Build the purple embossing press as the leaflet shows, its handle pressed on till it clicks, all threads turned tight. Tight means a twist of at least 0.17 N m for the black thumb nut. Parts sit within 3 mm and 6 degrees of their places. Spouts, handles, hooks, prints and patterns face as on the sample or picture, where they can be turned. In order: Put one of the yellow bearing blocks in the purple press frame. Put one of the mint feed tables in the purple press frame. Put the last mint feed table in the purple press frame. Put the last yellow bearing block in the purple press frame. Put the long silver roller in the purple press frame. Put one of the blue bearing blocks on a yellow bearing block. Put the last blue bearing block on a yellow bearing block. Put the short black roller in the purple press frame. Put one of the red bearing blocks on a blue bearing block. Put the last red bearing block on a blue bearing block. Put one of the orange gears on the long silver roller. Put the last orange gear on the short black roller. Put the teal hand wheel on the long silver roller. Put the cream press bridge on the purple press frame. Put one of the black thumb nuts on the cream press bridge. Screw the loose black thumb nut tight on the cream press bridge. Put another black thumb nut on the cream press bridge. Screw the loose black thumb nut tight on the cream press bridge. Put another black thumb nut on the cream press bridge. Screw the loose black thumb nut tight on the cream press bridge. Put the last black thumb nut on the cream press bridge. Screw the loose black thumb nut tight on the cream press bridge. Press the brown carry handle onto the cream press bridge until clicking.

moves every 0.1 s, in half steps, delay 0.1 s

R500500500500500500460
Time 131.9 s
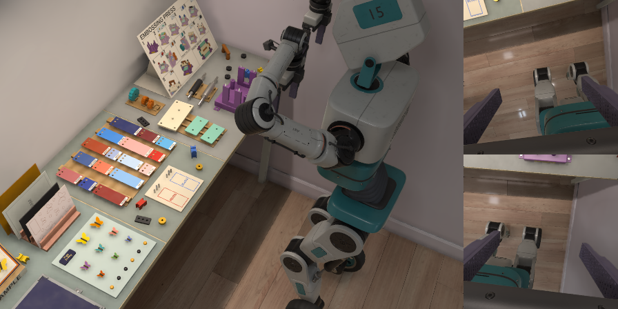C548 R585790636500600500553500585128e649737674 L556795567500600500553500585128e527740498

R500500500500500500460
R500500500500500500460
hold
R500500500500500500460
R500500500500500500460
R500500500500500500460
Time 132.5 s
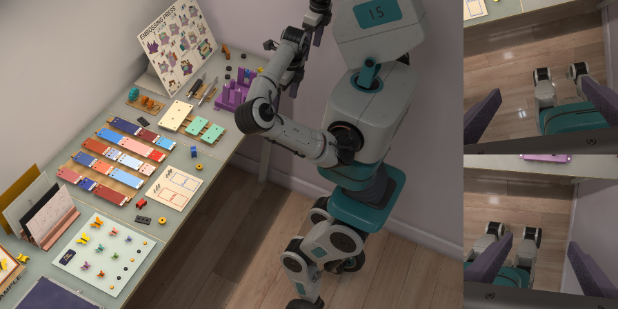C548 R585790636500600500553500585088e649737674 L556795567500600500553500585128e527740498

R500500500500500500460
R500500500500500500460
R500500500500500500476
hold
hold
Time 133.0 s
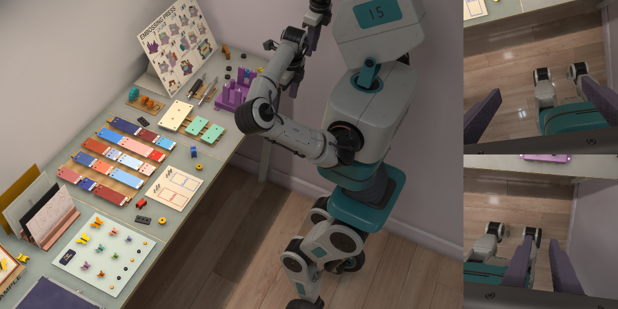C548 R585790636500600500553500585027e649737674 L556795567500600500553500585128e527740498

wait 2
B500500501
B500500508
B500500521
R498500499 B500500535
L499500498 B500500548
R499500498 B500500558
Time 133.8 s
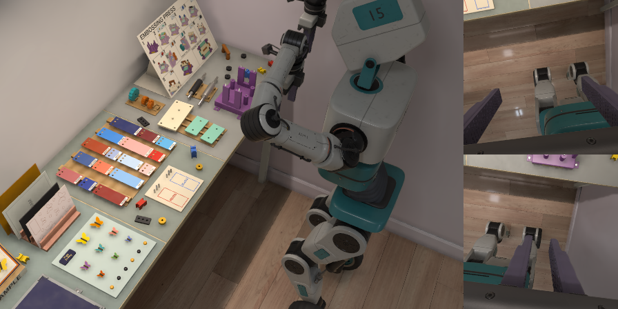C548 R579790632500600500546500589027e641737675 L556795561500600500546500589128e530739492

B500500566
B500500571
B500500573
B500500572
B500500568
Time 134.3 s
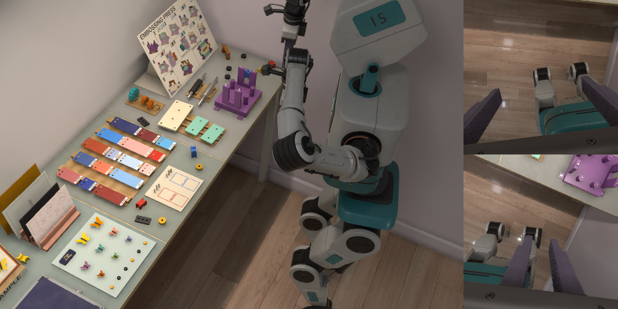C548 R561790615500600500522500598027e611736673 L557795541500600500522500598128e549740469

B500500562
B500500554
B500500543
B500500530
R499500502 B500500515
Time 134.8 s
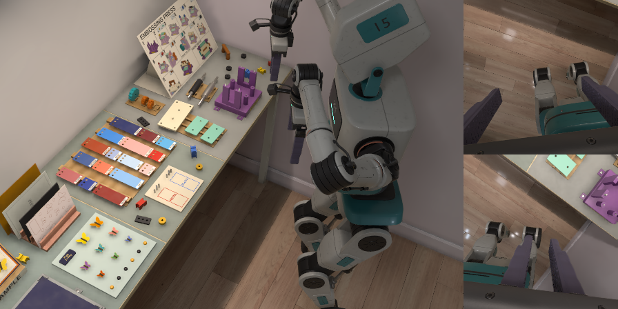C548 R550790599500600500501500600027e585736666 L561795525500600500501500600128e570740453

L499500502 B501500506
R501500502 B506500508
B513500517
B520500528
B526501537
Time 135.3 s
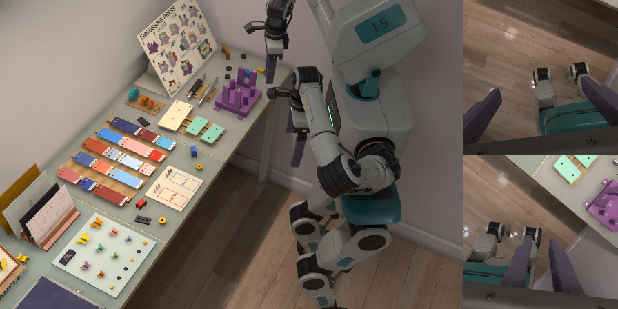C548 R544790596500600500496500600027e577737663 L559795522500600500496500600128e573740450

R496500499 B532502545
L501500498 B537502553
R499502498 B541502560
B545503566
R501500498 B549503571
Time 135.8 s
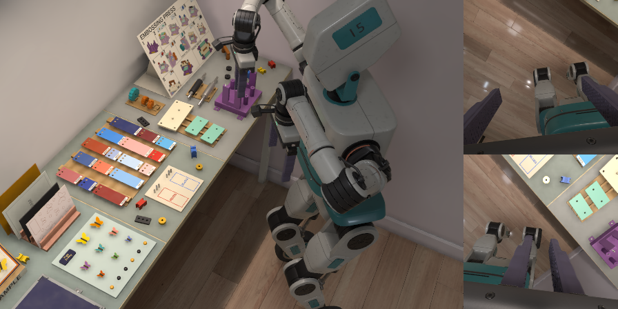C548 R518790576500600500477500597027e540737650 L548795507500600500477500597128e575740439

B552503575
B554504577
B556504579
B556504580
B556504580
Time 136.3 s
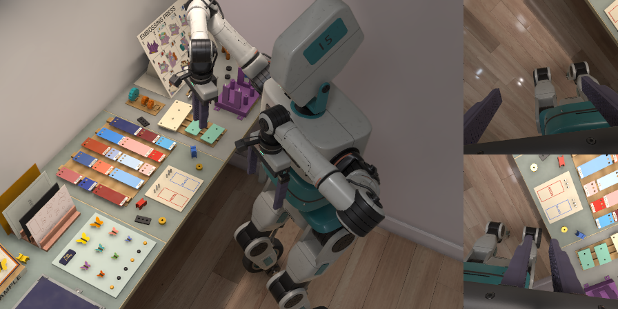C548 R488790537500600500449500586027e489736616 L536795480500600500449500586128e582740424

B554504578
B552504576
B550504572
B546503566
B542502560
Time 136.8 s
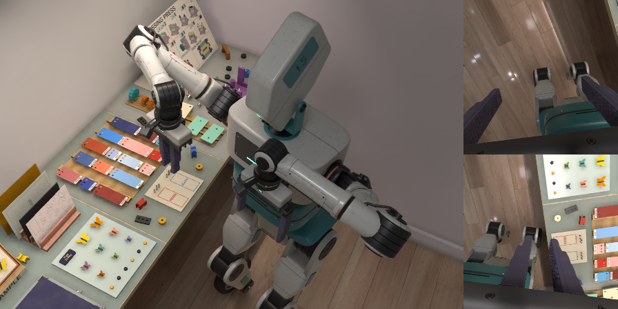C548 R471790493500600500427500568027e448736567 L533795451500600500427500568128e593740411

B537502554
B532502547
B526501538
B520500529
R499500504 B514500520
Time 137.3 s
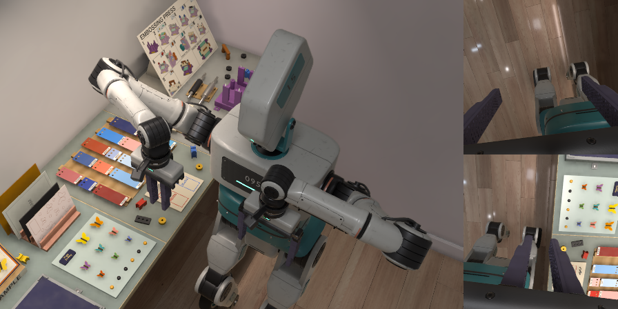C548 R467790463500600500416500554027e430736529 L536795433500600500416500554128e603740404

L499500502 B508500510
hold
hold
hold
hold
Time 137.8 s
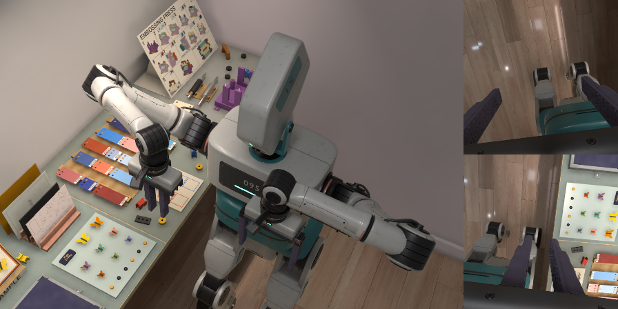C548 R466790459500600500414500552027e427737521 L536795431500600500414500552128e605740403

hold
hold
hold
R485510502500504500500
R466522503499508502500
R440538507501516502500
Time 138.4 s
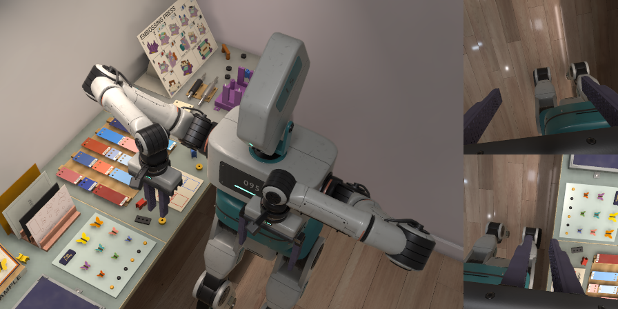C548 R465791459500600500415500553027e426737522 L536795431500600500414500552128e604740403

R421550508501524502500
R406558510501530504500e474540537
R398562510502536507500e478538538
R396564512502540509500e479542534
R396566512500542508500e482544530
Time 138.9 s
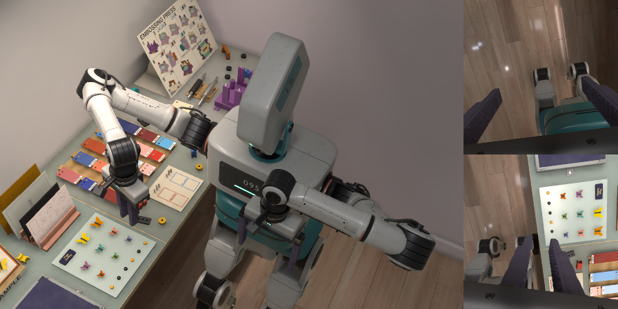C548 R443804461497600502430497571027e420748530 L536795431500600500414500552128e605740403

R394566511499546510500e485540527
R394564511499546510500e488534522
R396564510497546510500
R396564510497548512500
R394566511497548512500e488542507
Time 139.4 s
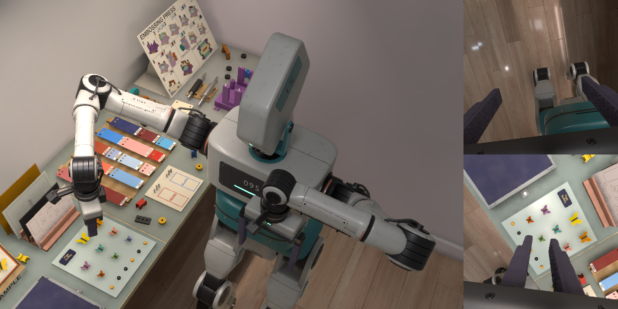C548 R415822465491600504466493594027e415758537 L536795431500600500414500552128e605740403

R394566511497546512500e487544501
R394564509495544511500e488542497
R394562509495542511500
R394564509495540511500
R395564507495538511500
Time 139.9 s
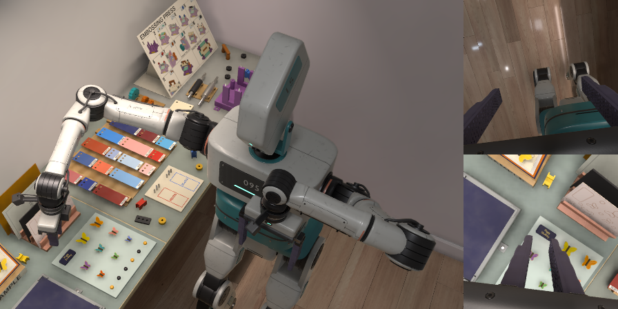C548 R386841468485599507509494599027e412769537 L536795431500600500414500552128e605739403

R403558507496532509500e494528476
R416550507496524507500
R437538502496516507500
R459522498497510505500
R480510497
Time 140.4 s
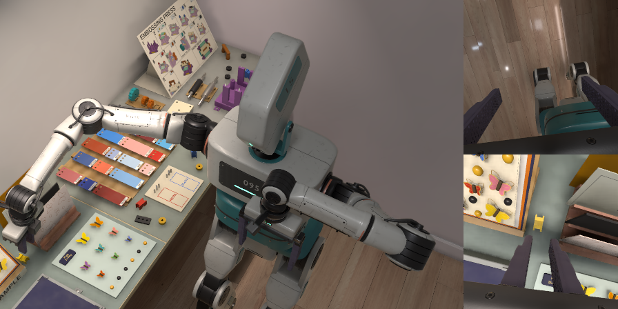C548 R362856471480598509536498593027e411775530 L536795431500600500414500552128e605740403

hold
hold
hold
R500508500501500504500
R502520501502500507500
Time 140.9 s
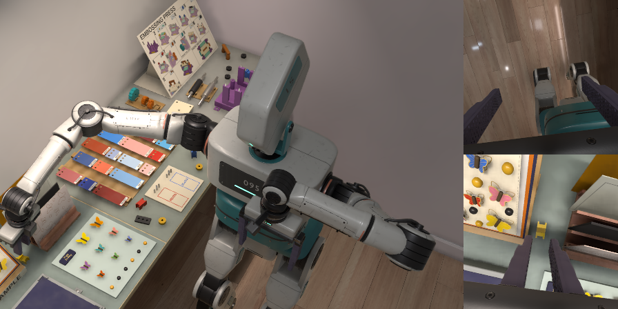C548 R360857471479597509537500593027e411776528 L536795431500600500414500552128e605740403

R502530501503502511500
R502534501505502514500
R502530501503500511500
R502522501502500507500
R500510500501500504500
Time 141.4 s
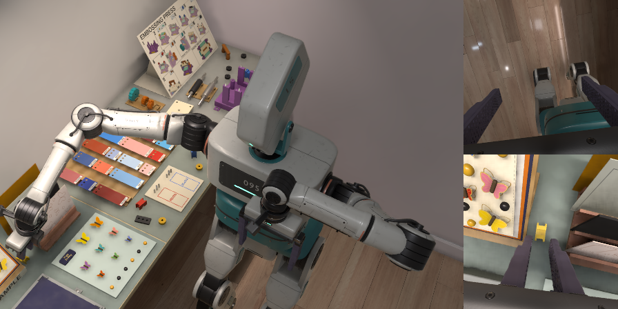C548 R360864471470595512538500592027e411777528 L536795431500600500414500552128e605740403

R501502498
hold
R500500500
hold
R498504501
R497508503
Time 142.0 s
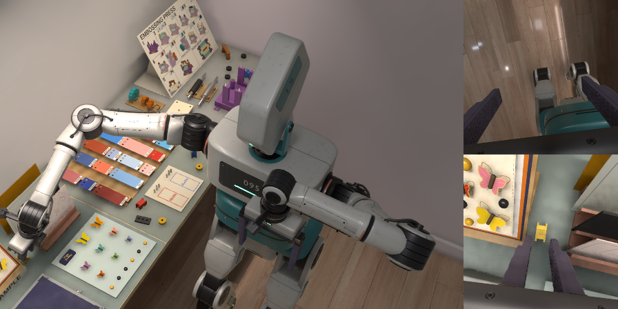C548 R360866471468594512538501593027e411778527 L536795431500600500414500552128e605740403

R497512503
R497512503502502501500
R496510501
R496510501
R498510501
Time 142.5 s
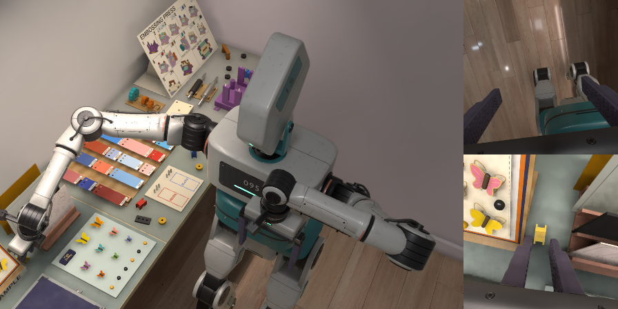C548 R359869472468594514539500592027e410779526 L536795431500600500414500552128e605740403

R498510501
R496512501
R496512501
R498510501
R498510501
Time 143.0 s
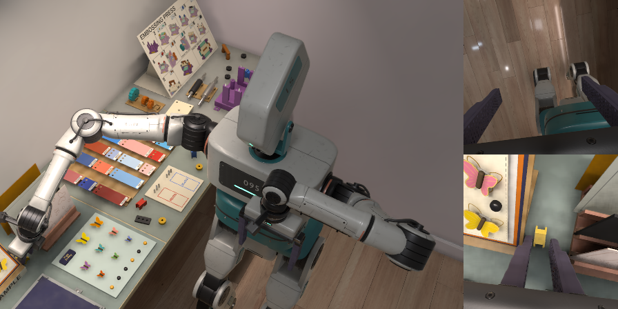C548 R358872472468594514539500592027e410780525 L536795431500600500414500552128e605740403

R496510501
R496510501
R498510501
R498510501
R496512501
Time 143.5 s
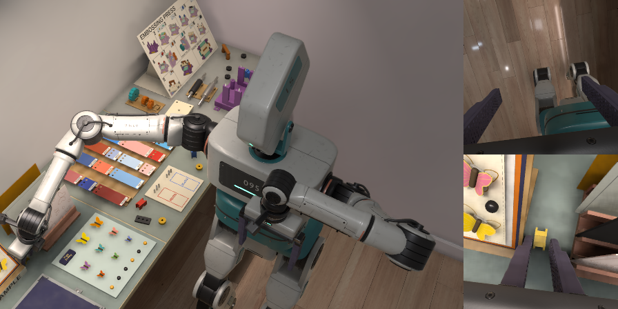C548 R357874472468594514539500592027e410781525 L536795431500600500414500552128e605740403

R496510501
hold
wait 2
R500500500500500500473
hold
hold
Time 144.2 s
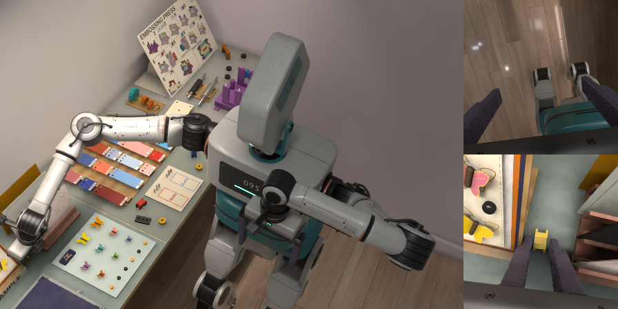C548 R357876472468594513539500592027e410782524 L536795431500600500414500552128e605740403

hold
hold
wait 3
R506486500
R511472499
R515460498
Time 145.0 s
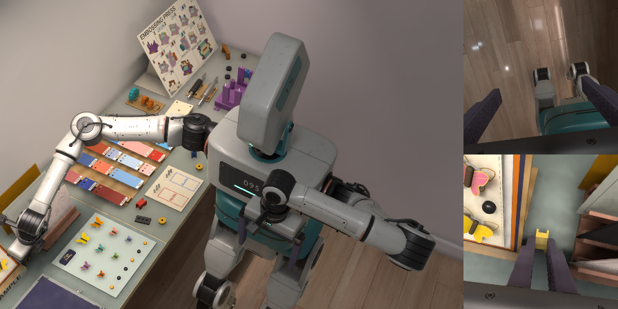C548 R357875472468594513539500592018e410782525 L536795431500600500414500552128e605740403

R518454496
R524440496
R532426496501498498500
R548418490501490498500
R565418482500480500500
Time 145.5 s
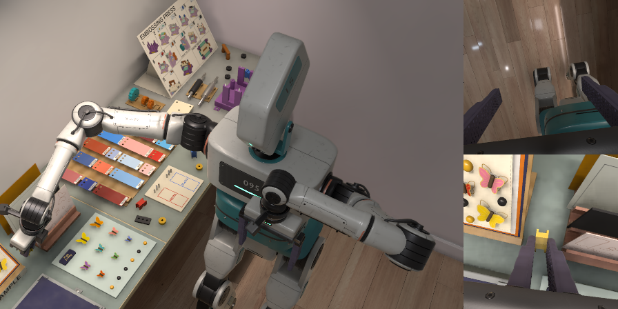C548 R363860471468594513538500593018e411777531 L536795431500600500414500552128e604740403

R581432474500466500500
R596452467501456498500
R603466463502448499500e504484516
R606474460502444499500
R610478459501442498500
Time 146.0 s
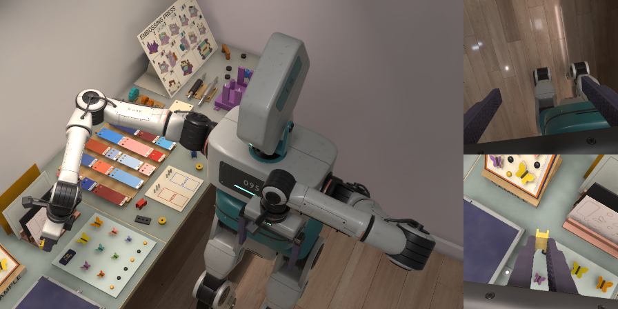C548 R386843464465594501505500600018e412772538 L536795431500600500414500552128e604740403

R610478461501440498500
R610476461501440498500
R612478459501442498500e501478480
R612478459501442498500e503472474
R612478461501442498500
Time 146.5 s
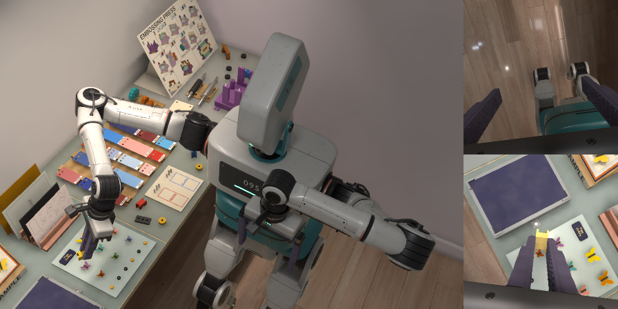C548 R416837453470594483452500587018e412769536 L536795431500600500414500552128e604740403

R611476463501442498500
R609476463499444498500
R597480468499450498500
R581484474501458498500e508476461
R559488480500468500500e508478471
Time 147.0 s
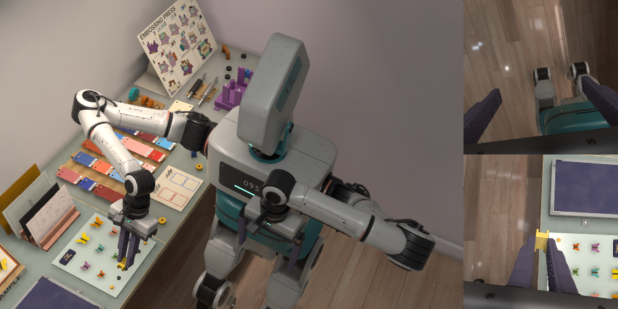C548 R445830443482594470414500551018e414762525 L536795431500600500414500552128e604740403

R539492485498480499500
R518496494
R504500499501498498500
hold
R498500499500500500500
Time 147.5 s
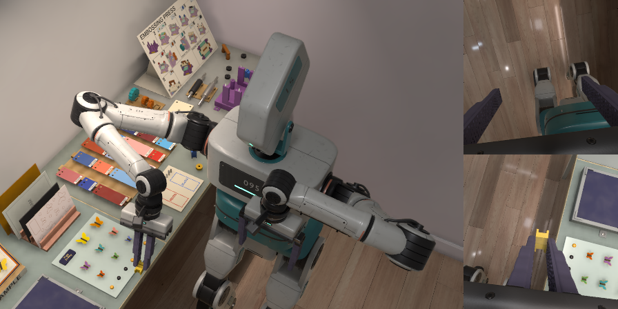C548 R454828440488594468407500536018e415759520 L536795431500600500414500552128e605740403

B499500499
B492500496
B480500491
B467500484
B455501478
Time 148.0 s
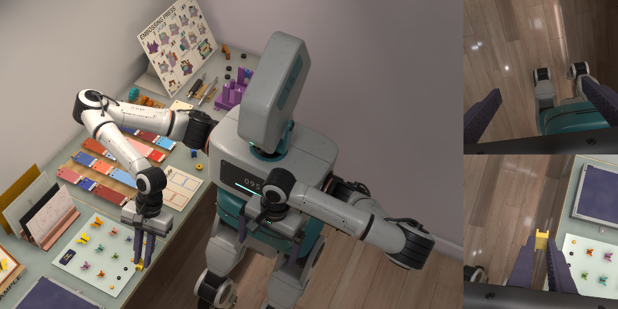C548 R455829444488594469407500537018e417759525 L536795434500600501415500553128e605740405

B446502473
B441502471
B439501470
B441501471
B446502473
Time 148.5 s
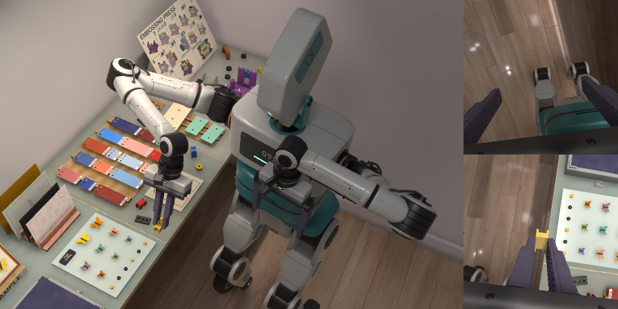C548 R466828478484594469411500546018e436759562 L546795460500600500421500561128e611740424

B455502477
B466501483
B480500490
B493500495
B500500495
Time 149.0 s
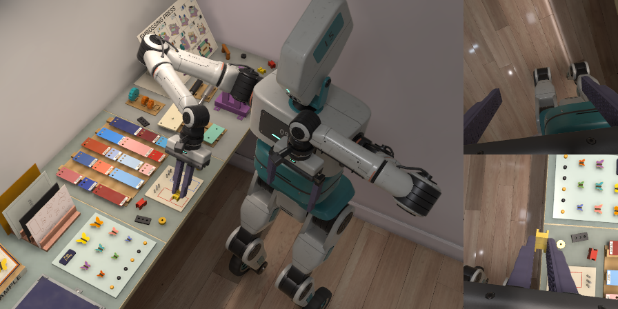C548 R476828504482594470415500553018e453759589 L555795479500600500426500567128e617740438

B501500490
B500500482
B500500475
B500500468
L498500499 B500500461
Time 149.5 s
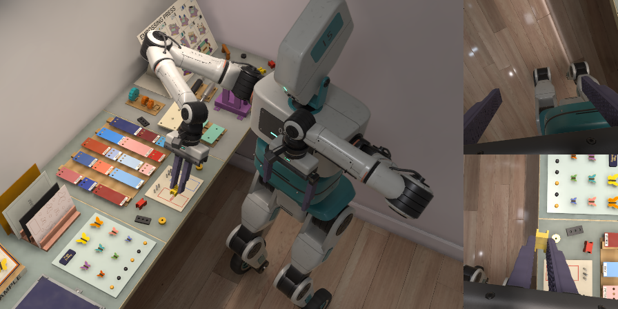C548 R474828509480594472418500558018e455759595 L551795480500600500429500571128e611740436

R499500502 B499500455
L499500502 B499500449
B500500443
B500500438
B500500434
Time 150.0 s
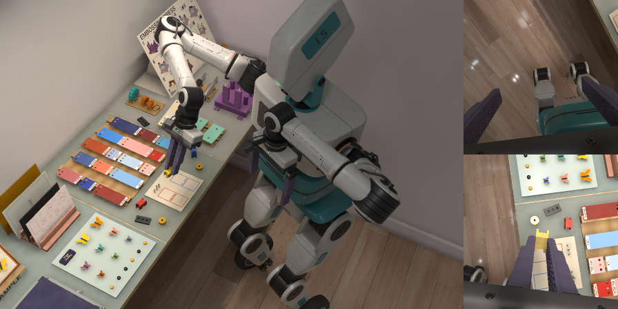C548 R468828528476594476430500571018e465759617 L539795486500600500443500582128e589739432

B500500430
B500500426
R499500502 B500500423
B500500420
B500500418
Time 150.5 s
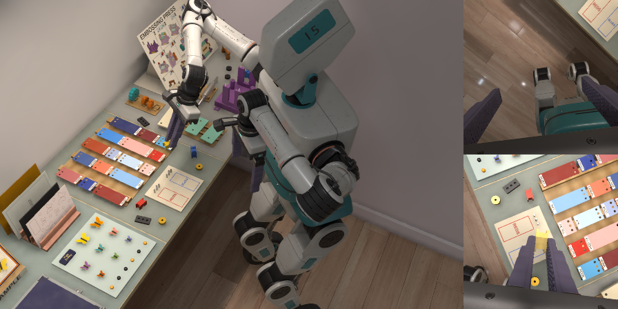C548 R466828559470594483452500588018e487759646 L523795500500600500468500595128e557740434

B500500417
B500500417
B500500417
B500500418
B500500419
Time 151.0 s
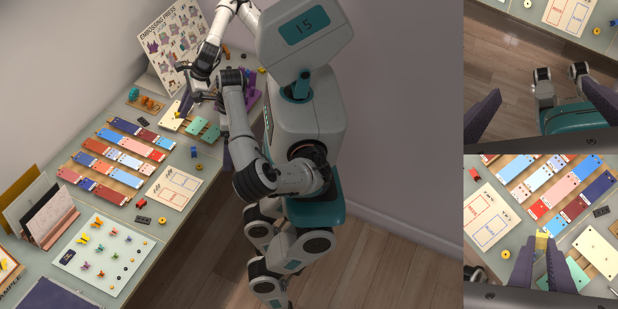C548 R474828595466594493482501598018e522759670 L509795520500600500499500600128e521739447

B500500421
B500500424
B500500427
L500500500 B500500430
B500500434
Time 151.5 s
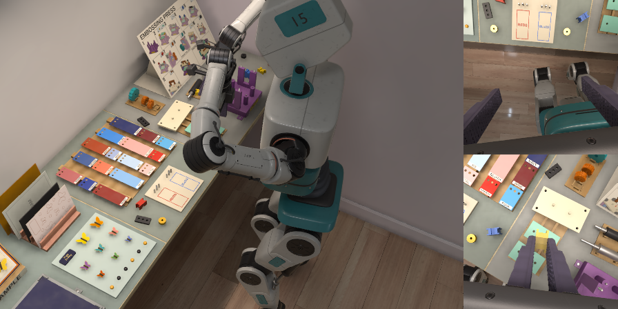C548 R492828623466594503511501599018e559759682 L503795542500600500528500596128e493739468

B500500440
B500500445
R499500498 B500500450
B500500456
B500500463
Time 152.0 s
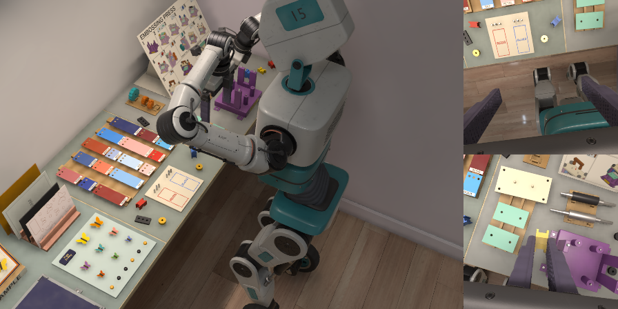C548 R510828641468594511533500594018e589759683 L503795559500600500549500587128e477739490

B500500470
B500500477
B500500483
R498500499 L499500498 B500500490
hold
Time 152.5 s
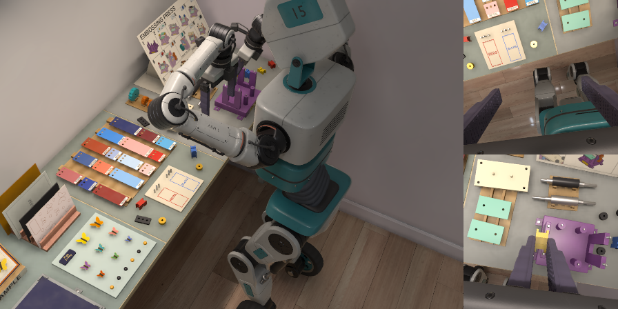C548 R520828648469594514543500590018e603759681 L505795567500600500558500581128e471739501

hold
hold
hold
R499510510
R497522518500502500500
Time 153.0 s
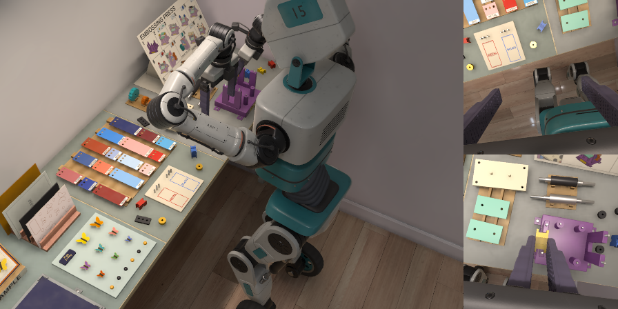C548 R521828648469594515544500590018e603759680 L505795567500600500559500581128e471740501

R498542514500504500500
R498556506
R499552502500502500500
R500538500
R500518500
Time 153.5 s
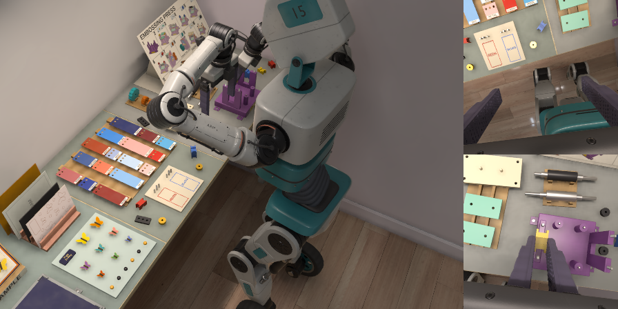C548 R520840651470594515546500589018e602764682 L505795567500600500559500581128e471740501

hold
hold
hold
R500500500
R500504500
R500510500
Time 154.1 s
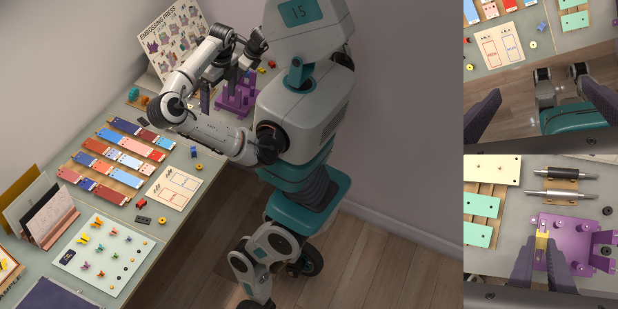C548 R520842651470594515546500589018e602765682 L505795567500600500559500581128e471740501

R500512500
R502512501501502498500
R502512499
R500512500500500500500
R500510500
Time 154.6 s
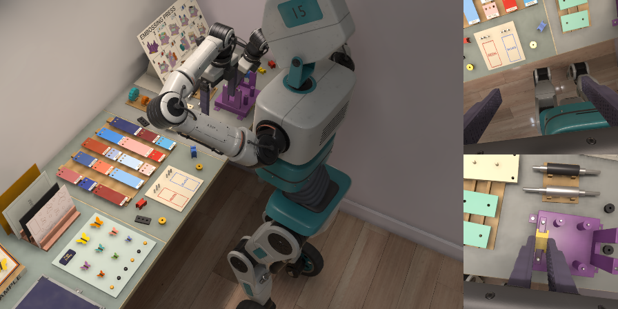C548 R521845651471594516547500588018e601766682 L505795567500600500559500581128e471740501

R500510500
R500510500
R500508500
R500504500
hold
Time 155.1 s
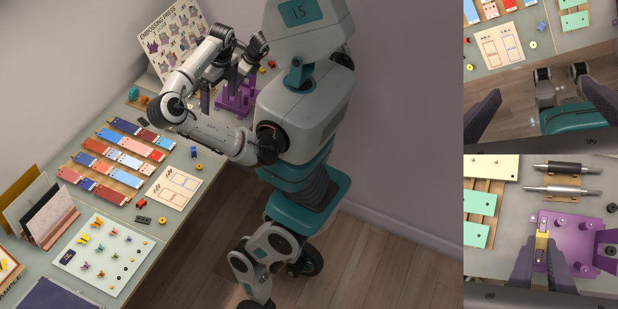C548 R521848651470594516547500588018e601768683 L505795567500600500559500581128e471740501

hold
R500516500e494498498
R500534500
R500542500
R500546500
R500548500
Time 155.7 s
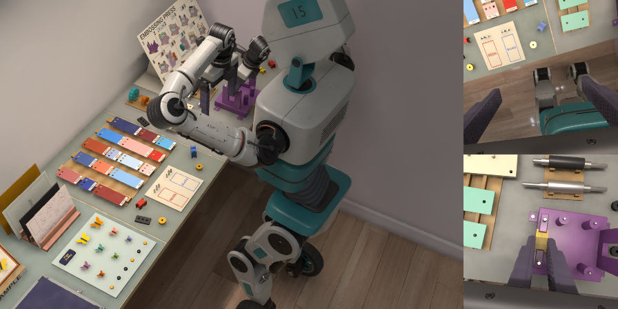C548 R521854651471594516547500588018e599769683 L505795567500600500559500581128e471740501

R500546500
R500534500
R500520500
hold
hold
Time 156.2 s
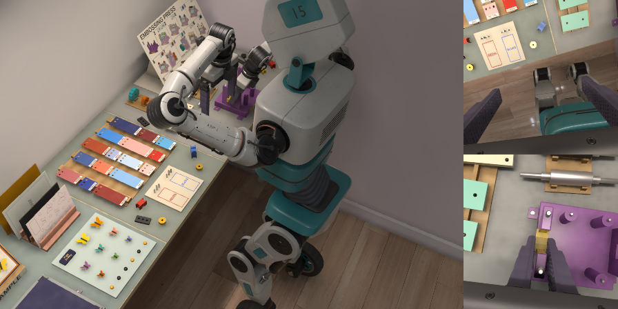C548 R520864651470594516547500588018e596775684 L505795567500600500559500581128e471740501

hold
R500502500500500500510
R500502500500500500508
hold
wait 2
R500500500
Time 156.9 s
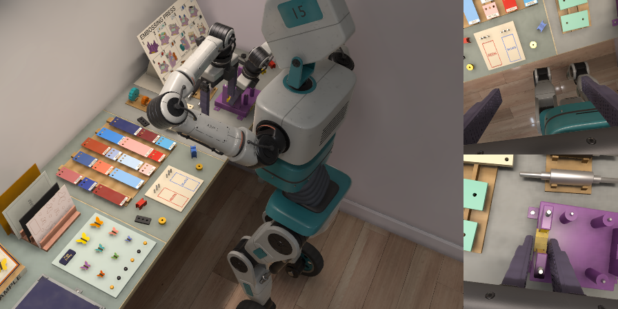C548 R521864651470594516547500588026e597775684 L505795567500600500559500581128e471740501

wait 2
R500482500500500500540
R500462500500500500540
R500444500500500500540
R500430500500500500540e512464493
R500424500501500498520
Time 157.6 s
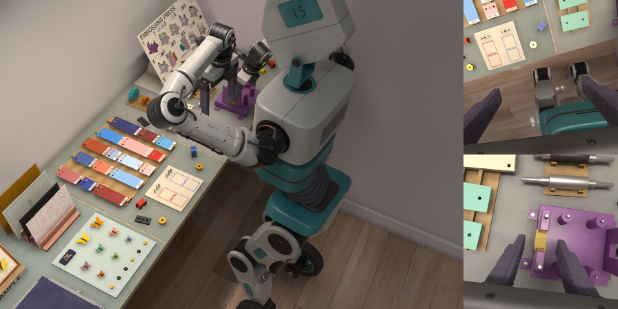C548 R521857651470594516547500588060e599772683 L505795567500600500559500581128e471740501

R499424498
R487436493499500498500
R474452483495500495500
R451478466494502490500
R428500452493502486500e390474471
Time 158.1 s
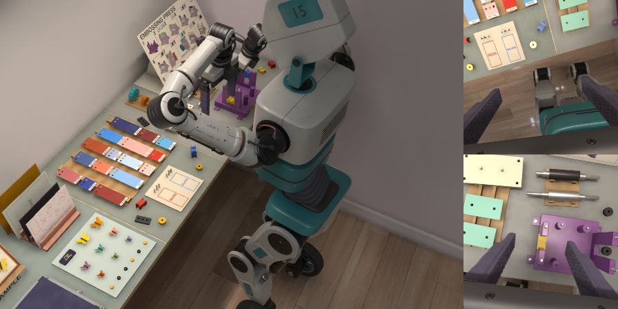C548 R518839649472595514547500588080e598763681 L505795567500600500559500581128e471740501

R414516442491502481500
R411522439489502480500
R411530439489502480500
R414538440490502483500
R428552450491500485500
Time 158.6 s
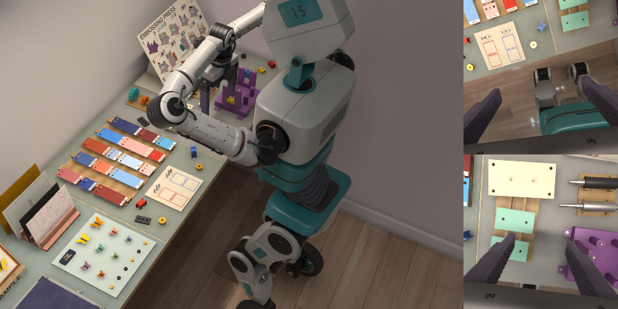C548 R496842634490599506549499587080e565762670 L505795567500600500559500581128e471740501

R445560465493500488500
R470552482496502493500
R487540493497502497500
R496522501
R499508502
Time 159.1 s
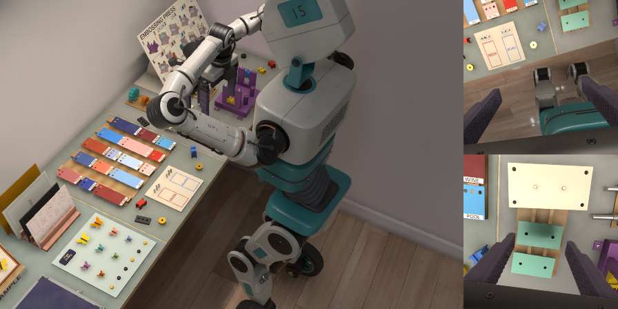C548 R483855625501600500549499587080e548772659 L505795567500600500559500581128e471740501

hold
hold
R499516502500500500527
R499532502
R500542500500498500500
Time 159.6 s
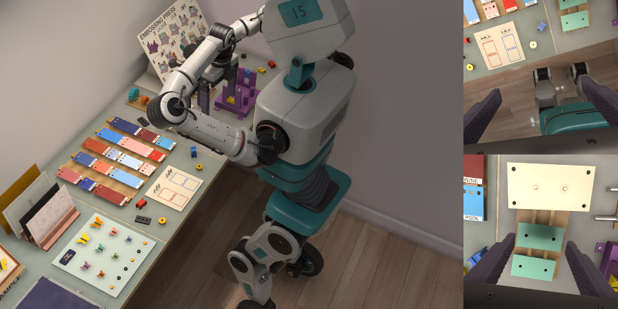C548 R483858625500600500549500587080e548773659 L505795567500600500559500581128e471740501

R500544500
R500548500e497516497
R499548502
R500540500
R500530500
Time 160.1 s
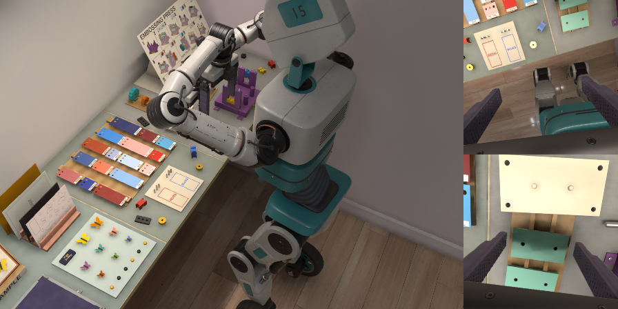C548 R483870626500600500549500587107e546779658 L505795567500600500559500581128e471740501

R498514499
hold
R500500500
hold
R502500501500500500460
R500500500500500500460
R500500500500500500460
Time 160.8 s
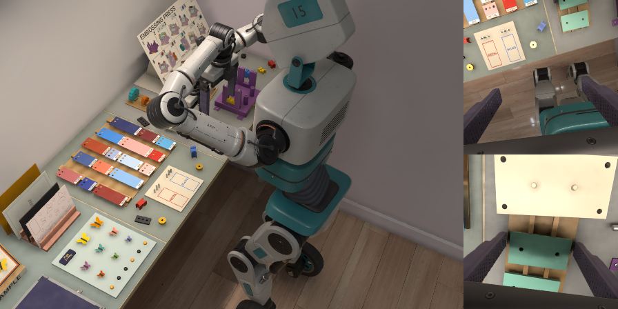C548 R483874625500600500549500587107e546781658 L505795567500600500559500581128e471740501

hold
hold
R500500500500500500460
R500500500500500500490
R500500500500500500490
R500500500500500500490
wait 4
R500482500
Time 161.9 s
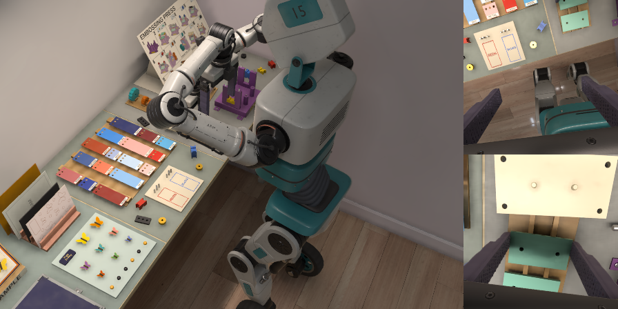C548 R483874625500600500549500587095e546781658 L505795567500600500559500581128e471740501

R499462502
R503436505
R508416510
R518406525
R528404543
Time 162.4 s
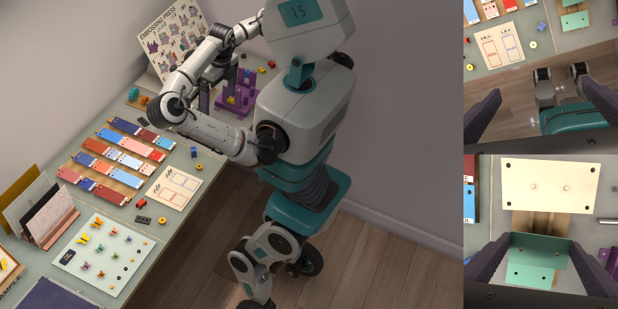C548 R484861627500600500549500587095e548775660 L505795567500600500559500581128e471740501

R538416560500498500500
R547432572
R555448583e574470542
R561460591501498498500
R562470593
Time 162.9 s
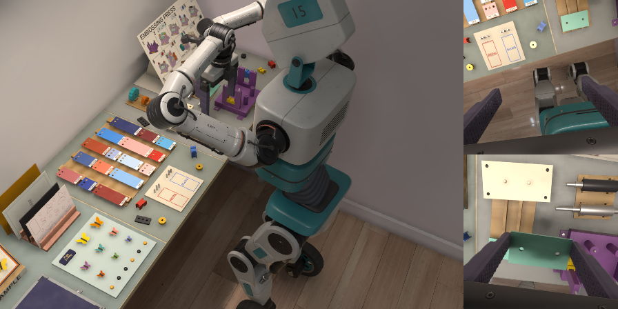C548 R495840644499600500548500588095e565764671 L505795567500600500559500581128e471740501

R562478595
R558492592
R555508583
R540532560501498498500
R524554535e522520510
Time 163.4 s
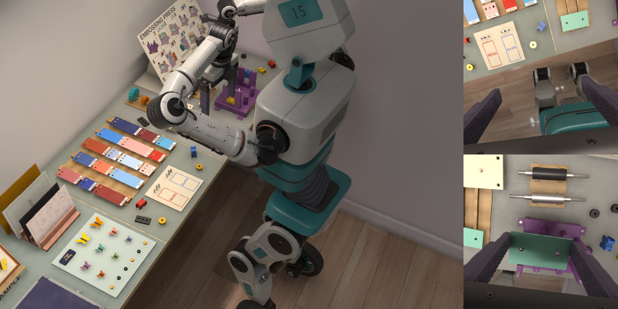C548 R511836668499600500547500588095e586765680 L505795567500600500559500581128e471740501

R510568517e507520506
R503570505
R500558500
R501542498
R498520499
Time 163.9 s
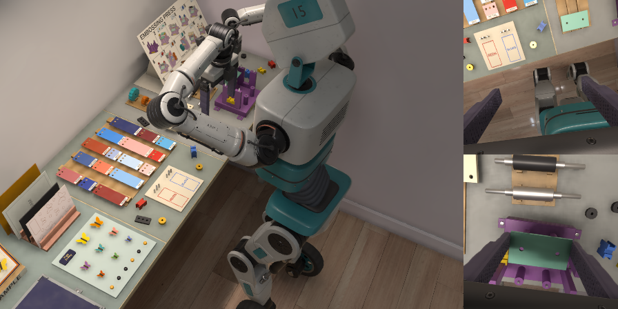C548 R515852673500600500546500589095e588772682 L505795567500600500559500581128e471740501

hold
hold
R500500500
hold
R500504500
R500510500
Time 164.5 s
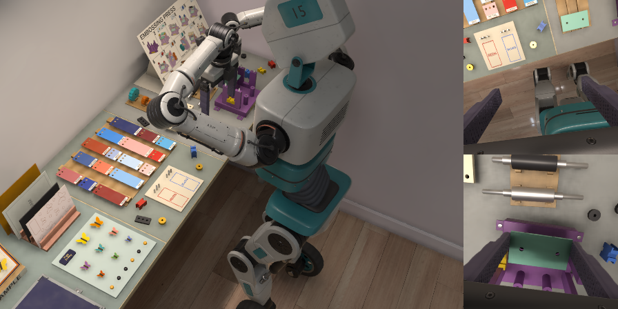C548 R515855673500600500546500589095e588773682 L505795567500600500559500581128e471740501

R500512500
R500512500
R500510500
R500510500
R500510500
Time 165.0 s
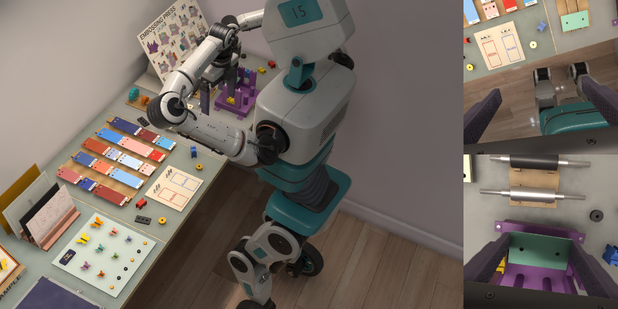C548 R515858673500600500546500589095e587774682 L505795567500600500559500581128e471740501

R500510500
hold
hold
R500502500500500500510
R500502500500500500508
hold
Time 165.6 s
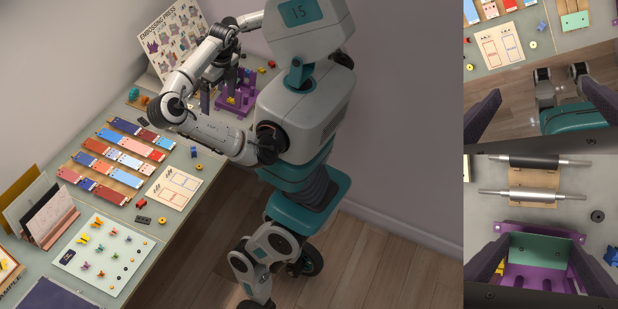C548 R514860673500600500546500589095e587775682 L505795567500600500559500581128e471740501

hold
hold
hold
hold
hold
R500482500
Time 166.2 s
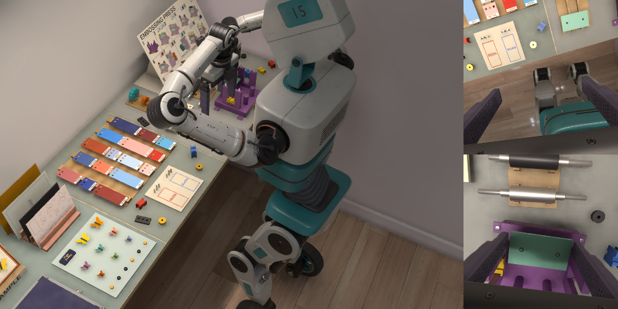C548 R515860673500600500546500589103e587775682 L505795567500600500559500581128e471740501

R500460500
R500436500
R501424498
R499426487500502500500e504460493
R495436472e496462491
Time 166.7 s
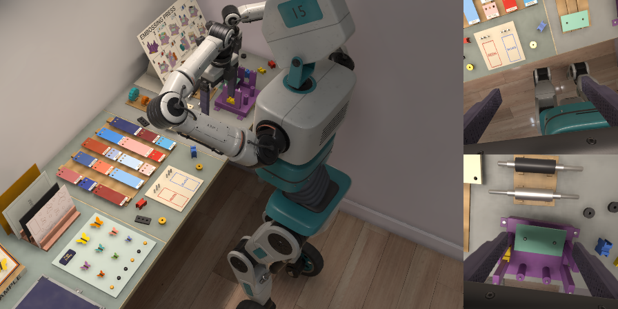C548 R515845673500600500546500589103e589770682 L505795567500600500559500581128e471740501

R490456437
R484478405500502500500
R481496385
R478502378500504500500
R479506375e432482468
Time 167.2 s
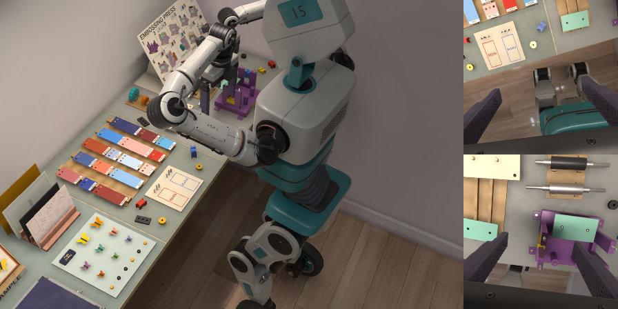C548 R511837650500600501548499588103e582763678 L505795567500600500559500581128e471740501

R479510375498504499500e429484463
R480524381498504499500e426492458
R482540388498504499500e428506458
R486556412
R490568437498502501500
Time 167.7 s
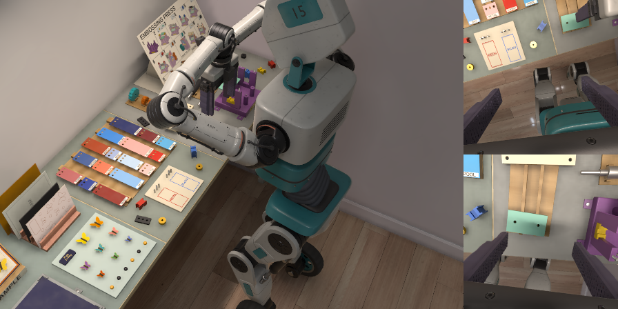C548 R505844618501600501552499586103e562761667 L505795567500600500559500581128e471740501

R494562467
R497546489
R499522498
R500506500
hold
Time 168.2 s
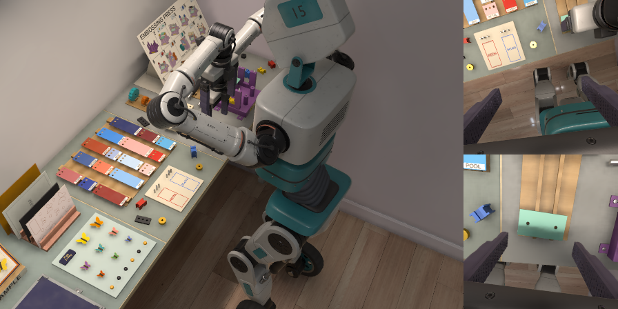C548 R504856612500600500552500585103e554767664 L505795567500600500559500581128e471740501

hold
R500514500500500500505
R500530500
R500544500
R499554502
R500554500
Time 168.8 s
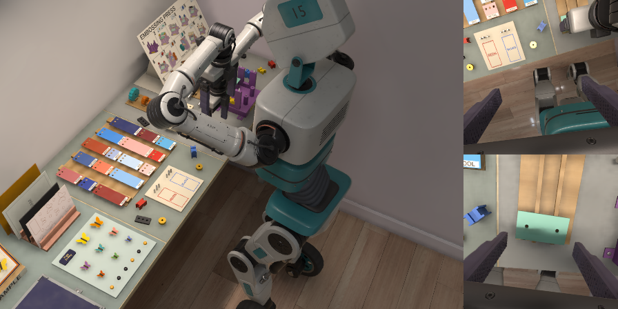C548 R504864612500600500552500585108e553770664 L505795567500600500559500581128e471740501

R500548500e491520496
R500536500
R500524500
hold
R500502500
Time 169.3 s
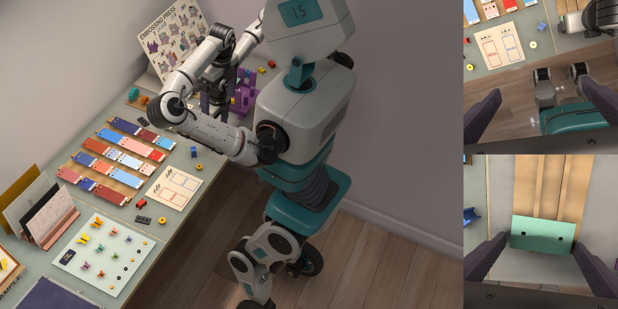C548 R504874612500600500552500585108e551776663 L505795567500600500559500581128e471740501

hold
hold
R500500500500500500460
R500500500500500500460
R500500500500500500460
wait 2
R500500500500500500460
R500500500500500500490
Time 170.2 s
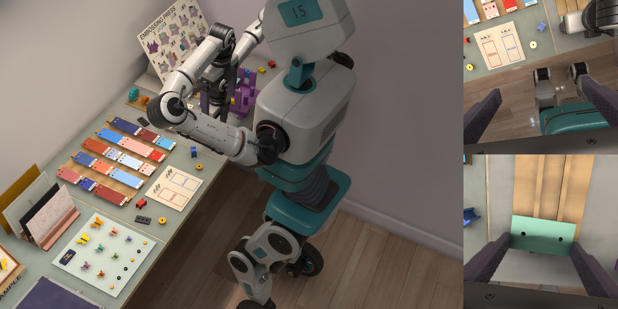C548 R504874612500600500552500585095e551776663 L505795567500600500559500581128e471740501

R500500500500500500490
R500500500500500500490
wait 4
R500482500
R501462502
R503436505
R510416511
R521404528500498500500
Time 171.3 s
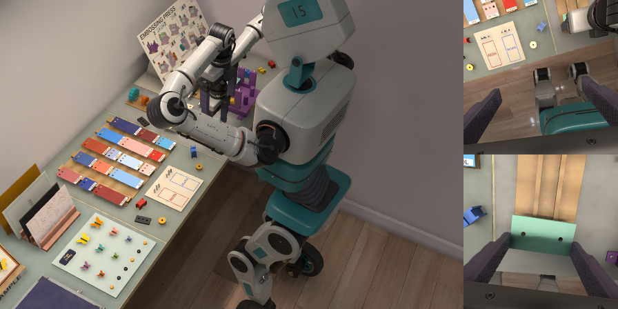C548 R505863612500600500552500585095e553772664 L505795567500600500559500581128e471740501

R532404544
R544416561501496498500e577458539
R555432574501496498500e589466540
R563450583e600482543
R568462588501498498500e605498540
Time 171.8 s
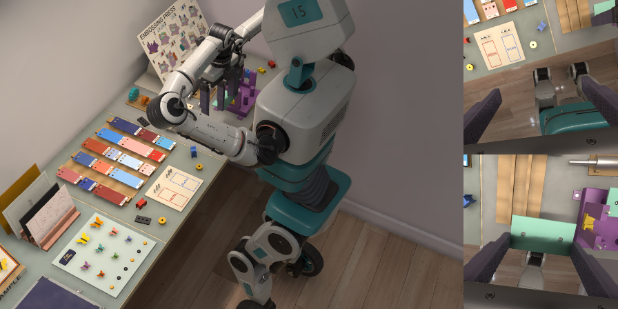C548 R516841628499600500550501587095e572760673 L505795567500600500559500581128e470740501

R569472593501496498500e607506532
R570478595501496498500
R569490593
R563508583502498499500
R546532562
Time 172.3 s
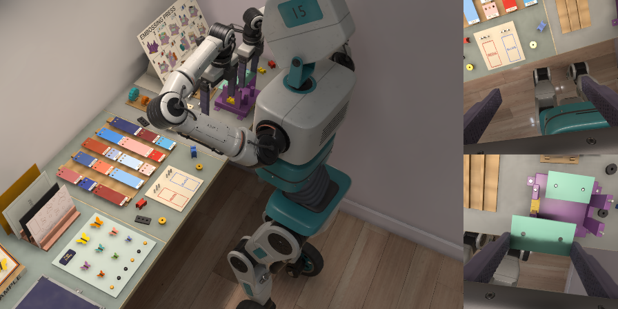C548 R535835652499600499548501588095e602763682 L505795567500600500559500581128e470740501

R527554538
R511570520501500498500e509524504
R502574507e495516503
R500560500e493518504
R501540498e495514503
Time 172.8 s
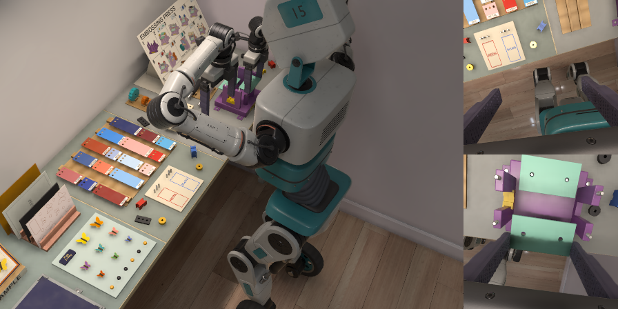C548 R540851660500600500547500588095e611771683 L505795567500600500559500581128e471740501

R500520500
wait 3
R500500500
R500502500
R500508500
R500512500501498498500
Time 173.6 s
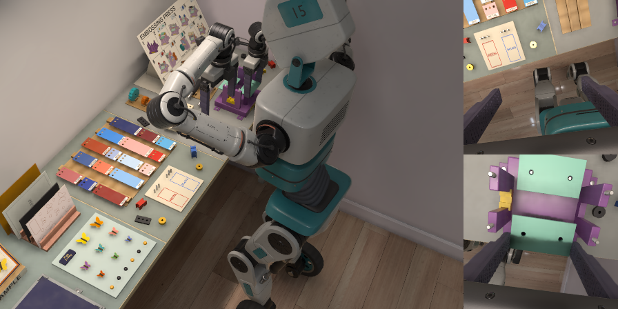C548 R540855660500600500547500588095e610773684 L505795567500600500559500581128e471739501

R500512500
R501512498498500499500
R501510498
R500510500
R499510502
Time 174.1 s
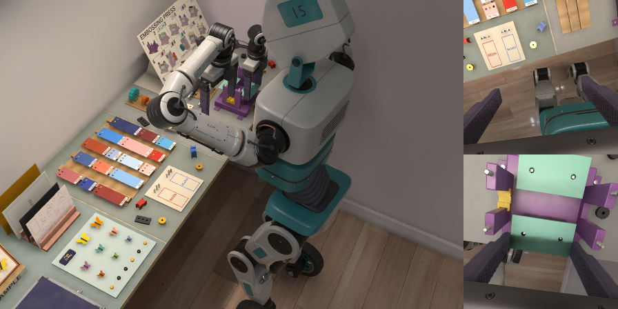C548 R540858659501600499546500589095e609774684 L505795567500600500559500581128e471739501

R500506500
hold
hold
R500502500501500498510
R500502500501500498508
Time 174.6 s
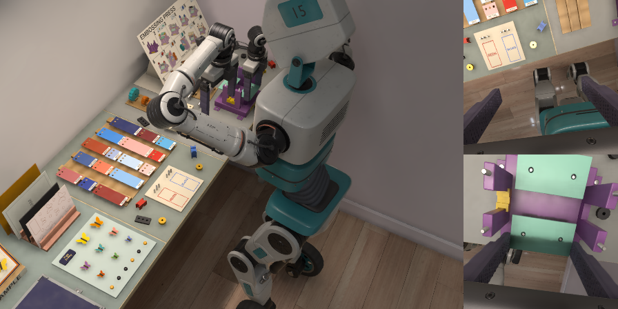C548 R540859660501600500546500589095e609774684 L505795567500600500559500581128e470739501

hold
hold
hold
hold
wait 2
R500482500
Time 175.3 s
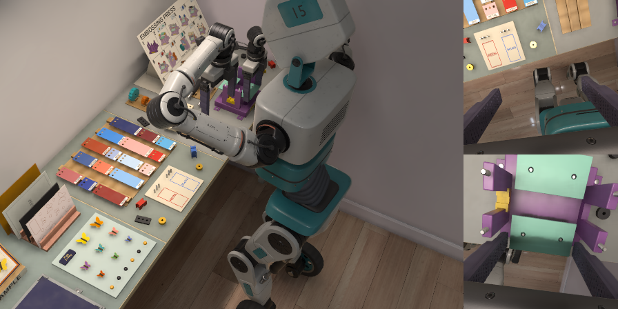C548 R540860660501600500546500589103e608774684 L505795567500600500559500581128e471739501

R500462500
R500440500
R500426500
R502428509500502500500
R506438522500504500500e518482494
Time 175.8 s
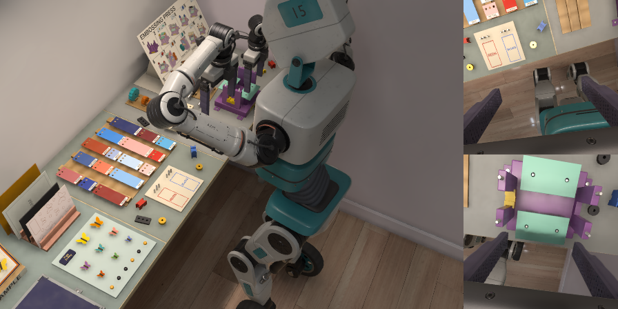C548 R540846660501600500546500589103e610771683 L505795567500600500559500581128e470739501

R515458554500506500500e533492494
R521480584500510500500e538508496
R526498606500512500500e540514496
R527506617500514500500
R528512619500516500500
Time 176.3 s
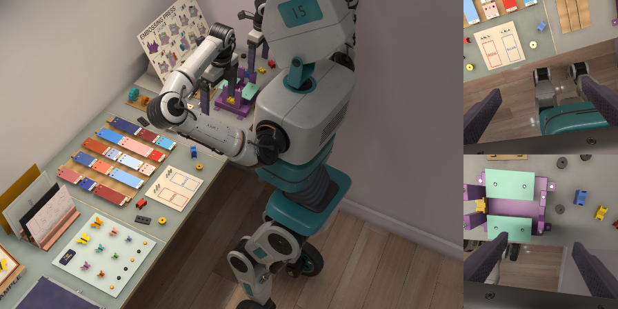C548 R545838680500600499554500584103e619770682 L505795567500600500559500581128e471740501

R529518617502518501500
R526530612504516501500
R523544601502514499500
R518562579502512499500
R512574555504510501500
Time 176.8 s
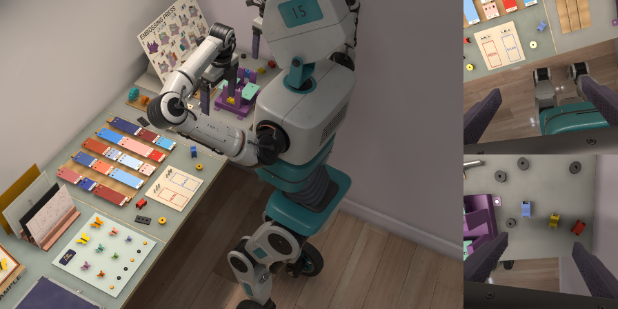C548 R553846709500600499566501575103e622775682 L505795567500600500559500581128e471740501

R506564531504508501500e493510502
R501544513
R497522503
hold
hold
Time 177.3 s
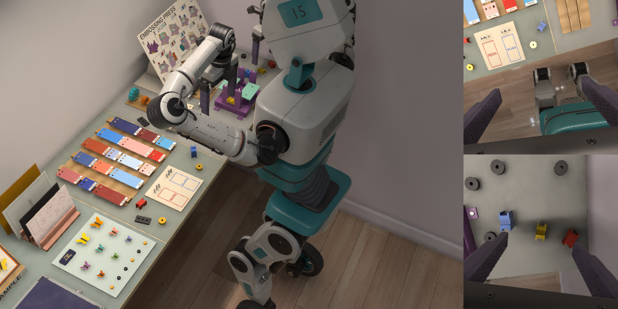C548 R554859715500600500569500572103e620778683 L505795567500600500559500581128e471740501

hold
R500508500500500500460
R500516500500500500460
R500518500500500500460
R500518500
R500520500
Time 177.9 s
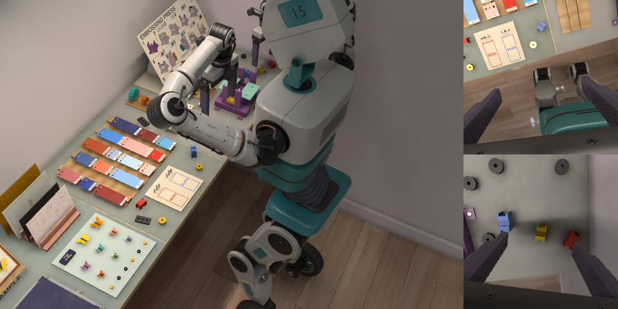C548 R554861715500600500569500572103e620778683 L505795567500600500559500581128e471740501

R500520500500500500460
R500518500500500500467
R500518500
R500520500
R500522500
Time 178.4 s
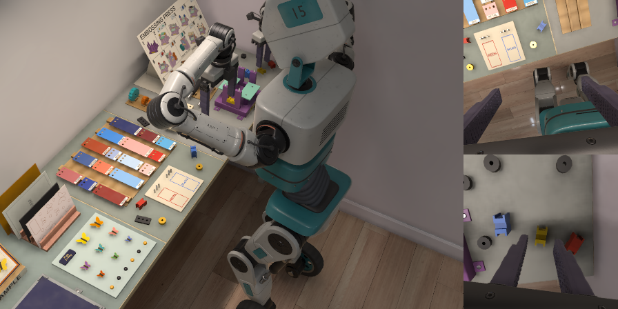C548 R554867715500600500569500572032e619780683 L505795567500600500559500581128e471740501

R500530500
R502536501
R500532500
R500524500
hold
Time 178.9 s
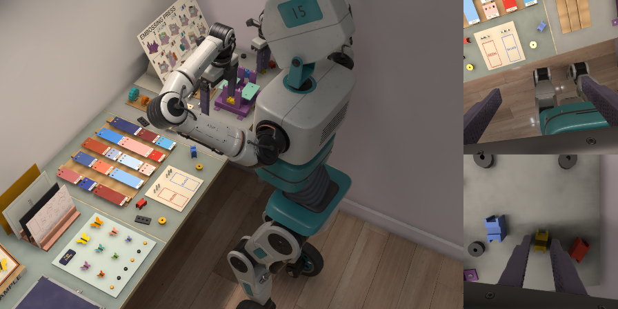C548 R554875715500600500569500572031e617782683 L505795567500600500559500581128e471740501

hold
R500500500
hold
R500500500500500500469
hold
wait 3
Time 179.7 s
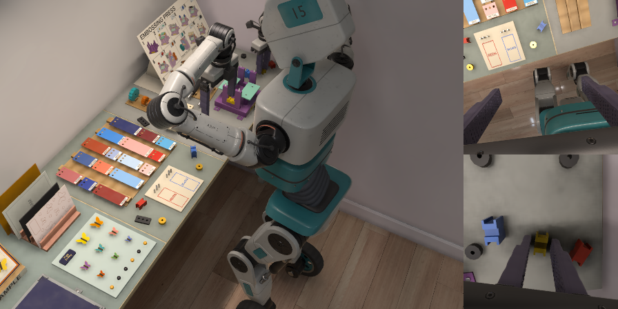C548 R554876715500600500569500572031e617783684 L505795567500600500559500581128e471740501

hold
hold
hold
R500482500
R499462498500498500500
R498438493500494500500
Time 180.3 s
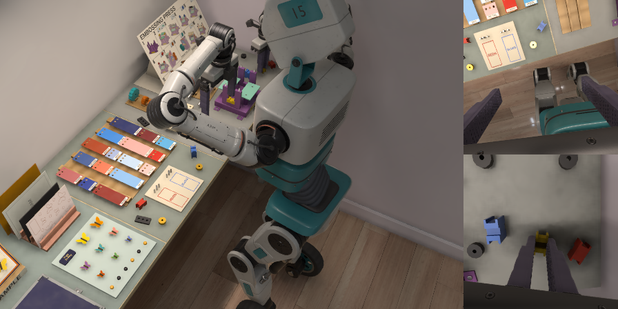C548 R554873715500600500569500572018e617782683 L505795567500600500559500581128e471740501

R492418483500490500500e511474497
R481408464498488499500e507466496
R471410445498484499500
R463422430499482498500
R455434418499482498500
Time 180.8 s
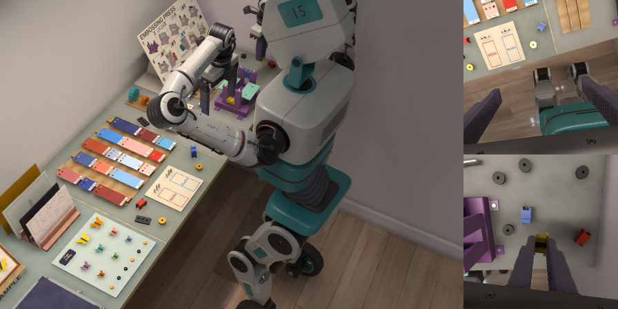C548 R549851706499600500560500580018e620776682 L505795567500600500559500581128e471740501

R451444411500482500500
R453454413500484500500
R461470428498488499500
R471490445498492499500
R482512466498496501500e484492500
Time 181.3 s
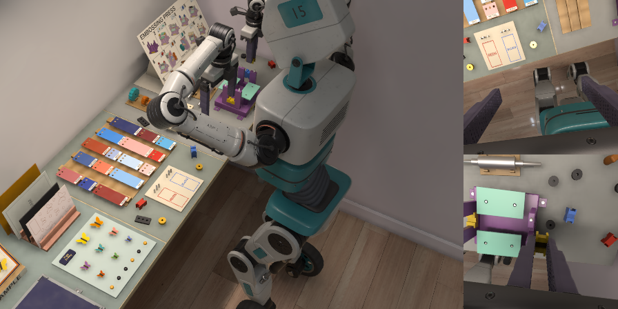C548 R537839684501600501548499588018e613770683 L505795567500600500559500581128e471740501

R491524485498498501500
R497516497
R500506500
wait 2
R500502500
R500508500
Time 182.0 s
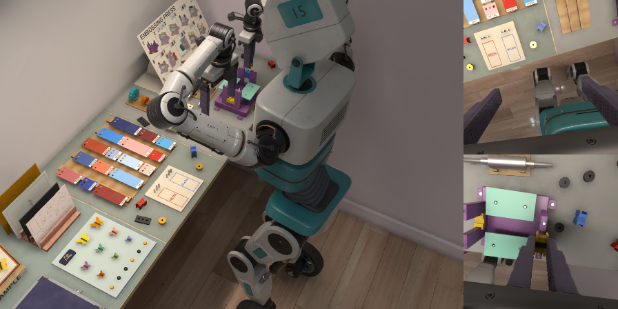C548 R535842681500600500547500588018e610769683 L505795567500600500559500581128e471740501

R500512500
R501510502
R501510502
R500512500
R500512500
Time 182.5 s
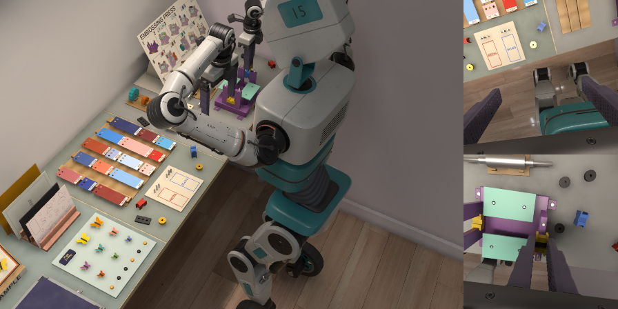C548 R535845681500600500547500588018e610770683 L505795567500600500559500581128e471740501

R500510500
R500510500
R500510500
hold
hold
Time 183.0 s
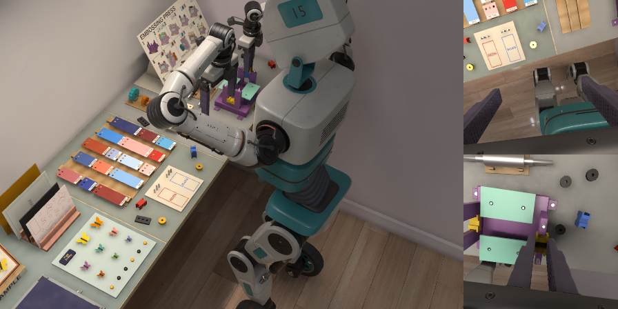C548 R535848681500600500547500588018e610771683 L505795567500600500559500581128e471740501

hold
R500514500
R500532500
R500544500
R500548500
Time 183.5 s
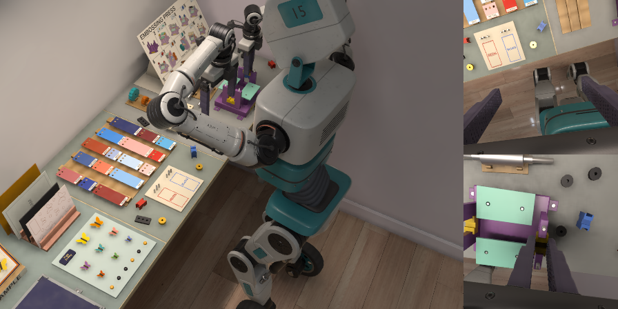C548 R535852681500600500547500588018e610773684 L505795567500600500559500581128e471740501

R500548500
R500544500
R500532500
R500520500
R500510500
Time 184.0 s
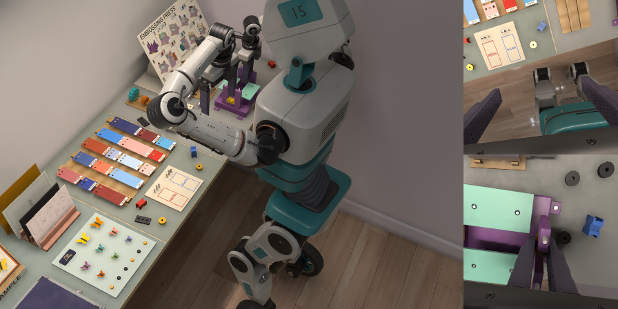C548 R535863681500600500547500588018e608777684 L505795567500600500559500581128e471740501

hold
hold
R500502500500500500510
R500502500500500500508
hold
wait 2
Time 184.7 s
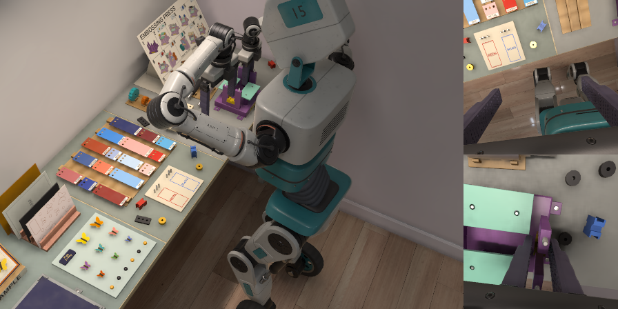C548 R535864681500600500547500588026e608777684 L505795567500600500559500581128e471740501

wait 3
R500480500500500500540
R500460500500500500540
R500440500500500500540e509472496
R500426500500500500540
R498420499500500500533
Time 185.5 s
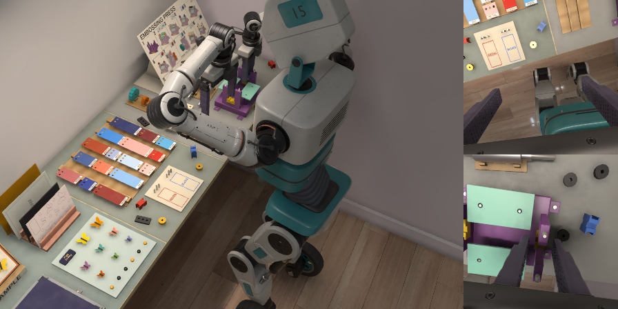C548 R535856681500600500547500588048e609774684 L505795567500600500559500581128e471740501

R496424499
R478440496500498500500
R452458494501496498500
R420482489501494498500
R396504485500494500500
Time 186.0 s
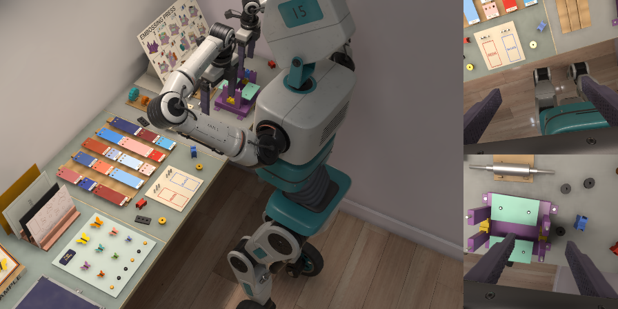C548 R530838681500600500546500589081e605768683 L505795567500600500559500581128e471740501

R385520482500494500500
R387530482500492500500e383506473
R404546487e404514473
R428556491501494502500
R458554495
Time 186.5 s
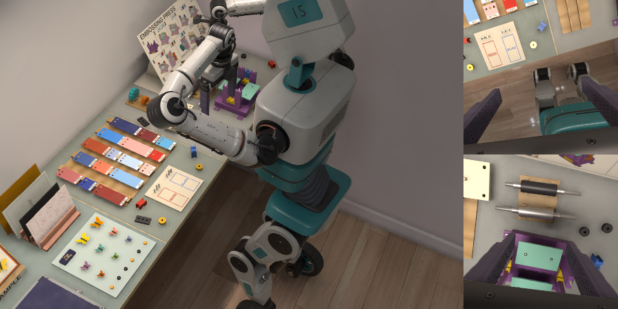C548 R502844676501600499540500592081e576768677 L504795567500600500559500581128e471739501

R482542499
R496522501
R500508500
hold
hold
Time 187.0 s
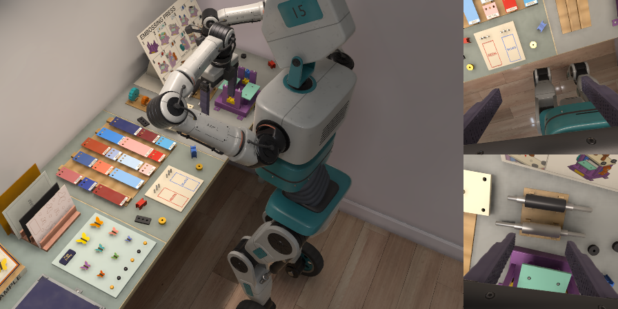C548 R496853676500600500538500592081e570773676 L505795567500600500559500581128e470739501

R499512502500500500513
R499528502
R500546500
R500554500
R499554502
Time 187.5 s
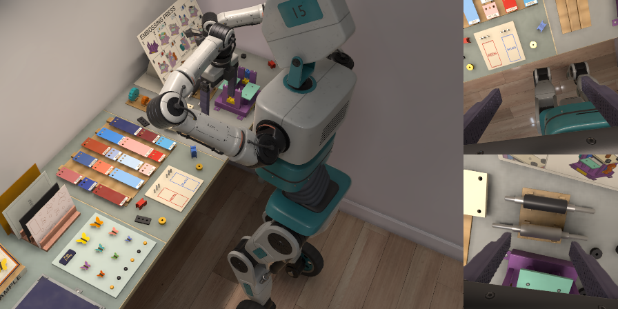C548 R496859676500600500538500592094e569776676 L505795567500600500559500581128e470739501

R499548502
R500536500
R500524500
hold
R500504500
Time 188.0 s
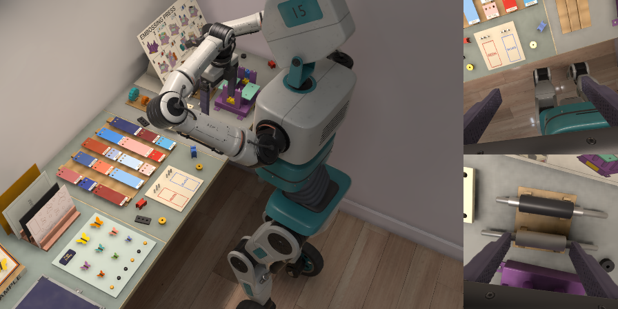C548 R496870676500600500538500592094e568782676 L505795567500600500559500581128e470739501

hold
hold
R500498500500500500460
R500498500500500500460
R500500500500500500460
hold
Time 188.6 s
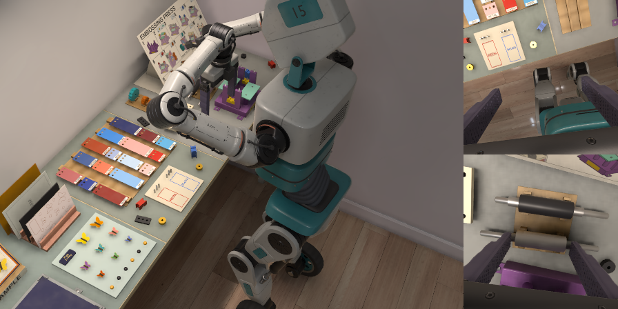C548 R496871676500600500538500592094e568782676 L505795567500600500559500581128e470739501

R500500500500500500460
R500500500500500500490
R500500500500500500490
R500500500500500500490
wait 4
R500482500
R500460500
R498428499
R502404499500502500500e514452502
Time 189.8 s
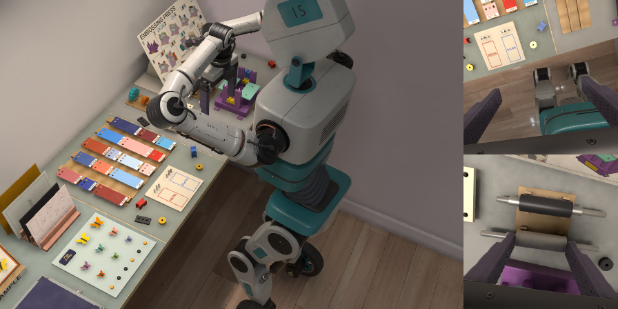C548 R496868676500600500538500592081e569780676 L504795568500600500559500581128e470739501

R511388497500504500500e520440501
R520384493500506500500
R536394489500506500500
R550410484500504500500
R570440479500504500500
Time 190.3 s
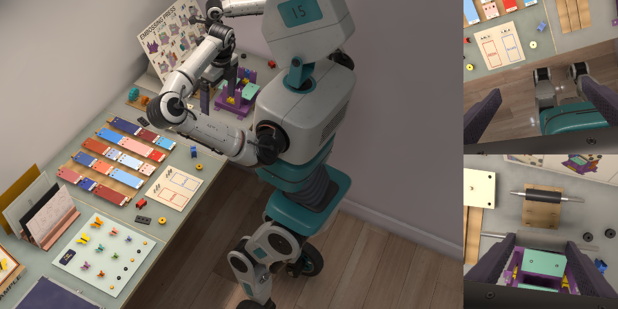C548 R500840674500600500542500591081e576766677 L504795567500600500559500581128e471740501

R585468475498506499500
R594490473498506499500e584496518
R590506474e581500513
R565526480
R536542489499502498500
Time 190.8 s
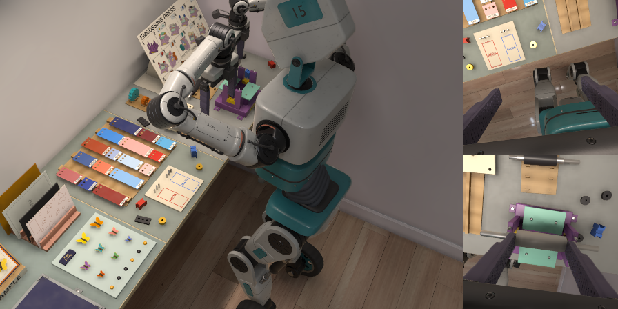C548 R523832668499600500546500589081e597763681 L505795567500600500559500581128e471740501

R514546495
R503536497
R501518498
hold
hold
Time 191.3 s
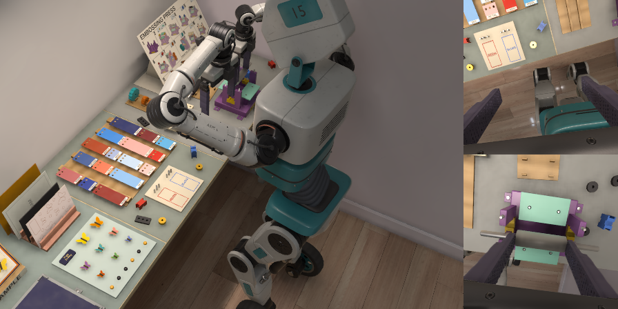C548 R527842666501600500546500589081e600767683 L505795567500600500559500581128e471740501

R500512500
R500526500
R500536500
R500540500
R501542498
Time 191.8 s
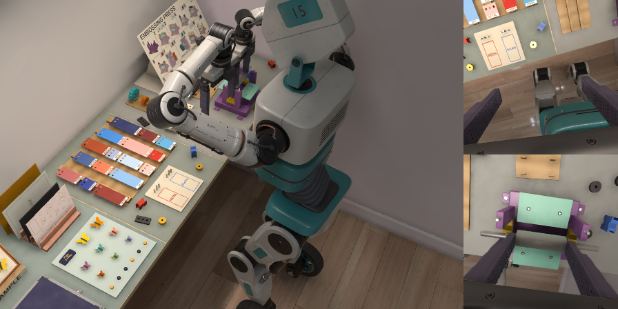C548 R527848667500600500546500589081e600769683 L505795567500600500559500581128e471740501

R501538498
R500528500e496506501
R500518500501500502500e498502499
R500512500e498502499
R501508498500500500500
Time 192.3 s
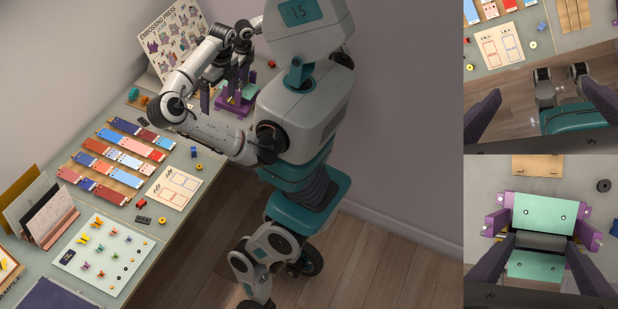C548 R527858667500600500546500589081e599772683 L505795567500600500559500581128e471740501

R500504500
hold
hold
R500496500
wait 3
R500500500500500500510
R500500500500500500508
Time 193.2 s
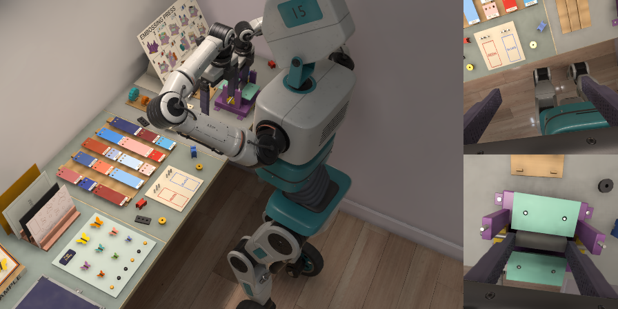C548 R527859666500600500547500589081e598773684 L505795567500600500559500581128e471740501

hold
hold
hold
hold
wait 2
R501484498 L489502487
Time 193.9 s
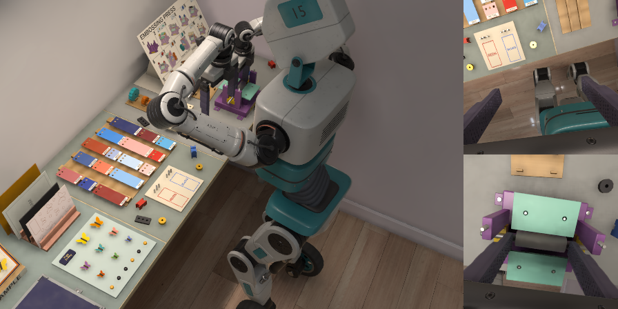C548 R527859666500600500547500589089e598773684 L505795567500600500559500581128e471740501

R501464498 L474506474
R498442499 L449508466
R500428500 L429510463
R497422495500504500500 L428512458e494538443
R493428486500508500500 L444512452e501532442
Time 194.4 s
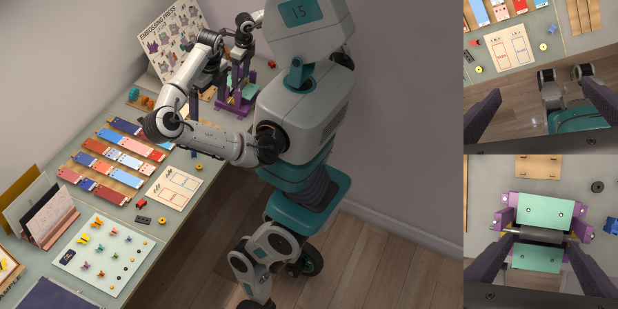C548 R527848666500600500546500589089e600769683 L494796561501600500559499581128e468747492

R479446461500514500500 L484510442e507526444
R464468435500520500500 L521510435e513522443
R453494413500526500500e427474481 L543510433e519518445
R447514401498530499500e412476473 L550510435
R444526398498534499500 L537508448
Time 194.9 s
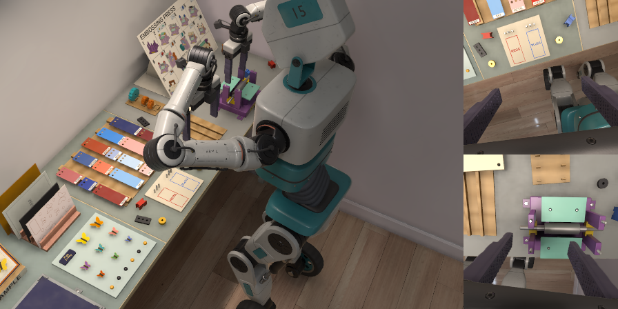C548 R520836653499600501560500580089e590762680 L492800545500600501559499581128e470754476

R442530398498538499500 L517506461
R442532400499540502500 L505504481
R444530400499540502500 L502502494
R444530398499538502500e411502439
R444532398498538501500e413504429
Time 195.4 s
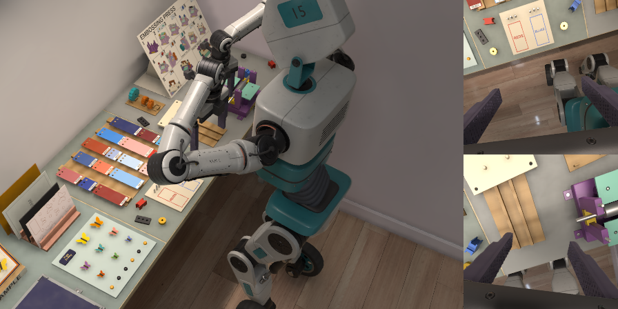C548 R504844625500600501584499554089e563760668 L497801536500600500559500581128e473758469

R444532398498536501500
R444530400499534502500
R448526408499528502500
R455524420499522502500
R465518443499516502500
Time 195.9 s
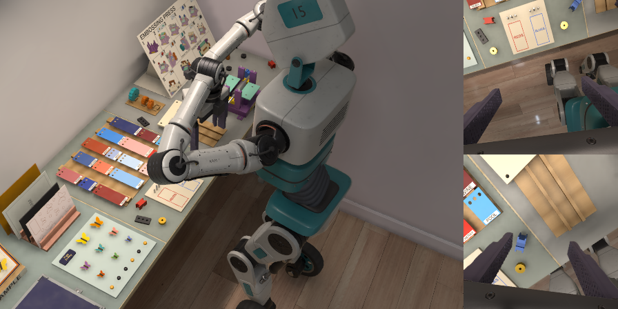C548 R489852598501600501597499525089e541764647 L497801536500600500559500581128e473758469

R479512463499510502500
R490506483
hold
hold
hold
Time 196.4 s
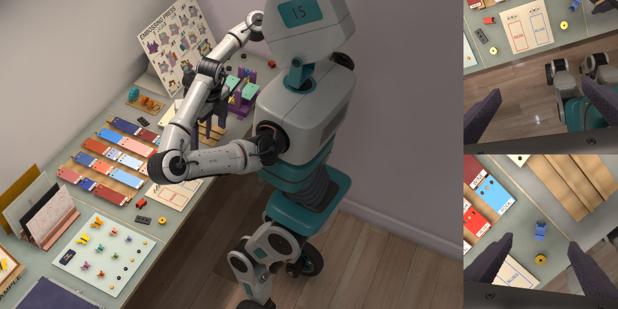C548 R484855589500600501599500517089e536766639 L497801536500600500559500581128e473758469

R498508501498500499460
R498518501500500500460
R500524500500500500460
R501524498
R500524500
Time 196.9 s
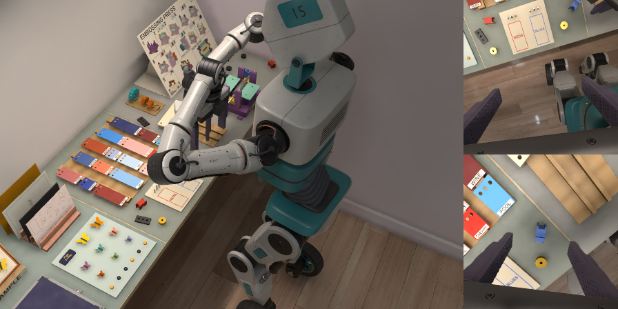C548 R484858589500600500599500517089e535768639 L497801536500600500559500581128e473758469

R498524501500500500460
R498524499500500500479
R500524500
R500530500
R500538500
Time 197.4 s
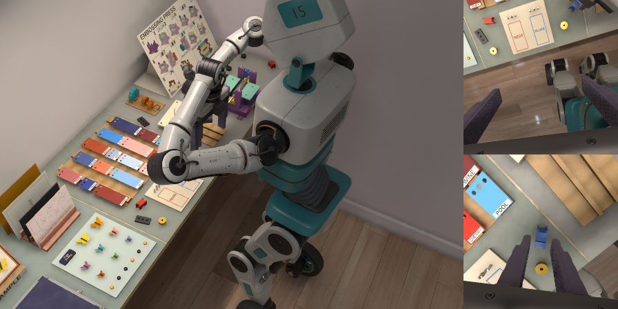C548 R484865589500600500599500517031e534772638 L497801536500600500559500581128e473758469

R500534500
R500524500
R500512500
R500504500
hold
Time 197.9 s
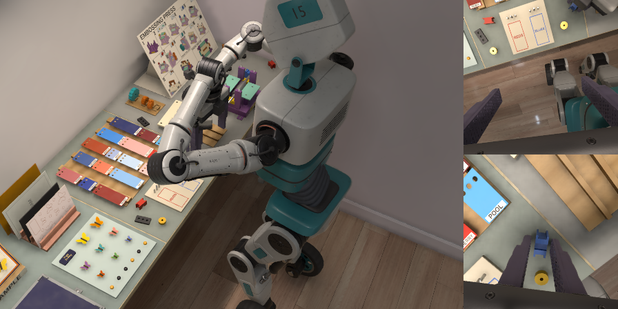C548 R484872589500600500599500517031e533776638 L497801536500600500559500581128e473758469

hold
R500500500500500500469
hold
hold
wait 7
R500482500e504480501
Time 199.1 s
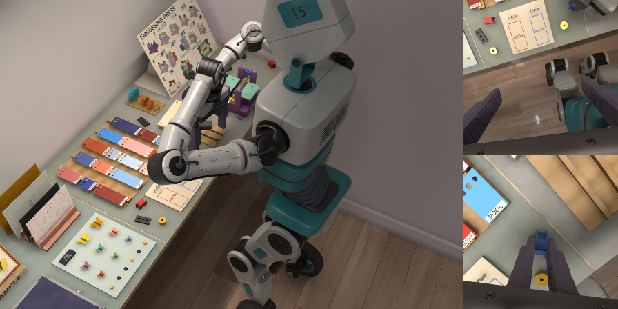C548 R484872589500600500599500517018e533777638 L497801536500600500559500581128e473758469

R503464505500498500500
R511448521500490500500
R522440541500482500500
R536438565500474500500
R548446583501466498500
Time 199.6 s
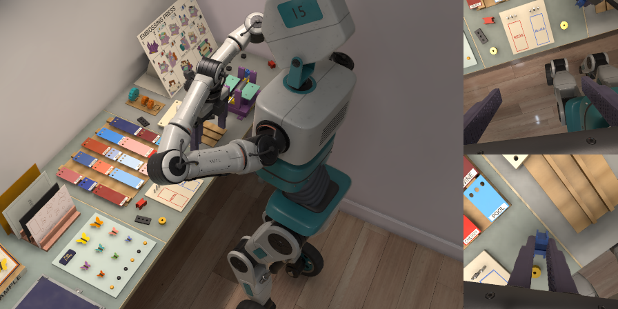C548 R486862593499600500597501524018e537769643 L497801536500600500559500581128e473758469

R552452592501462498500
R554454595501458498500
R554454595501456498500
R553454597501456498500e583482561
R553456597501456498500e585484554
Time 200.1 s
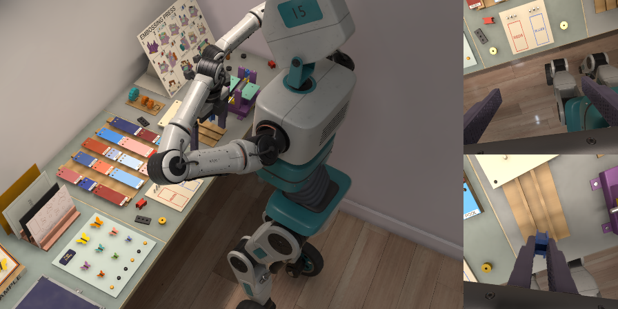C548 R500848618499600500582501557018e557762664 L497801536500600500559500581128e473758469

R554456595501458498500
R552456592502462499500
R549460587502466499500
R542476575501474498500
R532494558501482498500
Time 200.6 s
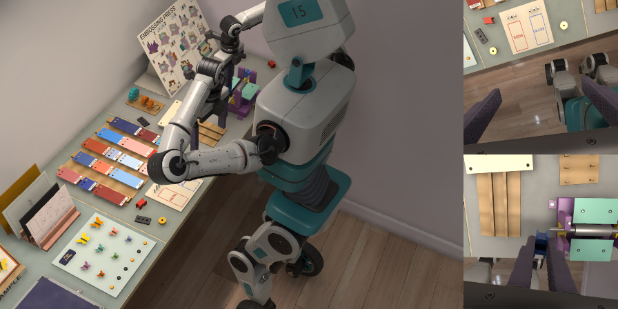C548 R514836643499600500555501583018e582760677 L497801536500600500559500581128e473758469

R520512534502490499500
R509522515502494499500e506502502
R501518504
hold
hold
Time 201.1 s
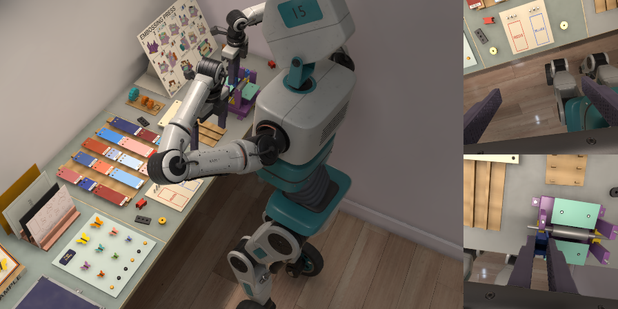C548 R519838652500600500546500589018e588762680 L497801536500600500559500581128e473758469

hold
R501502498
R501508498
R500512500
R500512500498500499500
R500510500
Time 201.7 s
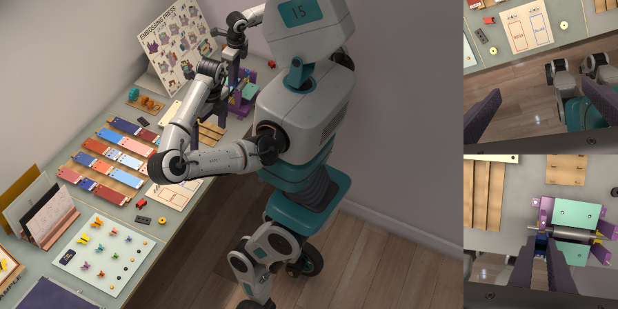C548 R519840651500600500547500589018e588763680 L497801536500600500559500581128e473758469

R500510500
R500512500
R500512500
R500510500
R500508500
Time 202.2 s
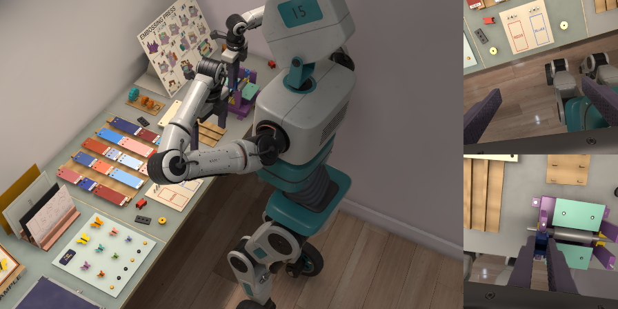C548 R519843651500600499547500588018e588764680 L497801536500600500559500581128e473758469

hold
hold
R500514500
R498530499
R499540498
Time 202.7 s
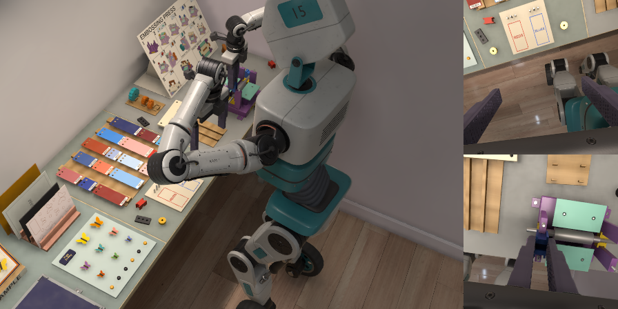C548 R519845651500600500547500589018e588765680 L497801536500600500559500581128e473758469

R501542498
R501534498
R498526499
R498518499
R500514500
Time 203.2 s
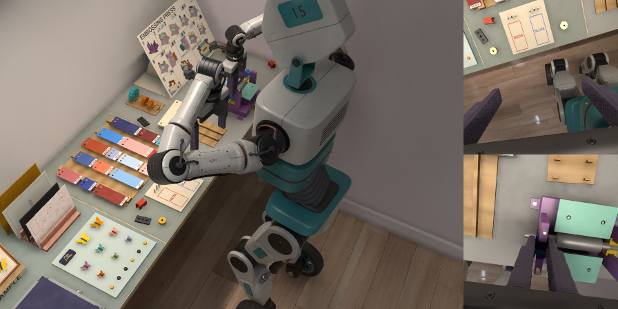C548 R519855651500600500547500588018e586769681 L497801536500600500559500581128e473758469

hold
hold
R500500500500500500510
R500500500500500500508
hold
hold
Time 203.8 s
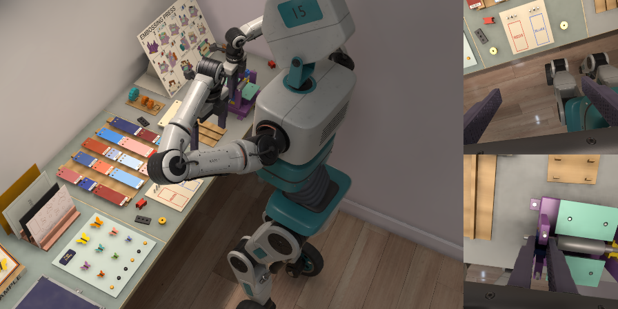C548 R519857651500600500547500588020e586770681 L497801536500600500559500581128e473758469

hold
hold
hold
hold
R500484500500500500505
R500464500
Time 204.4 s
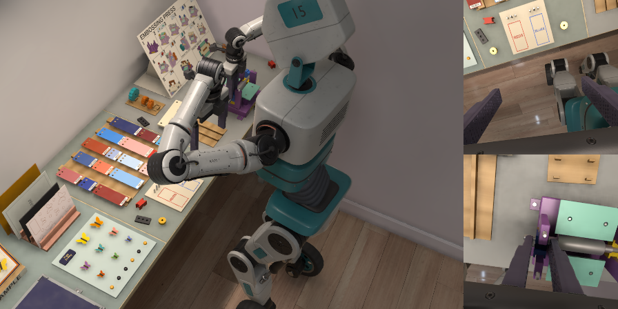C548 R519857651500600500547500589026e586770681 L497801536500600500559500581128e473758469

R500442500e509472496
R501432502e510466494
R505434514e518472496
R513444530
R523464562501502498500
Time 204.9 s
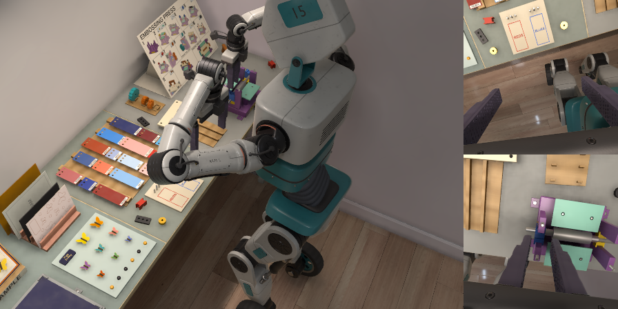C548 R520842653500600500546500589031e589764680 L497801536500600500559500581128e473758469

R530482589501504498500
R536496605500504500500
R540504608500504500500e560514508
R541508610500504500500
R539512610502504501500 L500500500
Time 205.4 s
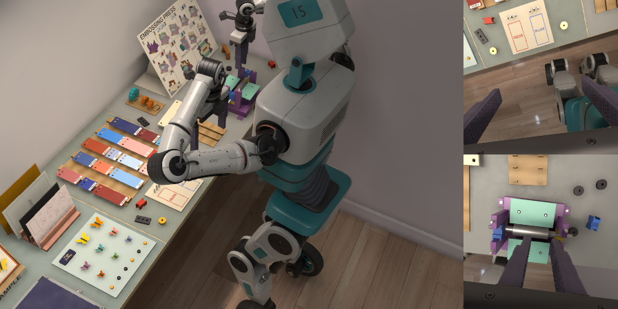C548 R528837676500600499549501587031e603766682 L497801536500600500559500581128e473758469

R537526603502504499500
R533540594502504499500
R526558573502504501500
R518568548
R510558525e495512503
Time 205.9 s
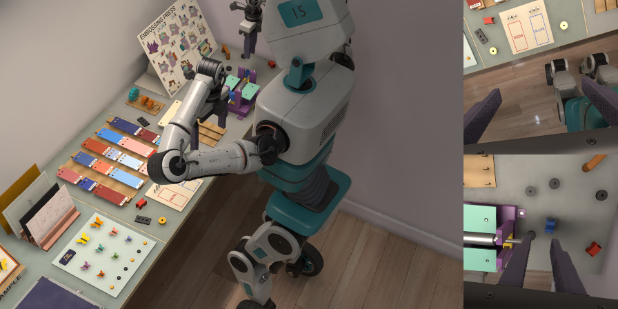C548 R538846702500600499552501585031e610773683 L497801536500600500559500581128e473758469

R502540509
R498518501
R500506500
hold
hold
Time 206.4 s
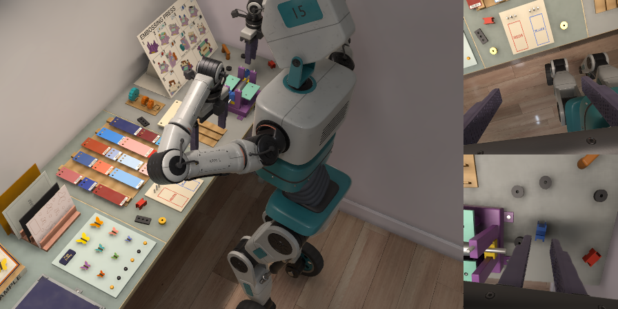C548 R539855705500600500552500585031e610775684 L497801536500600500559500581128e473757469

R500514500500502500500
R500528500
R500544500
R498554499
R500554500
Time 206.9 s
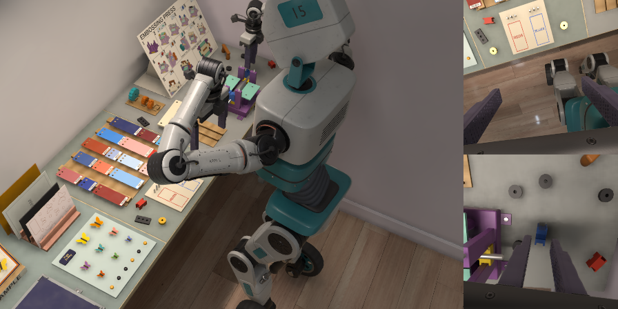C548 R539862705500600500553500585031e609777684 L497801536500600500559500581128e473757469

R500548500
R500536500
R500522500
R500510500
hold
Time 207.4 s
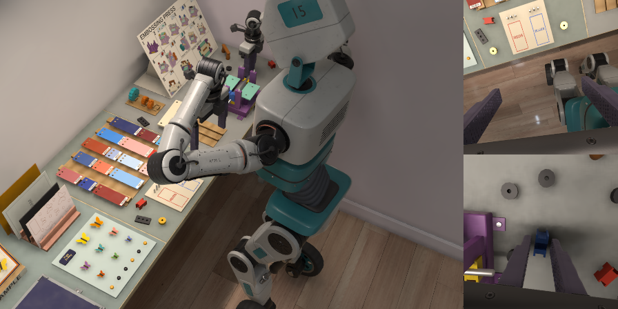C548 R539872705500600500553500585031e607781684 L497801536500600500559500581128e473757469

hold
hold
R500500500500500500469
hold
hold
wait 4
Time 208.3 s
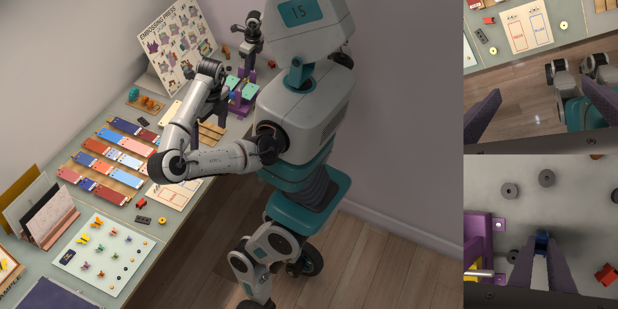C548 R539873705500600500553500585018e607781684 L497801536500600500559500581128e473757469

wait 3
R500480500
R500458500
R499428498
R498406491500496500500e516466496
R496390476500494500500e512458495
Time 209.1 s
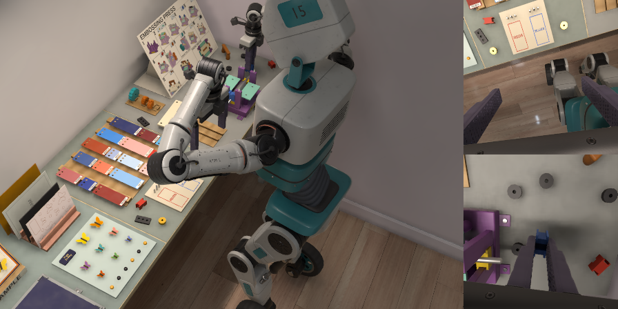C548 R539861705499600500553500585018e609778684 L497801536500600500559500581128e473757469

R494388459501494498500
R492406438501494498500
R488432418498494499500
R488460418498496499500
R490484429
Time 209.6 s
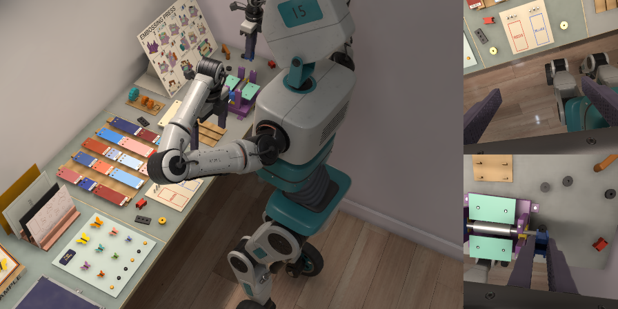C548 R537836689499600501548500588018e612769683 L497801536500600500559500581128e473757469

R491506454498498499500
R495522480
R499520496
hold
hold
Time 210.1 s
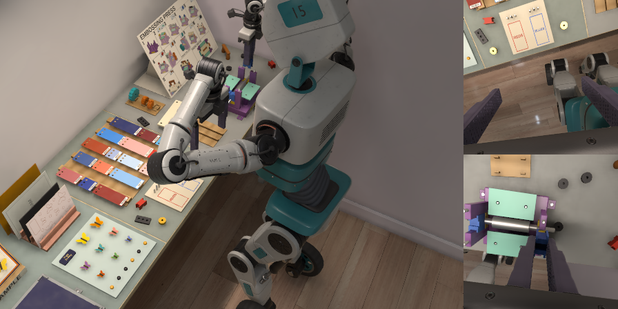C548 R535839681500600500547500588018e610769683 L497801536500600500559500581128e473757469

hold
R500504500
R500508500
R500510500
R500510500500498500500
R500512500
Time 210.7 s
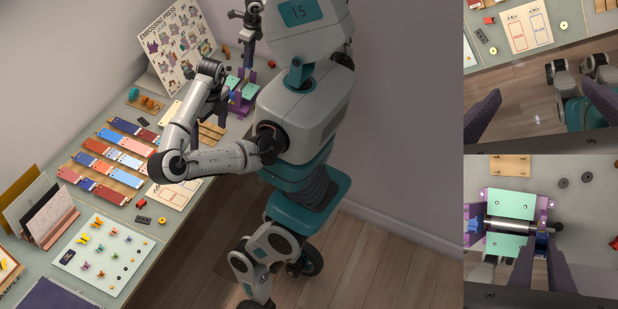C548 R535840681500600500547500588018e610769683 L497801536500600500559500581128e473757469

R500512500
R501510502
R501510502e496496499
R500512500
hold
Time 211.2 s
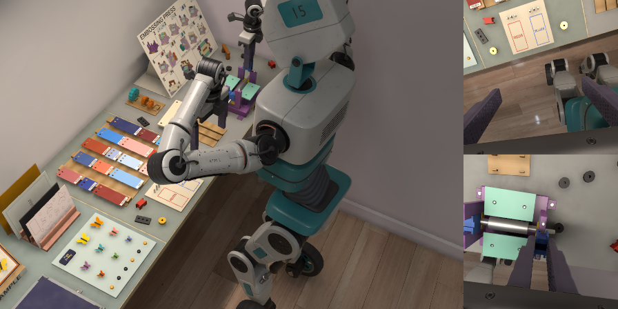C548 R535843681500600500546500589018e610770683 L497801536500600500559500581128e473757469

hold
R500500500
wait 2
R500512500
R499526502
R499538502
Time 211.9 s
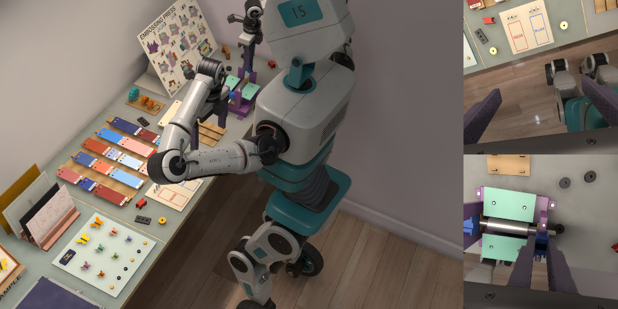C548 R535845681500600500546500589018e610770683 L497801536500600500559500581128e473757469

R500544500
R502538501
R501528502
R500518500
R500514500501500498500
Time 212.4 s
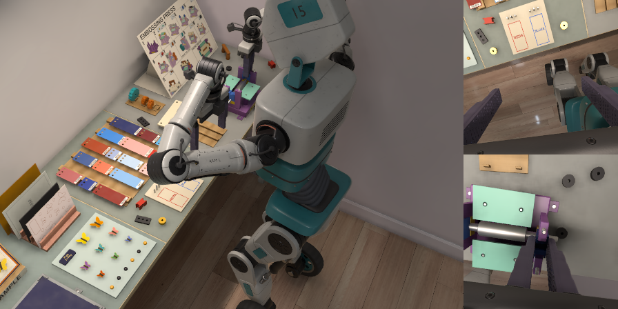C548 R535855681500600500546500589018e609774684 L497801536500600500559500581128e473757469

hold
R500502500
hold
hold
R500500500500500500510
R500500500500500500508
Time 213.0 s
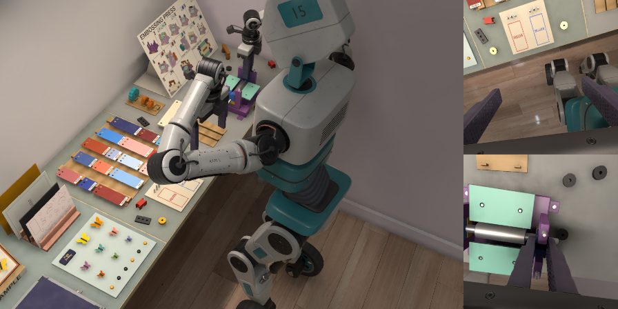C548 R535857681501600500546500589018e609774684 L497801536500600500559500581128e473757469

hold
hold
hold
hold
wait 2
R500482500500500500540
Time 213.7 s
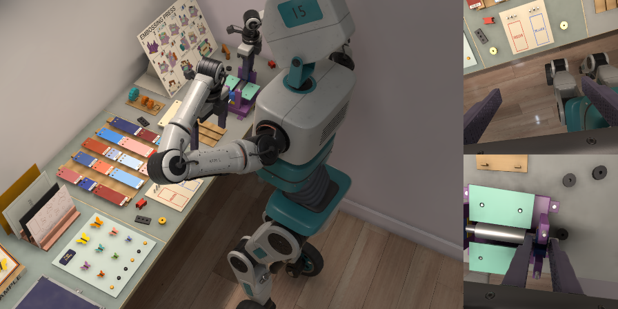C548 R535857681501600500546500589026e609774684 L497801536500600500559500581128e473757469

R500462500500500500540
R500442500500500500540
R498430499500500500540e503472495
R484436500500500500522
R465452499500498500500
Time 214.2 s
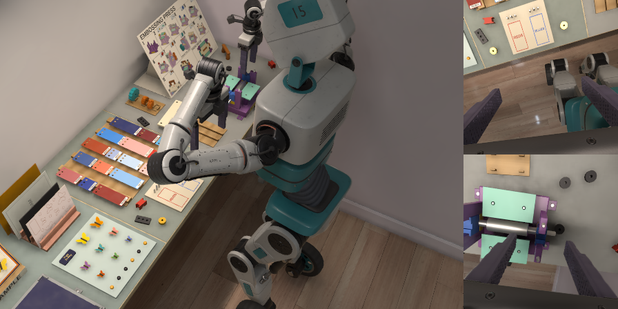C548 R535843681500600500546500589080e610770683 L497801536500600500559500581128e473757469

R436480500500496500500
R409504499500496500500
R391520498500496500500
R383524498500494500500
R382528500502494501500
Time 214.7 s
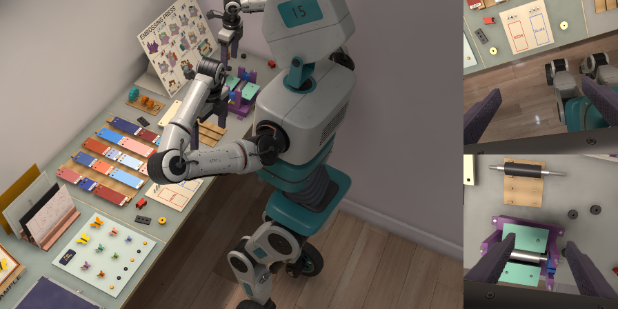C548 R513841681501600499543500590080e590767681 L497801536500600500559500581128e473757469

R384530500501494502500
R395532499501494502500e397522452
R411536499
R442536501501498502500
R470532503501498502500
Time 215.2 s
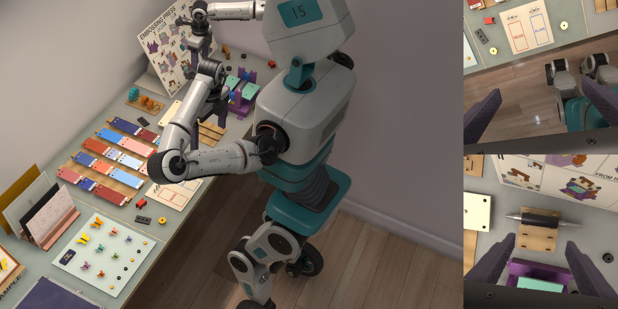C548 R485850681501600499539500592080e560774670 L497801536500600500559500581128e473757469

R488520505
hold
hold
hold
hold
hold
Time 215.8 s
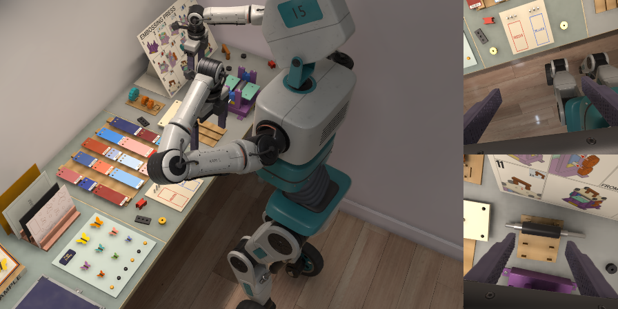C548 R483853681500600500538500592080e556777667 L497801536500600500559500581128e473757469

R500512500500500500513
R500528500
R499546502
R499554502
R500554500
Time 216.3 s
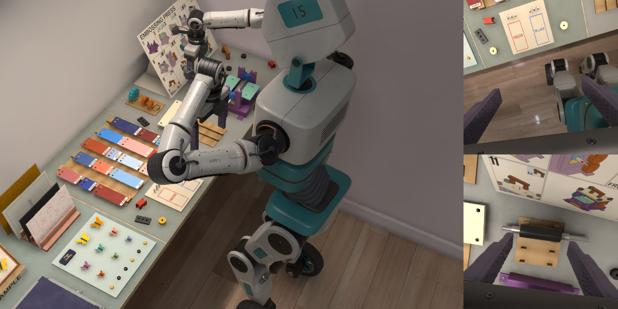C548 R483861681500600500538500592093e556780667 L497801536500600500559500581128e473757469

R500548500
R498536499
R500524500
R500510500
hold
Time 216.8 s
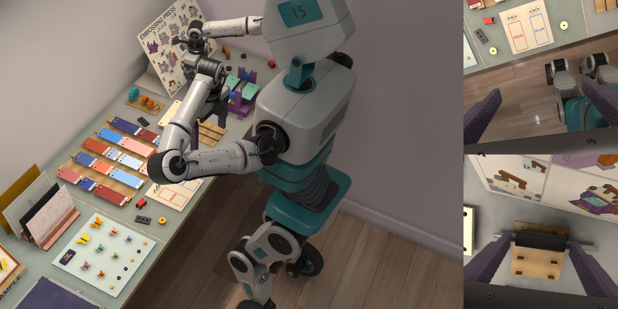C548 R483871681500600500538500592093e554786666 L497801536500600500559500581128e473757469

R500500500
hold
R500500500500500500460
R500500500500500500460
R500500500500500500460
hold
R500500500500500500460
R500500500500500500490
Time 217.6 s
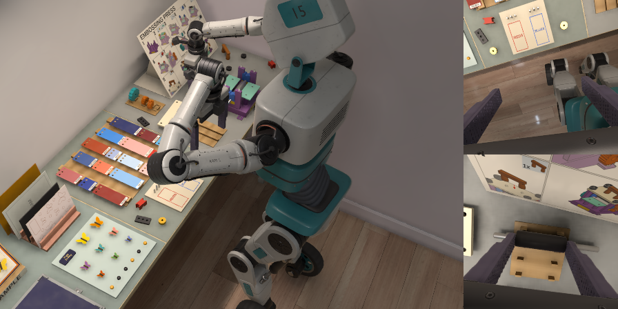C548 R483871681500600500538500592081e554786666 L497801536500600500559500581128e473757469

R500500500500500500490
R500500500500500500490
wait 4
R500484500500502500500
R500464500500508500500
R500442500500528500500
R502428499500550500500
R503426497500564500500
R507430498500572500500
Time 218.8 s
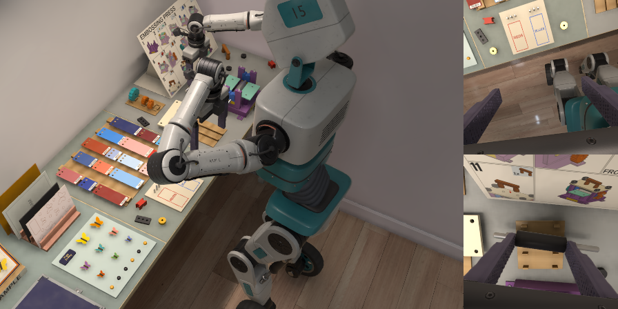C548 R483861681500600500557500582081e556780667 L497801536500600500559500581128e473757469

R511436497500574500500e515458506
R514440495500576500500e519456505
R519444492500576500500
R522448494500574500500
R525452492500574500500
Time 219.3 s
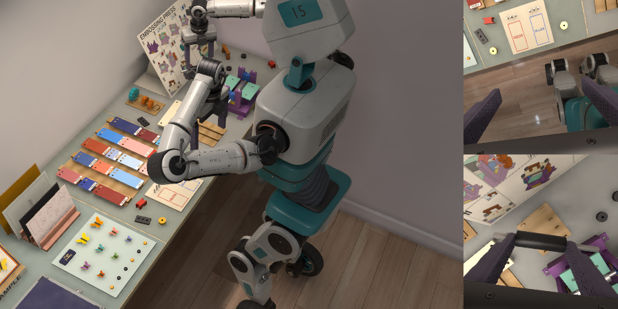C548 R486844680500600500597500526081e560770669 L497801536500600500559500581128e473757469

R530458489500576500500
R535464486500576500500
R538468487500576500500e541466511
R543476487500576500500e543468511
R545482485500574500500e544474512
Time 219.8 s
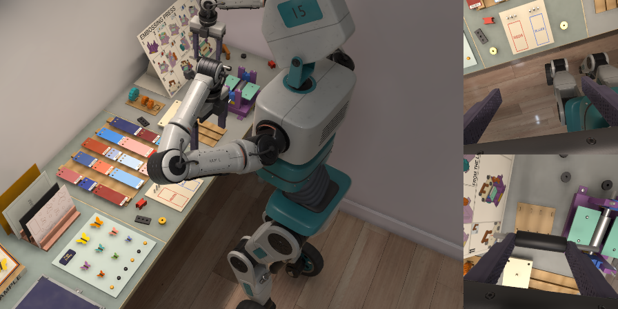C548 R495834677500600500590500456081e570761672 L497801536500600500559500581128e473757469

R548488484498574499500e544480512
R548492484498576499500e545480510
R550496482500576500500e547480508
R553496481500576500500e548482506
R555496481498576499500e550484507
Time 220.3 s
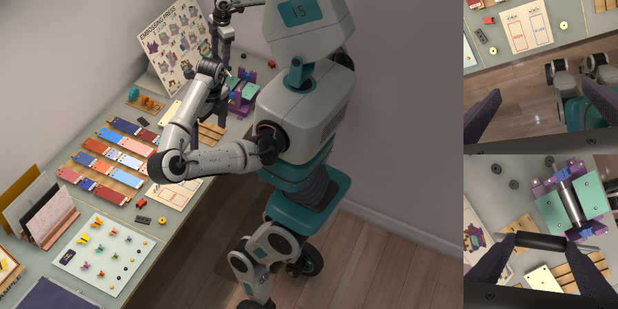C548 R508832673500600500539501408081e583755675 L497801536500600500559500581128e473757469

R557496482498574499500e550484505
R559502480500572500500e552490506
R561510479501570498500e553512512
R545524485501558498500
R527540491498540499500
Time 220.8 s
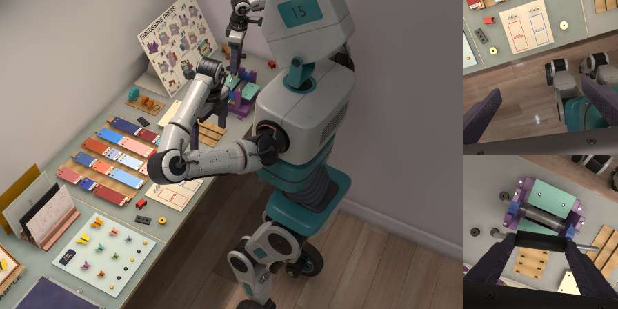C548 R524833668500600501471500404081e597753678 L497801536500600500559500581128e473758469

R514542495498520499500
R504534499e497524510
R500516500e496518507
R500504500500500500500e499504502
hold
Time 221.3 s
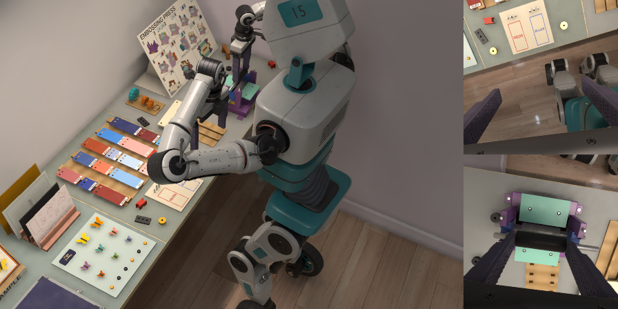C548 R527843667500600500454500411081e599758680 L497801536500600500559500581128e473757469

hold
R498512499
R498528501500502500500
R498530499
R498522499
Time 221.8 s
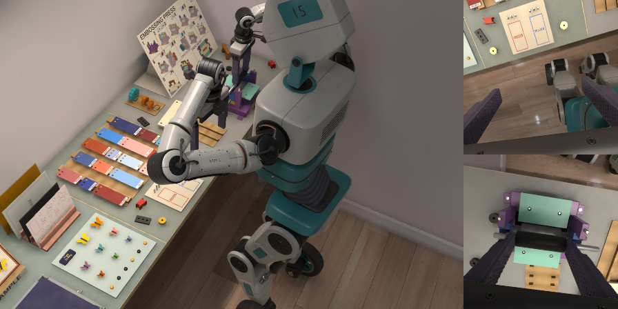C548 R527846667500600500453500412081e599759680 L497801536500600500559500581128e473757469

R500516500
R500512500
R501504498
R500498500
hold
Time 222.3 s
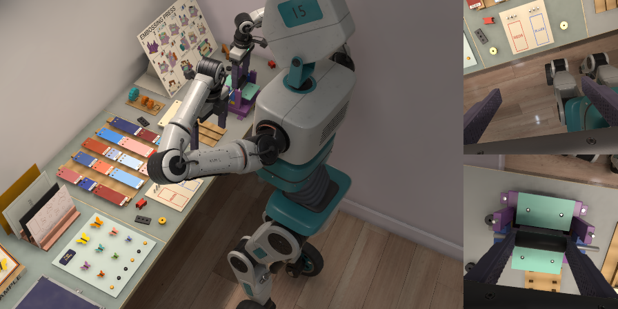C548 R527851667500600500453500412081e597761681 L497801536500600500559500581128e473757469

hold
R500500500500500500510
R500500500500500500508
hold
hold
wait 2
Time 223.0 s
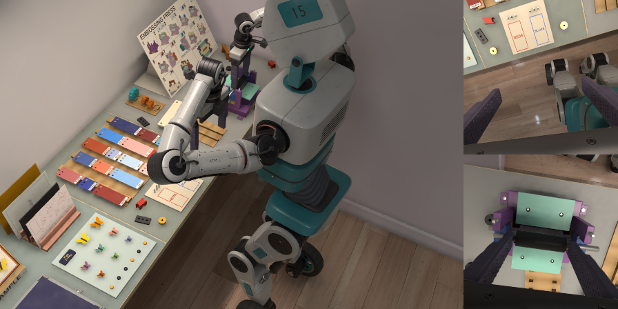C548 R527851667500600500453500412089e597761681 L497801536500600500559500581128e473757469

hold
hold
R500500500500500500460
R500500500500500500460
R500500500500500500490
R500500500500500500490
R500500500500500500490
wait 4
R500486500
R500468500
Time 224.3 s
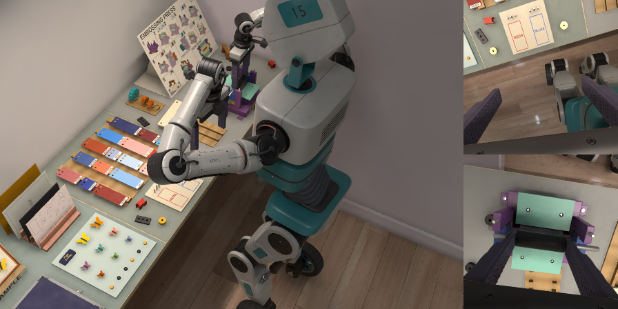C548 R527851667500600500453500412081e597761681 L497801536500600500559500581128e473757469

R498450499
R500440500500498500500
R500438500500484500500
R500446500500466500500e506480493
R500468500500446500500e503490497
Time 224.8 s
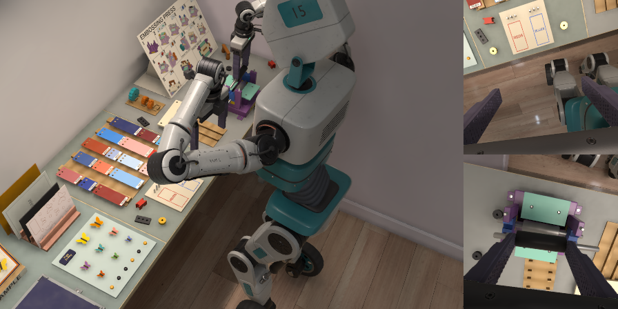C548 R527837667500600500461500408081e600758680 L497801536500600500559500581128e473757469

R498488499502434501500e502502501
R500498500500428500500e501508502
R500498500500426500500
R500496500500428500500
R501498498500428500500
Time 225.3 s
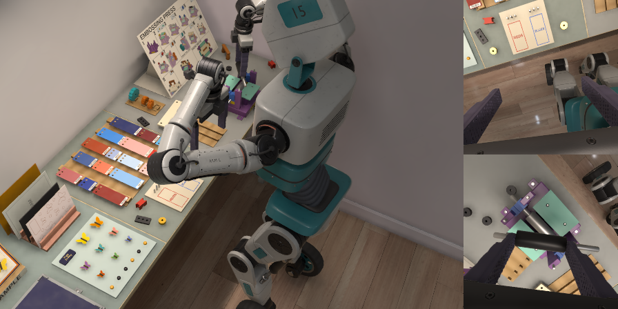C548 R527835667500600500524500403081e600758680 L497801536500600500559500581128e473758469

R501496498500426500500
R500496500500426500500e500500500
R500498500500426500500
R500498500500428500500
R500498500500428500500
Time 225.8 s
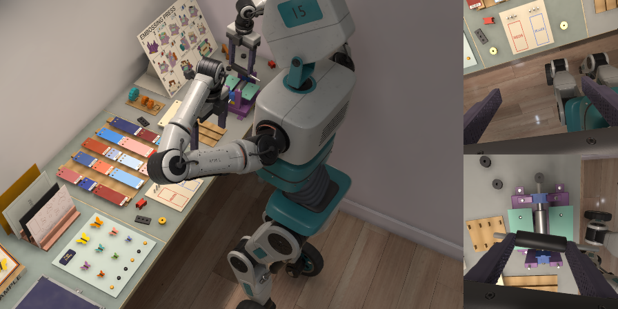C548 R527835667500600500581500441081e601760681 L497801536500600500559500581128e473757469

R500496500500426500500
R501496498501426498500
R500496500501426498500e498504501
R498496499500426500500
R500498500500428500500e502502501
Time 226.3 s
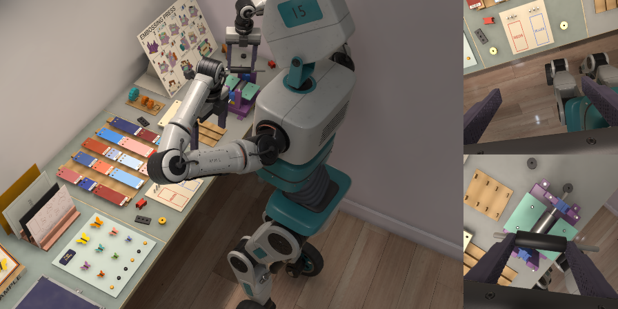C548 R527835667500600500600500508081e600763681 L497801536500600500559500581128e473757469

R502498501500428500500
R500496500500426500500
R501496498500426500500
R500500500500428500500e500500500
R500512500500436500500
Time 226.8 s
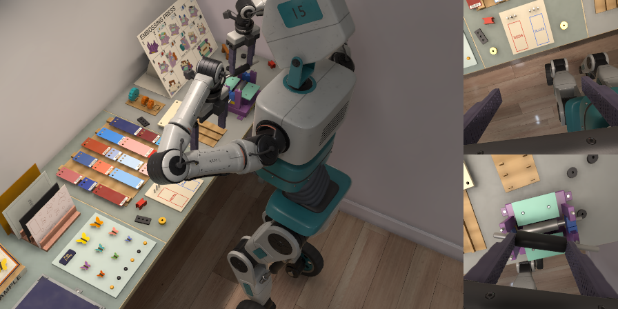C548 R527835667500600500572500570081e601765682 L497801536500600500559500581128e473758469

R500524500500450500500
R501532498501472498500
R500528500
R501514498
R500502500
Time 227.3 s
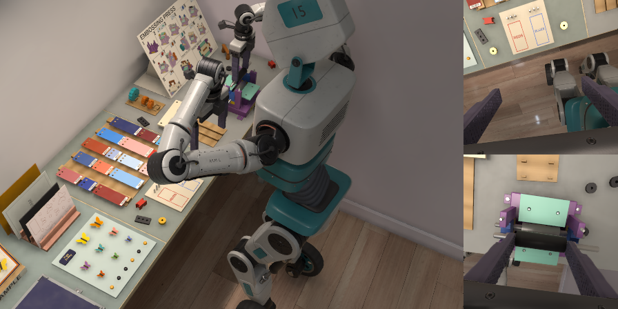C548 R527842667501600500547500588081e600767683 L497801536500600500559500581128e473758469

R500498500499500502500
hold
R500496500
hold
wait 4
R503508497
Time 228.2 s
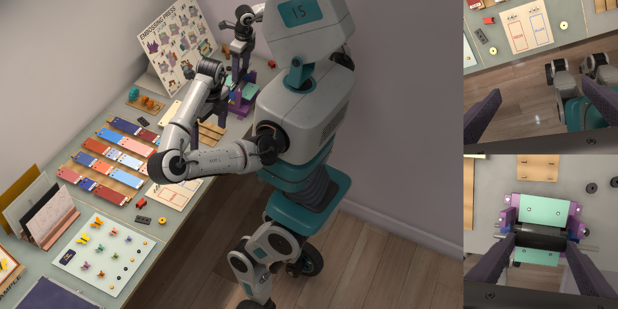C548 R527843667500600500547500588081e600768683 L497801536500600500559500581128e473758469

R504520493
R503524495
R502520499501498498500
R502516501
R500510500500500500500
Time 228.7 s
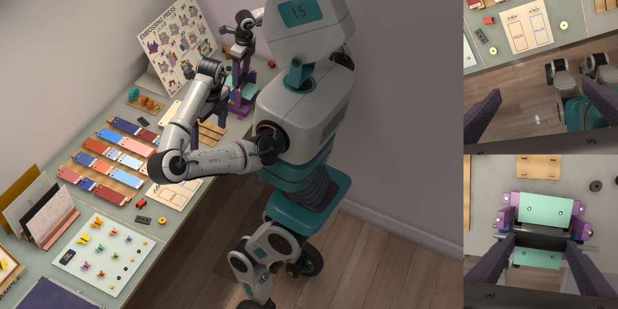C548 R528848666500600500547500588081e600770683 L497801536500600500559500581128e473758469

R500504500
hold
hold
hold
R501500498500500500510
R501500498500500500508
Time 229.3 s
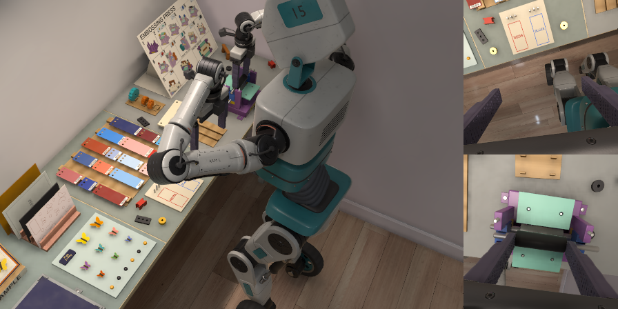C548 R528850666500600500547500588081e600770683 L497801536500600500559500581128e473758469

R500498500
hold
hold
hold
hold
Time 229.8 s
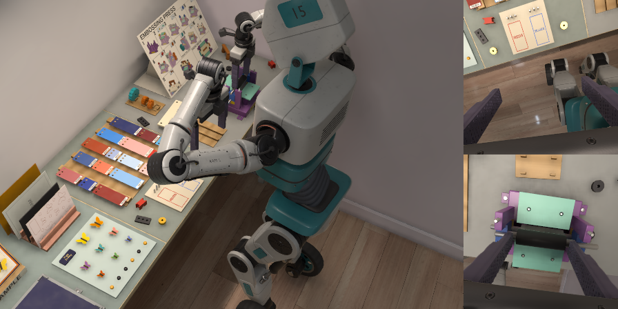C548 R527849666500600500547500588089e600770683 L497801536500600500559500581128e473757469

hold
hold
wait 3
R502488501 L488512497500494500460
R500472500 L474526495500486500460
R496456499 L456546493500472500460
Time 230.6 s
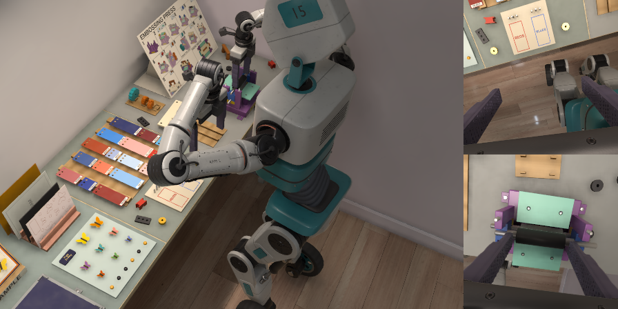C548 R528848666500600500547500588089e600770683 L496803536500600500556500583124e473758469

R489448501e495474495 L440562490500460500460
R476450506 L428572489500446500460
R462456511 L421580487499434502460
R463468509 L419582487499428502460
R473480507 L419580487501426502460
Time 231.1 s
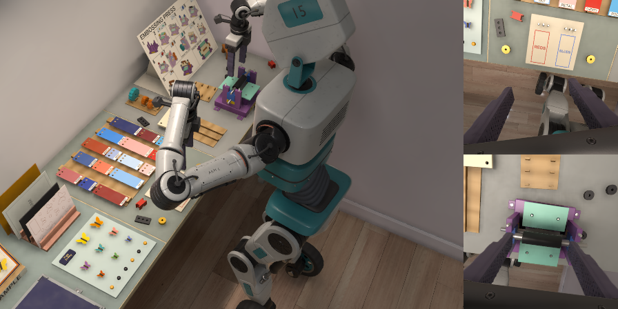C548 R522835668500600500547500588089e596765682 L478822533501600500511500599088e474771461

R487492503 L421580487501424502500
R496498501 L421582487499424502465
L418582489499428502500
L416580488499432502500
L424574488501442502500e496502507
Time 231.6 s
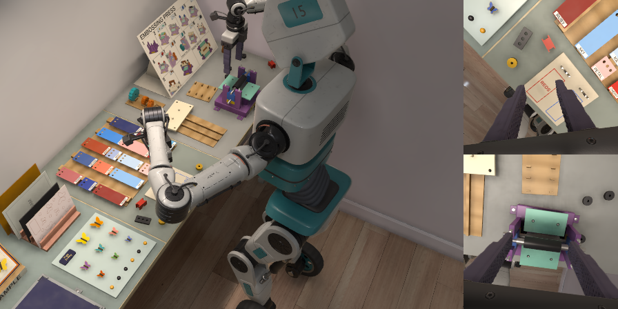C548 R519833668500600500547500588089e593764681 L456844530501600500445501584048e476779458

L435566489501454502500e491502510
L450546493501470504500e491504512
L468532496499482502500
L484514500
L494504500501498502500
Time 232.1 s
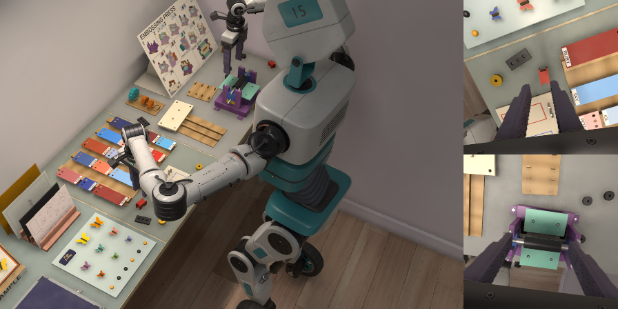C548 R519834668500600500547500588089e593764681 L442858527501600499422501562031e474780460

hold
hold
hold
hold
L499512502
L499528504
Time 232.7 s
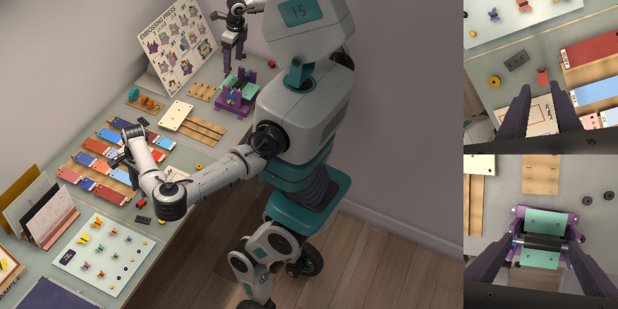C548 R519834668500600500547500588089e593764681 L442858527500600500421500562031e474780460

L498544506
L497552505
L497552503
L499548502
L500536500
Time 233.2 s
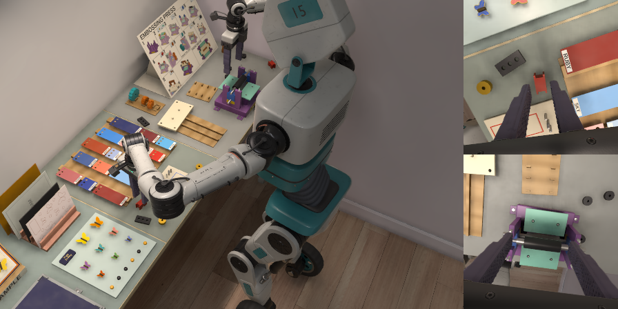C548 R519834668500600500547500588089e593764681 L442869529500600500421500562031e471782463

L500522500500500500500
L500512500
hold
hold
hold
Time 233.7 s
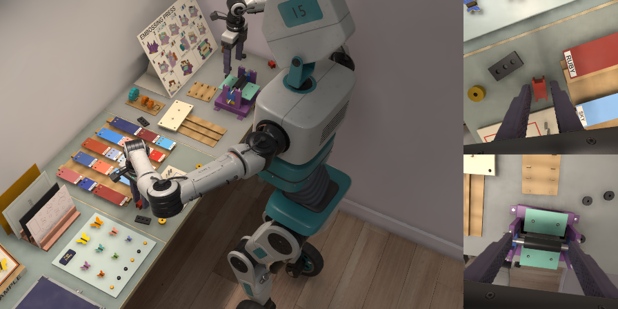C548 R519834668500600500547500588089e593764681 L442875529500600500421500562031e470783464

L500498500500500500469
hold
hold
hold
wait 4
L500482500
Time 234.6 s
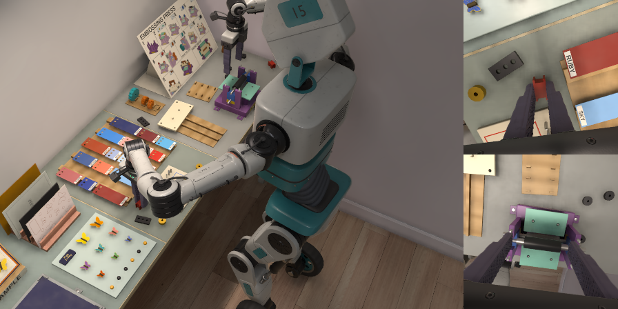C548 R519834668500600500547500588089e593764681 L442875529500600500421500562018e471783464

L501460502
L511436520
L524422542e489476518
L535416563e478468536
L544418576e473462547
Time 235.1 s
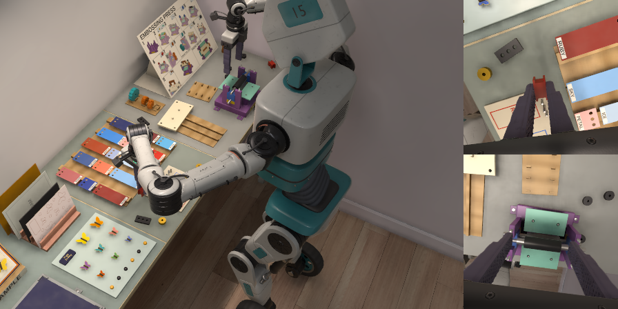C548 R519833668500600500547500588089e593763681 L445860535500600500421500562018e470780464

L547422581
L546424583
L544430578
L538438568
L528454551
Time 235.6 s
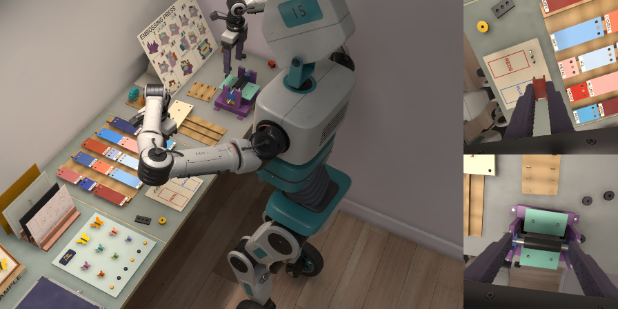C548 R519834668500600500547500588089e593764681 L457839556500600499422500562018e463769480

L518470534
L510486515
Le501492502
L500500500
hold
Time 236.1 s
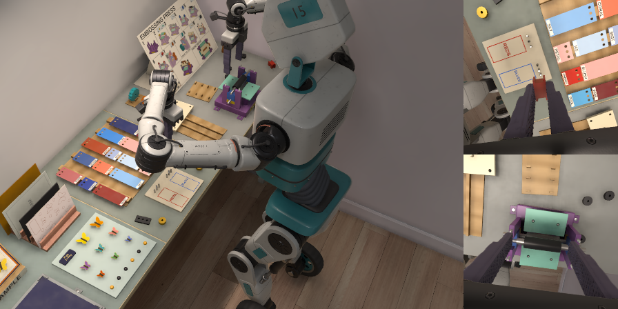C548 R519833668500600500547500588089e593764681 L461833562500600500421500562018e462765487

hold
B500500494
B500500483
B500500470
R503500503 L501500502 B500500459
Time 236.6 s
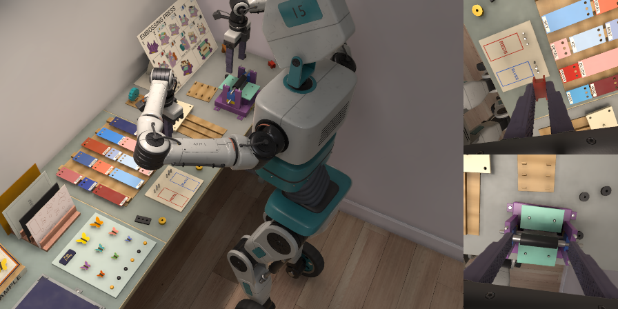C548 R523833670500600500550500587089e596764681 L461833566500600500424500565018e460765490

B500500450
L499500502 B500500441
L499500502 B500500434
R502500501 B500500428
B500500425
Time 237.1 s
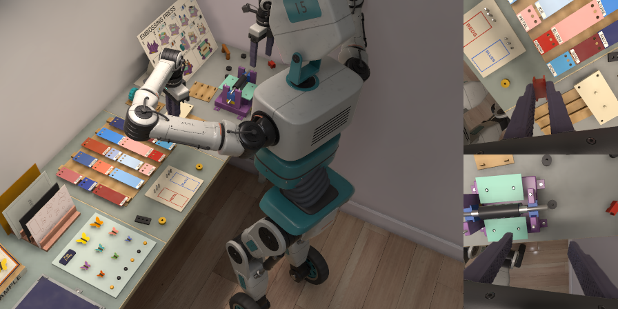C548 R550833680500600500567500574089e622764675 L468834592500600500439500580018e450765515

B500500424
B500500424
B500500427
B500500432
B500500438
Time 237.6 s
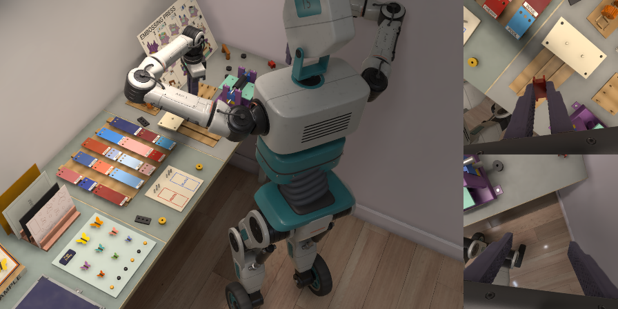C548 R588833682500600500585500552089e656764657 L484834622500600499464500593018e446765554

B500500446
R498500499 B500500456
B500500467
L499500498 B500500478
R498500499 B500500490
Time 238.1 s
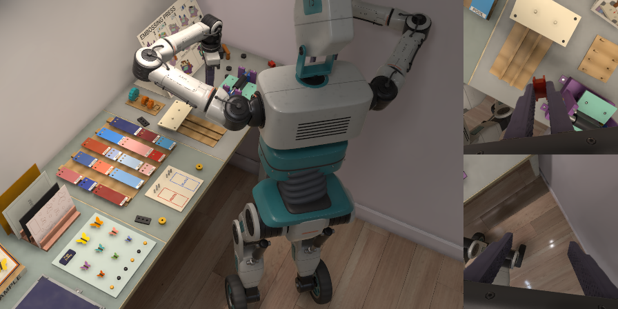C548 R611833679500600500593500536089e674764641 L497834637500600500481500598018e449765579

R498500501
R498500501 L498500499
hold
hold
L518500511500510500500
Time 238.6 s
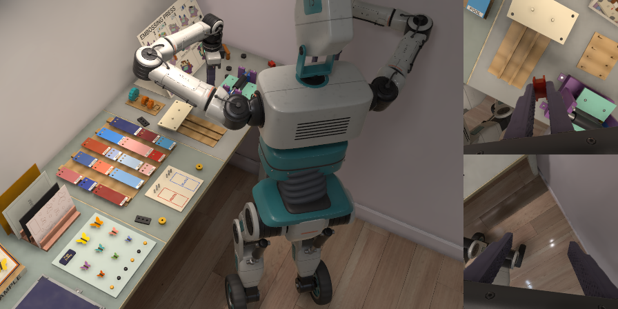C548 R611834679500600500593500536089e675764639 L498833637500600500482500598018e449765580

L537502524500526500500
L556502538500546500500
L570504548500562500500
L574512549502566501500
L569520545502560499500
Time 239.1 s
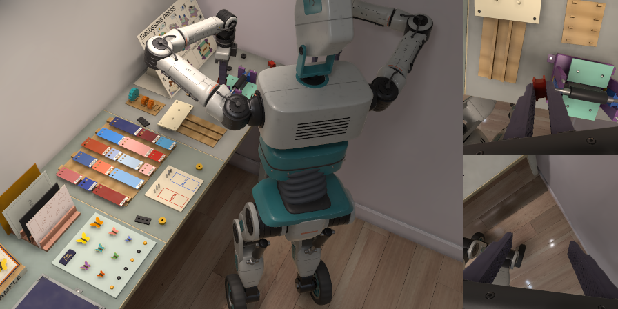C548 R612834679500600500593500536089e675764639 L511834646499600499521501598018e456764593

L546530529501542498500e531508539
L519534513501524498500
L505522503
hold
L500500500
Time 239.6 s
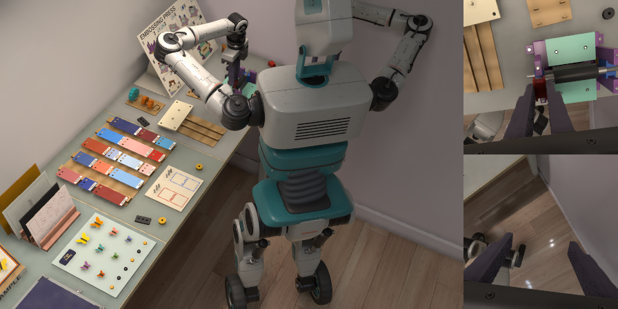C548 R611833679500600500593500536089e675764639 L520841651500600500547500588018e463766602

hold
hold
L500504500
L501508498
L501512498
L500512500
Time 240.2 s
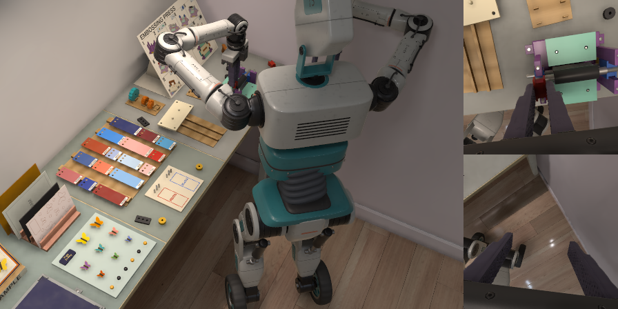C548 R612834679500600500593500536089e675764639 L520842651500600500546500589018e463766602

L500512500
L500512500
L500512500
L500510500
L500510500
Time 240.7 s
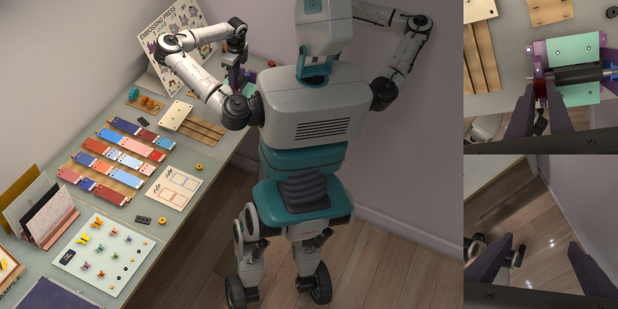C548 R612834679500600500593500536089e675764639 L520845651500600500546500589018e463768603

L501512498
L499512498
L499510498
L500512500
L500512500498500499500
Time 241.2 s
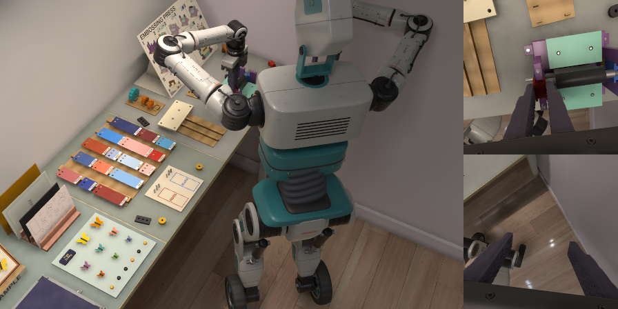C548 R612834679500600500593500536089e675764639 L520848651501600500546499589018e463769603

L500512500
hold
hold
L500500500500500500510
L500500500500500500508
hold
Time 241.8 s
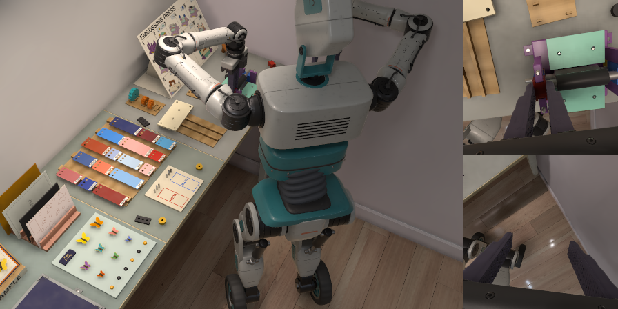C548 R612834679500600500593500536089e675764639 L520850651501600500547500589018e463771603

hold
hold
hold
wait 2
R492506508502512501460 L500482500
R481510518503526503460 L500460500
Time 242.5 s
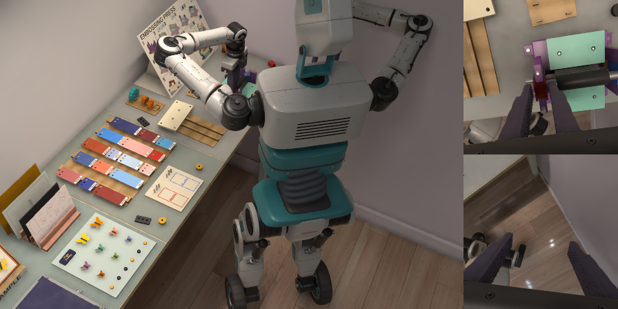C548 R612834679500600500593500536089e675764639 L520850651501600500547500589026e463771603

R472516528503542503460 L490442497
R467520533505556503500 L475436493
R460524535507568506460 L450448487e471478459
R461522537508574508471 L429466479e460488446
R464520536508576510500 L435480479
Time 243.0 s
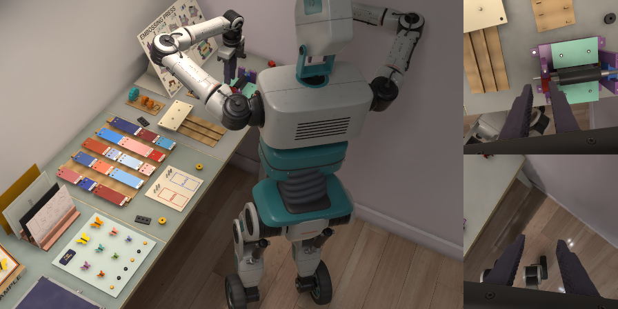C548 R604838686498600504600502492049e669765644 L514836650501600500546500589026e459765598

R464520534507578512500e474502512 L455490484
R466520534505578514500e475498510 L479496494
R467518533505576514500
R469518533504576516500 L500500500
R469518531504576518500
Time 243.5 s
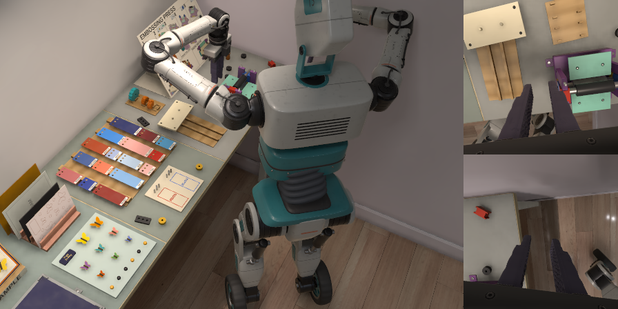C548 R594844696494599513568514428032e661765647 L504833647501600500547500589026e454765590

R469518531504576518500
R467516531501576519500
R467518531501576521500
R467518533501574521500e473504507
R467518533500574523500
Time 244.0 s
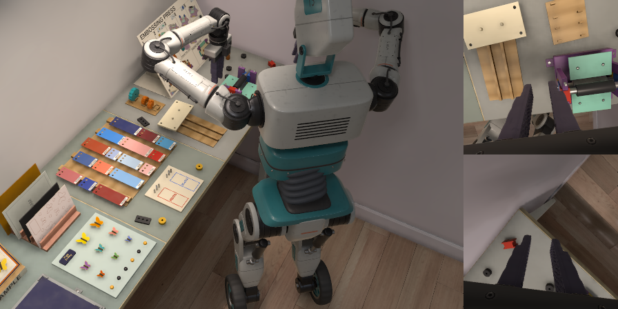C548 R585849704489597521501521402032e654768650 L504833647501600500547500589026e454765590

R464518534500574525500
R464522536500574525500
R463520538498572524500
R462520535498566524500
R464520534498558524500
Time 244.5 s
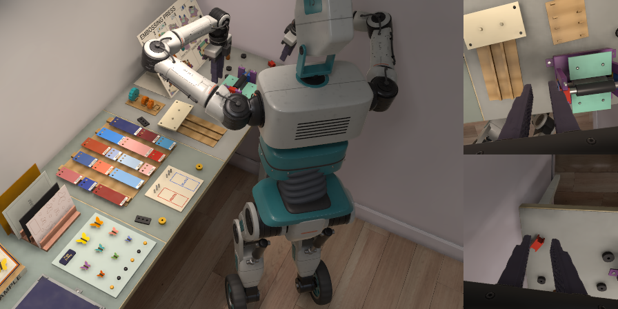C548 R576854714485595528435512425032e645772652 L504833647501600500547500589026e454765590

R472516528499544518500
R480510522501528513500
R489506510500514506500
R497502503
hold
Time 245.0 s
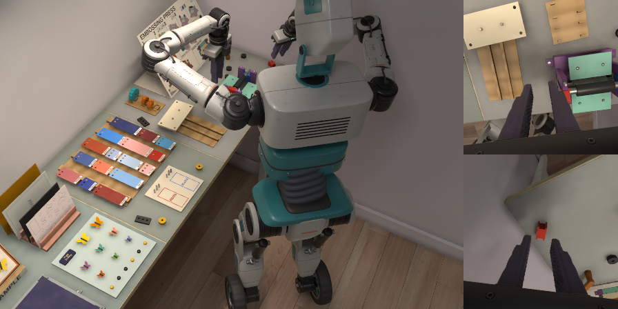C548 R569858720482593533411500453032e638776653 L504833647501600500547500589026e454765590

hold
R497512503
R494524509
R490540514
R489548518
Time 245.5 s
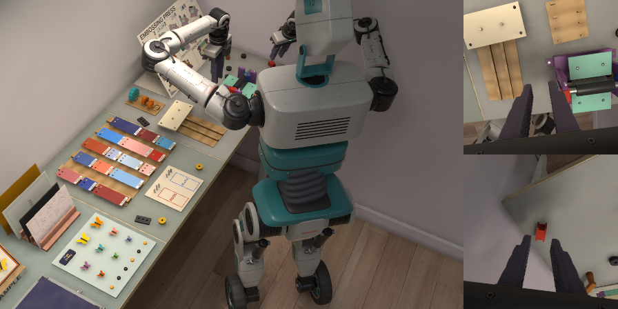C548 R568862722482593533411500453032e636778654 L504833647501600500546500589026e454765590

R491552518
R492546516
R493534513
R496522509
hold
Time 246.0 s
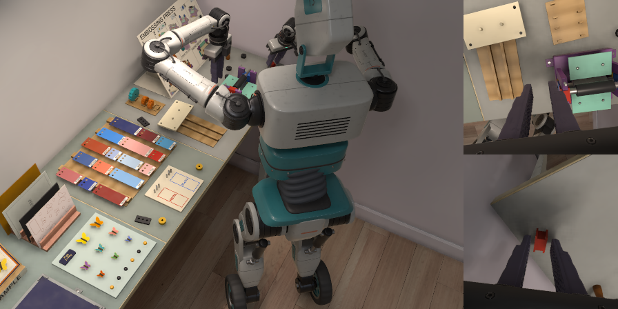C548 R565873726482593533412500453032e629787654 L504833647501600500546500589026e454765590

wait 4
R499500502
hold
hold
hold
R500500500498498499468
hold
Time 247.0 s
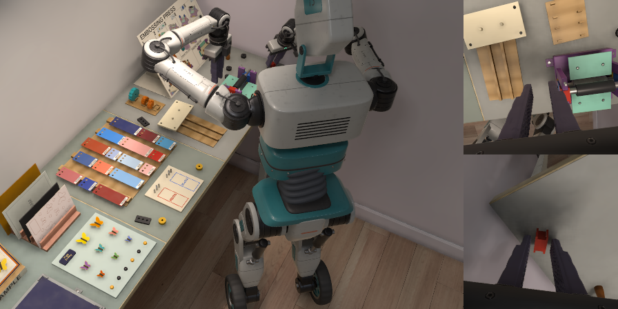C548 R565874726482593534411500454032e628788654 L504833647501600500547500589026e454765590

hold
hold
hold
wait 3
R500484500
R499464498498498499500
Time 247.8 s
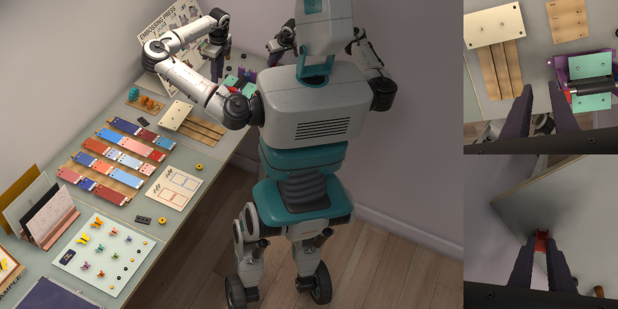C548 R565874726483593534412500453018e628788654 L504833647501600500547500589026e454765590

R493442488498492499500
R482428473498484499500
R468424450499478498500e515442498
R454428432499472498500
R449436420498468499500
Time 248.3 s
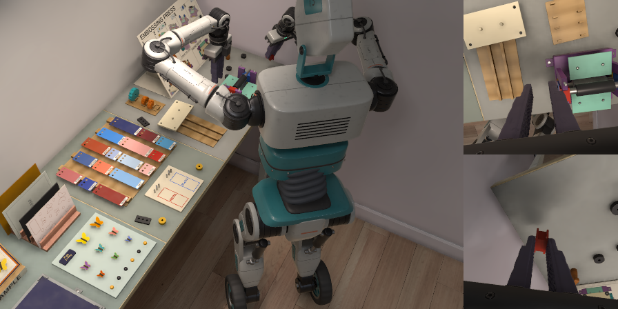C548 R560856718479593531419501442018e632778654 L504834647501600500546500589026e454765590

R446442415498466501500
R444448413498466499500
R442450412498466499500
R442454414498468501500
R447458420499472502500
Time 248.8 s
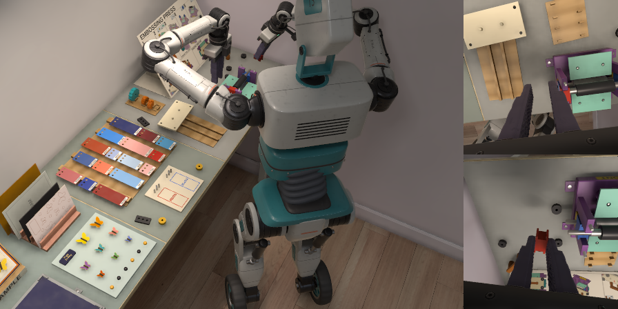C548 R544841695471593522441500419018e633767652 L504833647501600500546500589026e454765590

R456474432499480502500
R466492450500486500500
R479512470500492500500
R491522487499496502500
R499518498
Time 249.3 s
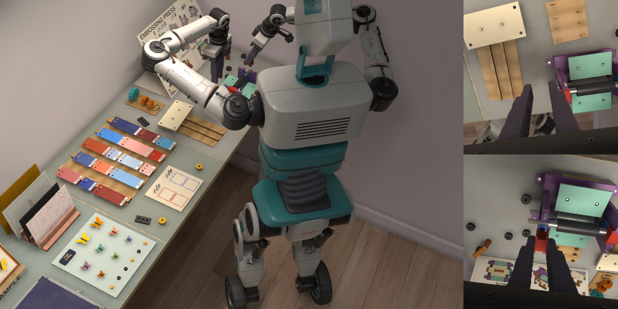C548 R535838681468593518453500412018e629764651 L504833647501600500547500589026e454765590

hold
hold
hold
R500502500
R499506502
R499512502
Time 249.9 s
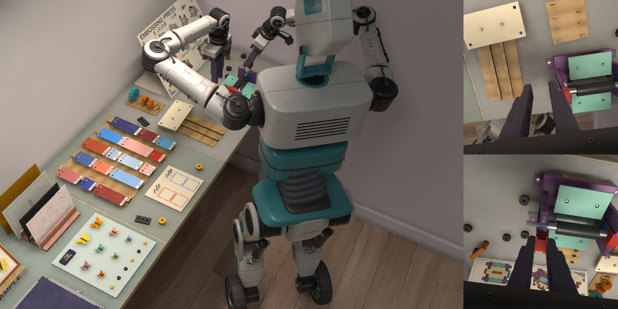C548 R535840681467593517454500411018e630766651 L504833647501600500547500589026e454765590

R499512502
R500512500
R498512499
R498512499
R499510502
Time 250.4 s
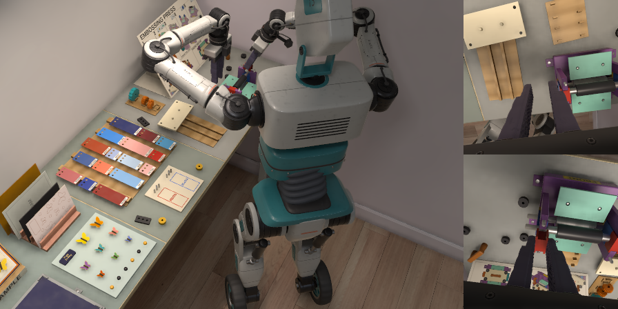C548 R535843681467593517454500411018e629767652 L504833647501600500547500589026e454765590

R501510502
R500512500
R500512500
R500512500
R501512502
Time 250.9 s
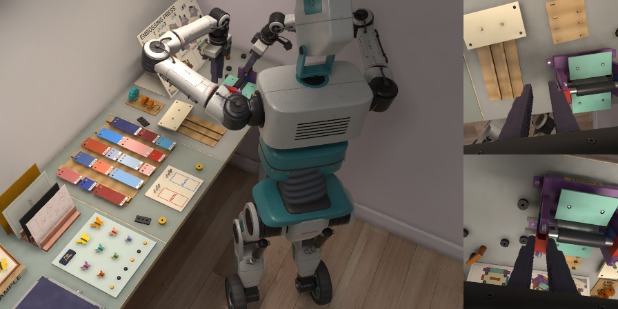C548 R535846682467593517454500411018e629769652 L504833647501600500546500589026e454765590

R501512502
R500510500
R500510500
R500510500
hold
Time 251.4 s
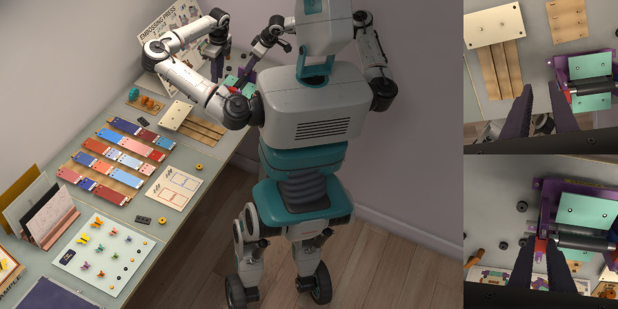C548 R535849682467593517454500411018e629770652 L504833647501600500547500589026e454765590

hold
R500504500500500500510
R500504500500500500508
hold
hold
hold
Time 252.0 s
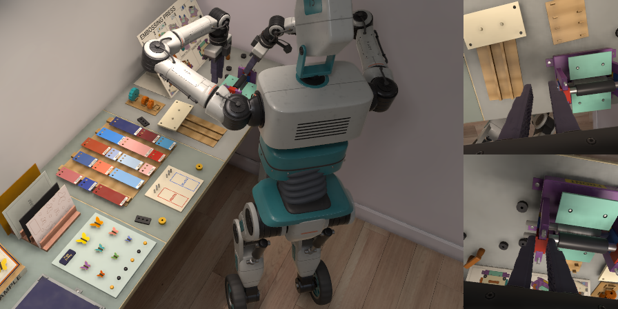C548 R535849682467593518454500411025e629770652 L504833647501600500547500589026e454765590

hold
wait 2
R500484500 L483506502500500500523
R500466500e499476496 L464514503
R502450499 L439522503
R509442496 L418528505
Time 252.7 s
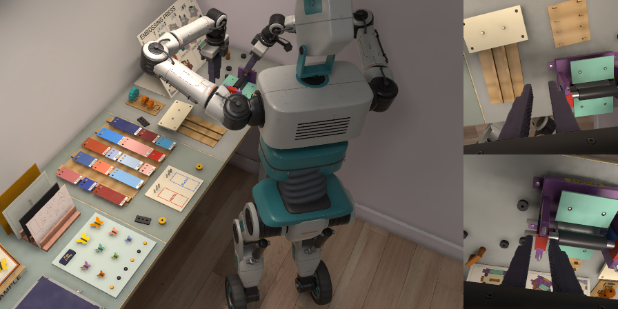C548 R535846682467593517454500411026e629768652 L500835647501600500547500589030e453766589

R530448489 L401534505500498500500
R555460479 L393538507
R580474470 L391538506501498502500e482518466
R594486465 L391538506501498502500e487512472
R589494468 L391538506
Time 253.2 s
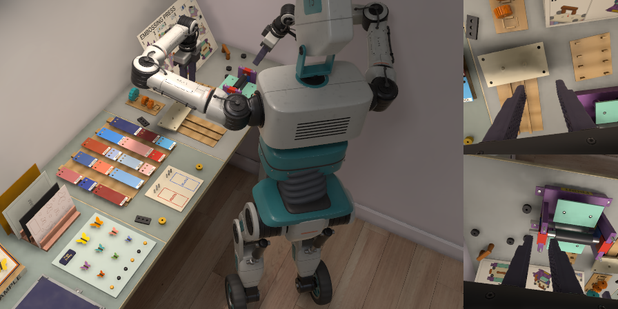C548 R546834677466592518454500411026e642760650 L474844649501600500545500589049e446773579

R576496470 L391538506499498502500
R555498479 L399534506
R537498487499500498500 L414530506501498502500
R519500492 L436522506
L458514503
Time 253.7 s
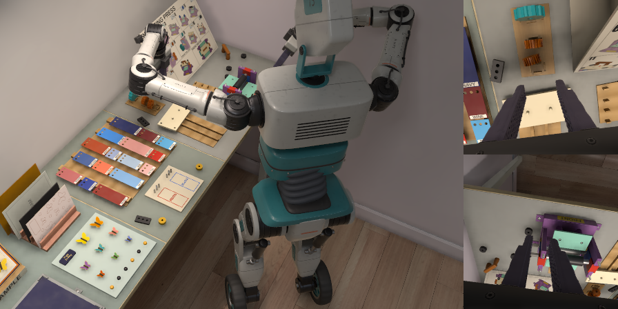C548 R564833670466593518454500411026e660759645 L446854650501600500544500590049e445778576

L481506501
L496502501
hold
hold
L500514500500492500500
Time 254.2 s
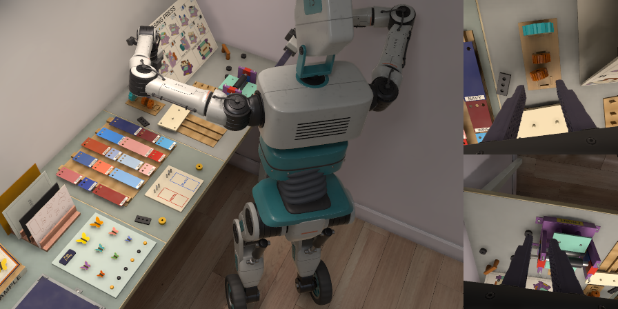C548 R565833670467593517454500411026e661759645 L440856651500600500544500590049e445779576

L498528499500486500500
L498544499500482500500
L500554500500482500500
L500554500500488500500
L499548502500494500500
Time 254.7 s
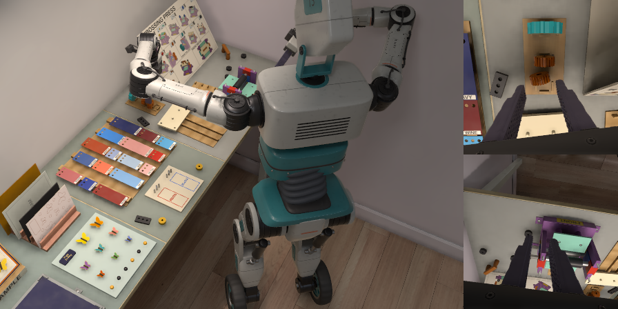C548 R565833670467593517454500411026e660759645 L440865651500600500532500595049e445782578

L499536502
L500524500
L500512500502500501500
hold
hold
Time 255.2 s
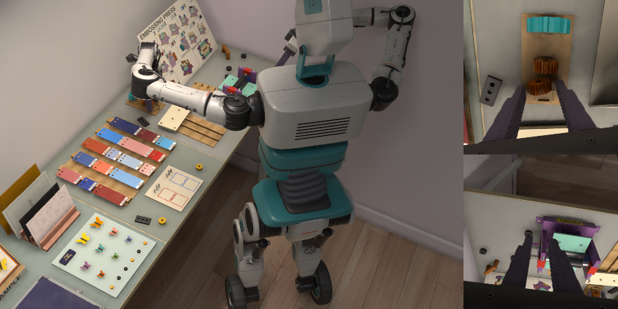C548 R565833670467593517454500411026e660759645 L440874651500600500530500595049e446785579

hold
L500498500500500500460
L500498500500500500460
L500500500500500500460
L500500500500500500460
L500500500500500500490
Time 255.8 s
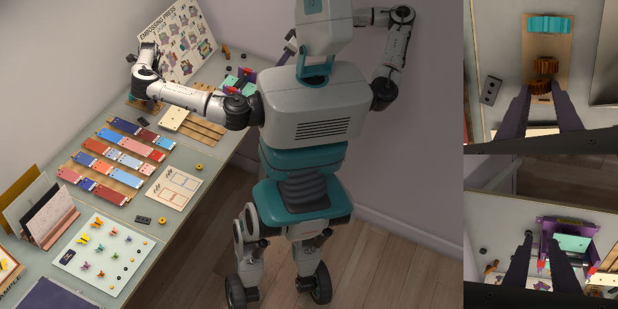C548 R565833670467593517454500411026e660759645 L440873651500600500530500596032e445785579

L500500500500500500490
L500500500500500500490
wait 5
L500484500
L502464501e499482496
L511440505500494500500e499474496
L524426511500486500500e501472502
L554430523498476499500e509472515
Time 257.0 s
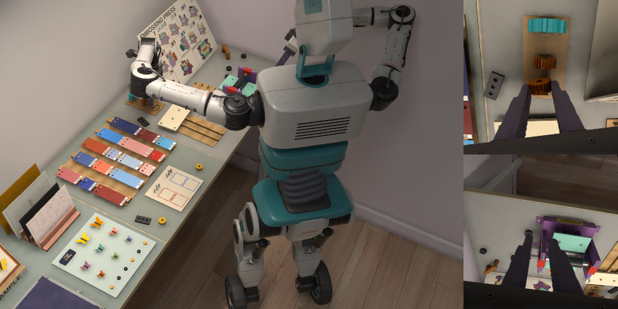C548 R565833670467593517454500411026e660759645 L441866651500600501528499596032e445781578

L582440536498470499500e517472531
L596454542500466500500e523476547
L602466544500462500500e528480551
L606474547501460498500e534484559
L608476547501458498500e540484560
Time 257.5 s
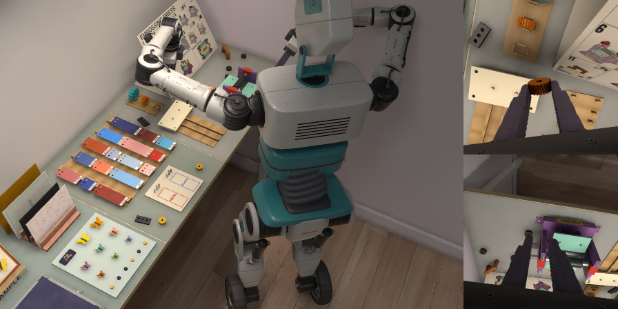C548 R565833670467593517454500411026e660759645 L462851660499600500499500600032e450775587

L606476547500456500500e546480560
L604476546500454500500
L606476547502454499500
L606476547502454499500
L606476547500454500500
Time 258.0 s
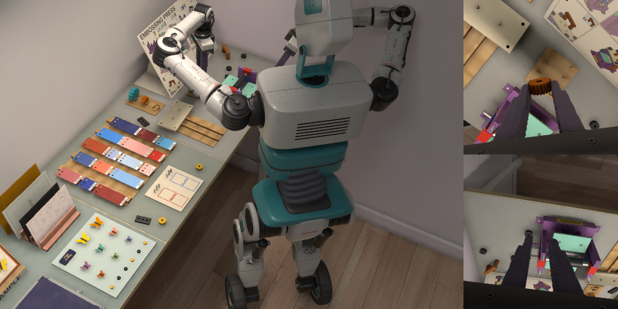C548 R565833670467593517454500411026e660759645 L492844673500600500459500591032e464770604

L606476547500456500500
L606478547502458501500
L606478547502460501500
L606484547502462499500
L602496546502466499500
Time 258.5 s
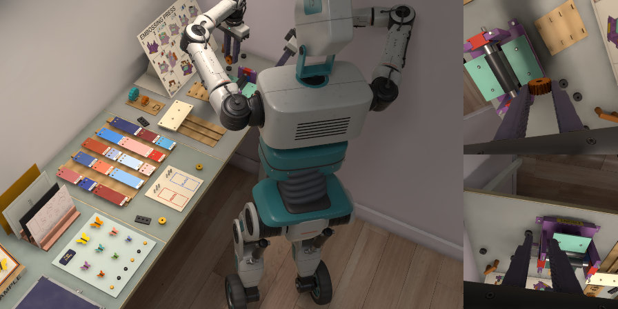C548 R565833670467593517454500411026e660759645 L521838685500600499426500567032e487768619

L585518537500472500500
L565538528500480500500
L537558518502486501500
L513572507
L501578502502498499500
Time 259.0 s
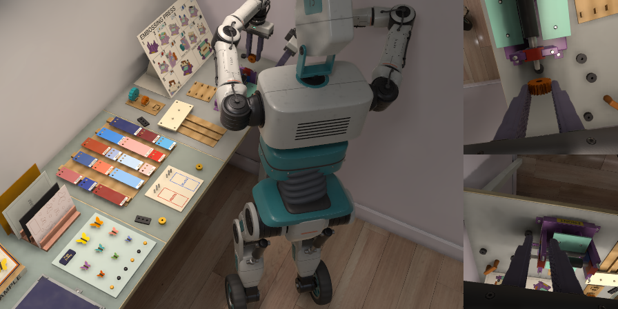C548 R565833670467593517454500411026e660759645 L541845694500600499412500547032e510774626

L498574501
L500560500
L500540500
L500520500
hold
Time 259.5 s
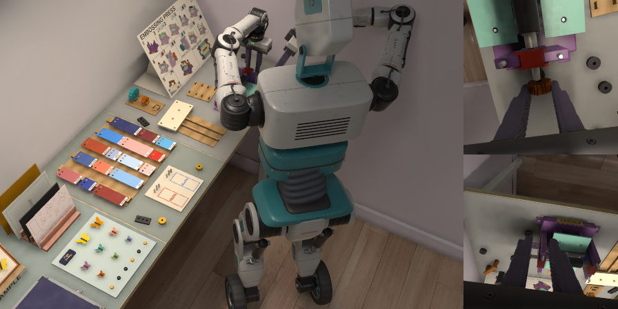C548 R565833670467593517454500411026e660759645 L542862694500600500411500547032e510783627

hold
hold
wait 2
L499498498
L498498493502500499500
L497498489
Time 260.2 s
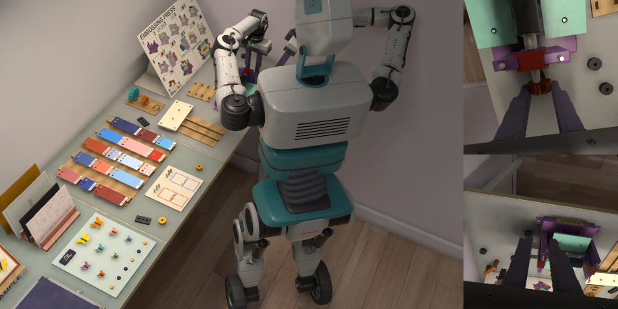C548 R565833670467593517454500411026e661759645 L541863694500600500412500547032e509784627

L495498488e479484494
L494500490
L496502493
L497504495
L497502495
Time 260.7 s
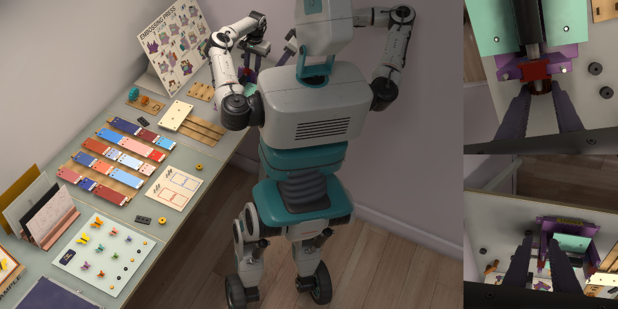C548 R565833670467593517454500411026e661759645 L540863692501600502412500547032e504781626

L497500495
L496500493
L492500490
L491500485
L490500483
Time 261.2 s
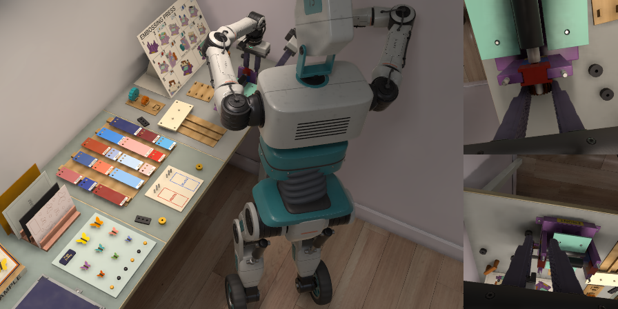C548 R565833670467593517454500411026e661759645 L540863691502600502412500547032e501780626

L500500500500500500500
L499500502498500501500
hold
hold
hold
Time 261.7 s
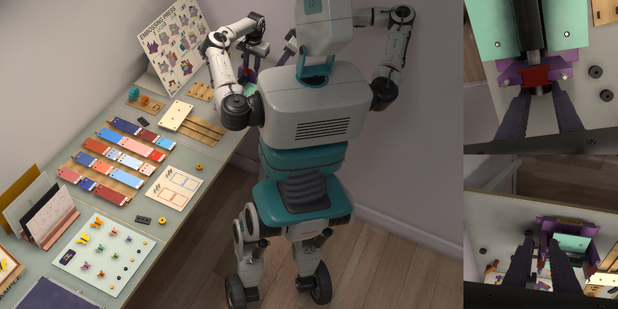C548 R565833670467593517454500411026e660759645 L540863690501600502411500546032e501780626

hold
L497500497499500502500
L494500492
L491500487498500501500
L490500485
hold
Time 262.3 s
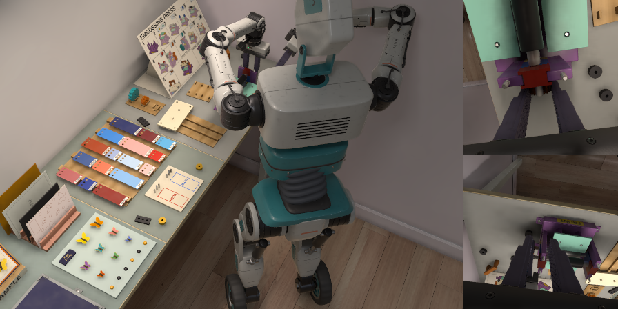C548 R565833670467593517454500411026e661759645 L540863690502600503411500547032e500780625

L491500485
hold
hold
L488500482
L487500480493500504500
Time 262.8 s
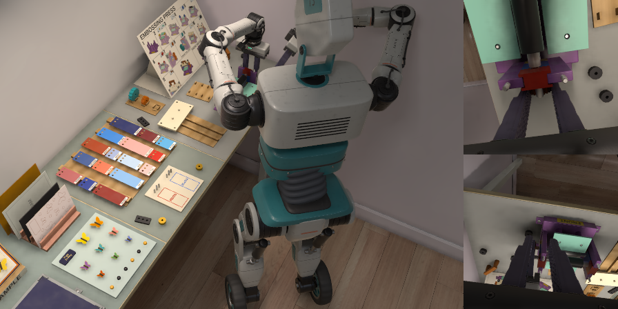C548 R565833670467593517454500411026e661759645 L539863690502600503412500547032e499779625

L485500477
L485500477493500504500
hold
hold
hold
L489500487
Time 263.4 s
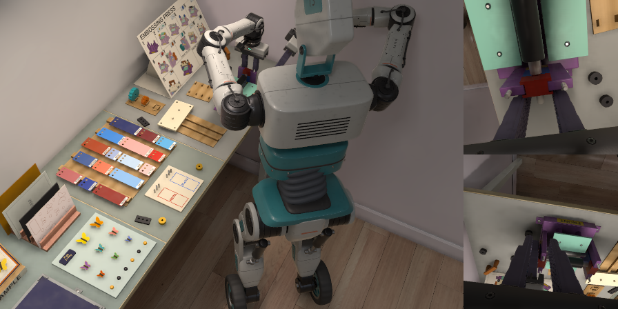C548 R565833670467593517454500411026e661759645 L538863688501600501412500547032e497779625

L488500484
hold
hold
L492500492495500503500
L495500497498500501500
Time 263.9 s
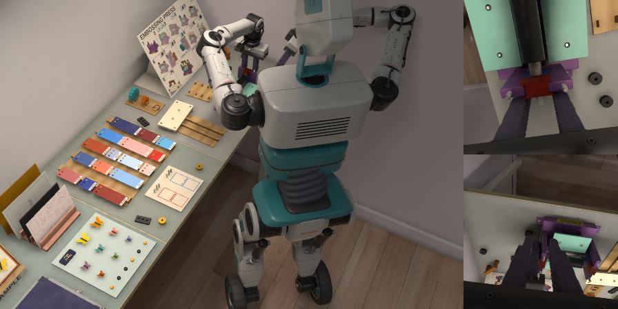C548 R565833670467593517454500411026e661759645 L538863687501600501412500547032e497779624

L498500499
L501498502500500500500
hold
hold
L501498502502500501511
hold
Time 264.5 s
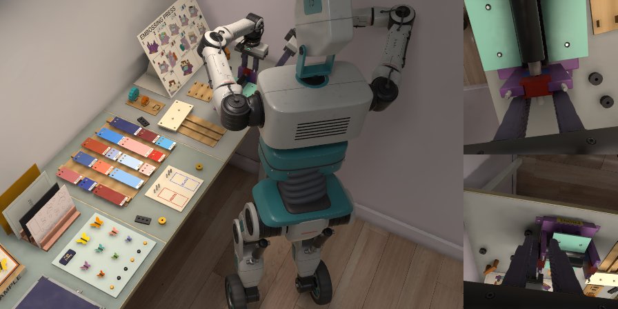C548 R565833670467593517454500411026e660759645 L538863687501600501412501547032e498779625

hold
hold
hold
hold
hold
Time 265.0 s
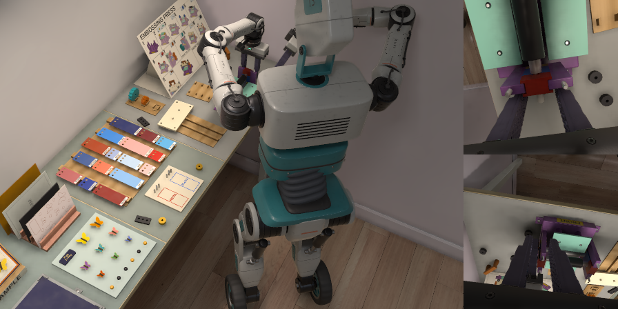C548 R565833670467593517454500411026e660759645 L538862688501600502412500547043e498779625

hold
L500482500500500500505
L500462500
L500440500
L500426500
L498420499
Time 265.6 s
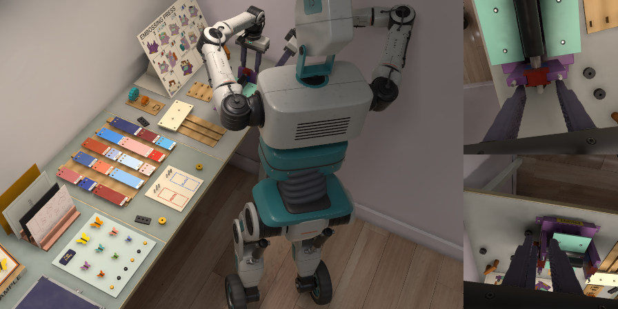C548 R565833670467593517454500411026e660759645 L538853688501600502412500547048e497775624

L492422498498504499500
L472430490500514500500
L443444481500522500500
L414468473499530502500
L395490468498538501500
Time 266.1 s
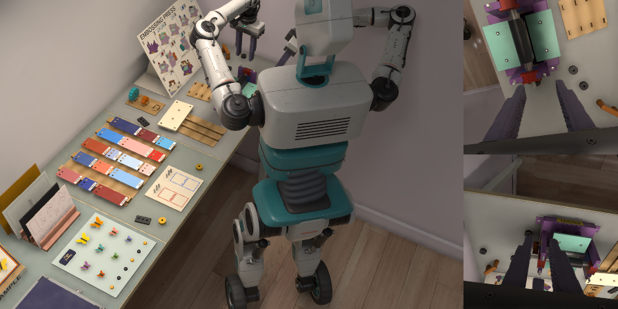C548 R565833670467593517454500411026e661759645 L529834685501600502418500557048e491765620

L386504464498544501500
L384512463500546500500e418504449
L386514464500550500500
L386514464498552501500
L386516464498552501500
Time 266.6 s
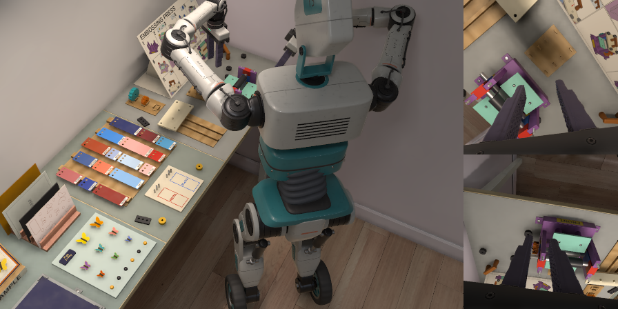C548 R565833670467593517454500411026e661759645 L498836675501600502450499587048e469766607

L385516465499552502500
L385516465499554502500
L386514464499554502500
L386514464498550501500e467512454
L386516464498548501500e473508460
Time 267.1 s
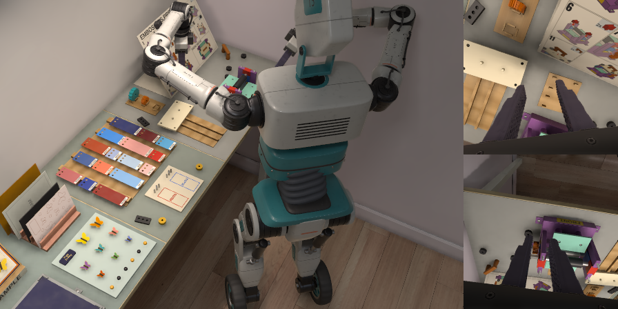C548 R565833670467593517454500411026e661759645 L466840666501600501498499600048e454771592

L387522466499546502500
L391530467499544502500
L406542471499538502500
L428552477499530502500
L456550486499520502500
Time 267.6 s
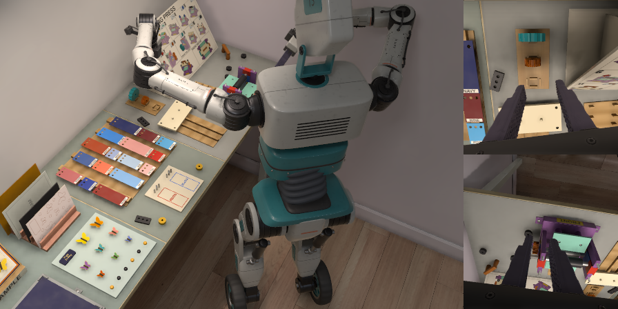C548 R565833670467593517454500411026e661759645 L438849657501600500536500593048e448776583

L481538495499512502500
L494520498
hold
hold
L500514500500502500500
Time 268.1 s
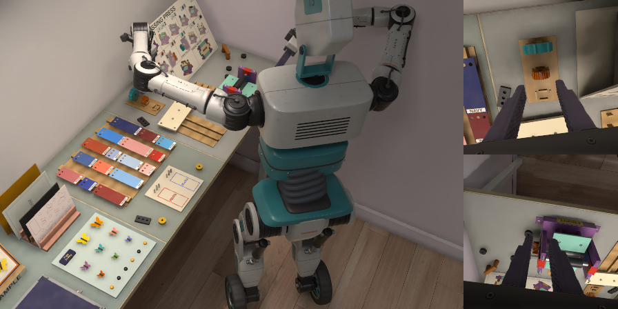C548 R565833670467593517454500411026e660759645 L434856656500600500543500590048e447779583

L499530502500504500500
L499544502500506500500
L499552502502506501500
L500554500
L500550500500502500500
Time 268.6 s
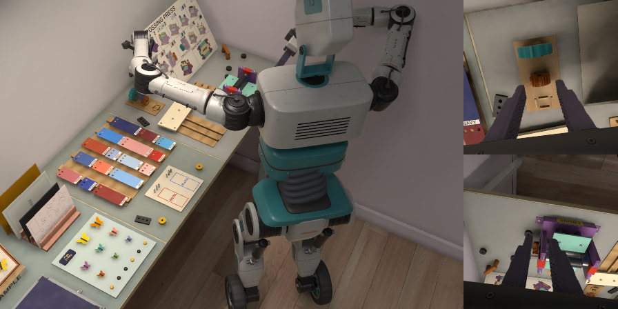C548 R565833670467593517454500411026e660759645 L434866656500600500547500588048e448783584

L500536500
L500524500
L500512500
hold
hold
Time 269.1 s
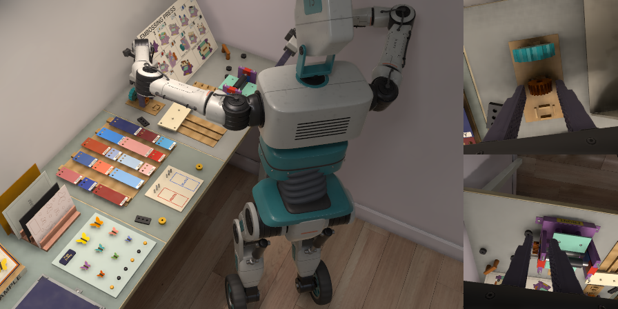C548 R565833670467593517454500411026e660759645 L434873656500600500548500588048e448787585

hold
L500500500500500500460
L500500500500500500460
L500500500500500500460
hold
L500500500500500500460
L500500500500500500490
L500500500500500500490
L500500500500500500490
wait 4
L500482500
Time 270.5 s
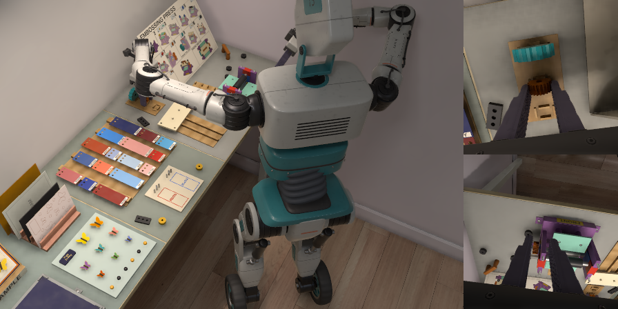C548 R565833670467593517454500411026e660759645 L434873656500600500548500588032e448787585

L502460501500498500500
L509434504501492498500e499468496
L523418508501484498500
L549418517498474499500
L574428526498468499500
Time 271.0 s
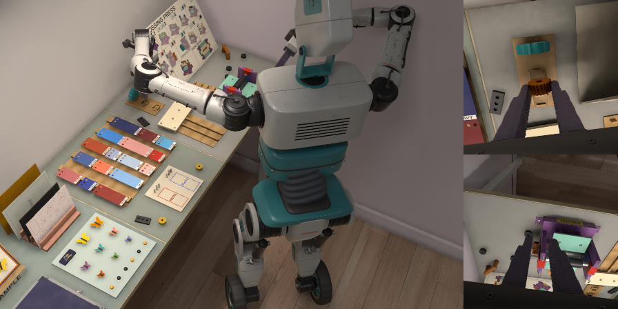C548 R565833670467593517454500411026e660759645 L436860657500600501542499591032e448781583

L593444533500464500500
L604456538500458500500
L612468540498454499500
L615474543501452498500e536476551
L615480543501450498500
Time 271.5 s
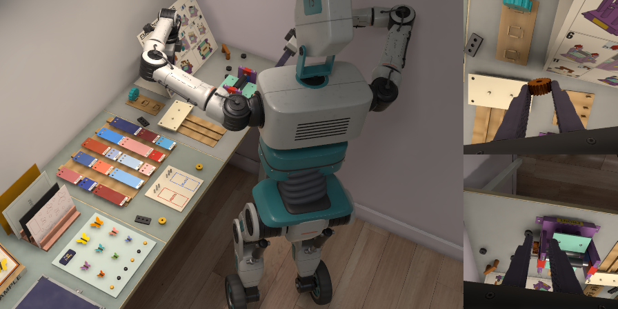C548 R565833670467593517454500411026e660759645 L461846666500600500507500600032e453774592

L613482540501450498500
L613482542500448500500
L615482543500448500500
L615482543502448501500
L613482542502450501500
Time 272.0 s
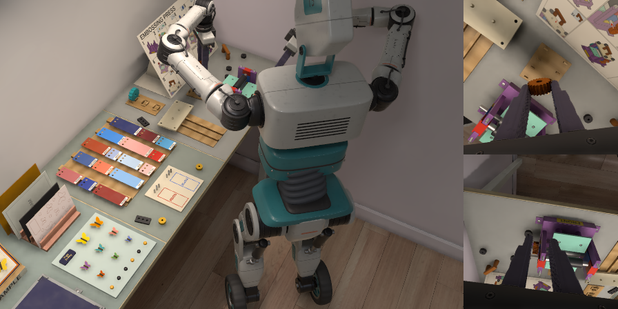C548 R565833670467593517454500411026e660759645 L493840677500600499460501592032e467769607

L613482542502452499500
L615484543501454498500
L615490541500456500500
L612498540502460501500
L598518536502468501500
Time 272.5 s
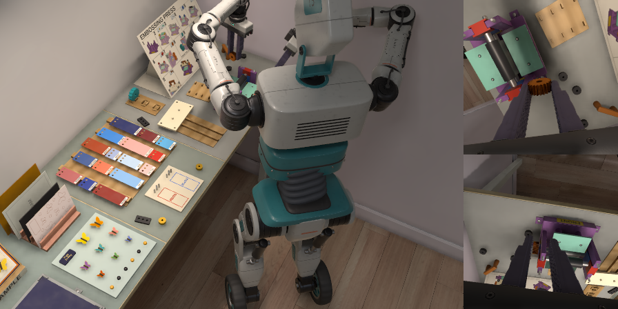C548 R565833670467593517454500411026e660759645 L524836688500600499424501565032e492768621

L577538529502474499500
L545560518502482499500
L516570508502490501500
L501562502
L499544502
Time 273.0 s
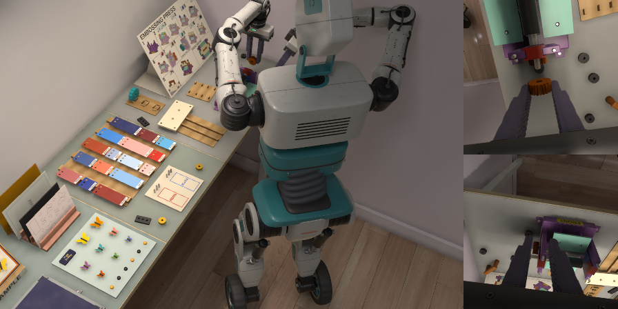C548 R565833670467593517454500411026e660759645 L542848695500600500412500547032e510776627

L499522502
L500508500
hold
hold
hold
L499498498501500498500
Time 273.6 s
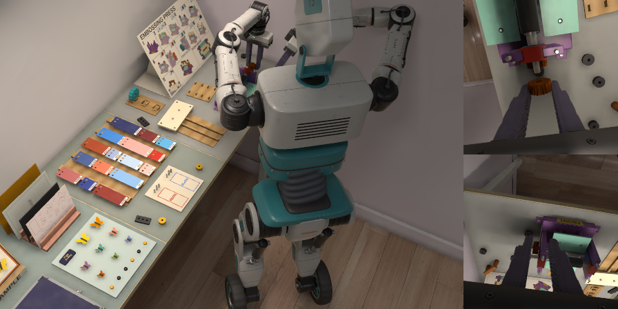C548 R565833670467593517454500411026e661759645 L542854695500600500412500547032e510780627

L496498493502500499500e478482496
L495498488502498499500e470484494
L495498488e475490493
L497500489501500498500
L496500491
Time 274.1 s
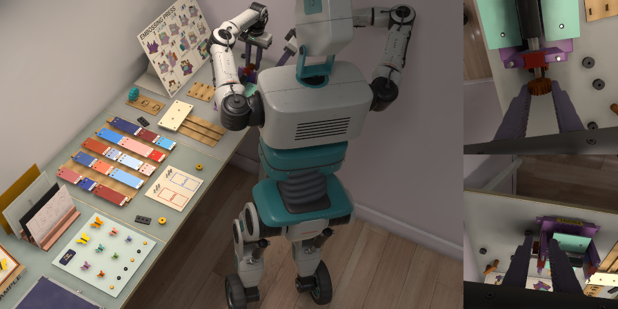C548 R565833670467593517454500411026e661759645 L541854693501600502411500546032e505777626

L496502493
L497504495
L499502498
L497500495
L496500493
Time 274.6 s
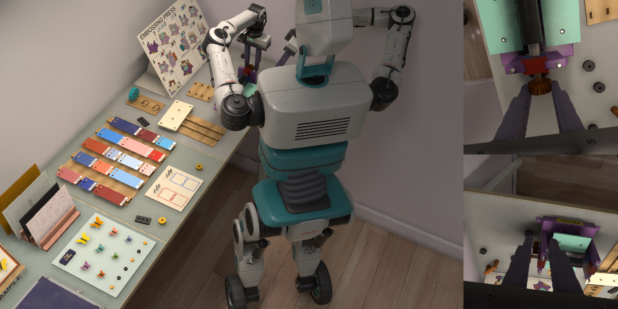C548 R565833670467593517454500411026e661759645 L540854691502600502411500546032e502776625

L493500488
L491500485
L492500483
L500500500498500501500
L499500502
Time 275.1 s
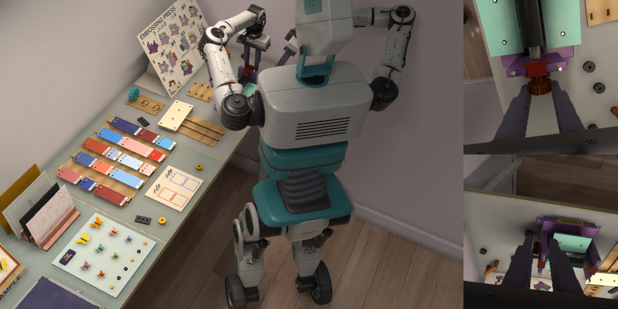C548 R565833670467593517454500411026e661759645 L540854690502600504411500546032e498775625

hold
hold
hold
hold
L497500495499500502500
L494500492
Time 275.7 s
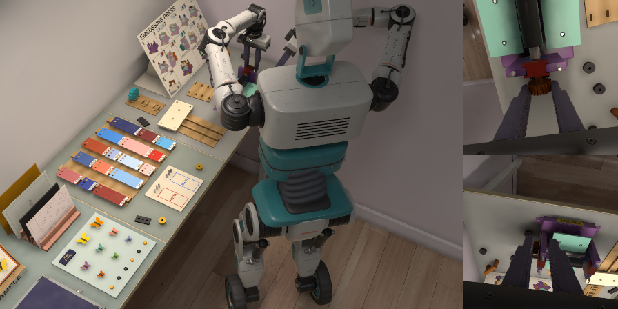C548 R565833670467593517454500411026e660759645 L540854690502600502411500546032e500776625

L493500488
L491500485
L490502485
hold
hold
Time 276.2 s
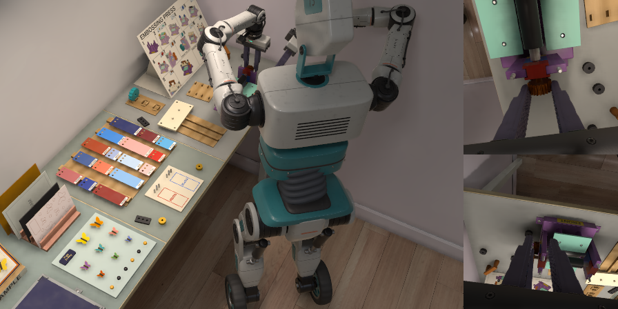C548 R565833670467593517454500411026e661759645 L539854690502600504411500546032e498775624

hold
L490502483493500504500
L487502478
L488502476493500504500
L487502478
L488500482493500502500
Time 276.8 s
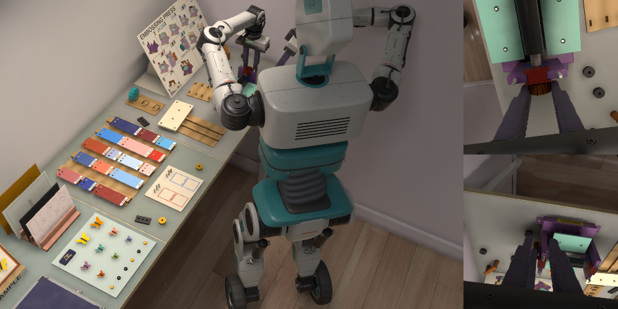C548 R565833670467593517454500411026e661759645 L538854688501600502411500547032e497774624

hold
hold
L497500495498500501500
L500498500500500500500
L501498502
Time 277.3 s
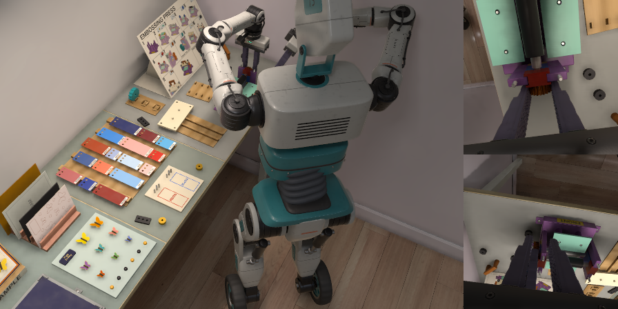C548 R565833670467593517454500411026e661759645 L538854687501600501412500547032e497774624

hold
hold
L500498500502500501500
hold
hold
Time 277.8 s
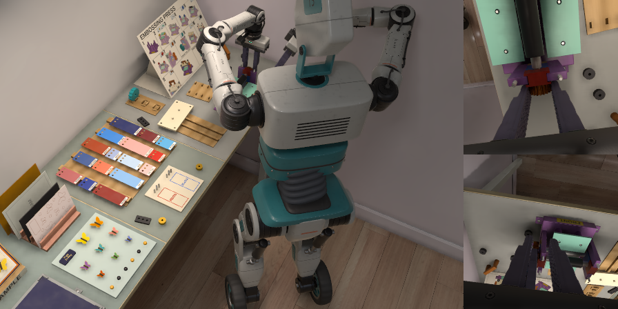C548 R565833670467593517454500411026e660759645 L538854687501600502411500547032e497775624

L500498500501500498511
hold
L500498500500500500500
L500500500
hold
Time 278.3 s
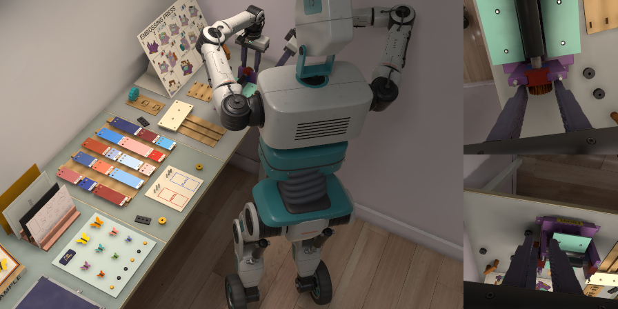C548 R565833670467593517454500411026e661759645 L538854687501600502411500547043e497774624

hold
L500484500500500500524
L500464500
L500444500
L494434498500502500500
L473436491500508500500
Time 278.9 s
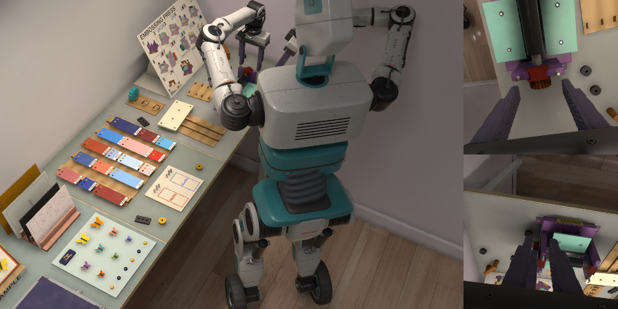C548 R565833670467593517454500411026e661759645 L538847687501600502412500547067e497771623

L451450481500516500500
L426470468500526500500
L406482455498532501500
L399490444498534501500
L400492440499536502500
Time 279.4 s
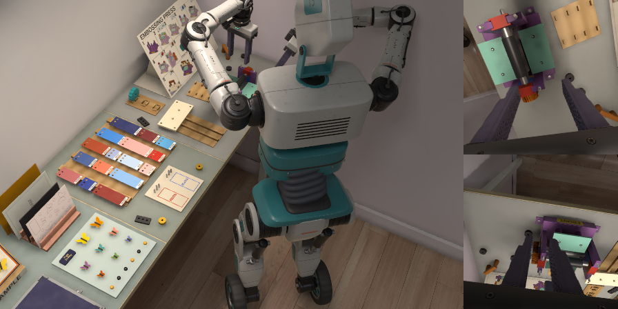C548 R565833670467593517454500411026e661759645 L522835681501600502422500562067e482765616

L400494440499540502500e418496433
L400494440498542501500e427498431
L397494444498542501500e433506431
L393492451498544501500e443510433
L390494461498546501500e454512438
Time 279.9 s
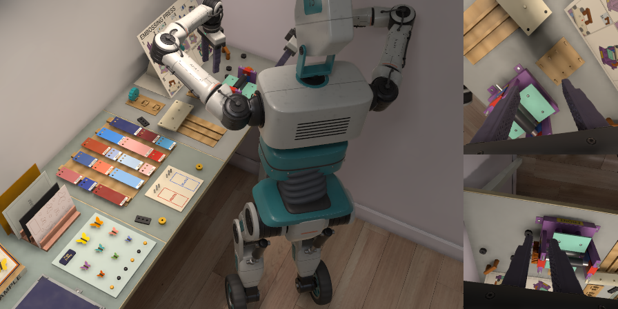C548 R565833670467593517454500411026e661759645 L495833665501600502450498587067e459764597

L388496470498548501500e464512447
L385496482498548501500
L384498492499546502500
L385504503499546502500
L384508509499544502500
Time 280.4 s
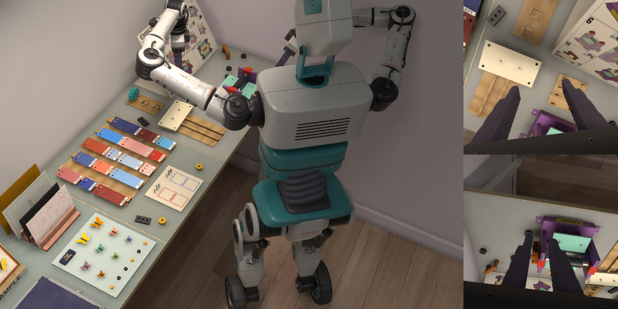C548 R565833670467593517454500411026e661759645 L463832658501600501492499600067e449768584

L385516511499542502500
L389526514499540502500
L399540515499536502500
L412552512499532502500
L433564509501528504500
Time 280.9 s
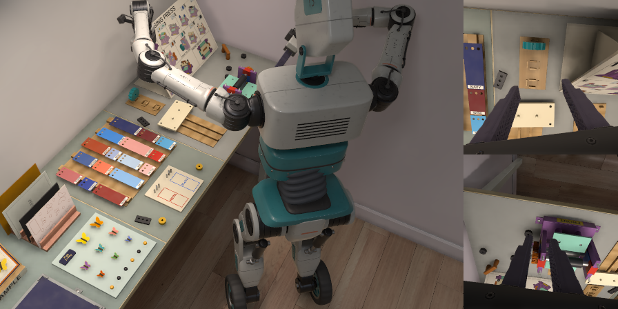C548 R565833670467593517454500411026e661759645 L433838661502600500530500596067e451773588

L455568507501524504500
L476556504501516502500
L491540504501510502500
L497520503
L499506502
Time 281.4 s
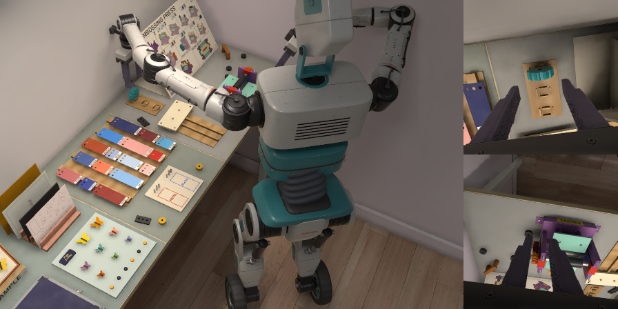C548 R565833670467593517454500411026e661759645 L422853662500600500547500588067e454781594

L500500500500500500500
L500500500
hold
L502502501
L502514501
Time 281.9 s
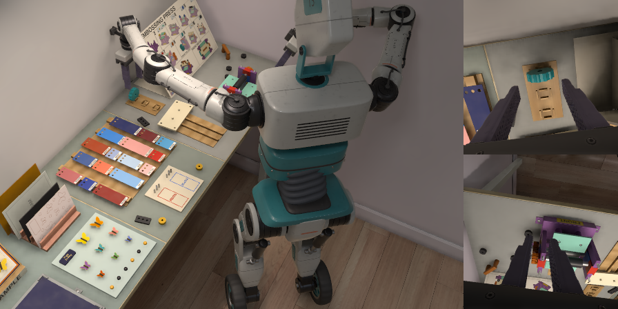C548 R565833670467593517454500411026e660759645 L422854662500600500548500588067e454782594

L500528500
L500544500500498500500
L500554500
L500554500
L500548500
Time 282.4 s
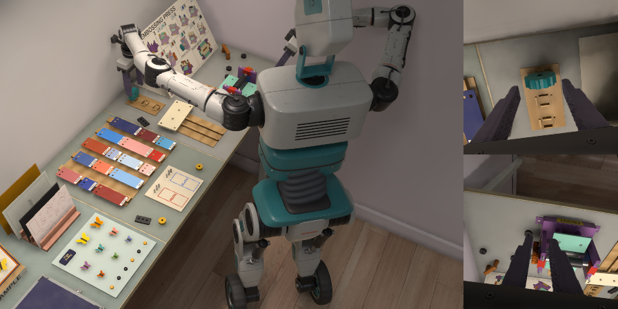C548 R565833670467593517454500411026e660759645 L422864662500600500547500588067e454786595

L500536500
L499524502
hold
L500502500
hold
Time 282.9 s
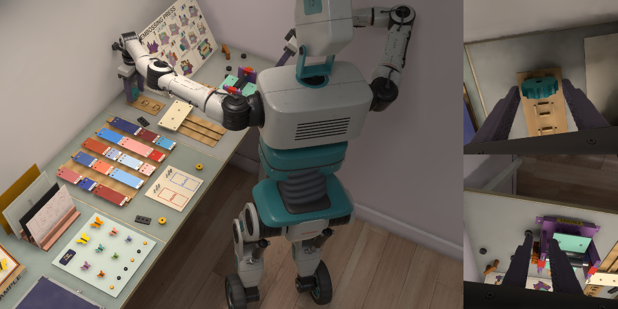C548 R565833670467593517454500411026e661759645 L422871662500600500547500588067e456790597

hold
L500500500500500500460
L500500500500500500460
L500500500500500500460
hold
L500500500500500500460
L500500500500500500490
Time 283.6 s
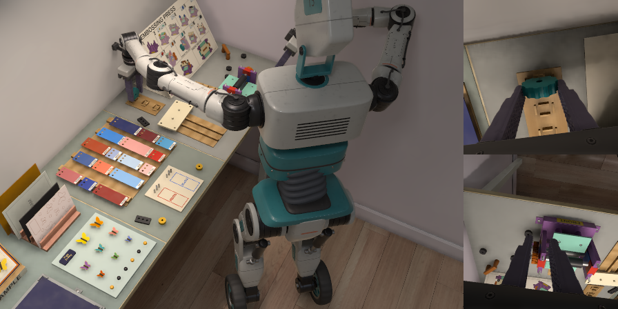C548 R565833670467593517454500411026e661759645 L422871662500600500547500588051e456790596

L500500500500500500490
L500500500500500500490
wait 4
L500482500
L502464499
L512448495e483464479
L524442488e476460465
L546450473e467460446
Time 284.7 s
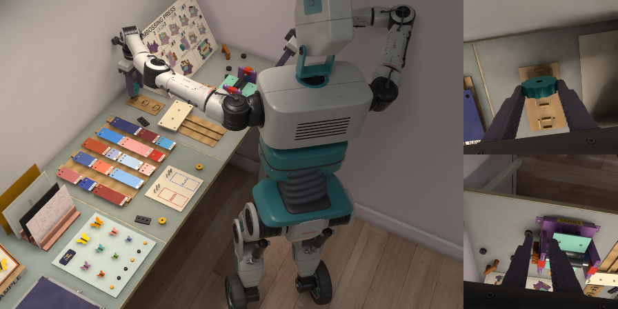C548 R565833670467593517454500411026e660759645 L424863662500600500547500588051e454786594

L567464458
L581472445
L588476434
L593478431
L594478434499504498500
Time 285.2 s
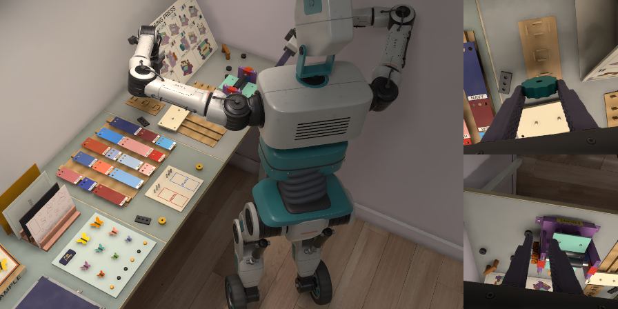C548 R565833670467593517454500411026e660759645 L443854648499600501547500588051e444778575

L598478443499524498500
L602480457499550498500
L602480475499568498500
L596480490496574499500
L591482501498574499500e512478540
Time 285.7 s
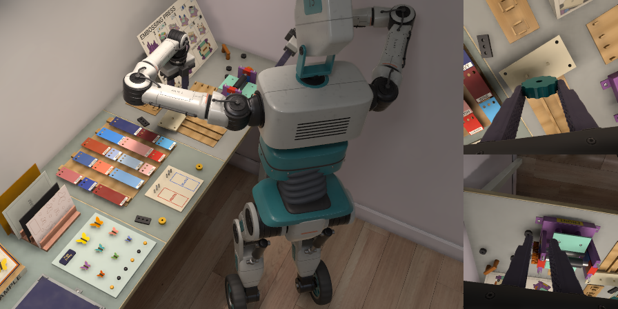C548 R565833670467593517454500411026e661759645 L470848636500600501577500564051e442777565

L591484509498574499500e516478550
L589482515501574498500e522482558
L590484518501574498500
L593482516501572498500
L594484512500570500500
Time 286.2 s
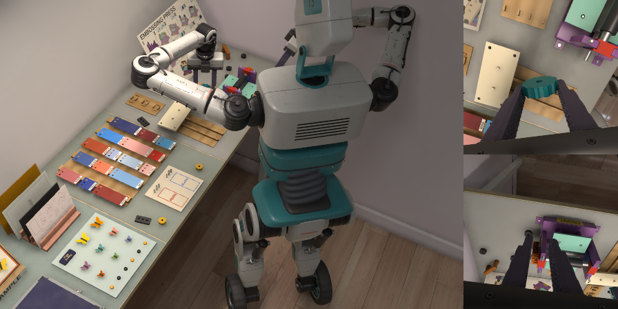C548 R565833670467593517454500411026e660759645 L495843639500600500600500498051e447772579

L585494506500560500500
L570510500501548498500
L544532497501530498500
L517556498501514498500
L504570501501506498500e502524509
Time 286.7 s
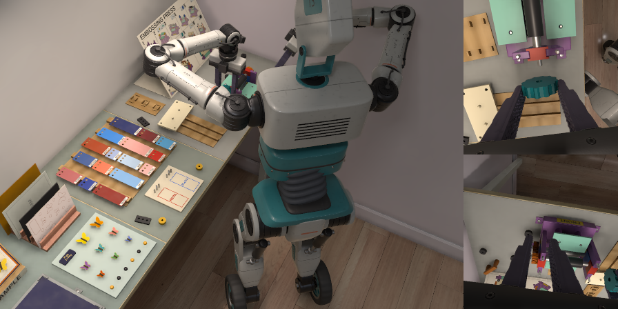C548 R565833670467593517454500411026e660759645 L513846640500600500589500455051e454772593

L500574500
L500562500
L500546500
L500524500
L500510500
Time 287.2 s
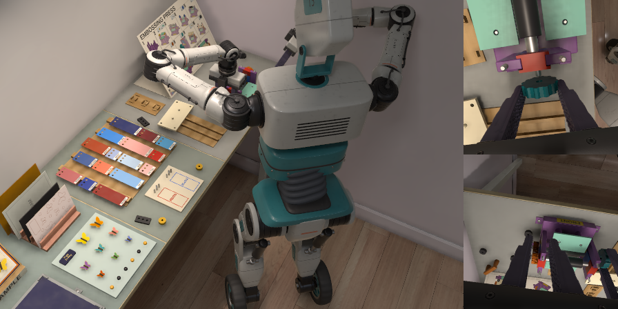C548 R565833670467593517454500411026e660759645 L513863640501600500589499453051e455779595

hold
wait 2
L501498502
L502498507499500502500
L504498509
L504498509
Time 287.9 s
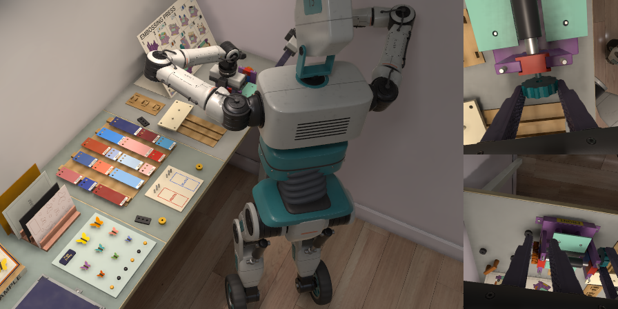C548 R565833670467593517454500411026e660759645 L513863640500600500589500454051e455779596

L504500507500502500500
L503504505
L501502504
L501500504
L504500507
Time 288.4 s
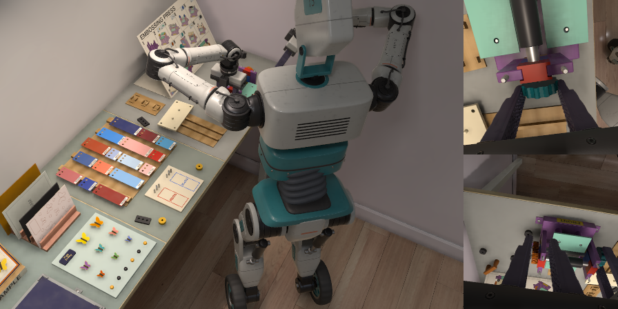C548 R565833670467593517454500411026e660759645 L514863642500600500588500453051e456779597

L506498510
L507498512
L509498515
L508498517
L510498517
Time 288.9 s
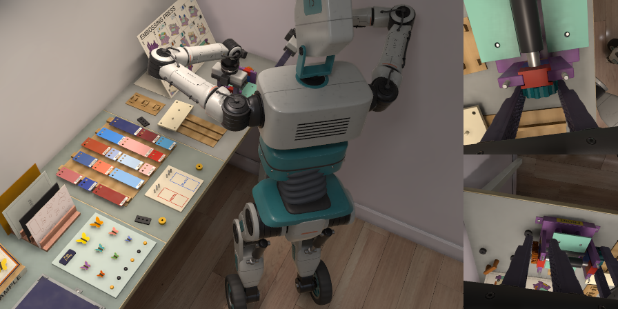C548 R565833670467593517454500411026e660759645 L515863643499600499588500453051e458779599

L510498517
L507500514
hold
L504498507502500499500
hold
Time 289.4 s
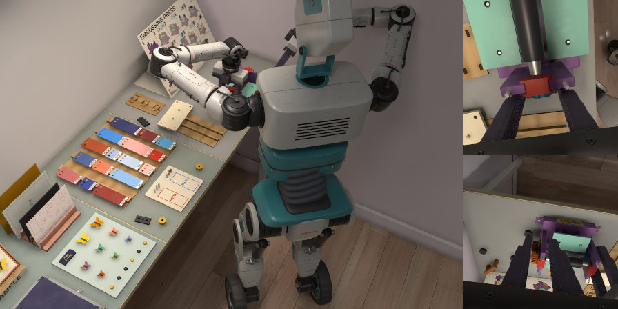C548 R565833670467593517454500411026e660759645 L516863645499600499588500453051e459779601

hold
L504498509
L505498512505500497500
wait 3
L501498502502500501500
L501498498500500500500
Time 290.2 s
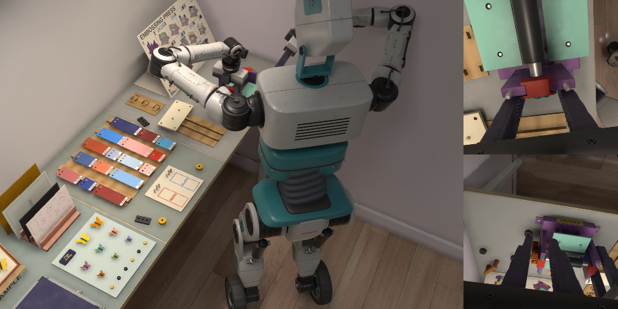C548 R565833670467593517454500411026e660759645 L516863646500600500588500453051e459780601

L499498498
hold
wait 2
L500498500500500500511
hold
hold
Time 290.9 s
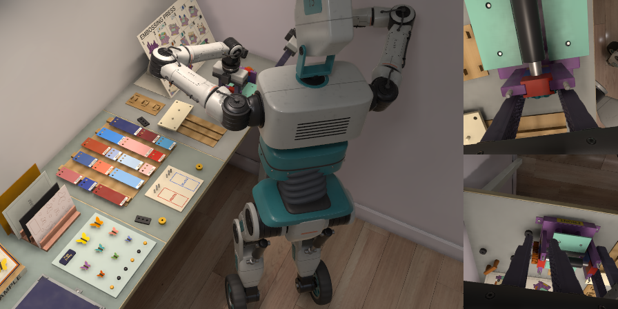C548 R565833670467593517454500411026e661759645 L516863646500600500588500453051e459780600

hold
hold
hold
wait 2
L500482500
L500460500
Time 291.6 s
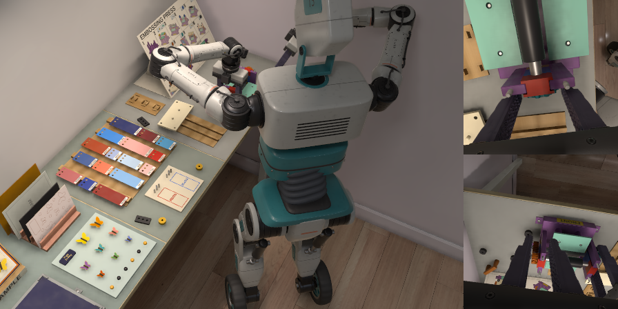C548 R565833670467593517454500411026e660759645 L516863646500600499588500453062e459779600

L500438500
L500426500e502462494
L499420502e503458495
L500424506500498500500
L501436529500492500500
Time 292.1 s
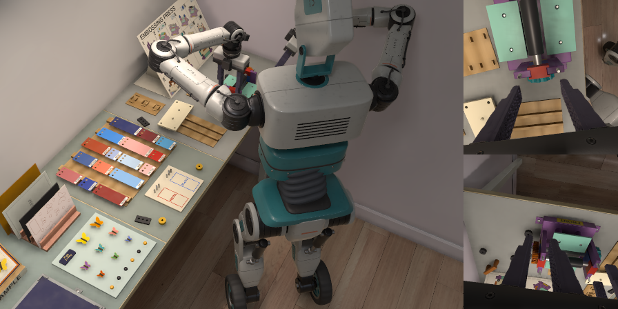C548 R565833670467593517454500411026e660759645 L516844646500600500588500453062e458771598

L501450552500488500500
L503464552498490499500
L502478540499494502500
L501490521
L500498508
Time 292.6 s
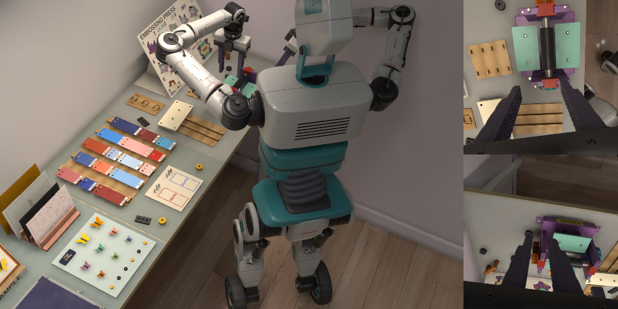C548 R565833670467593517454500411026e660759645 L517833657500600499592500460062e464767603

hold
hold
hold
B500500506
B500500516
B500500528
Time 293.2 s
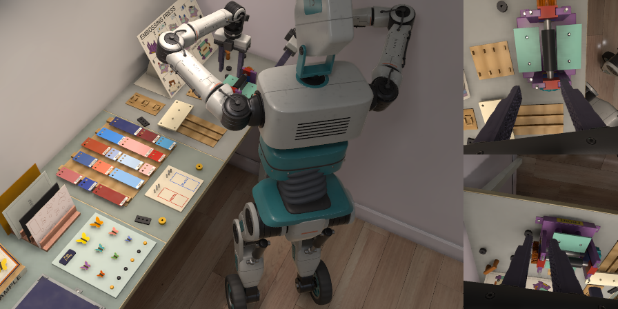C548 R564833670467593517454500411026e660759646 L516833657499600500592500461062e464767603

R498500499 L499500498 B500500539
R498500499 L499500498 B500500549
R498500499 B500500558
R498500499 L498500499 B500500565
B500500571
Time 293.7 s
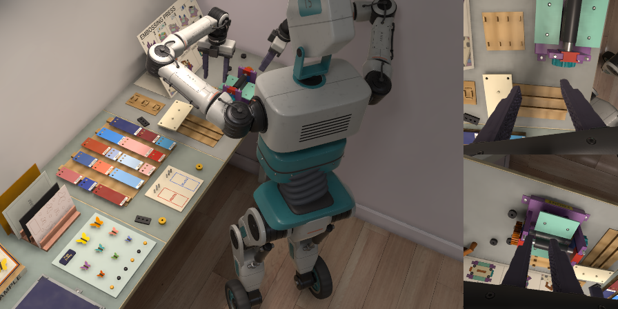C548 R545833666465593512469500405026e644759657 L500833645499600500597500476062e457767584

B500500575
B500500577
B500500577
L500500500500498500500 B500500575
B500500572
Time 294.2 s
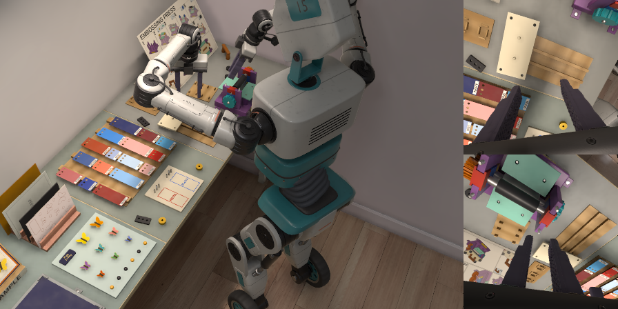C548 R514833652463593501497500400026e611759671 L476833619500600500600500504062e453767548

B500500567
B500500560
B500500552
B500500543
B500500532
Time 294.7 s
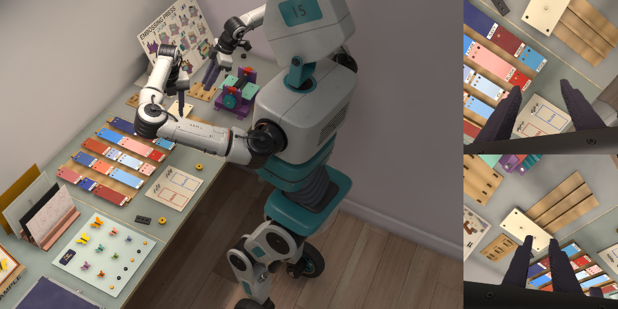C548 R491833633464593492521500402026e580759675 L463833592500600500596500529062e457767517

B500500521
R501500502 L501500502 B500500510
L501500502500502500500
hold
hold
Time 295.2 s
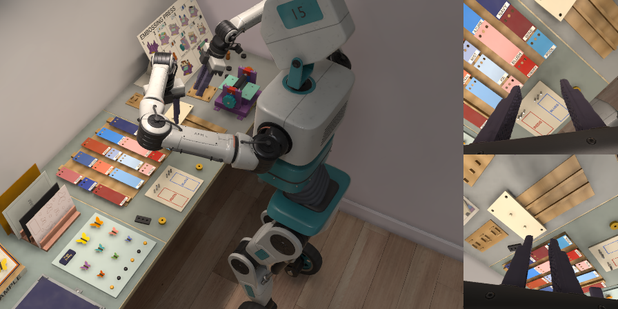C548 R486833627464593490528500404026e572759675 L460833584500600500594500535062e460767509

hold
R488512505505490497540
R477526510510480492540
R463540515516464488540
R456550519521450483540
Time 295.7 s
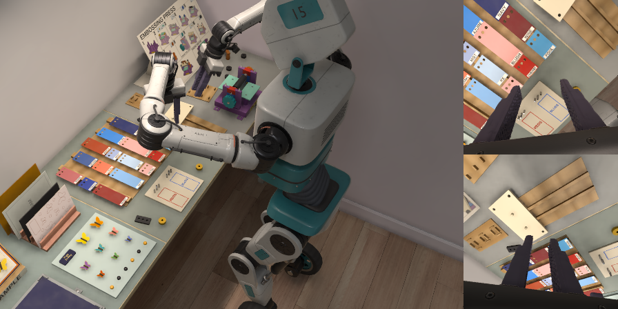C548 R484835628467594491535503406026e568760674 L460833584500600500594500535062e460767509

R453554523522438479540
R451556522521434477532
R451554522519436476500
R453550521514442479500
R462538517508458486500
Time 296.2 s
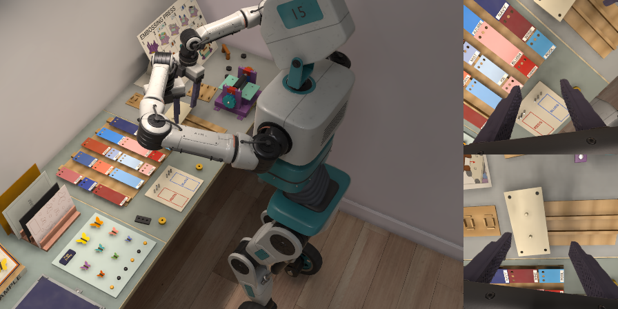C548 R471850634492600496580505440092e546771661 L460833584500600500594500535062e460767509

R474528514506474491500
R485514510505488497500
R495504505502496501500
hold
hold
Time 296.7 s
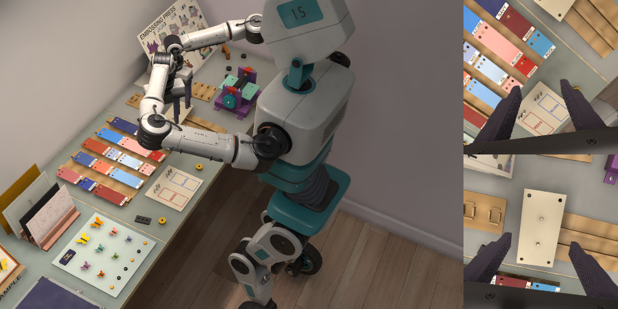C548 R465856637501600500592499460092e537778651 L460833584500600500594500535062e460767509

R498512499
R498528501
R498544501
R498554501
R500554500
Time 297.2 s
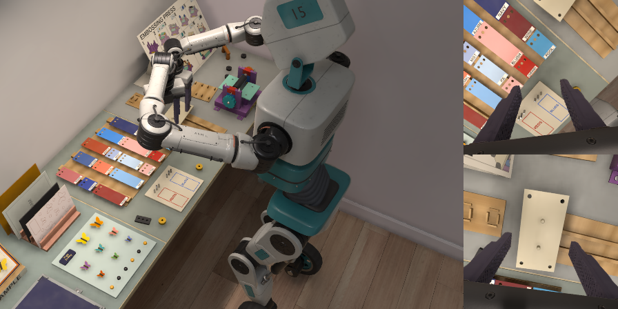C548 R464862637500600500592500460092e537781651 L460833584500600500594500535062e460767509

R500548500
R499536502
R499522502
R500510500
hold
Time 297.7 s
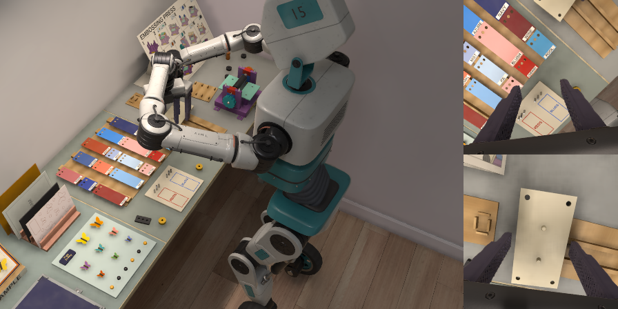C548 R464873637500600500592500460092e536787649 L460833584500600500594500535062e460767509

hold
R500500500502500501460
R500500500502500501460
R500500500500500500460
hold
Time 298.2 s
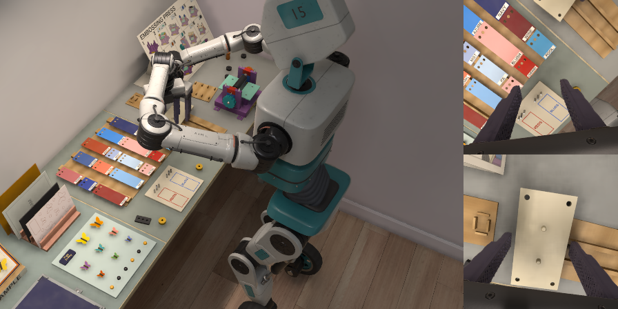C548 R464874637500600501592500460092e536787649 L460833584500600500594500535062e460767509

R500500500500500500460
R500500500500500500490
R500500500500500500490
R500500500500500500490
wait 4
R500482500
R502460501
R507434504
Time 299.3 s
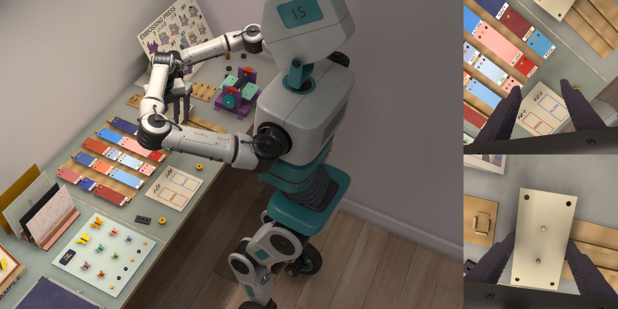C548 R464872637500600500592500460080e536786649 L460833584500600500594500535062e460767509

R517416507
R535406516498502499500
R555410527498504499500e550436553
R575424536e567440561
R590442542501504498500
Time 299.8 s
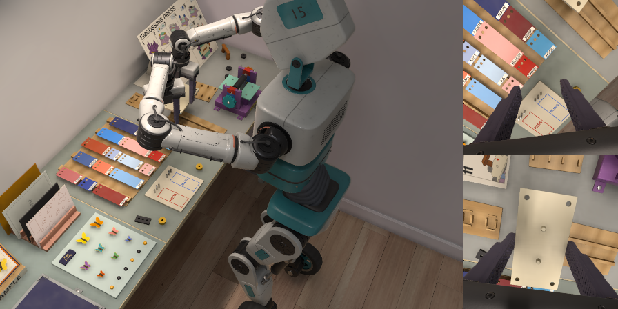C548 R471850641499600500591501459080e544772659 L460833584500600500594500535062e460767509

R599460547
R605472550499504498500
R608480551499504498500
R608484551499504498500
R608484551e608494537
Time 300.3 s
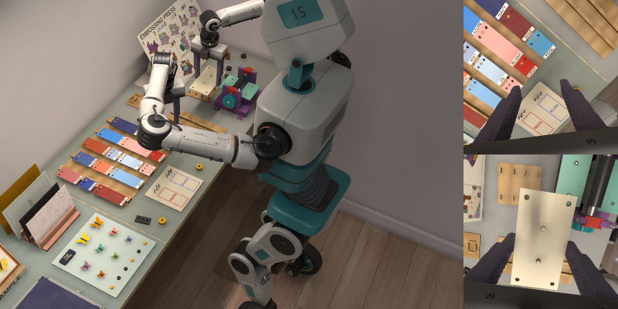C548 R498839653499600500590501456080e570764676 L460833584500600500594500535062e460767509

R607486551501502498500
R594498543501502498500
R575510536
R545522524499502496500
R520528509
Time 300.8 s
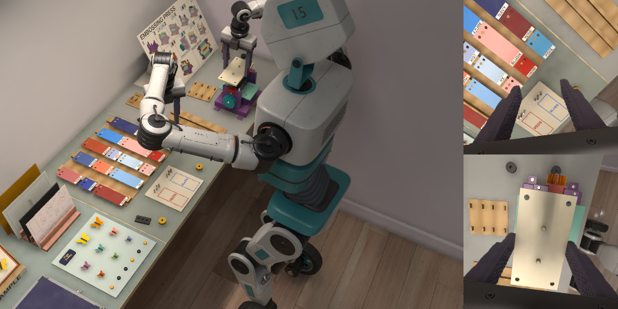C548 R524838665499600500589501454080e598766683 L460833584500600500594500535062e460767509

R506520502
hold
hold
hold
R500502500
R502506501502500501500
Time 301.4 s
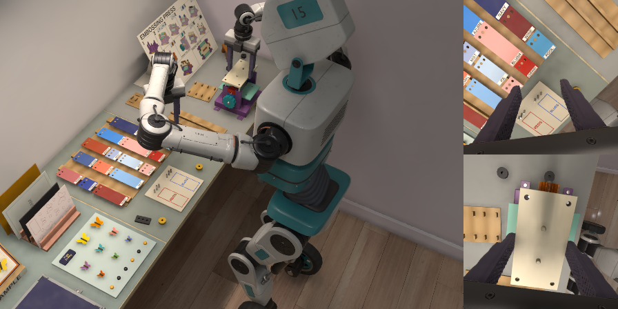C548 R527841666500600500589499454080e599768684 L460833584500600500594500535062e460767509

R502510501
R502512501
R502512499
R502510499
R500510500
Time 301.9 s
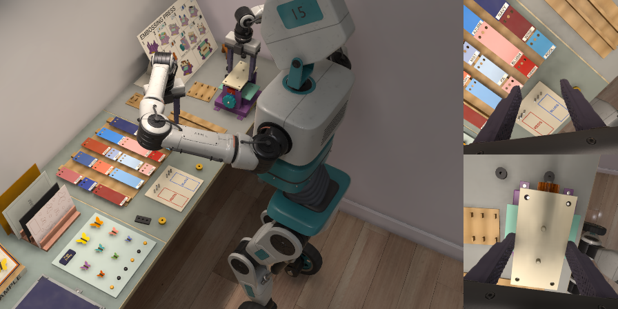C548 R527844666500600501589500454080e600769684 L460833584500600500594500535062e460767509

R500510500
R500512500
R500512500
R500508500
hold
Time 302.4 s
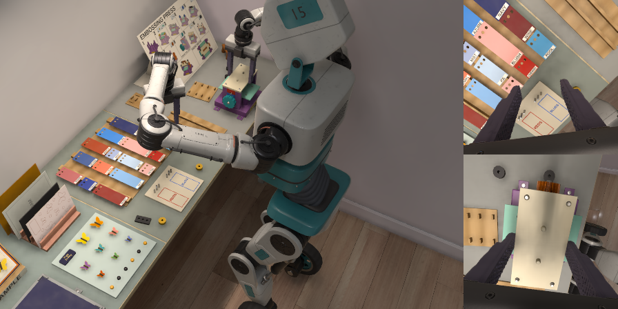C548 R527847666500600501589500454080e599770684 L460833584500600500594500535062e460767509

R500500500
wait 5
R500500500500500500510
R500500500500500500508
hold
hold
hold
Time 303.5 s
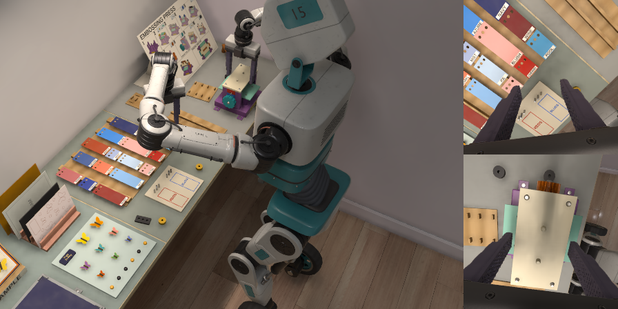C548 R527847666500600501589500454090e599770684 L460833584500600500594500535062e460767509

hold
hold
hold
R500480500
R501462504
R502458523502498499500
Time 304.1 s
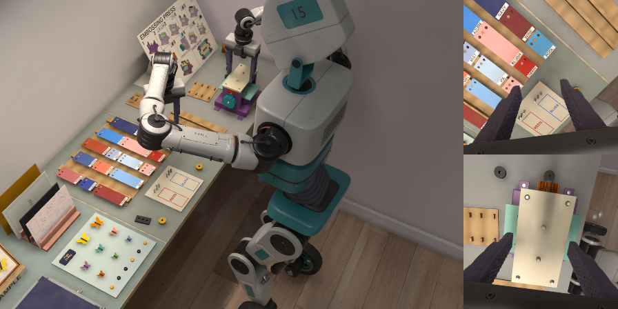C548 R527844666500600501589500454088e600769684 L460833584500600500594500535062e460767509

R504464549504496499500
R506482580505496497500
R509504608507494496500
R511518623509492496500
R510522627511490497500e504506501
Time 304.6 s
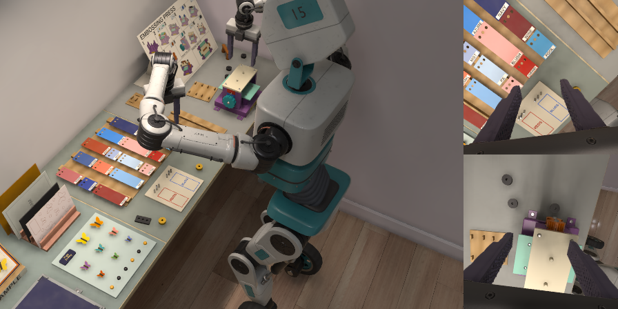C548 R529839687502600505591500458088e602769684 L460833584500600500594500535062e460767509

R509522629511490497500
R509520629511490497500
R510528627511490497500
R509534622514490495500
R505546605511492497500
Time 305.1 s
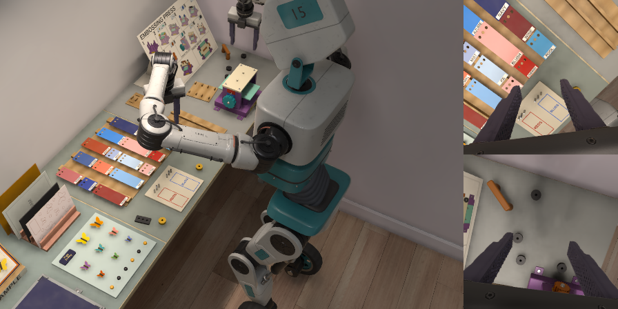C548 R532846721505599514594500466088e600772685 L460833584500600500594500535062e460767509

R505556584509494498500
R503554552507494498500
R500542525
R498524508
hold
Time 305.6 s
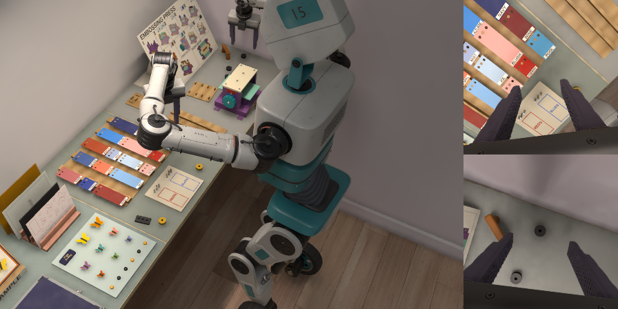C548 R533858737506598519596499471088e592778685 L460833584500600500594500535062e460767509

R499502498502500501500
hold
hold
R501508504500500500460
R501518504500500500460
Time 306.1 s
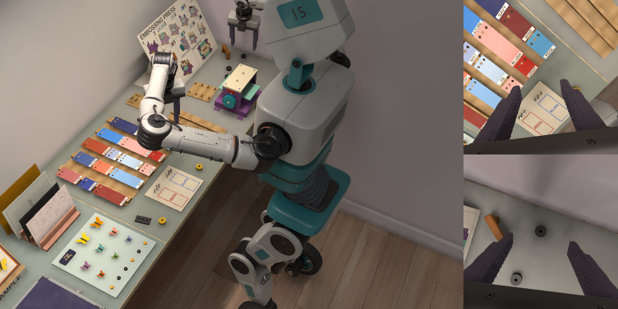C548 R533859737506598520596500471088e592779685 L460833584500600500594500535062e460767509

R501524504500500500460
R501522504500500500460
R501524504500500500476
R499524504
R501524504
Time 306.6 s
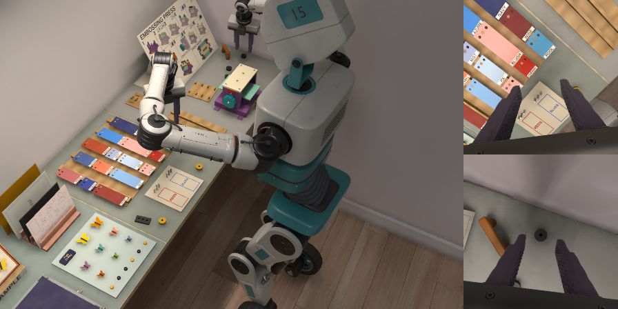C548 R533865738506598520596500471048e591781685 L460833584500600500594500535062e460767509

R501524504
R502530507e492510498
R502538507e488510499
R500532506
R500522506
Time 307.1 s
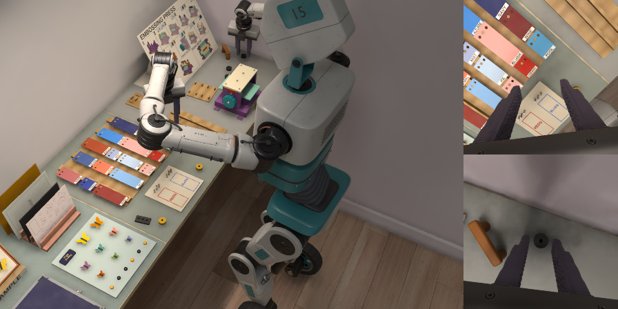C548 R534874740506598520596500471036e588784685 L460833584500600500594500535062e460767509

R501512502
hold
R500500500
hold
R500500500500500500484
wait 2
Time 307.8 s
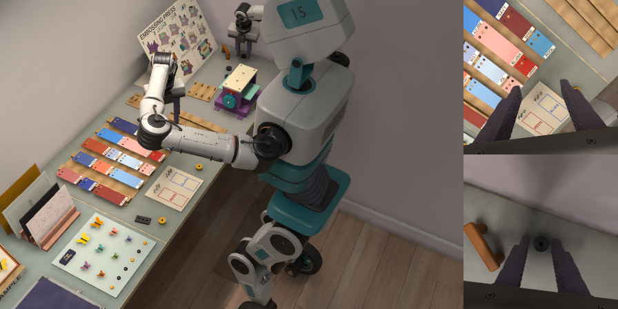C548 R534876740506598520596500471036e587786684 L460833584500600500594500535062e460767509

hold
hold
hold
R500482500500498500494
R501464498500496500500
R503446480498482499500
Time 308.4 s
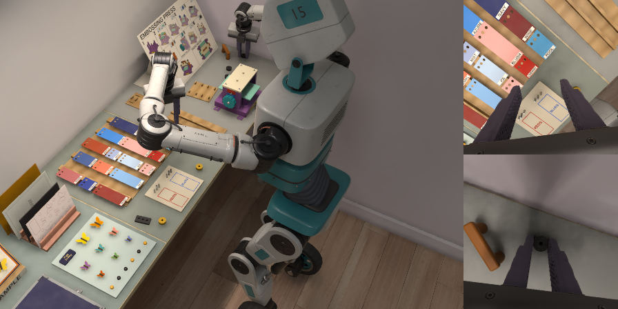C548 R534875740506598520596500471023e588785684 L460833584500600500594500535062e460767509

R505436458494466498500
R509432434492448498500
R510436416492436498500
R511444410494432498500
R511448410494430500500
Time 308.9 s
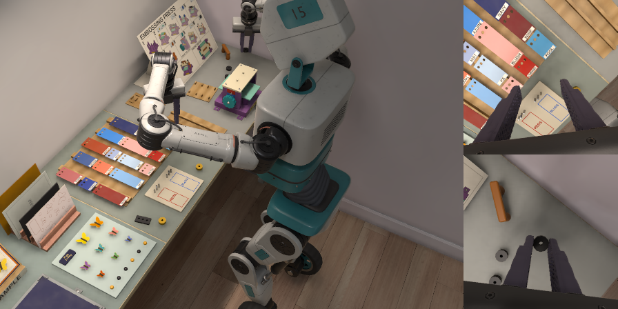C548 R536858727500598518600499508023e603777685 L460833584500600500594500535062e460767509

R511452412494428500500
R511452412496426501500
R511450412498426501500
R511450412499428502500
R512450408501432502500
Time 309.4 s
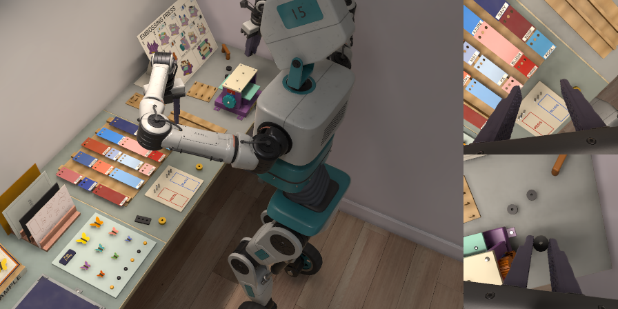C548 R538844703488599511572501569023e621777683 L460833584500600500594500535062e460767509

R512450408501436504500
R511464420501448504500
R509482436501462502500
R505502458500476500500
R501516480500488500500
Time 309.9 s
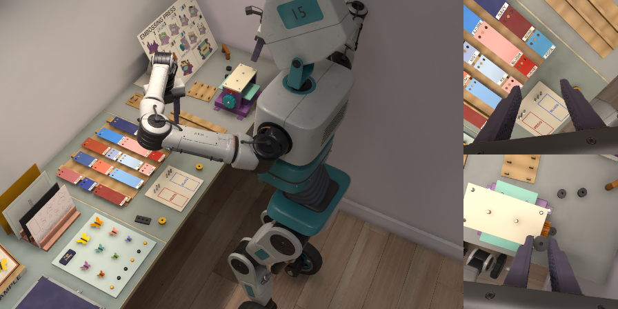C548 R541833681480598506528500596023e629778680 L460833584500600500594500535062e460767509

R500514492
hold
hold
R500514500499498502500
R502526501
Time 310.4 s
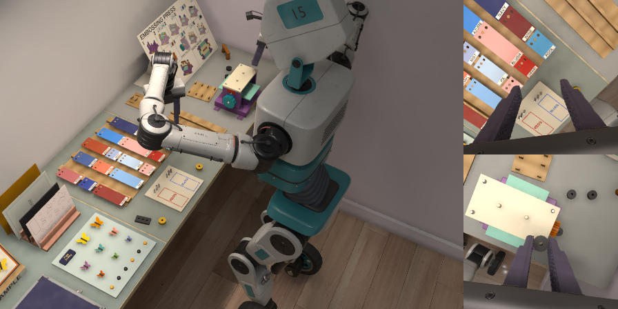C548 R542836678480598505522500597023e630779680 L460833584500600500594500535062e460767509

R504530501501500502500
R502528501
R500522500
R500514500
hold
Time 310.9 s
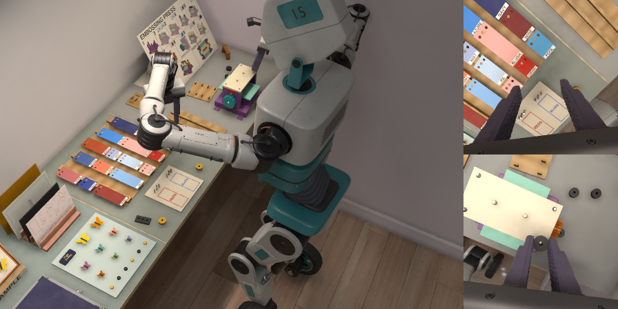C548 R542843678478597505522499598023e632781680 L460833584500600500594500535062e460767509

R500502500
hold
hold
R500502500500516500500
R500502500500534500500e494490500
R500502500500548500500
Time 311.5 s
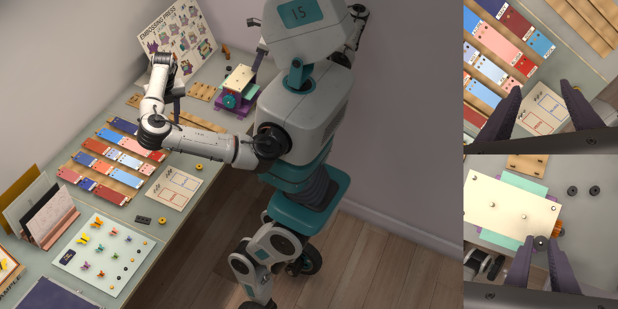C548 R542843678479597507530499595023e631781680 L460833584500600500594500535062e460767509

R500502500498560499500
R500502500498568499500
R500502500500570500500
R500502500499570502500
R500502500499564502500
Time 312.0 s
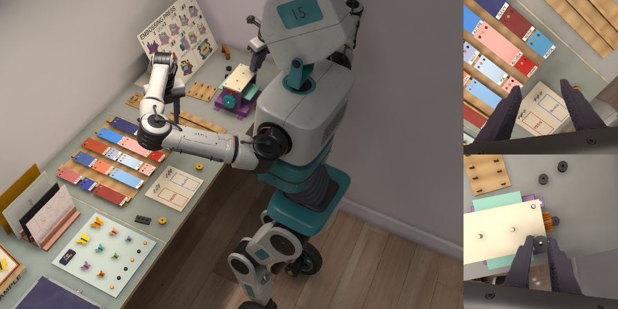C548 R542843678486597518578499563023e625777682 L460833584500600500594500535062e460767509

R500502500500552500500e469484506
R499502502500540500500
R499502502499524502500
hold
hold
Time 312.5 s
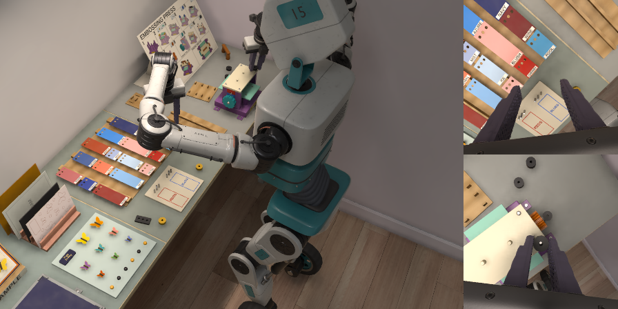C548 R542843678494597522596500529023e619774683 L460833584500600500594500535062e460767509

R502502501500498500510
hold
hold
hold
hold
hold
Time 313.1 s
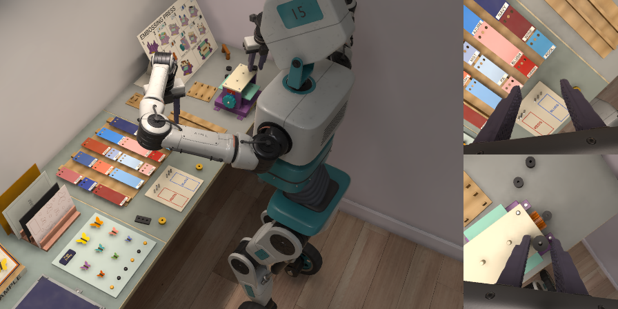C548 R542843678494597522595500530033e619775683 L460833584500600500594500535062e460767509

hold
hold
R499500502492500498500
R499500502486500496500
R500500500479500494500
R498498499475500491500
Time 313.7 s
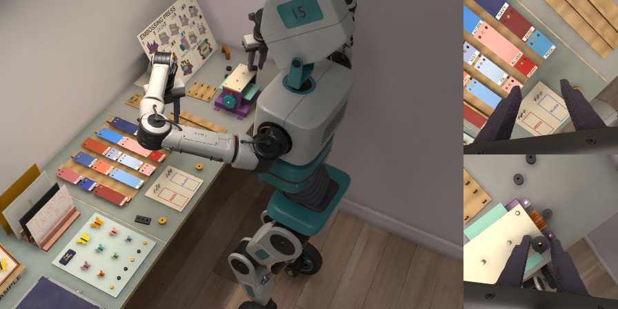C548 R542844678495599515595500530033e619775683 L460833584500600500594500535062e460767509

R498498499479500492500
R498498499485500496500
hold
hold
hold
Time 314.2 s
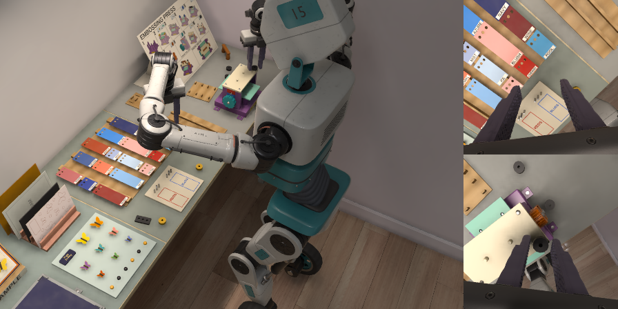C548 R542843678500600500595500530033e617774684 L460833584500600500594500535062e460767509

hold
hold
R502502501
hold
R502502501
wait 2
R500500500500502500486
R500500500500506500500
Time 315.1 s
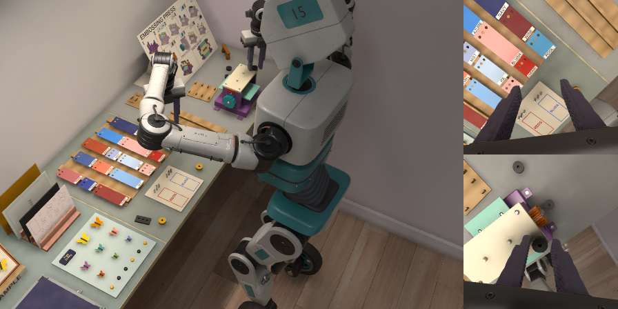C548 R542843678500600500595500530033e617775684 L460833584500600500594500535062e460767509

R500500500500508500500
R500500500500518500500
R502500501499554498500
R502500501498590499500e496494499
R502500501500608500494
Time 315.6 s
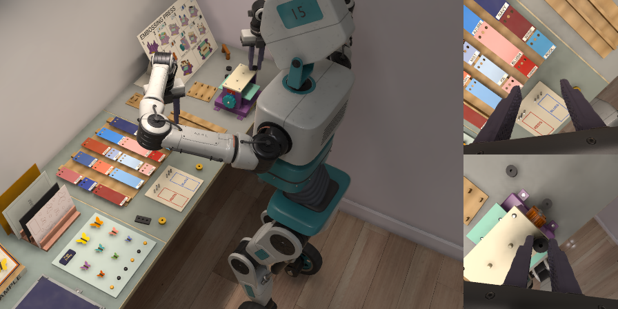C548 R542843678500600500600500509024e617775684 L460833584500600500594500535062e460767509

R502500501501610498500
R502500501501610498500
R502500501500612500500e498496499
R502500501500612500500
R502500501500610500500
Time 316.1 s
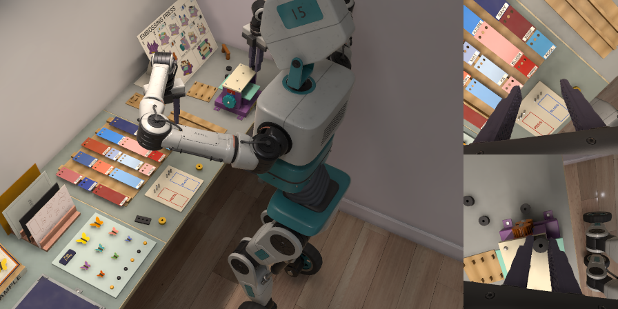C548 R542843678500600500559500419023e617774684 L460833584500600500594500535062e460767509

R502500501500610500500e502494499
R502500501500610500500
R502500501500610500500
R502500501500610500500
R502500501500610500500
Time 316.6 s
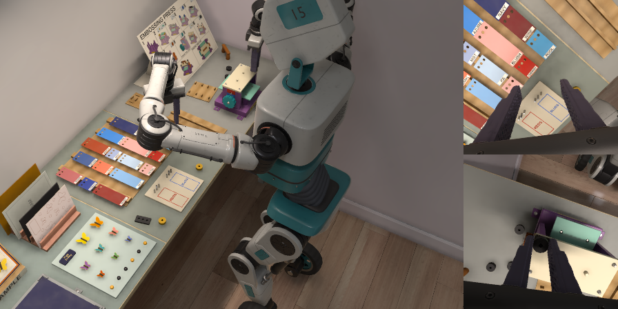C548 R542843678500600500460500408023e617773683 L460833584500600500594500535062e460767509

R502500501500612500500e498494499
R502500501500612500500
R502500501500610500500
R502500501500610500500
R502500501500610500500e502494499
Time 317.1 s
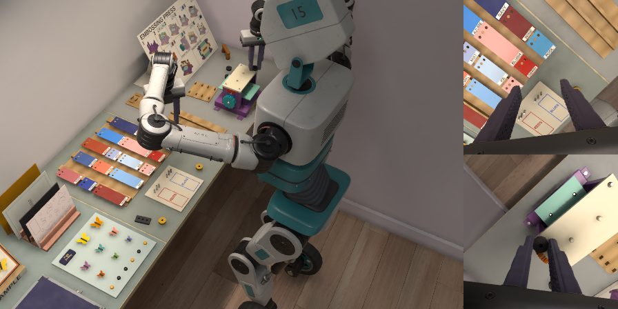C548 R542844678500600500401500489023e617773683 L460833584500600500594500535062e460767509

R502500501499610502500
R502500501500612500500
R502500501500612500500
R502500501500602500500e502492499
R502500501500564500500
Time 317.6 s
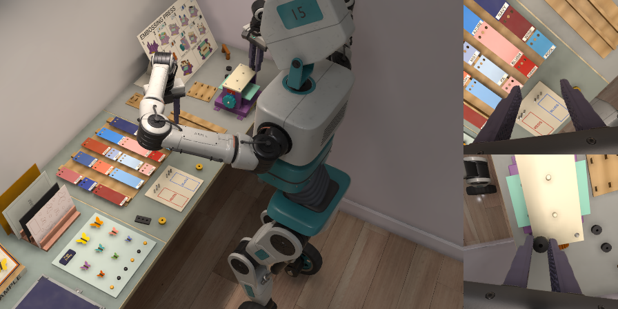C548 R542844678500600500440500580023e617773683 L460833584500600500594500535062e460767509

hold
R502500501501504498500
hold
hold
R502500501500496500510
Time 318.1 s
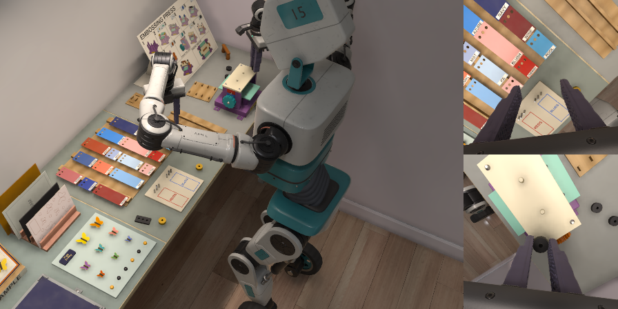C548 R542844678500600500466500594023e617771683 L460833584500600500594500535062e460767509

R502500501500494500500
R502500501500492500500
R502500501501480498500
R502500501501442498500
R500500500500404500500
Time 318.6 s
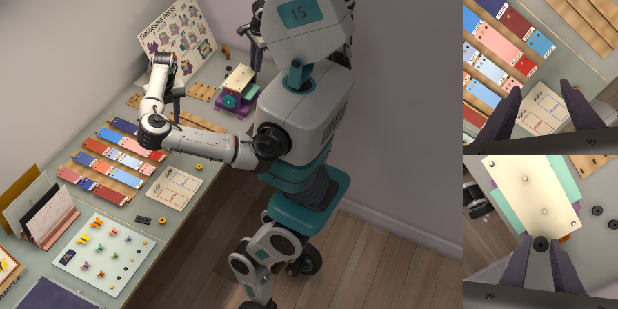C548 R542844678500600500458500591033e617772683 L460833584500600500594500535062e460767509

R500500500500386500500
R500500500500382500500e500500500
R498498499499382502500
R498498499499382502500
R500500500500382500500
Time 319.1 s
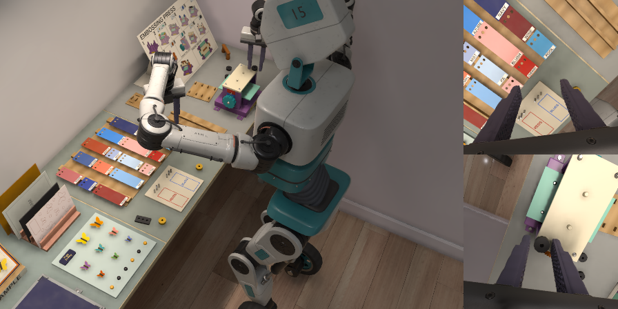C548 R542843678500600500401500512033e617773683 L460833584500600500594500535062e460767509

R500500500500382500500e498498499
R500500500500382500500
R500500500502382501500
R500500500500382500500
R500500500500382500500e500498500
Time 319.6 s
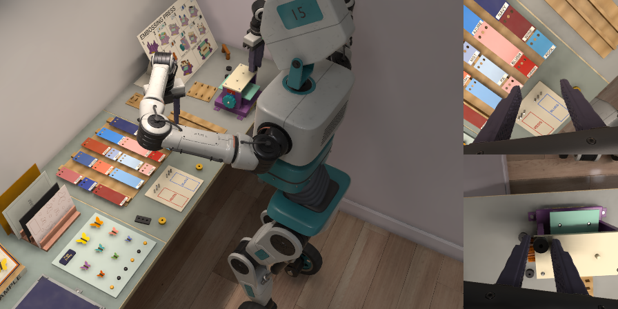C548 R542843678500600500445500416033e617773683 L460833584500600500594500535062e460767509

R500500500500382500500
R500500500500382500500
R500502500500382500500
R500500500500382500500e498500499
R500500500500382500500
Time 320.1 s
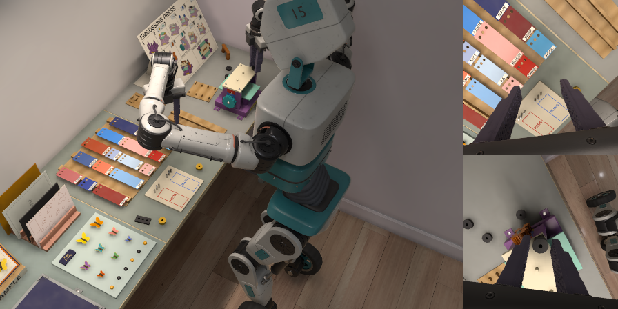C548 R542844678500600500551500414033e617774684 L460833584500600500594500535062e460767509

R500500500500382500500
R502500501501382498500e500498500
R500500500501382498500
R498500499500382500500
R500500500500382500500
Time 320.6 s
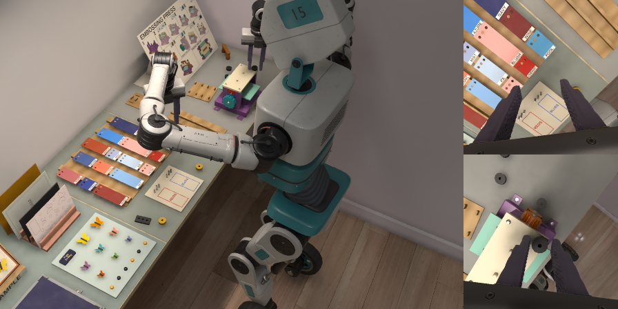C548 R542844678500600500600500508033e617774683 L460833584500600500594500535062e460767509

R502500501500382500500e498498499
R500500500501382498500
R500500500500382500500
R500500500500390500500
R500500500500432500500
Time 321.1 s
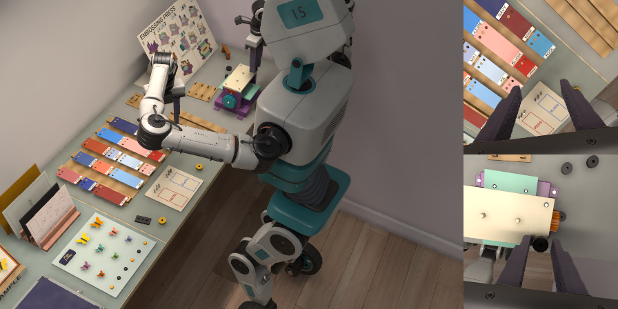C548 R542844678500600500537500593033e617775684 L460833584500600500594500535062e460767509

R500500500500476500500
hold
hold
R500500500500502500486
R500500500500504500500
R500500500500510500500
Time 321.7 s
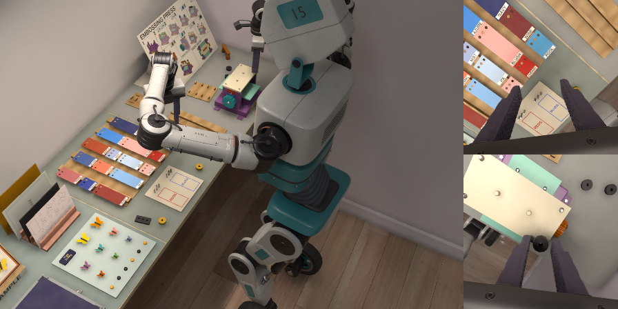C548 R542844678500600500507500600033e617776684 L460833584500600500594500535062e460767509

R500500500500520500500
R500500500500558500500e496492499
R500500500500596500500
R499500502500614500500
R499500502500618500496
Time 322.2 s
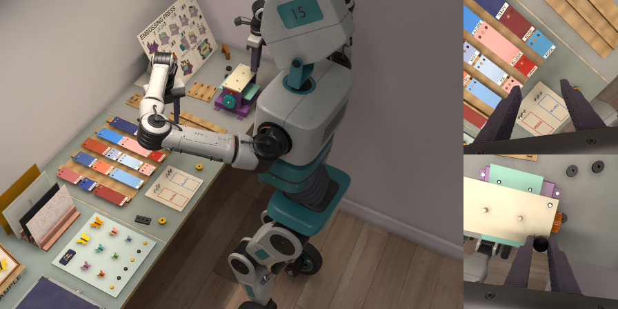C548 R542844678500600500548500588023e617775684 L460833584500600500594500535062e460767509

R499500502500618500500e498496499
R501500502500618500500
R501500502500618500500
R501500502500618500500e498498499
R501500502500618500500
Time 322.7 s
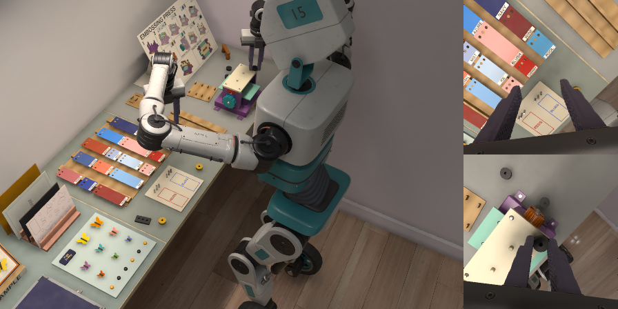C548 R542844677500600500600500496023e617775684 L460833584500600500594500535062e460767509

R503500503500618500500
R503500503500620500500e502494499
R503500503500620500500
R504500501501618498500
R506500502501618498500
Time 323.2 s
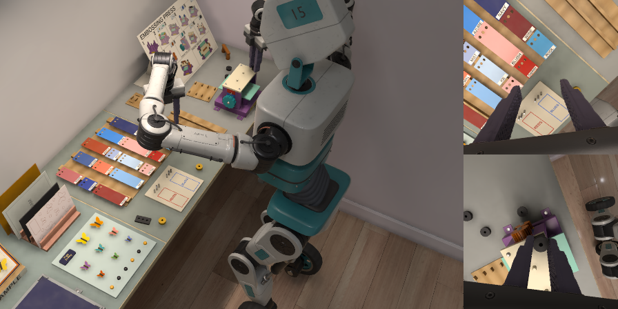C548 R541844678499600500540500408023e617774683 L460833584500600500594500535062e460767509

R506500502501618498500e504494499
R506500500501618498500
R504500499501618498500
R504500499501618498500
R504500499500618500500e502494499
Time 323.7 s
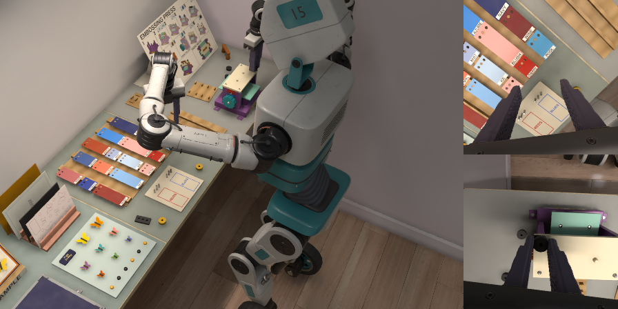C548 R541844678499600500435500424023e617773683 L460833584500600500594500535062e460767509

R505500497498618499500
R505500497498618499500
R503500497498618499500
R503500497498618499500
R501500498498618499500e498494499
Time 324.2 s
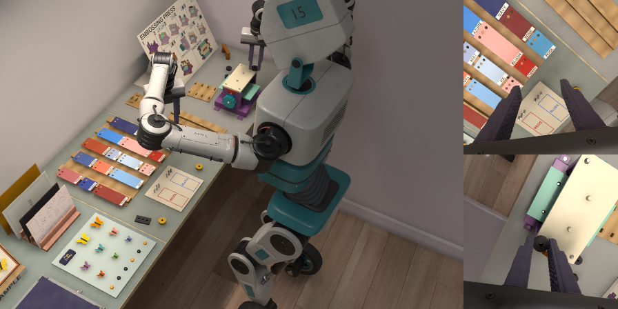C548 R542844678500600501403500525023e617773683 L460833584500600500594500535062e460767509

R501500498498618499500
R501500498500610500500
R501500498500568500500
R501500498500524500500
hold
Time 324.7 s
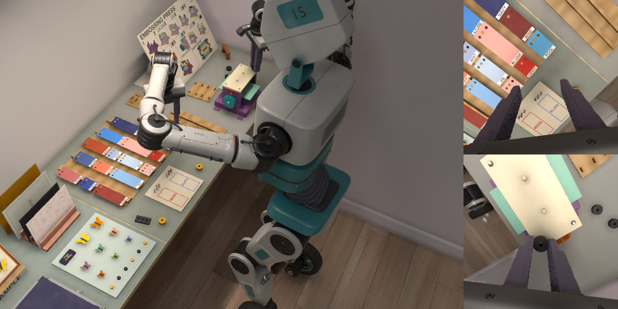C548 R542844678500600500464500593023e617772683 L460833584500600500594500535062e460767509

hold
R500500500500498500511
R500500500500496500500
R500500500500492500500
R500500500500480500500
R500500500500442500500e498498499
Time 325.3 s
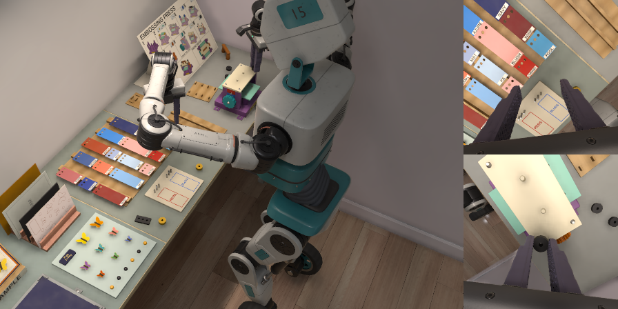C548 R542844678500600500463500593024e617772683 L460833584500600500594500535062e460767509

R500500500500404500500
R500500500500386500500
R500500500500382500500e498498499
R498500499500382500500
R500500500500382500500
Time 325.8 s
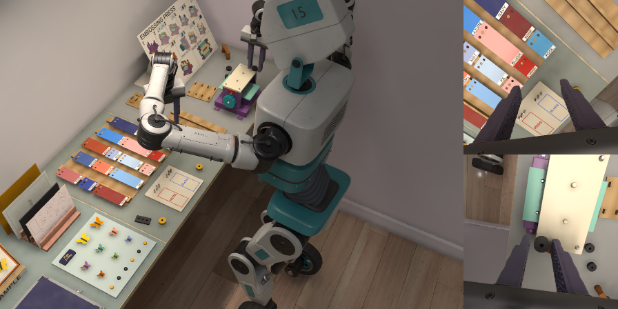C548 R542844678500600500406500534034e617773683 L460833584500600500594500535062e460767509

R502500501500382500500
R500500500500382500500e498498499
R500500500500382500500
R498498499500382500500
R500500500500382500500
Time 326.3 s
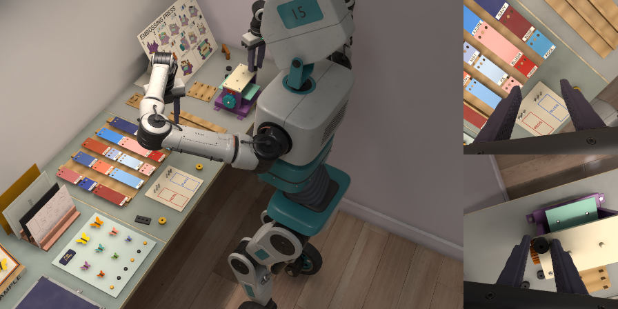C548 R542844678500600500428500430034e617773683 L460833584500600500594500535062e460767509

R500502500500382500500e500500500
R500500500500382500500
R500498500500382500500
R500500500500382500500
R500502500500382500500e498498499
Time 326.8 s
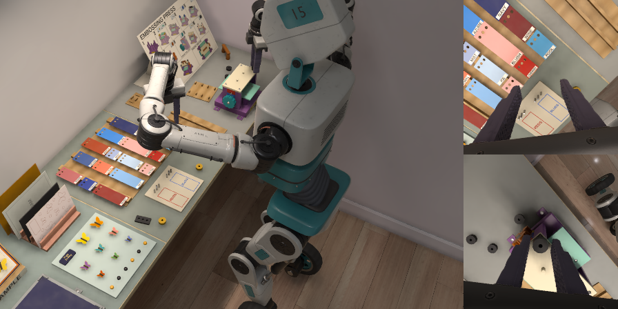C548 R542844678500600500531500405034e617774683 L460833584500600500594500535062e460767509

R500500500500382500500
R500498500500382500500
R502500501501382498500
R500500500501382498500e500496500
R500500500500382500500
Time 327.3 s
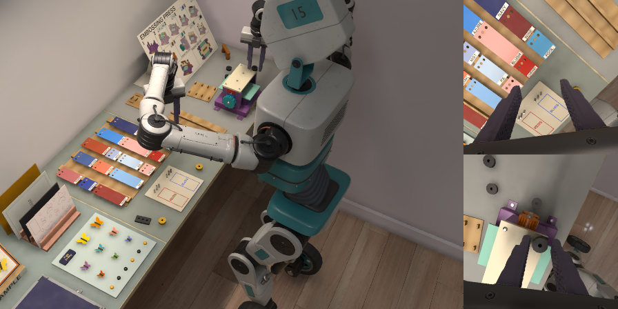C548 R542844678500600500599500486034e617775684 L460833584500600500594500535062e460767509

R500500500500382500500
R502502501500382500500
R500500500500382500500
R500500500500382500500e498494499
R500500500501390498500
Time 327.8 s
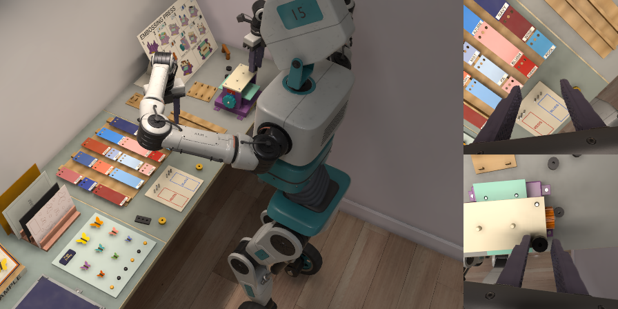C548 R542844678500600500556500583034e617776684 L460833584500600500594500535062e460767509

R498500499500430500500
R500500500500474500500
hold
hold
hold
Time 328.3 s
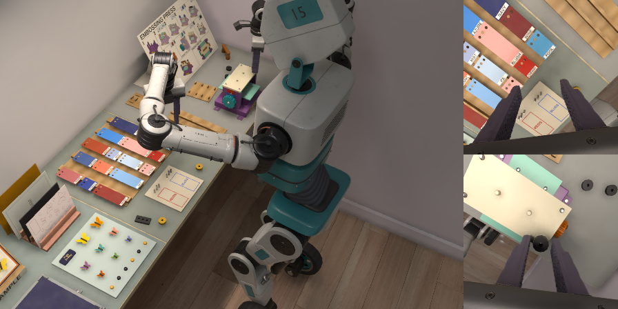C548 R542844678500600500506500600034e617775684 L460833584500600500594500535062e460767509

hold
R500500500500502500486
R500500500500506500500
R500500500500510500500
R500500500500520500500
R500500500500556500500
R500500500500596500500
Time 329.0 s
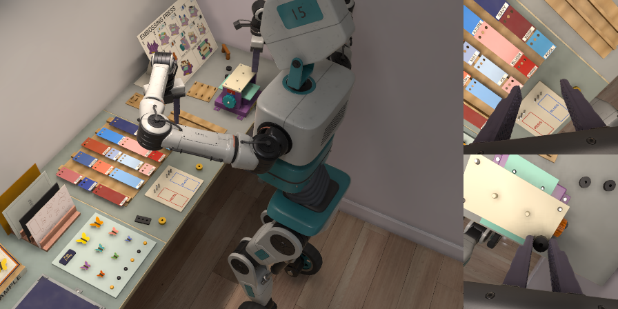C548 R542844678500600500515500599024e617775684 L460833584500600500594500535062e460767509

R499500502500614500500
R499500502500618500494e498496499
R499500502500620500500
R501500502500618500500
R501500502500618500500e502492499
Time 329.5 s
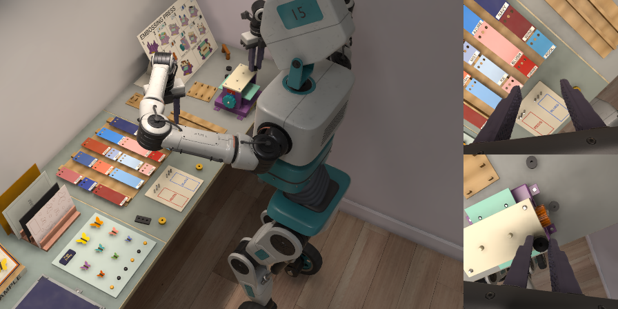C548 R542844678500600500592500539024e617775684 L460833584500600500594500535062e460767509

R501500502500618500500
R501500502502618501500
R503500503502620501500
R503500503500620500500
R503500503500618500500e504496499
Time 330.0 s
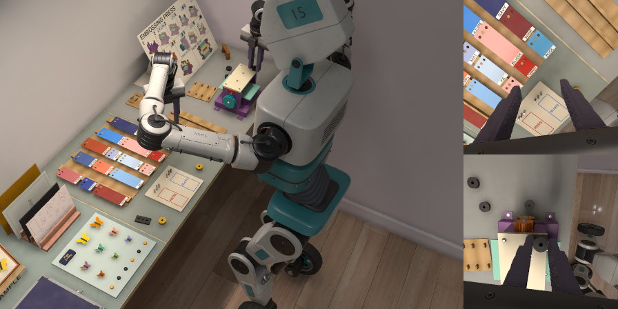C548 R542844678500600500576500435024e617774684 L460833584500600500594500535062e460767509

R504500501500618500500
R504500501501618498500
R504500501501618498500
R504500499501618498500e498494499
R504500499501618498500
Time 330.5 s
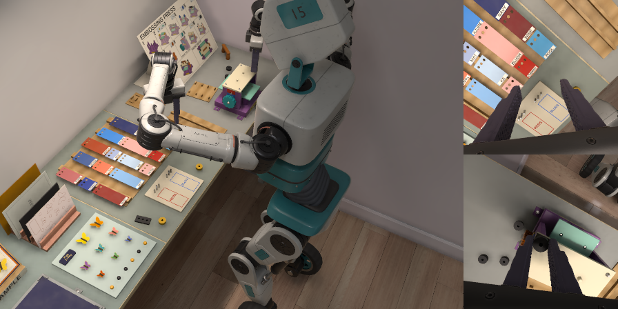C548 R541844678499600500475500403024e617774684 L460833584500600500594500535062e460767509

R504500499500618500500
R504500499500618500500e502496499
R504500499498618499500
R503500497498618499500
R503500497498618499500
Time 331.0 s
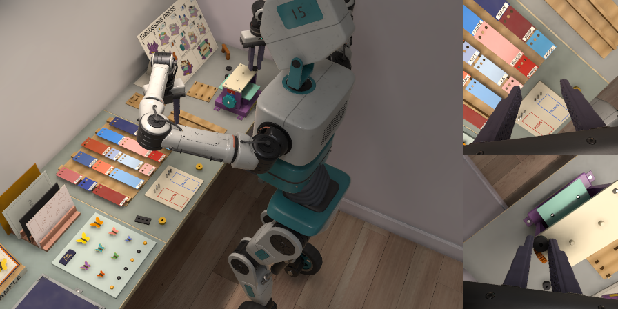C548 R542844678500600501402500480024e617773683 L460834584500600500594500535062e460767509

R503500497498618499500e498496499
R502500499500620500500
R501500498500618500500
R501500498500610500500e502492499
R501500498500568500500
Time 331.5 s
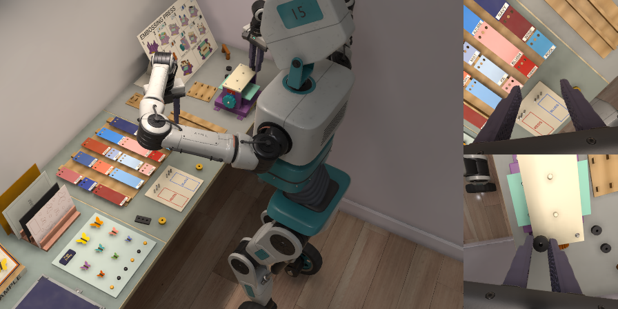C548 R542844678500600500439500579024e617773683 L460833584500600500594500535062e460767509

R501500498500524500500
hold
hold
R500500500500498500510
R500500500500496500500
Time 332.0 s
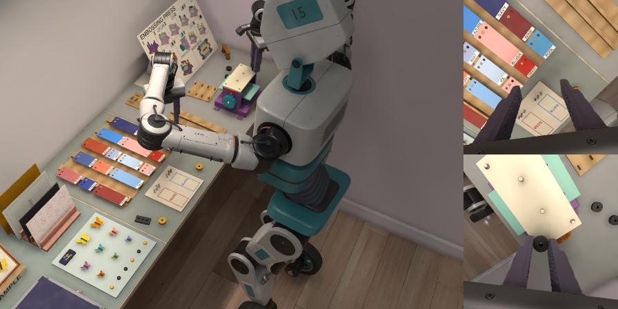C548 R542844678500600500466500594024e617772683 L460833584500600500594500535062e460767509

R500500500500492500500
R500500500500480500500
R500500500500442500500
R500500500500404500500
R500500500500386500500
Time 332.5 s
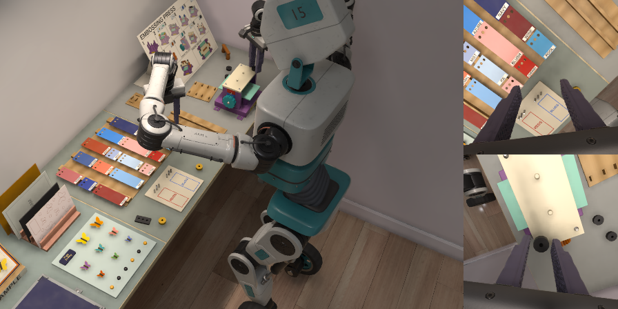C548 R542844678500600500438500578034e617772683 L460833584500600500594500535062e460767509

R500500500500382500500e500500500
R500500500500382500500
R498500499500382500500
R500500500500382500500
R500500500500382500500e498498499
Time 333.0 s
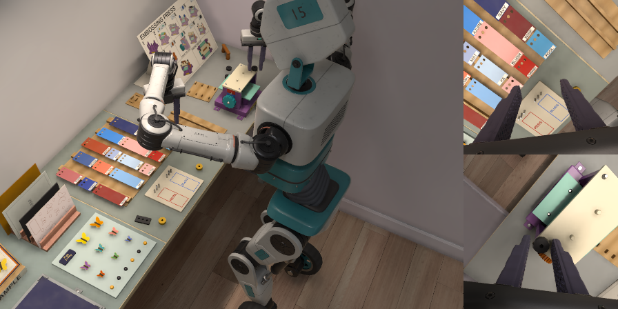C548 R542844678500600500402500479034e617773683 L460833584500600500594500535062e460767509

R500500500500382500500
R500500500500382500500
R500500500500382500500
R500500500500382500500e498498499
R500500500500382500500
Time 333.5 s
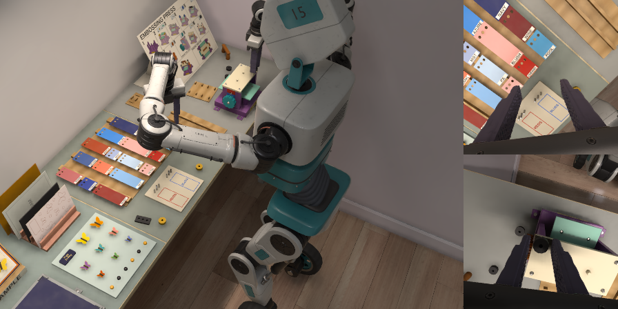C548 R542844678500600500475500403034e617774683 L460833584500600500594500535062e460767509

R500500500500382500500
R500500500500382500500
R500500500501382498500e500496500
R500500500501382498500
R500500500500382500500
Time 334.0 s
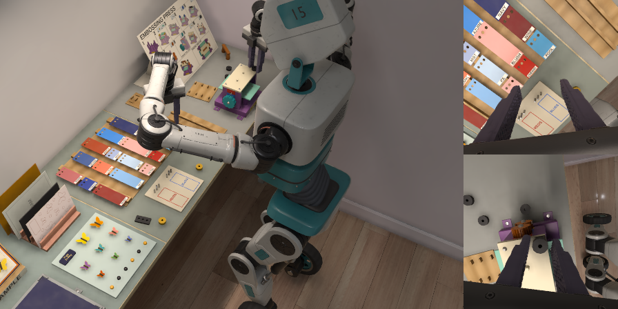C548 R542844678500600501576500435034e617774683 L460833584500600500594500535062e460767509

R500500500498382499500
R502500501500382500500
R500500500500382500500e498496499
R500500500501382498500
R500500500501382498500
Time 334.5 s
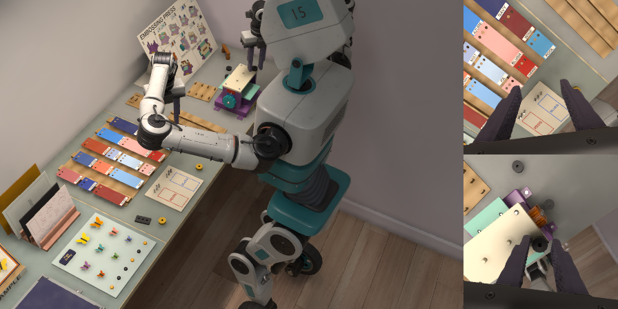C548 R542844678500600500592500540034e617775683 L460833584500600500594500535062e460767509

R500500500500382500500
R500500500500382500500
R500500500500390500500e498496499
R500500500500430500500
hold
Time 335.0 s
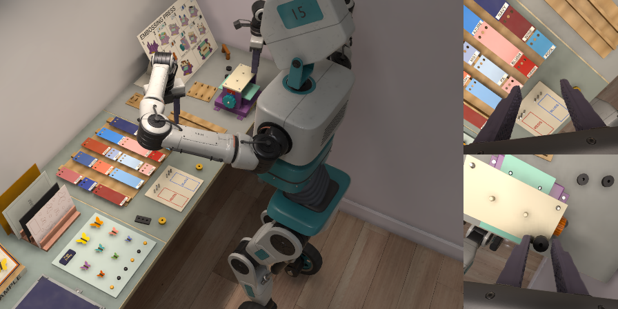C548 R542844678500600500512500599034e617775684 L460833584500600500594500535062e460767509

hold
hold
R500500500500500500486
hold
hold
hold
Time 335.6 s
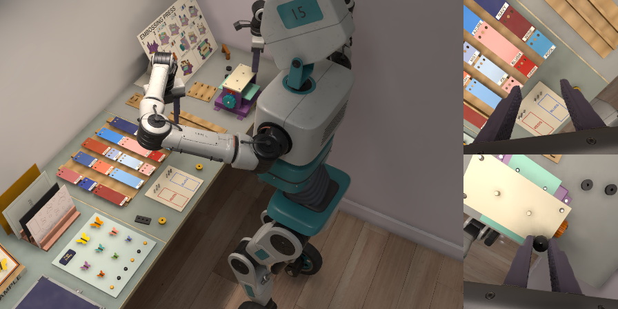C548 R542844678500600500507500600023e617775684 L460833584500600500594500535062e460767509

hold
R500500500500500500495
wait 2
R500500500500546500500
R500500500500594500500
R500500500500610500500
R499500502500610500500e498494499
R499500502500610500500
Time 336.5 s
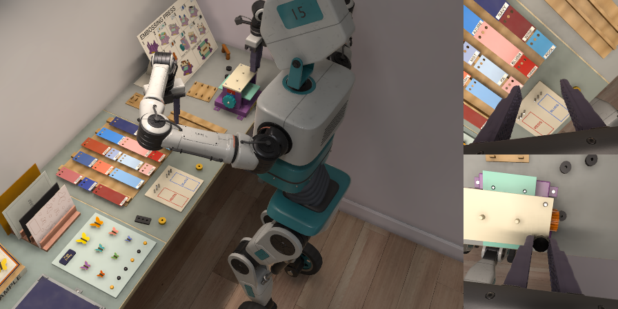C548 R542844678500600500558500581023e617775684 L460833584500600500594500535062e460767509

R499500502500612500500
R501500502500612500500
R501500502500610500500e504496499
R501500502502610501500
R501500502502612501500
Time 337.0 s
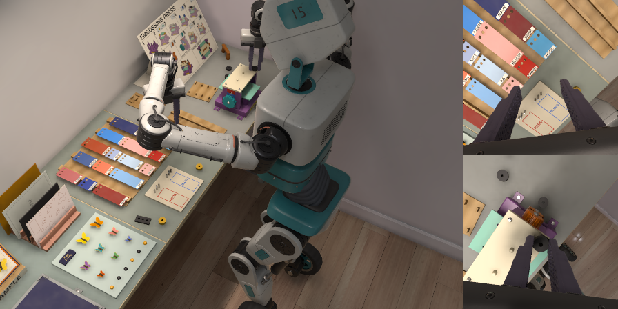C548 R542844678500600500600500491023e617774684 L460833584500600500594500535062e460767509

R503500503500612500500
R503500503500612500500e502494499
R503500503501612498500
R504500501501610498500
R504500501501610498500
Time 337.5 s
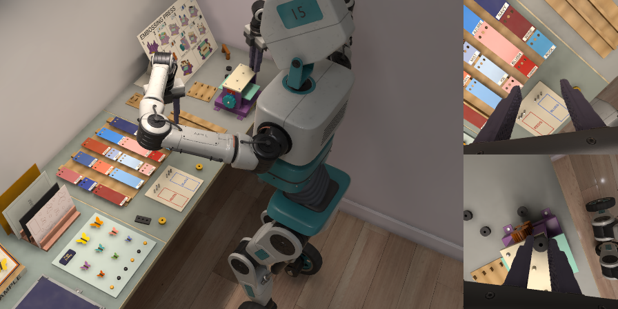C548 R541844678500600500541500409023e617774683 L460833584500600500594500535062e460767509

R504500501500612500500e502496499
R504500501500612500500
R504500499501610498500
R504500499499610498500
R504500499498612499500e502494499
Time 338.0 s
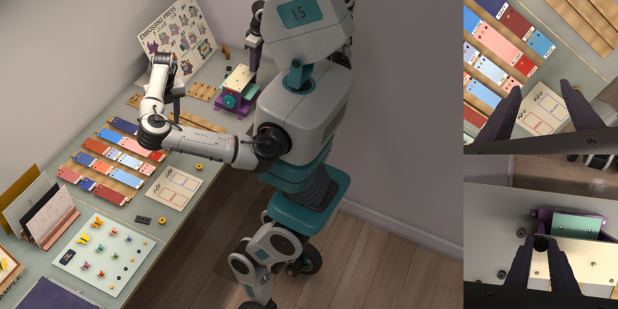C548 R541844678499600501442500418023e617774683 L460833584500600500594500535062e460767509

R504500499500612500500
R504500499500610500500
R502500499498610499500
R502500499498610499500
R502500499500610500500e496494499
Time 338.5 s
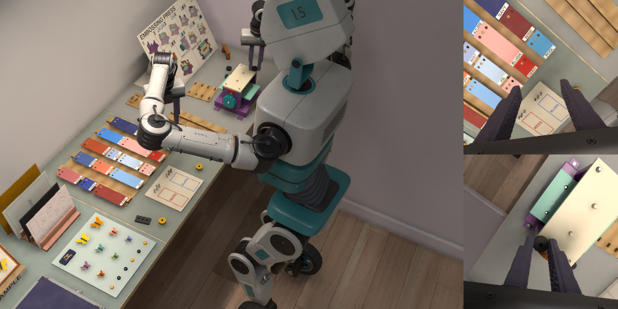C548 R542844678500600500400500509023e617773683 L460833584500600500594500535062e460767509

R502500499501612498500
R501500498500612500500
R501500498500602500500
R501500498500564500500e498496499
hold
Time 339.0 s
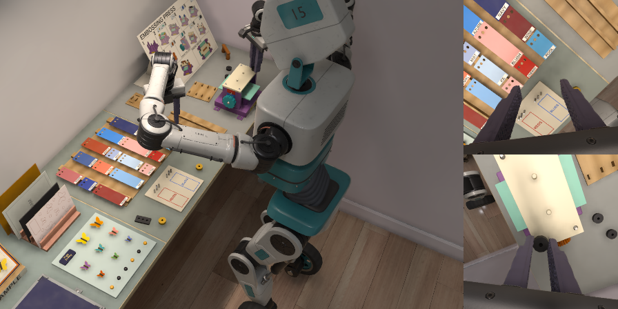C548 R542844678500600500456500590023e617773683 L460833584500600500594500535062e460767509

R500500500500504500500
hold
R500500500500500500510
R500500500500498500500
R500500500500494500500
R500500500500490500500
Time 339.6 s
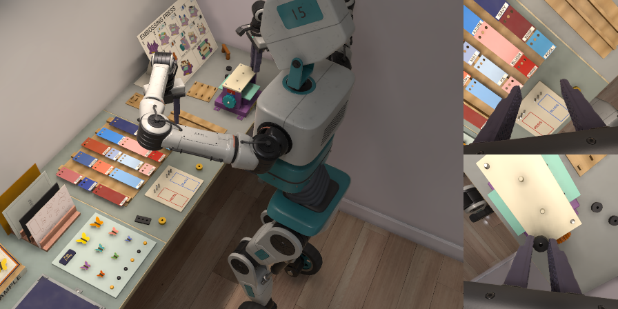C548 R542844678500600500466500594023e617772683 L460833584500600500594500535062e460767509

R500500500500482500500
R500500500500444500500
R500500500500404500500e498498499
R500502500500386500500
R500500500500382500500
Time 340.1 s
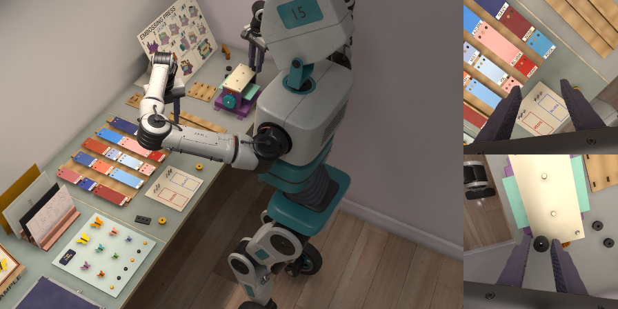C548 R542844678500600500430500571033e617772683 L460833584500600500594500535062e460767509

R500500500500382500500
R500500500500382500500e498498499
R500500500500382500500
R500500500500382500500
R500500500500382500500
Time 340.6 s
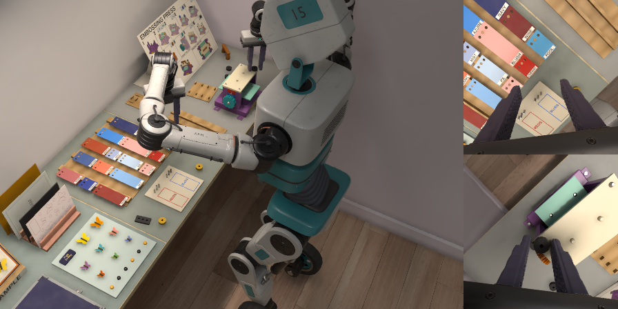C548 R542844678500600500405500468033e617773683 L460833584500600500594500535062e460767509

R500500500500382500500e500498500
R500500500500382500500
R500500500500382500500
R500500500500382500500
R500500500500382500500
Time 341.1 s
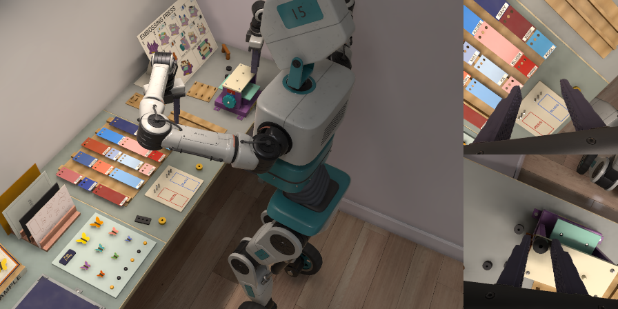C548 R542844678500600500487500401033e617774683 L460833584500600500594500535062e460767509

R500500500500382500500e498498499
R500500500500382500500
R500500500500382500500
R500500500500382500500
R500500500500382500500e498496499
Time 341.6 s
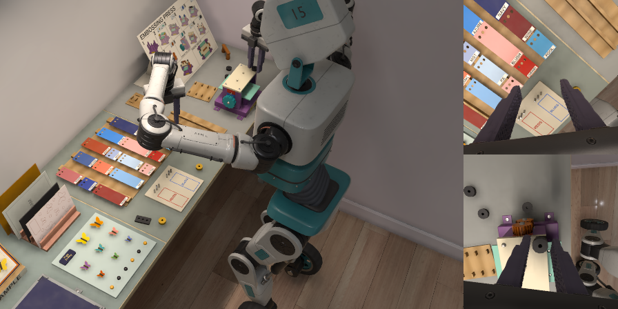C548 R542844678500600500583500444033e617775684 L460833584500600500594500535062e460767509

R502500501501382498500
R500500500501382498500
R500500500500382500500
R500500500500382500500
R500500500500382500500e498498499
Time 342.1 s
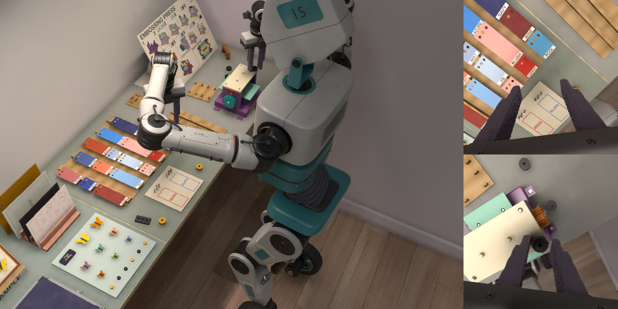C548 R542844678500600500586500550033e617775684 L460833584500600500594500535062e460767509

R500500500500382500500
R500500500500390500500
R500500500500432500500
R500500500500476500500
hold
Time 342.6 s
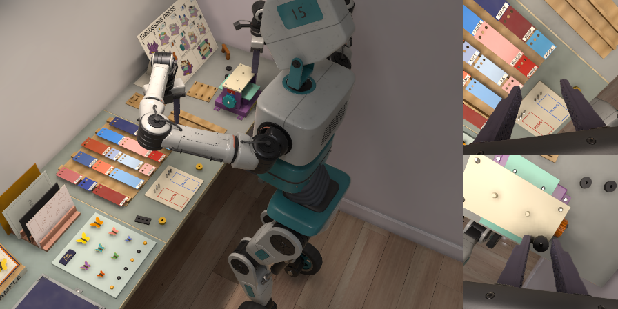C548 R542844678500600500509500600033e617776684 L460833584500600500594500535062e460767509

hold
R500500500500500500487
hold
hold
hold
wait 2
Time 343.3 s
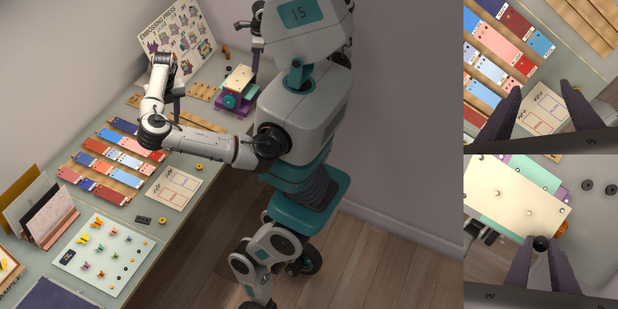C548 R542844678500600500507500600024e617776684 L460833584500600500594500535062e460767509

hold
R500500500500500500494
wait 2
R500500500500548500500
R500500500500594500500e496492499
R500500500500608500500
R499500502500610500500
R499500502500612500500
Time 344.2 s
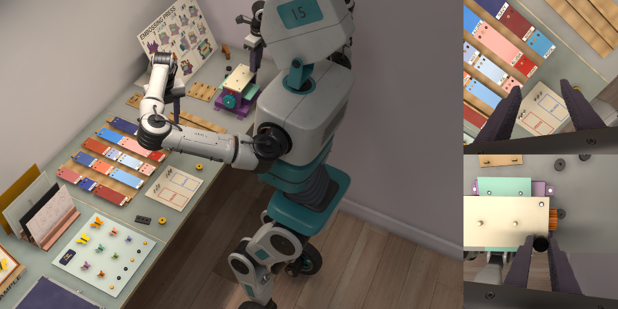C548 R542844678500600500566500575024e617775684 L460833584500600500594500535062e460767509

R499500502500612500500
R501500502500610500500e498496499
R501500502500610500500
R501500502500612500500
R501500502500612500500e502492499
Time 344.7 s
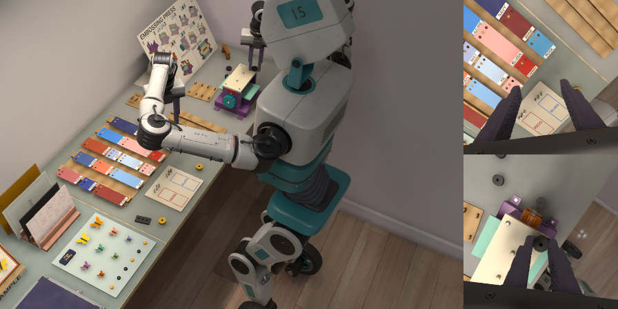C548 R542844678500600500598500481024e617775684 L460833584500600500594500535062e460767509

R503500503500612500500
R503500503500612500500
R503500503500610500500
R504500501501610498500
R504500501501612498500e500496500
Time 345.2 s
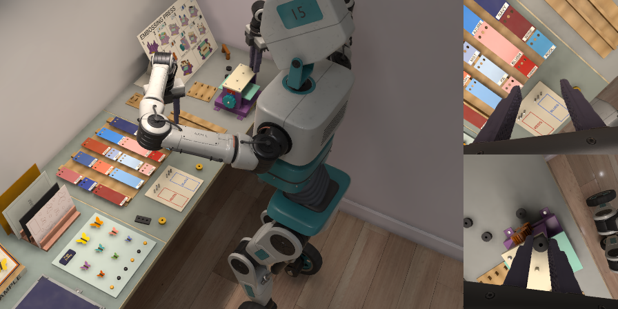C548 R541844678499600500532500405024e617774684 L460833584500600500594500535062e460767509

R506500502501612498500
R506500502501610498500
R504500499500610500500e502496499
R504500499500612500500
R504500499498612499500
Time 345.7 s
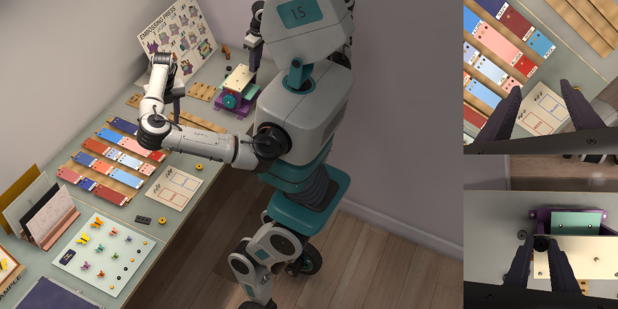C548 R541844678499600501434500425024e617773683 L460834584500600500594500535062e460767509

R504500499498610499500
R505500497498610499500e496494499
R503500497498612499500
R502500499498612499500
R502500501500612500500
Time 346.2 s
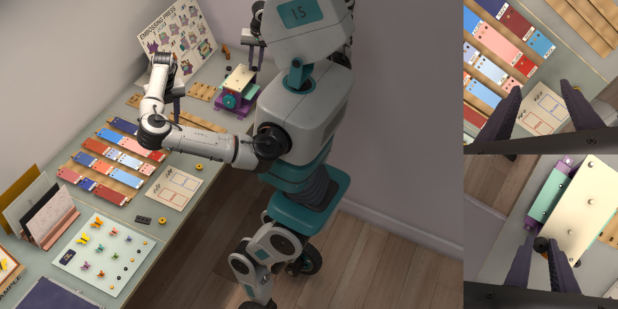C548 R542844678500600500402500520023e617773683 L460833584500600500594500535062e460767509

R502500501501608498500e498494499
R500500500500458500500
hold
hold
hold
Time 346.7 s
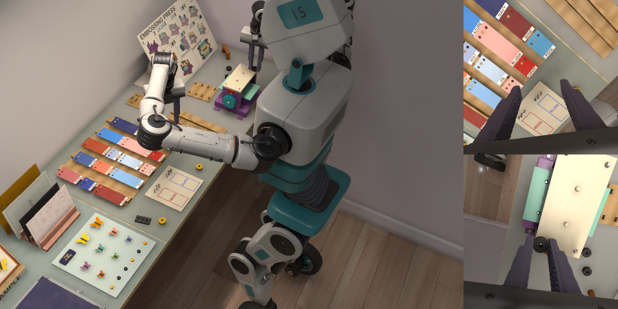C548 R542844678500600500406500533023e617773683 L460833584500600500594500535062e460767509

hold
R500500500500520500500
R500500500500538500500
R500500500500530500500
hold
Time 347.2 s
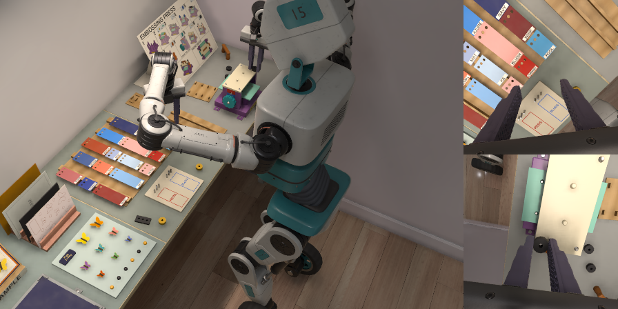C548 R542844678500600500411500546023e617773683 L460833584500600500594500535062e460767509

hold
R500500500500504500511
hold
hold
hold
hold
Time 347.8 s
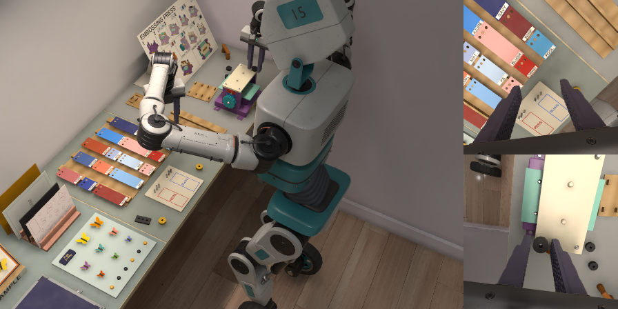C548 R542844678500600500412500548034e617773683 L460833584500600500594500535062e460767509

hold
hold
hold
R500484500500500500503
R499468502500494500500
R493462511500474500500
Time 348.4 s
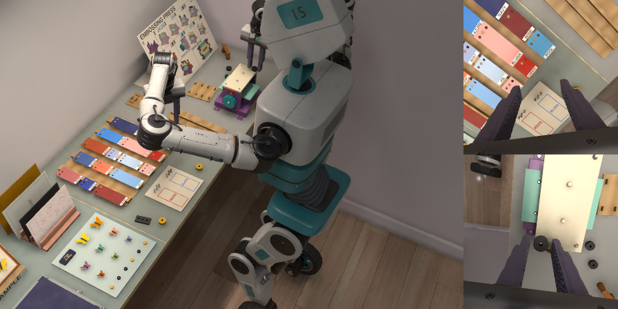C548 R542842678499600500412500548034e617773683 L460833584500600500594500535062e460767509

R486470521500454500500
R477484533500438500500
R475498541500430500500e472492503
R472506542500426500500e472492503
R475510539502424501500e472498503
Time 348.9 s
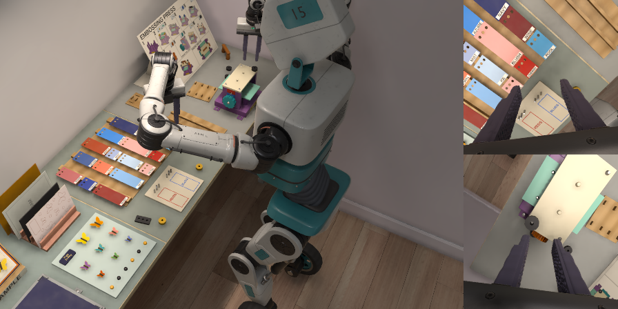C548 R537837686500600499400500499037e613771684 L460833584500600500594500535062e460767509

R478512536502424501500e477500502
R478512536502424501500
R479512534502424501500
R479512534500424500500
R479510534500424500500
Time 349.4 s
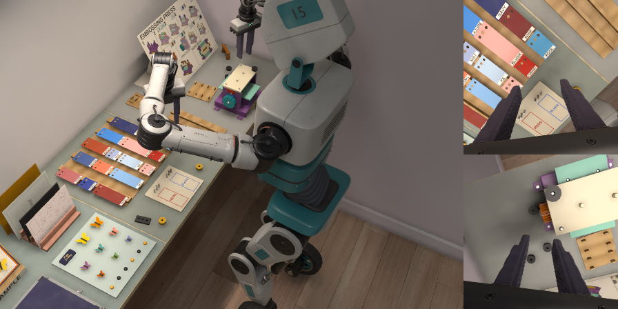C548 R531840696500600500425500433037e606771684 L460833584500600500594500535062e460767509

R479510532501424502500
R479512532501424502500
R479512532502424501500
R479516532500424500500e471504499
R479518532500424500500e469504498
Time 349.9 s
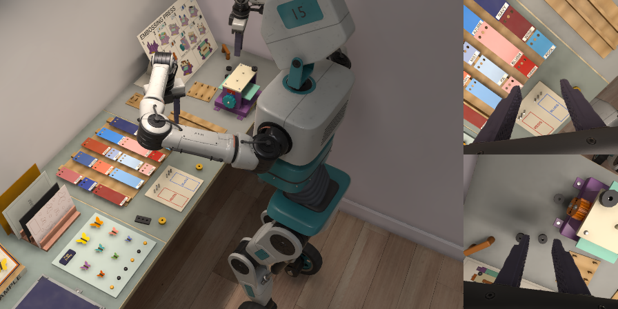C548 R525844704500600500488500401037e598773685 L460833584500600500594500535062e460767509

R479520534502426501500e468504498
R479522532502426501500
R480526530500424500500
R480532530500424500500
R485538525502432501500
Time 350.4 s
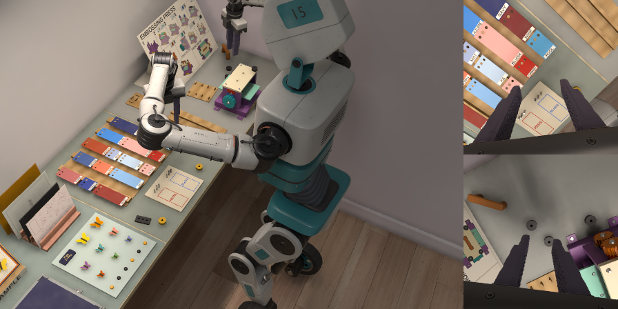C548 R519850713500600499556499417037e589775684 L460833584500600500594500535062e460767509

R489540518502440501500
R493532511499456502500
R497524505500472500500
R499512502502486501500
hold
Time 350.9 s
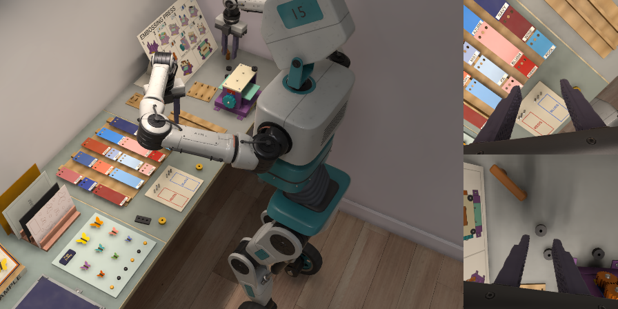C548 R517859717500600500585500447037e584780683 L460833584500600500594500535062e460767509

hold
hold
R499514502
R499530502
R501544502
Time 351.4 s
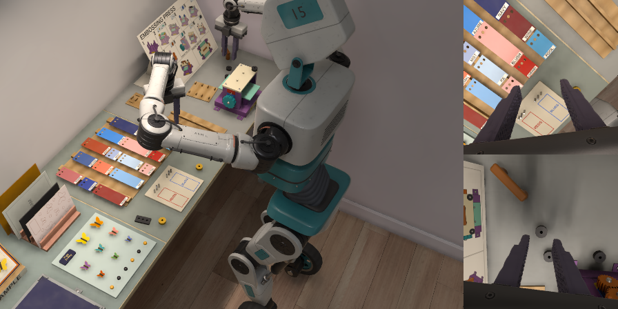C548 R517861717500600500585500448037e584781684 L460833584500600500594500535062e460767509

R501552502500502500500
R502554501
R500550500
R500536500
R500524500
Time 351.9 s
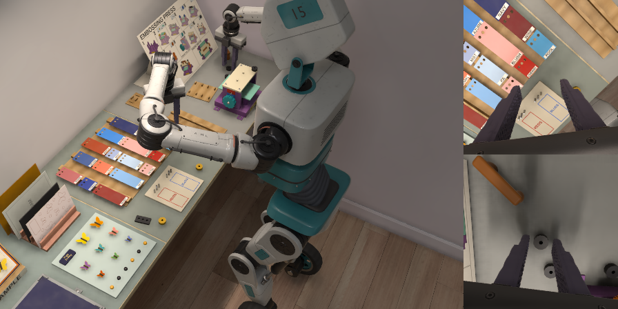C548 R517874717500600500585500447037e582787683 L460833584500600500594500535062e460767509

hold
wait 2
R500500500
R500500500500500500483
hold
R500500500
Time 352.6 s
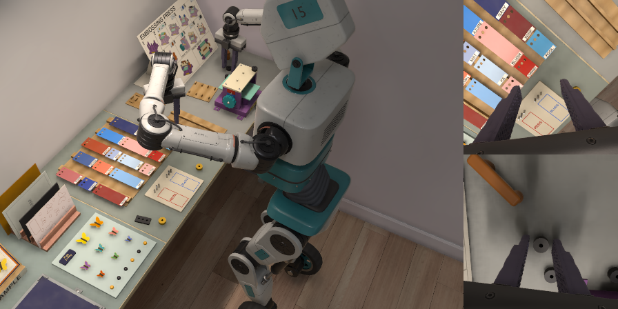C548 R517876717500600500585500447037e581788683 L460833584500600500594500535062e460767509

hold
hold
hold
R500482500500498500494
R501464498500492500500
R503446488500472500500
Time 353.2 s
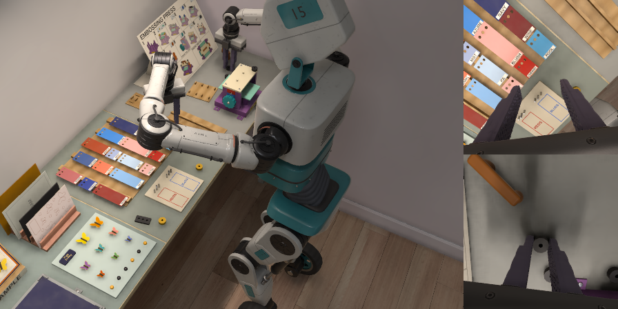C548 R517875717500600500585500448024e582788683 L460833584500600500594500535062e460767509

R508436477498450499500
R513434468498436499500e531464506
R515442460501428498500
R516448457501426498500
R515452458498426499500
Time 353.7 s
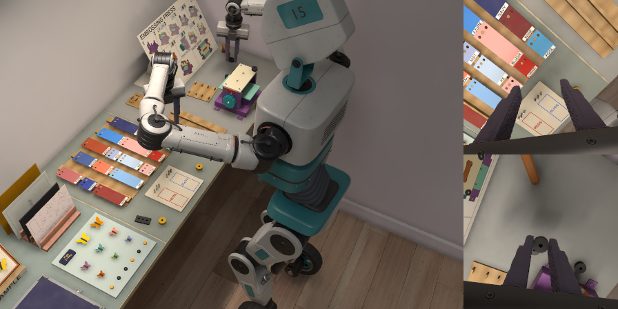C548 R520859710500600501600500493024e590780685 L460833584500600500594500535062e460767509

R515454458498426499500
R515454458498426499500
R515454458499426498500
R515454458499426498500e519482499
R514452456498426499500e517480498
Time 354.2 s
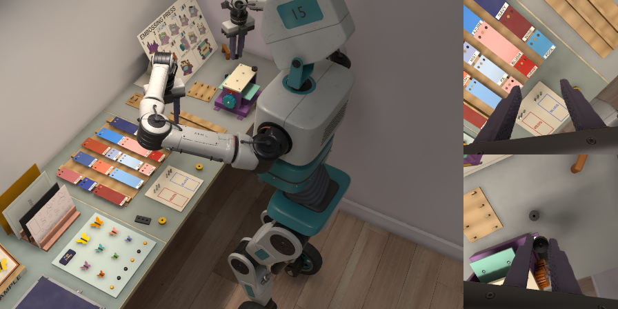C548 R524846699500600500580500559024e598776685 L460833584500600500594500535062e460767509

R516452455498428499500e517484498
R516458457500438500500e517488498
R515470460500450500500
R510492470498466499500
R507510483498480499500
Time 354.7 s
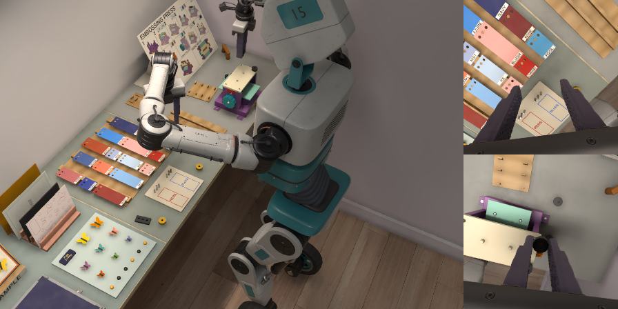C548 R528834687500600501531500595024e603772685 L460833584500600500594500535062e460767509

R504514493
R501506498500498500500
hold
hold
hold
hold
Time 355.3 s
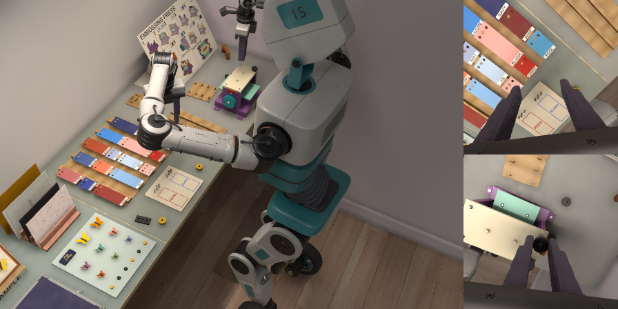C548 R529836685500600500522500597024e604773685 L460833584500600500594500535062e460767509

R500512500
R499526502
R499530502
R500526500
R500520500
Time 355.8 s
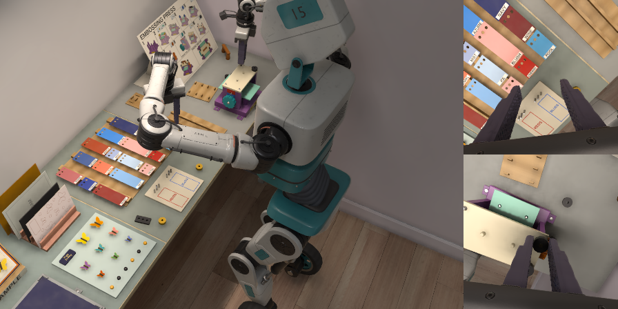C548 R529841685500600500522500597024e604774685 L460833584500600500594500535062e460767509

R500514500
hold
hold
hold
R499500502500548500500
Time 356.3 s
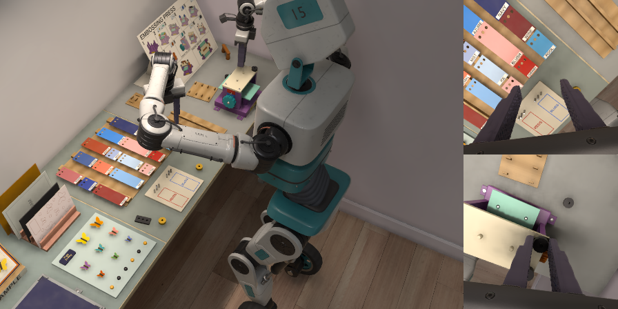C548 R528843685500600500522500597024e604775685 L460833584500600500594500535062e460767509

R499500502499598502500
R499500502499616502500e504492499
R499500502500618500500
R500500500500620500500
R500500500499620502500
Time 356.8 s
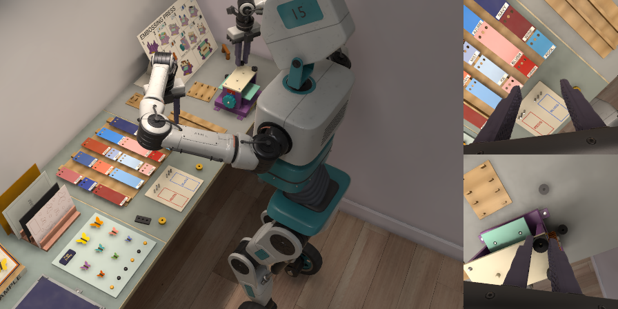C548 R528843685500600500591500542024e604774685 L460833584500600500594500535062e460767509

R499500502499618502500e504494499
R499500502499618502500
R499500502499618502500
R499500502499618502500
R499500502499618502500e504494499
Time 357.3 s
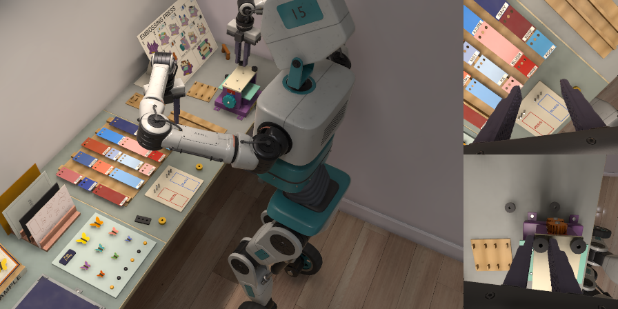C548 R529843685500600500578500437024e604774685 L460833584500600500594500535062e460767509

R499500502499618502500
R499500502500618500500
R499500502500618500500
R499500502500618500500e504494499
R499500502500618500500
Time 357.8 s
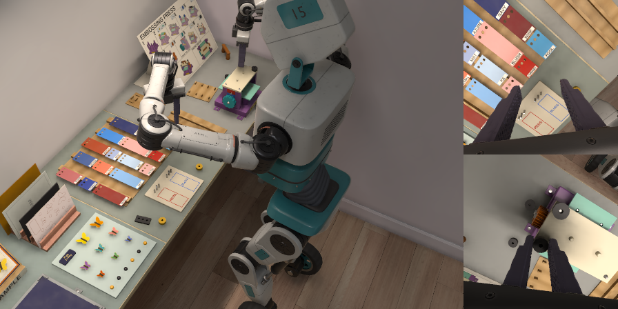C548 R529843685500600500478500402024e604773685 L460833584500600500594500535062e460767509

R499500502500618500500
R499500502499618502500e502494499
R499500502499618502500
R499500502499618502500
R499500502499618502500
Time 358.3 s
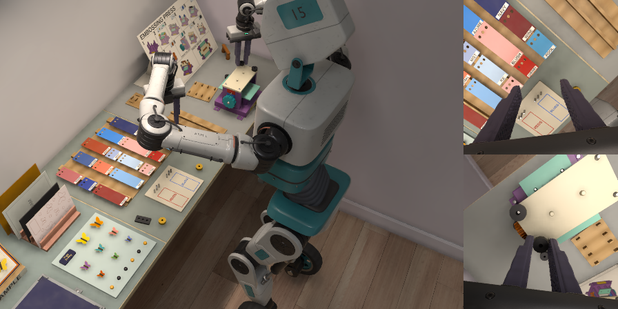C548 R529843685500600500403500477024e604771685 L460833584500600500594500535062e460767509

R499500502499618502500e502490499
R499500502499618502500
R499500502499618502500
R499500502500618500500
R499500502500608500500
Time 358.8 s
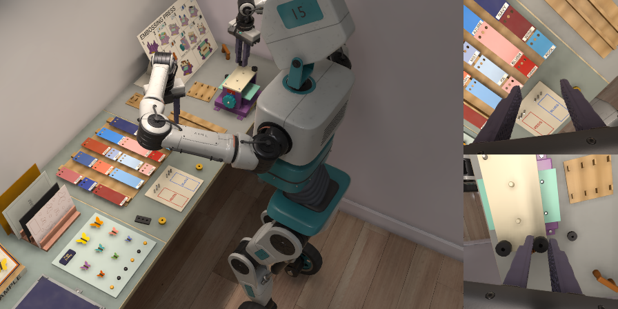C548 R528843685500600500436500577024e604770684 L460833584500600500594500535062e460767509

R499500502500568500500
hold
R499500502500504500500
hold
hold
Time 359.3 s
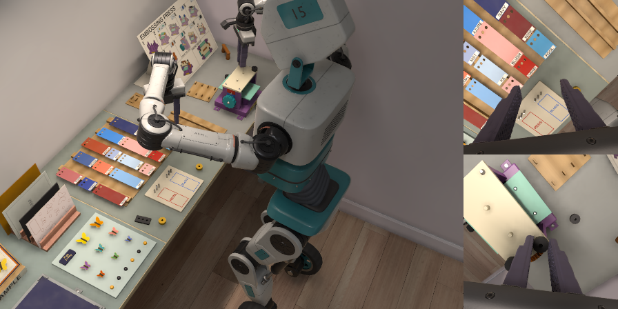C548 R528843685500600500473500596024e604770684 L460833584500600500594500535062e460767509

R499500502500496500510
R499500502500494500500
R499500502500490500500
R499500502500480500500
R502502499500442500500e504496499
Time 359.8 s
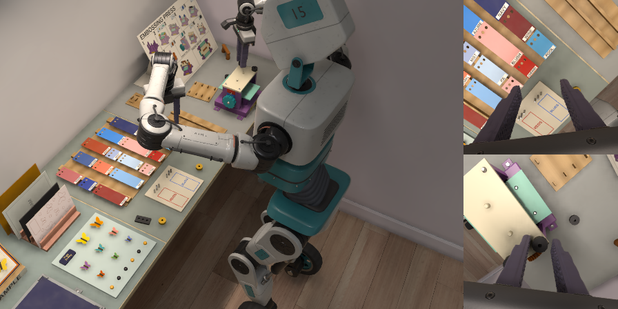C548 R528843685500600500468500595034e604770684 L460833584500600500594500535062e460767509

R502500499500404500500
R500498500500386500500
R500500500500382500500
R500502500502382501500e502504501
R500500500502382501500
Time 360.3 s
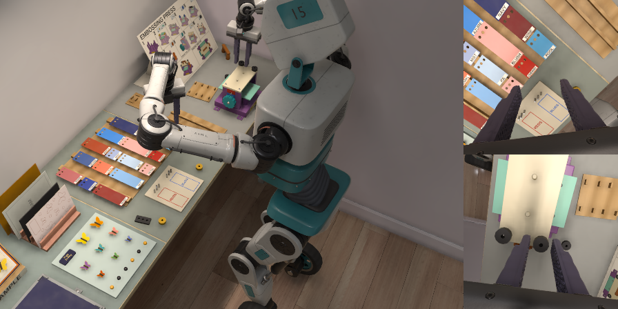C548 R529844685500600500405500530034e604771685 L460833584500600500594500535062e460767509

R500500500500382500500
R500500500500382500500e500500500
R500500500500382500500
R499498498500382500500
R500502500500382500500
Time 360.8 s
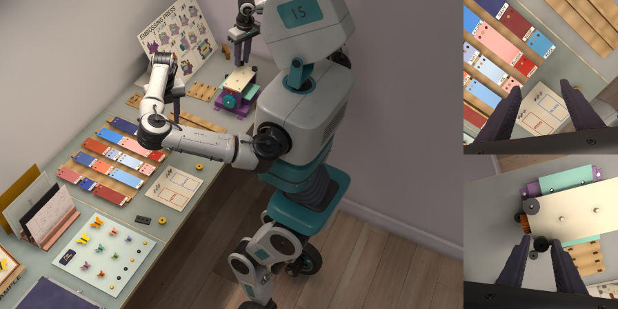C548 R529843685500600500431500428034e604772685 L460833584500600500594500535062e460767509

R499500502500382500500e500500500
R500500500500382500500
R498500499502382501500
R500500500502382501500
R500500500500382500500e500500500
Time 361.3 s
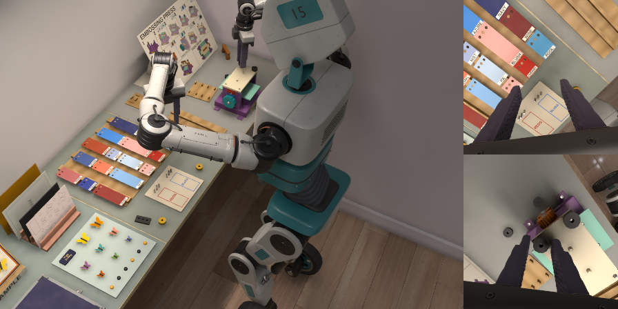C548 R528844685500600500534501406034e604773685 L460833584500600500594500535062e460767509

R500500500500382500500
R500500500500382500500
R502500501500382500500
R500500500500382500500e500500500
R500500500502382499500
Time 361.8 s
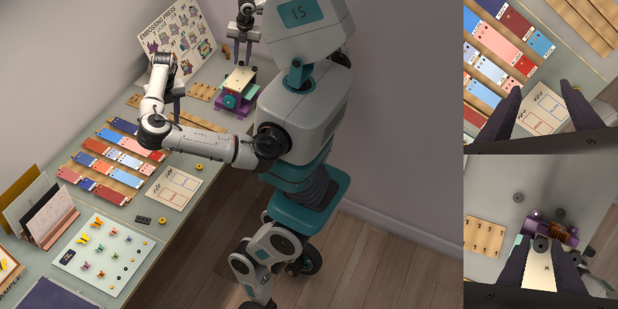C548 R529844685499600500599501490034e604774685 L460833584500600500594500535062e460767509

R500500500502382499500
R501500498500382500500
R500500500500382500500e500500500
R500500500500382500500
R500500500500390500500
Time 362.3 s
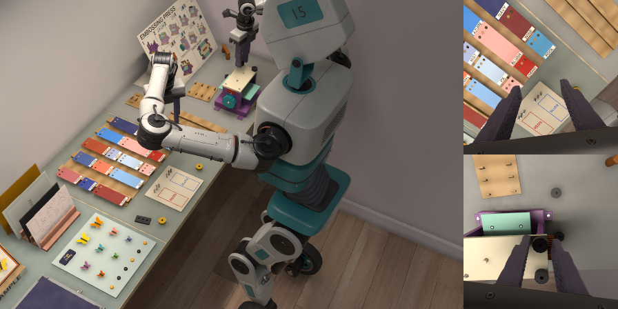C548 R529844685499600500553500585034e604775685 L460833584500600500594500535062e460767509

R500500500500432500500
hold
hold
R500500500
R500500500502500501486
R500500500500502500500
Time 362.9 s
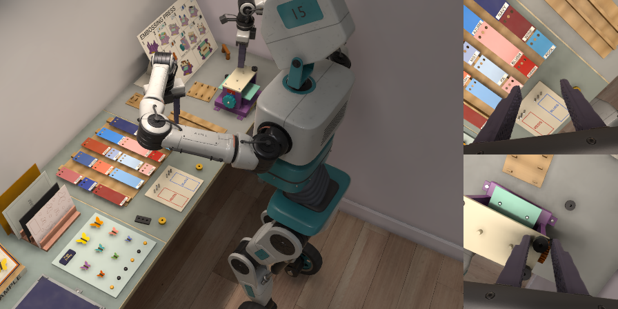C548 R529843685499600500515501599034e604775685 L460833584500600500594500535062e460767509

R500500500500504500500
R499500502500508500500
R500500500500520500500
R499500502500558500500
R499500502500596500500e496492499
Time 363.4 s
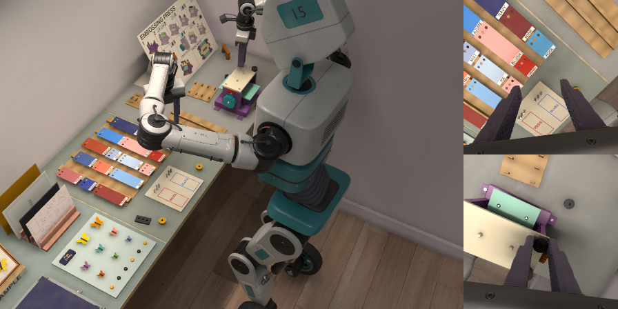C548 R529844685499600500523500597023e604775685 L460833584500600500594500535062e460767509

R499500502500614500495
R500500500500618500500
R502500501500618500500
R500500500498618499500e498494499
R500500500498618499500
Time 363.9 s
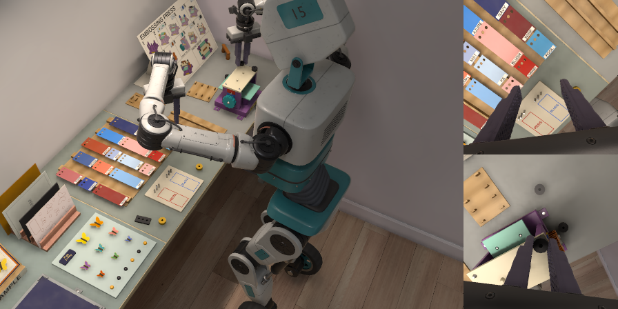C548 R528844685500600500595500532023e604775685 L460833584500600500594500535062e460767509

R500500500500618500500
R500500500500618500500e502494499
R500500500500618500500
R500500500500618500500
R500500500500618500500
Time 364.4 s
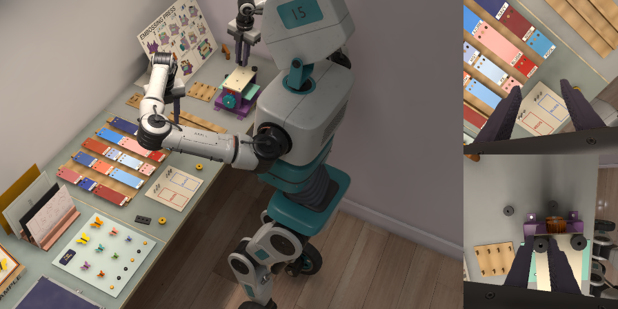C548 R529844685500600500570500429023e604773685 L460834584500600500594500535062e460767509

R500500500500618500500e504492499
R499500502499618502500
R499500502499618502500
R499500502500618500500
R499500502500618500500e498496499
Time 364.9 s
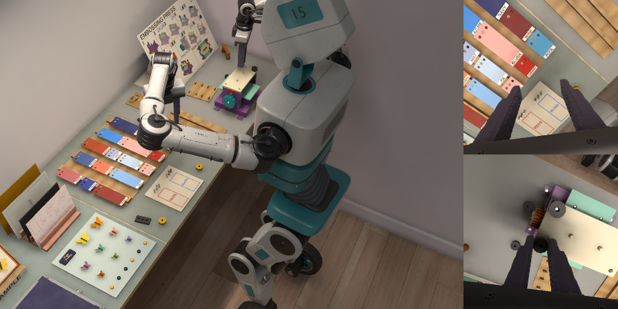C548 R529844685500600500467500405023e604773685 L460833584500600500594500535062e460767509

R499500502499618502500
R499500502499618502500
R499500502500618500500e502492499
R499500502500618500500
R499500502500618500500
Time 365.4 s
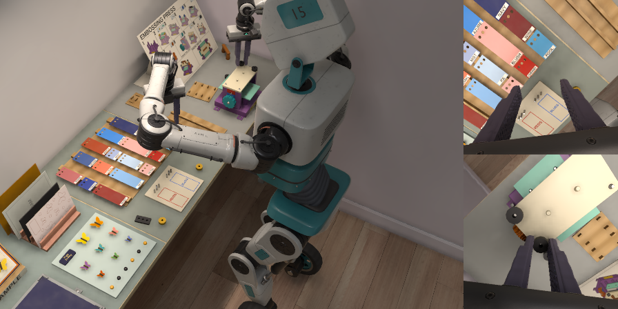C548 R529844685500600500401500487023e604771685 L460833584500600500594500535062e460767509

R499500502500618500500
R499500502500618500500e502492499
R501500502500618500500
R501500502500610500500
R501500502500570500500
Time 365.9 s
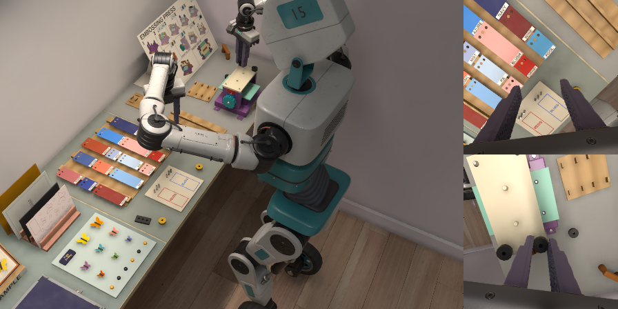C548 R528844685500600500445500583022e604770684 L460833584500600500594500535062e460767509

hold
R499500502500504500500
hold
hold
R501500502500498500511
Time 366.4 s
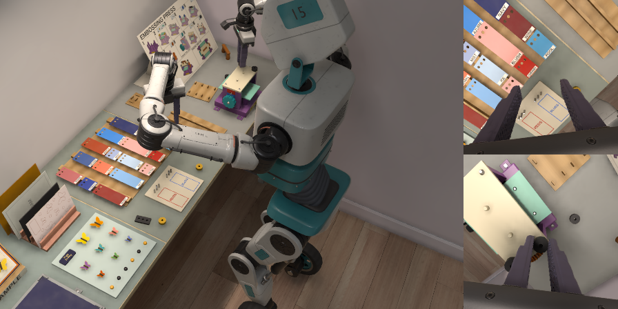C548 R528844685500600500473500596022e604770684 L460833584500600500594500535062e460767509

R501500502500494500500
R501500502500490500500
R500500500500480500500
R501500498500442500500e498496499
R500500500500402500500
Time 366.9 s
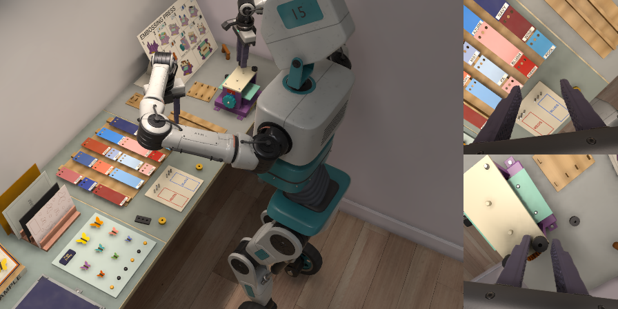C548 R529844685500600500460500592033e604770684 L460833584500600500594500535062e460767509

R500500500500386500500
R500502500500382500500
R500500500500382500500e502502501
R500500500500382500500
R500500500500382500500
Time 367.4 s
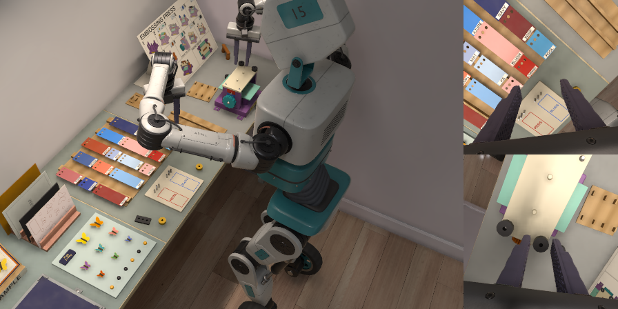C548 R529844685500600500400500509033e604771685 L460833584500600500594500535062e460767509

R500500500500382500500
R500500500502382501500e500502500
R500500500502382501500
R500500500500382500500
R500500500500382500500e500500500
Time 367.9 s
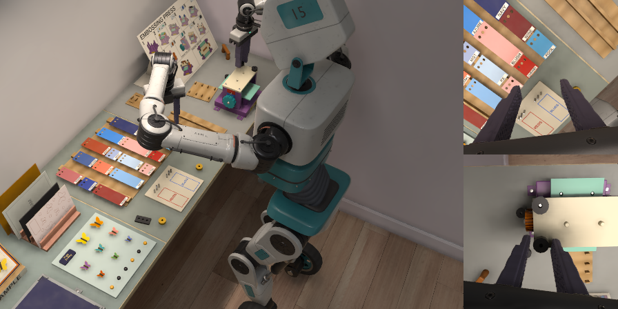C548 R528844685500600500449500414033e604772685 L460833584500600500594500535062e460767509

R500500500500382500500
R500498500500382500500
R500500500500382500500
R500500500500382500500e500500500
R500500500500382500500
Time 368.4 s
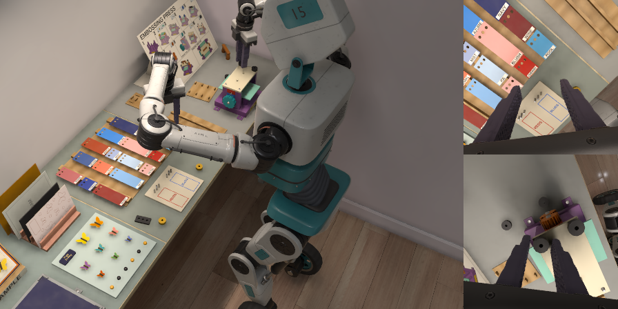C548 R529844685499600500554500416033e604774685 L460833584500600500594500535062e460767509

R500500500502382501500
R500502500502382501500
R500500500500382500500e500502500
R500500500501382498500
R500500500501382498500
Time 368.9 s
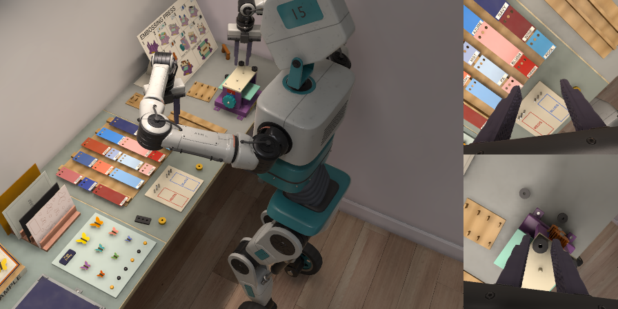C548 R529844685499600500599501512033e604774685 L460833584500600500594500535062e460767509

R500500500500382500500e500500500
R500500500500382500500
R500500500500382500500
R500500500500390500500
R500500500502432501500
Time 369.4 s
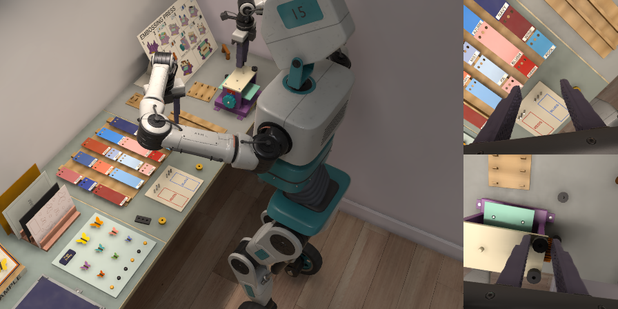C548 R529844685500600499534501594033e604775685 L460833584500600500594500535062e460767509

R500500500502476501500
hold
hold
R500500500500502500486
R500500500500506500500
R500500500500510500500
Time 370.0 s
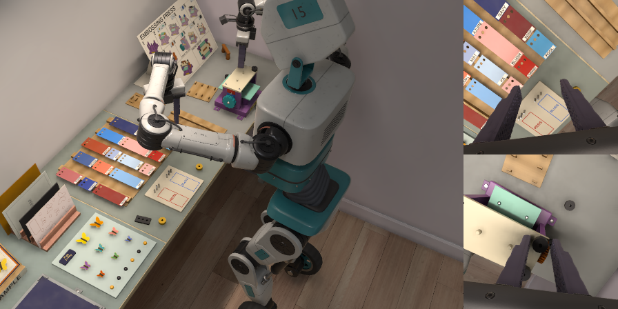C548 R529844685499600500514500599033e604776685 L460833584500600500594500535062e460767509

R499500502500520500500e498494499
R499500502500556500500
R499500502500596500494
R499500502500616500500e498496499
R499500502500618500500
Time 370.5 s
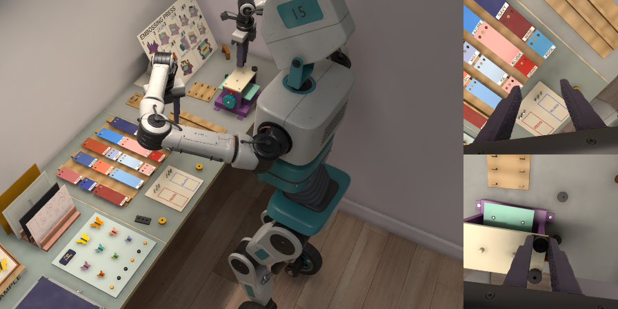C548 R529844685500600500554500584024e604775685 L460833584500600500594500535062e460767509

R499500502499618502500
R499500502499618502500e504494499
R499500502499618502500
R499500502499620502500
R499500502499620502500
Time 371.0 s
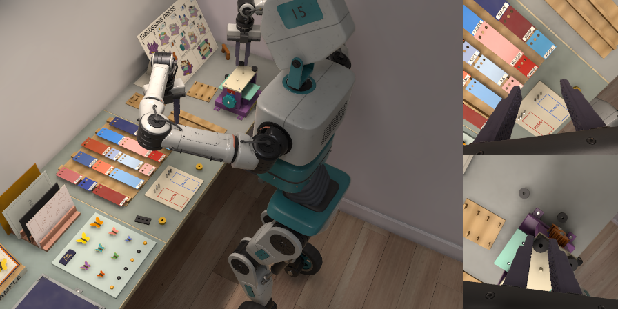C548 R528844685500600500599500489024e604774685 L460833584500600500594500535062e460767509

R499500502499618502500e504494499
R499500502499618502500
R501500502500620500500
R501500502500618500500
R501500502500618500500e502492499
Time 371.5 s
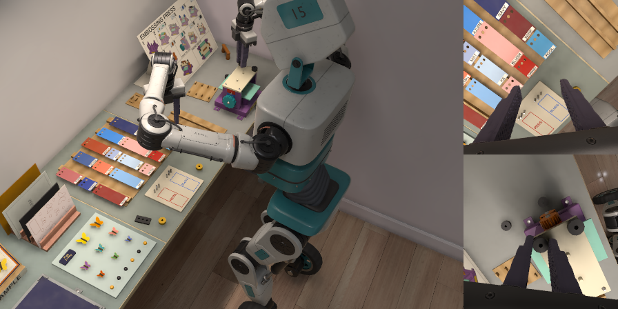C548 R528844685500600500533500406024e604773685 L460833584500600500594500535062e460767509

R499500502500618500500
R500500500500618500500
R502500501500618500500
R502500501500618500500e504494499
R500500500500618500500
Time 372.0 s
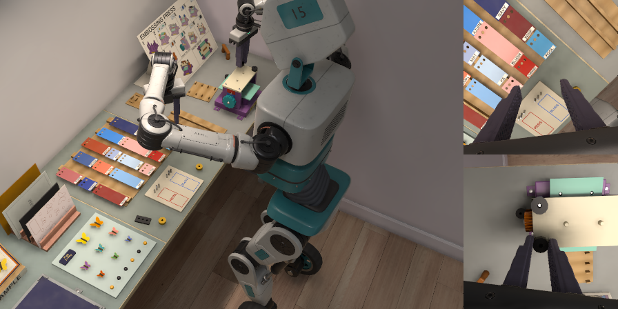C548 R528844685500600500430500429024e604773685 L460833584500600500594500535062e460767509

R500500500500618500500
R500500500499618502500e502492499
R500500500499618502500
R500500500500618500500
R500500500499618502500
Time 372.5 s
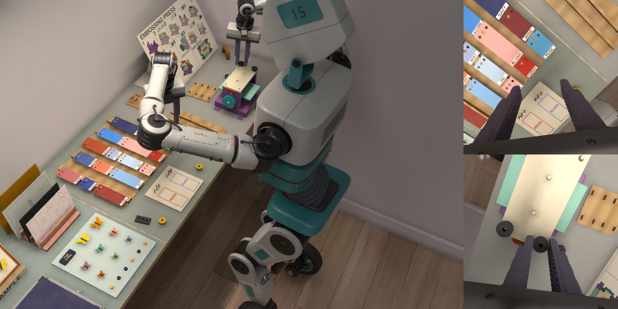C548 R529844685500600500405500531024e604771685 L460833584500600500594500535062e460767509

R500500500499618502500
R500500500500610500500e502492499
R500500500500570500500
hold
hold
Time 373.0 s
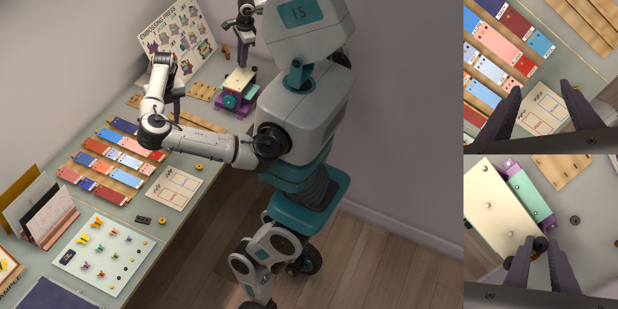C548 R529844685500600500471500596024e604770684 L460833584500600500594500535062e460767509

R499500502500500500500
R499500502500500500510
R499500502500498500500
R500500500500496500500
R500500500500492500500
R500500500500480500500
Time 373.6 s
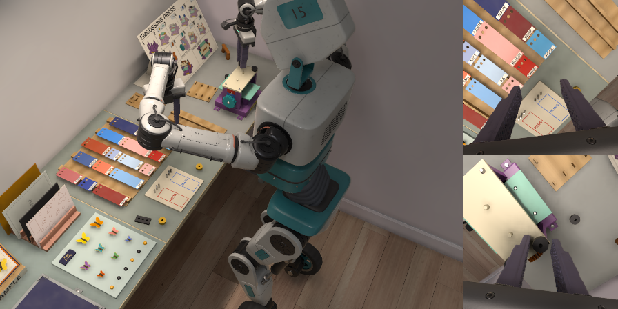C548 R528844685500600500471500596034e604770684 L460833584500600500594500535062e460767509

R500500500500442500500
R500500500500404500500
R500500500500386500500e500500500
R500500500500382500500
R500500500500382500500
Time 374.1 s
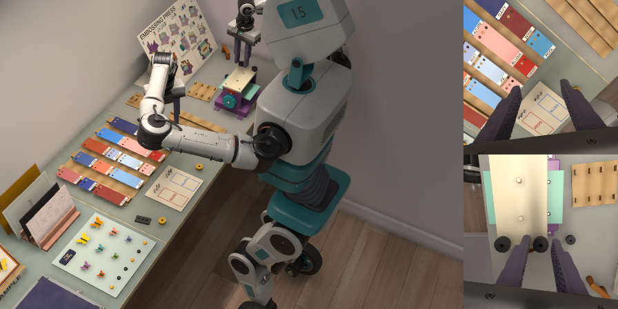C548 R528844685500600500414500551034e604771685 L460833584500600500594500535062e460767509

R502500501502382501500
R500500500502382501500
R500500500500382500500e500500500
R500500500500382500500
R500500500500382500500
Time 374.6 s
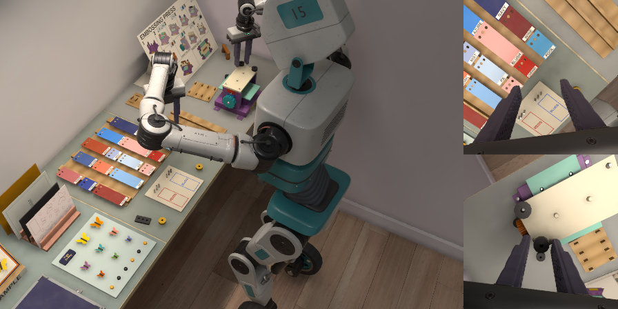C548 R529844685500600500417500445034e604772685 L460833584500600500594500535062e460767509

R500500500500382500500
R500500500500382500500e500500500
R500500500502382501500
R498500499502382501500
R500500500500382500500
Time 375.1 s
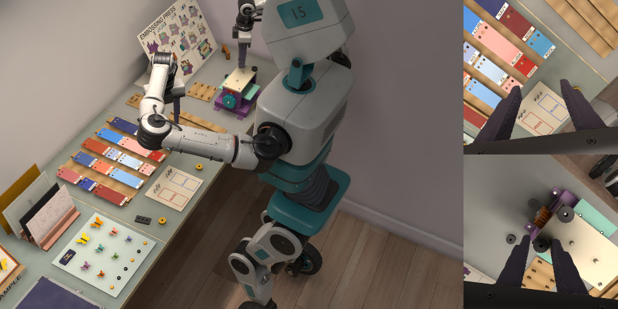C548 R529844685499600500513500401034e604773685 L460833584500600500594500535062e460767509

R500500500500382500500e500500500
R500500500500382500500
R500500500500382500500
R500500500500384500500
R500500500500382500500e498498499
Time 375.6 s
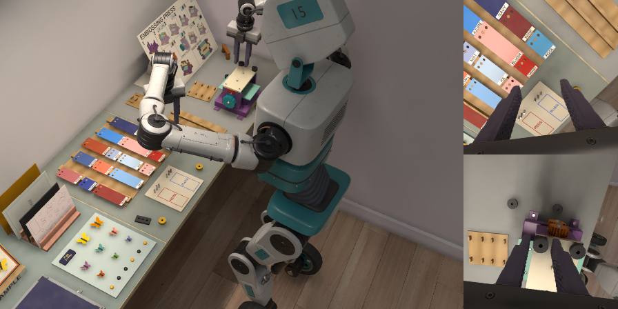C548 R529844685499600500595501468034e604774685 L460833584500600500594500535062e460767509

R500500500502382499500
R500500500502382501500
R500500500500382500500
R502500501501382498500
R500500500500382500500e500498500
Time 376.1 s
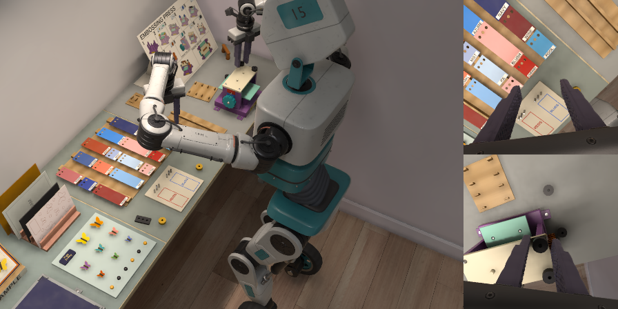C548 R529844685499600500571501571034e604775685 L460833584500600500594500535062e460767509

R500500500500390500500
R500500500502432501500
hold
R500500500500496500500
hold
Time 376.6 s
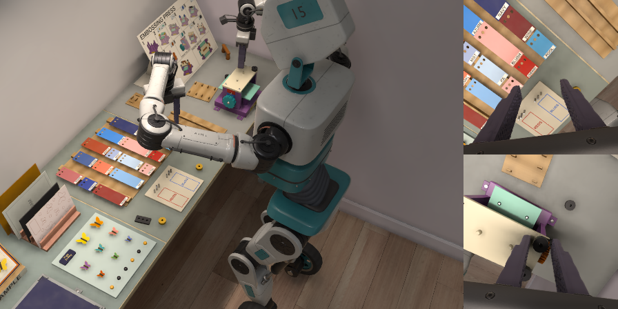C548 R529844685499600500515500599034e604775685 L460833584500600500594500535062e460767509

hold
R500500500500504500486
R500500500500506500500
R500500500500508500500
R500500500500518500500
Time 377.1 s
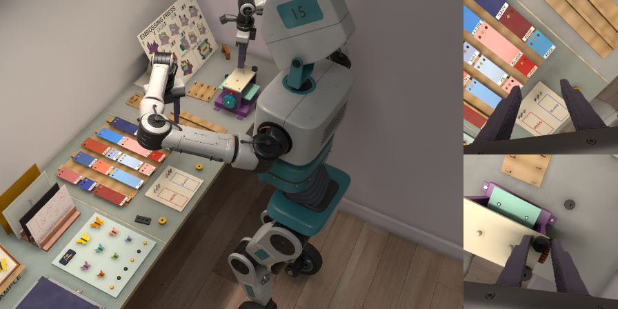C548 R529844685499600500517500599027e604775685 L460833584500600500594500535062e460767509

R499500502500558500500
R499500502500598500500
R499500502500614500495e496492499
R499500502500618500500
R499500502500618500500
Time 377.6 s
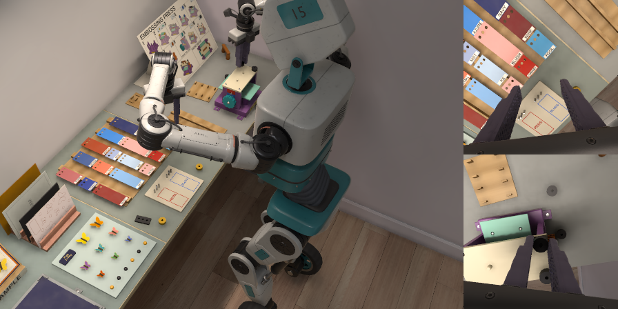C548 R529844685500600500579500561023e604775685 L460833584500600500594500535062e460767509

R499500502500618500500
R499500502500618500500e498496499
R499500502500618500500
R501500502500618500500
R501500502500618500500e502490499
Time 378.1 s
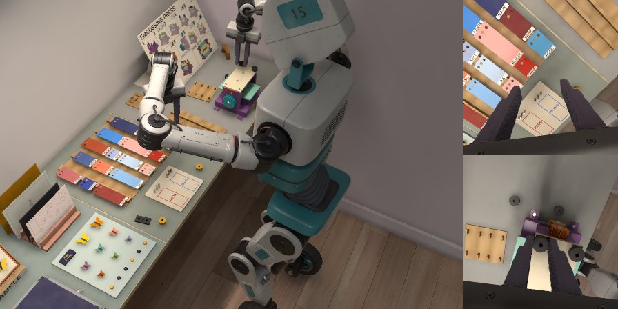C548 R528844685500600500590500456023e604774685 L460833584500600500594500535062e460767509

R501500502500618500500
R501500502500618500500
R501500502500618500500
R501500502500618500500
R502500501500618500500e502492499
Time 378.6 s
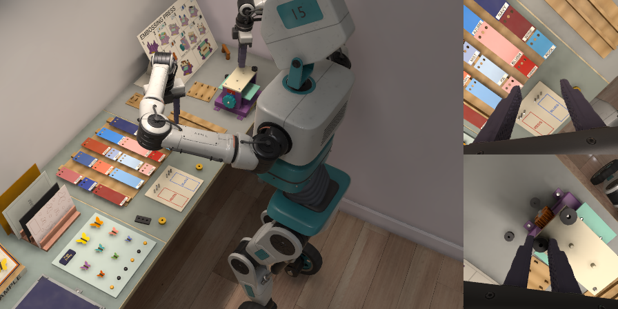C548 R528844685500600500500500400023e604773685 L460833584500600500594500535062e460767509

R502500501499618502500
R502500501499618502500
R502500501498618499500
R502500501498618499500e496492499
R500500500500618500500
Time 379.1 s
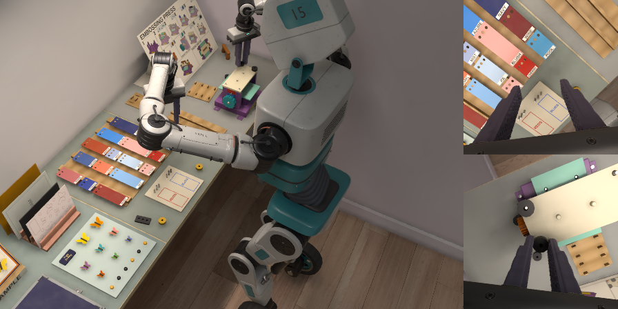C548 R528844685500600500410500456023e604773685 L460833584500600500594500535062e460767509

R500500500500618500500
R500500500500618500500
R500500500500618500500e502492499
R500500500500618500500
R500500500500618500500
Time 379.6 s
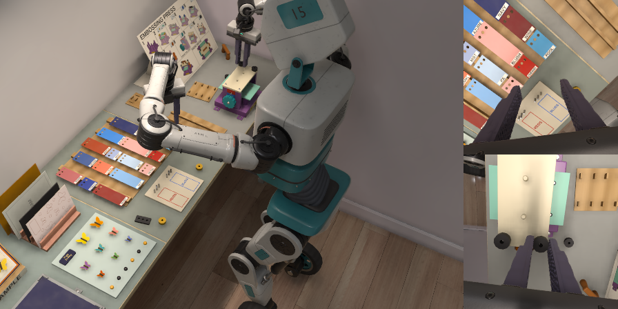C548 R529844685500600500421500561023e604771685 L460833584500600500594500535062e460767509

R500500500499610502500
R500500500499570502500
hold
hold
hold
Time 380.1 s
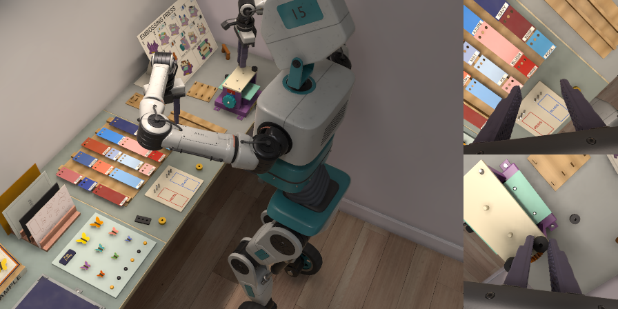C548 R529844685499600500473499596023e604771684 L460833584500600500594500535062e460767509

R499500502500498500510
R499500502500496500500
R500500500500492500500
R500500500500480500500
R500500500500442500500e496494499
R500500500501404498500
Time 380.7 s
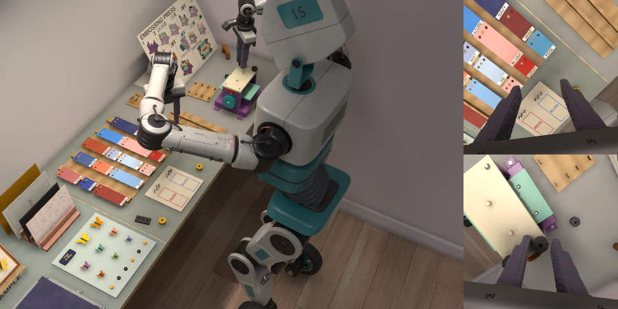C548 R529844685499600500460500592033e604771685 L460833584500600500594500535062e460767509

R500500500500386500500
R500502500500382500500
R499500502500382500500
R500500500502382501500e500500500
R501500498502382501500
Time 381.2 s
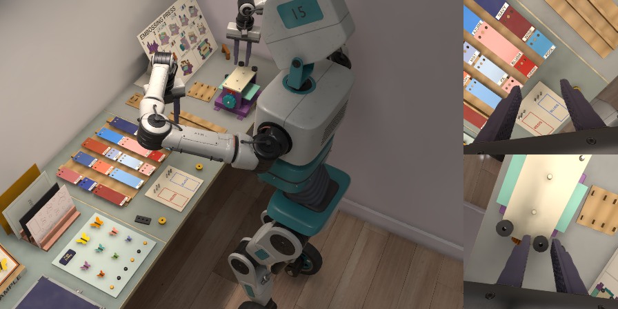C548 R528844685500600500400500509033e604772685 L460833584500600500594500535062e460767509

R500500500500382500500
R500500500500382500500
R500500500500382500500e500500500
R500500500500382500500
R500500500500382500500
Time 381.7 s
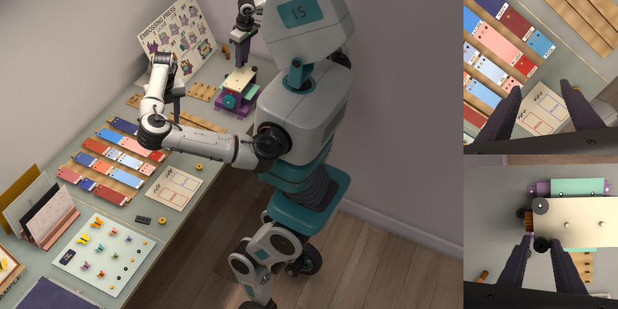C548 R529844685500600500448500414033e604772685 L460833584500600500594500535062e460767509

R500500500502382501500
R500500500502382501500e500500500
R500500500500382500500
R500500500500382500500
R500500500500382500500
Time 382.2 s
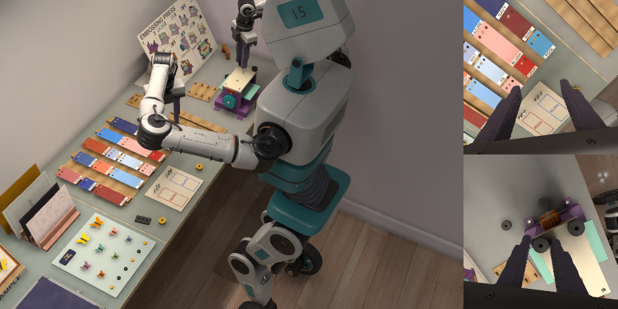C548 R529844685499600500554500416033e604773685 L460833584500600500594500535062e460767509

R500500500500382500500e500502500
R500500500500382500500
R500500500500382500500
R500500500502382499500e498496499
R500500500502382501500
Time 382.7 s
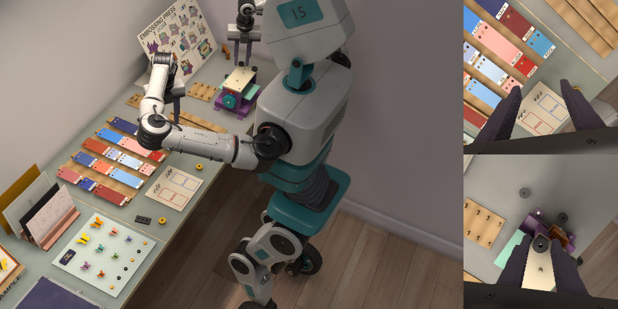C548 R529844685499600500599501512033e604775685 L460833584500600500594500535062e460767509

R500500500500382500500
R500500500501382498500
R500500500500382500500
R500500500500390500500e500500500
R499500502502432501500
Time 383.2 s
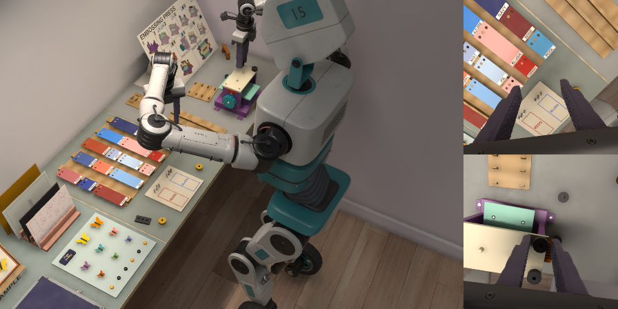C548 R529844685500600499534501594033e604776685 L460833584500600500594500535062e460767509

R500500500502476501500
hold
R500500500
R500500500500502500486
hold
hold
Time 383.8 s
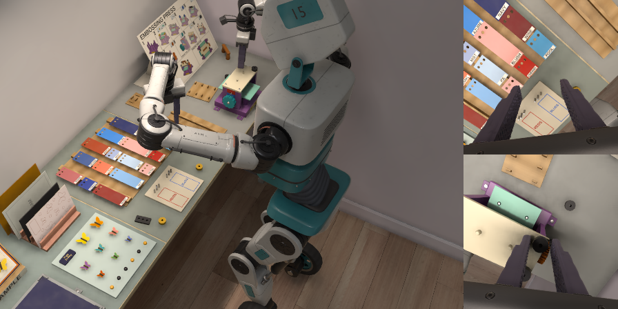C548 R529844685499600500515500599033e604775685 L460833584500600500594500535062e460767509

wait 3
R499500502500500500495
hold
hold
R499500502500546500500
R499500502500592500500
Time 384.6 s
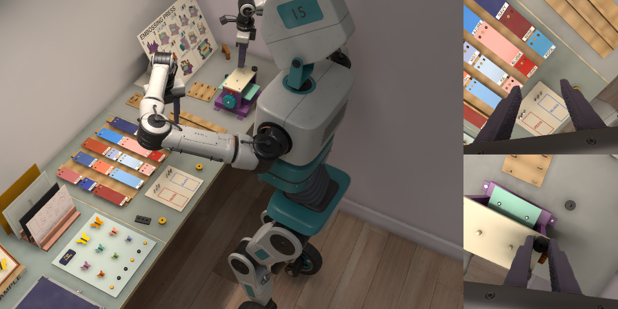C548 R529844685499600500519500598023e604775685 L460833584500600500594500535062e460767509

R499500502500610500500e498494499
R499500502498606499500
R499500502500582500500
R499500502500554500500
R499500502500540500500
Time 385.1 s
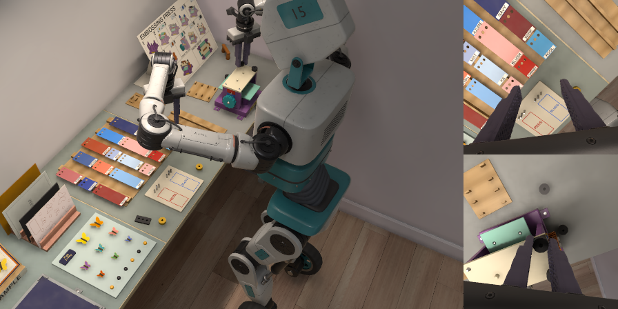C548 R529844685500600500587500549023e604775685 L460833584500600500594500535062e460767509

R499500502500538500500
R499500502500538500500
R499500502500542500500
R499500502500568500500e502492499
R499500502500592500500
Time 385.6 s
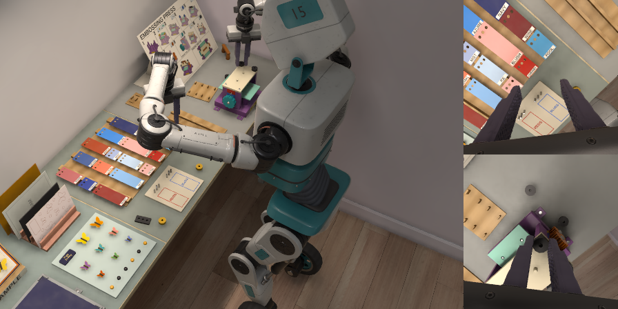C548 R529844685500600500599500512023e604775685 L460833584500600500594500535062e460767509

R499500502500578500500
R499500502500552500500
R501500502502540501500
R501500502502538501500
R499500502500538500500
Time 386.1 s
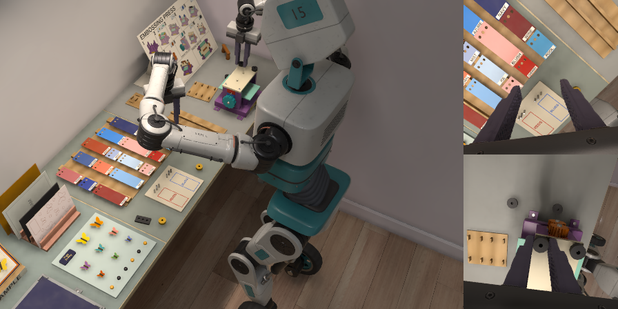C548 R528844685500600500589500455023e604774685 L460833584500600500594500535062e460767509

R499500502500538500500
R499500502500538500500
R501500502500538500500
R501500502500538500500e504492499
R501500502500536500500
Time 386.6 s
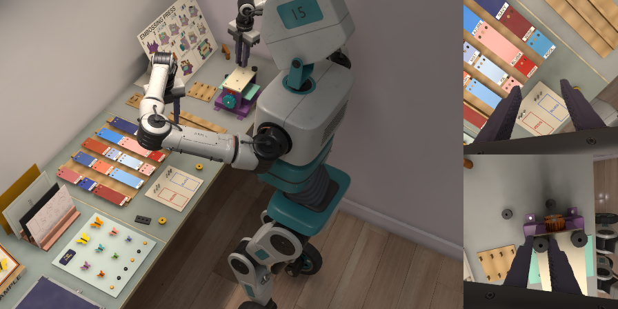C548 R528844685500600500568500427023e604774685 L460833584500600500594500535062e460767509

R501500502502536501500
R501500502502538501500
R501500502500538500500
R501500502500538500500
R501500502500538500500
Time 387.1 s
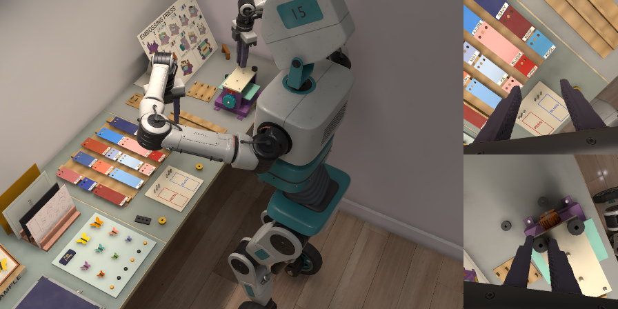C548 R528844685499600500539500408023e604774685 L460833584500600500594500535062e460767509

R501500502501538498500
R501500502501538498500
R501500502500542500500
R501500502500568500500e502490499
R501500502500596500500
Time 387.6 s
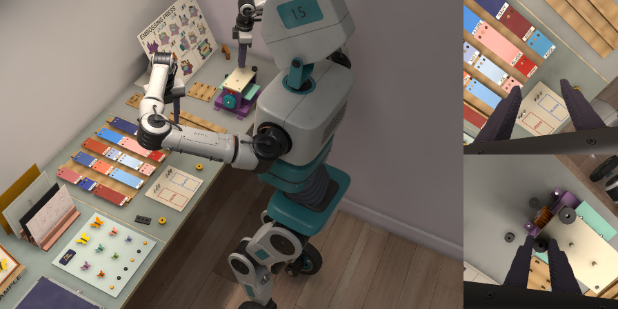C548 R528844685499600500501500400023e604774685 L460833584500600500594500535062e460767509

R502500501500608500500
R500500500500482500500
hold
hold
hold
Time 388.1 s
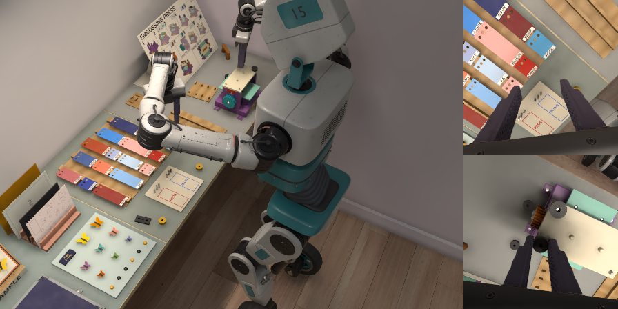C548 R528844685499600500481500402023e604773685 L460833584500600500594500535062e460767509

hold
R500500500500522500500
R500500500500538500500
R500500500500528500500
hold
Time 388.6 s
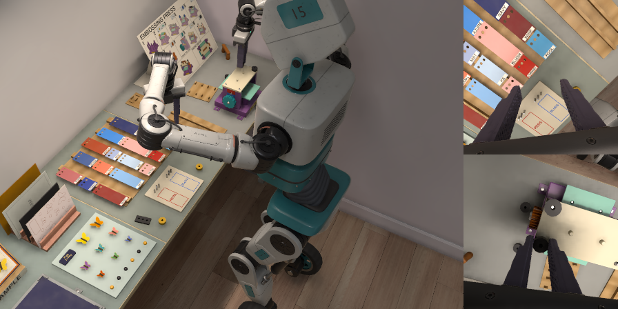C548 R528844685499600500465500407023e604773685 L460833584500600500594500535062e460767509

R500500500500502500500
hold
R500500500500504500500e502492499
R500500500500522500500
R500500500498536499500
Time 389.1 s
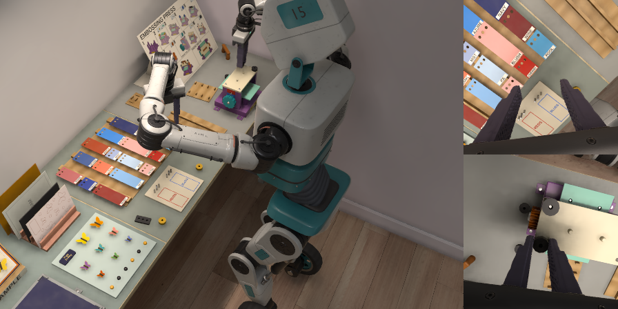C548 R528844685499600500459500409023e604773685 L460833584500600500594500535062e460767509

R500500500498528499500
hold
hold
R500500500500542500500
R500500500500584500500
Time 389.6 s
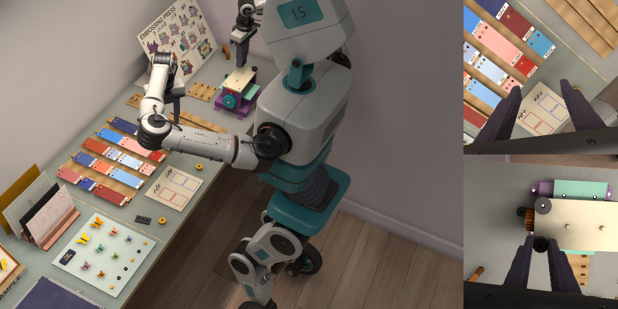C548 R528844685499600500442500419023e604772685 L460833584500600500594500535062e460767509

R500500500500598500500
R500500500498600501500e502490499
R500500500498602501500
R500500500498596499500
R500500500500572500500
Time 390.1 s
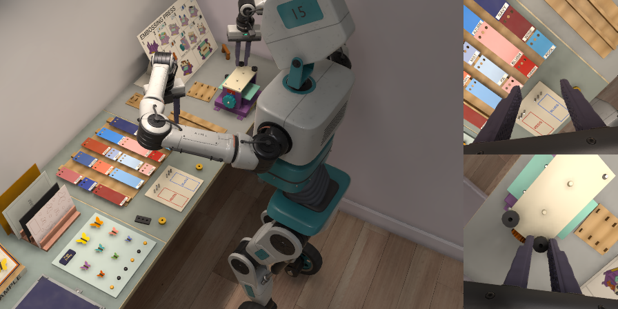C548 R528844685499600500400499498023e604771685 L460833584500600500594500535062e460767509

R500500500500548500500
R500500500500538500500
R500500500500494500500
hold
hold
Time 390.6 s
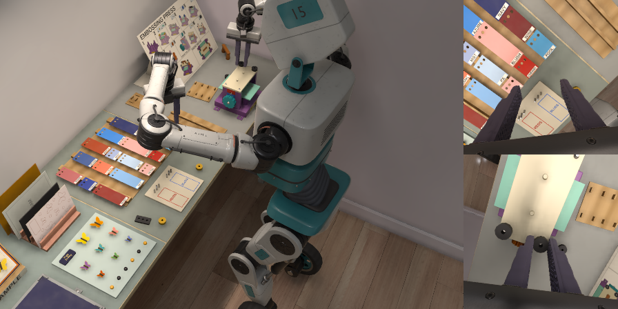C548 R529844685499600500403499523023e604771685 L460833584500600500594500535062e460767509

hold
hold
R500500500500520500500
R500500500500538500500
R500500500500530500500
hold
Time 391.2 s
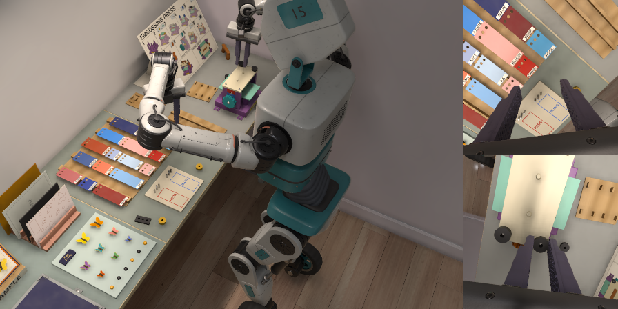C548 R529844685499600500407499537023e604771685 L460833584500600500594500535062e460767509

hold
R500500500500524500500
R500500500500542500500
R500500500500532500500
hold
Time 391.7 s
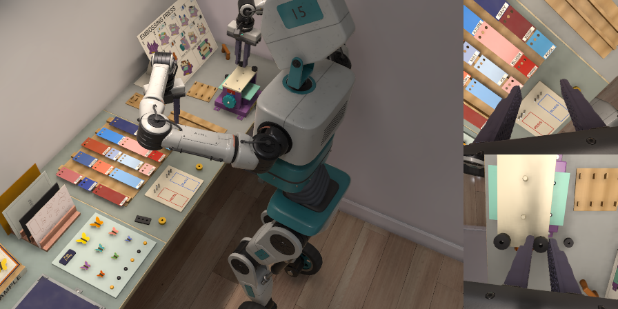C548 R529844685499600500416499554023e604771685 L460833584500600500594500535062e460767509

hold
R500500500500504500510
hold
hold
hold
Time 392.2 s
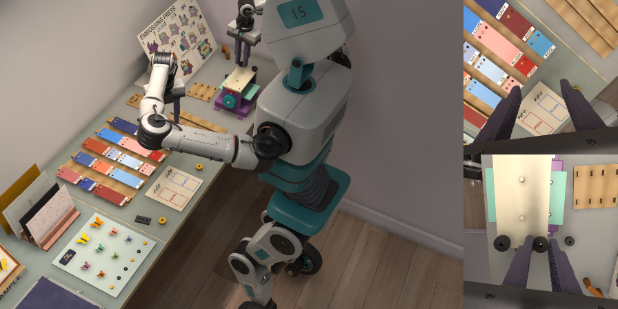C548 R529844685499600500417499556033e604771685 L460833584500600500594500535062e460767509

hold
hold
R500486500499496502503
R500472500500490500500
R502474501500472500500e499486498
R501482502500452500500
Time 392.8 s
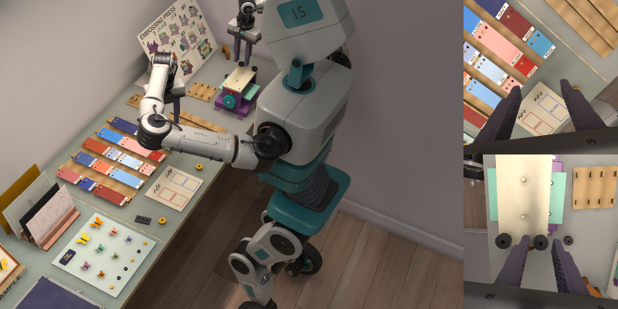C548 R529841685499600500416499554036e604771685 L460833584500600500594500535062e460767509

R505486503500436500500
R507486504500428500500
R509488504501424498500
R509490504502422499500
R509494506502420501500
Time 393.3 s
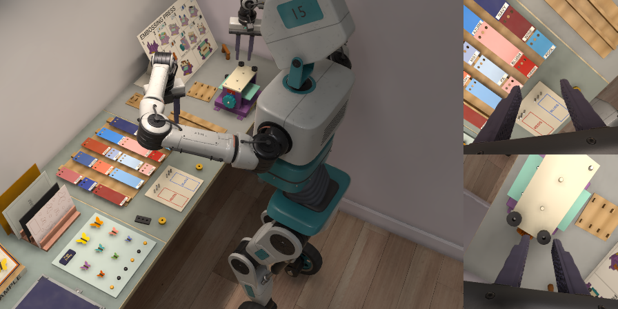C548 R530837686499600500400499498036e606770684 L460833584500600500594500535062e460767509

R511494507500420500500e513500499
R511494507500422500500e511498499
R511496507500422500500e511498499
R511498507501420498500e508504500
R511498507501420498500e508506500
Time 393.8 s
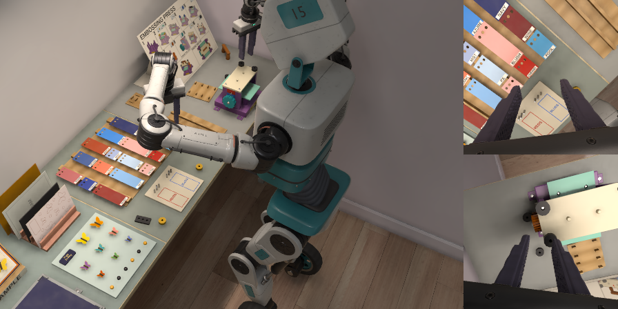C548 R533836687499600500428499430036e609770684 L460833584500600500594500535062e460767509

R511498507500422500500e508506500
R511496507500422500500e513502499
R513498506500420500500
R513500506500420500500
R511504507500422500500
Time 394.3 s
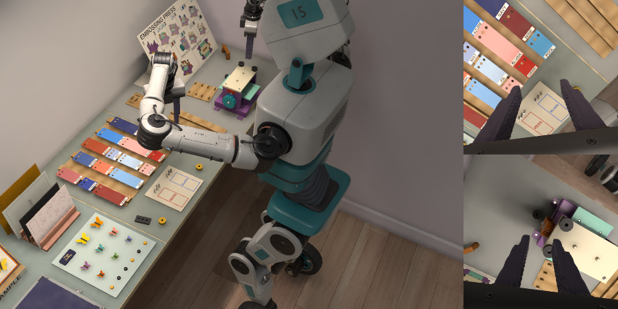C548 R536835689500600500496500400036e611772684 L460833584500600500594500535062e460767509

R509508506500422500500
R509510506500422500500
R509512504501422498500
R507514504502430499500e504498499
R507516504500440500500
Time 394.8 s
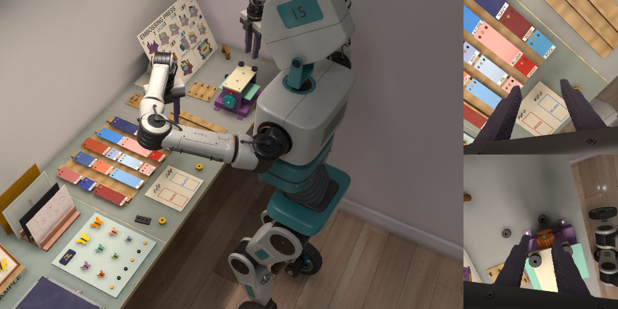C548 R539837691500600500564500423036e613774684 L460833584500600500594500535062e460767509

R507528504500460500500
R507546504500480500500
R505568503
R503580503500498500500
R502568501
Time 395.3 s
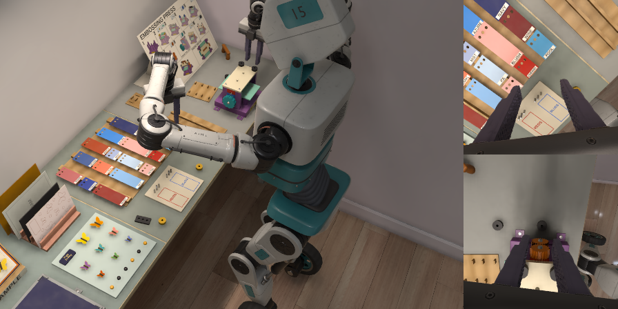C548 R540848692500600500585500448036e615777684 L460833584500600500594500535062e460767509

R500546500
R500522500
hold
R500500500
hold
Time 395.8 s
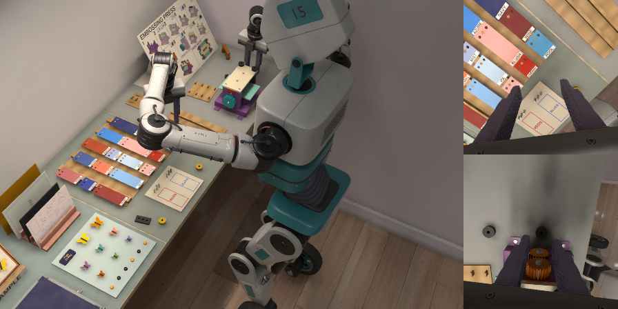C548 R541859692500600500586500448036e615780685 L460833584500600500594500535062e460767509

R500502500
R500516500
R502534501500502500500
R502550499
R502556499
R501546498
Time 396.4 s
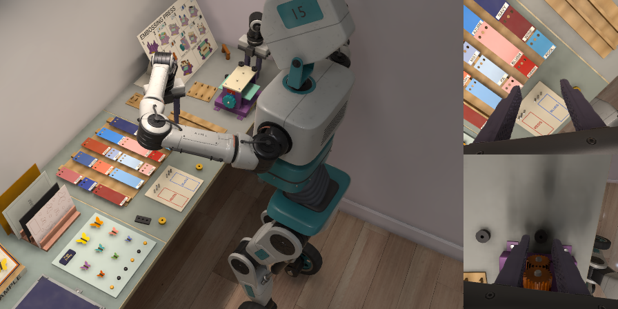C548 R541867692500600500585500448036e614781685 L460833584500600500594500535062e460767509

R500532500
R500516500
hold
hold
hold
hold
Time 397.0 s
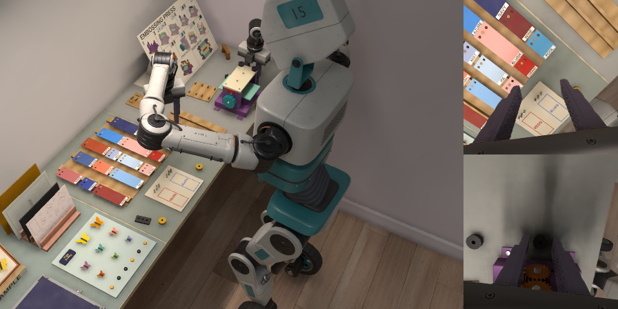C548 R541873692500600500585500447036e613783685 L460833584500600500594500535062e460767509

hold
R498498499
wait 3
R500502500
R500508500
R500512500
R500512500
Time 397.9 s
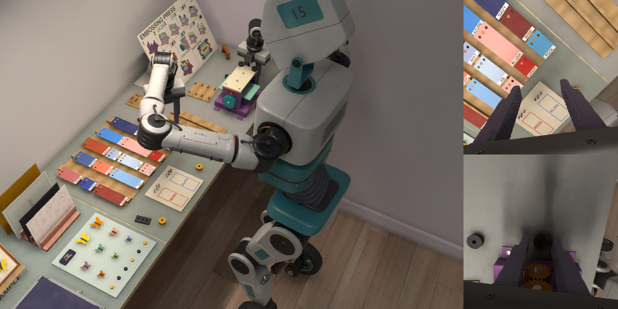C548 R541873692500600500585500447036e613784685 L460833584500600500594500535062e460767509

R500510500
R500510500e496496501
hold
hold
hold
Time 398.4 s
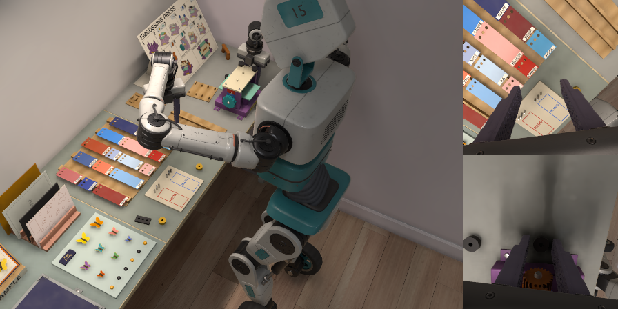C548 R541876692500600500585500447036e611783685 L460833584500600500594500535062e460766509

hold
R500498500500500500484
hold
R500500500
hold
hold
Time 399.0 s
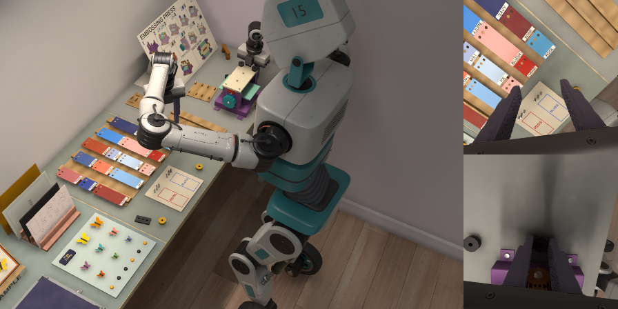C548 R541876692500600500585500447024e612783685 L460833584500600500594500535062e460766509

hold
R502500501500500500494
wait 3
R498482499
R498462499
R500442500
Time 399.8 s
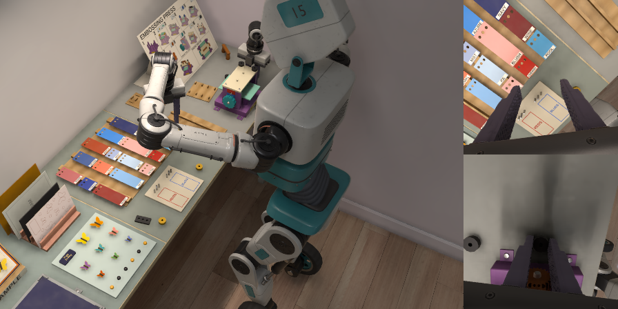C548 R541874692500600500585500448024e612783685 L460833584500600500594500535062e460766509

R500428500
R500420500
R500418500
R500420500500492500500
R499422498498480499500
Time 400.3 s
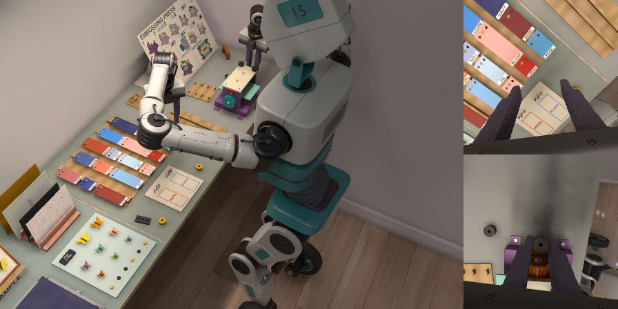C548 R541855692500600500585501447024e616779684 L460833584500600500594500535062e460766509

R497426489501456498500e492474498
R493432480501434498500
R488442468501426498500
R486456459498424499500
R485470455500424500500
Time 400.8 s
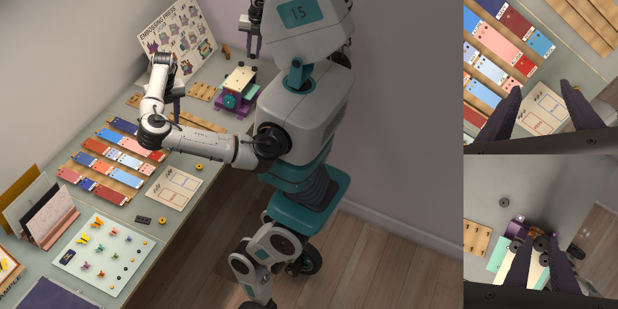C548 R539836687500600500600500491024e614774684 L460833584500600500594500535062e460767509

R484480450500424500500
R482488450500424500500e477486500
R482494450498424499500
R482496450498424499500
R483498448500424500500
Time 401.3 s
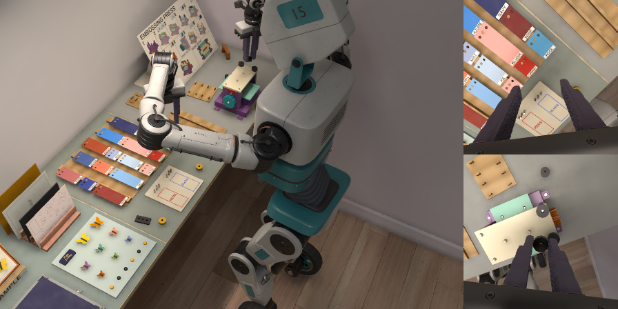C548 R535830674500600500581500559024e609771684 L460833584500600500594500535062e460767509

R483500448500422500500
R481500445500424500500
R480500443498424499500e464486497
R480502441498424499500
R480508443500432500500
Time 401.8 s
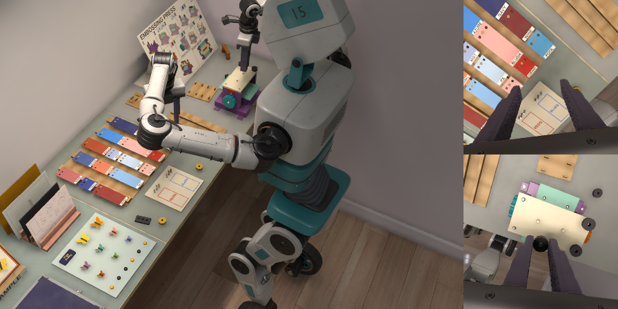C548 R530830659500600500520500598024e600769684 L460833584500600500594500535062e460767509

R482516450500440500500
R488524466498456499500
R494526484498474501500
R497518495
hold
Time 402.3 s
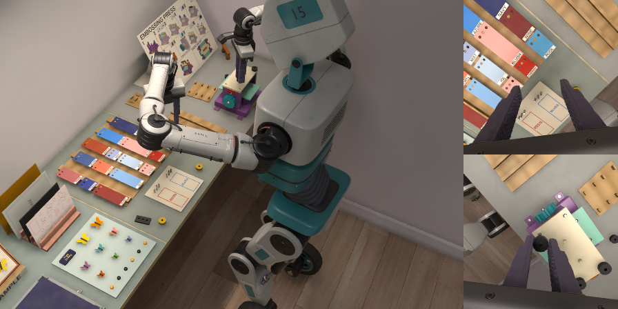C548 R526835648500600500472501596024e592770684 L460833584500600500594500535062e460767509

R500500500500500500500
hold
R502502501
R502512499502500501500
R502524499
R500528500
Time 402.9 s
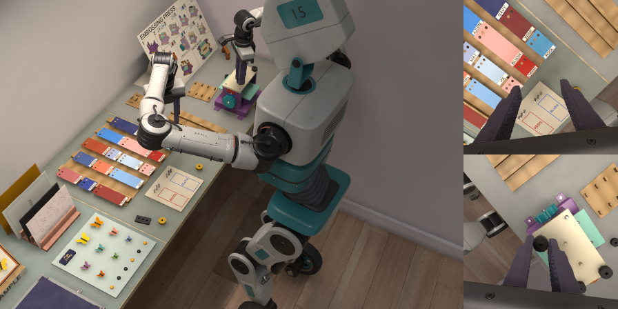C548 R526836648500600500471500596024e592771684 L460833584500600500594500535062e460767509

R500526500
R500520500
R500514500
R500506500
hold
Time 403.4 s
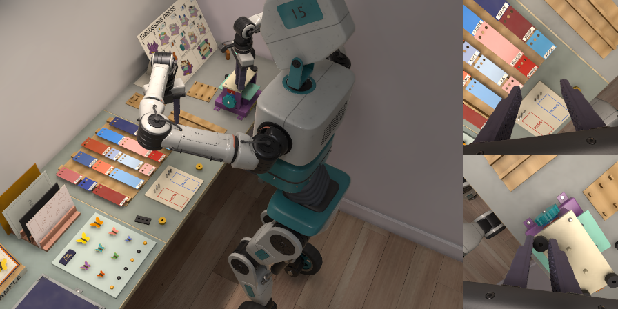C548 R526843648500600500471500596024e592773684 L460833584500600500594500535062e460767509

R500500500
hold
R500500500500508500500
R500500500500550500500e502494501
R500500500499594502500
R500500500500612500500e501488498
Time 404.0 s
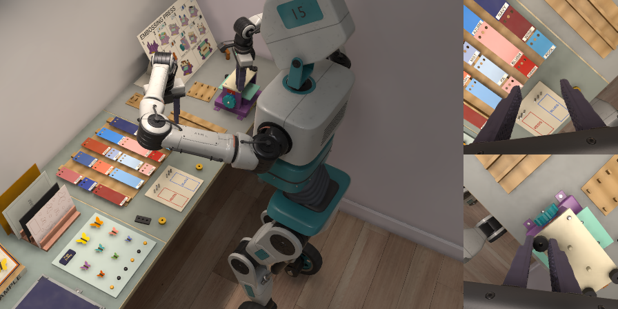C548 R526843648500600500487500599024e592773684 L460833584500600500594500535062e460767509

R500500500500616500500
R500500500500618500500
R500500500500618500500
R499500502500618500500e502494501
R499500502499618502500
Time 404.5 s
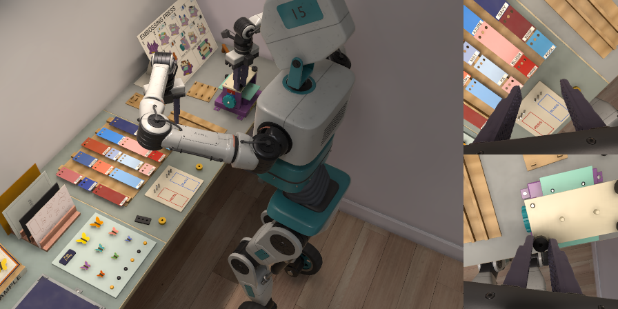C548 R526843648500600500581500558024e592771684 L460833584500600500594500535062e460767509

R499500502499620502500e504492499
R499500502499618502500
R501500502499618502500e503488497
R501500502500618500500
R502500501500618500500
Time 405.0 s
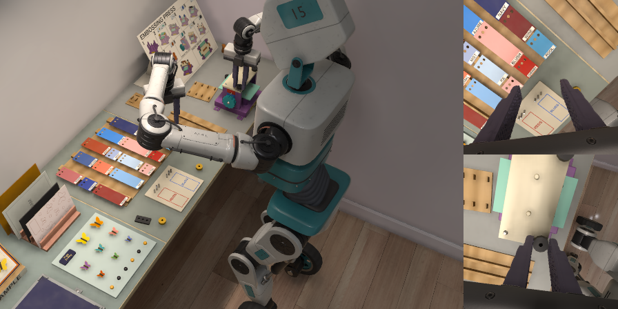C548 R526843648500600500588500452024e592769684 L460833584500600500594500535062e460767509

R502500501500618500500
R502500501500618500500e501490498
R502500501500618500500
R502500501500618500500
R502500501500618500500e501490498
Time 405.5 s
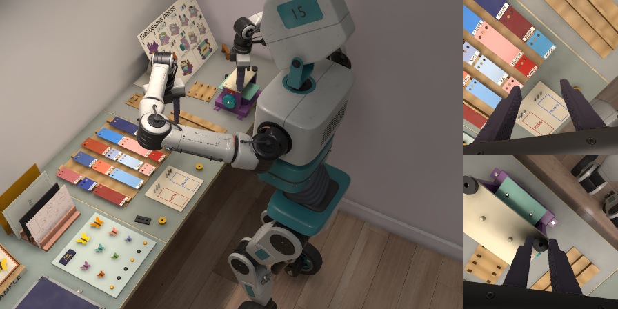C548 R526843648500600500496500400024e592767683 L460833584500600500594500535062e460767509

R502500501500618500500
R502500501500620500500
R502500501500620500500e499486496
R502500501499618502500
R501500498499618502500
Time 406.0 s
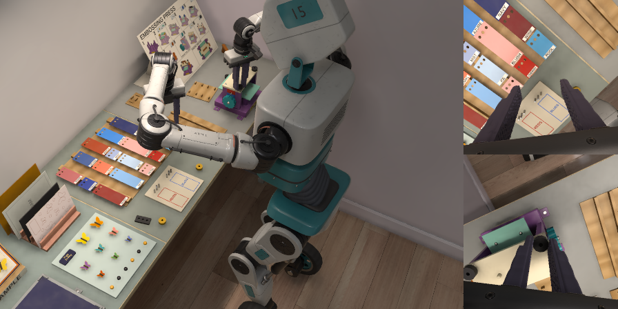C548 R526843648500600500408500460024e592764683 L460834584500600500594500535062e460767509

R501500498498618501500
R501500498498618501500e501488496
R500500500500610500500
R500500500500568500500
R500500500500524500500
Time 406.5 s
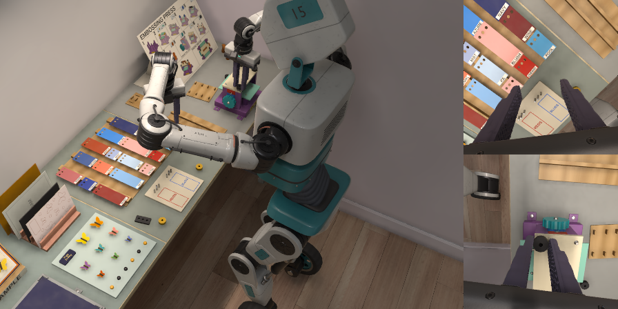C548 R526843648500600500422500563024e592762682 L460833584500600500594500535062e460767509

hold
hold
R500500500500498500510
R500500500500496500500
R500500500500492500500
R500500500500480500500
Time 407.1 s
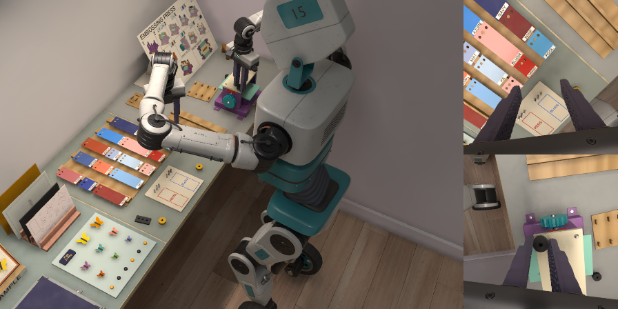C548 R526843648500600500429500570028e592762682 L460833584500600500594500535062e460767509

R500500500500442500500
R500500500500404500500
R500500500500388500500e501506502
R500500500500384500500
R500500500500382500500
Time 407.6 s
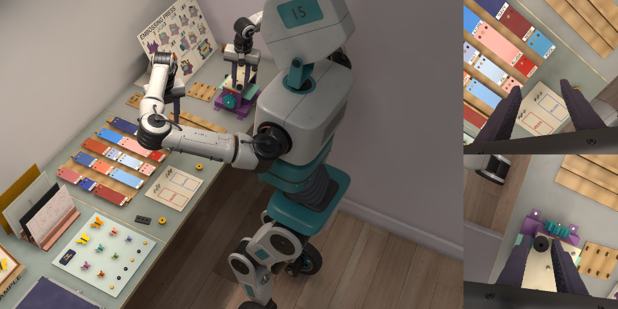C548 R526843648500600500401500514034e592764682 L460833584500600500594500535062e460767509

R500500500500382500500
R500500500500382500500e500502500
R500500500500382500500
R500500500500382500500
R500500500500384500500
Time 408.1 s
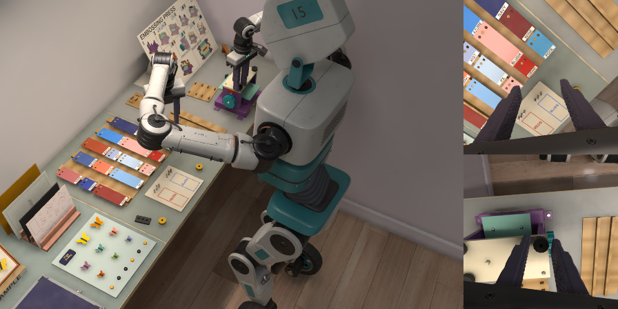C548 R526843648500600500444500417034e592766683 L460833584500600500594500535062e460767509

R500500500499384502500e502504501
R500500500500382500500
R500500500500382500500
R500500500500382500500
R500500500500384500500e501506502
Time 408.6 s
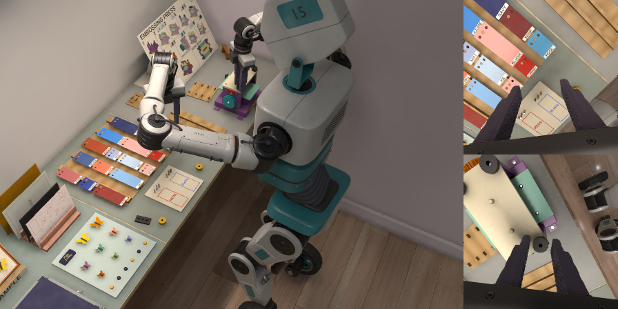C548 R526843648500600500549500413034e592768683 L460833584500600500594500535062e460767509

R500500500500384500500
R500500500500382500500
R500500500500382500500e500504500
R500500500500382500500
R500500500502382501500
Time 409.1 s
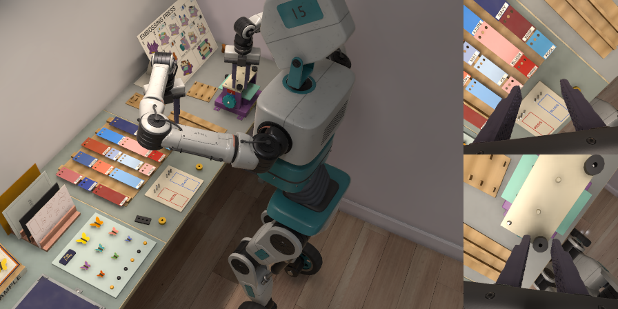C548 R526843648500600500600500505034e592770684 L460834584500600500594500535062e460767509

R500500500502384501500
R500500500500384500500e498502499
R500500500501382498500
R500500500500382500500
R500500500500382500500
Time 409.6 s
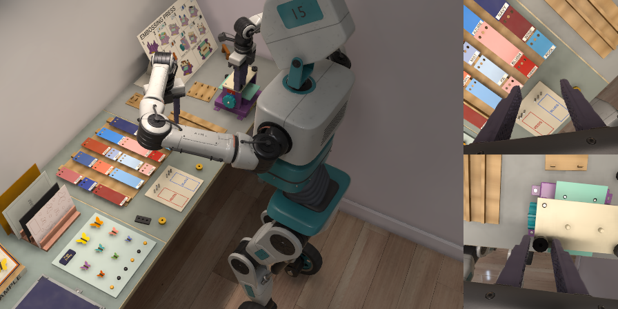C548 R526843648500600500540500591034e592772684 L460833584500600500594500535062e460767509

R500500500502392501500e500500500
R500500500502432501500
R500500500
R500500500500496500500
hold
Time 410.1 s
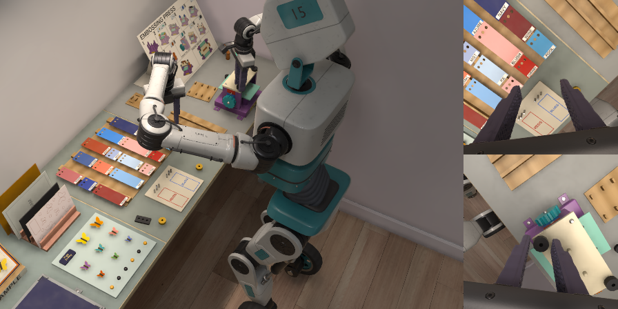C548 R526843648499600500467500595034e592773684 L460833584500600500594500535062e460767509

hold
R500500500500504500486
R500500500500506500500
R500500500500508500500
R500500500500518500500
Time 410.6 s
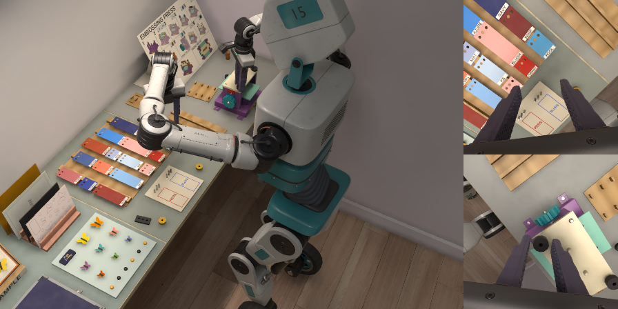C548 R526843648499600500470500595033e592773684 L460833584500600500594500535062e460767509

R500500500500558500500
R500500500500596500500
R500500500498614499495e499490498
R500500500498618499500
R500500500500618500500
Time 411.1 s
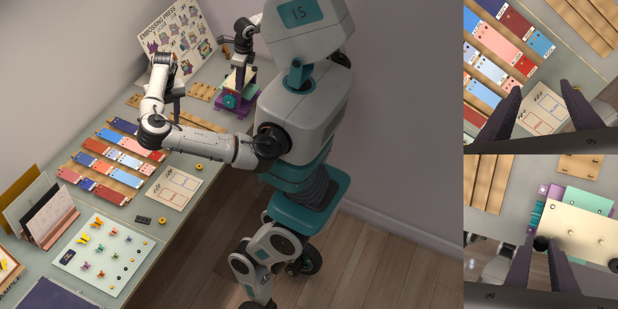C548 R526843648500600500542500591023e592772684 L460833584500600500594500535062e460767509

R500500500500616500500
R499500502499616502500e502492499
R499500502499618502500
R499500502500618500500
R499500502500618500500e499490498
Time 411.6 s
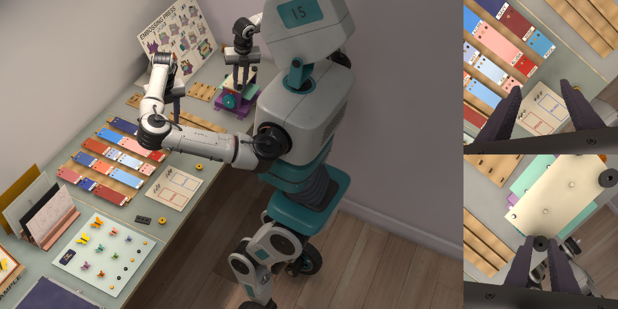C548 R526843648500600500600500503023e592770684 L460833584500600500594500535062e460767509

R501500502500618500500
R501500502500618500500
R502500501500618500500
R502500501500618500500e501490498
R502500501500618500500
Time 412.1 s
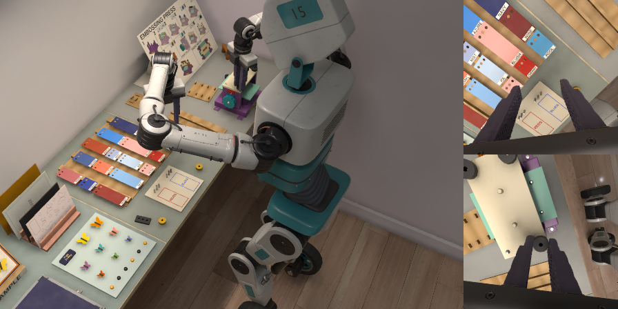C548 R526843648500600500547500412023e592769684 L460833584500600500594500535062e460767509

R502500501500616500500
R502500501500616500500e501490498
R502500501500618500500
R502500501500618500500
R502500501498618499500e501488496
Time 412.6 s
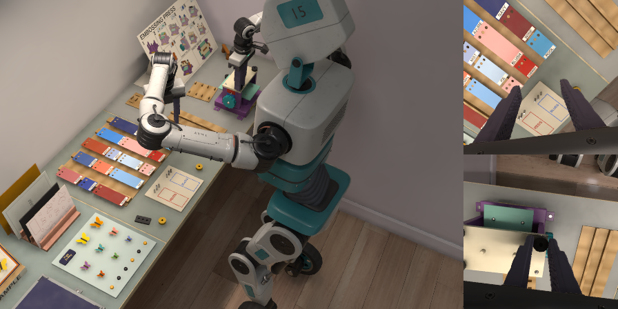C548 R526843648500600500442500418023e592766683 L460833584500600500594500535062e460766509

R502500501498618499500
R502500501500618500500
R502500501500618500500
R501500498500616500500e499490498
R500500500500616500500
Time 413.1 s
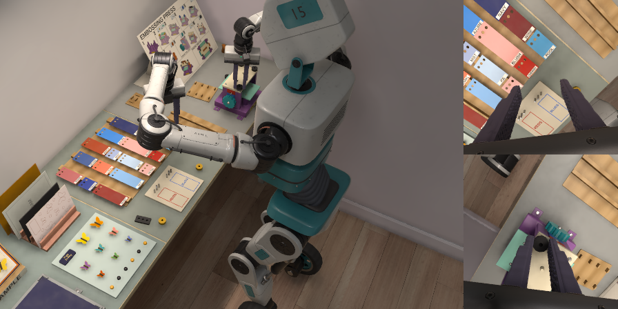C548 R526843648500600500401500516023e592764683 L460833584500600500594500535062e460767509

R500500500500610500500e499486496
R500500500500570500500
hold
hold
R500500500500500500500
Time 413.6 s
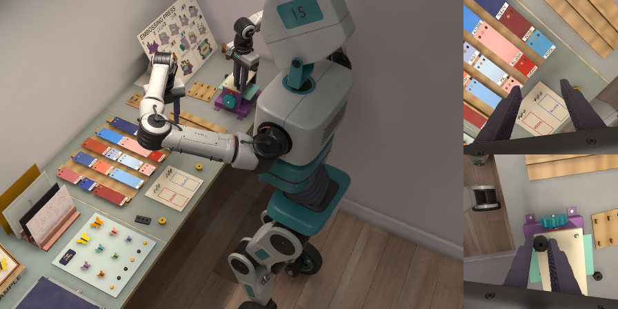C548 R526843648500600500430500571023e592762682 L460833584500600500594500535062e460767509

R500500500500500500510
R500500500500498500500
R500500500500496500500
R500500500500492500500
R500500500500480500500
R500500500500442500500
R500500500500404500500
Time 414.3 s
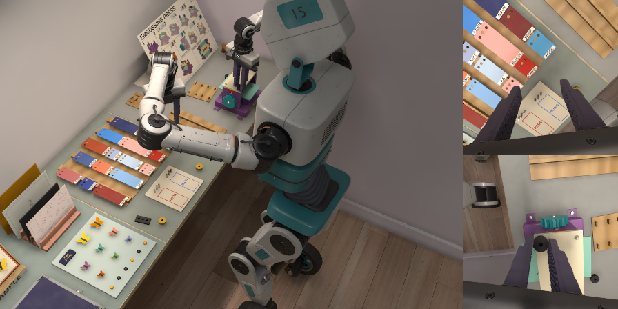C548 R526843648500600500424500565023e592762682 L460833584500600500594500535062e460767509

R500500500500386500500e499506502
R500500500500382500500
R500500500502382501500
R500502500502384501500
R500500500500384500500e501508502
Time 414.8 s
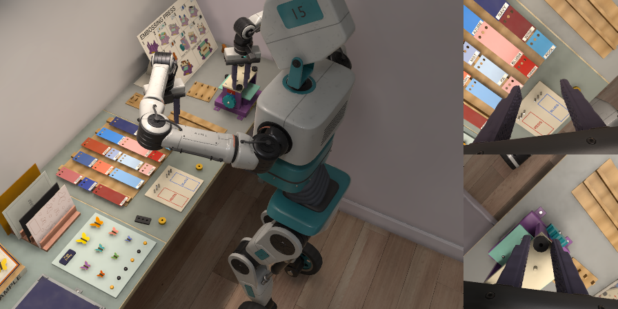C548 R526843648500600500405500470033e592765683 L460833584500600500594500535062e460767509

R500500500500382500500
R500500500500382500500e500502500
R500500500500382500500
R500500500500384500500
R500500500500384500500
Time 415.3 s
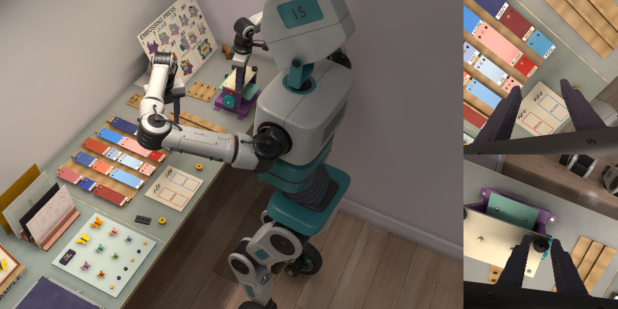C548 R526843648500600500484500401033e592767683 L460833584500600500594500535062e460767509

R500500500500382500500e501508502
R500500500500382500500
R500500500500382500500
R500500500500382500500e498502499
R500500500502382501500
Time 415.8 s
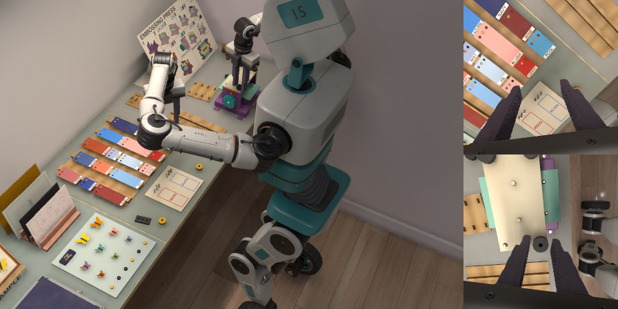C548 R526843648500600500581500442033e592770684 L460833584500600500594500535062e460767509

R500500500502384501500
R500500500501384498500
R500500500500382500500e498502499
R500500500500382500500
R500500500500382500500
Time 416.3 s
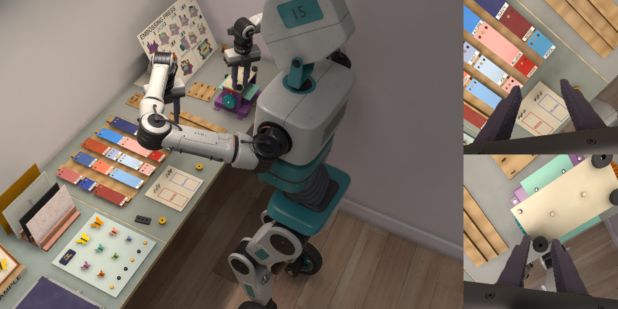C548 R526843648500600500588500547033e592771684 L460833584500600500594500535062e460766509

R500500500500382500500
R500500500502384501500e498502499
R500500500502384501500
R500500500500390500500
R500500500500432500500
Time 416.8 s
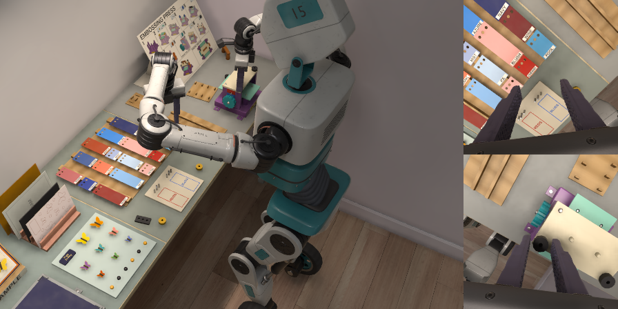C548 R526843648499600500498500600033e592773684 L460833584500600500594500535062e460766509

R500500500500476500500
R500500500
hold
R500500500500502500486
hold
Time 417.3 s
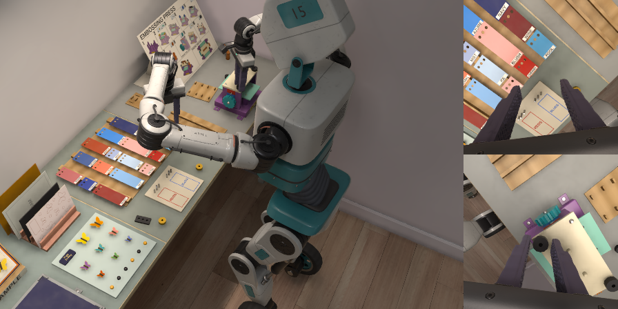C548 R526843648500600500467500595033e592774684 L460833584500600500594500535062e460766509

R500500500500504500500
R500500500500508500500
R500500500500520500500
R500500500500558500500e499490498
R500500500500596500496
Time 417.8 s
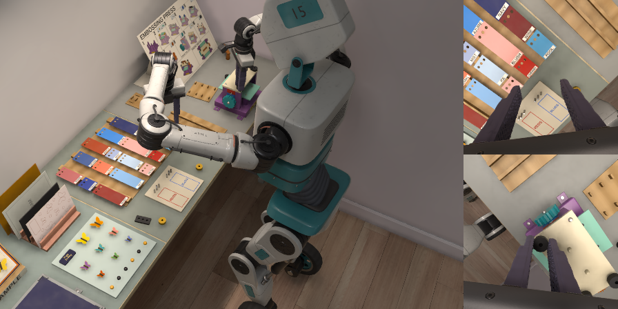C548 R526843648499600500475500597023e592774684 L460833584500600500594500535062e460766509

R500500500500614500500
R500500500500616500500
R500500500500616500500e497488497
R500500500500618500500
R499500502498618499500
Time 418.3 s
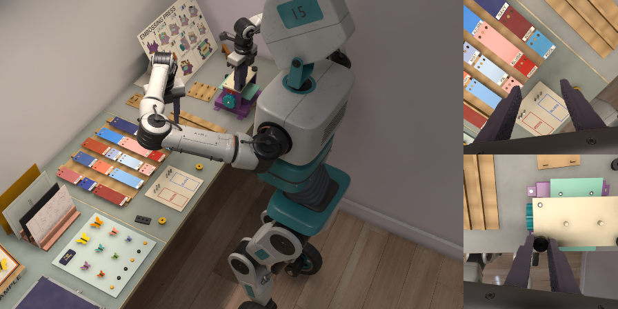C548 R526843648500600500569500572022e592771684 L460833584500600500594500535062e460767509

R499500502498618499500
R499500502500618500500e499490498
R499500502500618500500
R502500501500618500500
R502500501500618500500
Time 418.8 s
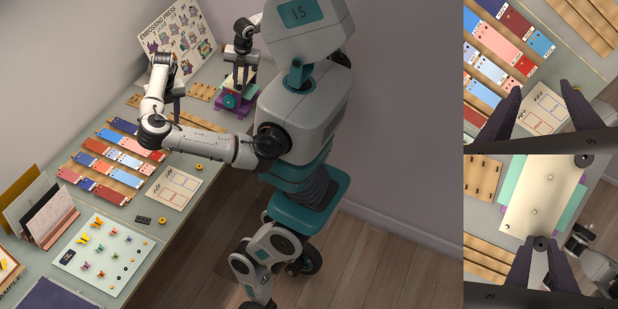C548 R526843648500600500595500470022e592770684 L460833584500600500594500535062e460767509

R502500501500618500500e502490499
R502500501500618500500
R502500501500616500500
R502500501500616500500e501490498
R502500501500618500500
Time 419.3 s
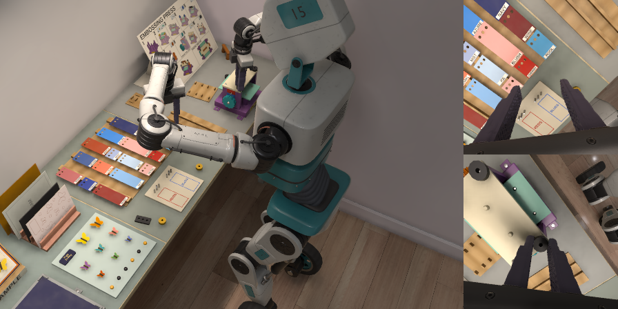C548 R526843648500600500516500401022e592768683 L460833584500600500594500535062e460767509

R502500501500618500500
R502500501500618500500e501490498
R502500501500618500500
R502500501500618500500
R502500501500618500500e499486496
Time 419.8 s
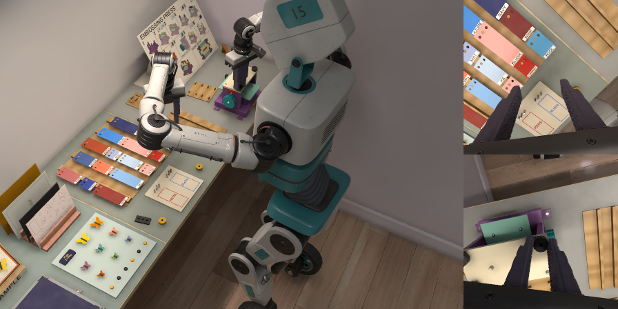C548 R526843648500600500418500442022e592766683 L460833584500600500594500535062e460766509

R500500500500616500500
R500500500500616500500
R500500500499618502500
R500500500499610502500e503488497
R500500500500568500500
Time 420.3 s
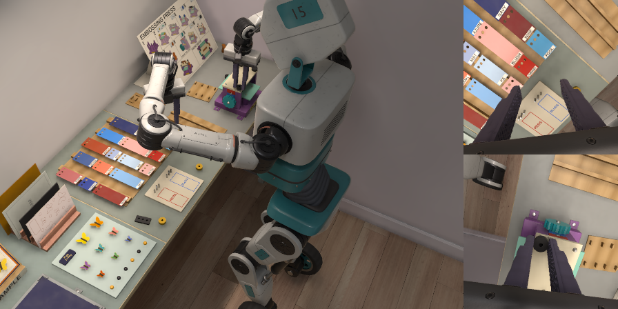C548 R526843648500600500412500547022e592763682 L460833584500600500594500535062e460767509

R500500500500524500500
hold
hold
R500500500500498500511
R500500500500496500500
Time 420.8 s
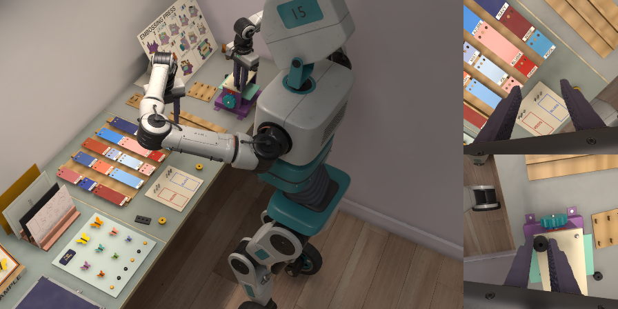C548 R526843648500600500430500571022e592762682 L460833584500600500594500535062e460767509

R500500500500492500500
R500500500500480500500
R500500500500442500500
R500500500500404500500
R500500500500386500500e501508502
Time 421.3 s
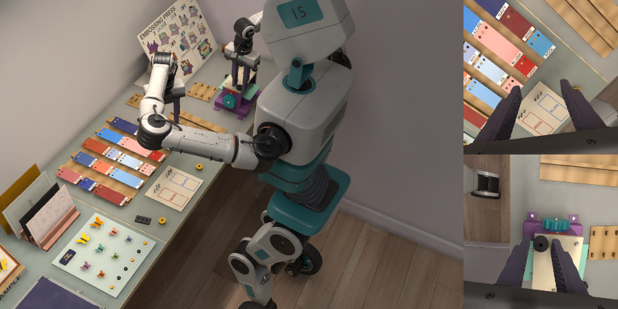C548 R526843648500600500411500545033e592763682 L460833584500600500594500535062e460767509

R500500500500382500500
R500500500500382500500
R500500500500384500500e499506502
R500500500500384500500
R500500500502382501500
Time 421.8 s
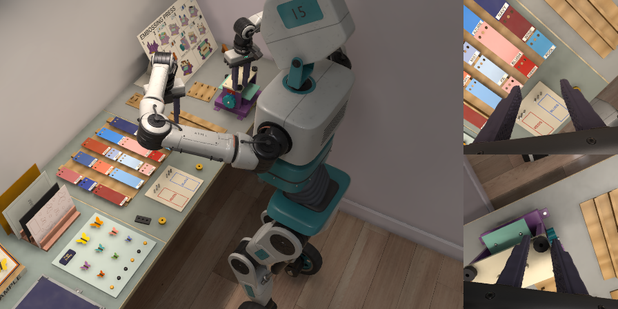C548 R526843648500600500419500441033e592765683 L460833584500600500594500535062e460767509

R500502500500382500500
R500500500500382500500e502504501
R500500500500382500500
R500500500500382500500
R500500500500384500500
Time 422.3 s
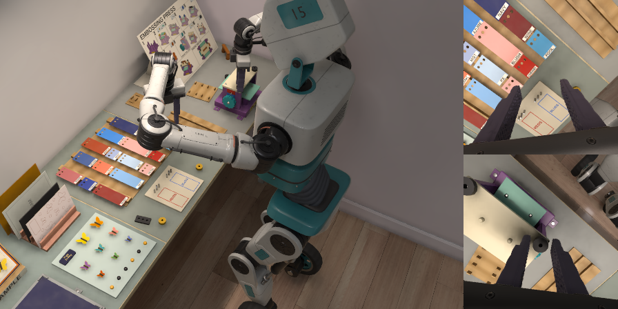C548 R526844648500600500518500402033e592768683 L460833584500600500594500535062e460767509

R500500500500384500500e501506502
R500500500500382500500
R500500500500382500500e500502500
R500500500500382500500
R500500500500382500500
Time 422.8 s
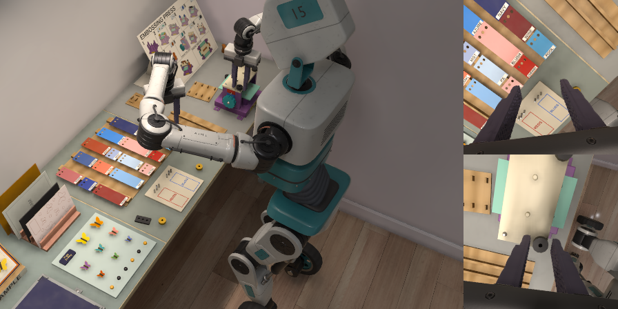C548 R526844648499600500596500472033e592770684 L460834584500600500594500535062e460767509

R500500500500382500500
R500500500500382500500e498502499
R500500500502384501500
R500500500502384501500
R500500500501382498500e498504501
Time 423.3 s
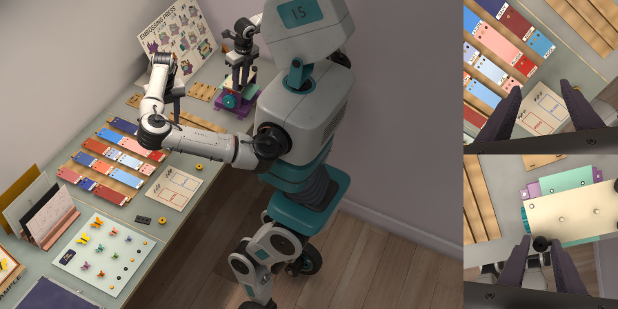C548 R526843648499600500568501573033e592771684 L460833584500600500594500535062e460767509

R499500502501382498500
R500500500500382500500
R500500500500390500500e500502500
R500500500502432501500
R500500500502476501500
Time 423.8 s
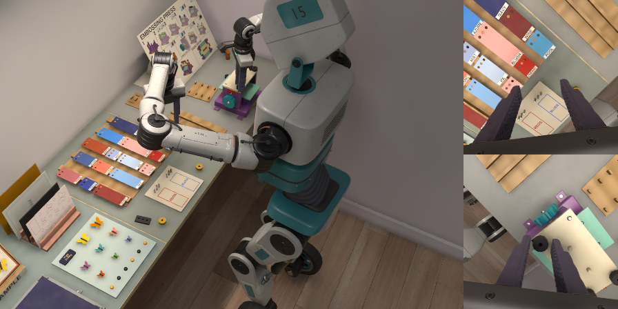C548 R526843648500600500471500596033e592773684 L460833584500600500594500535062e460767509

hold
hold
R500500500500504500486
R500500500500506500500
R500500500500508500500
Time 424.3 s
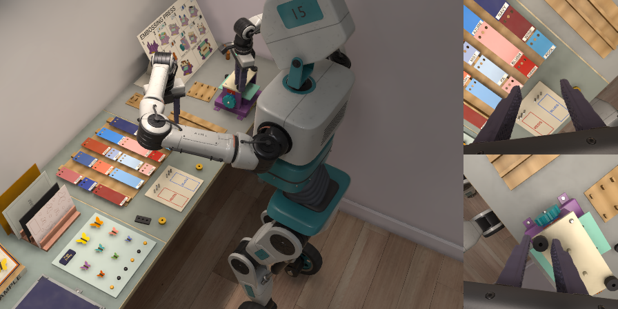C548 R526843648500600500469500595033e592773684 L460833584500600500594500535062e460767509

R500500500500518500500
R500500500500558500500
R500500500499596502500
R500500500499614502500e502492499
R500500500498618499494
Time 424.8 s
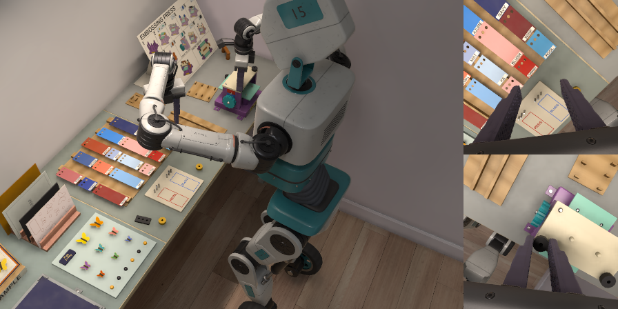C548 R526844648499600500520500598024e592773684 L460833584500600500594500535062e460767509

R499500502498618499500
R499500502500618500500e500496500
R499500502499618502500
R499500502499618502500e502492499
R499500502499616502500
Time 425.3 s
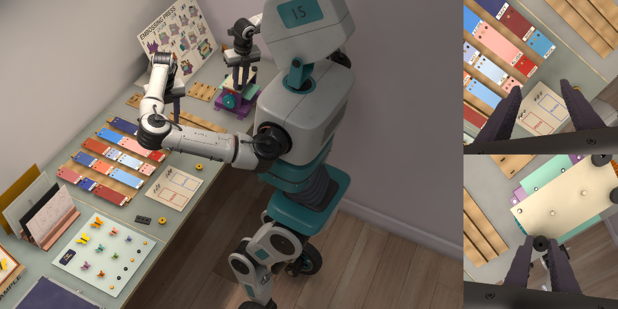C548 R526844648500600500597500525024e592771684 L460833584500600500594500535062e460766509

R499500502499616502500
R501500502499618502500e506492500
R501500502499618502500
R501500502500618500500
R501500502500618500500e501492498
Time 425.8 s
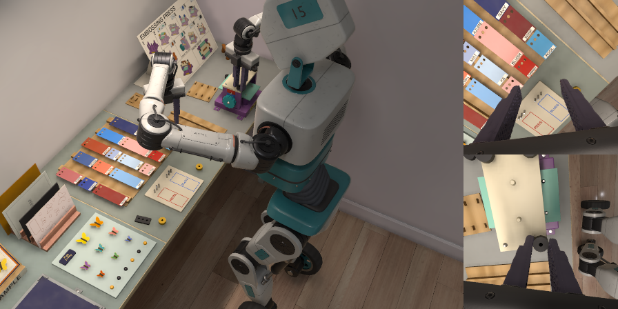C548 R526844648500600500566500425024e592769684 L460833584500600500594500535062e460766509

R502500501500618500500
R502500501500618500500e502490499
R502500501500618500500
R502500501500618500500
R502500501500618500500e502490499
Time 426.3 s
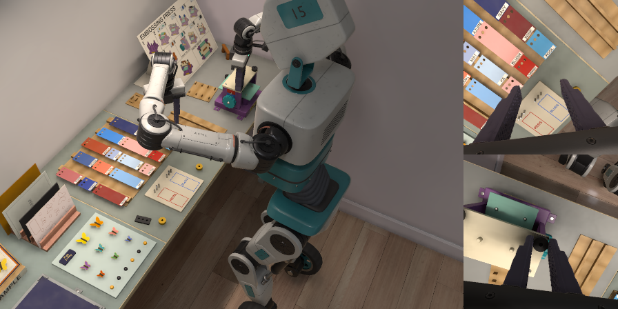C548 R526844648499600500461500408024e592767683 L460833584500600500594500535062e460767509

R502500501498616499500
R502500499498616499500e502490499
R502500499498618499500
R502500499500618500500
R501500498500618500500e501490498
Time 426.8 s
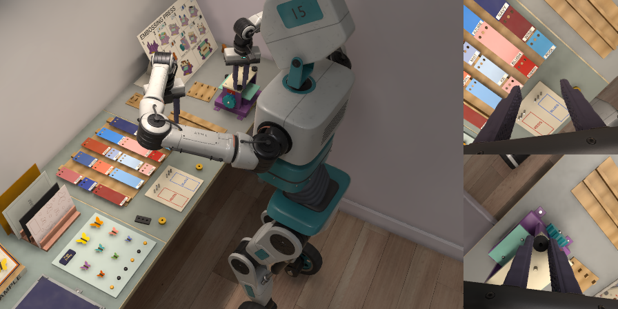C548 R526844648500600500400500493024e592765683 L460833584500600500594500535062e460766509

R501500498498618499500
R501500498498610501500e501488496
R501500498499568502500
R500500500500524500500
hold
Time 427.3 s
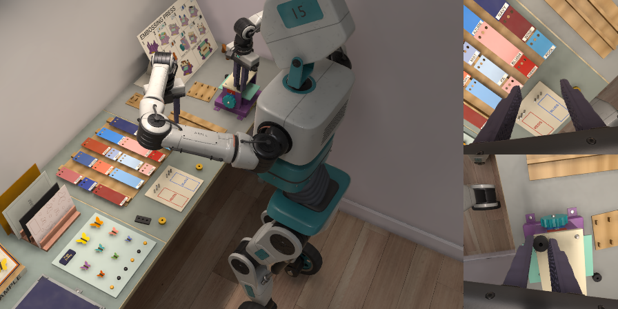C548 R526844648500600500430500571024e592762682 L460833584500600500594500535062e460766509

hold
R500500500500498500510
R500500500500494500500
R500500500500490500500
R500500500500480500500
R500500500500444500500
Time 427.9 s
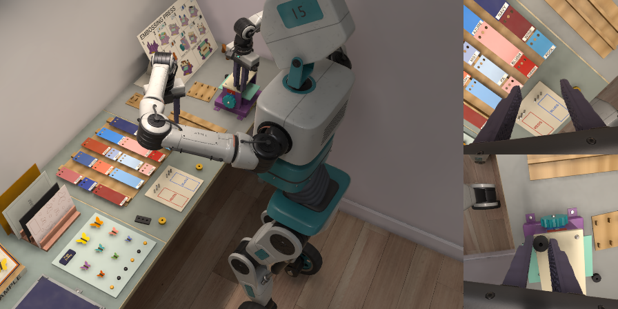C548 R526844648500600500427500569033e592762682 L460833584500600500594500535062e460766509

R500500500500404500500
R500500500500386500500e501508502
R498500499502384501500
R500500500502382501500
R500500500500382500500e503508503
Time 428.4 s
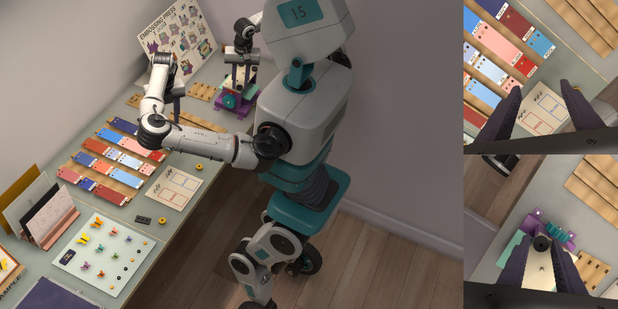C548 R526844648500600500400500492034e592765683 L460833584500600500594500535062e460767509

R500500500500382500500
R500500500500382500500
R500500500500384500500e501508502
R500500500500384500500
R500500500500382500500
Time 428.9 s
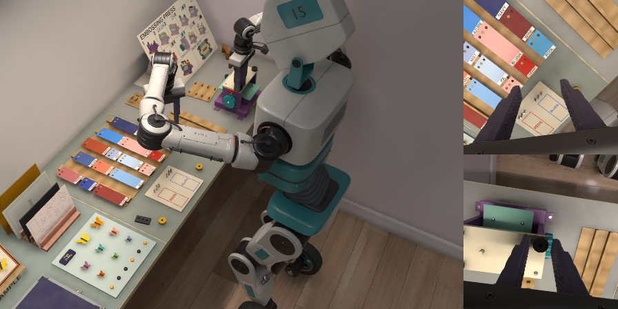C548 R526844648500600500463500407034e592767683 L460833584500600500594500535062e460767509

R500502500500382500500e500502500
R499500502500382500500
R500498500502382501500
R500500500500384500500
R500500500500382500500e500502500
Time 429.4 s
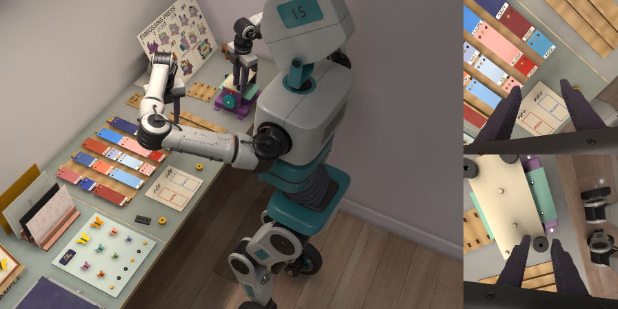C548 R526844648500600500567500426034e592769684 L460833584500600500594500535062e460767509

R500502500500382500500
R500500500500382500500
R502500501500384500500
R500500500502384501500e496502499
R500500500502382501500
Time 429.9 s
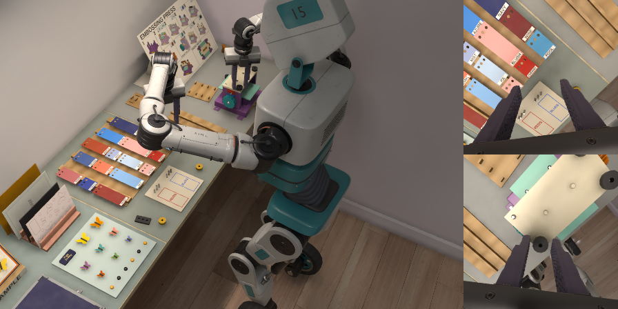C548 R526844648499600500596501526034e593771684 L460833584500600500594500535062e460767509

R498500499500382500500
R500500500501382498500
R500500500502382499500e499502502
R500500500500382500500
R500500500500390500500
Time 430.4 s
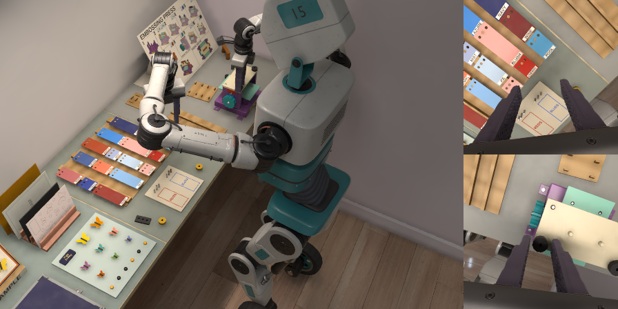C548 R526844648500600500519500598034e592773684 L460833584500600500594500535062e460766509

R500500500500432500500
hold
hold
R500500500500500500500
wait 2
R500500500500500500486
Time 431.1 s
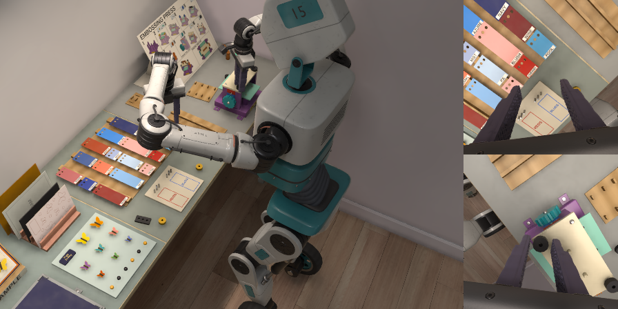C548 R526844648500600500467500594034e592774684 L460833584500600500594500535062e460766509

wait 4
R500500500500500500494
hold
hold
R500500500500546500500e499490498
R500500500500594500500
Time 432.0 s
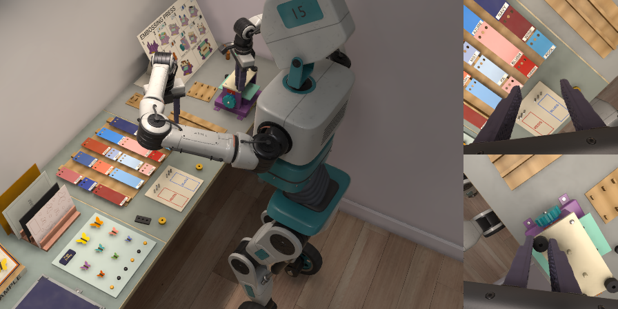C548 R526844648500600500471500596023e592774684 L460833584500600500594500535062e460766509

R500500500500610500500
R500500500500610500500
R500500500500610500500e499490498
R500500500500610500500
R500500500500610500500
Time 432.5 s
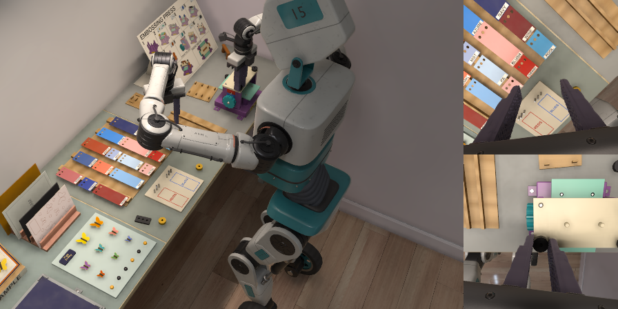C548 R526844648500600500567500574023e592772684 L460833584500600500594500535062e460767509

R500500500500610500500
R500500500500610500500e504492501
R500500500500612500500
R500500500500612500500
R502500501499610502500e504492499
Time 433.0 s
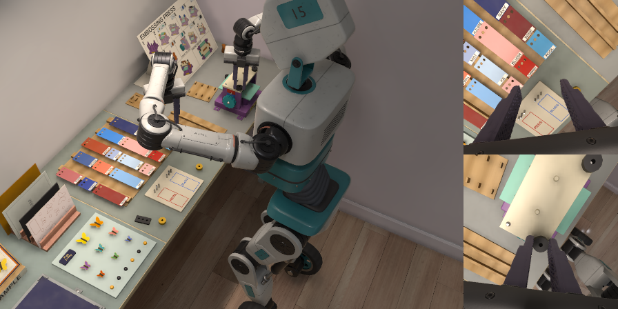C548 R526844648500600500598500479023e592770684 L460833584500600500594500535062e460767509

R502500501499610502500
R502500501500610500500
R502500501500610500500e501492498
R502500501500606500500
R502500501500580500500
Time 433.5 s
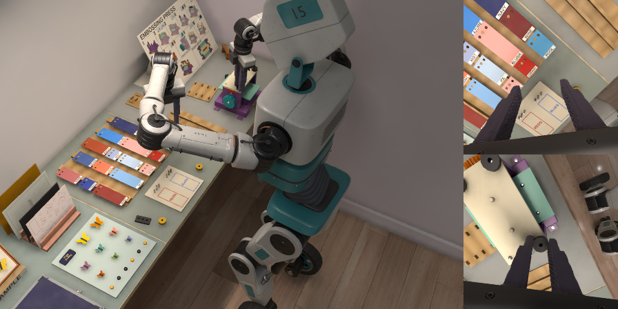C548 R526844648499600500532500405023e592769684 L460834584500600500594500535062e460767509

R502500501500552500500
R502500501500540500500
R502500501500536500500
R502500501498536499500
R502500501498542499500e501492498
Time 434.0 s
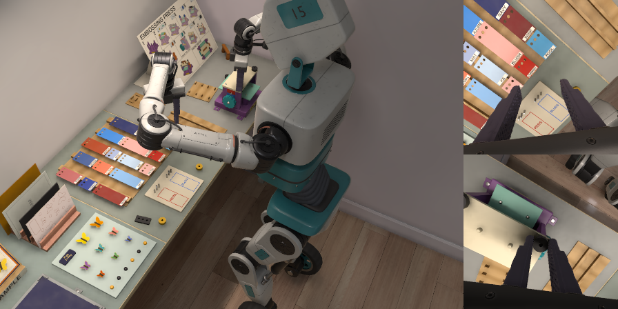C548 R526844648499600500485500401023e592768683 L460833584500600500594500535062e460767509

R502500501500566500500
R502500501500588500500
R502500501500578500500
R502500501498552499500
R502500501498538499500
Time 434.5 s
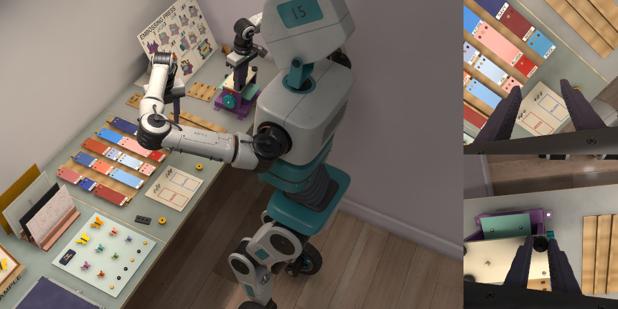C548 R526844648500600500430500428023e592767683 L460833584500600500594500535062e460766509

R502500501500536500500e501492498
R500500500500536500500
R500500500500542500500
R502500501500568500500
R502500501500590500500
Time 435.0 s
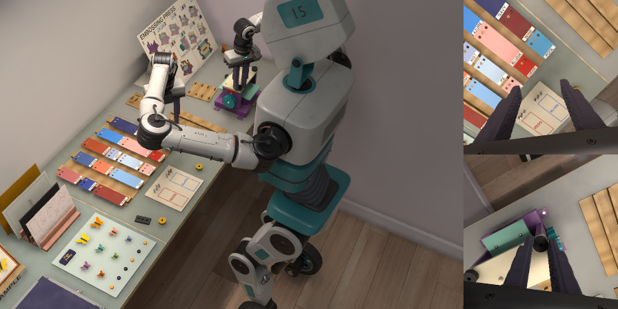C548 R526844648500600500408500461023e592766683 L460833584500600500594500535062e460766509

R502500501500578500500e502492499
R500500500500464500500
hold
hold
hold
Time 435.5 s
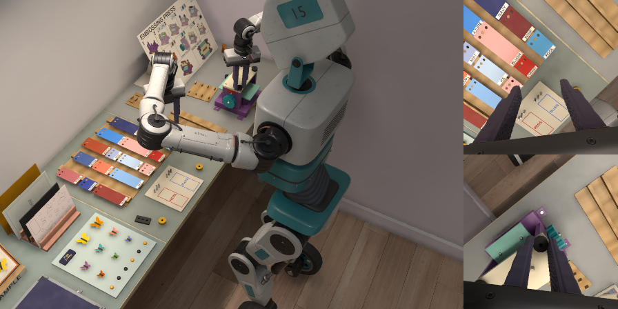C548 R526844648500600500404500472023e592766683 L460833584500600500594500535062e460767509

hold
R500500500500518500500
R500500500500536500500
R500500500500530500500
R500500500500514500500
hold
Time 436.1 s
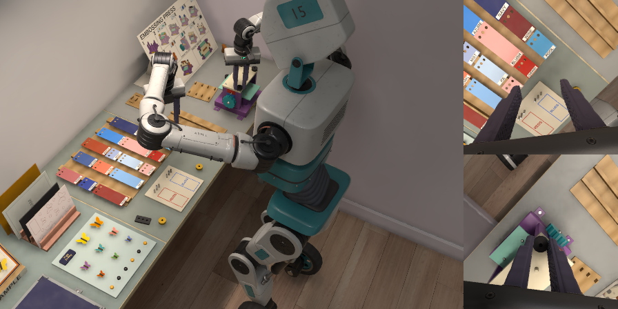C548 R526844648500600500401500487022e592766683 L460833584500600500594500535062e460767509

hold
R500500500500504500511
hold
hold
hold
hold
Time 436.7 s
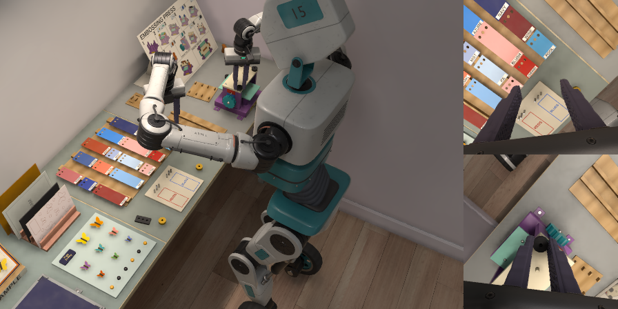C548 R526844648500600500401500489032e592766683 L460833584500600500594500535062e460767509

hold
hold
hold
R499484502500496500503
R498466506500490500500
R496460524500474500500
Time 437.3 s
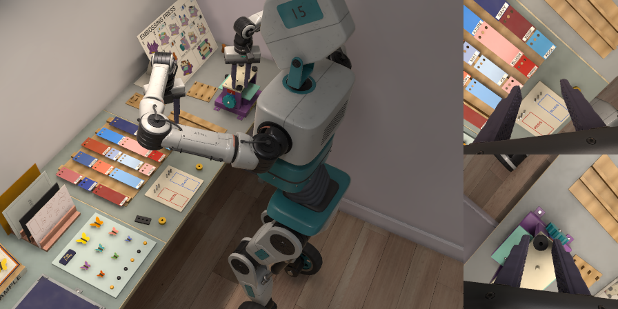C548 R526841648500600500401500487036e592765683 L460833584500600500594500535062e460767509

R492464545500456500500
R488474563500440500500
R485486571500430500500e510506503
R485496573500428500500e506504502
R485500571502426501500
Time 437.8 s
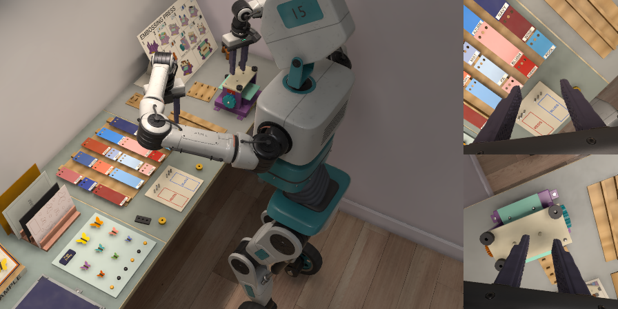C548 R523834663500600499419499441036e596765683 L460833584500600500594500535062e460766509

R486500567502424501500
R488498563502426501500
R488500563502426501500
R488504563502424501500
R486508560500426500500
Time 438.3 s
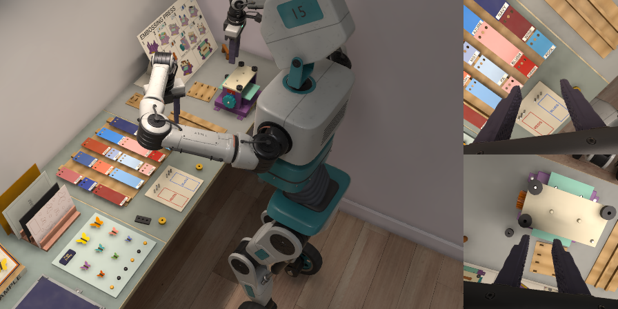C548 R520834681500600500476500403036e595768684 L460833584500600500594500535062e460766509

R489514559500426500500
R489524559502426501500e484508500
R488536555502426501500
R490548547502424501500
R492560539502426501500
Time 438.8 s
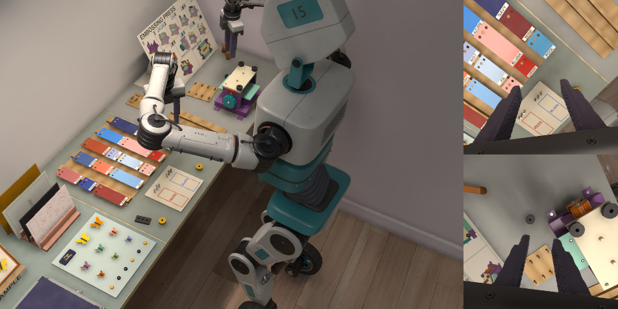C548 R516841697500600499544499410036e591771684 L460833584500600500594500535062e460767509

R494566530502434501500
R495564517500442500500
R497552510500458500500
R499538504499472502500
R502520501501486502500
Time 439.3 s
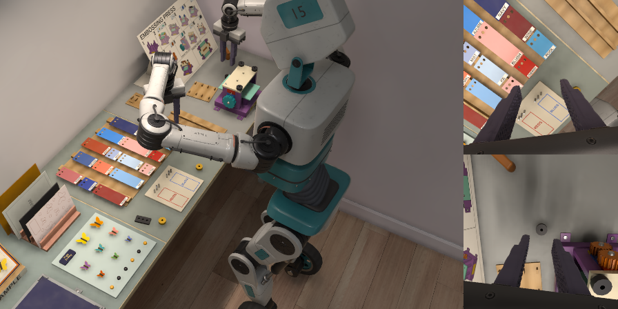C548 R515857702500600500583499445036e587779684 L460833584500600500594500535062e460766509

hold
R500500500
hold
R500502500
R502514501
R502528501499500498500
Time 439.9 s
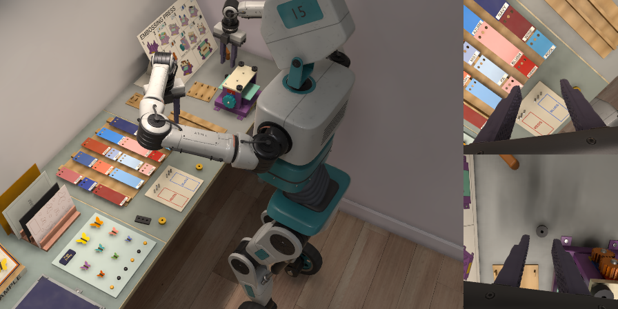C548 R515859703499600500585501448036e588780684 L460833584500600500594500535062e460767509

R502544501
R500554500500502500500
R502554501
R500546500
R500536500e494506498
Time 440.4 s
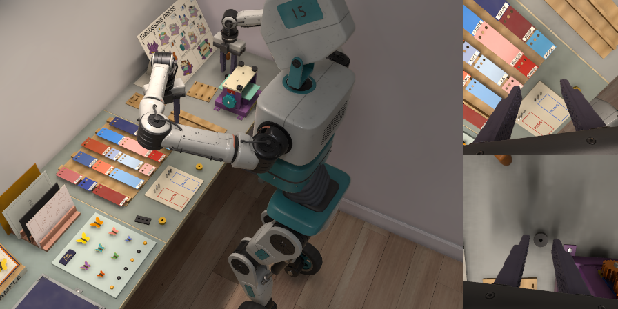C548 R516872703500600500585499447036e586785684 L460833584500600500594500535062e460767509

R500524500e494502498
R500510500
hold
hold
hold
R500500500500500500483
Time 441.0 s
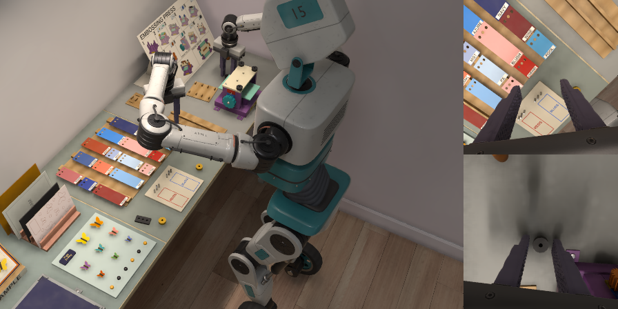C548 R516876703500600500585500447036e585786684 L460833584500600500594500535062e460767509

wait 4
R500500500500500500494
hold
hold
R500482500500498500500
R498462499500494500500
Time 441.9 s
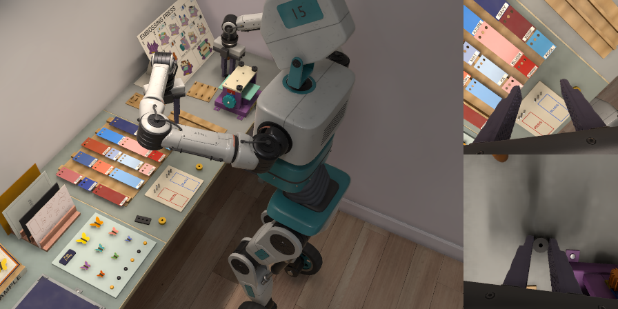C548 R516876703500600500585500447024e585786684 L460833584500600500594500535062e460767509

R499438496500474500500
R499424489500452500500
R498418483501436498500
R499420473499428498500
R497428464498426499500
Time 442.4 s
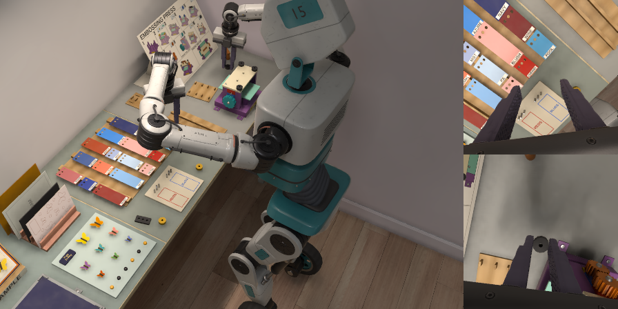C548 R516859700500600500597500477024e588780684 L460833584500600500594500535062e460767509

R499440456498426499500
R497448450500426500500
R496456445501426498500e497478497
R497464441499426498500e495480497
R497470435498426499500e497484497
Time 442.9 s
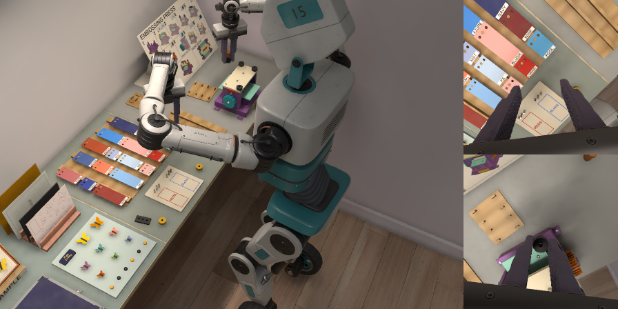C548 R515843688500600501589500546024e590774684 L460833584500600500594500535062e460766509

R495474433498426499500
R496474431498426499500
R495474426498428499500
R495474424500430500500
R497482427500438500500
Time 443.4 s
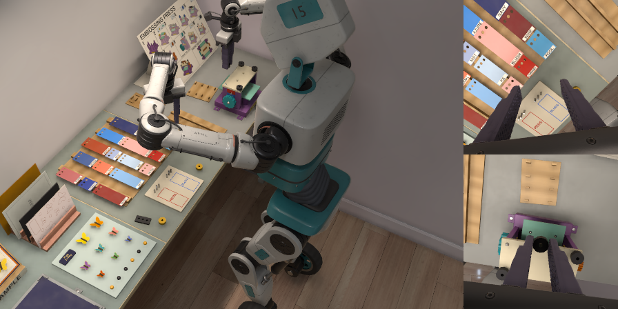C548 R513835669500600500538500593024e587771683 L460833584500600500594500535062e460766509

R497494435498450499500
R497510456498466499500
R499520479498480499500
R500516492
R501506498500498500500
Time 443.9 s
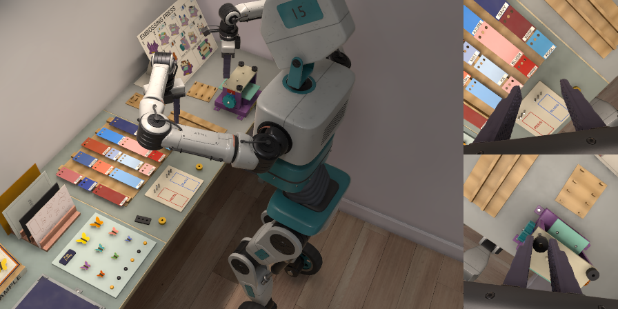C548 R513835655501600500497500600024e583771682 L460833584500600500594500535062e460766509

hold
hold
R499512502e504498501
R499526502499500502500
R498530499
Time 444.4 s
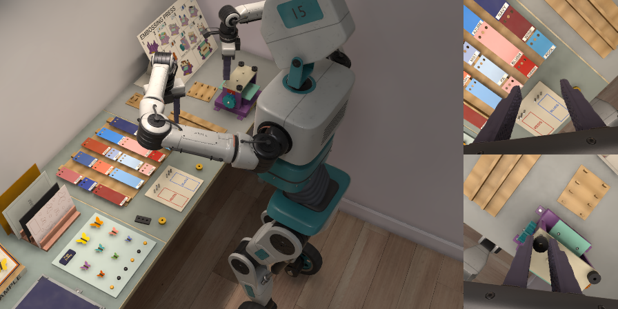C548 R513837655501600500496500600024e583771682 L460833584500600500594500535062e460766509

R500528500
R500522500
R500514500
hold
hold
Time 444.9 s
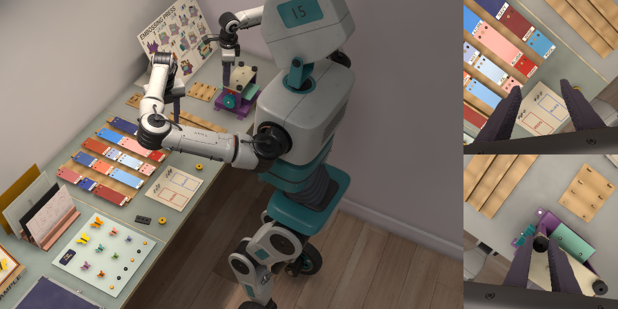C548 R513843655500600500496500600024e583773683 L460833584500600500594500535062e460766509

hold
R500502500499550502500
R500502500499598502500
R500502500500614500500e499490498
R499502502500616500500
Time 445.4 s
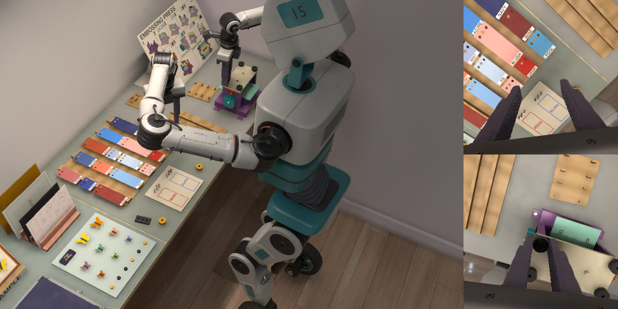C548 R513843655499600500541500591024e583773683 L460833584500600500594500535062e460766509

R499502502500616500500
R499502502498616499500
R499502502498616499500e499488498
R499502502500616500500
R499502502499616502500
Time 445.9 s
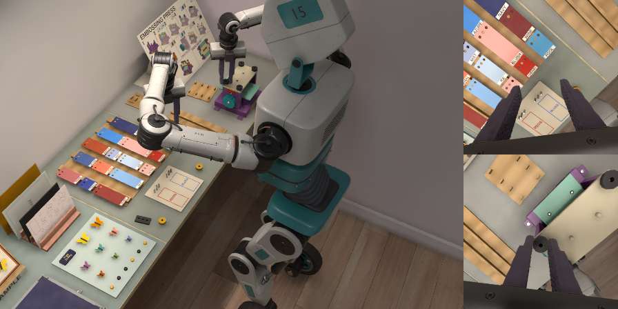C548 R513843655500600500600500505024e583771682 L460833584500600500594500535062e460767509

R499502502499614502500
R499502502500614500500
R499502502500616500500e501490498
R500502500500616500500
R500502500500616500500
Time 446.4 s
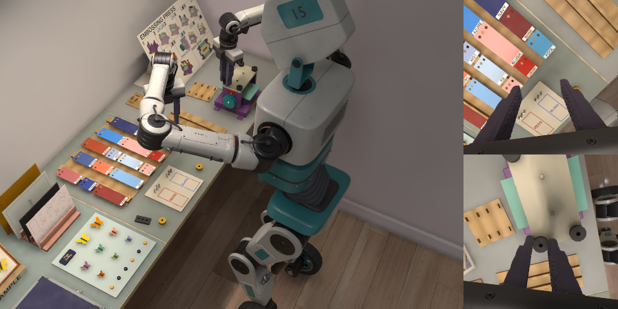C548 R513843655500600500551500414024e583769682 L460833584500600500594500535062e460767509

R500502500500616500500e501488498
R500502500500616500500
R500502500499616502500
R500502500498616501500
R500502500498616501500e501492498
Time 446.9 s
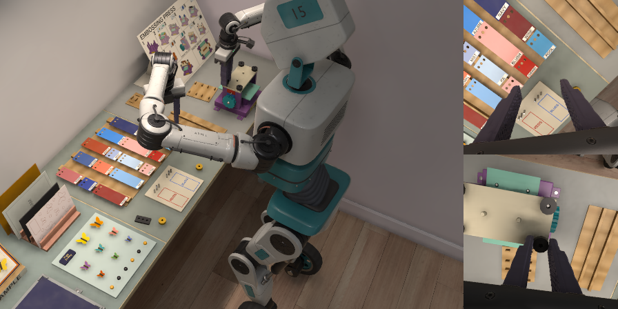C548 R513843655499600500447500415024e583767681 L460833584500600500594500535062e460766509

R500502500498616499500
R500502500498614499500
R500502500499614502500e501486496
R500502500499616502500
R500502500499616502500
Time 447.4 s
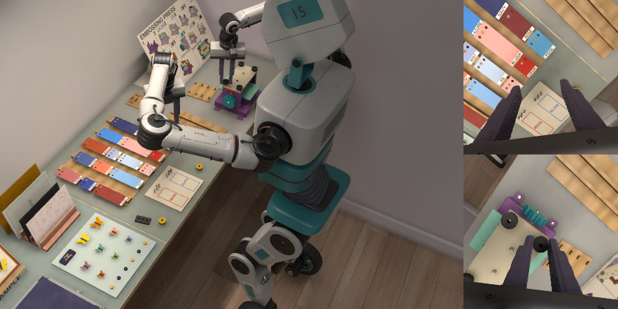C548 R513844655500600500400500508024e583764681 L460833584500600500594500535062e460767509

R500502500498616501500
R500502500498608501500
R500502500500568500500e499486496
hold
hold
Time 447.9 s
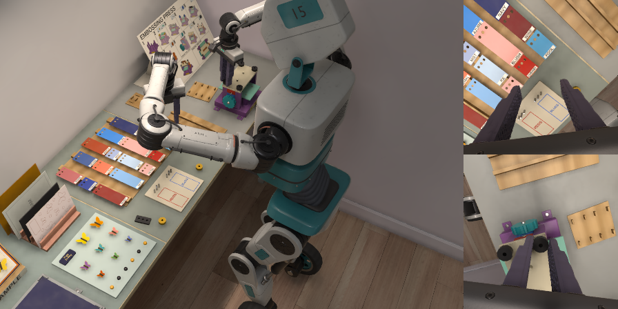C548 R513844655499600500440500580024e583761680 L460833584500600500594500535062e460766509

hold
R500502500500498500510
R500502500500494500500
R500502500500490500500
R500502500500480500500
R500500500500442500500
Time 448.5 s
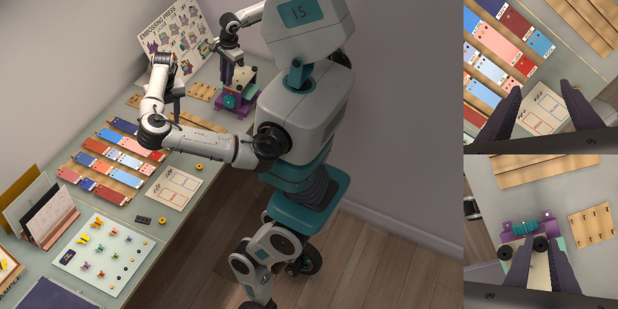C548 R513844655499600500437500578028e583761680 L460833584500600500594500535062e460766509

R500498500502402501500
R500500500502386501500
R498500499500384500500
R498500501500382500500e499508502
R500500500502382501500
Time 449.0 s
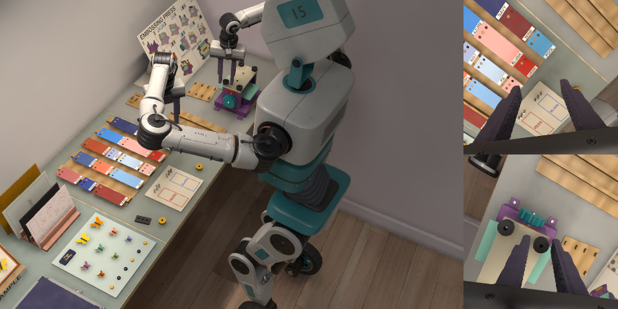C548 R513844655500600500400500505034e583764681 L460833584500600500594500535062e460766509

R500500500502382501500
R500500500500384500500
R500500500500384500500e501508502
R500500500500382500500
R500500500502382501500
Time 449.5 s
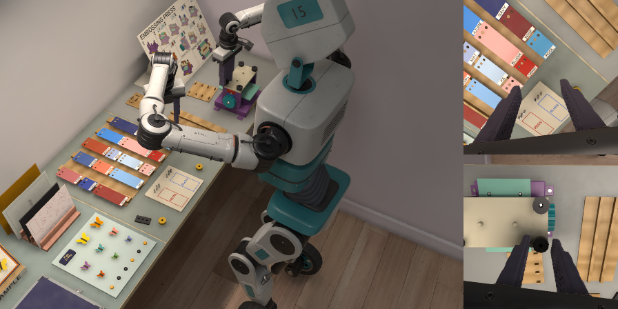C548 R513844655499600500451500413034e583767681 L460833584500600500594500535062e460766509

R500500500502382501500e503508503
R500500500500382500500
R500500500500384500500
R500502500500384500500e498502499
R500500500502382499500
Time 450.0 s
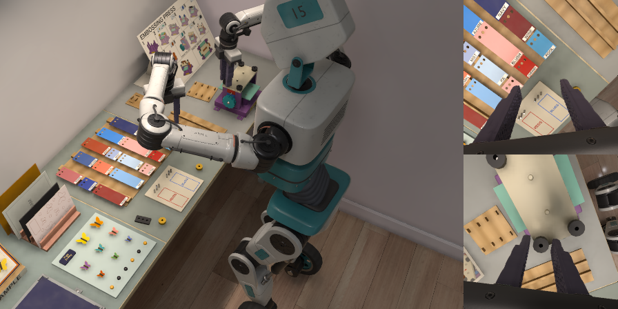C548 R513844655499600500556500417034e583770682 L460833584500600500594500535062e460766509

R500498500502382501500
R500500500500382500500
R500500500501384498500
R500502500501384498500e496502499
R500500500500382500500
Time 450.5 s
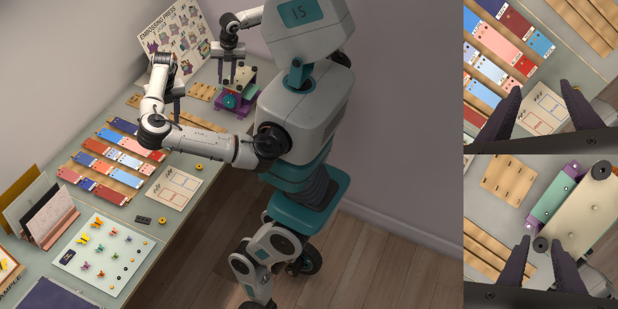C548 R513844655500600500599500513034e583772682 L460833584500600500594500535062e460766509

R500500500500382500500
R500500500502382501500
R500500500502382501500e498502499
R500500500500384500500
R500500500500392500500
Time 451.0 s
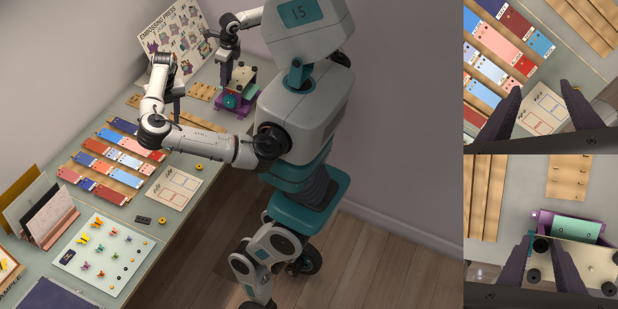C548 R513844655499600500532500595034e583773683 L460833584500600500594500535062e460767509

R499500502500432500500
R500500500500476500500
hold
hold
hold
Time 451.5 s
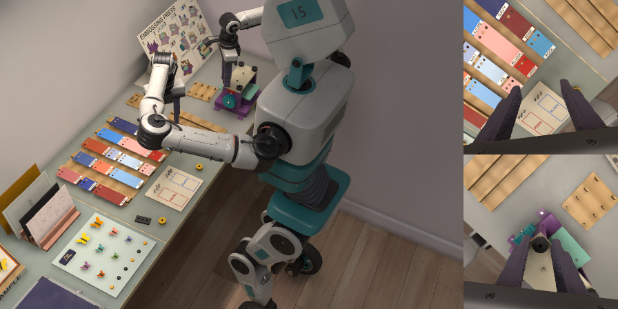C548 R513844655499600500481500598034e583774683 L460833584500600500594500535062e460767509

hold
R500500500500502500486
R500500500500504500500
R500500500500508500500
R500500500500518500500
R500500500500556500500
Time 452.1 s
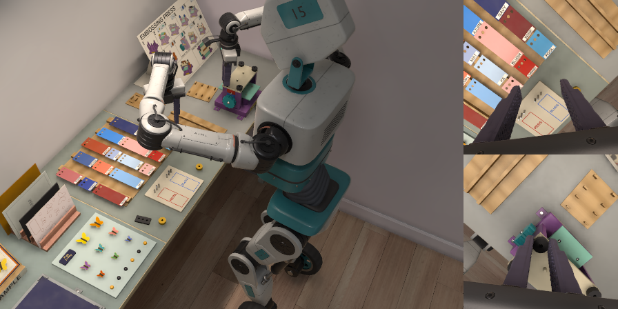C548 R513844655499600500486500599023e583774683 L460833584500600500594500535062e460767509

R500500500500596500500e499488498
R500500500500614500495
R500500500500618500500
R500500500498618499500
R500500500498616499500e502494501
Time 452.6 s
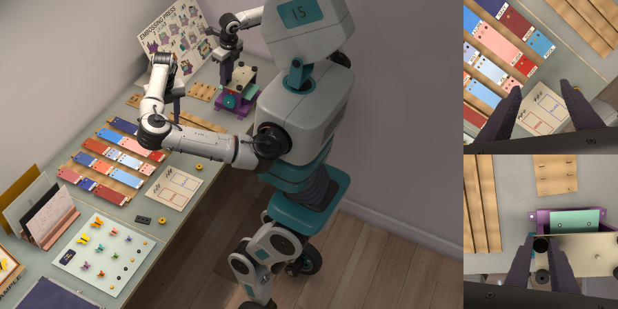C548 R513844655499600500571500571023e583772682 L460833584500600500594500535062e460767509

R500500500500616500500
R500500500500618500500
R500500500499618502500e502490499
R500500500499618502500
R500500500500618500500
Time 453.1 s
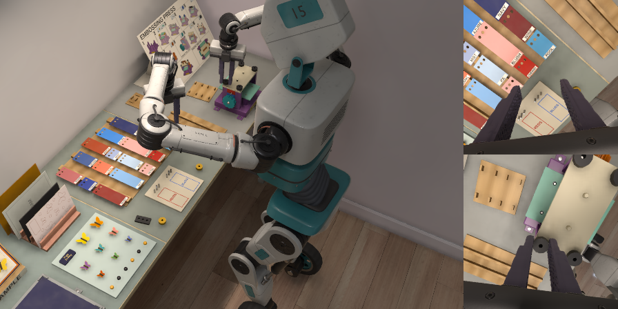C548 R513844655499600500595501468023e583771682 L460834584500600500594500535062e460766509

R500500500500616500500e501490498
R500500500499616502500
R500500500499618502500
R500500500498618499500
R500500500498618499500e499488498
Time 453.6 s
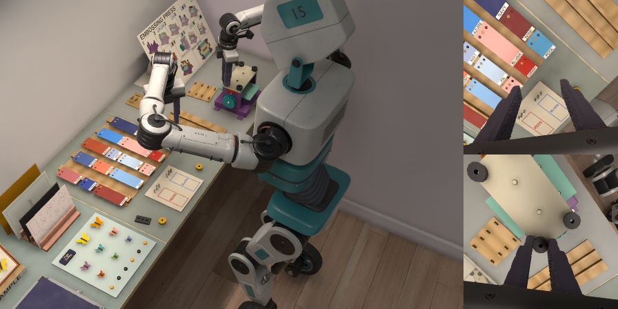C548 R513844655499600500514500401023e583769682 L460833584500600500594500535062e460767509

R500500500500618500500
R500500500499616502500
R500500500499616502500
R500500500500618500500e499486496
R500500500498618499500
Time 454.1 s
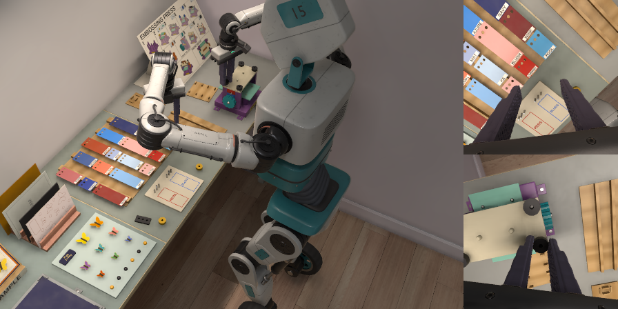C548 R513844655499600500418500443023e583767681 L460833584500600500594500535062e460766509

R500500500498618499500
R500500500500618500500
R500500500500616500500e499484496
R500500500500616500500
R500500500500610500500
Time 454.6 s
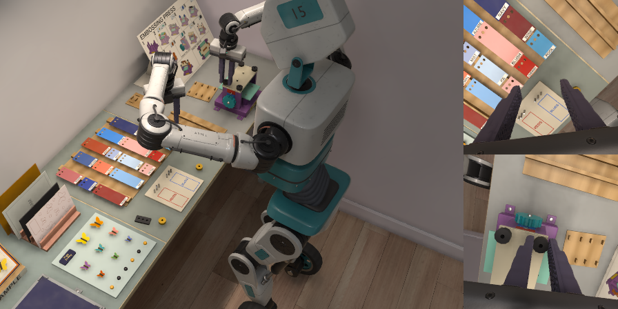C548 R513844655500600500412500548023e583763680 L460833584500600500594500535062e460766509

R500500500500568500500
R500500500500524500500
hold
hold
R500500500500498500510
R500500500500496500500
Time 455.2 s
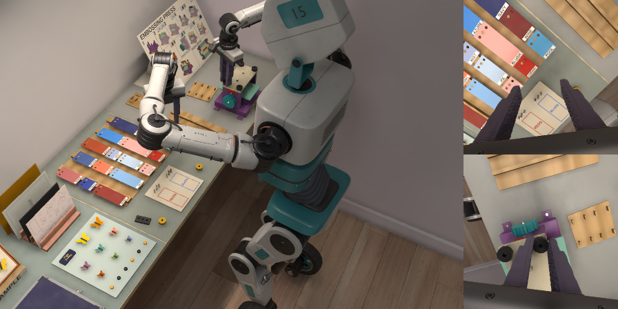C548 R513844655500600500439500580023e582762680 L460833584500600500594500535062e460766509

R500500500500492500500
R500500500500480500500
R500500500500442500500
R500500500500404500500
R500500500500386500500e501506502
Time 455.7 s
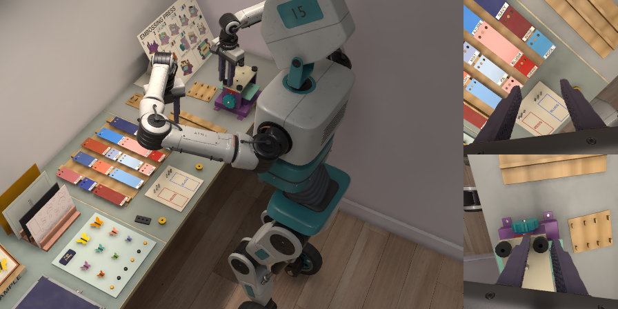C548 R513844655500600500423500564033e583763680 L460833584500600500594500535062e460766509

R499500502500384500500
R500500500502382501500
R500500500502382501500
R500500500500382500500
R501500502500384500500e503508503
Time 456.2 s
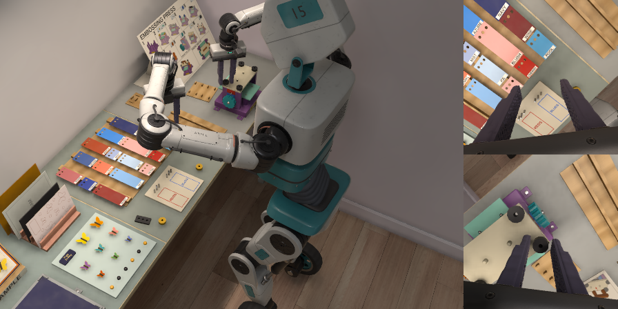C548 R513844655499600500408499461033e583766681 L460833584500600500594500535062e460766509

R500500500500384500500
R500500500502382501500
R500500500502382501500e498504499
R500500500500382500500
R500500500500382500500
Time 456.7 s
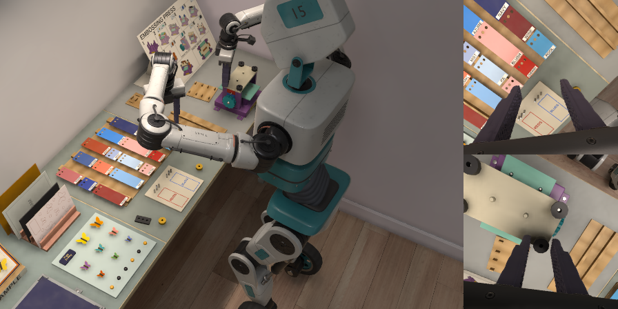C548 R513844655499600500494500400033e583768682 L460834584500600500594500535062e460767509

R500500500500384500500
R500500500500384500500e498502499
R500500500502382501500
R498500499502382501500
R500502500501382498500
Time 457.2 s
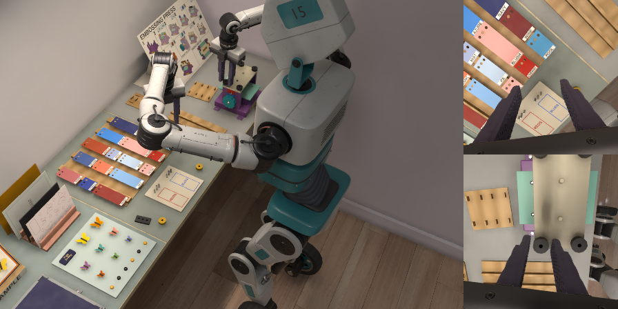C548 R513844655499600500586501450033e583770682 L460833584500600500594500535062e460767509

R500500500501382498500
R500500500500384500500e498500499
R500500500500384500500
R500500500502382501500
R500500500502382501500
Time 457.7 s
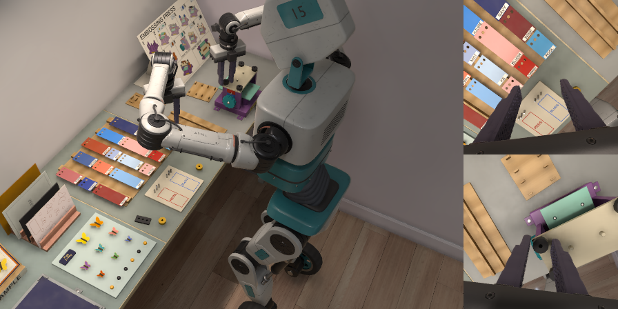C548 R513844655500600500584500555033e583772682 L460833584500600500594500535062e460766509

R502500501500382500500
R500500500500384500500e500502500
R500500500502392501500
R500500500502432501500
R500500500501476498500
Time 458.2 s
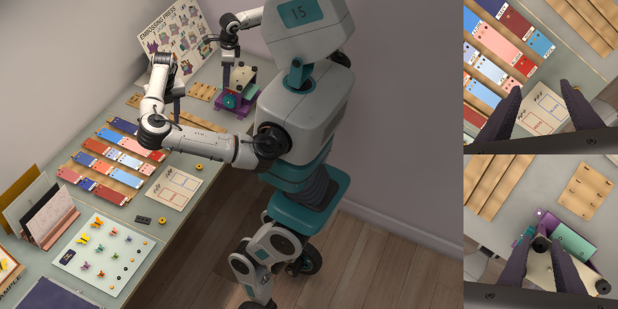C548 R513844655499600500491500600033e583773683 L460833584500600500594500535062e460767509

hold
R500500500500500500500
hold
R500500500500500500487
R500500500500502500500
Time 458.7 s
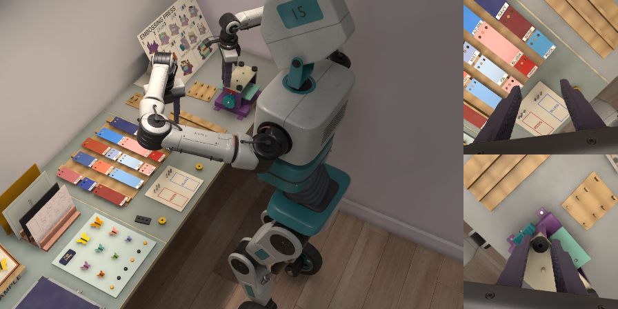C548 R513844655499600500480500598033e583774683 L460833584500600500594500535062e460767509

R500500500500506500500
R500500500500510500500
R500500500500518500500
R500500500500556500500
R500500500500596500500
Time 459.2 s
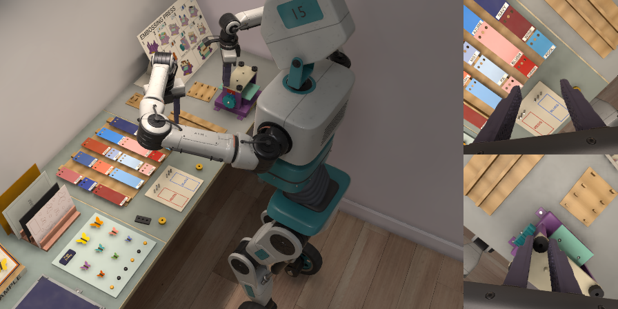C548 R513844655500600500493500600024e583774683 L460833584500600500594500535062e460767509

R500500500500614500494e499488498
R500500500499618502500
R499500502499618502500
R499500502498616499500
R499500502498616499500e502494501
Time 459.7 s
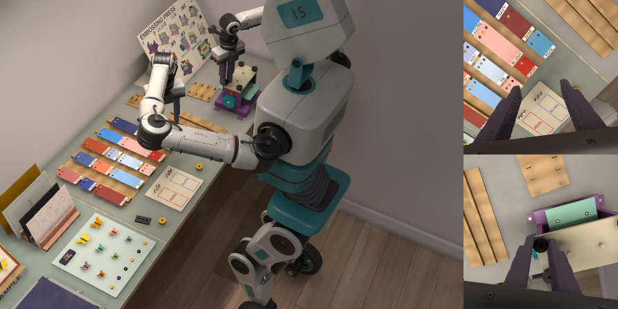C548 R513844655500600501584500554023e583772682 L460833584500600500594500535062e460767509

R499500502499618502500
R499500502499618502500
R499500502499618502500e502490499
R499500502499618502500
R499500502499618502500
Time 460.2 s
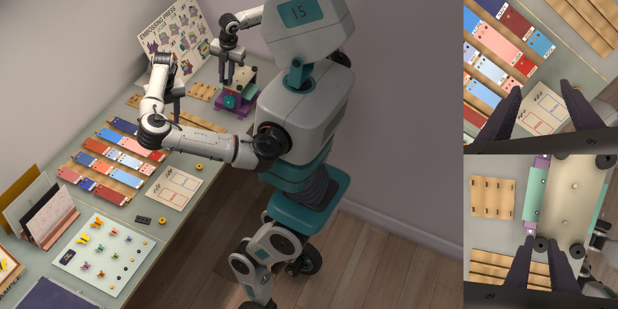C548 R513844655500600500586500449023e583770682 L460833584500600500594500535062e460766509

R500500500500618500500e502490499
R500500500500618500500
R500500500500616500500
R500500500500616500500
R500500500500618500500e501488498
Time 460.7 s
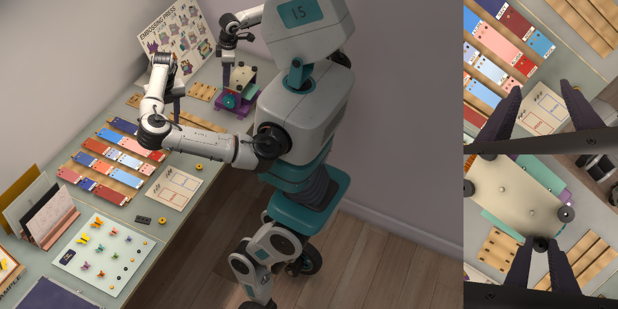C548 R513844655500600500493500400023e583769682 L460833584500600500594500535062e460767509

R500500500500618500500
R500500500500618500500
R500500500499618502500e502490499
R500500500499616502500
R500500500498616499500
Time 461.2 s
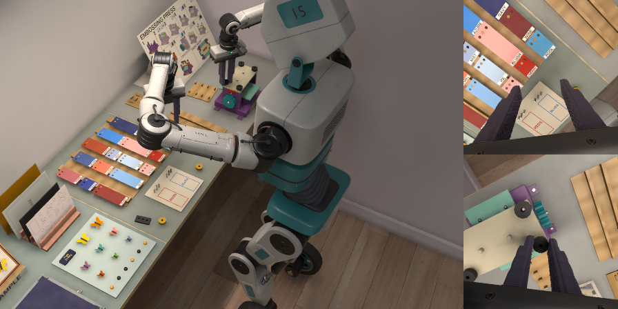C548 R513844655499600501407500463023e583766681 L460833584500600500594500535062e460766509

R500500500498618499500e501486496
R500500500499618502500
R500500500499618502500
R500500500499610502500
R500500500500568500500
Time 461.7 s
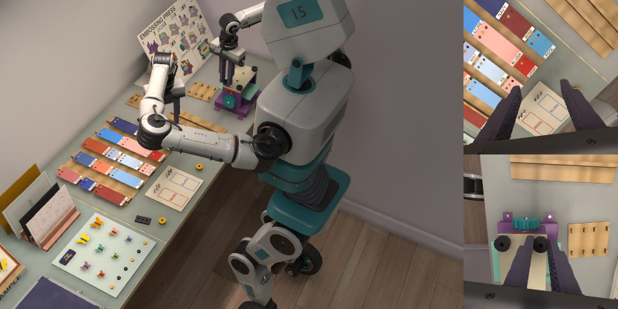C548 R513844655499600500425500566023e583763680 L460833584500600500594500535062e460767509

R500500500500524500500
hold
hold
R500500500500498500510
R500500500500494500500
R500500500500490500500
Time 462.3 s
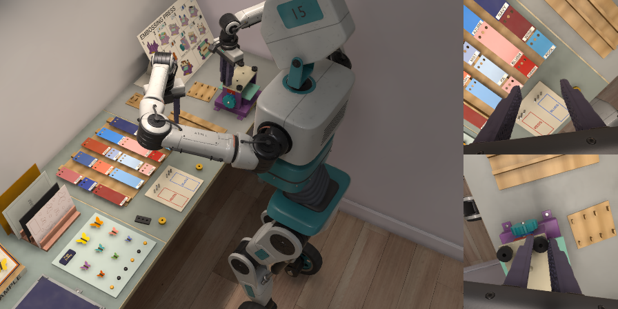C548 R513844655499600500439499579023e583763680 L460833584500600500594500535062e460767509

R500500500500480500500
R500500500500444500500e500500500
R500500500500404500500
R500500500500386500500
R499500502502384501500
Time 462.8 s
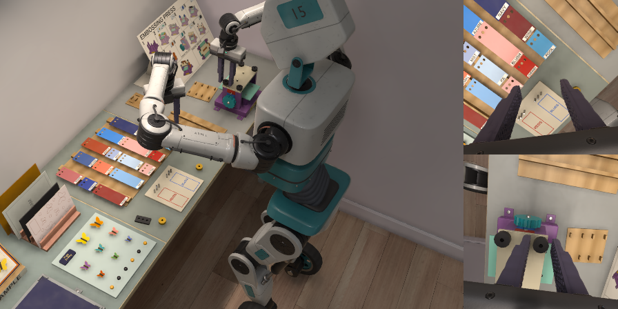C548 R513844655500600500407500536033e583763680 L460833584500600500594500535062e460766509

R500500500502382501500e499506502
R501500498500382500500
R500500500500382500500
R499502502500384500500
R499500502502384501500e498504499
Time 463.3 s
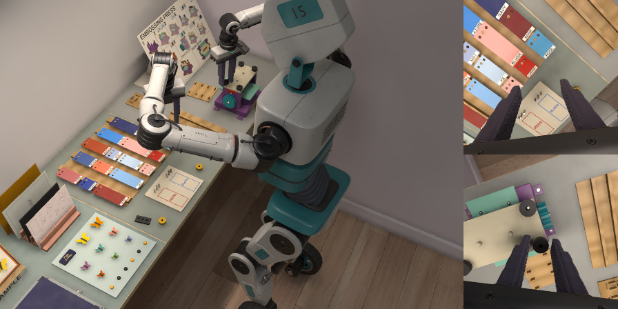C548 R513844655499600500426499433033e583766681 L460833584500600500594500535062e460766509

R500500500502382501500
R501498498500382500500
R500500500500382500500
R500500500500382500500
R500500500500382500500e498502499
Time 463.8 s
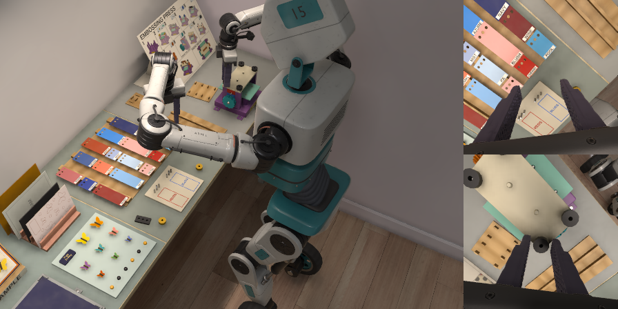C548 R513844655499600500527500404033e583769682 L460833584500600500594500535062e460767509

R500500500502382501500
R500500500502382501500
R500502500501384498500
R500500500501384498500e499506502
R500500500500382500500
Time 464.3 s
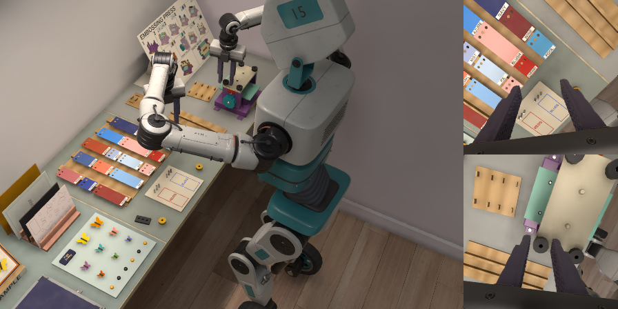C548 R513844655500600500598500481033e583771682 L460833584500600500594500535062e460767509

R500500500500382500500
R500500500502382501500e500504500
R500500500502382501500
R500500500500384500500
R500500500501384498500e499506502
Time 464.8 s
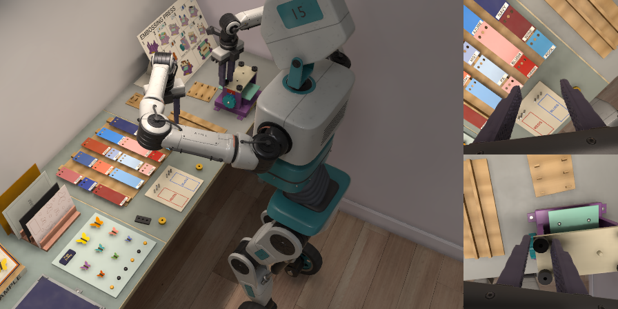C548 R513844655499600500560500580033e583773683 L460833584500600500594500535062e460767509

R499500502502382501500
R500500500500390500500
R500500500500432500500
R500500500500476500500
Re499490498
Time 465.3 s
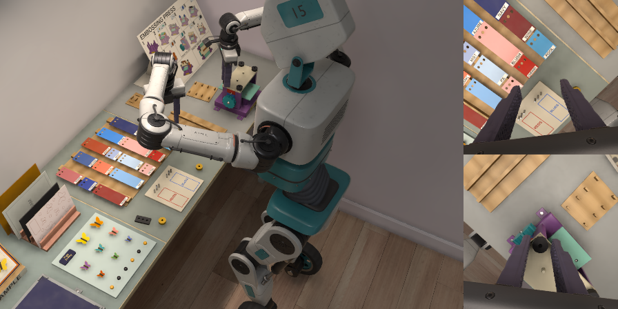C548 R513844655499600500479500598033e583775683 L460833584500600500594500535062e460766509

hold
hold
R500500500500502500486
R500500500500504500500
R500500500500508500500
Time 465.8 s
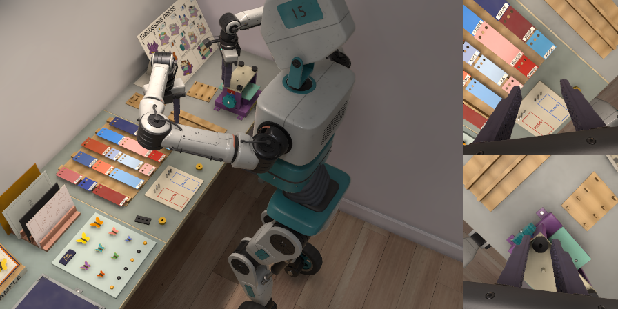C548 R513844655499600500480500598032e583773683 L460833584500600500594500535062e460766509

R500500500500520500500
R500500500500558500500
R500500500500596500494
R500500500500614500500
R500500500500618500500
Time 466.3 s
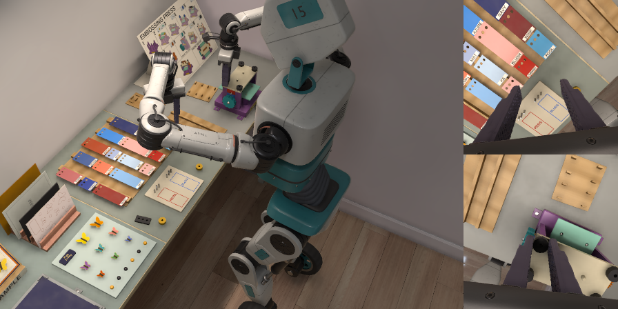C548 R513844655499600500532500595024e583773683 L460833584500600500594500535062e460766509

R500500500500618500500e497488497
R500500500500618500500
R500500500498618499500
R500500500498618499500
R500500500499618502500e501490498
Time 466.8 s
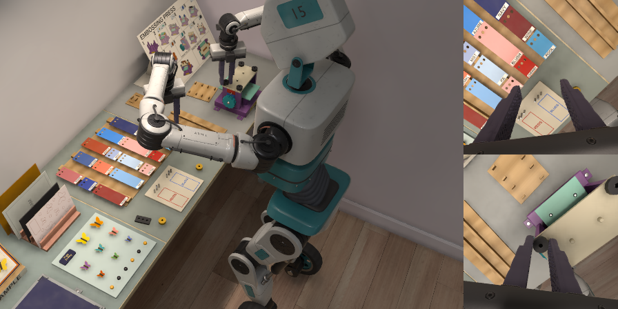C548 R513844655500600500599500513024e583772682 L460833584500600500594500535062e460766509

R500500500500618500500
R500500500500616500500
R500500500499616502500
R500500500499618502500e502490499
R500500500499618502500
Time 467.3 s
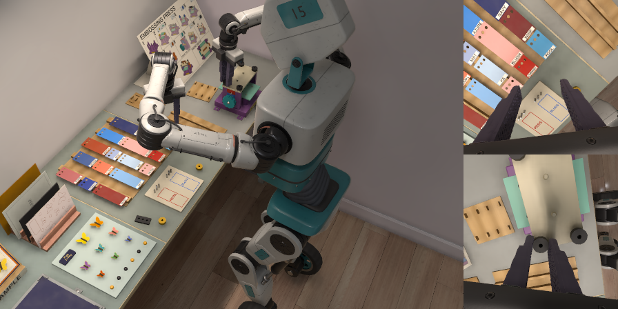C548 R513844655500600500556500417024e583770682 L460833584500600500594500535062e460767509

R500500500500618500500
R500500500498618499500e501490498
R500500500498618501500
R500500500500618500500
R500500500498618499500
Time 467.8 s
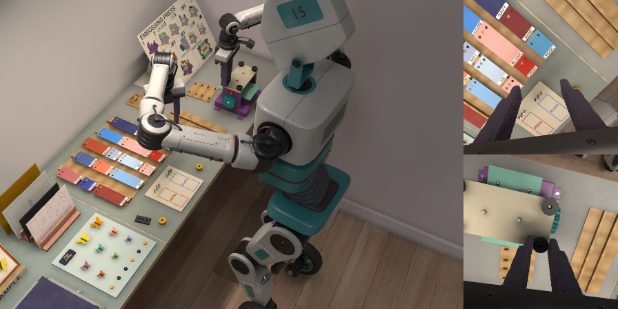C548 R513844655500600500450500413024e583767682 L460833584500600500594500535062e460767509

R500500500498618501500e502490499
R500500500499618502500
R500500500500618500500
R500500500499618502500e501488496
R500500500499616502500
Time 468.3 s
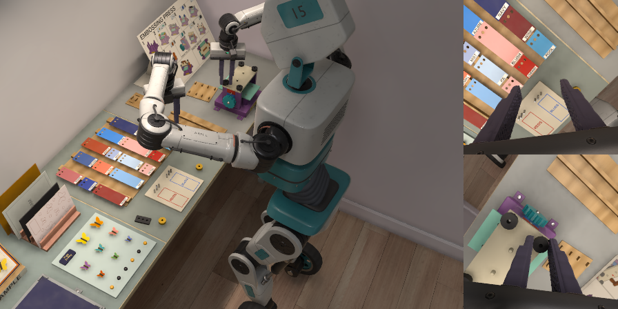C548 R513844655500600500400500507024e582765681 L460833584500600500594500535062e460766509

R500500500499616502500
R500500500499610502500
R500500500500570500500e501490498
R500500500500524500500
hold
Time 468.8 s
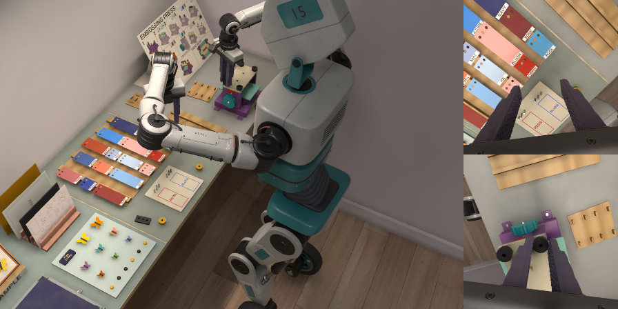C548 R513844655500600500440500580024e582762680 L460833584500600500594500535062e460766509

hold
R500500500500498500510
R500500500500496500500
R500500500500492500500
R500500500500480500500
R500500500500442500500
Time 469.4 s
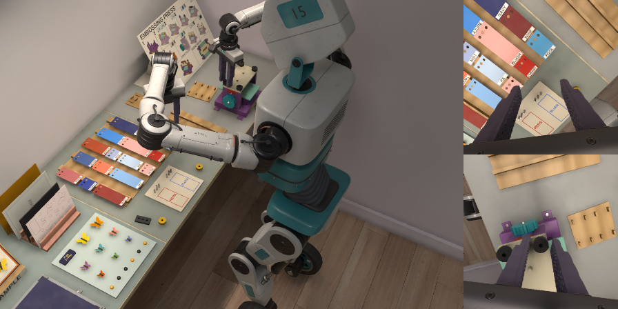C548 R513844655500600500437500578034e582762680 L460833584500600500594500535062e460766509

R500500500500404500500
R499500502500386500500e501508502
R499500502500382500500
R500500500502382501500
R500500500502384501500
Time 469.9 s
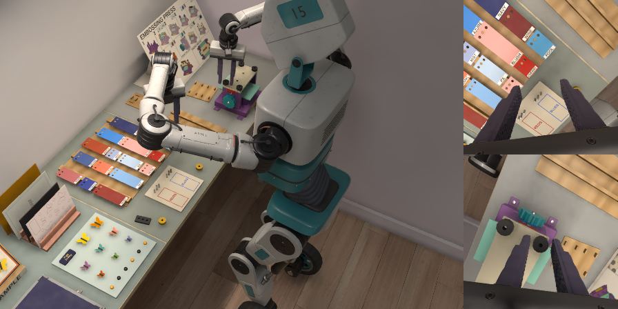C548 R513844655500600500400500505034e583765681 L460833584500600500594500535062e460767509

R500500500500384500500e501506502
R500500500500382500500
R500500500500382500500
R500502500500382500500
R500500500502382501500e500504500
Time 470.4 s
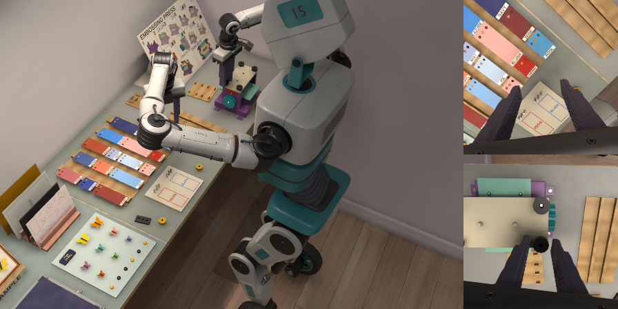C548 R513844655500600500451500413034e583768682 L460833584500600500594500535062e460766509

R500500500502382501500
R501500498500382500500
R500500500500384500500
R500500500500384500500e501506502
R500500500500382500500
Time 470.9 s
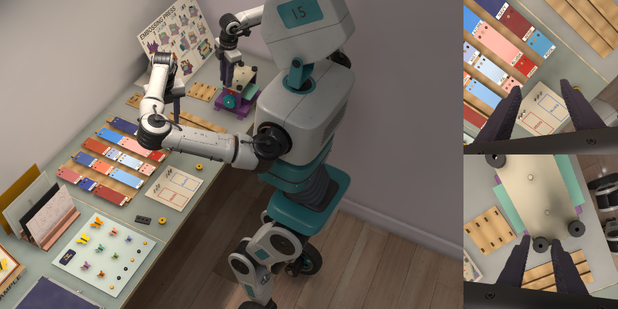C548 R513844655499600500556500417034e583770682 L460833584500600500594500535062e460767509

R500500500502382501500
R500502500502382501500e498504499
R500500500501382498500
R500498500501382498500
R500500500500384500500
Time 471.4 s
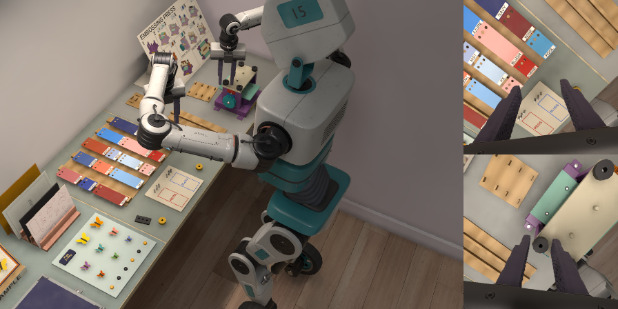C548 R513844655500600500599500514034e583772682 L460833584500600500594500535062e460767509

R499502502500384500500e500502500
R500500500502382501500
R500498500502382501500
R500500500500382500500
R500500500500390500500e500500500
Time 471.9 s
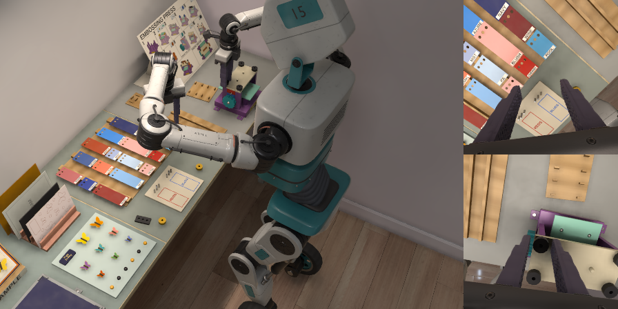C548 R513844655499600500531500595034e583773683 L460833584500600500594500535062e460767509

R500500500500432500500
R500500500502476501500
hold
hold
R500500500500500500486
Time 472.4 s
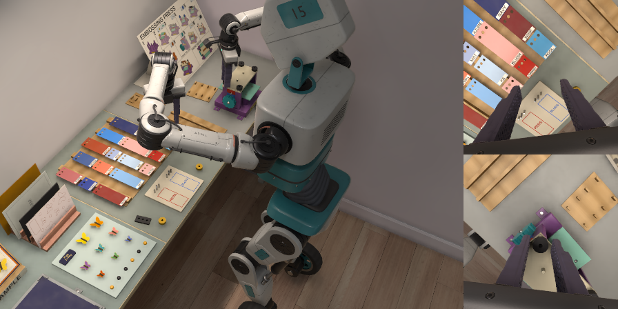C548 R513844655499600500479500598034e583774683 L460833584500600500594500535062e460766509

hold
hold
hold
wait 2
R500500500500502500496
hold
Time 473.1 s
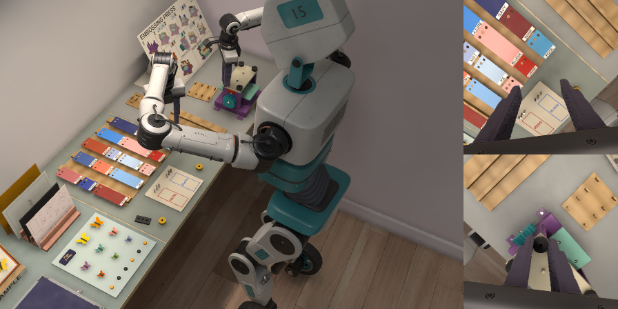C548 R513844655499600500479500598023e583774683 L460833584500600500594500535062e460766509

hold
R500500500500546500500
R500500500498592499500
R500500500498608499500
R500500500498610499500
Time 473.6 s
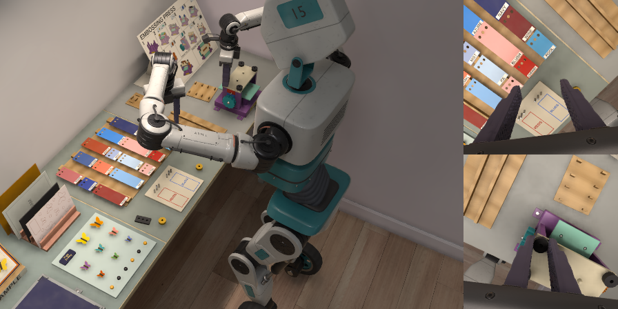C548 R513844655499600500523500597022e583774683 L460833584500600500594500535062e460766509

R500500500498610499500e499488498
R500500500498610501500
R500500500499610502500
R500500500499606502500
R500500500499580502500
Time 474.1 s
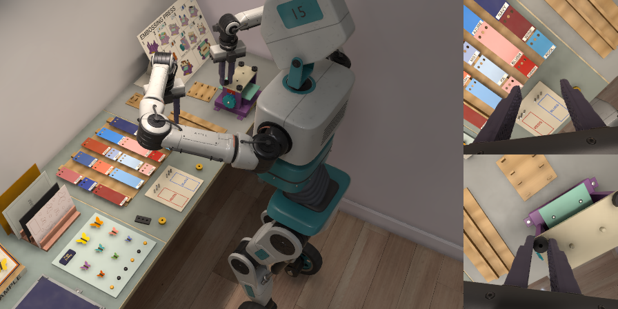C548 R513844655500600500596500529022e583772682 L460833584500600500594500535062e460767509

R500500500499552502500
R500500500499538502500
R500500500499536502500
R500500500499536502500e501490498
R500500500499542502500
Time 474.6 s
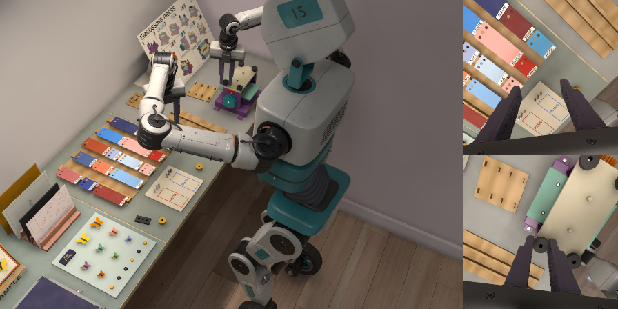C548 R513845655500600500598500482022e583772682 L460833584500600500594500535062e460767509

R500500500499568502500
R500500500499594502500
R500500500499606502500
R500500500499610502500e501490498
R500500500498610501500
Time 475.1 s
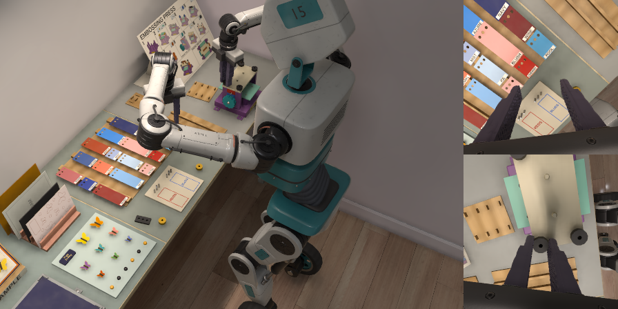C548 R513845655500600500558500418022e583770682 L460833584500600500594500535062e460767509

R500500500498610499500
R500500500500610500500
R500500500500610500500e501490498
R500500500500612500500
R500500500498612501500
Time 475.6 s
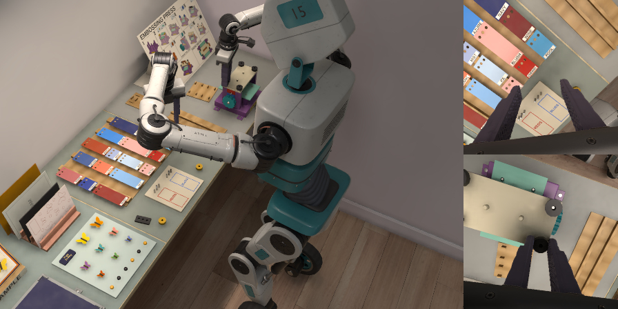C548 R513845655500600500459500409022e583768682 L460833584500600500594500535062e460767509

R500500500498610501500e502490499
R500500500500610500500
R500500500500610500500
R500500500500610500500
R500500500499610502500e501486496
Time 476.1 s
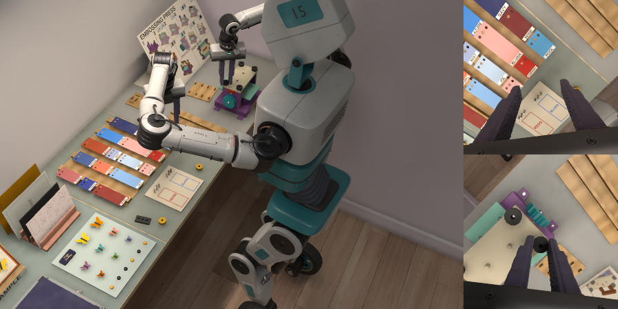C548 R513845655500600500401500490022e583766681 L460833584500600500594500535062e460766509

R500500500499612502500
R500500500498614499500
R500500500500458500500
hold
R500500500502442501493
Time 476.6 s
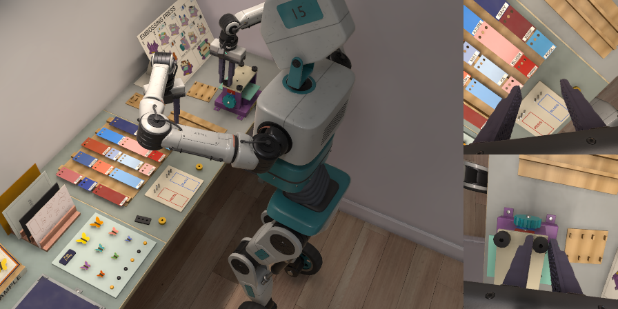C548 R513845655499600500406499534024e583764681 L460833584500600500594500535062e460766509

hold
hold
R500500500500522500500
R500500500500540500500
R500500500500532500500
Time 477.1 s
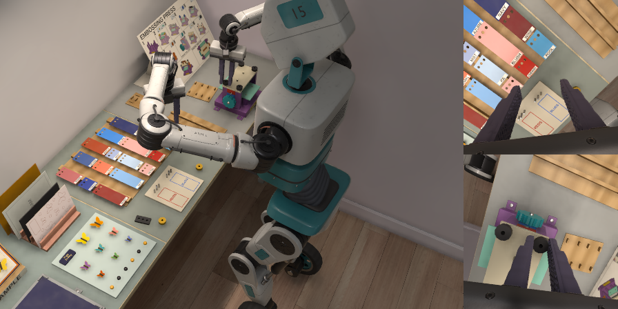C548 R513845655499600501405499531023e583765681 L460833584500600500594500535062e460766509

hold
hold
R500500500500504500511
hold
hold
hold
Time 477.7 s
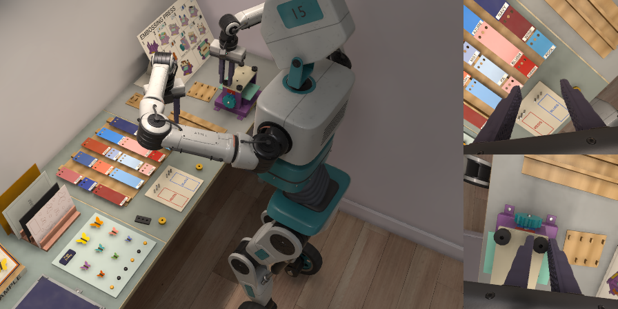C548 R513845655499600501408499539024e582764681 L460833584500600500594500535062e460766509

hold
hold
hold
hold
R499482502
R500466506500498500500e507478496
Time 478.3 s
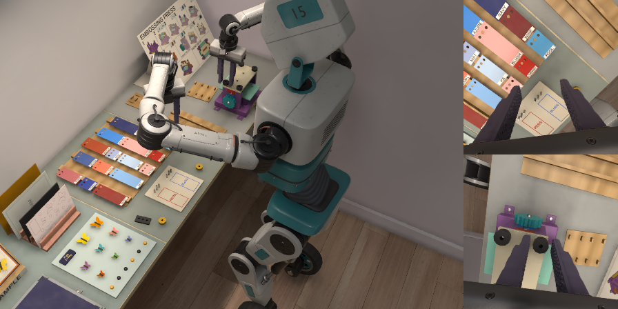C548 R513844655500600501408499540034e582764681 L460833584500600500594500535062e460766509

R502462525502494501500e513480497
R501470550504488501500
R501488581504480501500
R503506606508474502500
R504518617510470503500
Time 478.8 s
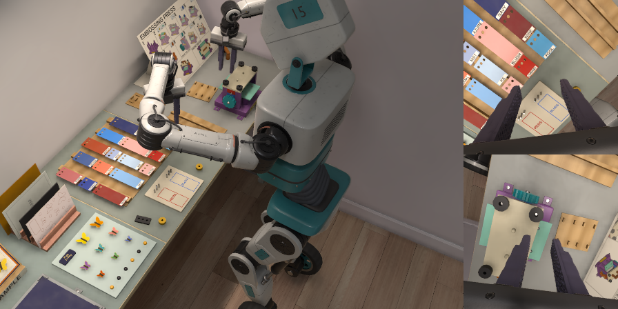C548 R513837669498600503404497529034e587762681 L460833584500600500594500535062e460767509

R503520621510468501500
R503522621512466501500
R503522621514464502500
R503520623515464500500e501512502
R503520623515464500500e493512502
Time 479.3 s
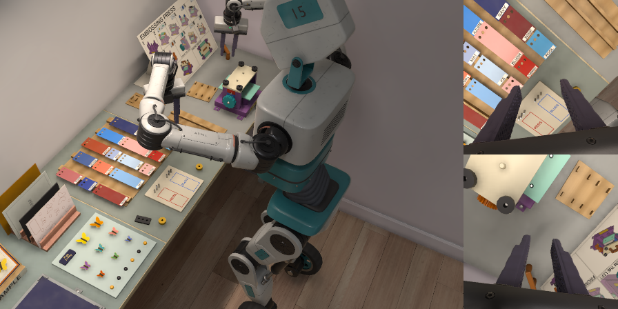C548 R514843702495599512400495497034e592769684 L460833584500600500594500535062e460767509

R501520622515466500500e485516502
R502522618513468497500
R502526608511472499500
R501530591511478499500
R499532560508486500500
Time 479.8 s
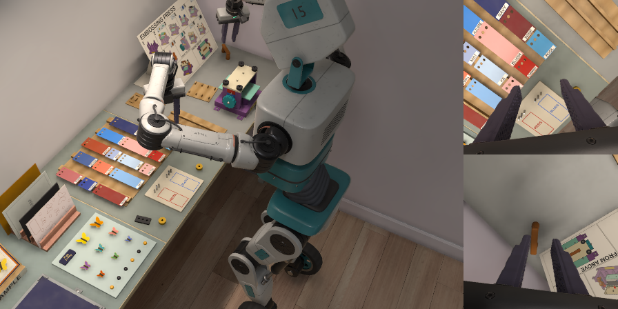C548 R516849733492598520405499469034e587774684 L460833584500600500594500535062e460766509

R497528528506492502500
R496518509
hold
hold
hold
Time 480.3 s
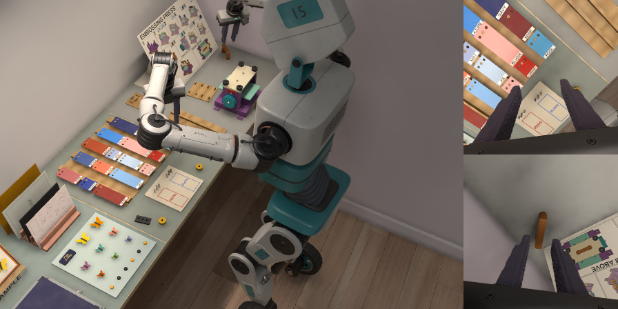C548 R516855739491597523407500464034e584778683 L460833584500600500594500535062e460766509

R499512504500500500493
R496526507
R493542511
R494552513501500498500
R496552514
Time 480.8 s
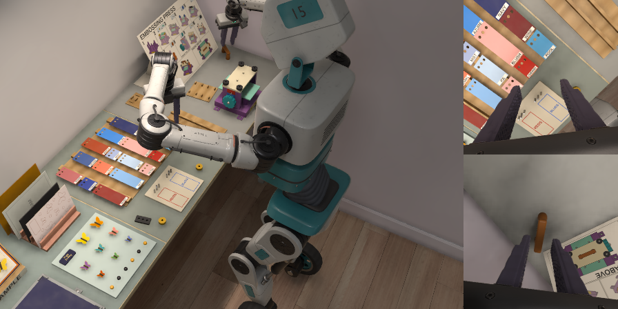C548 R515861741491597522407500464027e581781683 L460833584500600500594500535062e460766509

R497546512
R496536509
R497524505
R499510502
hold
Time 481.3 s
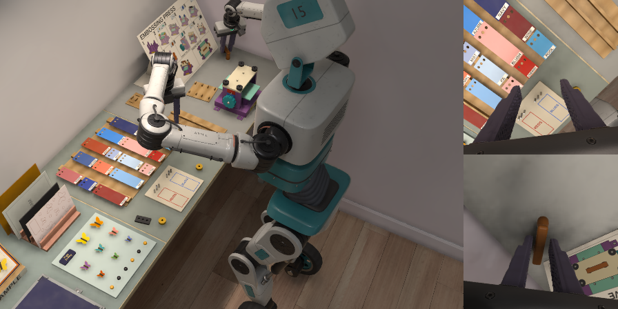C548 R514871743492597523407501464027e575788681 L460833584500600500594500535062e460766509

hold
R499500502500500500473
hold
hold
hold
hold
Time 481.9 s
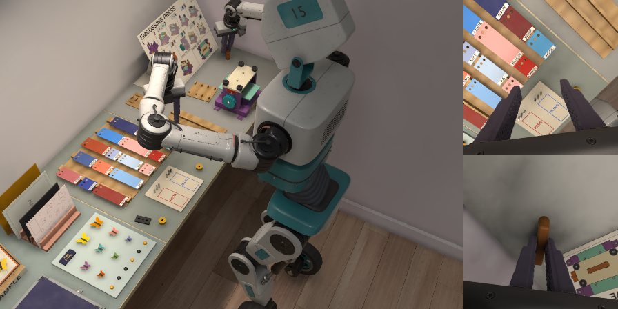C548 R514871744492597523407501464014e575788681 L460833584500600500594500535062e460766509

hold
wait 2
R500482500
R501464496498494499500
R504446476497478495500
R508434455496460493500
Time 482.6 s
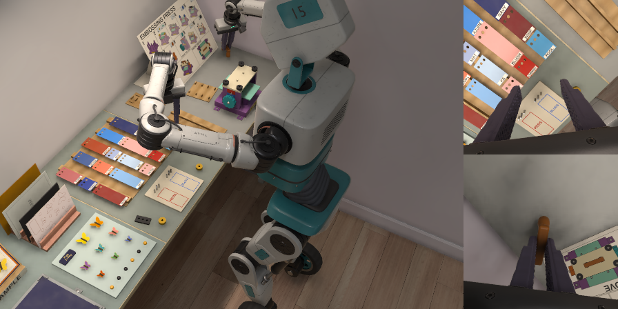C548 R514866743491597522408501460014e576786681 L460833584500600500594500535062e460766509

R512434433494444490500
R516442415490432489500
R517450411490428489500e550470507
R517456413490428491500e543472503
R516460417491426494500
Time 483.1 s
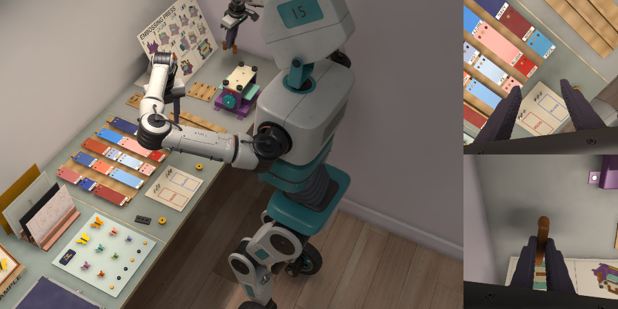C548 R517850723490599512446504416014e591775685 L460833584500600500594500535062e460767509

R513460419491426496500
R513460421490426497500
R513460421490426497500
R515460421492426500500
R515460419493426504500
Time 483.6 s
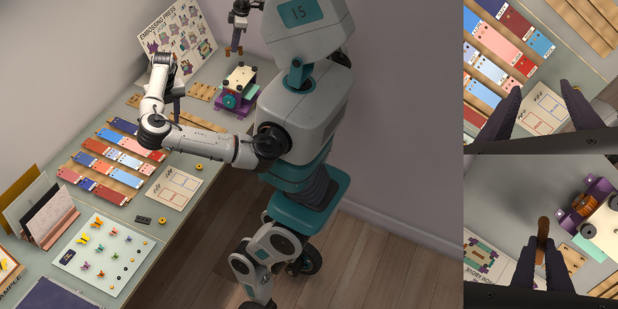C548 R521839701490599498512499401014e600772685 L460833584500600500594500535062e460767509

R515458419492428506500
R514458415492428506500e521490497
R516462409492430508500e515490498
R518470410492434508500e517496498
R515492421494446509500
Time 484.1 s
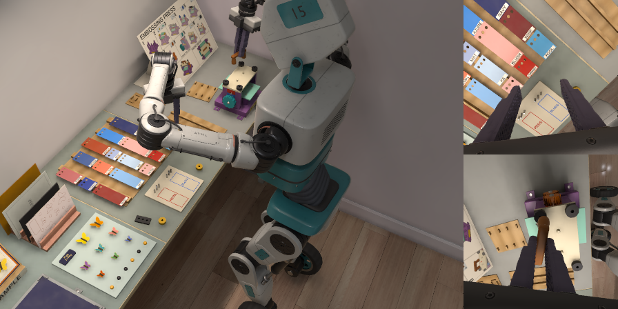C548 R525828677489598485572497431014e607770684 L460833584500600500594500535062e460766509

R510516440494460507500
R505530466497476505500
R502532486497486503500
R501520496
hold
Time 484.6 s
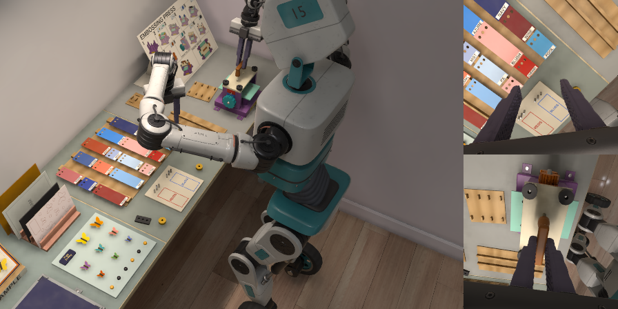C548 R527833666489597478589500454014e609773685 L460833584500600500594500535062e460766509

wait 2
R500502500
R500508500
R500512500
R500512500
R500510500
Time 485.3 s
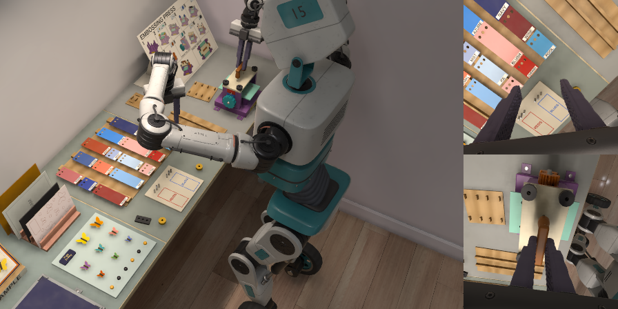C548 R527835666489597478589500454014e610773685 L460833584500600500594500535062e460766509

R500510500
R500510500
R500512500
R500512500
R500510500
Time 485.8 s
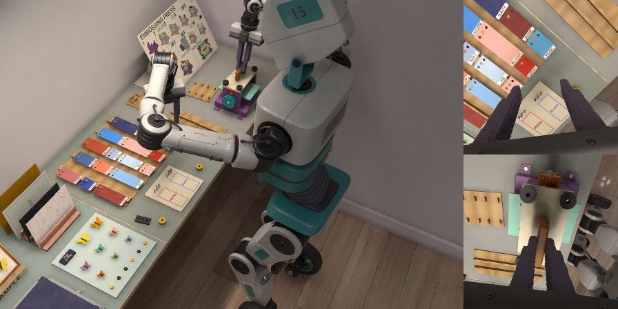C548 R527838666489597478589500454014e610774685 L460833584500600500594500535062e460766509

R500508500
R500506500
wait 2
R500506500
R500510500
R500514500
R500518500
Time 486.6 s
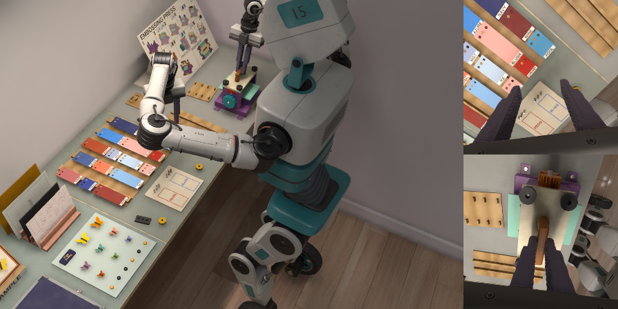C548 R527839666489597478589500454014e610775685 L460833584500600500594500535062e460766509

R498520499
R498522499
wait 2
R498516499
R498510499
R500502500
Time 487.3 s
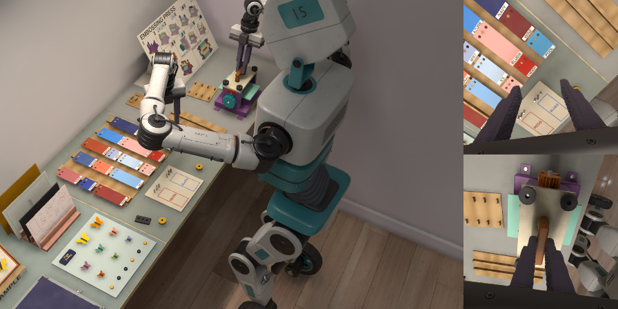C548 R527839666489597478589500454014e610775685 L460833584500600500594500535062e460767509

R500498500
R500496500
L500500500
hold
hold
R500500500500500500500
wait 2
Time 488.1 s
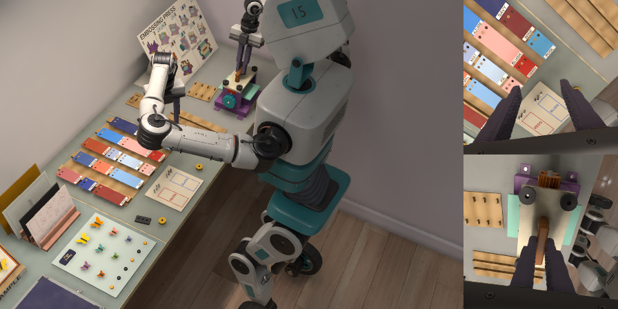C548 R527839666489597478589500454014e610775685 L460833584500600500594500535062e460766509

hold
R500500500500500500510
R500500500500500500508
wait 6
R500484500
R499466502
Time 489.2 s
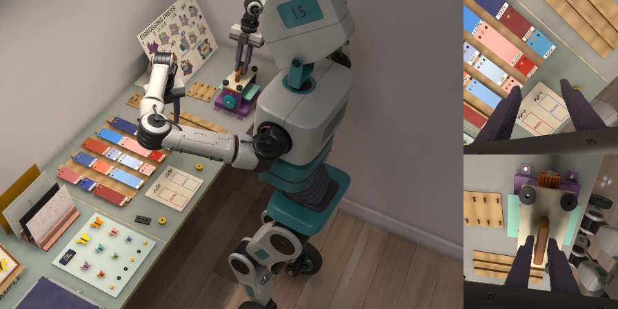C548 R527839666489597478589500454022e610775685 L460833584500600500594500535062e460767509

R500450508
R503444521
R504448547
R506458570
R507468576
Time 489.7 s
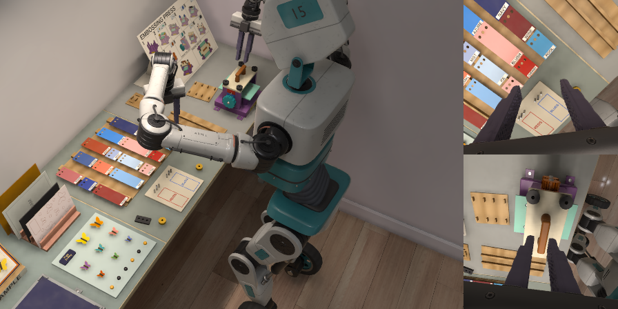C548 R528827672489597478589500454022e610772684 L460833584500600500594500535062e460767509

R506478570
R505486553
R503492536
R502496517
hold
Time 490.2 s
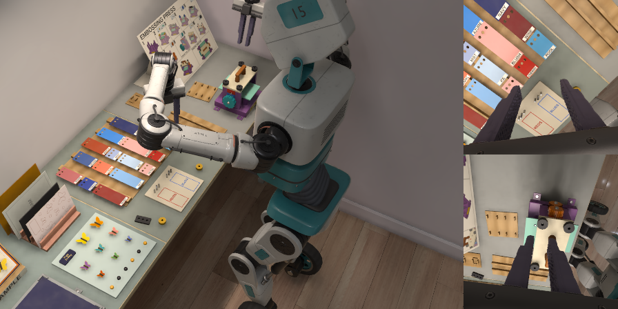C548 R529821688489597478589500454022e608771684 L460833584500600500594500535062e460767509

R500500500500500500500
hold
hold
R500500500
hold
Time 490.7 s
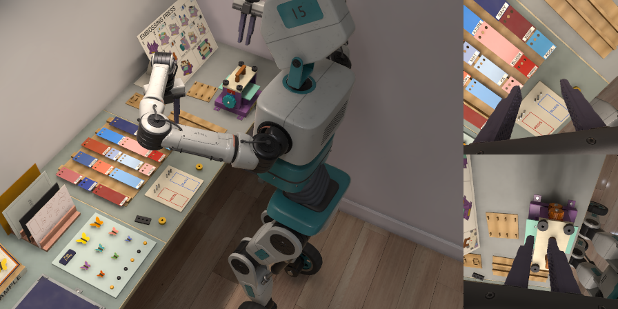C548 R529821689489597478589500454022e608771684 L460833584500600500594500535062e460767509

hold
hold
hold
hold
hold
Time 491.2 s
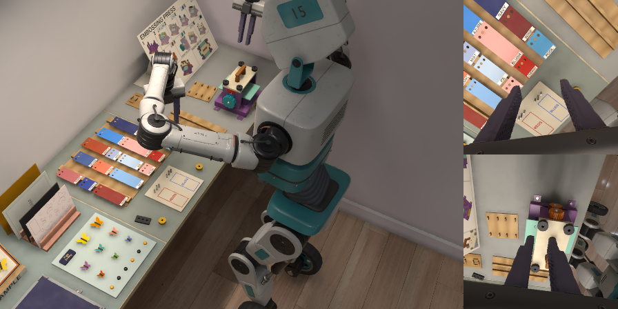C548 R529821689489597478589500454022e608771684 L460833584500600500594500535062e460767509

done
